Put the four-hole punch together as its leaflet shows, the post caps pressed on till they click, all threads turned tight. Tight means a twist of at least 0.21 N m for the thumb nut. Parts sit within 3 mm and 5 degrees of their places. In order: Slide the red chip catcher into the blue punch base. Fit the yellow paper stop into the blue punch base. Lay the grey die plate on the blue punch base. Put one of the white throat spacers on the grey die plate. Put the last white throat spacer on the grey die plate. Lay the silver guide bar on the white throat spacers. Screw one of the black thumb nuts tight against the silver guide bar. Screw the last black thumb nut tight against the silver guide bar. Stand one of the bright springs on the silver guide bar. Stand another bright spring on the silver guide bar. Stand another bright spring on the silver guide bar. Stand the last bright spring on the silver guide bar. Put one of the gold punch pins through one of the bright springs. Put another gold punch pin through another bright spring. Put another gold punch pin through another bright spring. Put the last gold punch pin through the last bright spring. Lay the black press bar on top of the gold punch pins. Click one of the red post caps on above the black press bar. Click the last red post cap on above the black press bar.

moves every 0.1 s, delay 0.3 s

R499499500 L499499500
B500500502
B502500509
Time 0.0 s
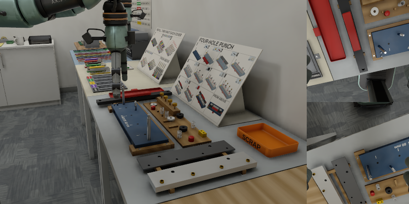C521 R479551413500600500495500600126t500425646i512574647m488574647e401504408 L474542517500600500505500400126t500575645i512426647m488426647e398505513

B504501518
B505501526
B507501534
B508502542
B510502549
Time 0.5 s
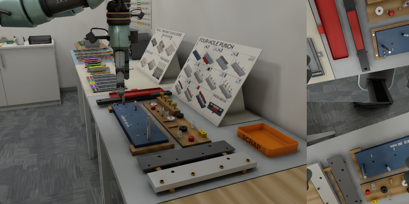C521 R482551418500600500491500600126t500425646i512574647m488574647e403504409 L473542521500600500509500400126t500575645i512426647m488426647e397505514

B511502557
B512503563
B513503568
B514503572
B515503576
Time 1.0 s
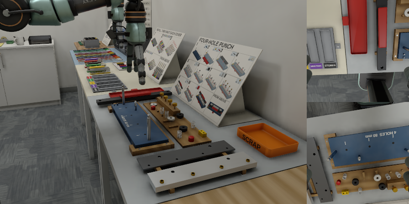C521 R491551443500600500473500596126t500425646i512574647m488574647e414504419 L463542543500600500527500404126t500575645i512426647m488426647e390505522

B516504579
B516504579
B516504582
B516504582
B515504580
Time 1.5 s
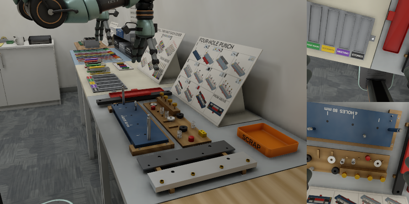C521 R495551484500600500447500585126t500425646i512574647m488574647e428504439 L440542573500600500553500415126t500575645i512426647m488426647e377505531

B515503578
B515503575
B514503571
B513503566
B511503558
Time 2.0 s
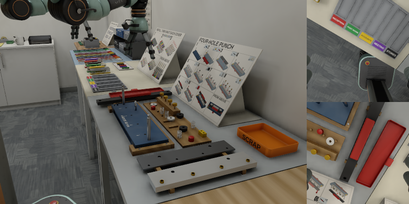C521 R488551524500600500426500567126t500425646i512574647m488574647e436504464 L411542594500600500574500433126t500575645i512426647m488426647e359505537

B510502553
B509502547
B508501539
B506501530
B504501521
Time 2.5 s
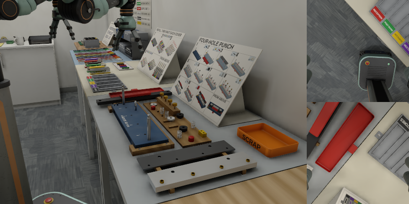C521 R471551558500600500411500546126t500425646i512574647m488574647e436504485 L379542606500600500589500454126t500575645i512426647m488426647e345505537

B502501513
hold
hold
hold
hold
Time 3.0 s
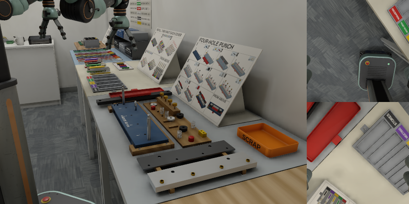C521 R463551568500600500407500538126t500425646i512574647m488574647e435504495 L367542608500600500593500462126t500575645i512426647m488426647e338505536

hold
hold
hold
hold
hold
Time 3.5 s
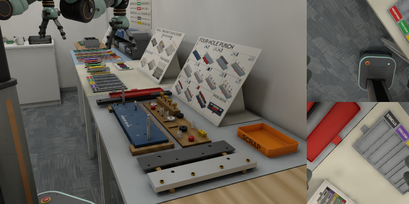C521 R463551568500600500407500538126t500425646i512574647m488574647e435504495 L367542607500600500593500463126t500575645i512426647m488426647e338505536

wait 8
Rt500501500i500499500m500499500
R501501498t500509500i500491500m500491500
R502503498t500512500i500488500m500488500
R502506497500501500500t500511500i500489500m500489500
R503507496t500508499i500490499m500490499
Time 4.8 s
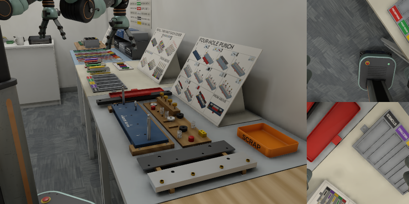C521 R463551568500600500407500538126t500426646i512573647m488573647e435504495 L367542607500600500593500463126t500575645i512426647m488426647e338505536

R504508496500502500500t500506500i500489500m500489500
R504510496500503500500t500506500i500489500m500489500
R504512495500505500500t500506500i500488500m500488500
R505513495500507499500t500507500i500489496m500489496
R506514494500510499500t500508500i500489491m500489491
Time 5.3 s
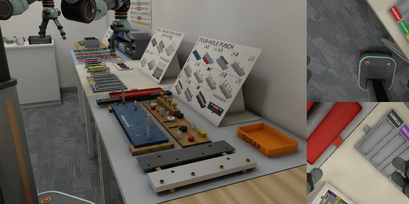C521 R465555567500600500408500540095t500441646i512554647m488554647e437505493 L367542607500600500593500463126t500575645i512426647m488426647e338505536

R506515494500512499500t500509500i500487485m500487485
R506516494500513499500t500509497i500489488m500489488
R506516494500513500500t500509493i500490493m500490493
R506515494500513500500t500509489i500497497m500497497
R506515494500513499500t500512487i500497499m500497499
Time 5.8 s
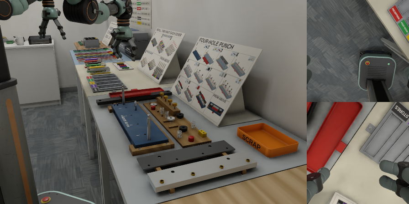C521 R468564565501600499417501555064t500453646i512534635m488534635e439506491 L367542607500600500593500463126t500575645i512426647m488426647e338505536

R506516494500513499500t500510490
R506516494500513499500t500507496i500499500m500499500
R506515494500512500500t500499504i500496499m500496499
R506516494500513500500t500494504i500499500m500499500
R507516494500513499500t500500498
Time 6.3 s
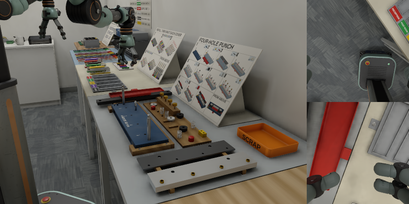C521 R472573562502600498433503574040t500470630i512527631m488527631e442507489 L367542607500600500593500463126t500575645i512426647m488426647e338505536

R507515495500513499500t500503496
R506514495500512500500
R505513495500510500500t500503499
R505513495500508500500
R505511495500506500500
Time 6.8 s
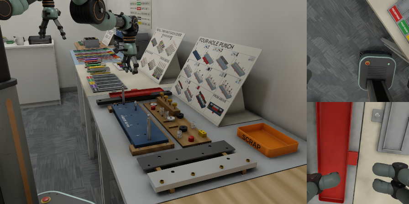C521 R475582559502600497453504588039t500470630i512526630m488526630e446507488 L367542607500600500593500463126t500575645i512426647m488426647e338505536

R504510495500504500500
R503509496500503500500
R502508497
R502506498
R502504498
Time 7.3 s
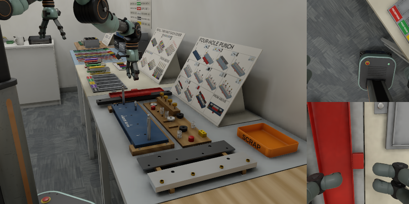C521 R478589557501600496465504593037t500472630i512526631m488526631e448506488 L367542607500600500593500463126t500575645i512426647m488426647e338505536

R502503498
hold
hold
hold
hold
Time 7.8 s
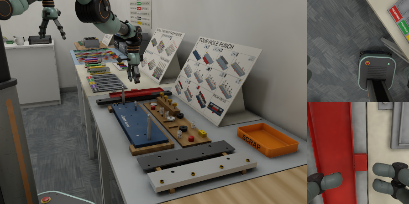C521 R479592556501600496465504594037t500472630i512526631m488526631e450506489 L367542607500600500593500463126t500575645i512426647m488426647e338505536

hold
R499498498
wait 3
R499508499500501499500
R499516500
R499520501
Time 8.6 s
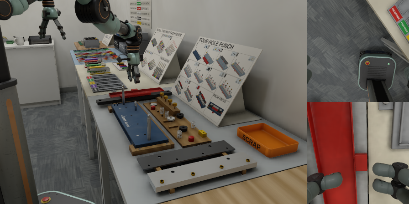C521 R479592556501600496465504594037t500472630i512526631m488526631e450506489 L367542607500600500593500463126t500575645i512426647m488426647e338505536

R499519500
R499515499
R500510499
R500506499
R500503499
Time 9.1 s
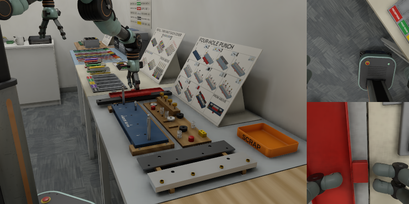C521 R479601556502600496466505594037t500472630i512526631m488526631e451504493 L367542607500600500593500463126t500575645i512426647m488426647e338505536

R500502500
R500501499
R499501499
hold
R499501499
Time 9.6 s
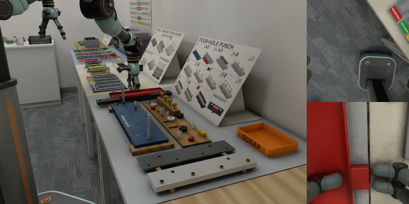C521 R479604556502600496466505594036t500472629i512526631m488526631e452503496 L367542607500600500593500463126t500575645i512426647m488426647e338505536

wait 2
R499500499
R499499499t500503501i500496500m500496500
Rt500504501i500495500m500495500
R499499499i500495500m500495500
Rt500503500i500495500m500495500
Rt500503500i500495500m500495500
Rt500503500i500501500m500501500
Rt500503500i500502500m500502500
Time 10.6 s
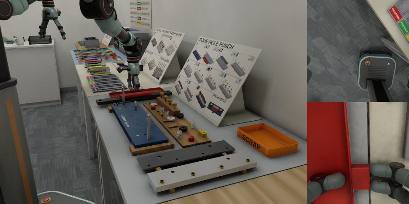C521 R479604556502600496466505594030t500475629i512522631m488522631e452503496 L367542607500600500593500463126t500575645i512426647m488426647e338505536

Rt500503501
Rt500504501
hold
Rt500500499i500498499m500498499
Rt500503498i500494498m500494498
Rt500506496i500491496m500491496
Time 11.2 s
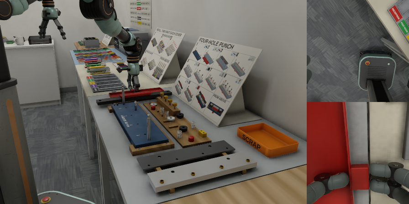C521 R479604556502600496466505594024t500481629i512522631m488522631e452503496 L367542607500600500593500463126t500575645i512426647m488426647e338505536

Rt500507496
Rt500508496m500493497
hold
Ri500493498
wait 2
R500490499
R500481499
R500474498
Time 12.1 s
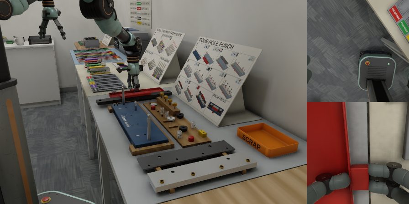C521 R479604556502600496466504594020t500482628i512519630m488519630e452503496 L367542607500600500593500463126t500575645i512426647m488426647e338505536

R500470499
R499474499
R499481499
R500490499
hold
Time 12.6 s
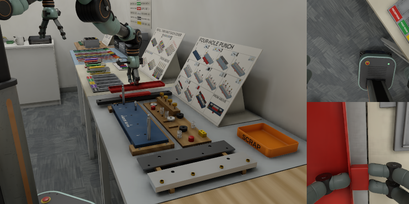C521 R479594556502600496466504594020t500482628i512519630m488519630e450506490 L367542607500600500593500463126t500575645i512426647m488426647e338505536

hold
hold
B499499499
B491496490
B479491477
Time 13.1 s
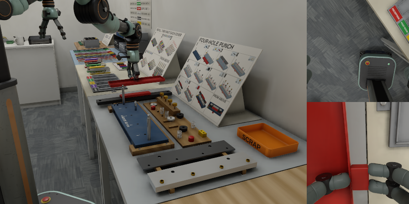C521 R479589556502600496466504594020t500482628i512519630m488519630e449506488 L367542607500600500593500463126t500575645i512426647m488426647e338505536

B472487469
B475488472
B486493484
hold
R498501510
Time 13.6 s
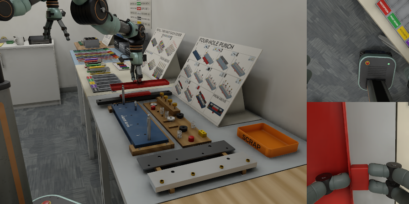C521 R485589539502600496473505596020t500482628i512519630m488519630e450506475 L377542598500600500590500456126t500575645i512426647m488426647e342505530

hold
R499500501499500500500
R500498494
hold
hold
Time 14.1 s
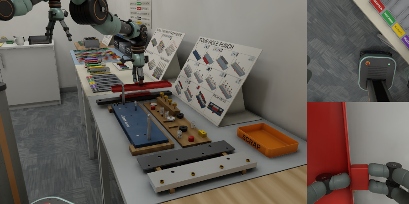C521 R486590537502600495474505597020t500482628i512519630m488519630e451506470 L379543598500600499589500455126t500575645i512426647m488426647e344505528

hold
hold
R499487500500499500500i500492497m500493498
R498472495500498500500 L499499499
R495461486501495500500
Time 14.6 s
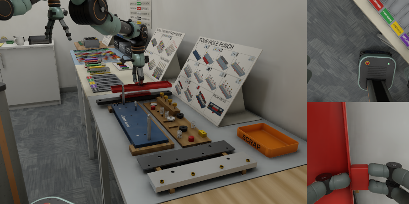C521 R486589535501600496474504597020t500482628i512519630m488519630e451506470 L379542595500600500589500455126t500575645i512426647m488426647e344505527

R492454477502490501500
R488457468503485501500
R486465462503481502500
R484473456503477503500
R483480454503474503500
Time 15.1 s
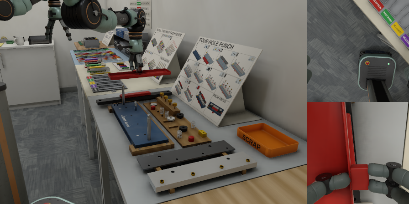C521 R484571529501600499464502593020t500482628i512519630m488519630e447509461 L379542596500600500589500455126t500575645i512426647m488426647e344505527

R483487453503473503500
R482491451503473504500
R482494450503474505500
R483497452503474505500
R482500452502474505500
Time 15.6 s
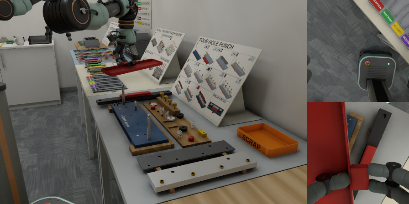C521 R474560505496600505426494567020t500482628i512519630m488519630e445508433 L379542596500600500589500455126t500575645i512426647m488426647e344505528

R482502453501475505500
R482505453501474506500
R482509453501474506500
R483514454500474505500
R484518457500475505500
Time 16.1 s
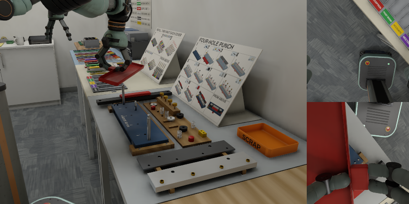C521 R465559481486599505405485529020t500482628i512519630m488519630e454493402 L379542596500600500589500455126t500575645i512426647m488426647e344505528

R484526459499475505500
R486533463499477505500
R488541471499482504500
R491546478499486502500
R494543488499491501500
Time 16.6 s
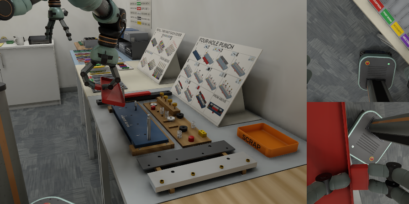C521 R455571455474596494406474477020t500482628i512519630m488519630e456481388 L379542596500600500589500455126t500575645i512426647m488426647e345505528

R497537494500496500500
R499527498500498500500
R500518499
R500507499
R499501499
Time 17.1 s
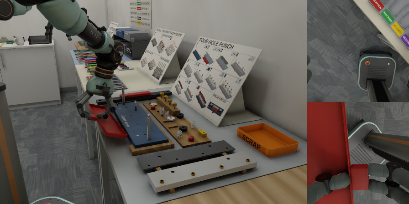C521 R452594446472595488413470460020t500482628i512519630m488519630e442489395 L379542596500600500589500455126t500575645i512426647m488426647e345505528

hold
hold
hold
R501498499
R504497499501501500500
R504498500
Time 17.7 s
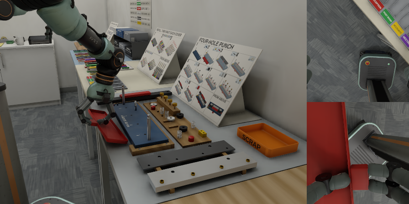C521 R452597446472595487414470460020t500482628i512519630m488519630e441492398 L379542596500600500589500455126t500575645i512426647m488426647e345505528

R504499500
R503499500
R501498500
R499497500
R499495500500500499500
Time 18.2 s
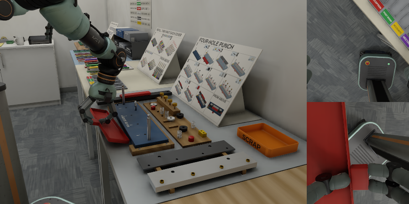C521 R454596447472595488413470460020t500482628i512519630m488519630e443491397 L379542596500600500589500455126t500575645i512426647m488426647e345505528

R499497499501500498500
R499499499502500497500
R500502499502500495500
R500504499503500493500
R499505499503500493500t500507497i500492496m500493497
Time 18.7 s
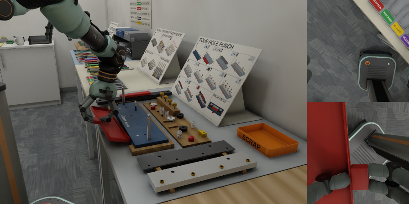C521 R454595447473596489413471460020t500482628i512519630m488519630e443491396 L379542596500600500589500455126t500575645i512426647m488426647e345505528

R499504499503500493500
R500504500504500493500
R501505500504500493500
R500505499503500492500
R500504499503500493500
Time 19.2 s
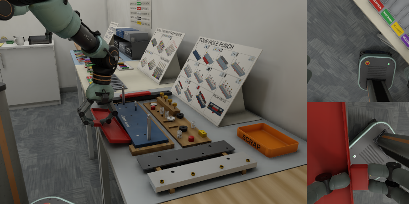C521 R454598447484599494410483459020t500482629i512519630m488519630e438490395 L379542596500600500589500455126t500575645i512426647m488426647e345505528

R501504499503500494500
R502504499503500494500
R502504500503500494500
R503503501502501495500
R504501501501502497500
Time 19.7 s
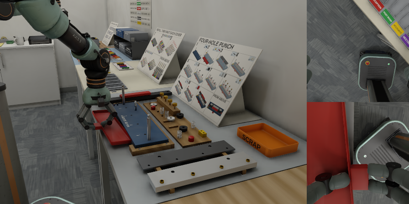C521 R455600447497600500409497459020t500482629i512519630m488519630e432489394 L379542596500600500589500455126t500575645i512426647m488426647e345505528

R504500502501502499500
R504500502500503499500
R505500503500503500500
R504499503500503500500
R504499503
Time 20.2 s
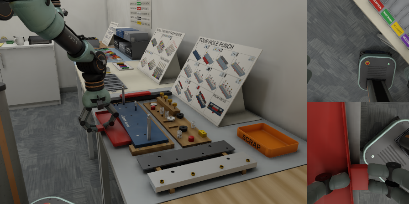C521 R457602448504600503408504461020t500482629i512519630m488519630e430489394 L379542596500600500589500455126t500575645i512426647m488426647e345505528

R504499503500502500500
R504499503500502500500
R504500502
R504500502
R503499501
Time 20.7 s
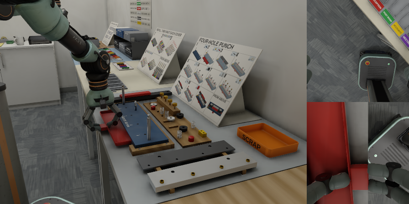C521 R460602449504600502406504465020t500482629i512519630m488519630e432490396 L379542596500600500589500455126t500575645i512426647m488426647e345505528

hold
hold
hold
Rt500504498i500496498m500496498
Rt500501500i500499500m500499500
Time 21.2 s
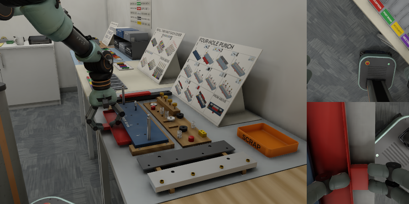C521 R462602450504600502406504466020t500482629i512519630m488519630e433491396 L379542596500600500589500455126t500575645i512426647m488426647e345505528

Rt500499500i500501500m500501500
Rt500498500i500503500m500503500
Rt500497500
hold
hold
hold
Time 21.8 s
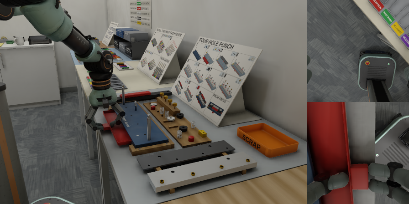C521 R462602451504600502406504466024t500479629i512521631m488521631e433491396 L379542596500600500589500455126t500575645i512426647m488426647e345505528

Rt500499500
Rt500498500
hold
R500500500t500498500
hold
R500495500
R500485500
R497480496500506500500
R493485491500519501500
R490492489500530501500
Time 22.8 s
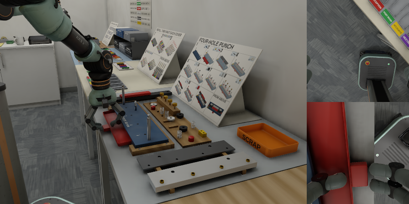C521 R462601451504600503406505466028t500477629i512522630m488522630e433490396 L379542596500600500589500455126t500575645i512426647m488426647e345505528

R491496490500537501500
R493499492500541501500
R494501493500543501500
R494502492500543502500
R494502492501542502500
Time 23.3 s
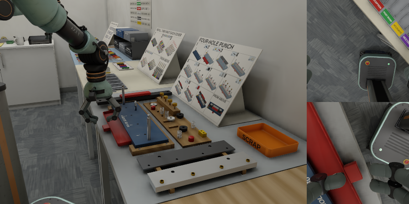C521 R459595447504600501400504506029t500476629i512522630m488522630e432485391 L379542596500600500589500455126t500575645i512426647m488426647e345505528

R494504492501543501500
R494506492501543501500
R495510494501536501500
R497517495500521500500
R501516498500507500500
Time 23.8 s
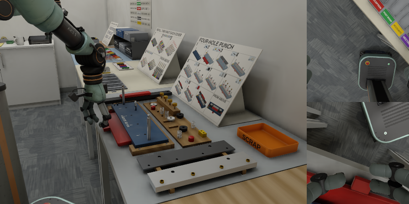C521 R456596443501600499436501577029t500476629i512522630m488522630e431484390 L379542596500600500589500455126t500575645i512426647m488426647e345505528

R505509500
R509503503
R512500504
R512499504
R513499505
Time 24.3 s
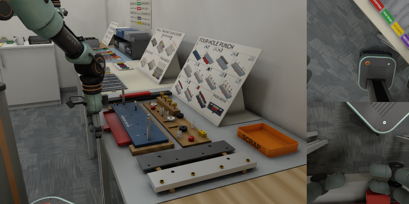C521 R455603441500600500466500594029t500476629i512522630m488522630e431487392 L379542596500600500589500455126t500575645i512426647m488426647e345505528

R512500504
R511500504
R508500503
R505499501
hold
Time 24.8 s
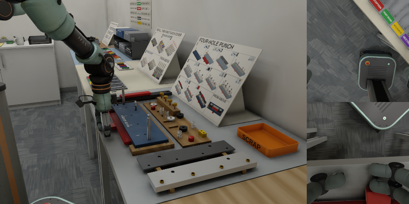C521 R462603444500600500466500594029t500476629i512522630m488522630e437489394 L379542596500600500589500455126t500575645i512426647m488426647e345505528

hold
hold
hold
hold
R500500500
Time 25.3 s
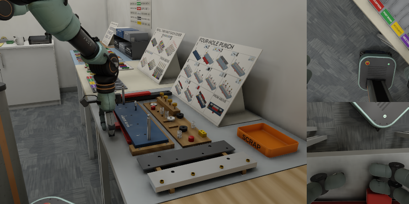C521 R465603445500600500466500594029t500476629i512522630m488522630e439489394 L379542596500600500589500455126t500575645i512426647m488426647e345505528

R501500500
R502499500
R503499501
hold
R502500500
R503499500
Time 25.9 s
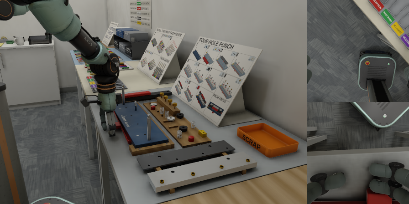C521 R465603445500600500466500594029t500476629i512522630m488522630e439489394 L379542596500600500589500455126t500575645i512426647m488426647e345505528

R503499501
R502499501
R502500500
hold
hold
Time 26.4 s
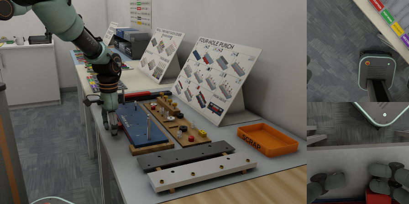C521 R467603446500600500466500594029t500476629i512522630m488522630e441490395 L379542596500600500589500455126t500575645i512426647m488426647e345505528

hold
R492492497
R484481494
R487463496500501500500
R495448500
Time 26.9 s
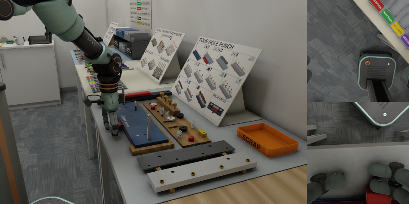C521 R467603445500600500466500594029t500476629i512522630m488522630e441490395 L379542596500600500589500455126t500575645i512426647m488426647e345505528

R506444504
R514446507
R514459507
R511472506
R506485503
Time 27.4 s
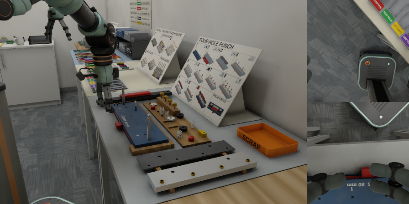C521 R465579446501600500466500594029t500476629i512522630m488522630e446477384 L379542596500600500589500455126t500575645i512426647m488426647e345505528

hold
hold
hold
hold
hold
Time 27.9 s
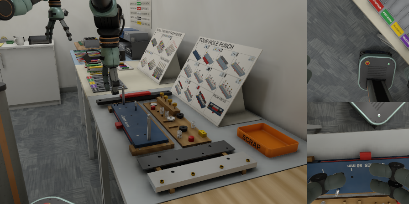C521 R469569448500600500467500594029t500476629i512522630m488522630e465467382 L379542596500600500589500455126t500575645i512426647m488426647e345505528

R500500500
hold
hold
hold
Rt500498503i500502503m500502503
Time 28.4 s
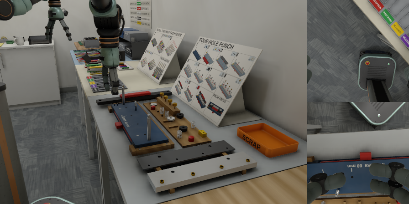C521 R469569448500600500467500594029t500476629i512522630m488522630e465467382 L379542596500600500589500455126t500575645i512426647m488426647e345505528

Rt500490510i500513511m500513511
R499500500t500469518i500532517m500531517
Rt500459514i500539513m500539513
Rt500462505i500534505m500533505
Rt500478499m500519500
Rt500489498i500512498m500512498
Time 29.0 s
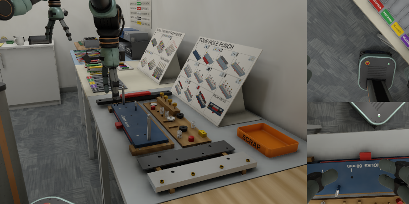C521 R469569448500600500467500594070t500456644i512544646m488544645e464467382 L379542596500600500589500455126t500575645i512426647m488426647e345505528

Rt500496499m500507499
hold
R501499499t500511500i500491500m500491500
R505500498t500513500i500487500m500488500
R509502498500501500500t500512500i500488500m500489500
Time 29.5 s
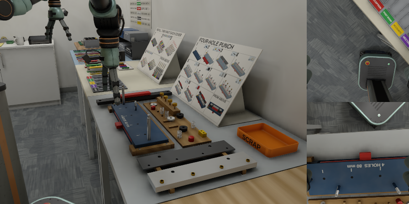C521 R469569448500600500467500594126t500425645i512573646m488574646e464467382 L379542596500600500589500455126t500575645i512426647m488426647e345505528

R513503498500502500500t500508500i500489500m500490500
R517504497500504500500t500506500i500488500m500489500
R521505496500507500500t500505500i500488500m500489500
R523505496500510500500t500506500i500489500m500489500
R525506496500514500500t500507500i500488500m500489500
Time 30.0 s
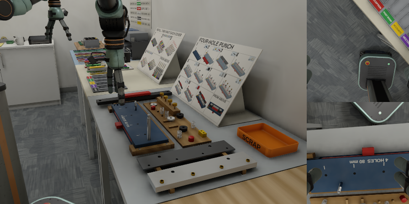C521 R474571447500600500469500595100t500441646i512557647m488558647e470465383 L379542596500600500589500455126t500575645i512426647m488426647e345505528

R524506496500517499500t500508500i500488500m500489500
R523505496500518499500t500508500i500488500m500489500
R522505496501519500500t500509500i500488500m500488500
R521505496501519500500t500509500i500488500m500488500
R522505496500519500500t500508500i500489500m500488500
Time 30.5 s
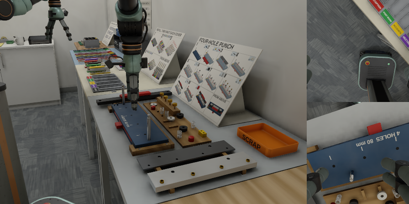C521 R488574445500600499493501600072t500450646i512539647m488541647e481461387 L379542596500600500589500455126t500575645i512426647m488426647e345505528

R522505496500519500500t500511500i500494500m500493500
R522505496500520499500t500512500i500496500m500494500
R521505496500519499500t500513500m500496500
R521505496500519500500t500502499i500497499m500497499
R522504496500519500500t500506497i500494498m500493498
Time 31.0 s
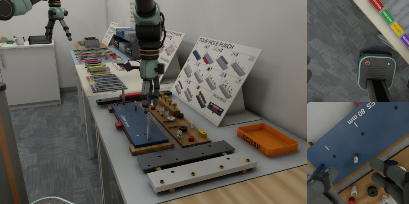C521 R501578443500600500530500595043t500465646i512524647m488526647e487460391 L379542596500600500589500455126t500575645i512426647m488426647e344505528

R522504496500519500500t500503499i500499500m500498500
R522505496500519500500t500510498i500496499m500495499
R522505497500519499500t500513497i500493498m500493498
R522505497500519499500t500500501i500502500m500502500
R522505496500519500500t500496502i500505501
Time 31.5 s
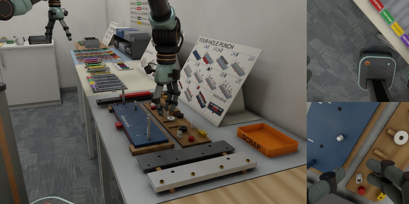C521 R513581441499600500562500578028t500475644i512520646m488520646e488462394 L379542596500600500589500455126t500575645i512426647m488426647e344505528

R522505496500520500500i500506502m500506502
R524505496500519499500
R525505495500516499500
R524505496500513499500
R521505496500509500500
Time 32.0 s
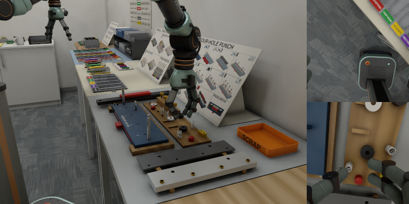C521 R526584439499600500587501550027t500477645i512522646m488522646e488468398 L379542596500600500589500455126t500575645i512426647m488426647e344505528

R517504497500505500500
R514503497500503499500
R511502498500502499500
R509501498
R505500499
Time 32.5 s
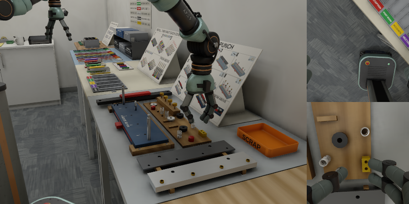C521 R538588437499600500594501533028t500477645i512522647m488522647e488475404 L379542596500600500589500455126t500575645i512426647m488426647e344505528

hold
R499499499
hold
hold
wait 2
R499498500
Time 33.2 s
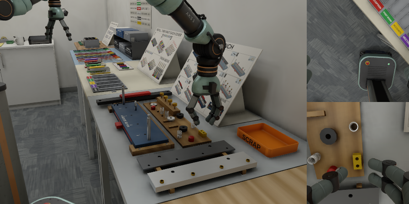C521 R542589436500600500595500532028t500477645i512522647m488522647e489478408 L379542596500600500589500455126t500575645i512426647m488426647e344505528

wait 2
R498498499
hold
R499500499500501500500t500498500i500502500m500502500
R499507499500505500500
R498513499499508500500i500501500m500501500
R498515500
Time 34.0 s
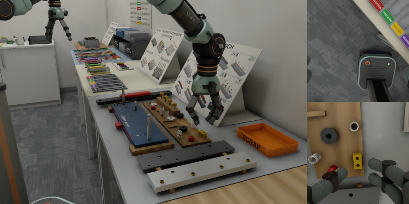C521 R542588436500600500595500532028t500477645i512522647m488522647e489477407 L379542596500600500589500455126t500575645i512426647m488426647e344505528

R499515500500502499500
R499513500
R499509500500500500500
R499504500
hold
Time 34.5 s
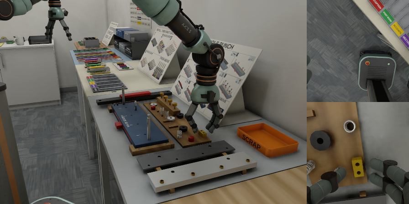C521 R542596436500600500597500524031t500475645i512524647m488524647e487484413 L379542596500600500589500455126t500575645i512426647m488426647e344505528

hold
Rt500504500i500496500m500495500
Rt500505500i500495500m500494500
Ri500495500
Rt500505500i500495500m500494500
Rt500505500i500495500m500494500
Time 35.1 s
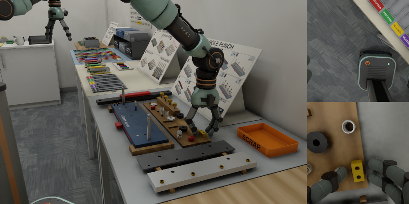C521 R542598436500600499597501524027t500477645i512522647m488522647e486486416 L379542596500600500589500455126t500575645i512426647m488426647e344505528

Ri500495500m500494500
Rt500505500i500495500m500494500
Rt500502500i500495500m500494500
Ri500498499m500498499
Rt500506498i500496498m500495498
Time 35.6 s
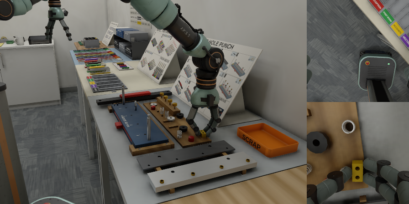C521 R542598436500600499597501524013t500484645i512515647m488514647e486486416 L379542596500600500589500455126t500575645i512426647m488426647e344505528

Rt500510496i500493497m500493496
Rt500512495i500492497m500492496
Rt500512495i500491497m500491496
hold
hold
R499487499
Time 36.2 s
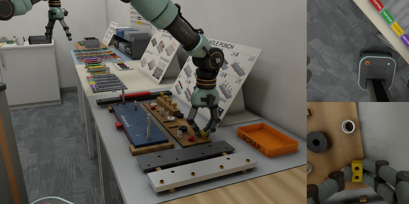C521 R542598436500600499597501524010t500485645i512513647m488512647e486486416 L379542596500600500589500455126t500575645i512426647m488426647e344505528

R498474499500499499500
R491464497500496499500
R481463497500494500500
R468474498500489501500
R457488501501484501500
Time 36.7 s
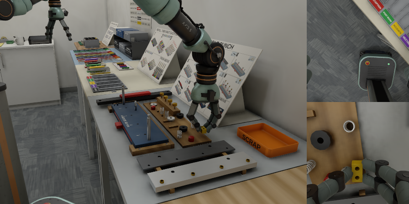C521 R542594436500600499597500524010t500485645i512513647m488512647e487482410 L379542596500600500589500455126t500575645i512426647m488426647e344505528

R450495510501478501500
R447498520500472501500
R446499527500469501500
R447499530500467500500
R450499532500467500500
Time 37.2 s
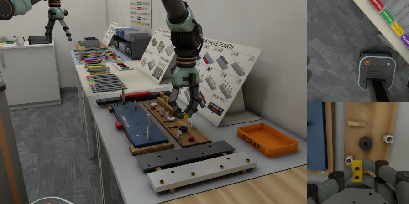C521 R523582437500600500587500549010t500485645i512513647m488512647e490464396 L379542596500600500589500455126t500575645i512426647m488426647e344505528

R449499534500467500500
R450499535500467500500
R452499535500468501500
R453499537500468501500
R455499538500468500500
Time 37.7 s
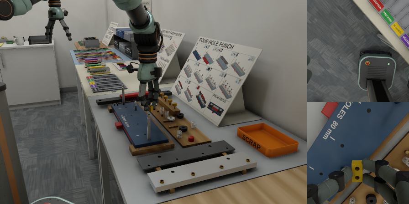C521 R495582454501600500543500590010t500485645i512513647m488512647e473477393 L379542596500600500589500455126t500575645i512426647m488426647e344505528

R458499542500471500500
R464500544500476500500
R476505542500483500500
R486510538500488500500
R495515524500494500500
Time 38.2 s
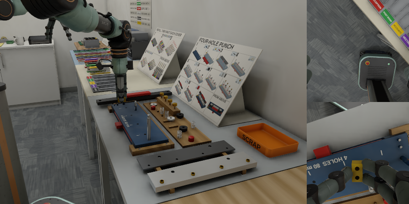C521 R471582476500600500485500599010t500485645i512513647m488512647e442498406 L379542596500600500589500455126t500575645i512426647m488426647e345505528

R498517511500498500500
R499512502
hold
hold
hold
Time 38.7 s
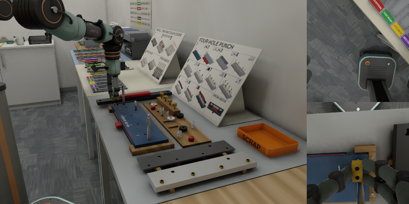C521 R464587492500600499466501594010t500485645i512513647m488512647e429506425 L379542596500600500589500455126t500575645i512426647m488426647e345505528

R500499500
hold
hold
R501500500
hold
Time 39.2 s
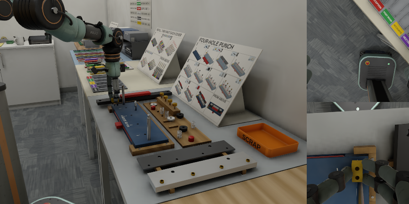C521 R464589493500600500466501594010t500485645i512513647m488512647e429506425 L379542596500600500589500455126t500575645i512426647m488426647e344505528

hold
hold
R499500499500498500500
R499502498500496500500
R499503498500496500500
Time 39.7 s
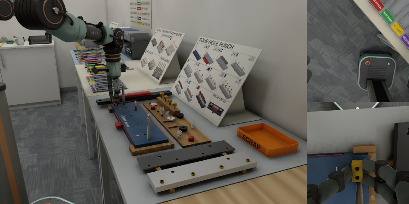C521 R464589493500600500466501594010t500485645i512513647m488512647e430506426 L379542596500600500589500455126t500575645i512426647m488426647e344505528

R499503499
R500503500
R500502499
R500501499
R499501499
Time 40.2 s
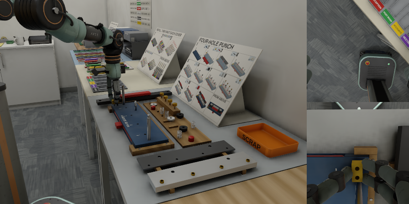C521 R464591493500600499462501592010t500485645i512513647m488512647e430506426 L379542596500600500589500455126t500575645i512426647m488426647e344505528

hold
R500501500
R500502499
R500502499
R499501499
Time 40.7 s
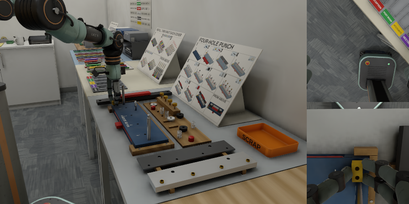C521 R464592493500600499462501592010t500485645i512513647m488512647e430506426 L379542596500600500589500455126t500575645i512426647m488426647e344505528

R499501500
R500501499t500506498i500496499m500496499
R500501499t500501500i500499500m500499500
Rt500498500i500501500m500501500
Rt500497500i500503500m500503500
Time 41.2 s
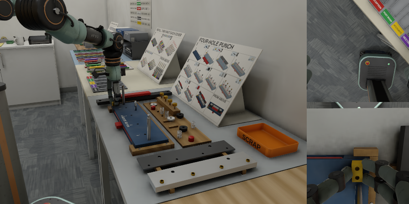C521 R464593493500600499462501592010t500485645i512513647m488512647e430507427 L379542596500600500589500455126t500575645i512426647m488426647e344505528

Rt500497499i500504499m500504499
Rt500495500i500506500m500507500
Rt500497500i500505500m500506500
Rt500498500
hold
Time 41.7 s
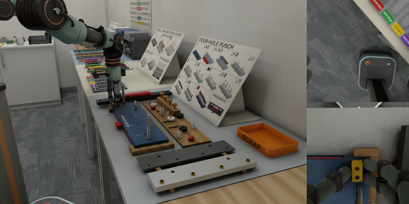C521 R464594493500600499462501592016t500482645i512516647m488515647e430507427 L379542596500600500589500455126t500575645i512426647m488426647e344505528

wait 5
R499499499
hold
hold
hold
R499489497t500491500i500508500m500508500
R500477493t500483500i500517500m500517500
R506472481t500481500i500519500m500519500
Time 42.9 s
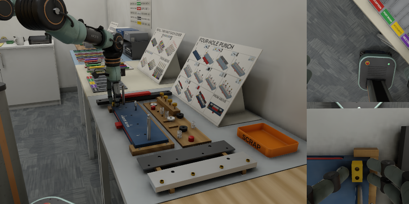C521 R464593493500600499462501592025t500479645i512521647m488521647e430507427 L379542596500600500589500455126t500575645i512426647m488426647e344505528

R514472467500501500500
R523475456501502500500
R529480452501502500500
R532486451500502501500
R532492452
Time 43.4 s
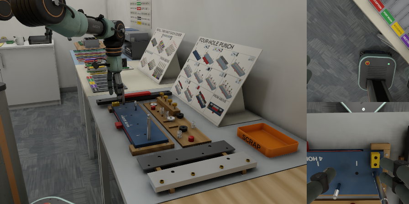C521 R467582485501600499462501593061t500460645i512538647m488538647e434503415 L379542596500600500589500455126t500575645i512426647m488426647e344505528

R531498452
R531504451
R533508450
R536509450
R538510451
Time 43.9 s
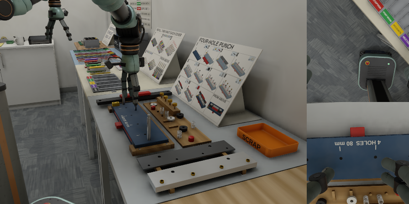C521 R485577455500600500465500594065t500458645i512541647m488541647e468478391 L379542596500600500589500455126t500575645i512426647m488426647e345505528

R538510452
R539509453
R538508455
R538508456
R535507460
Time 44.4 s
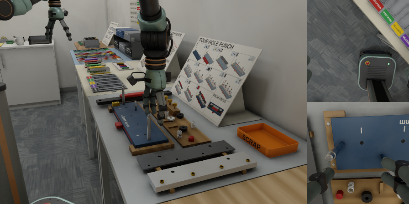C521 R506582429500600500465500594065t500458645i512541647m488541647e487457390 L379542596500600500589500455126t500575645i512426647m488426647e344505528

R527506469
R518504478
R509501488
hold
hold
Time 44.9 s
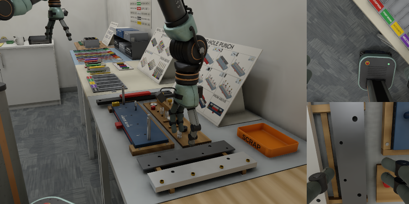C521 R524587408500600500465500594065t500458645i512541647m488541647e488459391 L379542596500600500589500455126t500575645i512426647m488426647e344505528

hold
hold
hold
R499509500
R499518500
R499521500
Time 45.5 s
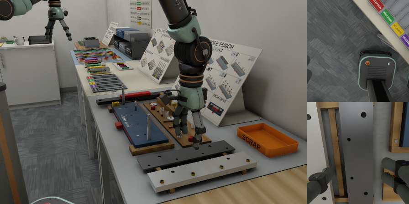C521 R526587406500600500465500594065t500458645i512541647m488541647e487460392 L379542596500600500589500455126t500575645i512426647m488426647e344505528

R499521500500500499500
R499517500
R498511500
R499505500
hold
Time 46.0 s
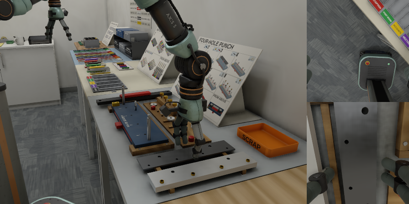C521 R526596406500600500465500594065t500458645i512541647m488541647e481473395 L379542596500600500589500455126t500575645i512426647m488426647e344505528

R499499499
Rt500504500i500496500m500496500
Rt500505500i500495500m500495500
Rt500505500
Rt500505500i500495500m500495500
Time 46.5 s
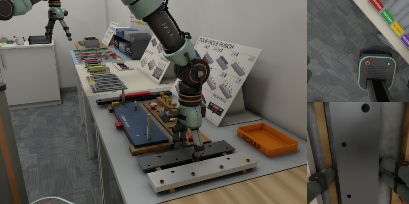C521 R526599406501600500465500594065t500458645i512541647m488541647e480477397 L379542596500600500589500455126t500575645i512426647m488426647e345505528

Rt500505500i500495500m500495500
Rt500505500i500499500m500499500
Rt500505500
Rt500505499i500495499m500495499
Rt500514497i500486497m500486497
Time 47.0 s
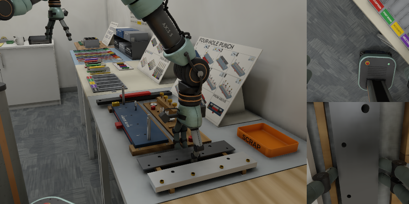C521 R526599406501600500465500594055t500463645i512535647m488535647e480476397 L379542596500600500589500455126t500575645i512426647m488426647e345505528

Rt500523493i500479495m500479495
Rt500526492i500478495m500478495
Rt500527492i500478495m500478495
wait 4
R498499500
hold
hold
R502492501
R507484504
R517479513
R525475524500501500500
R528474535500505500500
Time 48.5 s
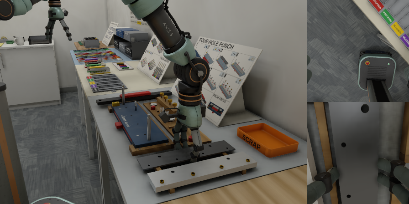C521 R526599406500600500465500594050t500466645i512533646m488533647e480476397 L379542596500600500589500455126t500575645i512426647m488426647e345505528

R523476540500510500500
R514480543500516500500
R504484543500522500500
R496488541500526500500
R491492537500526500500
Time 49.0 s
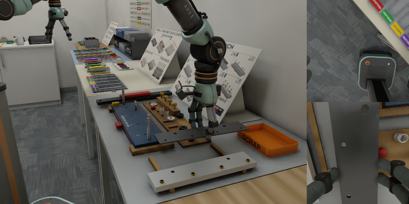C521 R539587421500600500473500596050t500466645i512533647m488533647e489470400 L380542596500600500589500455126t500575645i512426647m488426647e344505528

R486494534501526499500
R482495533501526499500
R476495531501526500500
R473495527500526500500
R468495523500527500500
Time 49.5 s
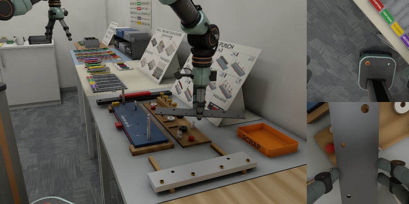C521 R538583443501600500518500598050t500466645i512533647m488533647e490472404 L379542596500600500589500455126t500575645i512426647m488426647e344505528

R466494520501527500500
R464494515501526501500
R462495512500526501500
R459496510500526500500
R457497508500525500500
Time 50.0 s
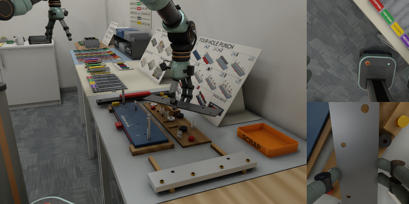C521 R523581457501600500563500578050t500466645i512533647m488533647e486477403 L379542596500600500589500455126t500575645i512426647m488426647e344505528

R452501504500521500500
R452504499500515500500
R461506495500508500500
R475507492500503500500
R488504495
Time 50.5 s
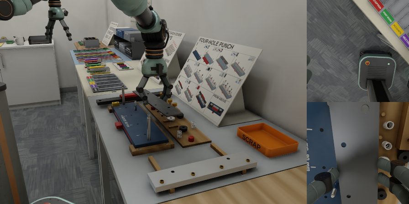C521 R501581462500600499591500541050t500466645i512533647m488533647e474482399 L379542596500600500589500455126t500575645i512426647m488426647e344505528

hold
R500498500
hold
hold
R498499499
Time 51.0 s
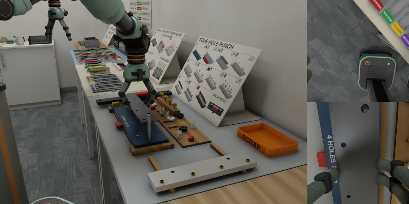C521 R488584460500600499594500534050t500466645i512533647m488533647e464486396 L379542596500600500589500455126t500575645i512426647m488426647e345505528

R499501498
R500502499
R499502500
R499501500
R499500499
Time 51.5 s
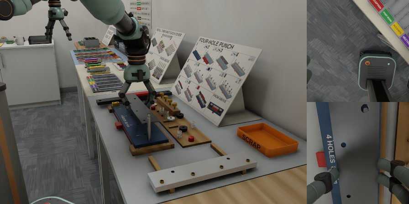C521 R489585460500600499594500534050t500466645i512533647m488533647e464486397 L379542596500600500589500455126t500575645i512426647m488426647e344505528

hold
R498499499
R498500500
hold
R499499500
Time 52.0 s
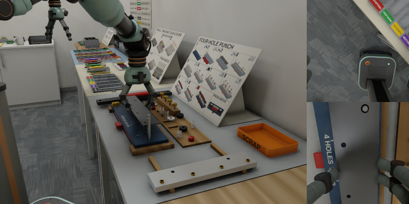C521 R489587460500600499594500534050t500466645i512533647m488533647e463487397 L379542596500600500589500455126t500575645i512426647m488426647e345505528

R499500499
R499501499
R499502500
R499503500
R499503500
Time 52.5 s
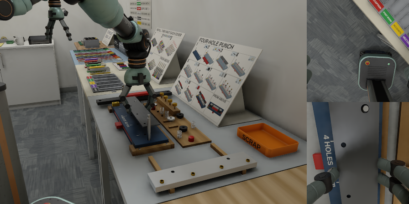C521 R489588460500600499594500534050t500466645i512533647m488533647e462488398 L379542596500600500589500455126t500575645i512426647m488426647e344505528

R499502500
R499501499
R499500499
hold
R499499500
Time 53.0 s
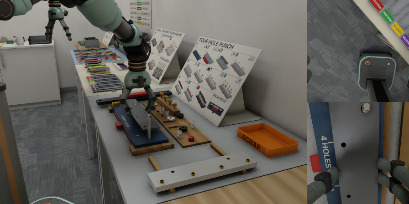C521 R489590460500600499594500534050t500466645i512533647m488533647e461489399 L379542596500600500589500455126t500575645i512426647m488426647e344505528

R499500500
R498502499
R498503499
R499502500
R499503500t500520495i500484497m500484497
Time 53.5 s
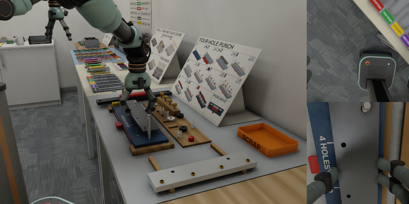C521 R489592460500600499594500534050t500466645i512533647m488533647e460490400 L379542596500600500589500455126t500575645i512426647m488426647e344505528

Rt500507499i500494499m500494499
Rt500499500i500501500m500501500
Rt500498500i500502500m500502500
Rt500497500i500503500m500503500
Rt500495500i500505500m500505500
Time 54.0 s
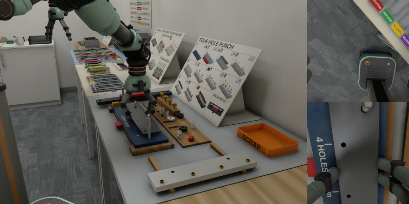C521 R489594460500600499594500534051t500466645i512534647m488534647e459492401 L379542596500600500589500455126t500575645i512426647m488426647e344505528

hold
Rt500497500
hold
R499494500
R499485500
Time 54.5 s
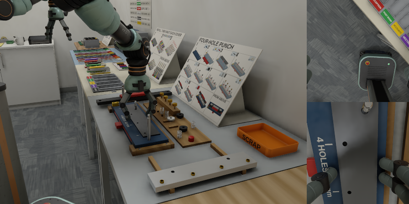C521 R489594460500600499594500534060t500461645i512538647m488538647e459492401 L379542596500600500589500455126t500575645i512426647m488426647e344505528

R499484499
R499491499
hold
hold
hold
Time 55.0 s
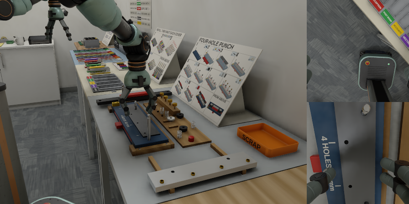C521 R489589460500600499594500534062t500460645i512539647m488539647e461489399 L379542596500600500589500455126t500575645i512426647m488426647e345505528

hold
R500499500
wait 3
Rt500498501i500502501m500502501
Rt500489503i500510502m500510502
Rt500477503i500520502m500522502
Rt500473500i500529499m500525500
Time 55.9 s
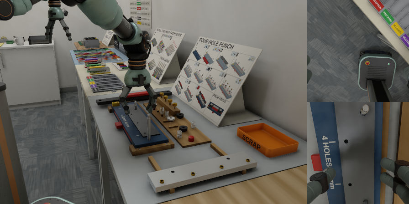C521 R489589460500600499594500534062t500460645i512539647m488539647e462489399 L379542596500600500589500455126t500575645i512426647m488426647e345505528

Rt500479498i500521499m500524498
Rt500488498i500515498
Rt500492498m500508498
hold
Rt500498499
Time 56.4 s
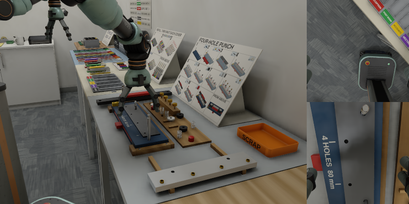C521 R489589460500600499594500534122t500430647i512569648m488569648e462489399 L379542596500600500589500455126t500575645i512426647m488426647e345505528

R500500502t500509500i500492500m500492500
R501500506500499500500t500512500i500488500m500488500
R502500511500496500500t500511499i500490499m500489499
R504500515500491500500t500508499i500491499m500490499
R504501518500486500500t500507500i500490500m500489500
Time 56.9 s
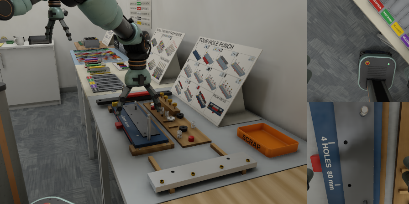C521 R489589461500600499594500534121t500430646i512569648m488569647e462489399 L379542596500600500589500455126t500575645i512426647m488426647e345505528

R504501518500481500500t500506500i500489500m500487500
R504500516500479499500t500506500i500489500m500487500
R503500514500479500500t500507500i500489498m500488495
R502500512500478500500t500507500i500489493m500488489
R503500512500478500500t500508500i500488488m500487485
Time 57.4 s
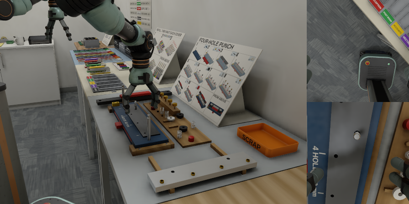C521 R492590470500600499583500556091t500443646i512552647m488550647e461494406 L379542596500600500589500455126t500575645i512426647m488426647e345505528

R502500512500479500500t500509497i500488486m500489489
R502500512501479500500t500509493i500489490m500491494
R503500512501479500500t500509490i500495495m500497498
R503500512500479500500t500513487i500497499m500496500
R503500513500478499500t500511490i500497500m500498500
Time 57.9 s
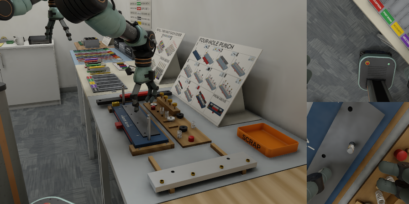C521 R493590477500600500553500585059t500455644i512532633m488530631e460499413 L379542596500600500589500455126t500575645i512426647m488426647e344505528

R502500512500478499500t500509494i500497500
R502500512500479500500t500501502m500498499
R502500512500479500500t500500503i500494498m500494498
R503500512500478500500t500500499i500499500m500499500
R503500512500478500500t500503498m500501501
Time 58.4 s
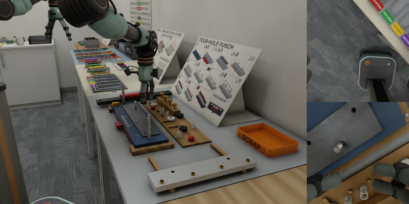C521 R495591484501600500514500599038t500472629i512527631m488526631e460502419 L379542596500600500589500455126t500575645i512426647m488426647e344505528

R503500512500478500500m500503501
R502500513500478500500
R502500512500479500500
R503500512500479500500
R504500514500479500500
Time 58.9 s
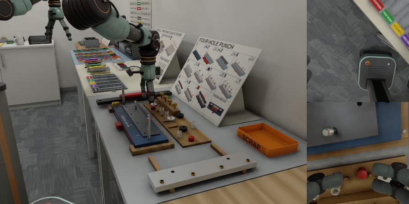C521 R497592491500600500473500596035t500473630i512525631m488525631e460504426 L379542596500600500589500455126t500575645i512426647m488426647e344505528

R504500516500479500500
R504500517500481500500
R504500517500486500500
R503500514500492499500
R502500511500496499500
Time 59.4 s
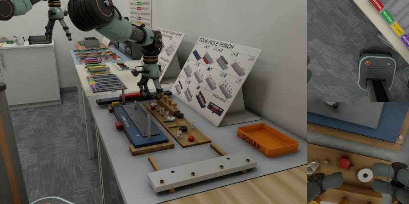C521 R500592499500600500438500578035t500473630i512525631m488526631e460506435 L379542596500600500589500455126t500575645i512426647m488426647e344505528

R501500506
hold
R499499500501500500500
hold
R499499499500500500500
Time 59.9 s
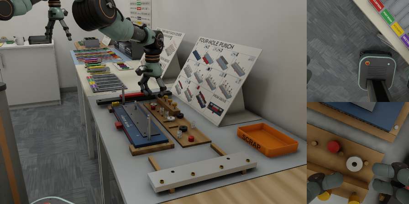C521 R501593505500600500429500571035t500473630i512525631m488526631e461507442 L379542596500600500589500455126t500575645i512426647m488426647e344505528

R500503498500503500500t500498499i500502500m500502500
R501510495500507500500
R502514495500507500500
R501516497500504500500
R499515499
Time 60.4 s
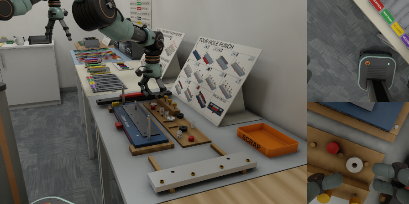C521 R501593505500600500431500572036t500473630i512526631m488526631e461507442 L379542596500600500589500455126t500575645i512426647m488426647e344505528

R499512500
R500506500
R499502499
R499500499
Rt500506500i500496500m500496500
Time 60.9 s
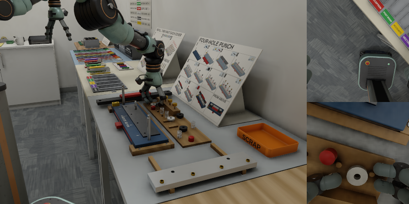C521 R502602504500600500436500577039t500471629i512527631m488528631e461507446 L379542596500600500589500455126t500575645i512426647m488426647e344505528

Ri500495500m500495500
Ri500495500m500495500
Ri500495500m500495500
Rt500502500i500495500m500495500
Ri500495500m500495500
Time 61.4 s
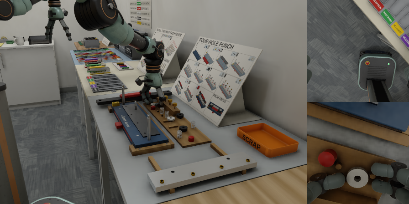C521 R502603504500600500436500576030t500476629i512524631m488524631e461507447 L379542596500600500589500455126t500575645i512426647m488426647e344505528

Rt500503500i500495500m500495500
Rt500503500i500495500m500495500
Rt500504500i500495500m500495500
Rt500499500i500495500m500500499
Ri500495500m500500499
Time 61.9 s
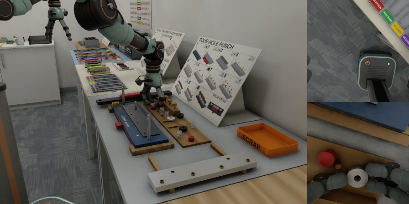C521 R502603504500600500436500576021t500479629i512517631m488517631e461507447 L379542596500600500589500455126t500575645i512426647m488426647e344505528

Rt500502499i500499499m500498499
Rt500505498i500499498m500496499
hold
Rt500503499i500499499m500497499
Rt500503499m500496498
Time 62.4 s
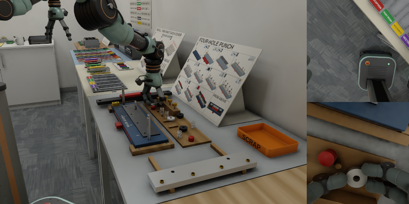C521 R502603504500600500436500576019t500479629i512513631m488516631e461507446 L379542596500600500589500455126t500575645i512426647m488426647e344505528

Rt500504499i500498499
hold
Rm500495498
R499498499i500497499
R499490499
R498480497500498500500t500505498
R493472489500489500500
R486469480500479500500m500494497
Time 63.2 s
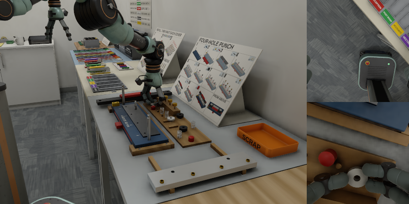C521 R502602504500600500436500576018t500480630i512513630m488517631e461507446 L379542596500600500589500455126t500575645i512426647m488426647e344505528

R479475470500472500500
R474482463500467500500
R474490463500468500500
R475494465500472501500
R481497473500483501500
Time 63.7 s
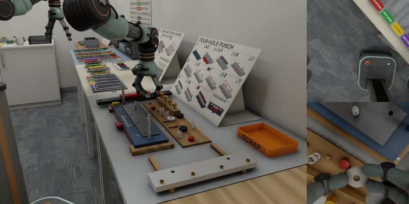C521 R495588494500600500414500551017t500480630i512513630m488516631e459505430 L379542596500600500589500455126t500575645i512426647m488426647e344505528

R488499482500493500500
R493499490
hold
hold
hold
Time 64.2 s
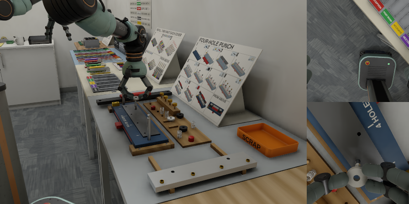C521 R485586480500600500402500517017t500480630i512513630m488516631e454500412 L379542596500600500589500455126t500575645i512426647m488426647e344505528

R499501499499500500500
R499503500498499500500
R499504500498499500500
R500504500498500499500
R500503499
R499501499
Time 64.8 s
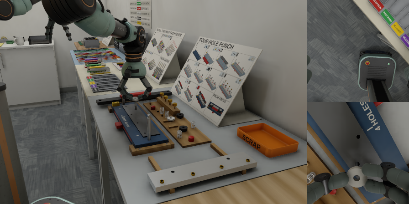C521 R484587479500600499401500517017t500480630i512513630m488516631e453500413 L379542596500600500589500455126t500575645i512426647m488426647e344505528

R499501499
R499501499
R499501500
R500501500
R500501500
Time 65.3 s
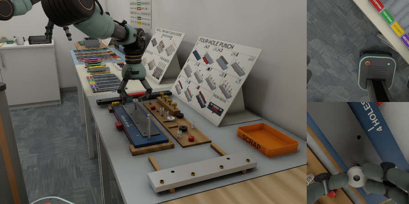C521 R485589479501600497401501517017t500480630i512513630m488516631e452501414 L379542596500600500589500455126t500575645i512426647m488426647e344505528

R499501499
R499502499
R499503499
R500504500
R500505500
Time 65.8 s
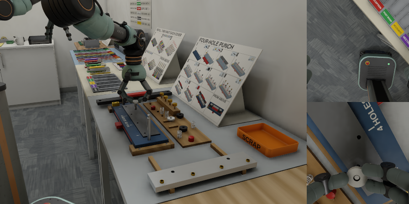C521 R485590480501600497401501517017t500480630i512513630m488516631e452502415 L379542596500600500589500455126t500575645i512426647m488426647e344505528

R500504499
R499502499
R499501499
R499502499
R499502499
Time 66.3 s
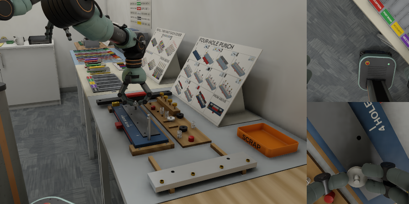C521 R485592480501600497401501517017t500480630i512513630m488516631e451502416 L379542596500600500589500455126t500575645i512426647m488426647e344505528

R499499499
hold
hold
hold
hold
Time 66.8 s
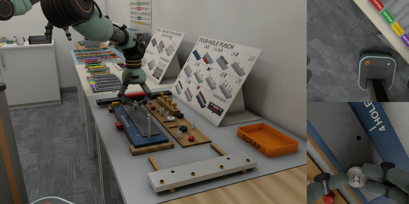C521 R485593480501600497401501517017t500480630i512513630m488516631e451502416 L379542596500600500589500455126t500575645i512426647m488426647e344505528

hold
R499498500
R500497500
R500497499
hold
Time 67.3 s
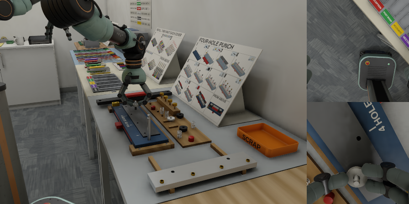C521 R484593479501600497401501517017t500480630i512513630m488516631e451502416 L379542596500600500589500455126t500575645i512426647m488426647e344505528

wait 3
R500499500
hold
R500500500
R500501500
R500501500
R500501500
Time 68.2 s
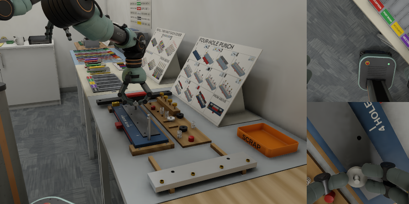C521 R485592480501600497401501517017t500480630i512513630m488516631e451502416 L379542596500600500589500455126t500575645i512426647m488426647e344505528

R500501500
R500501500
R500499499
hold
hold
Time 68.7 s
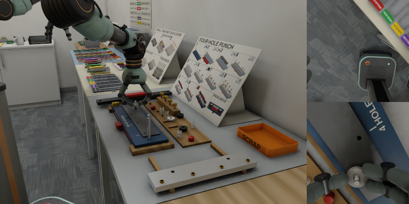C521 R485593480501600497401501517017t500480630i512513630m488516631e451502416 L379542596500600500589500455126t500575645i512426647m488426647e344505528

R499500500
hold
hold
R500498500
R500497500
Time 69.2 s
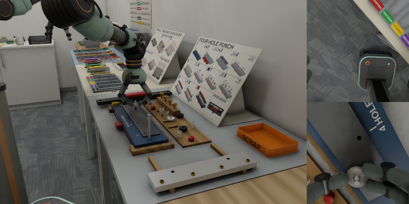C521 R485593480501600497401501517017t500480630i512513631m488516631e451502416 L379542596500600500589500455126t500575645i512426647m488426647e344505528

hold
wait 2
R499498499
hold
hold
R499501499
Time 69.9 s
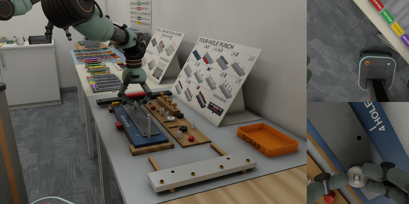C521 R485592480501600497401501517017t500480630i512513631m488517631e451502416 L379542596500600500589500455126t500575645i512426647m488426647e345505528

hold
R499501499
R499501499
R499501499
R499501499
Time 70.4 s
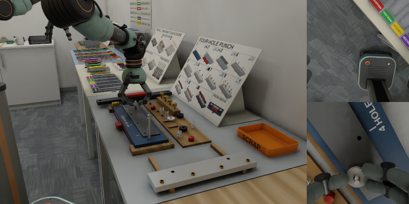C521 R485592480501600497401501517017t500480630i512513631m488516631e451502416 L379542596500600500589500455126t500575645i512426647m488426647e344505528

R499501499
R499502499
R499502500
R499502500
R499503500
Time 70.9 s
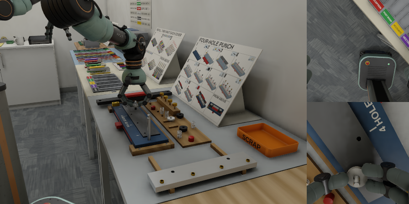C521 R485593479501600497401501517017t500480630i512513631m488516631e451502416 L379542596500600500589500455126t500575645i512426647m488426647e344505528

R500504499
R500505499
R499504499
R499501500
Rt500503499i500499500m500496498
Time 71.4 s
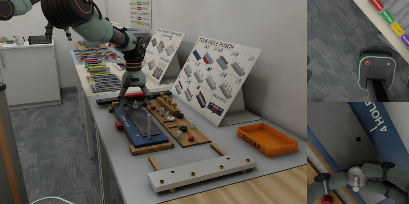C521 R485595479501600497401501517017t500480630i512513631m488516631e450503417 L379542596500600500589500455126t500575645i512426647m488426647e344505528

Rt500500501i500499500m500499500
Rt500498500i500502500m500502500
R500500499t500497500i500503500m500503500
Rt500495500i500505500m500505500
Rt500497500i500505500m500503500
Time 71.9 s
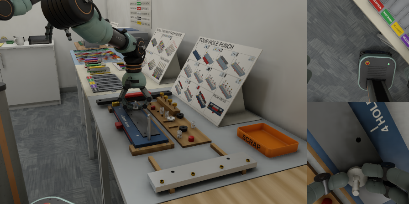C521 R484597479501600497401501517018t500480630i512513631m488516631e450503418 L379542596500600500589500455126t500575645i512426647m488426647e344505528

Rt500500499i500505500
Ri500504500
Rt500502500
hold
hold
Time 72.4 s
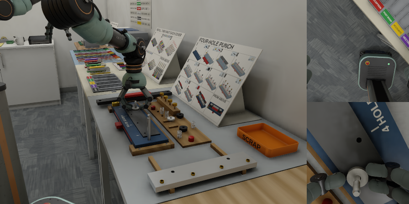C521 R485597479501600497401501517026t500476630i512519631m488521631e450503418 L379542596500600500589500455126t500575645i512426647m488426647e344505528

hold
R499489499t500495500i500505500m500506500
R501478499
R507471496501498500500
R516468491501495500500
R530473486501490501500
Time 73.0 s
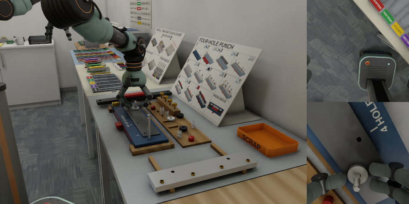C521 R485594479501600497401501517030t500476630i512523631m488523631e451503417 L379542596500600500589500455126t500575645i512426647m488426647e344505528

R541483481501487501500
R548493479501486501500
R548501478501486501500
R542510481501488500500
R534518484501490499500
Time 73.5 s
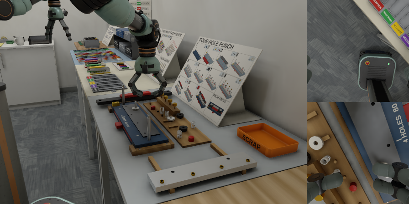C521 R500581472500600499400500501036t500473630i512526631m488527631e467493407 L379542596500600500589500455126t500575645i512426647m488426647e344505528

R520520490500494500500
R508518495500497500500
R501511499
hold
hold
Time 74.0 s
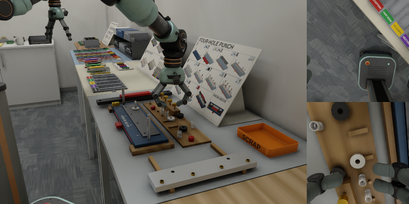C521 R518588464499600500401499483036t500473630i512526631m488527631e478488410 L379542596500600500589500455126t500575645i512426647m488426647e344505528

hold
hold
R497506499t500498500i500502500m500501500
R497514498
R498516499500500499500
R498515500
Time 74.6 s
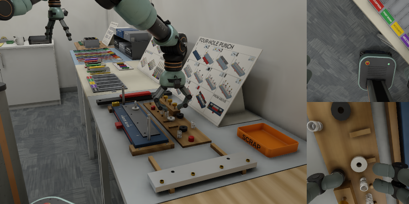C521 R518592464500600500402500482036t500473630i512526631m488527631e477490411 L379542596500600500589500455126t500575645i512426647m488426647e344505528

R499513499
R499510500
hold
R499500500
Rt500506500i500496500m500495500
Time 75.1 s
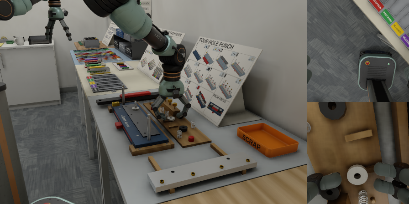C521 R518600464500600500402500483040t500471630i512528631m488527631e474495416 L379542596500600500589500455126t500575645i512426647m488426647e344505528

Ri500495500
Ri500495500m500495500
Rt500503500i500495500m500495500
Ri500495500m500495500
Rt500502500i500495500m500495500
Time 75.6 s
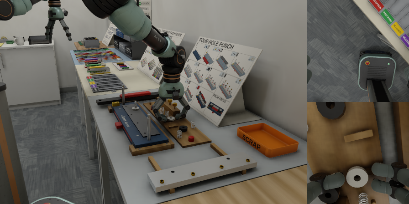C521 R518601464500600500402500483031t500476630i512524631m488523631e473495417 L379542596500600500589500455126t500575645i512426647m488426647e344505528

Rt500503500i500495500m500495500
Rt500504500i500495500m500495500
R499499499t500504500i500495500m500495500
Rt500499499i500495500m500500499
Rt500501499i500499500m500498499
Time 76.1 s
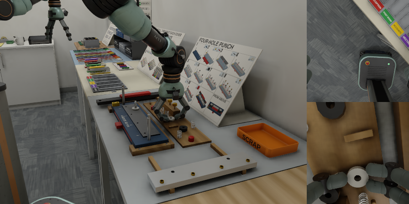C521 R518601464500600500402500483021t500479630i512517631m488517631e473495417 L379542596500600500589500455126t500575645i512426647m488426647e344505528

Rt500503498i500498498m500497498
Rt500505498
Rm500496498
Rt500505498i500497498
Rm500495498
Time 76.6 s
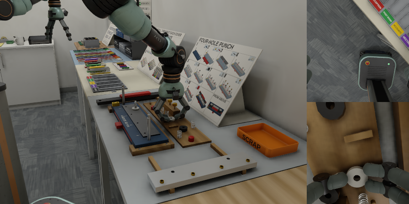C521 R518601464500600500402500483019t500479630i512515631m488516631e473495417 L379542596500600500589500455126t500575645i512426647m488426647e344505528

Ri500497499
hold
hold
R498486498
R496474494500499500500
R485470482500495500500
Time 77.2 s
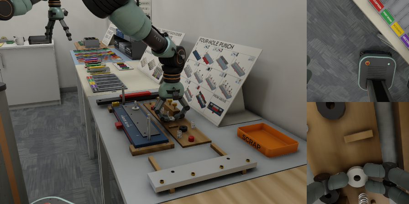C521 R518601464500600500402500483018t500480629i512515631m488516631e473495417 L379542596500600500589500455126t500575645i512426647m488426647e344505528

R473472470500492500500i500496498
R465479462500490500500t500505498m500494498
R463487460500490501500i500495498
R469494467500493501500m500494497
R479497478i500496498
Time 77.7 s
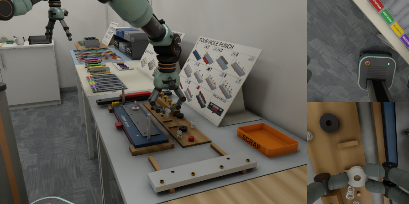C521 R512589457501600500403501476018t500480629i512515631m488516631e476484403 L379542596500600500589500455126t500575645i512426647m488426647e344505528

R490499489t500504499i500497498m500495498
R496499496
hold
hold
R500500500501499500500
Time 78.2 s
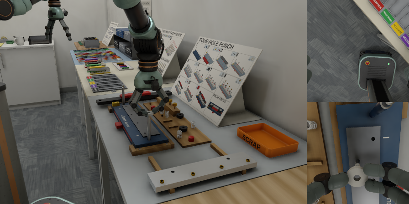C521 R498586442500600500406500467018t500480630i512515631m488516631e476472391 L379542596500600500589500455126t500575645i512426647m488426647e345505528

R500502499502499501500
R500503498
R500504498501500500500
R499503500
R498502500
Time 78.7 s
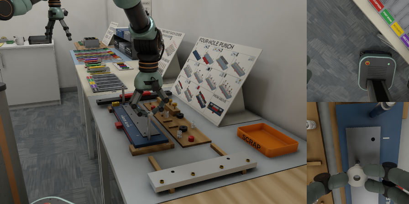C521 R498587442499600501406500466018t500480630i512515631m488516632e476471391 L379542596500600500589500455126t500575645i512426647m488426647e344505528

hold
R499501499
hold
R499501499
R499501499
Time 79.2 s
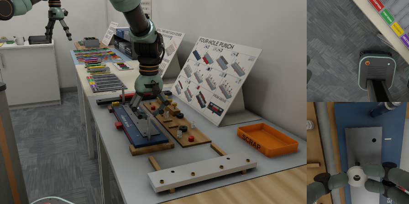C521 R498589442499600502406500466018t500480630i512515631m488516632e475473391 L379542596500600500589500455126t500575645i512426647m488426647e345505528

R499501500
R499501500
R499502500
R499504499
R499505499
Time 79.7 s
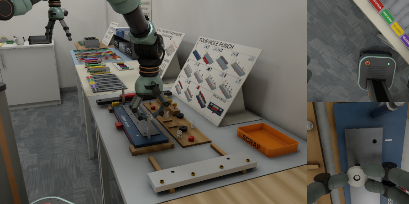C521 R499590442499600502406500466018t500480630i512515631m488516632e474474391 L379542596500600500589500455126t500575645i512426647m488426647e345505528

R499504499
R499502500
R499502500
R499502499
R499501499
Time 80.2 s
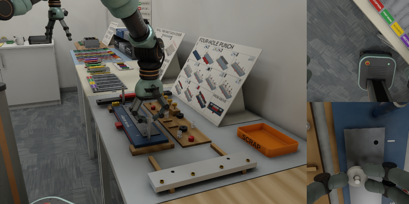C521 R499592442499600502406500466018t500480630i512515631m488516632e472477392 L379542596500600500589500455126t500575645i512426647m488426647e345505528

R499501499
R499501499
R499503500
R499504500
R499504499
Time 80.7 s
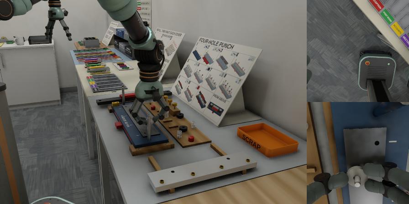C521 R499593442499600502406500466018t500480630i512515631m488516632e471478393 L379542596500600500589500455126t500575645i512426647m488426647e345505528

R499504499
R499503500
R499502500t500503499m500496498
Rt500501499i500499499m500499499
Rt500499500i500501500m500501500
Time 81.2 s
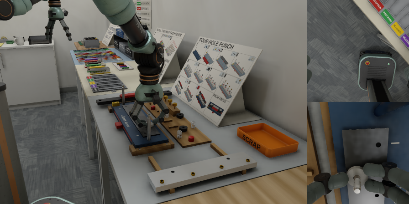C521 R499596442499600502406500466018t500480630i512515631m488516632e469481394 L379542596500600500589500455126t500575645i512426647m488426647e345505528

R499499499t500498500i500502500m500502500
Rt500496500i500504500m500504500
Rt500496500i500504500m500504500
Rt500499500i500505500m500504500
Rt500501500i500503500m500502499
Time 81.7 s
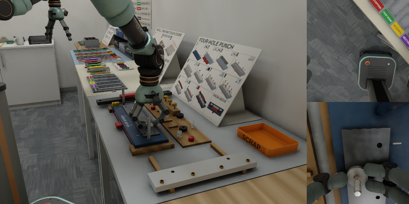C521 R499597442499600502406500466020t500479630i512516631m488517632e469481394 L379542596500600500589500455126t500575645i512426647m488426647e345505528

hold
Rt500502500
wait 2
R499490500
R499481500
R499471499
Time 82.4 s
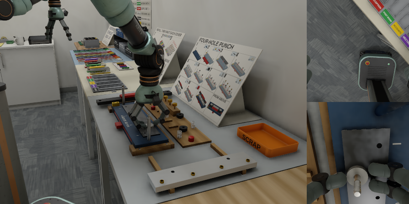C521 R499597442499600502406500466026t500478630i512521631m488521631e469481394 L379542596500600500589500455126t500575645i512426647m488426647e345505528

R500464499
R500462499
R499464499
R498471500
R498479500
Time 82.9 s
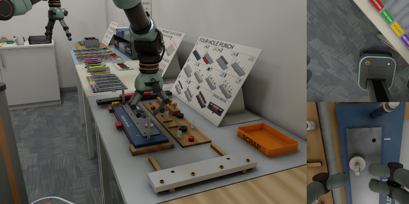C521 R499585442499600502406500466026t500478630i512521631m488521631e478469390 L379542596500600500589500455126t500575645i512426647m488426647e345505528

R498488500
hold
hold
hold
hold
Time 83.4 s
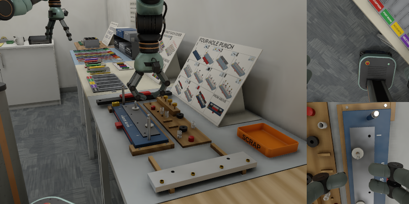C521 R499572442499600502406500466026t500478630i512521631m488521631e499447397 L379542596500600500589500455126t500575645i512426647m488426647e345505528

B499499499
B491496491
B479490478
B469485468
B467484467
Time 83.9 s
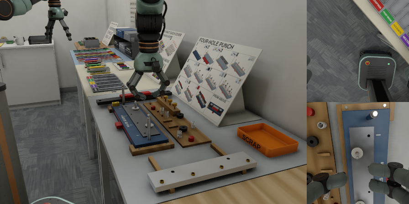C521 R499572442499600502406500466026t500478630i512521631m488521631e499447397 L379542595500600500589500455126t500575645i512426647m488426647e345505528

B474487474
hold
hold
hold
hold
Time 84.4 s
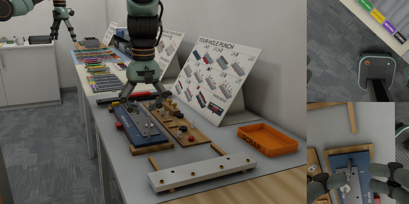C521 R495572412499600503403500475026t500478630i512521631m488521631e491446370 L392540577500600501584501446126t500575645i512426647m488426647e351505515

hold
hold
hold
hold
hold
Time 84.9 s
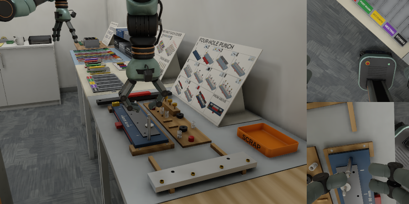C521 R496571416499600501403500476026t500478630i512521631m488521631e491447370 L392543582500600499584500446126t500575645i512426647m488426647e351505515

hold
R499499502t500499500
Rt500493507i500507507m500507507 L499499499
Rt500477515i500524515m500524515
R498499497t500463516i500537516m500537516
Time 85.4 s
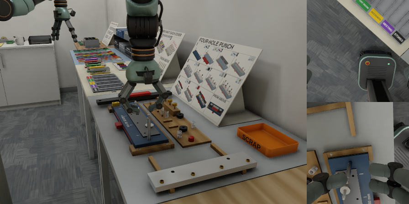C521 R496572414499600502403500476026t500478630i512521631m488521631e491447369 L393542579500600500584500446126t500575645i512426647m488426647e351505515

Rt500460509i500540509m500540509
Ri500527502
Rt500482498i500515499m500515499
Ri500508498m500508498
hold
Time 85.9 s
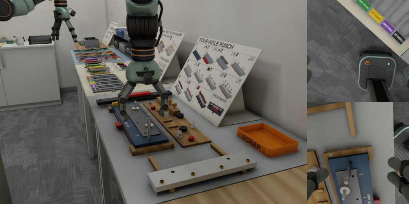C521 R495572413499600502403500476097t500442648i512557648m488557648e491447369 L393541579500600500584500446126t500575645i512426647m488426647e351505515

R500499498t500505499i500497499m500496499
R505501495500501500500t500512500i500489500m500488500
R511503491500505500500t500511500i500488500m500488500
R517506487500512500500t500510500i500489500m500489500
R521507485500519500500t500507500i500489500m500489500
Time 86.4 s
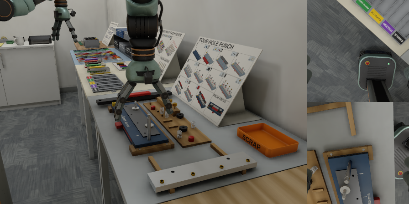C521 R496572413499600502403500476126t500426646i512572647m488572647e491446370 L393542579500600500584500446126t500575645i512426647m488426647e351505515

R522507484500525500500t500506500i500489500m500489500
R520506485499528499500t500505500i500489500m500489500
R519506486499529499500t500507500i500489500m500489500
R518506487499529500500t500508499i500496500m500496500
R518507486499530500500t500508499i500496500m500496500
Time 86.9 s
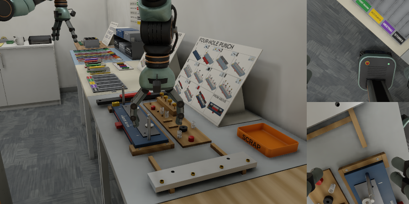C521 R506575407499600502400499503094t500442646i512553647m488553647e491447369 L393542579500600500584500446126t500575645i512426647m488426647e351505515

R518506486500529500500t500509500i500497500
R518506486500528500500t500499500m500497500
R519506485499529500500t500502500i500494499m500494499
R520506485499530500500t500503500i500499500m500499500
R520506485499529500500t500502500i500499500m500499500
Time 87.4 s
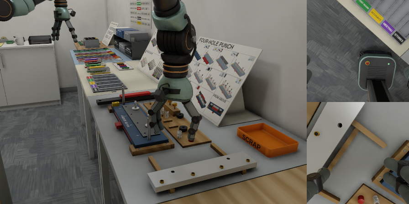C521 R516580399500600501417499556073t500453646i512544647m488543647e487454368 L393542579500600500584500446126t500575645i512426647m488426647e351505515

R521507485500523499500t500506500i500498500m500498500
R521507485500518499500t500502500i500501500m500502500
R516505487500510500500i500502500m500502500
R510503491500504500500
R505501496
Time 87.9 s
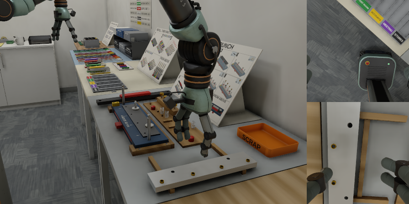C521 R528584391499600500457500590067t500456646i512540647m488540647e483463370 L393542579500600500584500446126t500575645i512426647m488426647e351505515

hold
hold
hold
hold
hold
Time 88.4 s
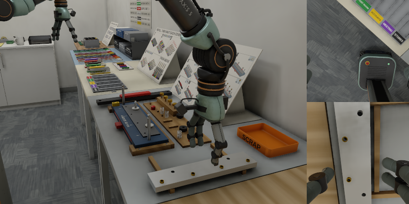C521 R534586387499600500465500594067t500458646i512542647m488542647e483468373 L393542579500600500584500446126t500575645i512426647m488426647e351505515

R498498499
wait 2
R499500499
R499508498
R499517497500500499500
R500521498
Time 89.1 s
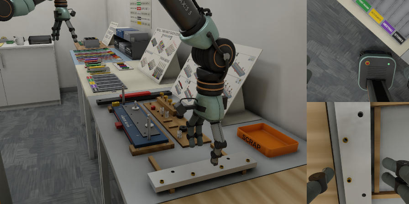C521 R533586387499600500465500594067t500458646i512542647m488542647e483468372 L393542579500600500584500446126t500575645i512426647m488426647e351505515

R500521499
R499517499
R498511500
R498505500
L498499499
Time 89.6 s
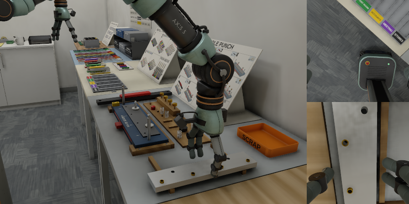C521 R534595386500600500465500594067t500458646i512542647m488542647e479478379 L393542579500600500584500446126t500575645i512426647m488426647e351505515

R499499499
Rt500504500i500496500m500496500
Rt500505500i500495500m500495500
Ri500495500m500495500
Rt500505500i500495500m500495500
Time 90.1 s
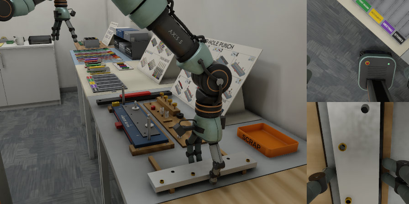C521 R533598386500600500465500594067t500458646i512542647m488542647e479482382 L393542579500600500584500446126t500575645i512426647m488426647e351505515

Rt500505500i500495500m500495500
Rt500505500i500495500m500495500
Rt500501500i500499500m500499500
Rt500510498i500493499m500493499
Rt500520495i500485497m500485497
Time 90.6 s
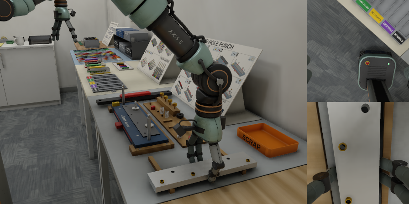C521 R533598386500600500465500594054t500464646i512536647m488535647e479482382 L393542579500600500584500446126t500575645i512426647m488426647e351505515

Rt500527491i500479495m500479495
hold
Rt500527492i500478495m500478495
R499498500
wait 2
R501486500
R503473502499501499500
R506461508500507499500
R507454516500514500500
R507457525500519501500
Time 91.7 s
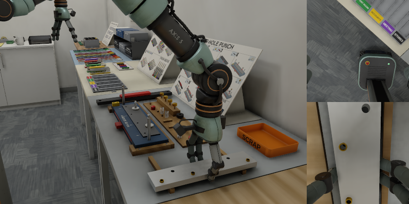C521 R534597386500600500465500594050t500467645i512534647m488534647e479480380 L393542579500600500584500446126t500575645i512426647m488426647e351505515

R505467531501523501500
R503477533501525500500
R501484533500526500500
R499487533500526500500
R496489533500525500500
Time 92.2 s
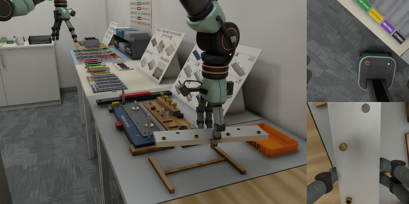C521 R538577396500600500492500600050t500467645i512534647m488534647e488460373 L393542579500600500584500446126t500575645i512426647m488426647e351505515

R492491533500525500500
R489492535501526500500
R487494533501525500500
R484495533500525499500
R482496531500525500500
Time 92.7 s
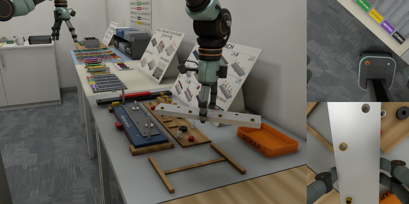C521 R537572414500600499540501592050t500467645i512534647m488534647e490462376 L393542579500600500584500446126t500575645i512426647m488426647e351505515

R480497531501526500500
R478498532500525500500
R474499534500524500500
R470500537500520500500
R467501539500514500500
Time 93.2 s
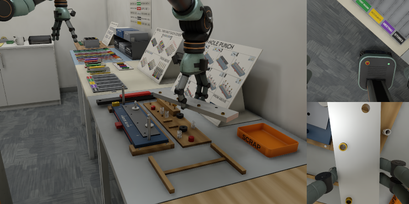C521 R529571432500600500578500563050t500467645i512534647m488534647e486472379 L393542579500600500584500446126t500575645i512426647m488426647e351505515

R464502541501508499500
R465504537
R465507533
R467510523500500500500
R465514508
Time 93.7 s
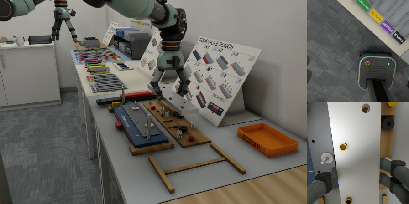C521 R514573453500600500594500535050t500467645i512534647m488534647e473490388 L393542579500600500584500446126t500575645i512426647m488426647e351505515

R463516497
R467513491
R476506492
R487502495
hold
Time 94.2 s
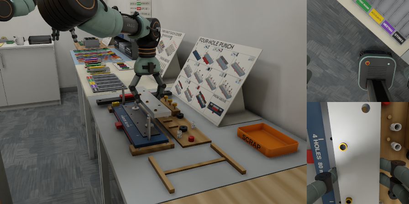C521 R495581462500600500594500534050t500467645i512534647m488534647e455502396 L393542579500600500584500446126t500575645i512426647m488426647e351505515

hold
hold
hold
R499499499
R499500498
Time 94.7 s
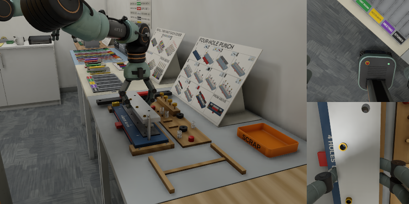C521 R489583460500600500594500534050t500467645i512534647m488534647e449503395 L393542579500600500584500446126t500575645i512426647m488426647e351505515

R499501499
R499501500
R499501500
hold
R499499500
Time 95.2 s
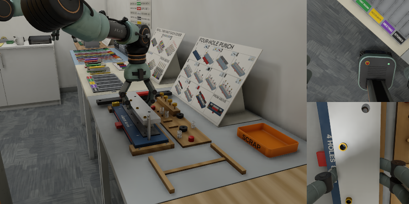C521 R489584460500600500594500534050t500467645i512534647m488534647e449503395 L392542579500600500584500446126t500575645i512426647m488426647e351505515

hold
R499499499
R499499499
R499500499
R499500500
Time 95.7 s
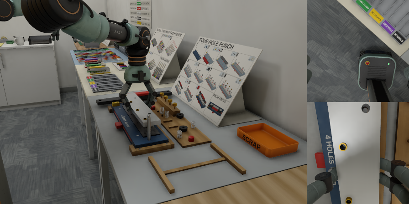C521 R489586460500600500594500534050t500467645i512534647m488534647e449503396 L393542579500600500584500446126t500575645i512426647m488426647e351505515

R499500500
R499501500
R499502499
R499503499
R499502500
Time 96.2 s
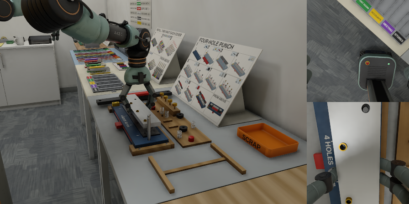C521 R489587460500600500594500534050t500467645i512534647m488534647e448503396 L393542579500600500584500446126t500575645i512426647m488426647e351505515

R499500500
R499499499
R499499499
R498500499
R498500500
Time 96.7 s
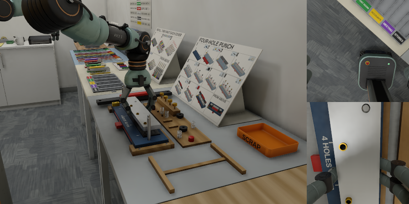C521 R489589460500600500594500534050t500467645i512534647m488534647e448504397 L393542579500600500584500446126t500575645i512426647m488426647e351505515

R499501500
R499502500
R499501500
R499501500t500520494i500483496m500483496
Rt500507499i500494499m500494499
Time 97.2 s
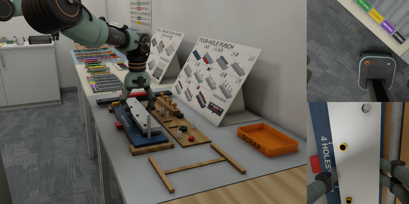C521 R489591460500600500594500534050t500467645i512534647m488534647e448504398 L393542579500600500584500446126t500575645i512426647m488426647e351505515

Rt500499500i500501500m500501500
R499499499t500498500i500502500m500502500
Rt500497500i500503500m500503500
Rt500497500i500504500m500504500
Rt500494500i500505500m500505500
Rt500496500i500503500m500503500
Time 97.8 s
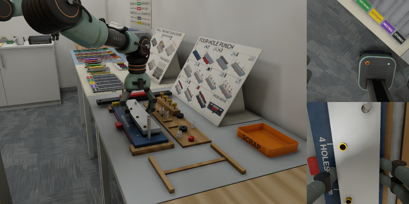C521 R489592460500600500594500534055t500464646i512536647m488536647e447504399 L392542579500600500584500446126t500575645i512426647m488426647e351505515

hold
R501494499t500510500i500491500m500491500
R503485498t500512500i500488500m500488500
R514482494500505500500t500511500i500488500m500488500
R530485487500513500500t500503499i500499499m500499499
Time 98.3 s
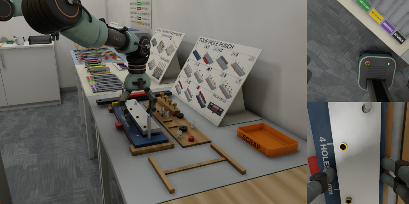C521 R489592460500600500594500534063t500459646i512540647m488540647e447504399 L392542579500600500584500446126t500575645i512426647m488426647e351505515

R544490482500521500500t500508498i500495499m500495499
R552495479500527501500t500508498i500494499m500494499
R554498478500529501500t500502500i500498500m500498500
R551501479500527500500t500508499i500493499m500493499
R543504483500521499500t500496502i500501501m500501501
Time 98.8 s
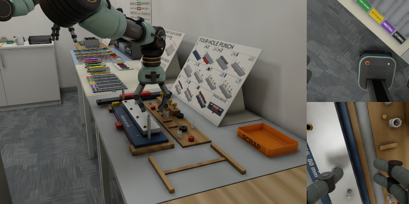C521 R504585454500600500599500511038t500473645i512528646m488528646e459499393 L392542579500600500584500446126t500575645i512426647m488426647e351505515

R528507488500511499500t500496501
R514506493
R505503497
R499500499500500500500i500501500
hold
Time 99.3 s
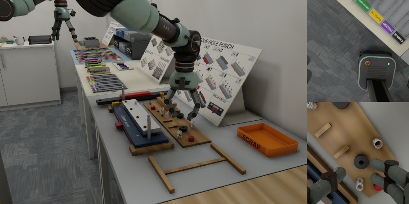C521 R527588445499600500597501475035t500474645i512526647m488526647e475493396 L393542579500600500584500446126t500575645i512426647m488426647e351505515

hold
R498507499500500499500
R497514500
R497516500
R498515500
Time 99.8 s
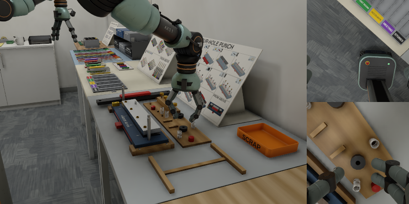C521 R527589445499600500597501475037t500472645i512527647m488526647e475494397 L393542579500600500584500446126t500575645i512426647m488426647e351505515

R499513499
R498509500
R498504500
hold
R499499499
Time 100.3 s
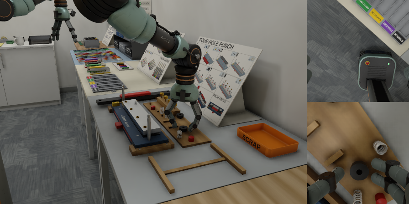C521 R526598445499600500597501474037t500472645i512527647m488526647e473497402 L393542579500600500584500446126t500575645i512426647m488426647e351505515

Rt500504500i500495500m500495500
Rt500505500
Rt500505500i500495500m500494500
Rt500505500i500494500m500494500
Rt500505500i500495500m500494500
Rt500505500i500494500m500494500
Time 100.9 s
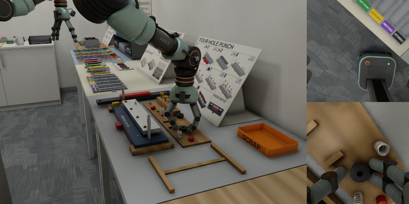C521 R526598445500600500597500474030t500476645i512523647m488522647e473497403 L393542579500600500584500446126t500575645i512426647m488426647e351505515

Rt500499500i500494500m500499500
Rt500502499i500498499m500497499
Rt500508497i500495497m500494497
Rt500514496i500493497m500491497
Rt500511497i500494498m500493498
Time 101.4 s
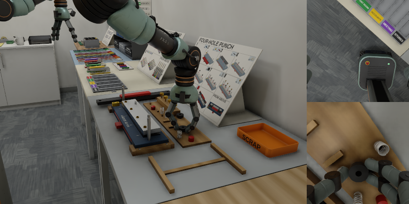C521 R526598445500600500597500474022t500479646i512517647m488518647e473497403 L393542579500600500584500446126t500575645i512426647m488426647e351505515

hold
Ri500493498
Rm500492497
hold
Rt500510496i500492497
hold
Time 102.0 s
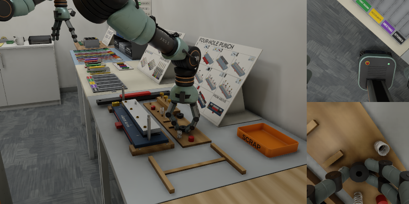C521 R526598445500600500597500474019t500481645i512517647m488517647e473497403 L393542579500600500584500446126t500575645i512426647m488426647e351505515

R500499500m500491497
hold
Rt500511496
Ri500492497
Ri500491497
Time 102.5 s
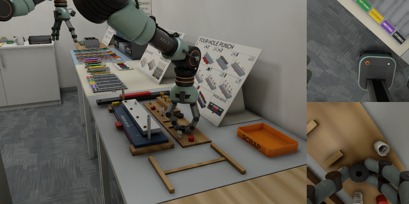C521 R526598445500600500597500474019t500481645i512517646m488517647e473497403 L393542579500600500584500446126t500575645i512426647m488426647e351505515

hold
R499493500500498499500t500512496m500490497
R498482500500495499500t500512495
R495476499500486500500
R490477498500473500500m500490496
R487481498500464500500
R486486498500460500500
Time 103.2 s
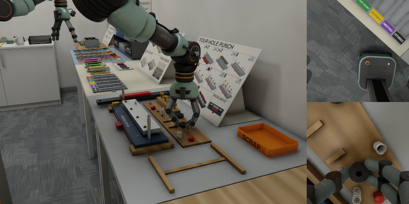C521 R526594445501600500598499481019t500481645i512517646m488517647e473496401 L393542579500600500584500446126t500575645i512426647m488426647e351505515

R487490499500459500500
R486492499500461500500
R485493498500461500500
R485494498500460500500
R485495498500461500500
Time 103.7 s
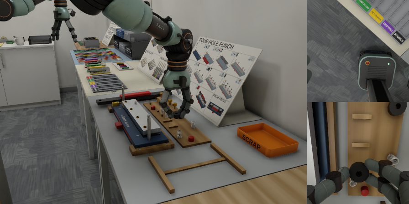C521 R520586444501600500588499548018t500481645i512517646m488517646e472492391 L392542579500600500584500446126t500575645i512426647m488426647e351505515

R484495497500461501500
R484496498500459501500
R484497498500460500500
R483497498501460500500
R482497498501461500500
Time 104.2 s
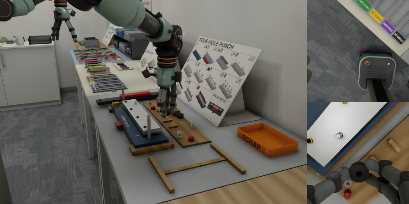C521 R512583443500600501531500595018t500481645i512517646m488517646e470490385 L393542579500600500584500446126t500575645i512426647m488426647e351505515

R480497498500466500500
R478498498500475500500
R482499498500485500500
R491499499
hold
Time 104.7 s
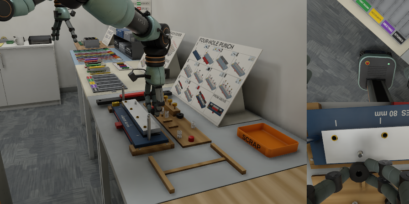C521 R502582443499600501462499592018t500481645i512517646m488517646e466489381 L393542579500600500584500446126t500575645i512426647m488426647e351505515

hold
hold
hold
R499500499
R499502499
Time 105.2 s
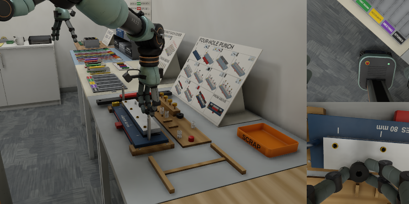C521 R499582442499600501454499589018t500481645i512517646m488517646e463489380 L393542579500600500584500446126t500575645i512426647m488426647e351505515

R499504499
R499504499499500501500
R499502500
R499501500500500500500
R499501499
R499501499
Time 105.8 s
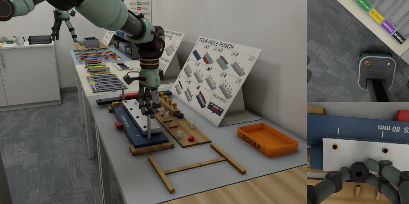C521 R499584442499600500454499589018t500481645i512517646m488517646e463490381 L392542579500600500584500446126t500575645i512426647m488426647e351505515

hold
R499500500
R499501500
R499502500
R499502500
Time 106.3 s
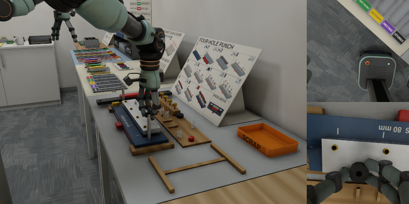C521 R499585442498600500454499589018t500481645i512517646m488517646e462491381 L393542579500600500584500446126t500575645i512426647m488426647e351505515

R499502499
R499501499t500506498i500495499m500495499
Rt500501500i500499500m500500501
Rt500499500i500501500m500502500
Rt500498500i500503500m500503500
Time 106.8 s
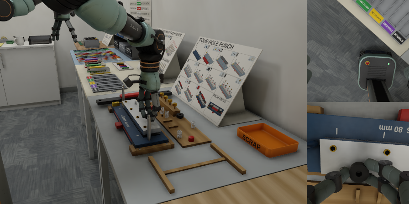C521 R499586442498600500454499589018t500481645i512517646m488516646e462492382 L393542579500600500584500446126t500575645i512426647m488426647e351505515

Rm500502499
Rt500499500
hold
Rm500502500
Ri500501500
hold
Rt500499500
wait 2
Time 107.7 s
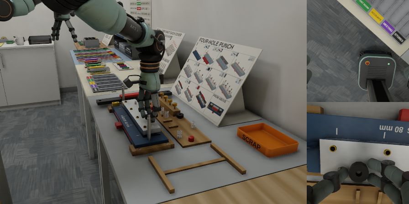C521 R499587442498600500454499589026t500478645i512521647m488521646e461492382 L393542579500600500584500446126t500575645i512426647m488426647e351505515

R509499506500500499500
R516498512500499498500
R504498512
R487499508
R477499498
R474499489
R476500482500501501500t500507499
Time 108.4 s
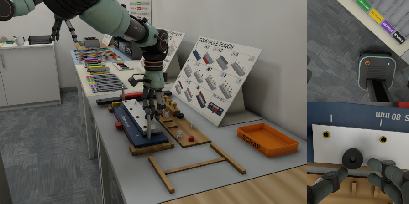C521 R502587446500600500453500588027t500477645i512522647m488521646e462494386 L393542579500600500584500446126t500575645i512426647m488426647e351505515

R487499481t500510498
R503499484
R516499491t500501500
R523499501
R525500509
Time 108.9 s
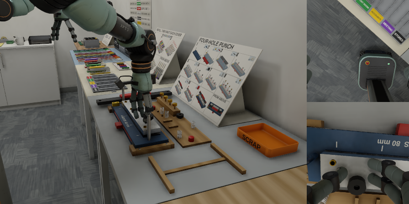C521 R493586439500600500453500588026t500478645i512522647m488521646e457492379 L392541579500600500584500446126t500575645i512426647m488426647e351505515

R519500514t500499500m500491499
R511500517i500494499
R496500514i500493498m500499500
R483499509i500497499
R475498499
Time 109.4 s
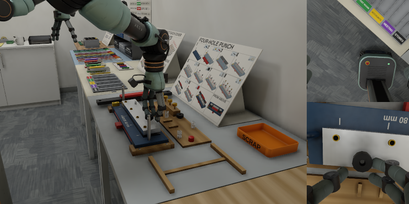C521 R503586443500600500453500588030t500478646i512527648m488523647e464492383 L392542579500600500584500446126t500575645i512426647m488426647e351505515

R474498489i500501500
R476500482t500506499
R488499482t500510498
R504498485t500505499
R516499490t500501500
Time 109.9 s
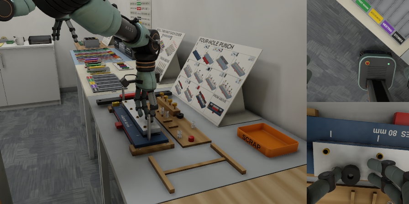C521 R496587444500600499453501588034t500470647i512521646m488521647e458494383 L393542579500600500584500446126t500575645i512426647m488426647e351505515

R523500501
R525500509t500499500m500495499
R518500514m500491498
R510500517i500494500
R496500514i500493499m500499500
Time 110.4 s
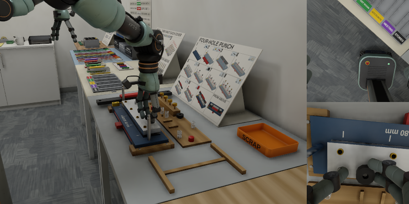C521 R500586440499600500453499588031t500478645i512525647m488528648e462490380 L392542579500600500584500446126t500575645i512426647m488426647e351505515

R483499509i500497500
R476498499
R474498490
R476500482
R488499482t500509498i500501500
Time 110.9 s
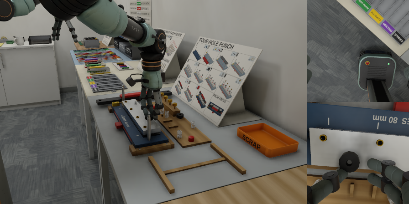C521 R500586447501600500453500588029t500474646i512521647m488521647e461495386 L393542579500600500584500446126t500575645i512426647m488426647e351505515

R504499485
R516499491t500501500
R523499501
R525500508
R518500514m500491498
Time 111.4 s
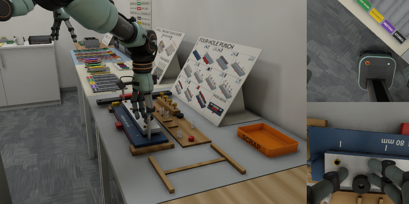C521 R495586438500600500453500588027t500478645i512522647m488523647e459490379 L392542579500600500584500446126t500575645i512426647m488426647e351505515

R510500517i500493499
R496500514i500492498m500499499
R483499509i500497499m500501500
R476498499
R474498490i500501500
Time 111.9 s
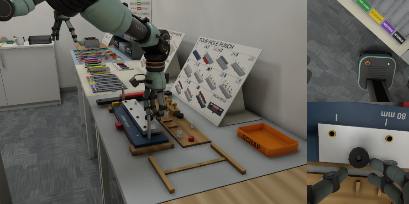C521 R503587445500600500453500588027t500478645i512523647m488521646e463493385 L393542579500600500584500446126t500575645i512426647m488426647e351505515

R476500483
R488499482t500509498
R504499484
R516499491t500501500
R523499501
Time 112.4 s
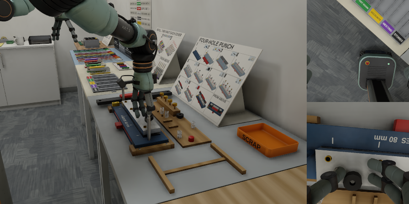C521 R493587441500600500453500588029t500476646i512521646m488522646e457493381 L393541579500600500584500446126t500575645i512426647m488426647e351505515

R525500509m500495499
R518500514m500491498
R511500517i500494499m500494499
R505500511i500493499m500498500
Rm500500501
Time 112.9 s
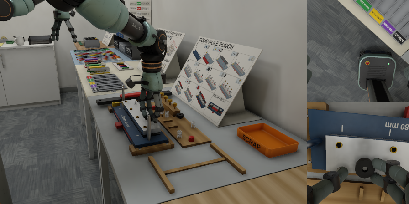C521 R502586441500600500453500588031t500478645i512528647m488524647e463491381 L392542579500600500584500446126t500575645i512426647m488426647e351505515

Ri500499500m500501500
Rm500501500
hold
hold
R490499503
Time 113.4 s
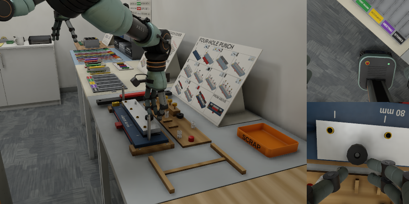C521 R504587445500600500453500589026t500478646i512521646m488521647e464494386 L393542579500600500584500446126t500575645i512426647m488426647e351505515

R481499505
R476499499
R475499490
R477500483
R487499482t500509498
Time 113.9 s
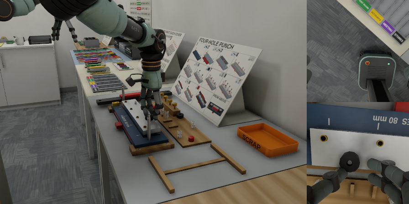C521 R501587446500600500453500588027t500477646i512521646m488521647e461495386 L393542579500600500584500446126t500575645i512426647m488426647e351505515

R503498485
R516499491t500501499
R523500501t500499500
R526500509
R519500514m500491498
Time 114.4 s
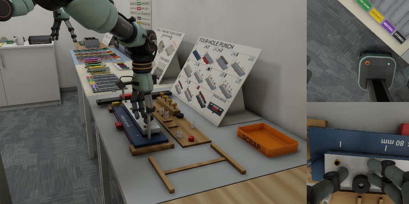C521 R495586438500600500453500588026t500479645i512521646m488523647e459490378 L392542579500600500584500446126t500575645i512426647m488426647e351505515

R511499517
R496500514i500493499m500498500
R483499509i500497499
R476498499i500499500m500501500
R474499490m500501500
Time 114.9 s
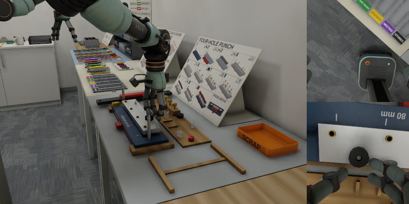C521 R504586444500600500453500588028t500478645i512524647m488521646e463493385 L392542579500600500584500446126t500575645i512426647m488426647e351505515

R476500483t500506499i500501500
R488498482t500509498
R504498484
R516500490t500501500
R522500501
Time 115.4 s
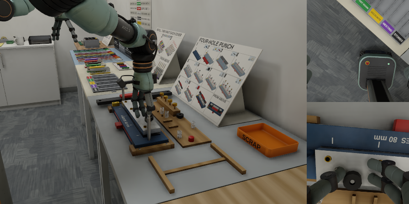C521 R493587441500600500453500588029t500475646i512521646m488521646e457493381 L393541579500600500584500446126t500575645i512426647m488426647e351505515

R526500509m500495499
R518500514m500491498
R510500517i500494499
R496500514i500493499m500499500
R483499509i500497500
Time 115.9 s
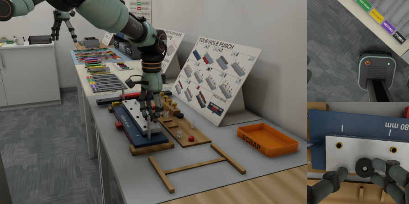C521 R502586442500600500453500588031t500478645i512528647m488524647e463491381 L392542579500600500584500446126t500575645i512426647m488426647e351505515

R476498499i500499500
R474498490
R476500483
R487499482t500509498
R504499485
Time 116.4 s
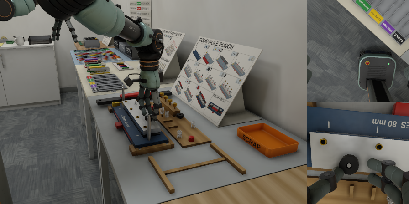C521 R498586445501600500453501588034t500470647i512521646m488521646e460495385 L393542579500600500584500446126t500575645i512426647m488426647e351505515

R516499490t500501500
R523499501
R526500509
R519500514m500491498
R510500517
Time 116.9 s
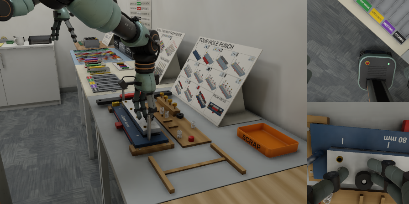C521 R496586438500600500453500588028t500478645i512521646m488526647e460490378 L392542579500600500584500446126t500575645i512426647m488426647e351505515

R495500514i500493499m500499500
R483499509i500497500
R476498499i500499500
R474499490i500501500
R476500482
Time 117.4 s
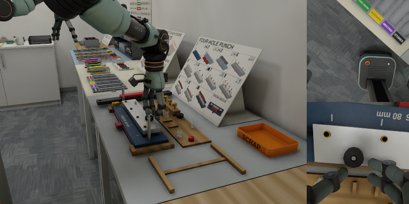C521 R502587446500600500453500588026t500478646i512521647m488521646e462494386 L393542579500600500584500446126t500575645i512426647m488426647e351505515

R487499482t500509498
R504498485
R516499490t500501500
R523500501
R525500509t500499500m500495499
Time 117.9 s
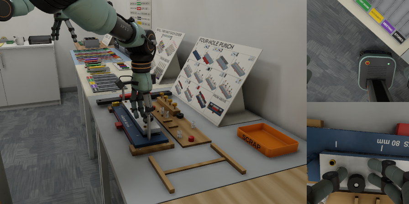C521 R493586440500600500453500588027t500478646i512522647m488521647e457492379 L392542579500600500584500446126t500575645i512426647m488426647e351505515

R518500514m500491498
R510500515i500494499
R494502504i500492499m500499500
R482503492i500497499
R485501491i500499500
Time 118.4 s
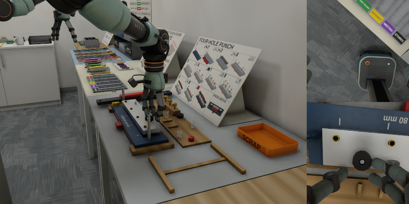C521 R503586443500600500453500588029t500477645i512525647m488521646e464492383 L392542579500600500584500446126t500575645i512426647m488426647e351505515

hold
R499499500
Rt500504500i500496500m500496500
Rt500505500i500495500m500495500
Rt500505500i500495500m500495500
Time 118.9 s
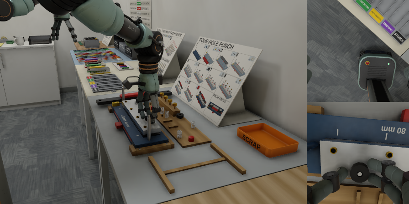C521 R499587442500600500453500589027t500477645i512521647m488521647e460492382 L392541579500600500584500446126t500575645i512426647m488426647e351505515

Rt500499500i500500499m500495500
Rt500505499i500496499m500497499
Rt500515494i500488496m500490496
Rt500520492i500485495m500487495
Rt500518492m500487495
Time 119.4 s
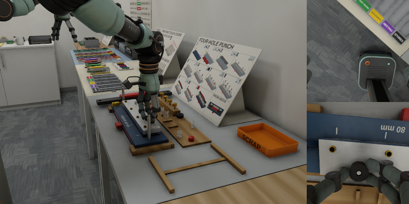C521 R499588442500600500453500589021t500480646i512519647m488517647e460493382 L393542579500600500584500446126t500575645i512426647m488426647e351505515

Ri500485495m500486495
Rt500520491i500483494m500484494
Rt500522490i500481493m500482493
Rt500524488i500480492m500481492
hold
R499499499500502500500
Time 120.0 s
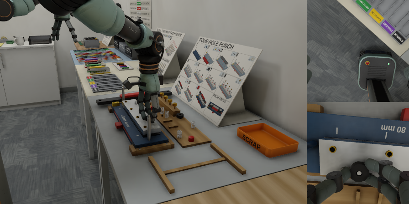C521 R499588442500600500453500588017t500482645i512517646m488516646e460493382 L393542579500600500584500446126t500575645i512426647m488426647e351505515

R499499499500509500500
R498499499500517500500
R498499499500526500500
R498499499500533500500
R498498499500539500500
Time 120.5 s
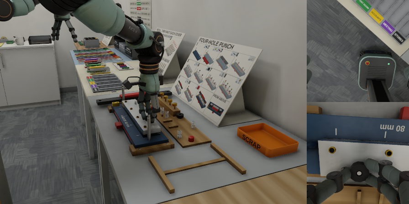C521 R499588442500600500458500591017t500483645i512517646m488516646e460493382 L393542579500600500584500446126t500575645i512426647m488426647e351505515

R498498500500543500500
R498499500499545500500
R497499500500545500500
R497498500500545500500
R498498500500544500500
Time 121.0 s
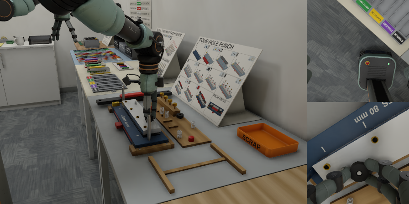C521 R499588442500600500522500598017t500483645i512517646m488516646e460493382 L393542579500600500584500446126t500575645i512426647m488426647e351505515

R498499500500534500500
R498498500500522500500
R498498500500516500500
R498499500500516500500
R498498500500516500500
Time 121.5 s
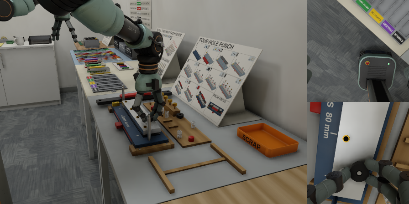C521 R498588442500600500581500558017t500483645i512517646m488516646e460493382 L393542579500600500584500446126t500575645i512426647m488426647e351505515

R498498500500516500500
R498499500500515500500m500479491
R499499500500515500500
R499498500500516500500
R499499499500494500500
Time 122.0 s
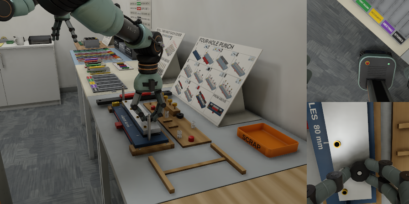C521 R498588442500600500596500528017t500483645i512517646m488517647e460493382 L393542579500600500584500446126t500575645i512426647m488426647e351505515

Ri500484493m500477490
hold
hold
hold
Rt500512495i500491497m500488496
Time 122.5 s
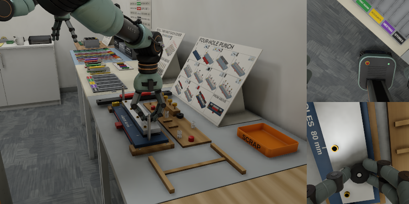C521 R498588443500600501598500522016t500483645i512515646m488518647e460493382 L393542579500600500584500446126t500575645i512426647m488426647e351505515

Rt500501500i500499500m500499500
Rt500499500i500501500m500501500
Rt500498500i500502500m500503500
Rt500497500i500503500m500503500
Rt500495500i500505500m500504500
R499499499t500495500i500506499
Rt500497500
Ri500502500
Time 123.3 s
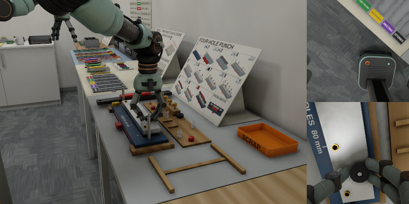C521 R498588442500600500598500522023t500480645i512519647m488521647e460493382 L392542579500600500584500446126t500575645i512426647m488426647e351505515

hold
hold
hold
R499490500t500497500i500502500m500502499
R501481502
R509481509t500498500
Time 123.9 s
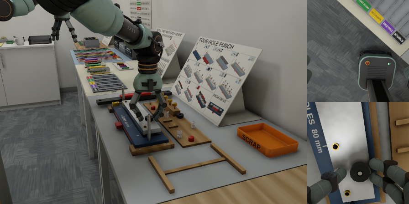C521 R498588442500600500597500522031t500475645i512524647m488524647e460493382 L393542579500600500584500446126t500575645i512426647m488426647e351505515

R518484518m500501500
R527489528
R534494536499499500500
R536499538499498500500
R536502538
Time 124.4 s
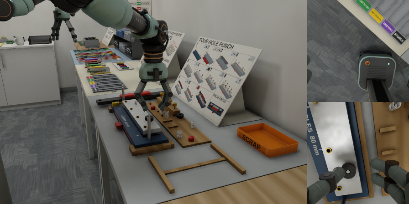C521 R504580448500600500597500523036t500473645i512526647m488526646e465491383 L392542579500600500584500446126t500575645i512426647m488426647e351505515

R531508533500498499500
R526514528
R517518518
R507516507
R501510502
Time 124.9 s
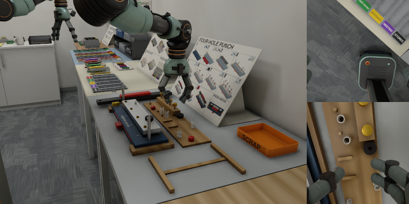C521 R523582468499600500597501525036t500473645i512526647m488526646e472500409 L393542579500600500584500446126t500575645i512426647m488426647e351505515

hold
R499499499
hold
R499500499
R499507500500504500500
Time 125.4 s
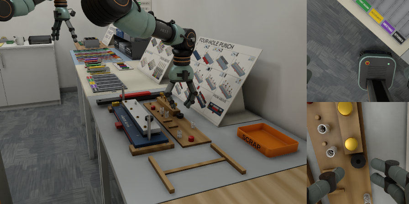C521 R527588471500600500597500526036t500473645i512526647m488526646e473501420 L393542579500600500584500446126t500575645i512426647m488426647e351505515

R499514501500508500500
R499516501500506500500
R500514500
R499512499
R499509500
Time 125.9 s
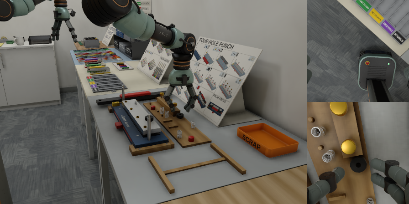C521 R527593472500600500598500519036t500473645i512526647m488526646e473501422 L393542579500600500584500446126t500575645i512426647m488426647e351505515

hold
hold
R499499499
Rt500504500i500496500m500496500
Rt500505500i500495500
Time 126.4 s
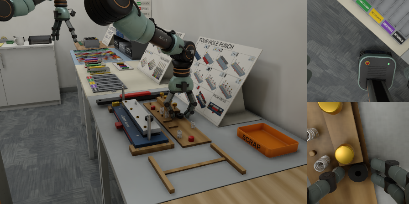C521 R527598472500600500598500518036t500473645i512526647m488526646e473501427 L393542579500600500584500446126t500575645i512426647m488426647e351505515

Ri500495500m500495500
Rt500505500i500495500m500496500
Rt500505500i500495500m500496500
Rt500505500i500495500m500496500
Rt500502500i500495500m500495500
Rt500502499i500498499m500499499
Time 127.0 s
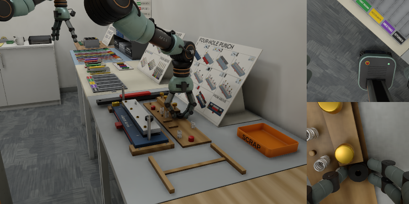C521 R527598472500600500598500518025t500478645i512521647m488521646e473501427 L392542579500600500584500446126t500575645i512426647m488426647e351505515

R499499499500501500500t500507497i500495498m500496498
Rt500513495i500492497m500493497
Rt500513495i500491497m500491497
Ri500490496
Rm500490497
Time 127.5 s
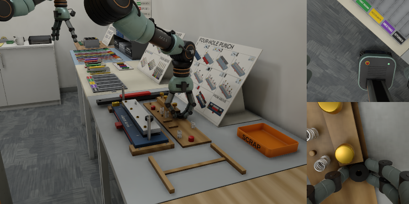C521 R527598472500600500598500517020t500481645i512518647m488519646e473501427 L392542579500600500584500446126t500575645i512426647m488426647e351505515

hold
Rm500491497
R499496500
R500487500500498500500
R498476500500495500500
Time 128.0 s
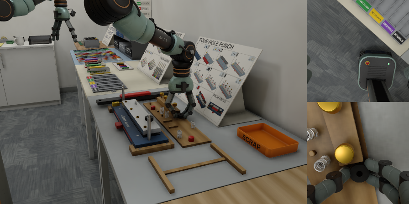C521 R527598472500600500599500517018t500482645i512517646m488518646e473501427 L393542579500600500584500446126t500575645i512426647m488426647e351505515

R493467500500483500500
R487464501501470500500
R480474503501463500500
R474488504500460500500
R470495505500459500500
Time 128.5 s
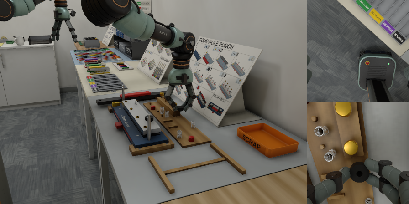C521 R526589472500600500596500529018t500482645i512517646m488518646e473501420 L393542579500600500584500446126t500575645i512426647m488426647e351505515

R470498505500460500500
R470499505500459500500
R469500505500459500500
R470499505500459500500
R470499505500460500500
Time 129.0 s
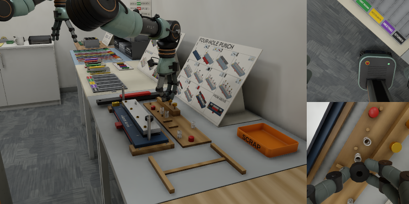C521 R513582474501600501551499586018t500482645i512517646m488518646e465504413 L392542579500600500584500446126t500575645i512426647m488426647e351505515

R467499505500461501500
R465499505500464501500
R468499505500475500500
R475500504500488500500
R486499502500496500500
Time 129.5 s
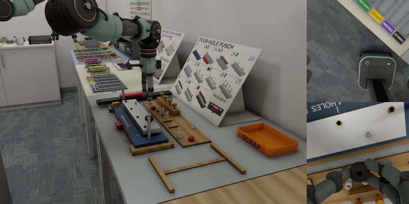C521 R496582478499600501477499597018t500482645i512517646m488518646e453507412 L392542579500600500584500446126t500575645i512426647m488426647e351505515

hold
hold
hold
hold
hold
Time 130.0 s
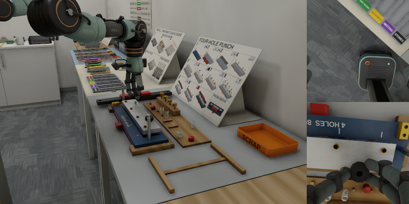C521 R485582480499600501454499589018t500482645i512517646m488518646e443509413 L392542579500600500584500446126t500575645i512426647m488426647e351505515

R499502499
R500504499
R500504500
R499503499
R499502499
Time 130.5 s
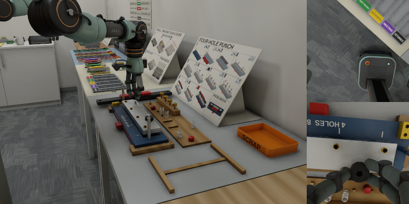C521 R485583479499600501454499589018t500482645i512517646m488518646e443509413 L392542579500600500584500446126t500575645i512426647m488426647e351505515

R499502499
hold
R499500500
R500501500
R500501499
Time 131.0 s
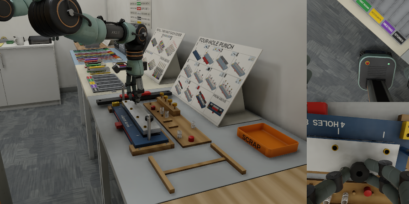C521 R485585479499600501454499589018t500482645i512517646m488518646e443509414 L392542579500600500584500446126t500575645i512426647m488426647e351505515

R500501499
R499502499
R499502499
R499502499t500509497i500493498m500493498
Rt500503499i500498499m500498499
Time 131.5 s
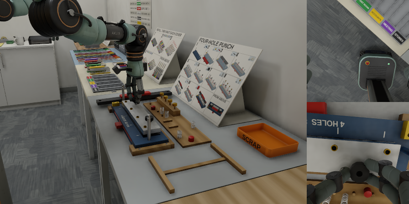C521 R485586479499600501454499589018t500482645i512517646m488518646e443509414 L392542579500600500584500446126t500575645i512426647m488426647e351505515

Rt500499500i500501500m500501500
Rt500498500i500502500m500502500
Rt500498500i500502500m500502500
hold
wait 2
R510499506499500499500
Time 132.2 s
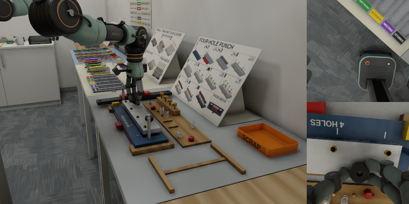C521 R485587479499600501454499589023t500480645i512520646m488521646e443509414 L392542579500600500584500446126t500575645i512426647m488426647e351505515

R517498512
R506498513m500499500
R488499508
R477499499t500499500i500501500m500500501
R474499489m500501500
R475500481500500501500
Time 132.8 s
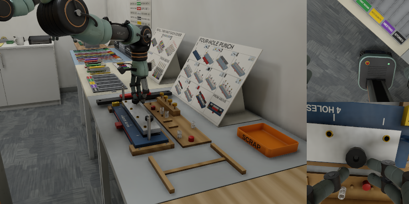C521 R489586483500600500454500589024t500479645i512521646m488521646e446509419 L392542579500600500584500446126t500575645i512426647m488426647e351505515

R486499481t500509498
R503499485
R516500491t500501500
R524500500t500499500
R527500508
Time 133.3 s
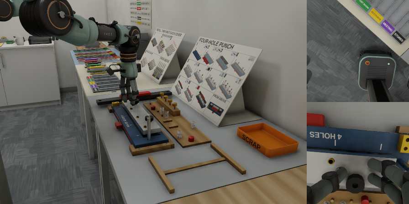C521 R480586478500600500453500588027t500477645i512521647m488521646e438509413 L392541579500600500584500446126t500575645i512426647m488426647e351505515

R519500514m500491499
R511500517i500494499m500494499
R496500514i500492499m500498500
R484499509i500497499
R476498499i500499500m500501500
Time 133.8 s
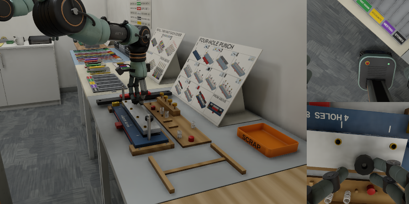C521 R489586480500600500453500588030t500478645i512527648m488523647e446509416 L392542579500600500584500446126t500575645i512426647m488426647e351505515

R475498489i500501500
R477500482t500506499
R487499481t500509499
R503499484
R516500490t500501500
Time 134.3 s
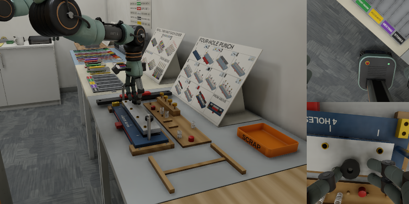C521 R485586483501600499453501588033t500470646i512521646m488521646e440509417 L393542579500600500584500446126t500575645i512426647m488426647e351505515

R524500501t500499500
R527500509
R519500514t500499500m500490499
R511500517i500494499
R496500514i500493499m500498500
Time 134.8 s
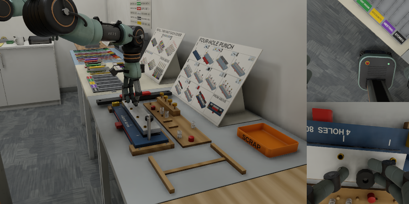C521 R485586477500600500453500588030t500478645i512522646m488529648e443508412 L392542579500600500584500446126t500575645i512426647m488426647e351505515

R484499509m500501500
R476498499i500499500
R475498489
R477500482i500501500
R488499482t500509498
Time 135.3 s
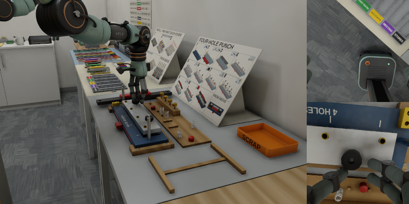C521 R487587484500600500454500589026t500477646i512521646m488520647e444509420 L393542579500600500584500446126t500575645i512426647m488426647e351505515

R503499484t500505499
R516500490t500501500
R524500500
R527500509t500499500m500495499
R519501514m500490498
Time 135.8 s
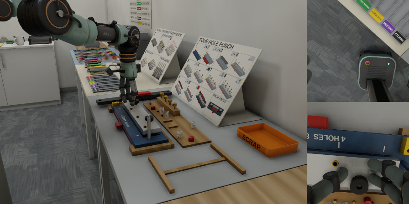C521 R481586476500600500453500588026t500478645i512521647m488522647e439509412 L392542579500600500584500446126t500575645i512426647m488426647e351505515

R511500517i500494499
R497500515i500492499m500498500
R484498509i500496499m500501500
R476498499i500499500
R475499489i500501500m500501500
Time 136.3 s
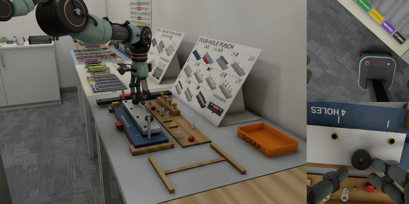C521 R490587482500600500453500589028t500478645i512524647m488521646e447509418 L392542579500600500584500446126t500575645i512426647m488426647e351505515

R476500482
R487499481t500509498
R503499484t500505499
R516500490t500501500
R524500500
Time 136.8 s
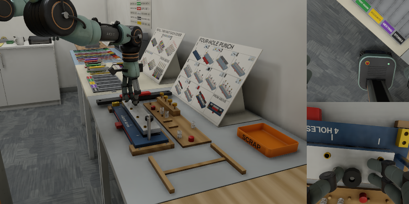C521 R481587480500600500453500588030t500474646i512521646m488522646e438509415 L393542579500600500584500446126t500575645i512426647m488426647e351505515

R527500509
R519500514t500499500m500490498
R513499517i500495499
R505500511i500493499m500498500
hold
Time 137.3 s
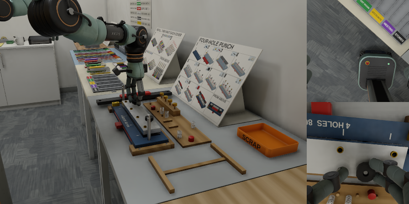C521 R487586478499600500453500588031t500478645i512526647m488526647e445509414 L392542579500600500584500446126t500575645i512426647m488426647e351505515

Ri500499500m500501500
Rm500501500
hold
hold
hold
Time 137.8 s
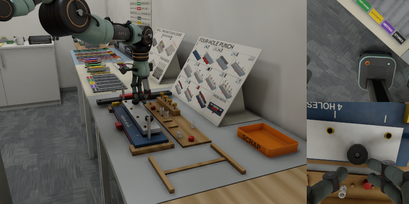C521 R491587483500600500454500589026t500477645i512521646m488521646e447509419 L393542579500600500584500446126t500575645i512426647m488426647e351505515

R500500500
hold
hold
hold
R491499503
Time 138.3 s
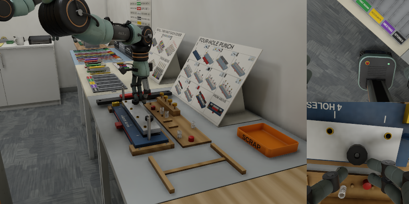C521 R491587483500600500454500589027t500477645i512521646m488521646e447509419 L392542579500600500584500446126t500575645i512426647m488426647e351505515

R482499505
R476499498
R475499490
R476500482t500506499
R487499481t500510498
R504499484t500506499
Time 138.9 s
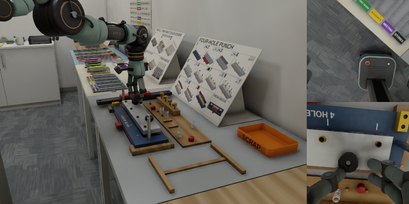C521 R486586484501600500453501588032t500472646i512521646m488521646e442510419 L393542579500600500584500446126t500575645i512426647m488426647e351505515

R516500490t500501500
R524500500
R527500508
R519500514t500499500m500491498
R512500517m500494499
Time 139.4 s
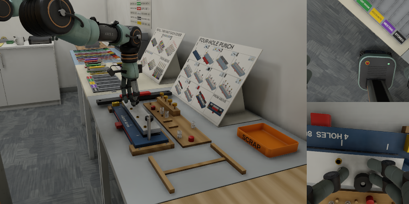C521 R482587476500600500453500588027t500479645i512521646m488526647e441509411 L392542579500600500584500446126t500575645i512426647m488426647e351505515

R496500514i500493499m500498500
R483499509i500497499
R476498499i500499500m500501500
R475498489m500501500
R476500481i500501500
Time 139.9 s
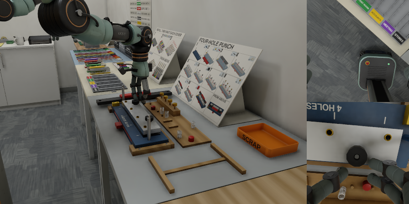C521 R489587483500600500453500589026t500478645i512522647m488521646e446509419 L393542579500600500584500446126t500575645i512426647m488426647e351505515

R488499482t500509498
R504499484
R516500491t500501500
R524500500
R526500508m500495499
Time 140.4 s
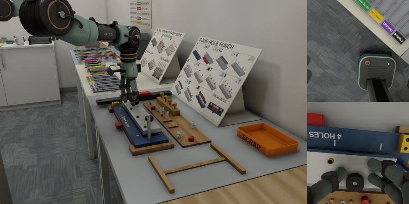C521 R480587478500600500453500588028t500477645i512521646m488522646e438509413 L392542579500600500584500446126t500575645i512426647m488426647e351505515

R519500514m500491498
R511499517i500494499m500494499
R496500514i500493499m500499500
R484499509
R476498499i500499500
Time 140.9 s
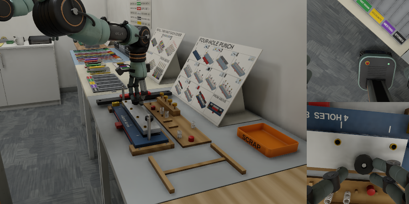C521 R489587480500600500453500588030t500478645i512527647m488523646e446509416 L392542579500600500584500446126t500575645i512426647m488426647e351505515

R475498489
R476500482i500501500
R487499482t500509498
R503500484
R516500490t500501499
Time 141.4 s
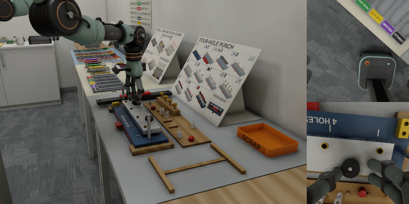C521 R483587482500600499453501588033t500470647i512521646m488521646e440509417 L393542579500600500584500446126t500575645i512426647m488426647e351505515

R524500500t500499500
R527500508
R519500514m500491499
R512499517i500494499m500494499
R496500514i500493499m500498500
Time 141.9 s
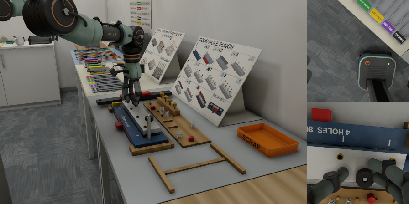C521 R485586477500600500453500588030t500478645i512522646m488529648e443508412 L392542579500600500584500446126t500575645i512426647m488426647e351505515

R483499509
R476498499i500499500m500501500
R475498490
R477500482i500501500
R487499481t500509498
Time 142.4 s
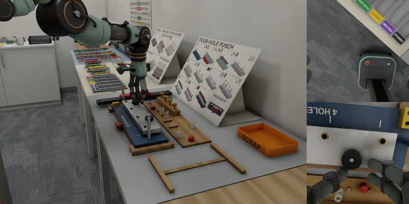C521 R487587484500600500454500589026t500477645i512521646m488521647e444509420 L393542579500600500584500446126t500575645i512426647m488426647e351505515

R503499484t500506499
R516500491t500501500
R524500500
R527500508
R519501514m500491498
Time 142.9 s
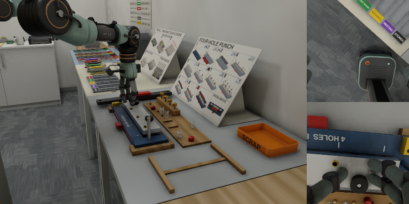C521 R480586477500600500453500588026t500478645i512522646m488521646e439509412 L392542579500600500584500446126t500575645i512426647m488426647e351505515

R511500516i500494499m500494499
R495502504i500492499m500498500
R482502491i500497500
R484501491m500501500
Rm500501500
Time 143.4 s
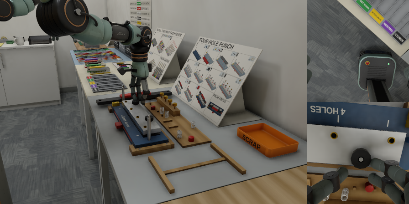C521 R490587481500600500453500588029t500478645i512526647m488522646e447509418 L392542579500600500584500446126t500575645i512426647m488426647e351505515

hold
R501500500t500504500i500496500m500496500
Ri500495500
Rt500505500i500495500m500495500
Rt500499500i500500499m500495500
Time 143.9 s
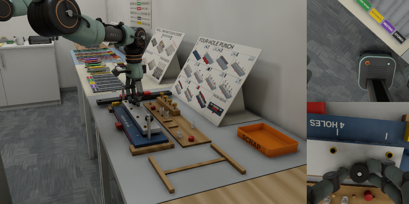C521 R485588479500600500454500589026t500478645i512521647m488521646e443509415 L392542579500600500584500446126t500575645i512426647m488426647e351505515

Rt500501500i500498499m500499500
Rt500510496i500491497m500493497
Rt500519492i500484495m500487495
Rm500487495
Ri500485495m500487495
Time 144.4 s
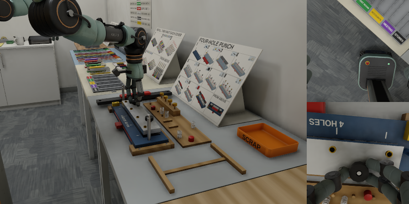C521 R485588480500600500454500589021t500480646i512519647m488518647e443509415 L392542579500600500584500446126t500575645i512426647m488426647e351505515

Rt500518492i500484494
Rt500520491i500482493m500485494
Rt500523490i500481493m500483493
Rt500523489i500480492m500482492
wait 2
R499498499
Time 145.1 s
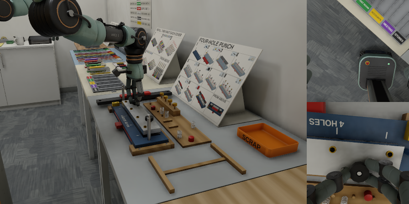C521 R485588480500600500453500588017t500483645i512518646m488516646e443509415 L392542579500600500584500446126t500575645i512426647m488426647e351505515

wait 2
R499498499500509500500
R499498499500518500500
R499498499500526500500
R498498499500533499500
R498498499500540499500
R498498499500544500500
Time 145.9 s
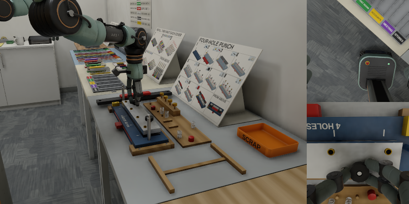C521 R485588479500600500462500592017t500483645i512518646m488516646e443509415 L392542579500600500584500446126t500575645i512426647m488426647e351505515

R498498499500546500500
R498498499500547500500
R498498500500547500500
R498498500500544500500
R499498499500534500500m500479491
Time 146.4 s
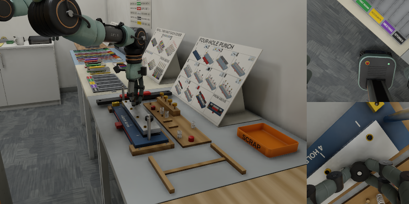C521 R485588479500600499538500592017t500483645i512518646m488516646e442509415 L393542579500600500584500446126t500575645i512426647m488426647e351505515

R500498498500522500500i500485493m500477490
R501498497500517500500
R501498497500516499500
R499499499500500500500
Ri500487494m500476490
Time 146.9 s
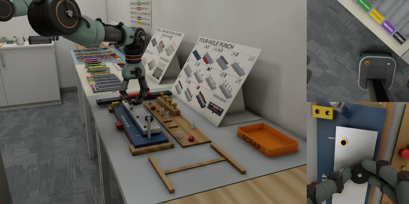C521 R484588480499600500588501548015t500484644i512513646m488519646e442509416 L392542579500600500584500446126t500575645i512426647m488426647e351505515

hold
hold
hold
Rt500521490i500487495m500477491
Rt500510496i500494498m500489497
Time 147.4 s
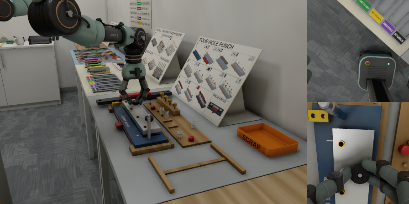C521 R484588480499600500590501543015t500484644i512513646m488519646e442509416 L392542579500600500584500446126t500575645i512426647m488426647e351505515

Rt500499500i500501500m500500501
Rt500498500i500501500m500501500
Rt500497500i500503500m500502500
Rt500497500i500503500m500503499
Rt500497500i500503500m500503500
Ri500503499m500503499
R500499499
Rm500499500
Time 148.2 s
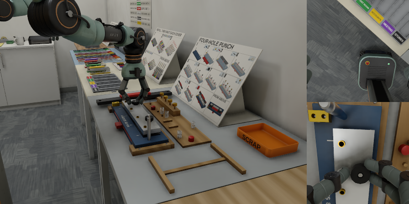C521 R484588480499600500591501542023t500480645i512517646m488523647e442509416 L392542579500600500584500446126t500575645i512426647m488426647e351505515

hold
hold
R501489499t500503501i500498501m500496500
R504479499500504500500m500495500
R512480497500516500500t500500501i500501501m500498500
R521486495500529500500t500505498i500497499m500495499
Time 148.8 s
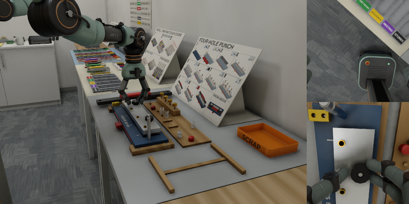C521 R484587480499600500591501542026t500478645i512520645m488523647e442509416 L392542579500600500584500446126t500575645i512426647m488426647e351505515

R523492495500537500500t500501500i500499500m500498500
R521496496500541500500t500505498i500497499m500497499
R519498496500542500500t500507498i500495499m500495499
R519498496500542499500t500498501i500501501m500500501
R519499496500542499500i500502501m500501501
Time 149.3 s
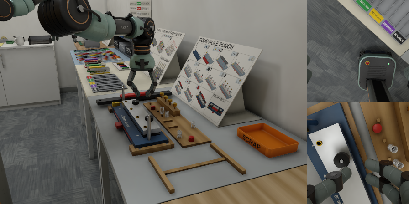C521 R493580478499600500600501497018t500482645i512518646m488518646e450508413 L392542579500600500584500446126t500575645i512426647m488426647e351505515

R519500496500543500500
R519501496500543500500
R519502496500543499500
R519504496500542500500
R520507496500541500500
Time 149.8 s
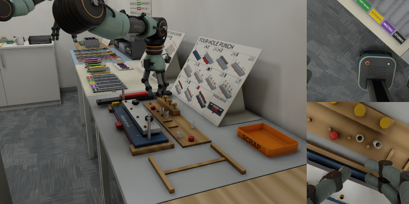C521 R504580477500600500568500426019t500481646i512518646m488517647e458506412 L392542579500600500584500446126t500575645i512426647m488426647e351505515

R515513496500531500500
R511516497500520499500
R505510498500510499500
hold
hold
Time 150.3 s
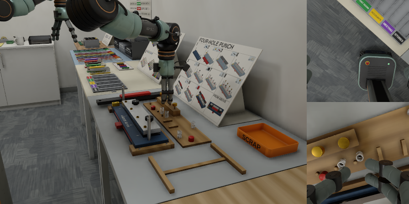C521 R514585475499600500505500400019t500481646i512518646m488517647e465504415 L393542579500600500584500446126t500575645i512426647m488426647e351505515

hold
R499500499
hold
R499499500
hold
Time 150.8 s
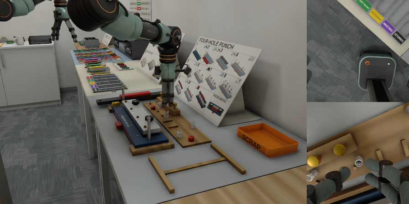C521 R515587474500600500499500400019t500481646i512518646m488517647e466504416 L392542579500600500584500446126t500575645i512426647m488426647e351505515

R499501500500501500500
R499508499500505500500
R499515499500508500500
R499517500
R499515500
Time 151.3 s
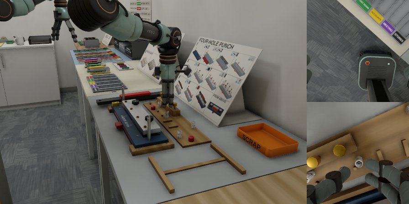C521 R515588474500600500498500400019t500481646i512518646m488517647e466504417 L392542579500600500584500446126t500575645i512426647m488426647e351505515

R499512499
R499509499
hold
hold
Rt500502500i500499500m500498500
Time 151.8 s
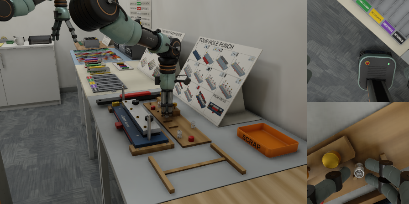C521 R515596474500600500492500400019t500481646i512518646m488517647e465505421 L393542579500600500584500446126t500575645i512426647m488426647e351505515

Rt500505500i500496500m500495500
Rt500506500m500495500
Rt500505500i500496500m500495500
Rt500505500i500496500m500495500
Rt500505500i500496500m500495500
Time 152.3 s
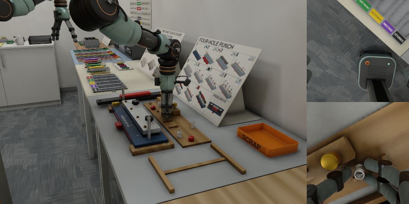C521 R515597474500600500492500400014t500484646i512516646m488515647e465505422 L392542579500600500584500446126t500575645i512426647m488426647e351505515

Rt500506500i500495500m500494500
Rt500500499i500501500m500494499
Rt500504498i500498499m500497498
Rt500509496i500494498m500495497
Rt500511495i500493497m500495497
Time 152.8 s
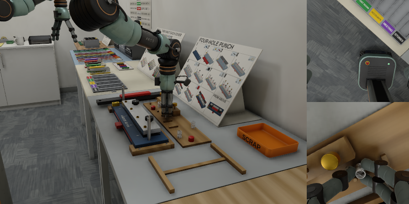C521 R515597474500600500492500400004t500489647i512512647m488510648e465505422 L392542579500600500584500446126t500575645i512426647m488426647e351505515

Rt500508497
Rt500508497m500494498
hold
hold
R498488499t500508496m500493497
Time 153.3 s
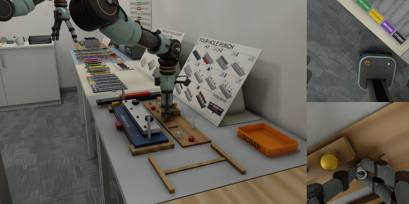C521 R515597474500600500492500400003t500490645i512512646m488509647e465505422 L392542579500600500584500446126t500575645i512426647m488426647e351505515

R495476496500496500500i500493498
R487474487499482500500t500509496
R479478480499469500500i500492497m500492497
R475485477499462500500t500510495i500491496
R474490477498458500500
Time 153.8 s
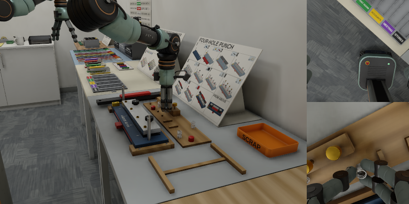C521 R514592474500600500494500400002t500491645i512512646m488509647e465505418 L393542579500600500584500446126t500575645i512426647m488426647e351505515

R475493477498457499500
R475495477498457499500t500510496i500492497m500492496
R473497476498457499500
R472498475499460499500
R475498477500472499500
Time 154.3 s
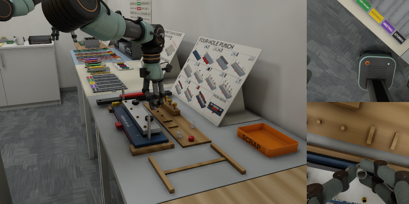C521 R500584461503600498567496426002t500491645i512511646m488509647e457503401 L392542579500600500584500446126t500575645i512426647m488426647e351505515

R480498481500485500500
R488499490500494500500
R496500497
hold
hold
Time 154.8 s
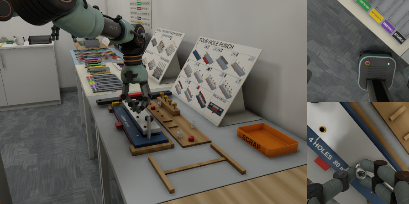C521 R488583450506600498595494469002t500491645i512511646m488508646e449498386 L392542579500600500584500446126t500575645i512426647m488426647e351505515

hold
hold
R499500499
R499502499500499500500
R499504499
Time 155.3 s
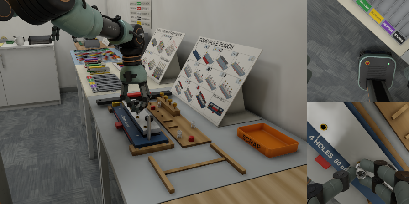C521 R488583450506600498595494469002t500491645i512511646m488508646e448498385 L393542579500600500584500446126t500575645i512426647m488426647e351505515

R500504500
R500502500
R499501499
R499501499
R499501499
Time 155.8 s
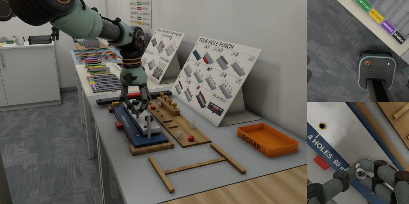C521 R488585450506600498595494470002t500491645i512511646m488508646e448498386 L392542579500600500584500446126t500575645i512426647m488426647e351505515

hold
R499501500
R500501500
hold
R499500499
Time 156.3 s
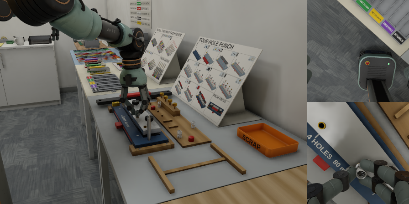C521 R488586450506600498595494470002t500491645i512511646m488508646e447499386 L392542579500600500584500446126t500575645i512426647m488426647e351505515

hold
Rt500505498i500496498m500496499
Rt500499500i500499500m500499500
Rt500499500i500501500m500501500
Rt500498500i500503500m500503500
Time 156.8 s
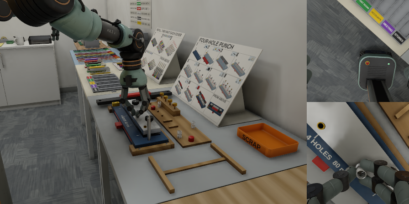C521 R488587450506600498595494470002t500491645i512511646m488508646e447499387 L392542579500600500584500446126t500575645i512426647m488426647e351505515

Rt500497500i500504500m500504500
Rt500493500i500506500m500507500
Ri500506500m500506500
Ri500502500
Ri500499500
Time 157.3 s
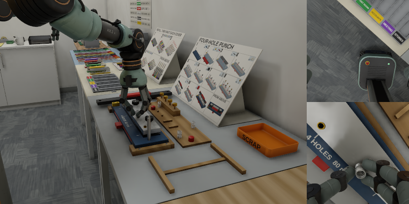C521 R488587450506600498595494470009t500487646i512515646m488512647e447499387 L392542579500600500584500446126t500575645i512426647m488426647e351505515

hold
Ri500499500
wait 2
R500488499t500496500i500504500m500504500
R502478498
R512479494500502500500
R523484489500504501500
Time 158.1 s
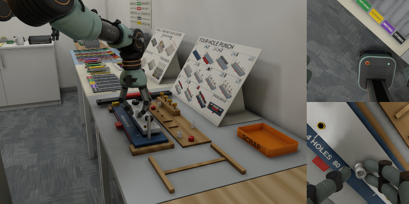C521 R488587450506600498595494470018t500482646i512517646m488517647e447499387 L392542579500600500584500446126t500575645i512426647m488426647e351505515

R537491483501506502500
R547497478501508503500
R551499476501509502500
R549500478501509502500
R539506482501508502500
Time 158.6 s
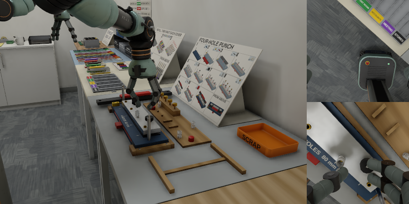C521 R497578445504600498594495465026t500478646i512521646m488521647e461490380 L392542579500600500584500446126t500575645i512426647m488426647e351505515

R526513487501506501500
R514518492
R505519496500501499500
R500511499500501499500
hold
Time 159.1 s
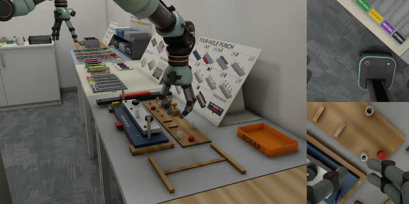C521 R521581434500600500587500451026t500478646i512521646m488521647e477483381 L393542579500600500584500446126t500575645i512426647m488426647e351505515

hold
hold
hold
hold
R498499500
hold
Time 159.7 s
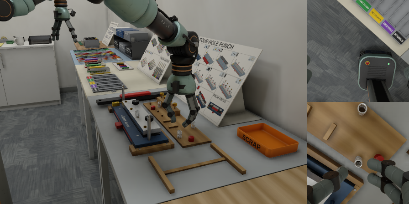C521 R523587433500600500586500450026t500478646i512521646m488521647e475487385 L393542579500600500584500446126t500575645i512426647m488426647e351505515

hold
R499499500
hold
R499500500
R498507500500504500500
R498514500500508500500
R498516500500507500500
R498515499
R499513499
R499510499
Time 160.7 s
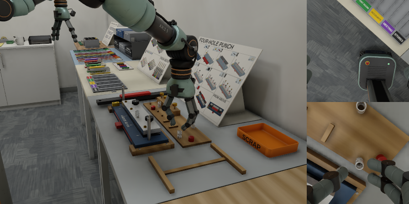C521 R522591434500600500583500445026t500478646i512521646m488521647e474489387 L393542579500600500584500446126t500575645i512426647m488426647e351505515

R499504500
hold
hold
Rt500506500i500495500m500495500
hold
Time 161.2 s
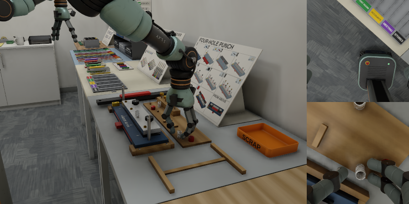C521 R522597434500600500582500443026t500478646i512521646m488521647e472493392 L393542579500600500584500446126t500575645i512426647m488426647e351505515

Rt500506500i500495500m500495500
Rt500506500i500495500m500494500
Rt500506500i500495500m500495500
Rt500506500i500495500m500494500
Rt500506500i500495500m500494500
Rt500501500i500495500m500499500
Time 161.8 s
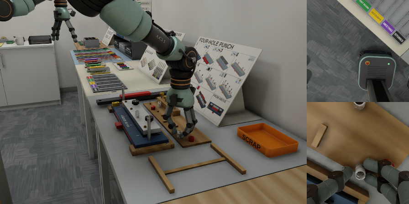C521 R522597434500600500582500443013t500485646i512515647m488515647e472493392 L393542579500600500584500446126t500575645i512426647m488426647e351505515

Rt500504498i500498499m500498499
Rt500508496i500495497m500495497
Rt500512494i500493496m500491496
Rt500510496i500493497m500493497
Rt500509496
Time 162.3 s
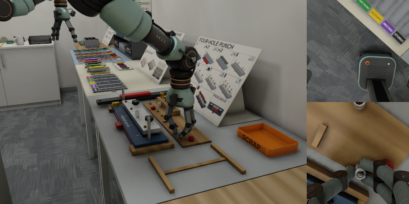C521 R522597434500600500582500443005t500489646i512511647m488511647e472493392 L393542579500600500584500446126t500575645i512426647m488426647e351505515

Rm500493497
Rt500509496i500493497
hold
Ri500492497
R499493500
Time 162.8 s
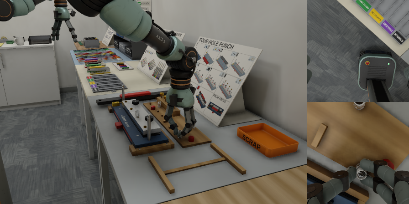C521 R522597433500600500582500443002t500491645i512511646m488510646e472493392 L393542579500600500584500446126t500575645i512426647m488426647e351505515

R498483500t500510495m500492497
R491476498500497499500
R478474497500492499500
R469479496499482499500
R466485496499471498500
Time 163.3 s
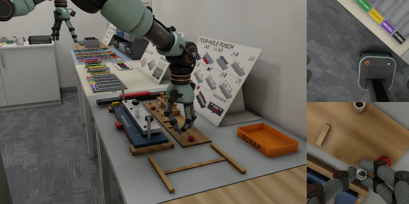C521 R522592434500600500582500443002t500491645i512511646m488510646e472491389 L393542579500600500584500446126t500575645i512426647m488426647e351505515

R464491497499467497500
R462494496499471497500
R464496496500481498500
R471498497500492499500
R481499498
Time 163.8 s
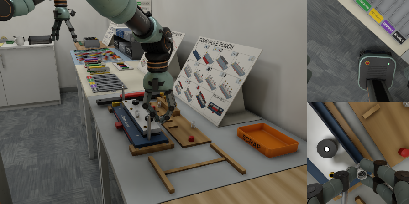C521 R505584432505600499599495484002t500491645i512511646m488510646e468483376 L392542579500600500584500446126t500575645i512426647m488426647e351505515

R492499499
R498499499500500501500
hold
hold
R499501499
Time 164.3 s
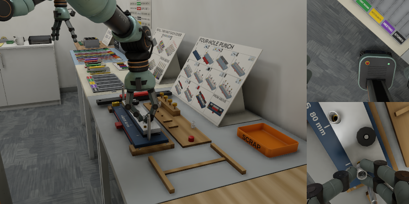C521 R494583431506600500600494496002t500491645i512511646m488510646e461483371 L392542579500600500584500446126t500575645i512426647m488426647e351505515

R498503499
R498504500
R499503500500500499500
R500503500
hold
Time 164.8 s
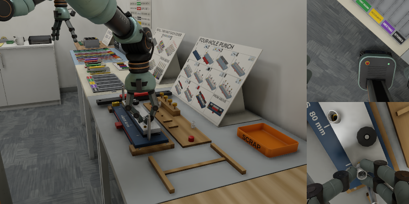C521 R494584431506600500600494496002t500491645i512511646m488510646e460483371 L393542579500600500584500446126t500575645i512426647m488426647e351505515

R499501500
hold
R499501499
hold
R499500499
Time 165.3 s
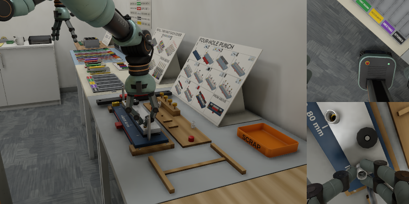C521 R494586431506600500600494496002t500491645i512511646m488510646e459485372 L393542579500600500584500446126t500575645i512426647m488426647e351505515

R499500500t500509496i500491496
R499500500
hold
Rt500504498i500496498m500496498
Rt500501500i500500501m500500501
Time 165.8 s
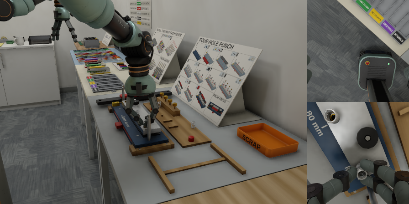C521 R494587431506600500600494496002t500491645i512511646m488510646e459485372 L393542579500600500584500446126t500575645i512426647m488426647e351505515

Rt500499500i500502500m500502500
Rt500498500i500503500m500503500
Rt500496499i500504499m500504499
Rt500493500i500505500m500505500
Ri500505500m500505500
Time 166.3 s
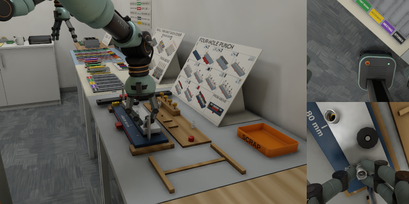C521 R494587431506600500600494496005t500490645i512513647m488512647e458485372 L393542579500600500584500446126t500575645i512426647m488426647e351505515

Ri500502500m500503500
Rm500501500
Ri500499500
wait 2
R500489500t500496500i500504500m500504500
R503478501500501500500
R514475507500504500500
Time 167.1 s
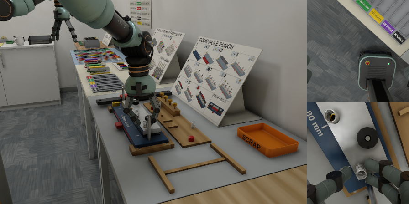C521 R494587431506600500600494496018t500482645i512517646m488517646e458485372 L393542579500600500584500446126t500575645i512426647m488426647e351505515

R528479514500507501500
R541485521501512502500
R549492525501517502500
R553498527500520502500
R550503526501520502500
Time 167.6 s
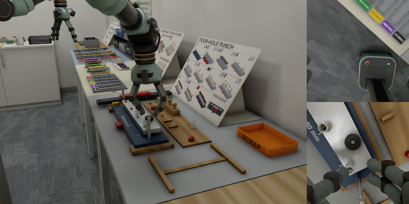C521 R501578434506600499599494490025t500479645i512521646m488521646e469480372 L392542579500600500584500446126t500575645i512426647m488426647e351505515

R546511524501518502500
R538519519501514501500
R523522513500508500500
R509520505500503499500
R502512501
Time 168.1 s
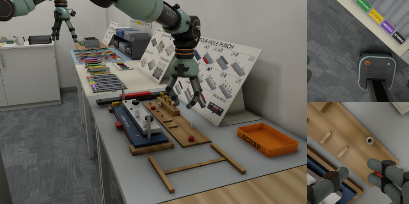C521 R526577447501600500591499459025t500478645i512521646m488521646e478490393 L393542579500600500584500446126t500575645i512426647m488426647e351505515

R499503499500500499500
hold
hold
R499507500500504500500
R499515500500508500500
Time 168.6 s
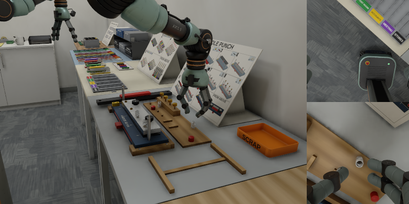C521 R536587452500600500586500450025t500478645i512521646m488521646e479495406 L393542579500600500584500446126t500575645i512426647m488426647e351505515

R499516500500507499500
R499515500
R499512500
R499509499
R498505499
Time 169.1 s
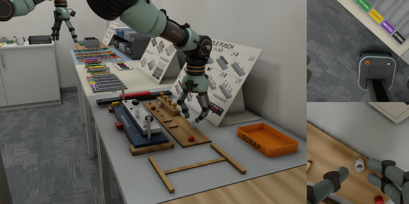C521 R535592451500600500582500443025t500478645i512521646m488521646e479496410 L393542579500600500584500446126t500575645i512426647m488426647e351505515

hold
hold
Rt500504500i500497500m500496500
Rt500505500i500496500m500495500
Rt500505500
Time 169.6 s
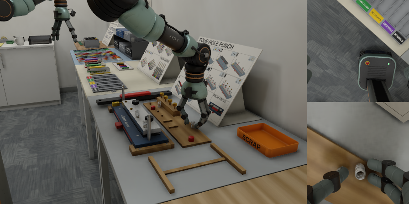C521 R535597451500600500582500443025t500478645i512521646m488521646e478497414 L393542579500600500584500446126t500575645i512426647m488426647e351505515

Rt500505500i500496500m500495500
Rt500505500i500496500m500495500
Rt500505500i500496500m500495500
Rt500505500i500496500m500495500
Rt500505500i500496500m500495500
Rt500501500i500496500m500495500
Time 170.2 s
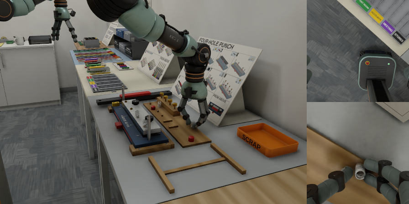C521 R535597451500600500582500443012t500486645i512516646m488514647e478497414 L393542579500600500584500446126t500575645i512426647m488426647e351505515

Rt500503498i500499499m500498499
Rt500507497i500496498m500496498
Rt500511495i500494497m500494497
Ri500493497
Rt500510496i500492498m500492497
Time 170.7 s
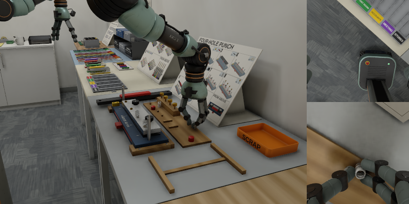C521 R535597451500600500582500443005t500489646i512513647m488510647e478497413 L393542579500600500584500446126t500575645i512426647m488426647e351505515

hold
Rt500509496
Ri500493497
R499497500
R498488500
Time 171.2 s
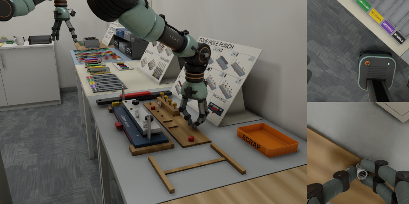C521 R535597451500600500582500443002t500492645i512512646m488510647e478497413 L393542579500600500584500446126t500575645i512426647m488426647e351505515

R493478501500498500500
R476475506500491500500
R458477511500483499500
R446483514499473499500
R440489517499465499500
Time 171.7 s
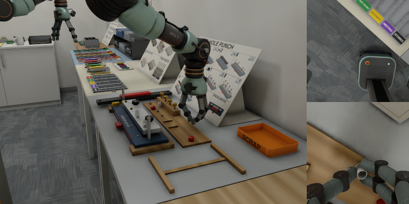C521 R534592452501600500583499444002t500492645i512512646m488510647e478497409 L393542579500600500584500446126t500575645i512426647m488426647e351505515

R440493518500463498500
R440495517500463498500
R442497516500467498500
R446498515500473499500
R459498511500484499500
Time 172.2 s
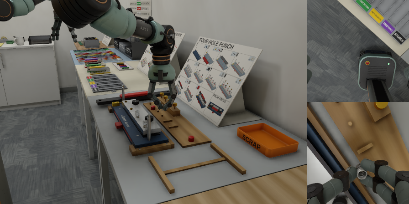C521 R507584460504600500600496493002t500492645i512512646m488510647e461501398 L392542579500600500584500446126t500575645i512426647m488426647e351505515

R472499507500493500500
R485499503
hold
R500500500
hold
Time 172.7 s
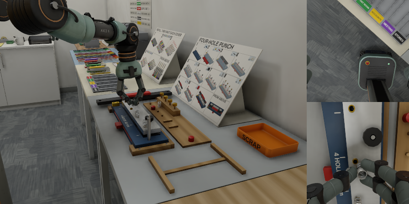C521 R482583467506600502594494534002t500492645i512512646m488510647e438506400 L392542579500600500584500446126t500575645i512426647m488426647e351505515

hold
R500501499
R500504499
R500505499
R500504500
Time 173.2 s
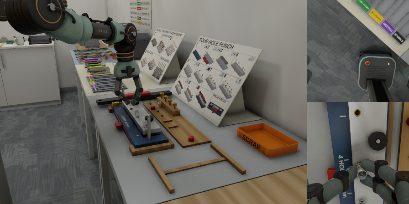C521 R481583468505600502594494534002t500492645i512512646m488510647e437506401 L393542579500600500584500446126t500575645i512426647m488426647e351505515

R500502500501500499500
R499501500
R499501499
R499501499
R499501499
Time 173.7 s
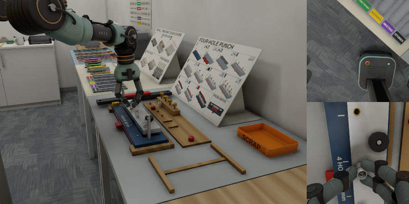C521 R481586468506600502594494534002t500492645i512512646m488510647e437506401 L392542579500600500584500446126t500575645i512426647m488426647e351505515

R499502499
R499499499
hold
hold
hold
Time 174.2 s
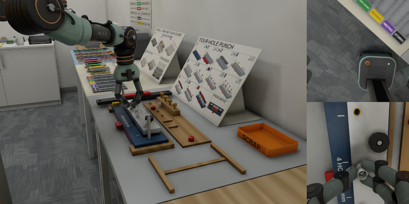C521 R481586468506600503594493534002t500492645i512512646m488510647e437506401 L392542579500600500584500446126t500575645i512426647m488426647e351505515

hold
hold
R499498499
R499497499
hold
R499499500
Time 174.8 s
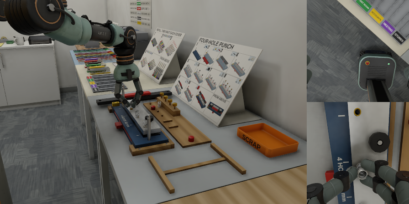C521 R481586468506600503594493534002t500492645i512512646m488510647e437506401 L392542579500600500584500446126t500575645i512426647m488426647e351505515

R499501500
R499502499
R500502499
R500501498
hold
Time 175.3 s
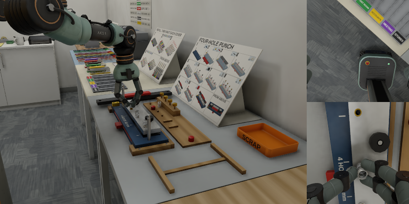C521 R481586468506600503594493534002t500492645i512512646m488510647e437506401 L392542579500600500584500446126t500575645i512426647m488426647e351505515

R501501499
R501501500
R500500501
R498499501
hold
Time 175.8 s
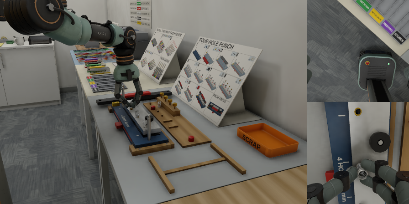C521 R481586468506600503594493534002t500492645i512512646m488510647e437506401 L392542579500600500584500446126t500575645i512426647m488426647e351505515

R498499500
R498499499
hold
R499499498
R500499498
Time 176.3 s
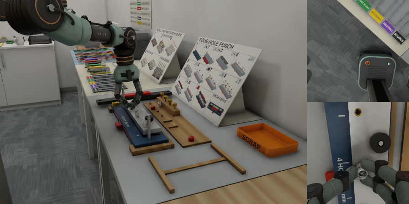C521 R481587468506600502594493534002t500492645i512512646m488510647e436506402 L392542579500600500584500446126t500575645i512426647m488426647e351505515

hold
hold
R500499500
hold
R499500500
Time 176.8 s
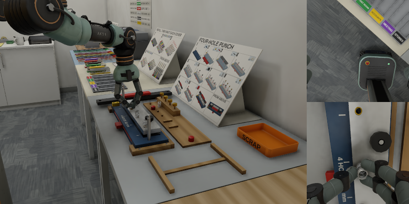C521 R481586468506600503594493534002t500492645i512512646m488510647e437506401 L392542579500600500584500446126t500575645i512426647m488426647e351505515

hold
hold
hold
hold
R500499500
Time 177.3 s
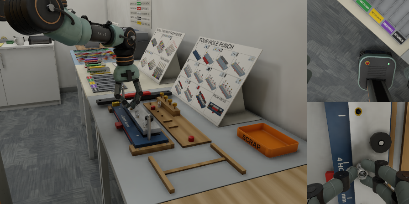C521 R481587468506600503594493534002t500492645i512512646m488510647e436506401 L392542579500600500584500446126t500575645i512426647m488426647e351505515

hold
R500499499
hold
hold
hold
R499500499
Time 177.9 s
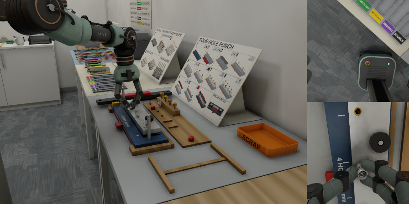C521 R481587468506600503594493534002t500492645i512512646m488510647e437506401 L392542579500600500584500446126t500575645i512426647m488426647e351505515

R499501499
hold
hold
Rt500504498i500496499m500496498
Rt500496500i500501500m500502499
Rt500491501i500504500m500507500
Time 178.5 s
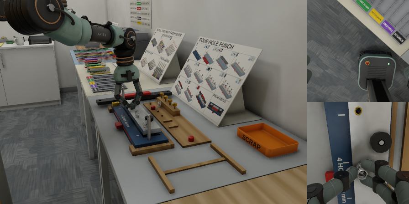C521 R481587468506600503594493534002t500492645i512512646m488510647e437506401 L392542579500600500584500446126t500575645i512426647m488426647e351505515

Rt500491500i500505500m500507500
Rt500493501m500507501
Rt500497500m500503500
Rm500501500
hold
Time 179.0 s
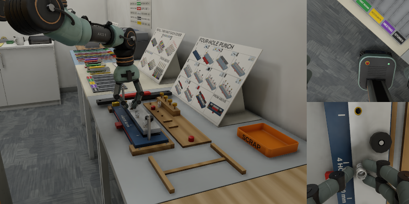C521 R481587468506600503594493534013t500484645i512515646m488515646e437506401 L392542579500600500584500446126t500575645i512426647m488426647e351505515

hold
R500489500t500496500i500504500m500503500
R502479501500503500500
R509478505500511500500t500497500i500503500m500503500
R517484509499521501500
R522490512499531501500
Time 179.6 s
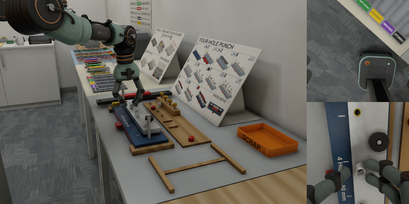C521 R481584468506600503594493534022t500480645i512519646m488519646e437506401 L392542579500600500584500446126t500575645i512426647m488426647e351505515

R523497512500536502500
R522499512501539502500
R522499512500539501500
R521499512500540501500
R520499511501539501500
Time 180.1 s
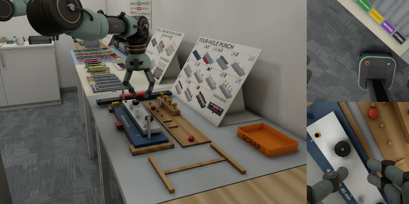C521 R491578474504600499599496484026t500478645i512521646m488521646e446507406 L393542579500600500584500446126t500575645i512426647m488426647e351505515

R522499511501540501500
R521500511501539501500
R521506511502539500500
R519513510502536500500
R511518506501524500500
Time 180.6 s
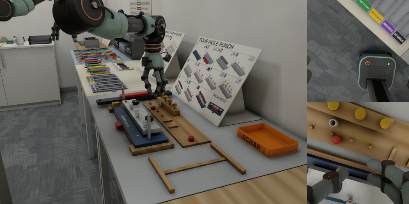C521 R503578480500600498561498421026t500478645i512521646m488521646e457507416 L392542579500600500584500446126t500575645i512426647m488426647e351505515

R504518502500513500500
R500511500500506499500
hold
hold
hold
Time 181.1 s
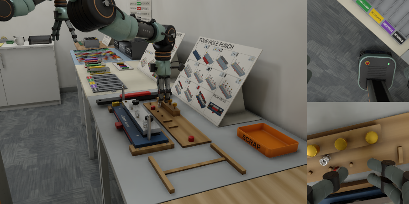C521 R510587484499600499517500402026t500478645i512521646m488521646e463506424 L393542579500600500584500446126t500575645i512426647m488426647e351505515

R499496503500486500500t500498500i500502500m500502500
R498493506500472500500
R497493507500465500500t500499500i500501500
R497496506500461500500
R498497505500461500500
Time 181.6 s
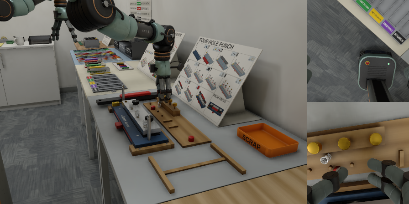C521 R510586485500600500531500405027t500477645i512522646m488522647e462506425 L392542579500600500584500446126t500575645i512426647m488426647e351505515

R499498504500460500500
R499498504500461500500
R498499504500461500500
R498499504500461500500
R498499504500461500500
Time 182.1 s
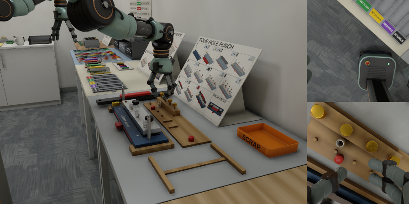C521 R510585488500600500587500450029t500476645i512522646m488523647e462506427 L392542579500600500584500446126t500575645i512426647m488426647e351505515

R498499504500461500500
R498499504500461500500
R498498505500460500500
R498498505500460500500
R498499504500461500500
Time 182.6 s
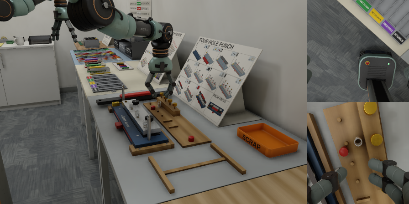C521 R509585491500600500598500522029t500476645i512522646m488523647e461506430 L392542579500600500584500446126t500575645i512426647m488426647e351505515

R498500504500460500500
R498500504500460500500
R498499504500460500500
R499499504500461500500
R499499504500460500500
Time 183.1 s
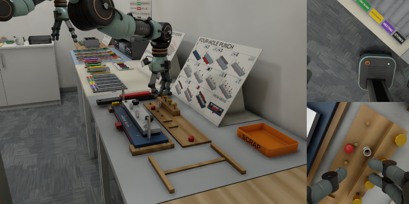C521 R508585494500600500555500583029t500476645i512522646m488523647e461506432 L392542579500600500584500446126t500575645i512426647m488426647e351505515

R498500505500460500500
R498501505500461500500
R498504506500464500500
R497505506500471500500
R498503504500483500500
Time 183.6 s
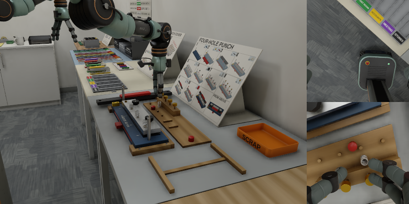C521 R508585496500600500483500599029t500476645i512522646m488523647e461506435 L392542579500600500584500446126t500575645i512426647m488426647e351505515

hold
R499499499500499500500
hold
R499500499
R499507499
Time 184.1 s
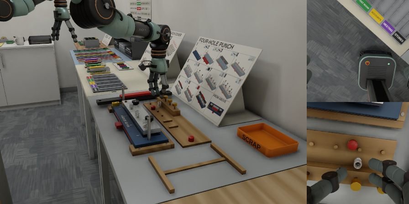C521 R507587499500600500450500586029t500476645i512522646m488523647e461505438 L392542579500600500584500446126t500575645i512426647m488426647e351505515

R498514500
R498517500
R499515500
R499513499
R499509499
R499504499
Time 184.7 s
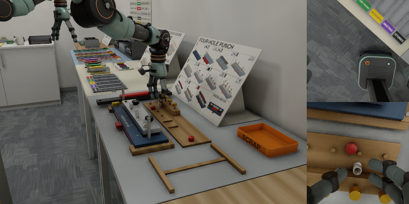C521 R507592499500600500450500586029t500476645i512522646m488523647e461505440 L392542579500600500584500446126t500575645i512426647m488426647e351505515

hold
hold
Rt500504500i500496500m500496500
Rt500505500i500495500m500495500
Rm500495500
Rt500505500i500495500m500495500
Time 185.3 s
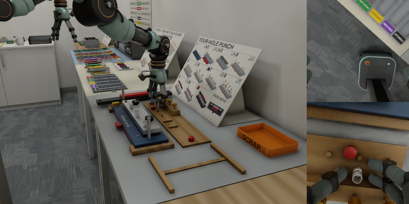C521 R507597499500600500450500586029t500476645i512522646m488523647e461504442 L392542579500600500584500446126t500575645i512426647m488426647e351505515

Rt500505500i500495500m500495500
Ri500495500m500495500
Rt500505500i500495500m500495500
Rt500505500i500495500m500495500
Rt500499500i500495500m500499500
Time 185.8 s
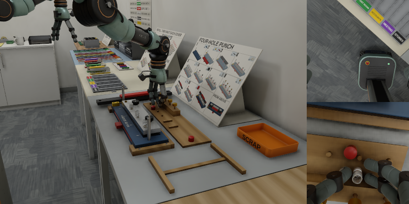C521 R507597499500600500450500586015t500483645i512516647m488516647e461504442 L392542579500600500584500446126t500575645i512426647m488426647e351505515

Rt500499500i500495500
Ri500495500m500500499
Rt500501500i500499500m500498500
Rt500506498i500497498m500495498
Ri500497498m500494498
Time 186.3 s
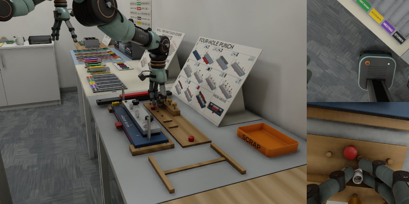C521 R507597499500600500450500586008t500485646i512509647m488513647e461504442 L392542579500600500584500446126t500575645i512426647m488426647e351505515

Rt500507498i500495498m500493498
Rt500507497m500493497
Ri500497499m500492497
Rt500503499i500501500m500493498
Ri500501500
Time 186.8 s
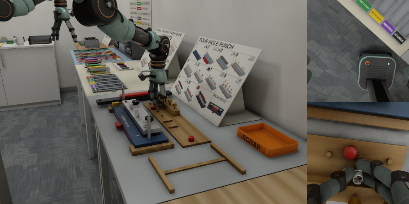C521 R507597499500600500450500586004t500488645i512505645m488512647e461504442 L392542579500600500584500446126t500575645i512426647m488426647e351505515

R499497500
R499489499500501500500
R496480498501504500500
R488476495501515500500
R479478492502526500500t500504498m500493497
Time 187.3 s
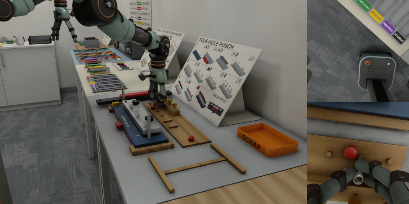C521 R507597499500600500450500586003t500488645i512504645m488513647e461505442 L392542579500600500584500446126t500575645i512426647m488426647e351505515

R475483491502534499500t500505498i500499500m500492497
R474489491502538499500t500506497i500498499m500491496
R475493492502538499500t500507497i500497499
R474495492502539499500t500508497m500490496
R475496492502539499500t500509497i500497499m500489496
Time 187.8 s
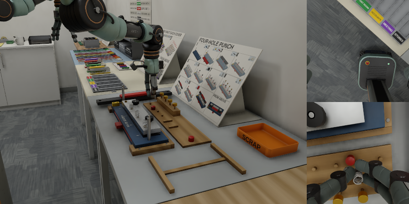C521 R499586496501600502483498599003t500488645i512504645m488512647e454508432 L392542579500600500584500446126t500575645i512426647m488426647e351505515

R474497491502538498500
R472498490501538498500m500488495
R471498490501536498500m500487495
R474498491501525498500
R479499492500514499500t500506497i500500501m500488495
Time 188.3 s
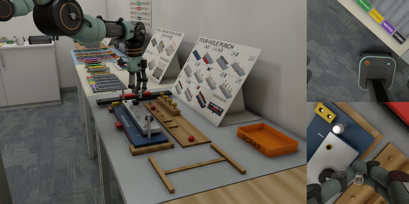C521 R486584492506600504553494585000t500489645i512501644m488513647e439510424 L392542579500600500584500446126t500575645i512426647m488426647e351505515

R488499495t500503499i500502501m500491497
R496499498500501500500t500502499i500503501m500492497
hold
hold
R500500499
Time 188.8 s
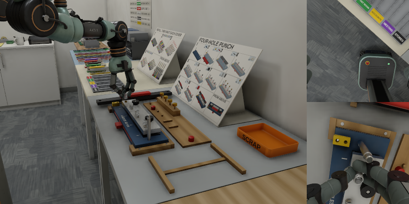C521 R474583488510600501581491557001t500489645i512501644m488512647e426509422 L392542579500600500584500446126t500575645i512426647m488426647e351505515

R500501500
R501503501
R502504501
R501504501
R500503500
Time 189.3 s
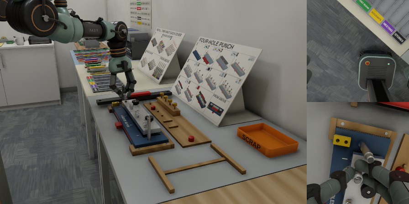C521 R474584488510600501581492557003t500488645i512503645m488512647e426509422 L392542579500600500584500446126t500575645i512426647m488426647e351505515

hold
R500500499
R500501499
R500502499
hold
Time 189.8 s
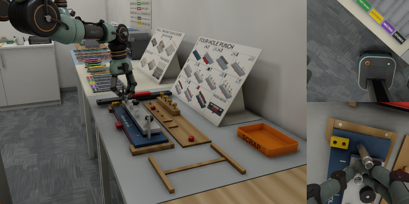C521 R474586489509600501581492557003t500488645i512504645m488512647e427509422 L392542579500600500584500446126t500575645i512426647m488426647e351505515

R500499499t500505498i500499500m500492497
Rt500506498m500491497
hold
hold
Rt500505498
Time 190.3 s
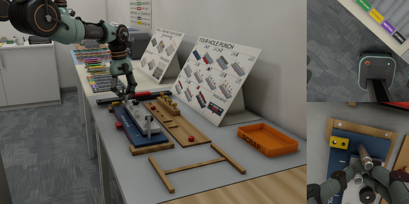C521 R474586489510600501581491557003t500488645i512504645m488512647e427509423 L392542579500600500584500446126t500575645i512426647m488426647e351505515

hold
Rt500504499
R499498499t500503499i500501500m500492497
R499496499
R500497499
Rm500493497
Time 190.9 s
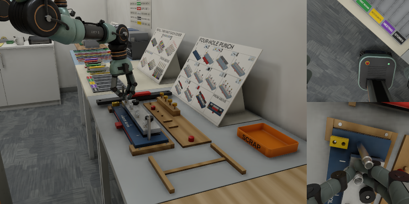C521 R474586489510600501581492557002t500488645i512503645m488512647e427509422 L392542579500600500584500446126t500575645i512426647m488426647e351505515

R500501499
R500502500
R500502499
hold
hold
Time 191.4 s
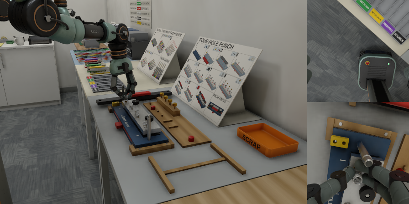C521 R474585488509600501581492557003t500487646i512503645m488512647e427509422 L392542579500600500584500446126t500575645i512426647m488426647e351505515

R500500499
R501500500
R500500501
hold
R498500500t500505498m500493497
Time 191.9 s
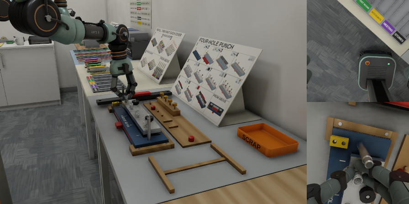C521 R475586488510600501581491557003t500488646i512504645m488512647e427509422 L392542579500600500584500446126t500575645i512426647m488426647e351505515

R498500499t500506498i500499500m500492497
R498500498
Rt500503499i500501500m500493498
R499500498t500504499i500500499m500492497
R500500498t500505498i500499500m500491497
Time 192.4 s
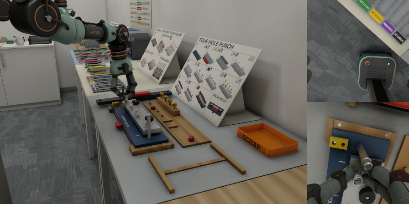C521 R474586489510600501581491557002t500488645i512503645m488511647e427509423 L392542579500600500584500446126t500575645i512426647m488426647e351505515

R501500498t500506497i500498499m500490496
R501500499t500507497i500498499m500489496
Rt500505498i500499500m500491496
Rt500502499i500502501m500492497
R500499500
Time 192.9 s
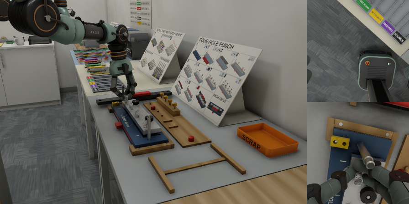C521 R474586488510600501581491557002t500488645i512503645m488512647e427509422 L392542579500600500584500446126t500575645i512426647m488426647e351505515

hold
Rt500504499m500493497
hold
R500501499
hold
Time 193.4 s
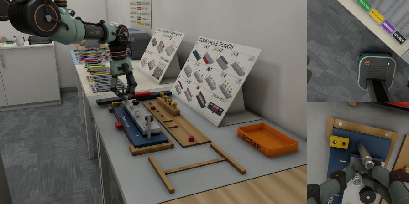C521 R474586488509600501581492557003t500487645i512503645m488511647e427509422 L392542579500600500584500446126t500575645i512426647m488426647e351505515

R500501499
Ri500499500
Rt500502499m500497499
Rt500499500i500501500m500501500
Rt500498500i500502500m500502500
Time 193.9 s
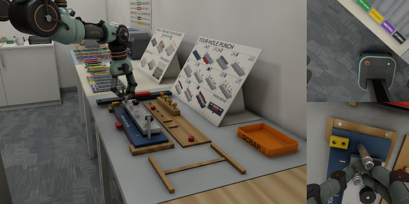C521 R474586488510600501581491557003t500487645i512504645m488511646e427509422 L392542579500600500584500446126t500575645i512426647m488426647e351505515

Rt500497500i500504500m500503500
Rt500496500i500505500m500504500
Rt500496500i500510501
Ri500509501
Rt500499500i500507501
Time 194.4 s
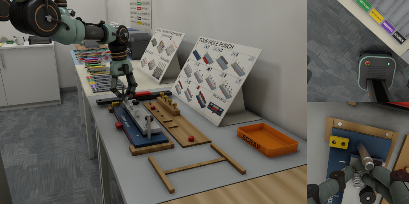C521 R475587488509600501581492557006t500485645i512505645m488513647e427509423 L392542579500600500584500446126t500575645i512426647m488426647e351505515

Ri500504501
hold
Ri500502501
hold
Ri500501500
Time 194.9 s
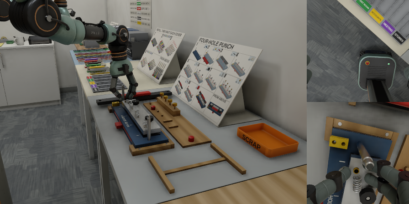C521 R475587488510600501581492557017t500482645i512515646m488516647e427509422 L392542579500600500584500446126t500575645i512426647m488426647e351505515

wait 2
R499494499
R499485499
R499476499
R500471500
R500473499
R499479499
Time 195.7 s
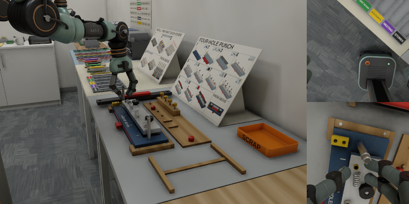C521 R474582488510600501581491557018t500482646i512517646m488517647e427509422 L392542579500600500584500446126t500575645i512426647m488426647e351505515

R499487499
hold
hold
hold
R500499500t500496502i500505502m500505502
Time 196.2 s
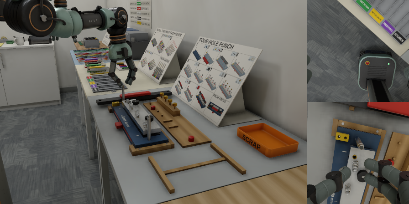C521 R474572488510600501581491557018t500482646i512517646m488517647e425509421 L392542579500600500584500446126t500575645i512426647m488426647e351505515

Rt500481505i500520505m500521505
Rt500463505i500540504m500536504
Rt500451499i500546499m500547499
Rt500464496i500534496m500535496
Rt500478495i500522495m500524495
Rt500490496
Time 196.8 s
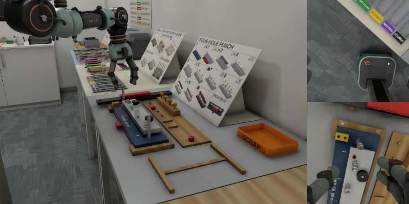C521 R474572489510600501581492557071t500456652i512544652m488542652e425509422 L392542579500600500584500446126t500575645i512426647m488426647e351505515

hold
Rt500500499i500500499m500500499
Rt500510500i500490500m500490500
R500500499t500512500i500489500m500489500
R500501498t500511499i500489499m500490499
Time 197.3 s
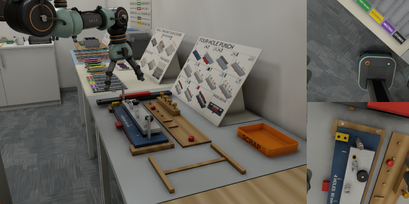C521 R474572489509600501581492557126t500425646i512574647m488574647e425509422 L392542579500600500584500446126t500575645i512426647m488426647e351505515

R500501498t500508499i500490499m500490499
R500502498t500506500i500489500m500490500
R500502499t500506500i500488500m500489500
R500502499500499501500t500506500i500488499m500488500
R500502499500498501500t500507500i500488495m500489497
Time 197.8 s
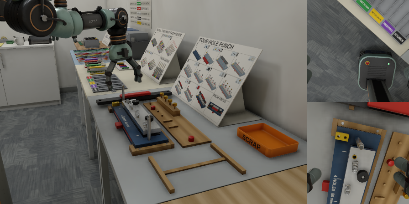C521 R475572488510600501581492557100t500440645i512557647m488558647e425509421 L392542579500600500584500446126t500575645i512426647m488426647e351505515

R500502498500498500500t500508500i500488489m500488491
R500502498500498500500t500508500i500487486m500487485
R500503498500497501500t500509496i500489489m500489487
R500503498500497501500t500509492i500490494m500490492
R500503498500496501500t500509489i500491498m500490497
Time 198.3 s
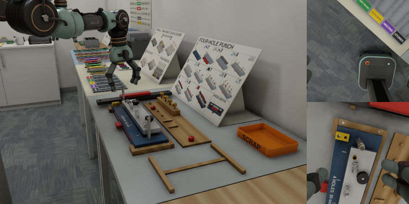C521 R475574488509600501580492559070t500450646i512537639m488538641e426509421 L392542579500600500584500446126t500575645i512426647m488426647e351505515

R500503498500496501500t500512487i500489499m500488499
R501504498500496502500t500511491i500495500m500495500
R501504498500495502500t500508495i500495500m500495500
R501504498500495501500t500506499i500497500m500497500
R500504498500496501500t500505500m500497500
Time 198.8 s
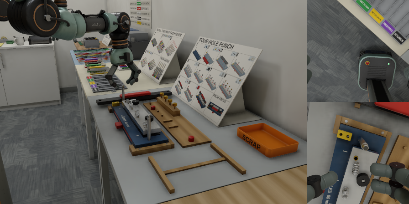C521 R475576487506600502576494565037t500467632i512521631m488522630e428509420 L392542579500600500584500446126t500575645i512426647m488426647e351505515

R500504498499496501500t500508500
R500503498499495501500t500506500
R500503498500496501500t500505500
R500503499500496501500t500500499i500499500m500498500
R500503498500496501500t500499500i500500501m500499500
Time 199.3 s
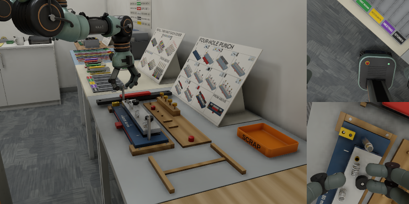C521 R475579487504600501570497571023t500478629i512518630m488518630e430510420 L392542579500600500584500446126t500575645i512426647m488426647e351505515

R501503498500496501500t500501500i500499500
R500503498499497501500i500501500m500501500
R500503499499497501500
R500503499500498501500
R500502499500498501500
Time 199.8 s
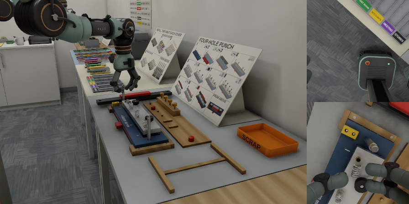C521 R476581486502600501564498576020t500480629i512517631m488517630e432510419 L392542579500600500584500446126t500575645i512426647m488426647e351505515

R500502498
R500502498500499500500i500499500
R500501498500499500500
R500501499
R500501499
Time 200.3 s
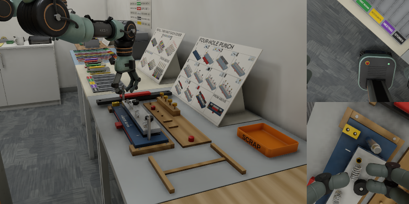C521 R476583486500600500562500579019t500481629i512518631m488518630e434510420 L392542579500600500584500446126t500575645i512426647m488426647e351505515

R499501499
R499501499
hold
R500500499
hold
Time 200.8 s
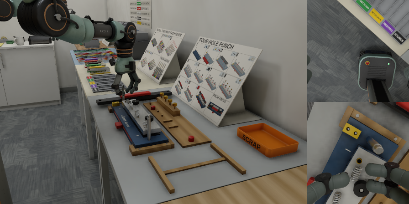C521 R476584486500600500561500579019t500481629i512517631m488518630e434510420 L392542579500600500584500446126t500575645i512426647m488426647e351505515

hold
R500504499500499500500
R500508499500498500500
R500510499
R500510499
R499508499
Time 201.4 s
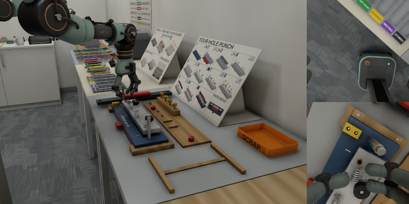C521 R476586485500600500560500580019t500481629i512517631m488518630e434510420 L392542579500600500584500446126t500575645i512426647m488426647e351505515

R499506500
R499505500
R500504499
R500503499
R500502499
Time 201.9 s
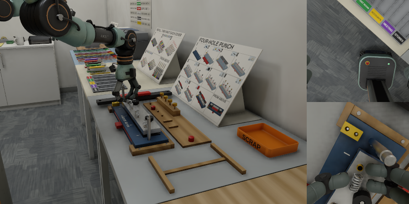C521 R476590485500600500560500580019t500481629i512517631m488518630e435510421 L392542579500600500584500446126t500575645i512426647m488426647e351505515

hold
hold
Rt500504500i500496500m500496500
Rt500505500i500495500m500495500
Ri500495500m500495500
Rt500503500i500495500m500495500
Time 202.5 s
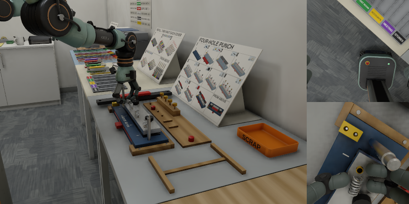C521 R476592485500600500560500580019t500481629i512517631m488518630e435510422 L392542579500600500584500446126t500575645i512426647m488426647e351505515

Rt500503500i500495500m500495500
R499500499t500499500i500499499m500499500
Rt500500499i500498498m500499499
Rt500502498i500497498m500498498
Ri500497498
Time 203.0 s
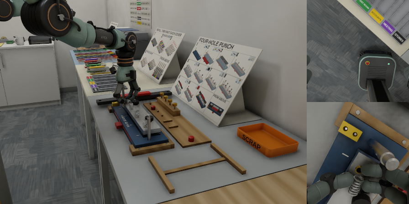C521 R476592486500600500560500580008t500486630i512512632m488512631e435510422 L392542579500600500584500446126t500575645i512426647m488426647e351505515

Rt500503499i500496498m500497499
hold
hold
R499497499
R500495499i500495498
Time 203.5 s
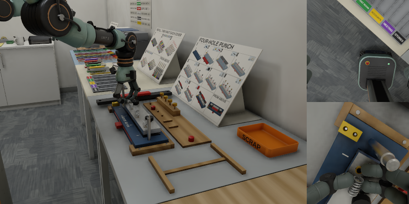C521 R476592486500600500560500580008t500487629i512512631m488511630e435510422 L392542579500600500584500446126t500575645i512426647m488426647e351505515

R500493499
R500491499t500503499m500496499
R500489500
R500488500i500499500
R500489500t500504498
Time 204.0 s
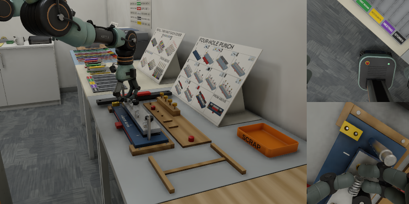C521 R476590485500600500560500580006t500487629i512508629m488511630e435510421 L392542579500600500584500446126t500575645i512426647m488426647e351505515

R500490499i500499500m500495498
hold
R499498500
R499499500
hold
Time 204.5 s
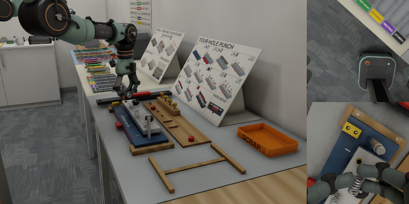C521 R476585485500600500560500580004t500487629i512507629m488511631e434510420 L392542579500600500584500446126t500575645i512426647m488426647e351505515

hold
R500499499502501499500
R500498499504502498500
R499498498508503496500
R498498497512504494500
R498497497516506493500
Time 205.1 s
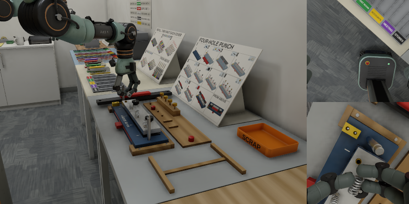C521 R476584486500600501560499580004t500487629i512506629m488511631e434510420 L392542579500600500584500446126t500575645i512426647m488426647e351505515

R498497497518508492500
R498497497520510492500
R499496498522511493500
R499496498523511494500
R499496497523512495500
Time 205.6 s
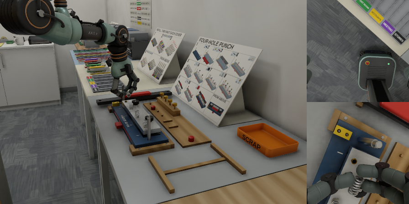C521 R476583485513596524566474570004t500487629i512506629m488511631e427507407 L392542579500600500584500446126t500575645i512426647m488426647e351505515

R499496497523512497500
R498496498523513498500
R499496498523513498500
R499497498523513499500
R500497498524514499500
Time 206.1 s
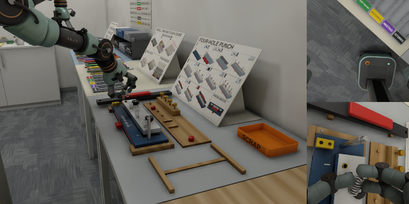C521 R476581485531577556574444536004t500487629i512506629m488511631e420501392 L392542579500600500584500446126t500575645i512426647m488426647e351505515

R500498499524514499500
R499500499523514500500
R498503499523514501500
R499505500523514500500
R499505500521513499500
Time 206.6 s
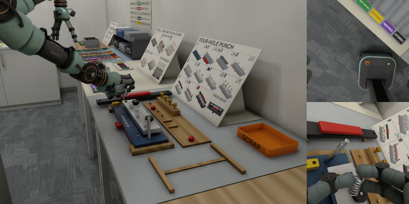C521 R477579485549548573577437490004t500487629i512506629m488511631e415499392 L392542579500600500584500446126t500575645i512426647m488426647e351505515

R499504500518511499500
R499504499515509499500
R500504499512506499500
R500503499509504499500
R500502500505503499500
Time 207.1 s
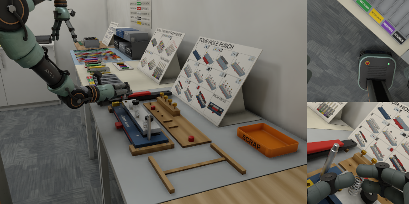C521 R477582485568518572569449448004t500487629i512506629m488511631e416504405 L392542579500600500584500446126t500575645i512426647m488426647e351505515

R499501500502502500500
hold
R499500499
hold
hold
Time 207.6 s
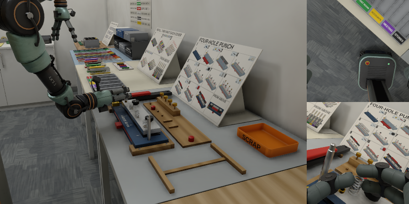C521 R477583485573507568564456436004t500487629i512506629m488511631e420507414 L392542579500600500584500446126t500575645i512426647m488426647e351505515

R500500499
R500501499
R501502499
R501503499
R500503499
R500503499t500503499m500494497
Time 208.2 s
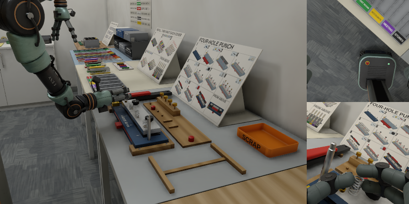C521 R477584485573507568564457436004t500487629i512506629m488511631e420507414 L392542579500600500584500446126t500575645i512426647m488426647e351505515

R500502499
R500502500
R500501500
R500501499
hold
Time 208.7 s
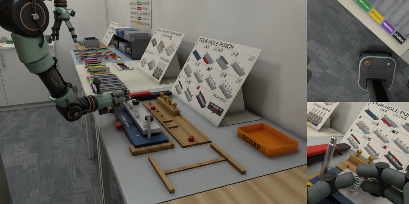C521 R477585485573507568564457436004t500487630i512506629m488511631e422508416 L392542579500600500584500446126t500575645i512426647m488426647e351505515

R499500499
hold
hold
hold
Rt500502499m500497498
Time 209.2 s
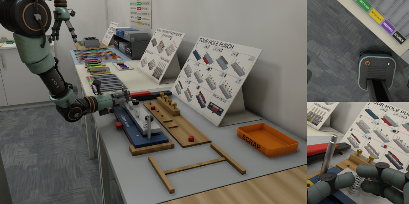C521 R477586485573507568564457436004t500487630i512506629m488511631e423508418 L392542579500600500584500446126t500575645i512426647m488426647e351505515

Rt500499500m500499500
Rt500498500i500502500m500501500
Rt500497500i500503500m500503500
Rt500497500i500504500m500504500
Rm500503500
Rt500500499i500504501m500501500
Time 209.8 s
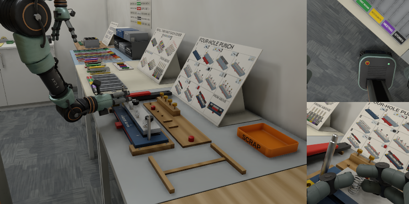C521 R477586485573507568564457436006t500486630i512507629m488512631e423508418 L392542579500600500584500446126t500575645i512426647m488426647e351505515

Ri500504501
Rt500499499i500505501m500501499
Rt500499500i500504501
hold
Rm500501500
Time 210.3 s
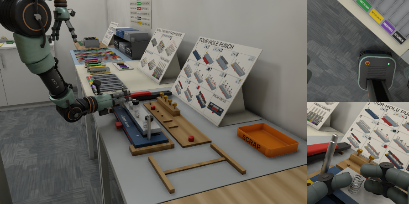C521 R477586485573507568564457436012t500484629i512511629m488515631e423508418 L392542579500600500584500446126t500575645i512426647m488426647e351505515

Rt500497500i500503500m500503500
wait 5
Rt500498500i500503500m500503500
hold
R500498499501500500500m500502500
R499497499
R499497498
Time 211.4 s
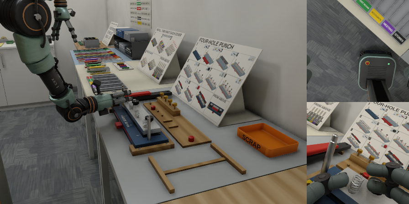C521 R477586485573507568564457436022t500480629i512519630m488519630e423508418 L392542579500600500584500446126t500575645i512426647m488426647e351505515

R499497498
R499496499500499502500
R499495499500498504500
R499495497498497506500
R499495497496496508500
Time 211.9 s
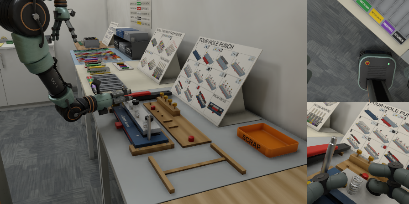C521 R477585484573507568564457436025t500478629i512521630m488521630e422508416 L392542579500600500584500446126t500575645i512426647m488426647e351505515

R499494497493494511500
R499493498491492513500
R499493498489492514500
R500493498487492514500
R500493499486492513500
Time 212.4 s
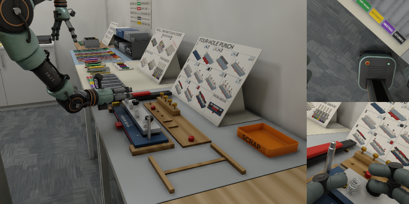C521 R476583484566521572573463443025t500478629i512521630m488521630e416504404 L392542579500600500584500446126t500575645i512426647m488426647e351505515

R500493500485493513500
R500494499484494512500
R499494499483495512500
R500493500483497512500
R500493500482499511500
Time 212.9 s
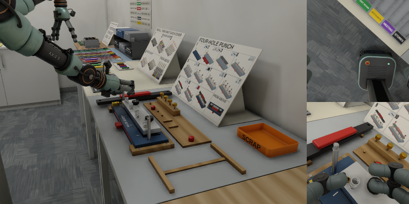C521 R476580484546554571589473463025t500478629i512521630m488521630e415499391 L392542579500600500584500446126t500575645i512426647m488426647e351505515

R500494500482501511500
R500494501482503512500
R500495501481504513500
R500495501481504513500
R499496501481505512500
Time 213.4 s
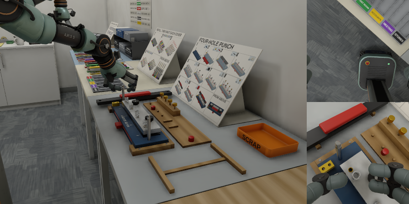C521 R476578483528582550595483474025t500478629i512521630m488521630e420500392 L392542579500600500584500446126t500575645i512426647m488426647e351505515

R499497502482505511500
R499499502483504510500
R499500502486503508500
R500500501490502506500
R500500500494502504500
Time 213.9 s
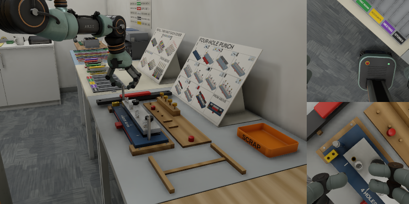C521 R475576484510598517595496469025t500478629i512521630m488521630e427507407 L392542579500600500584500446126t500575645i512426647m488426647e351505515

R499499499497501502500
hold
hold
hold
Rt500499501i500500501
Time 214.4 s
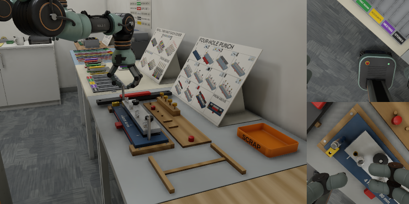C521 R475576484500600500594500466025t500478629i512521630m488521630e432509417 L392542579500600500584500446126t500575645i512426647m488426647e351505515

Rt500493507i500506506m500506506
Rt500479515i500522515m500522515
Rt500464516i500540516m500541516
Rt500459510i500544509m500545509
hold
Rt500482498i500515498m500515498
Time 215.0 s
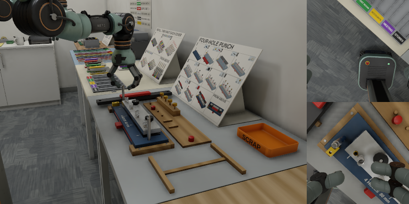C521 R475576484500600500594500466041t500470637i512529638m488528638e432509417 L392542579500600500584500446126t500575645i512426647m488426647e351505515

Rt500492498
hold
Rt500504500i500496500m500496500
Rt500512500i500488500m500488500
Ri500488500m500488500
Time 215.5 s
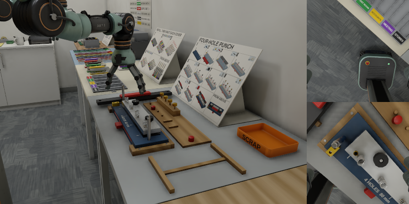C521 R475576484500600500594500466126t500428646i512572647m488573647e432509417 L392542579500600500584500446126t500575645i512426647m488426647e351505515

Rt500509499i500489499m500489499
Rt500507500i500489500m500489500
Rt500506500i500489500m500488500
Rt500506500i500488500m500488500
Rt500506500i500489500m500488500
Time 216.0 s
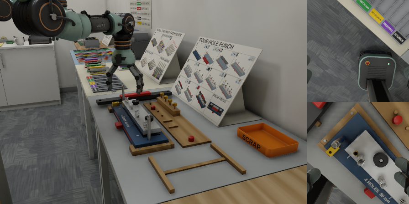C521 R475576484500600500594500466102t500439646i512558647m488559647e432509417 L392542579500600500584500446126t500575645i512426647m488426647e351505515

Rt500507500i500488500m500488500
Rt500508500i500488500m500488500
Rt500509500i500488500m500488500
Rt500509500i500488500m500488500
Rt500509500i500488500m500488500
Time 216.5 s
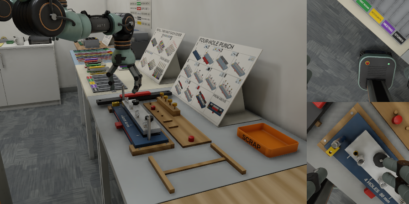C521 R475576484500600500594500466075t500449646i512541647m488541647e432509417 L392542579500600500584500446126t500575645i512426647m488426647e351505515

Rt500510500i500488500m500488500
Rt500512500i500494500m500495500
Rt500512500i500494500m500495500
Rt500513500i500496500m500496500
Rt500504500i500498500m500498500
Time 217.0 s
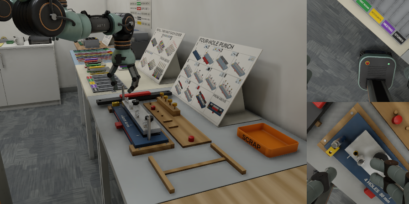C521 R475576484500600500594500466043t500463646i512523647m488523647e432509417 L392542579500600500584500446126t500575645i512426647m488426647e351505515

Rt500504498i500495499m500495499
Rt500505500i500499500m500499500
Rt500504499i500498499m500498499
Rt500506499i500497499m500497499
Rt500501500i500501500m500499500
Rt500503500i500498500m500498500
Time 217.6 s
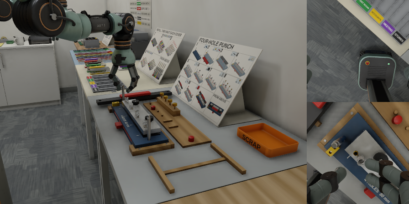C521 R475576484500600500594500466026t500475645i512518647m488518646e432509417 L392542579500600500584500446126t500575645i512426647m488426647e351505515

Rt500500501i500502501m500502501
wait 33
R501508500500505500500
R502516500500509500500
R501517500500507500500
R500516500
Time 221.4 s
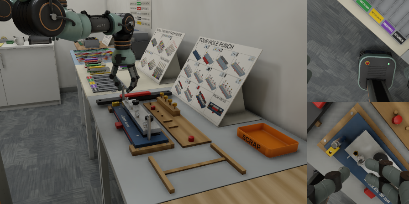C521 R475577484500600500594500465020t500480646i512518647m488518647e432509417 L392542579500600500584500446126t500575645i512426647m488426647e351505515

R500513500
R500509499
R499504499
R499501499
hold
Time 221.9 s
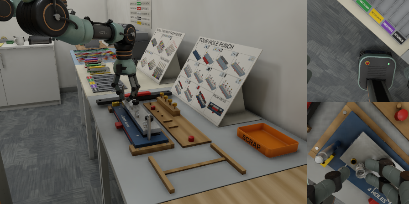C521 R476586484500600500590500457020t500480646i512518647m488518647e433510419 L392542579500600500584500446126t500575645i512426647m488426647e351505515

Rt500505500i500495500m500496500
Rm500495500
Rt500506500i500494500m500495500
Rt500506500i500494500m500495500
Rt500505500i500494500m500495500
Rt500506500i500494500m500495500
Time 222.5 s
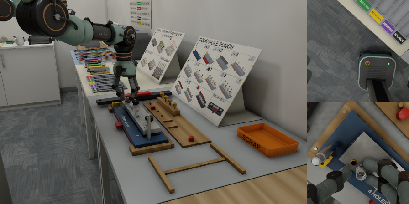C521 R475587484500600500590500457017t500483646i512516647m488517647e433510419 L392542579500600500584500446126t500575645i512426647m488426647e351505515

Rt500503499i500498499m500498499
Rt500506497i500496498m500496498
Rt500510494i500493496m500493496
Rt500511494i500491496m500492496
Rm500492497
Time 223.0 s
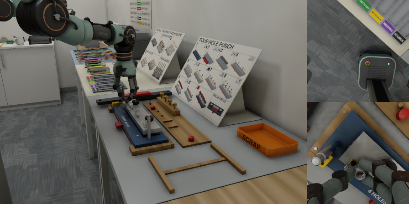C521 R475587484500600500590500457005t500489647i512510648m488511647e433510419 L392542579500600500584500446126t500575645i512426647m488426647e351505515

Rt500510496
hold
hold
R499493500500499500500
R499488500500496499500
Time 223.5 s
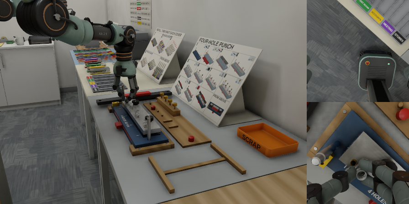C521 R475587484500600500590500457002t500491645i512509647m488510646e433510419 L392542579500600500584500446126t500575645i512426647m488426647e351505515

R498491501500484498500
R497497502499472498500
R497499503499467498500
R498499503500466498500
R498499502501467497500
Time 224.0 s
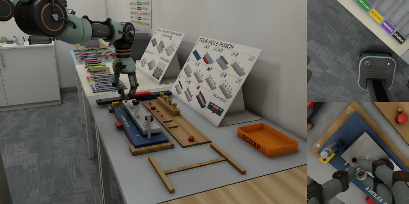C521 R475584485501600500595499468002t500491645i512509647m488510646e432510419 L392542579500600500584500446126t500575645i512426647m488426647e351505515

R497499502501469497500
R497499501500480499500
R499500500
hold
hold
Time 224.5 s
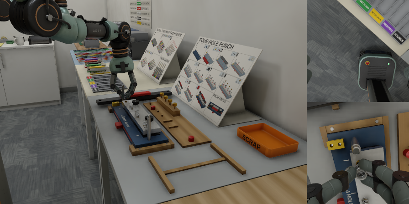C521 R474583487506600502596494529002t500491645i512509647m488510646e428509420 L392542579500600500584500446126t500575645i512426647m488426647e351505515

R500499499
hold
hold
hold
R500499499
hold
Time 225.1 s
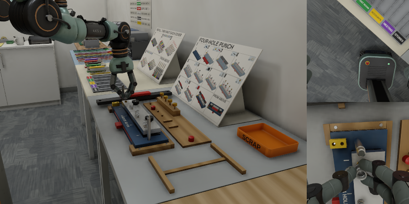C521 R474584487505600502594494534002t500491645i512509647m488510646e428509420 L392542579500600500584500446126t500575645i512426647m488426647e351505515

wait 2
R499501499501500499500
R499503499
R499504499
R500503500
R500502500
R500502499
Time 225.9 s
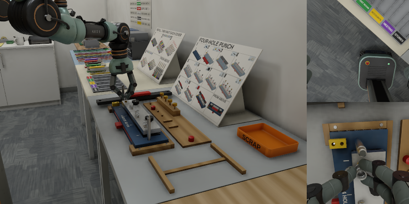C521 R474585487506600503594493534002t500491645i512509647m488510646e428509420 L392542579500600500584500446126t500575645i512426647m488426647e351505515

hold
R500501499
hold
R499501499
hold
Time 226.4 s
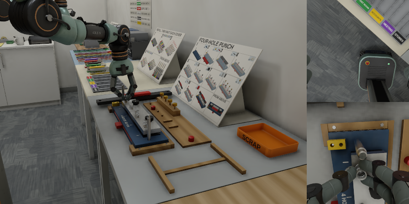C521 R474586487506600503594493534002t500491645i512509647m488510646e428509420 L392542579500600500584500446126t500575645i512426647m488426647e351505515

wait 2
Rt500507497i500494497m500493497
Rt500502499i500498499m500498499
Rt500499500i500501500m500501500
Rt500498500i500502500m500502500
Rt500497500i500503500m500503500
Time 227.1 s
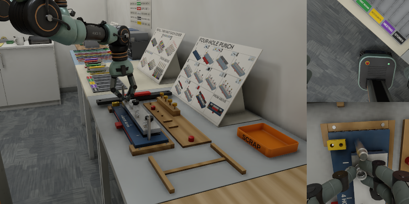C521 R474587487506600503594493534002t500490645i512509647m488510646e429509420 L392542579500600500584500446126t500575645i512426647m488426647e351505515

Rt500496500i500504500m500504500
Rt500495500i500507500m500506500
Rt500496500i500505500m500504500
Rt500497500i500503500m500502500
hold
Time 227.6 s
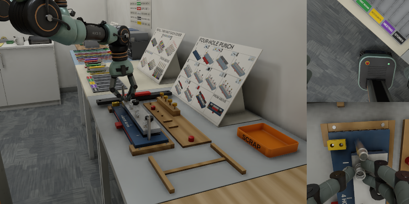C521 R474587487506600503594493534010t500486645i512513647m488514647e428509420 L392542579500600500584500446126t500575645i512426647m488426647e351505515

hold
hold
R500489500t500494500i500506500m500505500
R502478501
R510473506
R521473514499501501500i500502500
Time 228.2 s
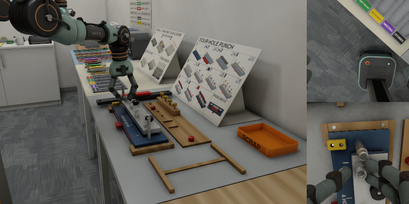C521 R474586487506600503594493534018t500482645i512517647m488518647e428509420 L392542579500600500584500446126t500575645i512426647m488426647e351505515

R533480523499502502500m500501500
R542488529499503502500
R546494533499504503500
R546500532499504503500
R543506530500503502500
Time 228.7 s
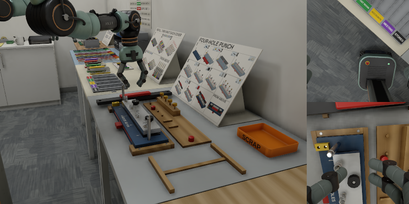C521 R485574494505600502595495532029t500476645i512523647m488522647e437510425 L392542579500600500584500446126t500575645i512426647m488426647e351505515

R536511525500502501500
R523514516
R512515508500501500500
R503509502
R500502500
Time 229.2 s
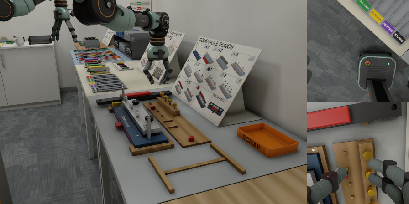C521 R507577510500600500596500527029t500476645i512523647m488523647e460504446 L393542579500600500584500446126t500575645i512426647m488426647e351505515

hold
hold
hold
hold
hold
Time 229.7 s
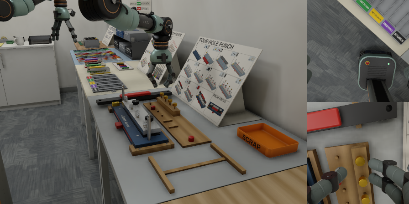C521 R510581512500600500597500526029t500476645i512523647m488523647e464501450 L392542579500600500584500446126t500575645i512426647m488426647e351505515

R499499500
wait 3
R500507499
R501515500
R501517500
R500515500
R500512499
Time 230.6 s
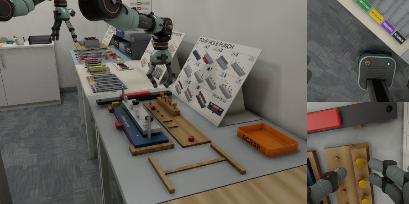C521 R510581512500600500597500526029t500476645i512523647m488523647e464501451 L392542579500600500584500446126t500575645i512426647m488426647e351505515

R499509499
R499505499
hold
hold
Rt500504500i500495500m500496500
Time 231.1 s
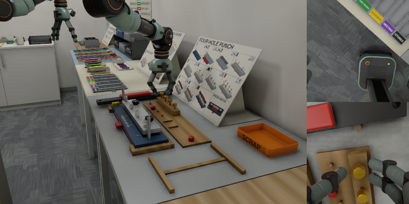C521 R510591512500600500597500526029t500476645i512523647m488523647e466499455 L392542579500600500584500446126t500575645i512426647m488426647e351505515

Rt500505500m500495500
Ri500495500m500495500
Rt500505500i500494500m500495500
Rt500505500i500495500m500495500
Ri500494500m500495500
Rt500505500i500494500m500495500
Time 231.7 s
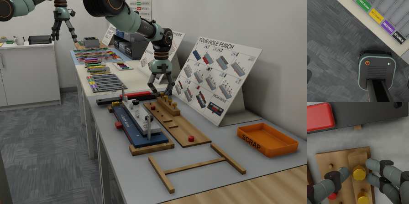C521 R510591512500600500597500526021t500480645i512519647m488518647e466499455 L392542579500600500584500446126t500575645i512426647m488426647e351505515

Rt500505500i500494500m500495500
Rt500501500i500499500m500499500
Rt500505498i500496498m500495498
Rt500510495i500492496m500491496
Rt500514493i500489495m500489495
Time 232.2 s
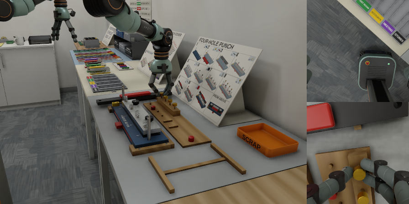C521 R510591512500600500597500526009t500486646i512512647m488513647e466499455 L392542579500600500584500446126t500575645i512426647m488426647e351505515

hold
Rt500513494m500488495
hold
hold
R499489499
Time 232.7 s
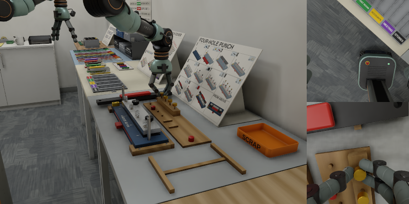C521 R510591512500600500597500526007t500487645i512510646m488512647e466499455 L392542579500600500584500446126t500575645i512426647m488426647e351505515

R498478498
R495473495
R489471491
R475474482500498500500
R462480473500497500500
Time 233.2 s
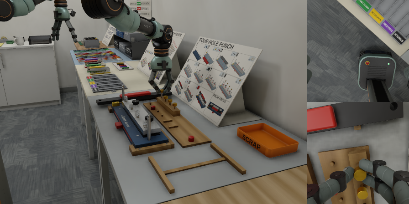C521 R510587512500600500597500526006t500487645i512510646m488512647e464500453 L392542579500600500584500446126t500575645i512426647m488426647e351505515

R453487467499496500500
R451492466499496500500
R454496468499497500500
R457498470499497500500
R466499476499498500500
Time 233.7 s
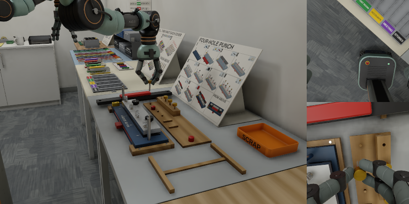C521 R495575501501600500595499530006t500487645i512510646m488512647e450508435 L392542579500600500584500446126t500575645i512426647m488426647e351505515

R478499484
R489499492
hold
hold
hold
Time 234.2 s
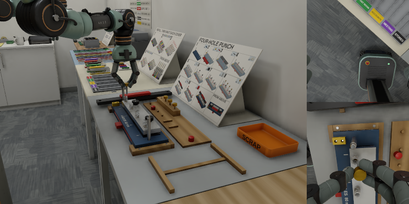C521 R475573488502600499594499534006t500487645i512510646m488512647e431510422 L392542579500600500584500446126t500575645i512426647m488426647e351505515

R499500499
R499501498501500500500
R500502498502500500500
R501503499
R500503500
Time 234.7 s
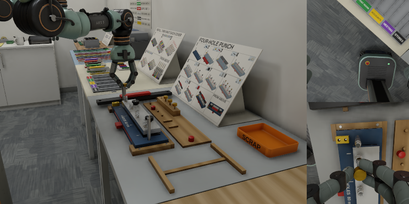C521 R474573487501600499594499534006t500487645i512510646m488512647e430510421 L392542579500600500584500446126t500575645i512426647m488426647e351505515

R500503500
R499504499
R499505499
R499505499
R500504499
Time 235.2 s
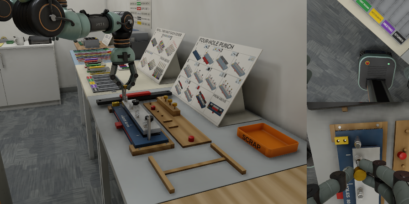C521 R474575487501600500594499534006t500487645i512510646m488512647e431510420 L392542579500600500584500446126t500575645i512426647m488426647e351505515

R500504499
R500504499
R500504500
hold
R499501499
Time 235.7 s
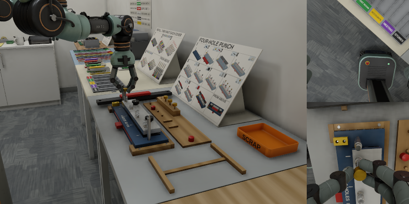C521 R474578487501600500594499534006t500487645i512510646m488512647e431510420 L392542579500600500584500446126t500575645i512426647m488426647e351505515

R499501499
R499501499t500512495i500492497m500487494
R499501499
R499501499
R500501499
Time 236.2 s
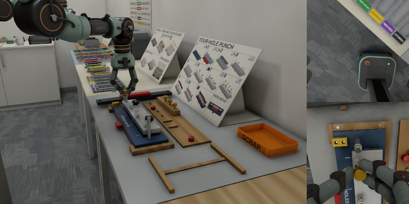C521 R474580487501600500594499534006t500487645i512510646m488512647e431510421 L392542579500600500584500446126t500575645i512426647m488426647e351505515

R500502499
R499503499
R499503499
R500504499
R500504499
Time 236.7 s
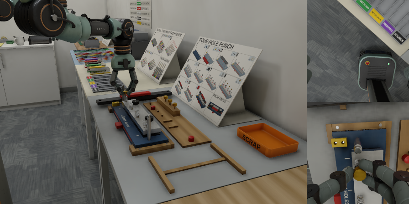C521 R475581487501600500594499534006t500487645i512509646m488512646e431510421 L392542579500600500584500446126t500575645i512426647m488426647e351505515

R499502499
R499501499t500510496i500494498m500490496
Rt500503499i500498499m500497499
Rt500499500i500501500m500501500
Rt500498500i500502500m500502500
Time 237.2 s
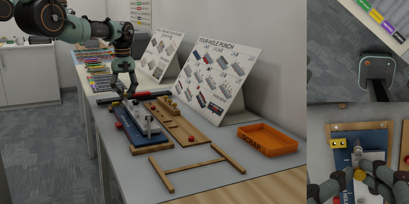C521 R474583487501600500594499534006t500487645i512509646m488512646e431510421 L392542579500600500584500446126t500575645i512426647m488426647e351505515

Rt500497500i500503500m500503500
Rt500496500i500504500m500504500
Rt500496500i500507500m500504500
hold
hold
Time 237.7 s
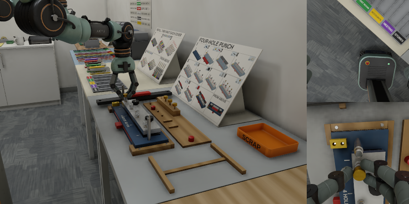C521 R474584487501600500594499534012t500484645i512512646m488515647e431510421 L392542579500600500584500446126t500575645i512426647m488426647e351505515

hold
hold
hold
R500487500t500496500i500504500m500504500
R502475500
R511473503
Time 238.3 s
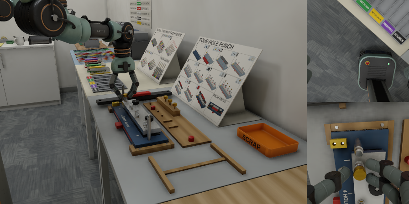C521 R474584487501600500594499534021t500481645i512519646m488519647e431510421 L392542579500600500584500446126t500575645i512426647m488426647e351505515

R523478508500502500500t500498500
R539486515500505500500
R550496518500507501500
R556499520500507501500
R557500521500507500500
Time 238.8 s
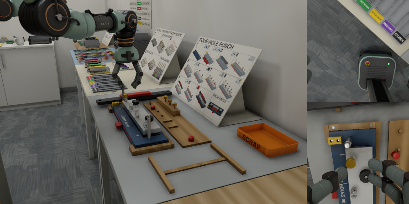C521 R480573489502600501594498533028t500477645i512522646m488522647e436510422 L392542579500600500584500446126t500575645i512426647m488426647e351505515

R547504517500506500500
R535509512500505500500
R519516507
R508519503501501499500
R501512500
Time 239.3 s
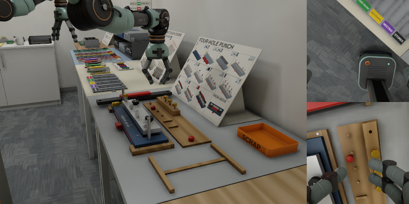C521 R506573499500600500598500522029t500476645i512523646m488522647e461506435 L393542579500600500584500446126t500575645i512426647m488426647e351505515

R500504499
hold
hold
R500506500
R500514500
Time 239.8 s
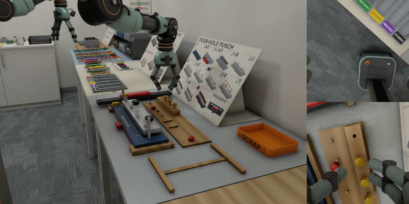C521 R514581501500600500598500518029t500476645i512523646m488522647e465503441 L392542579500600500584500446126t500575645i512426647m488426647e351505515

R500517500
R499516500
R499513500500501500500
R499509500
hold
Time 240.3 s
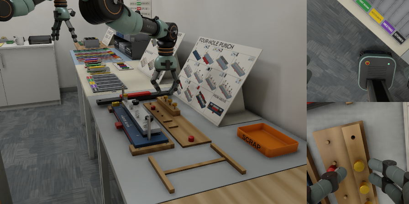C521 R514586502500600500598500518029t500476645i512523646m488522647e466503443 L392542579500600500584500446126t500575645i512426647m488426647e351505515

hold
R499499499
Rt500504500i500496500m500496500
Rt500505500i500495500m500495500
Rm500495500
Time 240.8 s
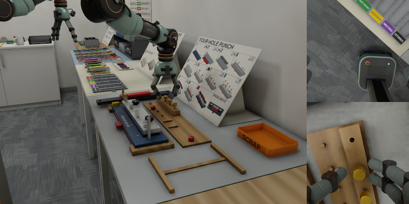C521 R514591502500600500599500517029t500476645i512523646m488522647e466502445 L392542579500600500584500446126t500575645i512426647m488426647e351505515

Rt500505500i500495500m500495500
Rt500505500i500495500m500495500
Rt500505500i500495500m500495500
Rt500505500i500495500m500495500
Rt500505500i500495500m500494500
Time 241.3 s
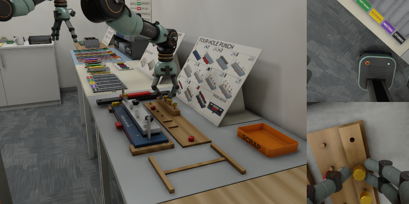C521 R514591502500600500599500517017t500482645i512517647m488516647e466502445 L392542579500600500584500446126t500575645i512426647m488426647e351505515

Rt500499500i500495500m500499499
Rt500503499i500498500m500497499
Rt500509496i500496498m500493497
Rt500514494i500493496m500490496
Rt500511496i500494497m500491497
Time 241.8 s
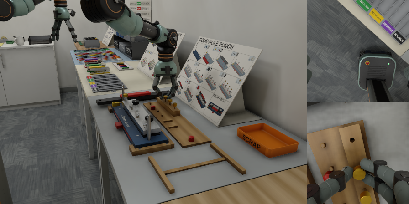C521 R514591502500600500599500517010t500485646i512511647m488513647e466502445 L392542579500600500584500446126t500575645i512426647m488426647e351505515

hold
hold
R499488499t500509496
R499478498
R495472494
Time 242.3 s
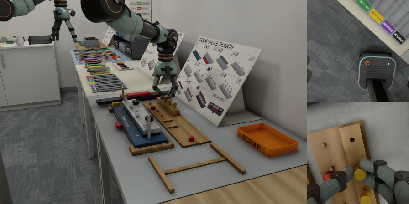C521 R514591502500600500599500517007t500487645i512511646m488513647e466502445 L392542579500600500584500446126t500575645i512426647m488426647e351505515

R488470488500499500500m500490496
R476474475t500510496i500493497
R465480463500499500500t500511495m500489495
R459487458500498500500t500512494i500491496m500488495
R457492456500498500500t500513494
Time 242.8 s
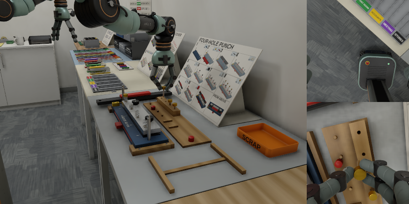C521 R511578498501600500598499518007t500487645i512511646m488513647e464505438 L393542579500600500584500446126t500575645i512426647m488426647e351505515

R458496456500498500500m500488495
R462498461
R470499469499499501500
R479499479t500511496i500493497m500489496
R489499489t500509496i500494497m500490496
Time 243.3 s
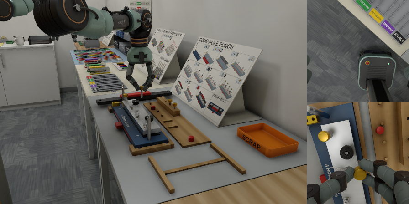C521 R489573476501600501598498521006t500488645i512510646m488512647e449507410 L392542579500600500584500446126t500575645i512426647m488426647e351505515

Ri500494498m500491497
Rt500509496
hold
hold
R499501499501500499500
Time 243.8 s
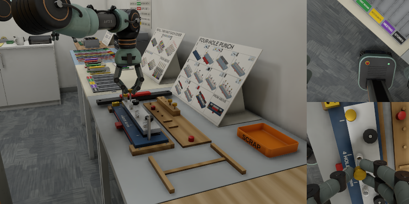C521 R481573468501600500598499522007t500487645i512511646m488513647e442505399 L392542579500600500584500446126t500575645i512426647m488426647e351505515

R499503499501500498500
R499504499
R500503499
R500503500
R500504500
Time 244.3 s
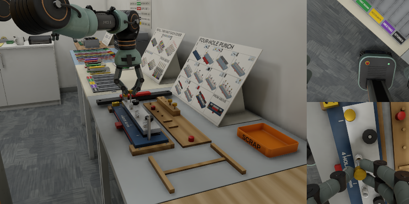C521 R481574468502600501598498522007t500487645i512511646m488513647e441505399 L392542579500600500584500446126t500575645i512426647m488426647e351505515

R499504499
R499504499
R499505499
R499505500
R499504500
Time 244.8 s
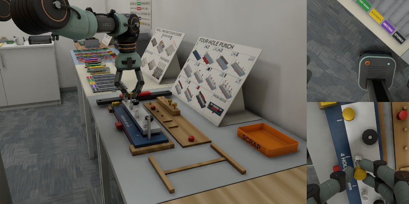C521 R481577468502600501598498522007t500487645i512511646m488513647e440505400 L392542579500600500584500446126t500575645i512426647m488426647e351505515

R499503499
R500502499
R500501499
R499501499
R499501499
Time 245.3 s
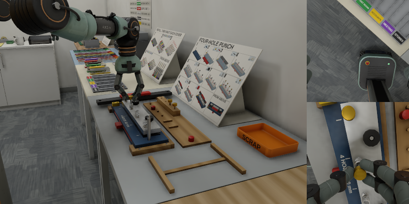C521 R481579468502600501598498522007t500487645i512511646m488513647e440506400 L392542579500600500584500446126t500575645i512426647m488426647e351505515

hold
R499500500
R499501500
R500502499
R500503499
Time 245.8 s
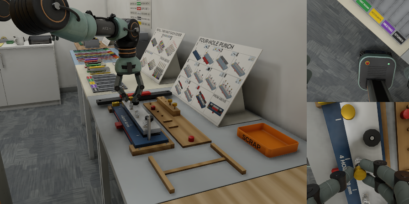C521 R481580468502600501598498522007t500487645i512511646m488513647e440506401 L392542579500600500584500446126t500575645i512426647m488426647e351505515

R499504499
R499504499
R499504499
hold
R499501499t500506498i500495498m500492497
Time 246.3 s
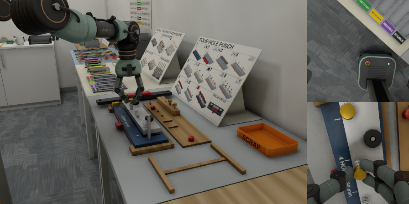C521 R481582468502600501598498522007t500487645i512511646m488513647e440506401 L392542579500600500584500446126t500575645i512426647m488426647e351505515

Rt500502499i500498499m500497499
Rt500499500i500501500m500501500
Rt500498500i500502500m500502500
Rt500497500i500504500m500504500
Rt500496500i500505500m500504500
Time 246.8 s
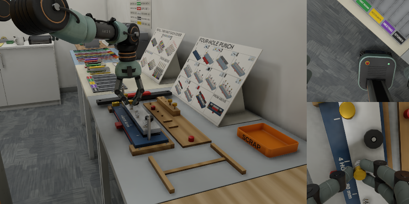C521 R481584468502600501598498522008t500486645i512511646m488513647e439506402 L392542579500600500584500446126t500575645i512426647m488426647e351505515

Rt500496500i500506500m500505500
R500499500m500503499
Rm500501499
hold
hold
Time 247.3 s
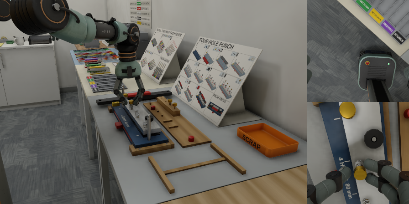C521 R481584468502600501598498522019t500481645i512517646m488518647e439506402 L392542579500600500584500446126t500575645i512426647m488426647e351505515

hold
R499488499t500495500i500504500m500504500
R502475501
R511468507500501500500
R522467514500502500500t500499500
R536475522500504501500
R546486529500505501500
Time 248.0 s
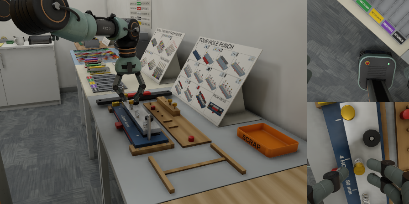C521 R481580468502600501598498522025t500478645i512520646m488520646e440506400 L392542579500600500584500446126t500575645i512426647m488426647e351505515

R551495532499505501500
R549504531499505501500
R541515527500505500500
R534524522501504500500
R519526512
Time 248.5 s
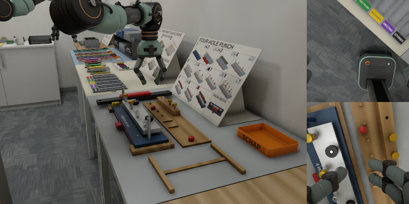C521 R502568481501600500599499515029t500476646i512522646m488523646e459506414 L393542579500600500584500446126t500575645i512426647m488426647e351505515

R507522504500501499500
R500513500
hold
hold
hold
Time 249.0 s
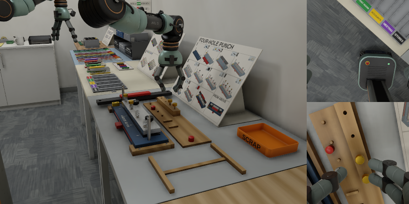C521 R518580491499600500600501509029t500476646i512522646m488523646e468503431 L393542579500600500584500446126t500575645i512426647m488426647e351505515

R500507500
R501515500
R500517500
R499516500
R499512500
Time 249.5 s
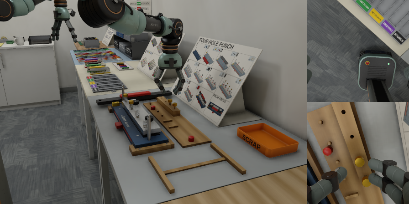C521 R518582491500600500600500509029t500476646i512522646m488523646e468504432 L392542579500600500584500446126t500575645i512426647m488426647e351505515

R499509499
R499504499
hold
hold
Rt500504500i500496500m500496500
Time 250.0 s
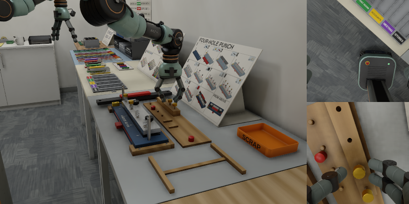C521 R518591491500600500600500509029t500476646i512522646m488523646e468503436 L392542579500600500584500446126t500575645i512426647m488426647e351505515

Rt500505500
Rt500505500i500496500m500496500
Rt500505500i500495500m500496500
Rt500505500m500496500
Rt500505500i500495500m500496500
Rt500505500i500495500m500496500
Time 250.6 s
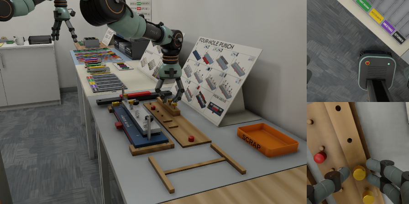C521 R518591491500600500600500508022t500480646i512519646m488520646e468503436 L392542579500600500584500446126t500575645i512426647m488426647e351505515

Rt500505500i500495500m500495500
Rt500500499i500495500m500498500
Rt500505498i500497499m500497499
Rt500511495i500494497m500493497
Rt500513494i500493496m500492496
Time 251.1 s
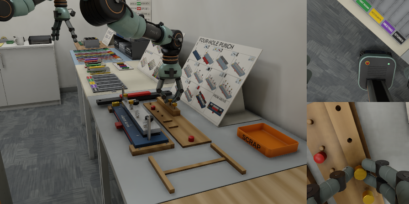C521 R518591491500600500600500508010t500487646i512513647m488514647e468503436 L392542579500600500584500446126t500575645i512426647m488426647e351505515

Rt500510496i500494497m500494497
Rm500493497
hold
Rm500492497
Ri500493497
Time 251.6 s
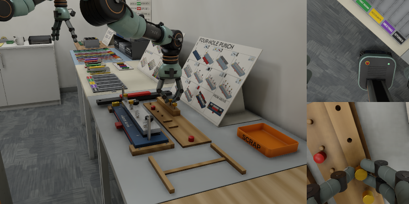C521 R518591491500600500600500508007t500488645i512512646m488514646e468503436 L392542579500600500584500446126t500575645i512426647m488426647e351505515

R499498499
R499490499t500510496m500491497
R499481499
R497475496
R493473491500499500500i500493497
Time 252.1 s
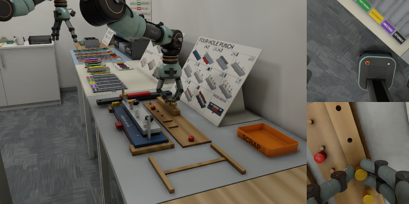C521 R518590491500600500600500508007t500488645i512512646m488514646e468503436 L392542579500600500584500446126t500575645i512426647m488426647e351505515

R484476479500498500500t500511495i500492497m500490496
R476480467500497499500t500512495
R470485459499496499500
R468490455499495499500
R467494455499495500500
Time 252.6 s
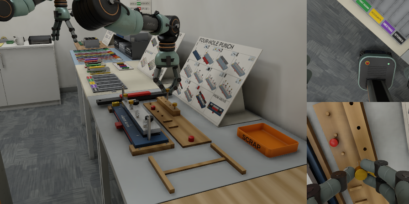C521 R515579487501600500600499510007t500488645i512512646m488514646e466505425 L393542579500600500584500446126t500575645i512426647m488426647e351505515

R467496455499495500500
R469497457499496499500
R472498462499497499500
R478499470
R485499480500499501500
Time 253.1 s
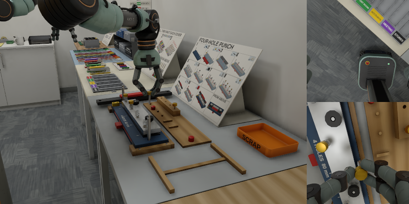C521 R496573461503600499598497519007t500489645i512512646m488514646e457501396 L392542579500600500584500446126t500575645i512426647m488426647e351505515

R492499489
R497500497
hold
hold
hold
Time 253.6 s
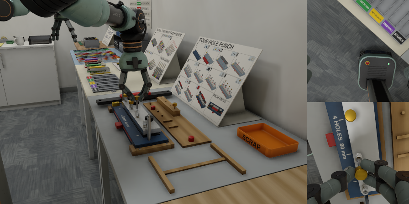C521 R488573449503600498598497522007t500489645i512512646m488514646e454493381 L392542579500600500584500446126t500575645i512426647m488426647e351505515

R499500498502500498500
R499502498503500497500
R499503498502500498500
R499503499
R499503500
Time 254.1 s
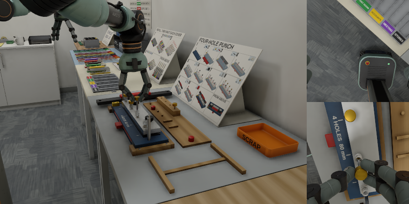C521 R488574449505600500597495522007t500489645i512512646m488514646e454493380 L393542579500600500584500446126t500575645i512426647m488426647e351505515

R499504500
R499504500
R499504500
R500505499
R500505499
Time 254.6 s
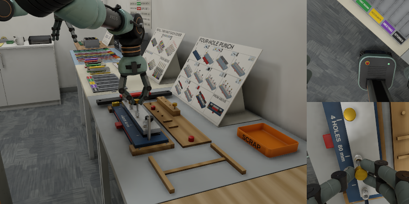C521 R488576449506600501597494522007t500489645i512512646m488514646e452493380 L393542579500600500584500446126t500575645i512426647m488426647e351505515

R499504500
R499503500
R499502499
R499501499
hold
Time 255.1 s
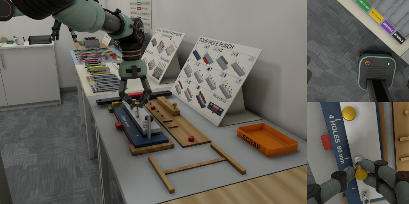C521 R488579449506600501597494522007t500489645i512512646m488514646e451495381 L392542579500600500584500446126t500575645i512426647m488426647e351505515

R499500500
R499501500
hold
R499501499
R499502499
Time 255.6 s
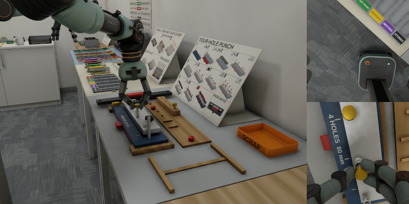C521 R488580449506600501597494522007t500489645i512512646m488514646e450495382 L392542579500600500584500446126t500575645i512426647m488426647e351505515

R499503499
R499504499
R499504500
R499504500t500511495m500489496
hold
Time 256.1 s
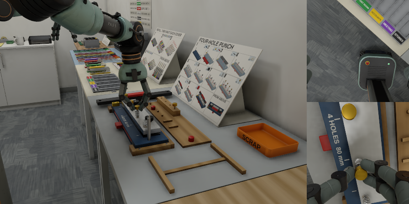C521 R488582449506600501597494522007t500489645i512512646m488514646e449496382 L392542579500600500584500446126t500575645i512426647m488426647e351505515

R500501499t500508497i500494498m500492497
Rt500503499i500498499m500497499
Rt500499500i500501500m500501500
Rt500498500i500502500m500502500
Rt500497500i500503500m500503500
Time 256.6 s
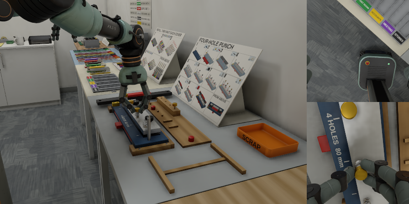C521 R488584449506600501597494522007t500488645i512512646m488514646e449497383 L392542579500600500584500446126t500575645i512426647m488426647e351505515

Rt500496500i500504500m500504500
Ri500504500
Rm500501500
Rt500498500
Rt500498500
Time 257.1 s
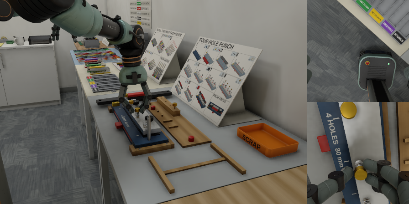C521 R488584449506600501597494522015t500484645i512516646m488518646e449497383 L392542579500600500584500446126t500575645i512426647m488426647e351505515

Rt500498500
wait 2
R499487500t500495500i500505500m500504500
R501477502
R510479510500502500500m500504500
R521485520500504501500
R533491531500508502500
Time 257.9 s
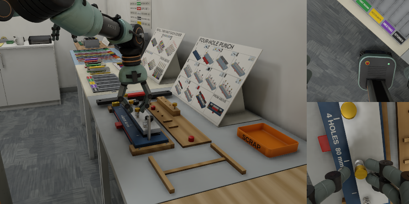C521 R488583449506600501597494522020t500481645i512518646m488518646e449496383 L392542579500600500584500446126t500575645i512426647m488426647e351505515

R542496539500512502500
R543499541500513502500
R543499541500513502500
R537501536500511502500
R531504529500508501500
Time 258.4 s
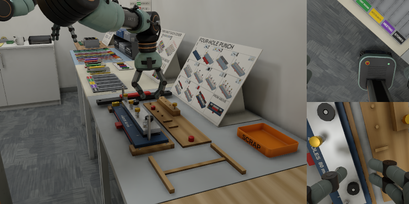C521 R499575460504600501599496513029t500476645i512522646m488523646e460500395 L392542579500600500584500446126t500575645i512426647m488426647e351505515

R520511519500505500500
R510515509
R502511502
hold
hold
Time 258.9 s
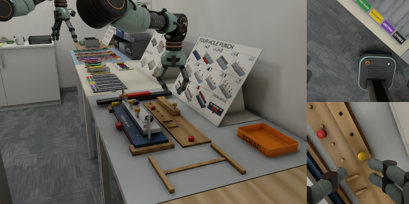C521 R521578480500600500600500492029t500476645i512523646m488523646e471502420 L393542579500600500584500446126t500575645i512426647m488426647e351505515

hold
R500507500501505500500
R500515500501509500500
R500516500500507500500
R499515500
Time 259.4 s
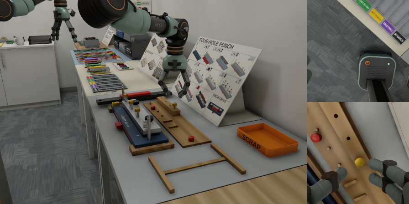C521 R522581481500600500600500492029t500476645i512523646m488523646e471502423 L392542579500600500584500446126t500575645i512426647m488426647e351505515

R498513500
R499509500
hold
R499500499
Rt500504500i500497500m500496500
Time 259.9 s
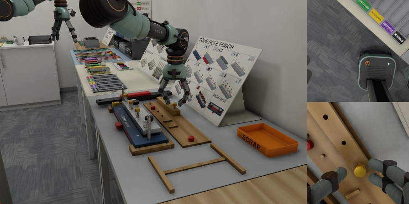C521 R522590481500600500598500482029t500476645i512523646m488523646e470503427 L393542579500600500584500446126t500575645i512426647m488426647e351505515

Rt500505500i500496500m500495500
hold
Rt500505500i500496500m500495500
Rt500505500i500496500m500495500
Rt500505500m500495500
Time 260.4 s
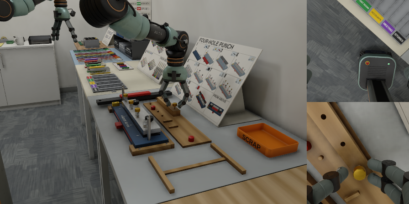C521 R522591481500600500598500483026t500478645i512521646m488521646e470503428 L392542579500600500584500446126t500575645i512426647m488426647e351505515

Rt500505500i500496500m500495500
Rt500505500i500496500m500495500
Rt500499500m500500499
Rt500501499i500501500m500499499
Rt500507497i500497499m500495498
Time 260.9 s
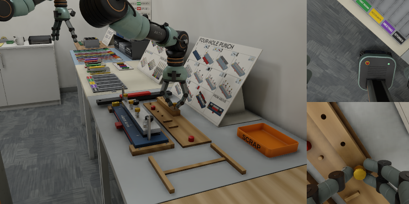C521 R522591481500600500598500483012t500486646i512515646m488514647e470503428 L392542579500600500584500446126t500575645i512426647m488426647e351505515

Rt500512495i500494497m500491497
hold
Ri500493497
hold
Rt500509497
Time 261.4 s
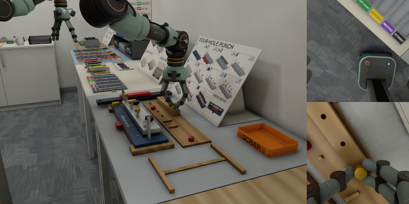C521 R522591481500600500598500483008t500488645i512514646m488513646e470503428 L393542579500600500584500446126t500575645i512426647m488426647e351505515

Ri500494498
R499497499
R499489499
R499480499
R497474495
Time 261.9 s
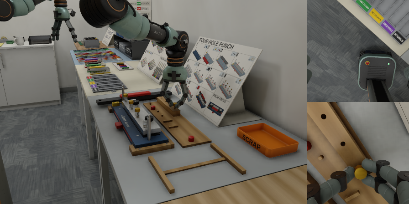C521 R522591481500600500598500483007t500488645i512514646m488512646e470503428 L392542579500600500584500446126t500575645i512426647m488426647e351505515

R493472487500499500500
R485476472500495500500t500509496i500493498
R478480458500491500500t500511495i500492497m500491497
R473487451501488500500t500512495i500491497m500490497
R471491448501486499500t500512494i500490496m500489496
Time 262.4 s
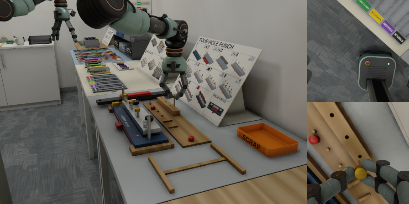C521 R521581478501600500599500483007t500488645i512514646m488512646e470503419 L393542579500600500584500446126t500575645i512426647m488426647e351505515

R471494447500485499500
R472496448500485500500
R473497450500487500500t500510496i500492497m500491497
R476498456501491500500t500508497i500493498m500492497
R480498465501494500500i500494498m500493497
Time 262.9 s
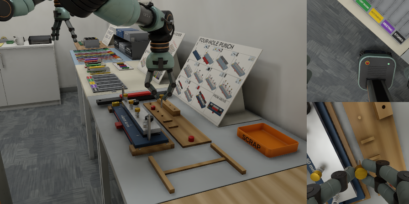C521 R507574453502600501600497506007t500489645i512513646m488512646e468492386 L392541579500600500584500446126t500575645i512426647m488426647e351505515

R485498475
R493499488
R497499496499500501500
R499499500
hold
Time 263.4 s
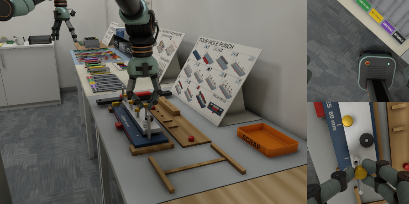C521 R495573431503600503598497522007t500488645i512513646m488512646e473470367 L392542579500600500584500446126t500575645i512426647m488426647e351505515

hold
R499501498502500499500
R499503498503500498500
R499503498
R499503499
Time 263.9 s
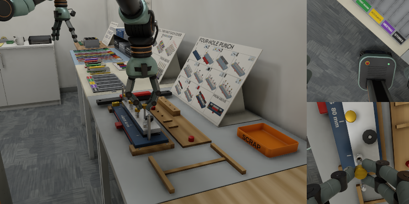C521 R495573430502600502598498522007t500488645i512513646m488512646e474469367 L393542579500600500584500446126t500575645i512426647m488426647e351505515

R499503500
R499503500
R499504500
R499505500
R499505499
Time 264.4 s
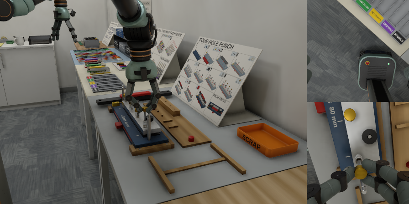C521 R495575430503600504598496522007t500488645i512513646m488512646e472470366 L393542579500600500584500446126t500575645i512426647m488426647e351505515

R499504499
R499503500
R499503500
R499502500
R499501499
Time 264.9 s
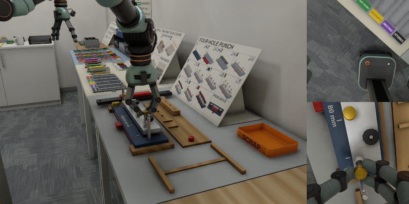C521 R495578430503600504598496522007t500488645i512513646m488512646e468474367 L393542579500600500584500446126t500575645i512426647m488426647e351505515

R499501499
hold
R499500500
R499501500
R499502500
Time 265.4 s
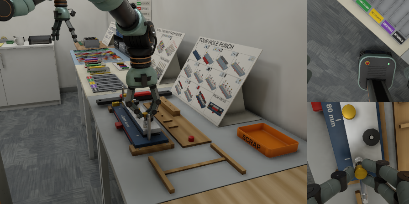C521 R495580430503600504598496522007t500488645i512513646m488512646e467476368 L393542579500600500584500446126t500575645i512426647m488426647e351505515

R499502499
R499502499
R499503500
R499504500
R499504500
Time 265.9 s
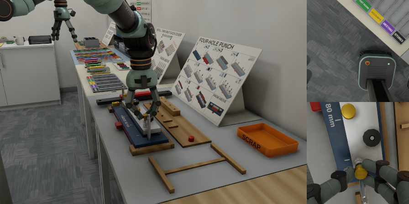C521 R495581430503600504598496522007t500488645i512513646m488512646e466477368 L393542579500600500584500446126t500575645i512426647m488426647e351505515

hold
R499500499t500506497i500495498m500495498
R499500499t500502499i500498499m500498499
Rt500499500i500501500m500501500
Rt500498500i500502500m500502500
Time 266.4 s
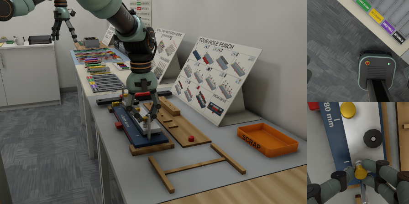C521 R495583430503600504598496522007t500488645i512513646m488512646e464479369 L393542579500600500584500446126t500575645i512426647m488426647e351505515

Rt500497500i500503500m500503500
Rt500496500i500504500m500504500
Ri500504500m500504500
Rt500497500i500502500
Rt500497500i500500501
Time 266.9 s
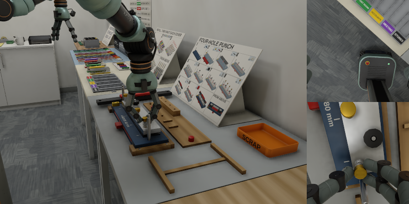C521 R495584430503600504598496522011t500486645i512515646m488514647e464479369 L392542579500600500584500446126t500575645i512426647m488426647e351505515

Rt500498500i500499500
hold
hold
R499489500t500491500i500509500m500509500
R499478503t500486500i500514500m500514500
R497475515500503500500
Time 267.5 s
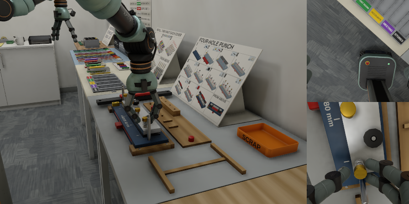C521 R495584430503600504598496522020t500481645i512518646m488518647e464479369 L393542579500600500584500446126t500575645i512426647m488426647e351505515

R494477530500506500500
R492482543500512500500
R491486553500519500500
R491491556499524501500
R491494557499528501500
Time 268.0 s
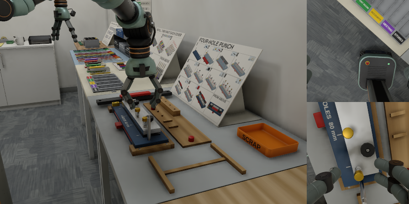C521 R494573439504600504599495515047t500467645i512531646m488531647e468477369 L393542579500600500584500446126t500575645i512426647m488426647e351505515

R491496557499531501500
R491498556499530501500
R491499558500531501500
R491500556500531500500
R491502554500530500500
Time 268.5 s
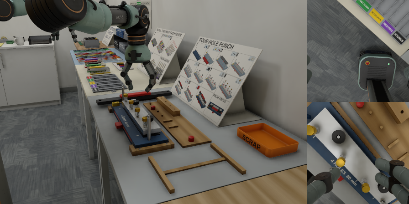C521 R490570470503600501594497465048t500467645i512532646m488532647e451503396 L392542579500600500584500446126t500575645i512426647m488426647e351505515

R491504555500530501500
R492508554501528501500
R492513553501525500500
R493519546501519500500
R494524538501513500500
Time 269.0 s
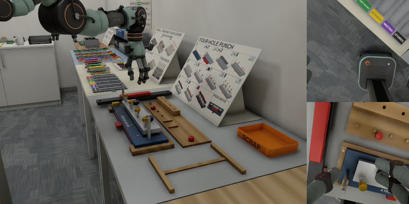C521 R485572502501600499559499419048t500467645i512532646m488532647e442510432 L392542579500600500584500446126t500575645i512426647m488426647e351505515

R496525523501507500500
R499520509
R500511501501501500500
hold
hold
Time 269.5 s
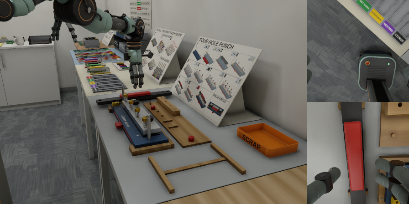C521 R482584522500600499536499407048t500467645i512532646m488532647e444505455 L392542579500600500584500446126t500575645i512426647m488426647e351505515

hold
hold
hold
R499509500500499500500
R499519501500498500500
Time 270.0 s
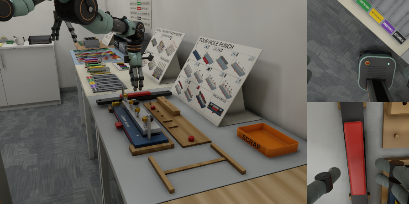C521 R482586522500600500535500406048t500467645i512532646m488532647e445504455 L392542579500600500584500446126t500575645i512426647m488426647e351505515

R500522501
R500520500
R499517499
R499512500501499500500
R499506499
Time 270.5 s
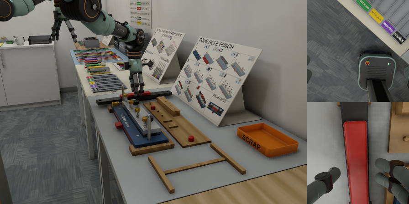C521 R482592523500600499537499407048t500467645i512532646m488532647e447503458 L392542579500600500584500446126t500575645i512426647m488426647e351505515

hold
hold
Rt500504500i500496500m500496500
Rt500505500m500495500
Rt500505500i500496500m500495500
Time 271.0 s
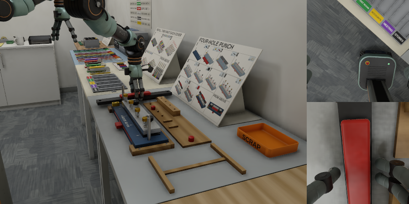C521 R482598523500600500538500407048t500467645i512532646m488532647e450501461 L392542579500600500584500446126t500575645i512426647m488426647e351505515

Rt500505500i500496500m500495500
Rt500505500i500496500m500495500
Rt500505500i500496500m500495500
Rt500502500i500496500m500499500
Ri500499500m500499500
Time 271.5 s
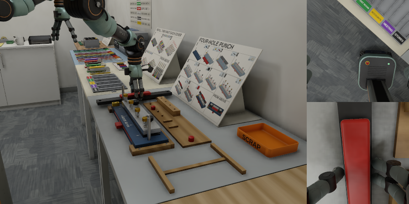C521 R482598523500600500538500407036t500473645i512527646m488526647e450501461 L392542579500600500584500446126t500575645i512426647m488426647e351505515

Rt500511496i500493498m500492497
Rt500520493i500486496m500484495
Rt500526489i500481494m500479493
hold
Ri500481493
Ri500481494
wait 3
R500498499
hold
hold
R500486499
R500473498500499500500
R499461497500494500500
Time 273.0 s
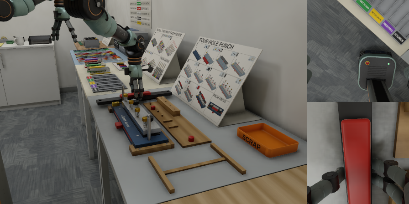C521 R482598523500600500538500407030t500477645i512524646m488524646e450501461 L392542579500600500584500446126t500575645i512426647m488426647e351505515

R499453496500488500500
R500452494500482500500
R500458490499478500500
R501471482499477500500
R501482475500477500500
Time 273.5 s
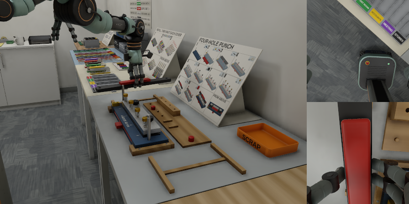C521 R482580522500600501549500413030t500477645i512524646m488524646e444505454 L392542579500600500584500446126t500575645i512426647m488426647e351505515

R502492468500477500500
R502496464500476500500
R501499462500475500500
R501499463500475500500
R501499463499475500500
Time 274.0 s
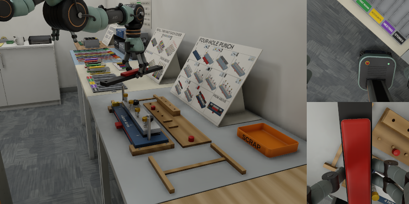C521 R483569509500600500582500442030t500477645i512524646m488524646e440508443 L392542579500600500584500446126t500575645i512426647m488426647e351505515

R502499464499476500500
R502499464500476500500
R501499463500476500500
R501499460500475500500
R502498459500476500500
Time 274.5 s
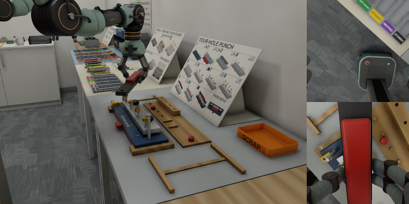C521 R484569489500600500599500486030t500477645i512524646m488524646e441510424 L392542579500600500584500446126t500575645i512426647m488426647e351505515

R502499456500480500500
R501500456500485500500
R501504464500490500500
R501506478500496500500
R500505489
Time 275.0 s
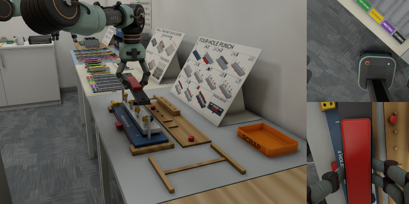C521 R485569467500600501596499528030t500477645i512524646m488524646e446505399 L392542579500600500584500446126t500575645i512426647m488426647e351505515

R499501497
hold
hold
hold
hold
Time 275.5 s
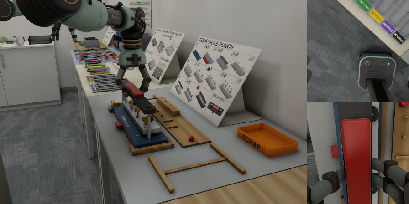C521 R485572458500600500594500534030t500477645i512524646m488524646e450499388 L393542579500600500584500446126t500575645i512426647m488426647e351505515

hold
R498499500
hold
hold
hold
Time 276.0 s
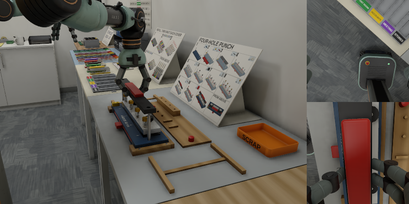C521 R485572458500600500594500534030t500477645i512524646m488524646e450499388 L393542579500600500584500446126t500575645i512426647m488426647e351505515

R499499500
R499501500
R500502500501499499500t500524490i500480493
R500502500
R499502500
R499501500
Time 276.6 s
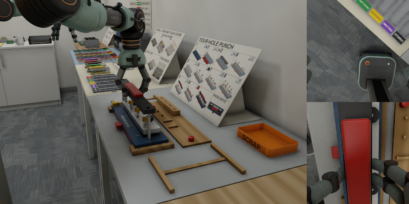C521 R485573459500600500594500534030t500477645i512524646m488524646e450499388 L393542579500600500584500446126t500575645i512426647m488426647e351505515

R499500499
R499500499
R499501499
hold
R499500500
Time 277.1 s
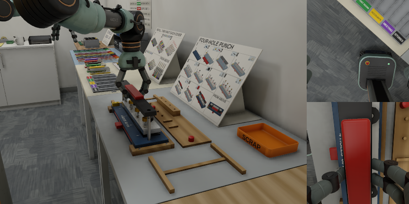C521 R485574459501600501594499535030t500477645i512524646m488524646e449500389 L392542579500600500584500446126t500575645i512426647m488426647e351505515

R499501500
R499502499
R499502499
R499503499
R499503500
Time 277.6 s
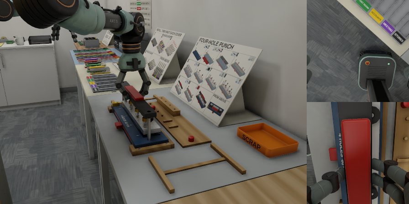C521 R485575459501600501594499535030t500477645i512524646m488524646e448500389 L392542579500600500584500446126t500575645i512426647m488426647e351505515

R499503500
R499502500
R499501499
R499501499
R499501499
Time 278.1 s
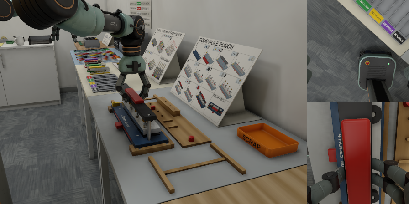C521 R485578459501600501594499535030t500477645i512524646m488524646e448501390 L392542579500600500584500446126t500575645i512426647m488426647e351505515

R499500499
R499500500
R499501500
hold
R499500499
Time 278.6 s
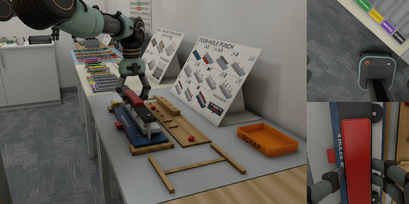C521 R485579459501600501594499535030t500477645i512524646m488524646e447501391 L392542579500600500584500446126t500575645i512426647m488426647e351505515

R499500499t500512496i500490497m500489497
Rt500499500i500499500m500499500
Rt500499500i500501500m500501500
Rt500498500i500503500m500503500
Rt500498500i500504500m500504500
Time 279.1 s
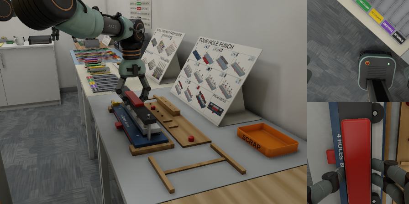C521 R485580459501600501594499535030t500477645i512524646m488524646e447501391 L392542579500600500584500446126t500575645i512426647m488426647e351505515

hold
Ri500501500
Rt500498500
Rt500498500i500501500
Rt500498500
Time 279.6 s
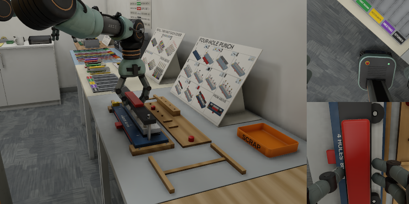C521 R485580459501600501594499535038t500473645i512528646m488528647e447501391 L392542579500600500584500446126t500575645i512426647m488426647e351505515

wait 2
R499488500t500504500i500496500m500496500
R502477498t500505500i500495500m500495500
R512475490500502500500m500495500
R524477482500504500500t500501500i500499500m500499500
R538483474499508501500t500506499i500496499m500495499
R547491469499511501500t500502500i500497500m500498500
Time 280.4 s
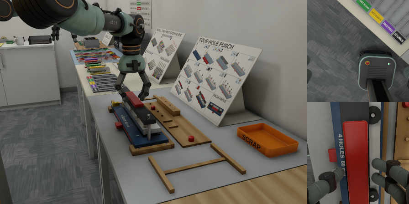C521 R485577459501600501594498535038t500472645i512527646m488527647e449500389 L392542579500600500584500446126t500575645i512426647m488426647e351505515

R551496466500514500500t500505499i500496499m500496499
R552500465500515500500t500499501i500499501m500500501
R549508467500515500500m500501500
R545516469500515500500
R537528474500512500500
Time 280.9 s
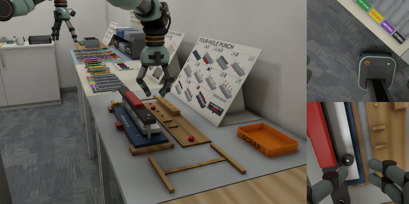C521 R507568444501600500598499518026t500478645i512522646m488521646e476479377 L393542579500600500584500446126t500575645i512426647m488426647e351505515

R527538481500509500500
R514536490500506499500
R504527496
R498514499500500499500
R497504500
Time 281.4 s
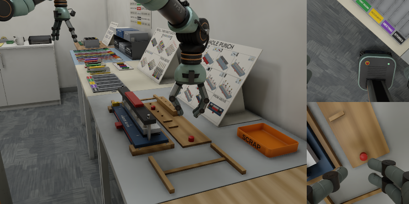C521 R530580429499600500600501493028t500477646i512522647m488522646e481480382 L393542579500600500584500446126t500575645i512426647m488426647e351505515

hold
hold
hold
hold
R498499501
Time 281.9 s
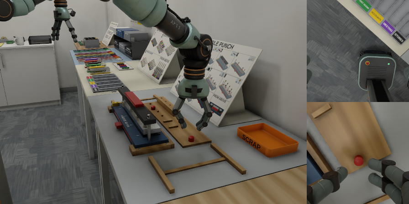C521 R531588428500600500600500491028t500477646i512522647m488522646e479486387 L392542579500600500584500446126t500575645i512426647m488426647e351505515

hold
hold
hold
R499505500500510500500
R499512500500518500500
R499516500500513500500
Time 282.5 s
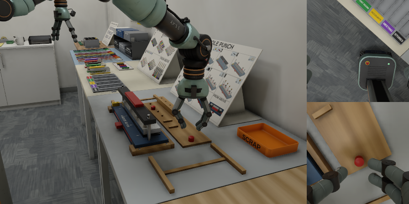C521 R531588428500600500600500491028t500477646i512522647m488522646e478486387 L393542579500600500584500446126t500575645i512426647m488426647e351505515

R499517500
R499514500
R499510499t500505500i500495500m500496501
R499505499t500506500i500494500
Rt500506500i500494500m500495500
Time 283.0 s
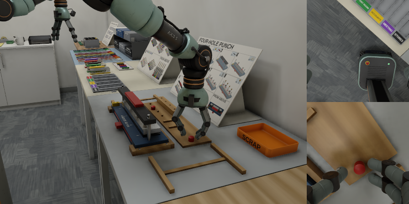C521 R531596428499600500596501474028t500477646i512522647m488522646e477491392 L393542579500600500584500446126t500575645i512426647m488426647e351505515

Rt500506500i500494500m500494500
Rt500506500i500494500m500494500
Rt500506500i500494500m500494500
Rt500501499i500494499m500494499
Rt500505498i500496498m500496498
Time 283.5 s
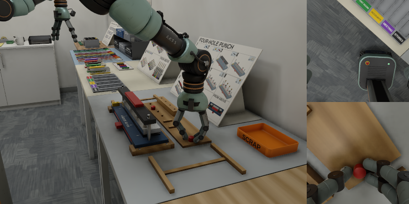C521 R531598428500600500597500474013t500485646i512514647m488516647e476492395 L393542579500600500584500446126t500575645i512426647m488426647e351505515

Rt500511495i500493497m500492497
Rt500518492i500490495m500489495
Rt500517492i500489495m500488495
Rm500487494
Rm500485494
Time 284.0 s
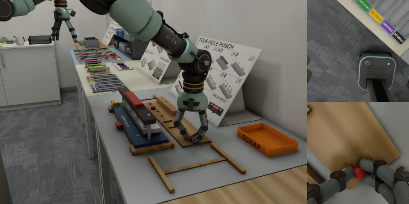C521 R531598428500600500597500474007t500487646i512511647m488513647e476492395 L393542579500600500584500446126t500575645i512426647m488426647e351505515

hold
hold
R499486500
R497472499500497500500
R490461497500488499500
R481454495500479499500
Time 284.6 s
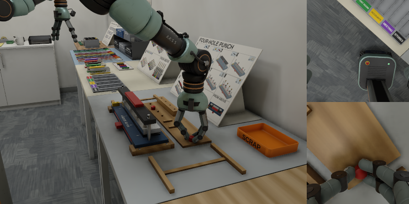C521 R531598428500600500597500474005t500489645i512509646m488514647e476492395 L393542579500600500584500446126t500575645i512426647m488426647e351505515

R468456492500471498500
R456466491500467498500
R448476490500467499500
R446485490500470500500
R454492492500480501500
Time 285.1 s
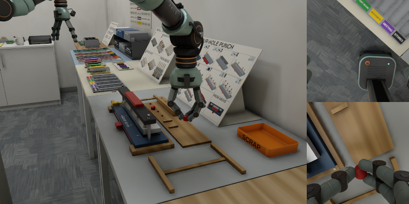C521 R523578426503600500600497503005t500489645i512509646m488514647e481474376 L393542579500600500584500446126t500575645i512426647m488426647e351505515

R467496493501491501500
R482498495501497500500i500492497m500484493
R493499498500499500500
hold
hold
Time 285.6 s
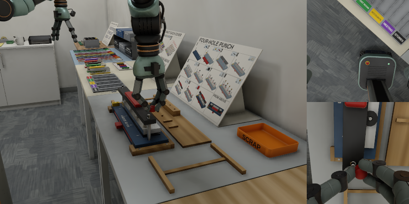C521 R499571422503600502589496545005t500489645i512509646m488514647e486455368 L392542579500600500584500446126t500575645i512426647m488426647e351505515

hold
hold
R499500499
R499502498500500499500
R499503498
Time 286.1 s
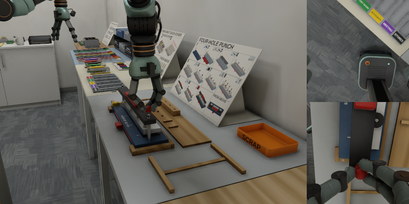C521 R497571422503600502589496546005t500489645i512509646m488514647e485455367 L393542579500600500584500446126t500575645i512426647m488426647e351505515

R499504499
R499503500
R499502500
hold
R499500499
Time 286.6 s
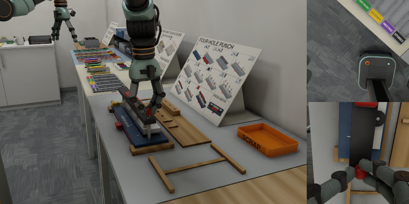C521 R498573421504600502589496546005t500489645i512509646m488514647e482457366 L393542579500600500584500446126t500575645i512426647m488426647e351505515

R499501499
R499501500
R499501500
R499501499
R499502499
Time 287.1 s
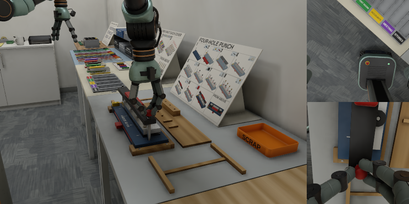C521 R498574421504600502589496546005t500489645i512509646m488514647e480459366 L393542579500600500584500446126t500575645i512426647m488426647e351505515

hold
R499500499
hold
hold
R499501499499500499500t500517492i500489496m500481491
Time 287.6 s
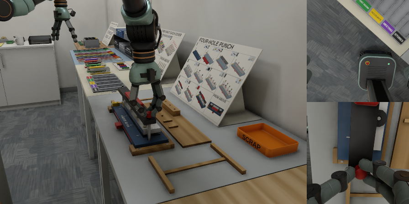C521 R498575421504600502589496546005t500489645i512509646m488514647e478461365 L393542579500600500584500446126t500575645i512426647m488426647e351505515

R499502499t500522489i500485494m500478489
R499502499t500523488m500477489
R499502499m500477489
R499503499
R499504499
R499504499
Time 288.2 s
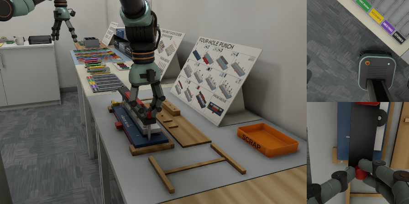C521 R498576421505600501589495546005t500489645i512509646m488514646e477463365 L392542579500600500584500446126t500575645i512426647m488426647e351505515

R500505499
hold
hold
R500501499
R500499499
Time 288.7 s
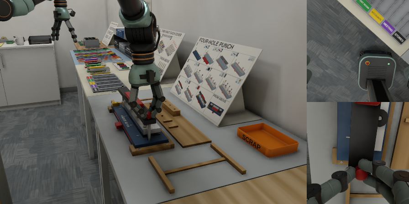C521 R498576421505600501589495546004t500490645i512509646m488514646e475465365 L392542579500600500584500446126t500575645i512426647m488426647e351505515

R499497499
R499496499
hold
hold
hold
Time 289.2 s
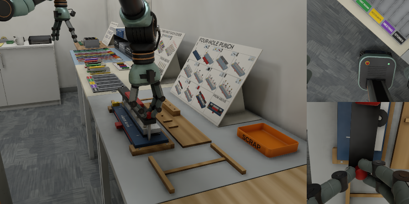C521 R498576421505600501589495546004t500489645i512509646m488514647e477464365 L393542579500600500584500446126t500575645i512426647m488426647e351505515

R499498499t500512495i500493497m500488495
R499499499t500499500i500499500m500499500
Rt500498500i500501500m500501500
R499500499t500497500i500503500m500502500
R499499498t500497499i500504499m500503499
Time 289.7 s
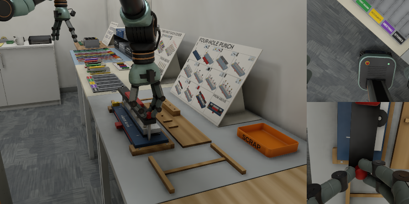C521 R498576421505600501589495546005t500489645i512509646m488514647e477463365 L393542579500600500584500446126t500575645i512426647m488426647e351505515

R500498498t500494500i500509500m500506500
R500498499t500494500i500510500m500506499
Ri500509500m500504500
Ri500504500m500499500
Ri500500501
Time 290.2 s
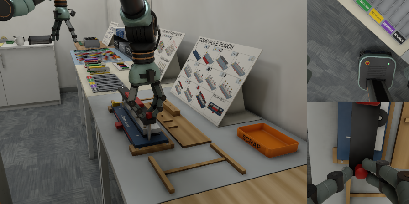C521 R498575421505600501589495546017t500483645i512516646m488520647e477463365 L392542579500600500584500446126t500575645i512426647m488426647e351505515

R499497500t500499500i500499500m500498500
R499488501i500499500
R499481506
R499482522501503500500
R500486538500509500500
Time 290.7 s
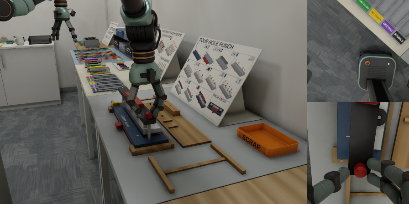C521 R498574421505600501589495546023t500480645i512520647m488520647e478462365 L393542579500600500584500446126t500575645i512426647m488426647e351505515

R501490550500518501500
R501493556500525501500
R501496561500531501500
R501498561500534501500
R502501564500536501500
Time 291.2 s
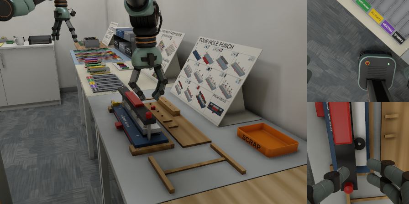C521 R499567439504600500596496527024t500479645i512520647m488520647e477469369 L393542579500600500584500446126t500575645i512426647m488426647e351505515

R502504563500535501500
R501511560501535500500
R501518557501534500500
R501529547501529500500
R501537534501520500500
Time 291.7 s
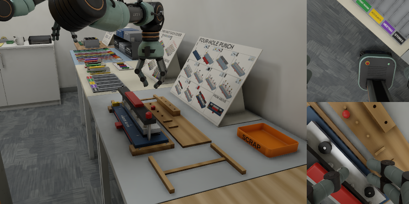C521 R501568474501600499593499464024t500479645i512520647m488520647e460503402 L393542579500600500584500446126t500575645i512426647m488426647e351505515

R500536520501512499500
R500527507501505499500
R500516500
hold
hold
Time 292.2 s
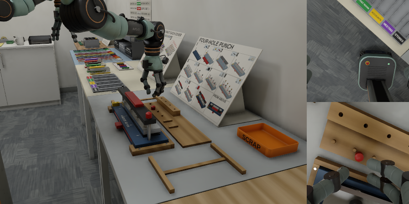C521 R501584494499600499572500430024t500479645i512520647m488520647e456508431 L392542579500600500584500446126t500575645i512426647m488426647e351505515

hold
hold
hold
R500500499
R501500498
hold
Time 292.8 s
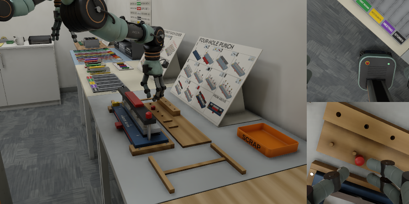C521 R501588494500600500571500430024t500479645i512520647m488520647e456507432 L392542579500600500584500446126t500575645i512426647m488426647e351505515

hold
hold
R499506500
R500514500
R500517500
R499515500
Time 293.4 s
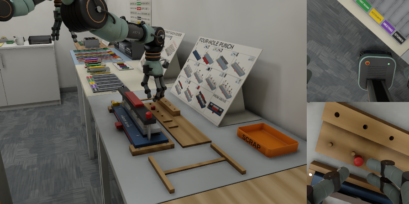C521 R502588493500600500571500430024t500479645i512520647m488520647e456507432 L392542579500600500584500446126t500575645i512426647m488426647e351505515

R499513499
R499509499
R499504500
hold
hold
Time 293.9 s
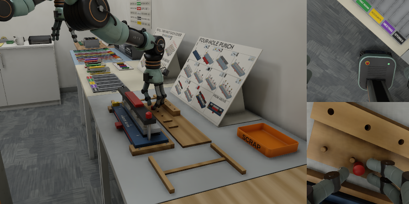C521 R502597494500600499571500430024t500479645i512520647m488520647e457507436 L392542579500600500584500446126t500575645i512426647m488426647e351505515

Rt500503500i500496500m500496500
Rt500504500i500495500m500495500
Ri500495500m500495500
Rt500504500i500495500m500495500
Rt500504500i500495500m500495500
Rt500504500i500495500m500495500
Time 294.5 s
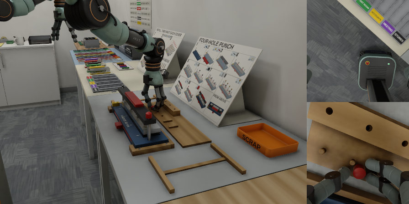C521 R502598494500600500571500430019t500481645i512518647m488517647e457507437 L392542579500600500584500446126t500575645i512426647m488426647e351505515

Rt500499500i500495500m500499500
Rt500501500i500499500m500498499
Rt500507498i500496498m500494498
Rt500513495i500493496m500490496
hold
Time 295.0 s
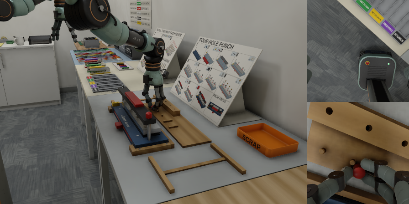C521 R502598494500600500571500430011t500485646i512512647m488513647e457507436 L392542579500600500584500446126t500575645i512426647m488426647e351505515

Ri500492497
Rm500490496
hold
hold
R499486499500501500500
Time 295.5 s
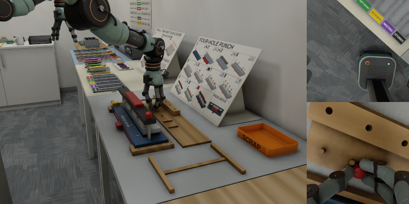C521 R502598494500600500571500430007t500487645i512510646m488512647e457507436 L392542579500600500584500446126t500575645i512426647m488426647e351505515

R498472499500505499500
R492460500500517499500t500511495
R482454501499530500500t500513494i500491496m500488495
R471457502498539500500t500514494i500490496m500487495
R462467503498542499500t500515494i500489496
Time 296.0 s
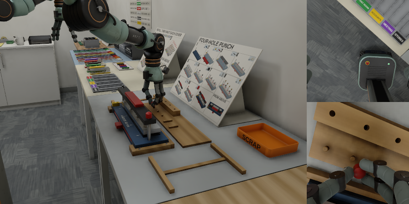C521 R502592494500600500569500427007t500487645i512510646m488512647e456507434 L393542579500600500584500446126t500575645i512426647m488426647e351505515

R455477504498542499500
R453485504498537500500m500486494
R459492503499525501500
R471497502499512500500
R484499501t500512495i500491496m500488495
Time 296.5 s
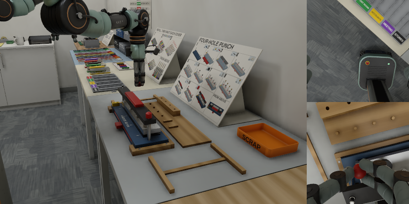C521 R485573495501600497507497400006t500487645i512510646m488512647e442510430 L392542579500600500584500446126t500575645i512426647m488426647e351505515

R495499500t500509496i500493497m500490496
hold
Rt500510496
hold
R499501499501500501500
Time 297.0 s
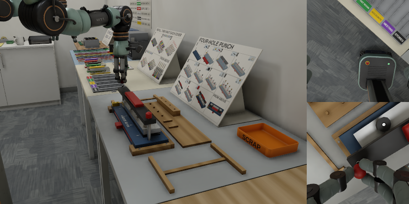C521 R472571497500600496482496402007t500487645i512510646m488512647e429509433 L392542579500600500584500446126t500575645i512426647m488426647e351505515

R499504498
R499505498
R500504499
hold
R500501499
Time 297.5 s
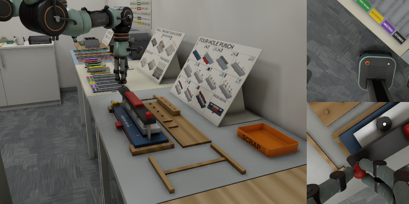C521 R472572497499600496482496402007t500487645i512510646m488512647e429509432 L392542579500600500584500446126t500575645i512426647m488426647e351505515

R499501499
R499501499
R499501499
R500501499
R500501499
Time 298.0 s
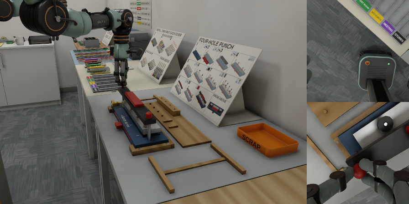C521 R472574496499600496482496402007t500487645i512510646m488512647e429510432 L392542579500600500584500446126t500575645i512426647m488426647e351505515

R500502499
hold
R499501499
hold
hold
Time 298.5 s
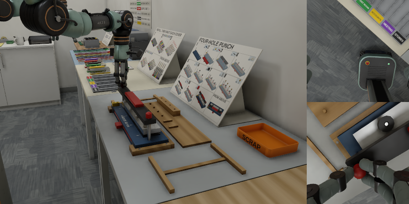C521 R472575496499600496483496402007t500487645i512510646m488512647e430510432 L392542579500600500584500446126t500575645i512426647m488426647e351505515

R499500499
R499502499t500515493i500489495m500486494
R499503499t500516492i500488495m500485494
R499503499t500519491i500486494m500483493
R499504499t500521489i500485493m500481492
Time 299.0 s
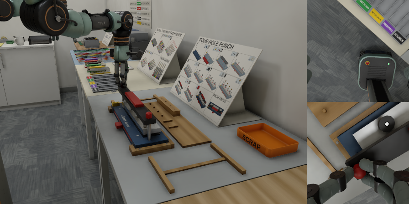C521 R472575496499600496483496402007t500487645i512510646m488512647e430510432 L392542579500600500584500446126t500575645i512426647m488426647e351505515

R499505499t500523488i500483492m500480491
R499505499
R499505499t500522488
hold
hold
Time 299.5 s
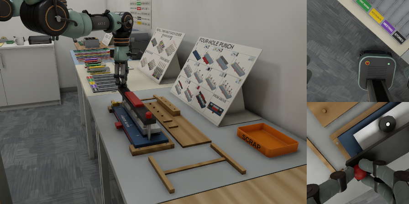C521 R472576497499600496482496402005t500488644i512509646m488511646e430510432 L392542579500600500584500446126t500575645i512426647m488426647e351505515

R499503499
R499500498
R499498499
R499497499
Rt500520490i500485493m500481491
Rt500516493i500488495m500484493
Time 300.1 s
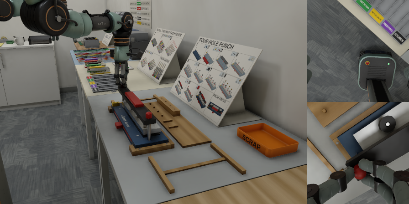C521 R472576497499600496482496402005t500488644i512509646m488511646e430510432 L392542579500600500584500446126t500575645i512426647m488426647e351505515

Rt500519491i500486494m500482492
Rt500521489i500484493m500481491
Rt500518491i500487494m500485493
R499499499t500506497i500496498m500495498
R499500499t500499500i500501500m500501500
Rt500498500i500502500m500502500
R499501499t500497500i500503500m500503500
R499500499t500496500i500504500m500504500
R499498499t500494500i500508500m500507500
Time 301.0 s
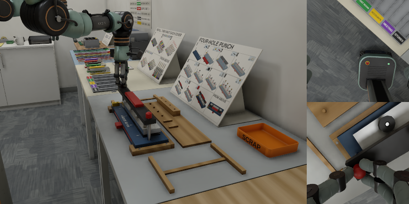C521 R472575496499600496483496402007t500486645i512510646m488511646e430510432 L392542579500600500584500446126t500575645i512426647m488426647e351505515

Rt500496500i500509500
Rt500498500i500505500
Rm500501500
hold
R500497500t500495500i500505500m500505500
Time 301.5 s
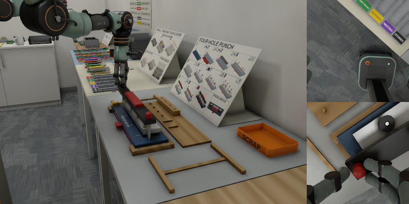C521 R472575496499600496483496402021t500480645i512518646m488518646e429510432 L392542579500600500584500446126t500575645i512426647m488426647e351505515

R500489500t500487500i500513500m500513500
R500478499t500482500i500517500m500518500
R498467494m500514500
R497461489
R495466479
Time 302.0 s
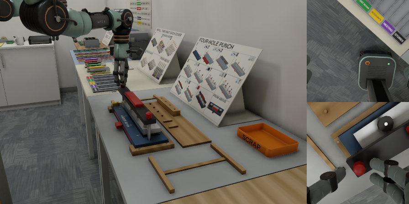C521 R472572497499600496483496402039t500471645i512528646m488527647e429509432 L392542579500600500584500446126t500575645i512426647m488426647e351505515

R494475471
R494487472
R496495478
R498498488499500500500
hold
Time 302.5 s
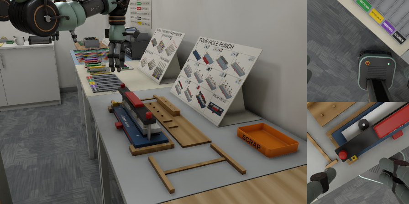C521 R470556487499600497483497402060t500461645i512537646m488538646e425509425 L392542579500600500584500446126t500575645i512426647m488426647e351505515

hold
hold
hold
hold
hold
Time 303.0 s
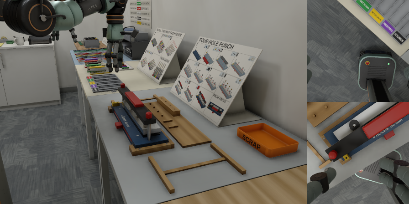C521 R469555483499600496483496402060t500461645i512538646m488538646e425509420 L392542579500600500584500446126t500575645i512426647m488426647e351505515

hold
hold
hold
hold
hold
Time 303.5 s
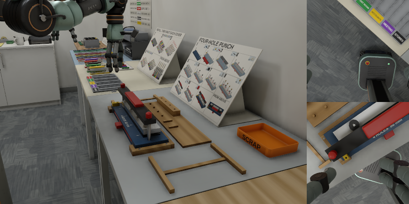C521 R469555483499600496483496402060t500461645i512537646m488538646e425509421 L392542579500600500584500446126t500575645i512426647m488426647e351505515

hold
hold
hold
hold
hold
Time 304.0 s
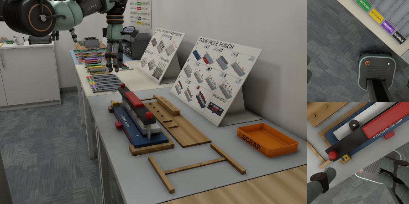C521 R469555483499600496483496402060t500461645i512537646m488538646e425509421 L392542579500600500584500446126t500575645i512426647m488426647e351505515

done
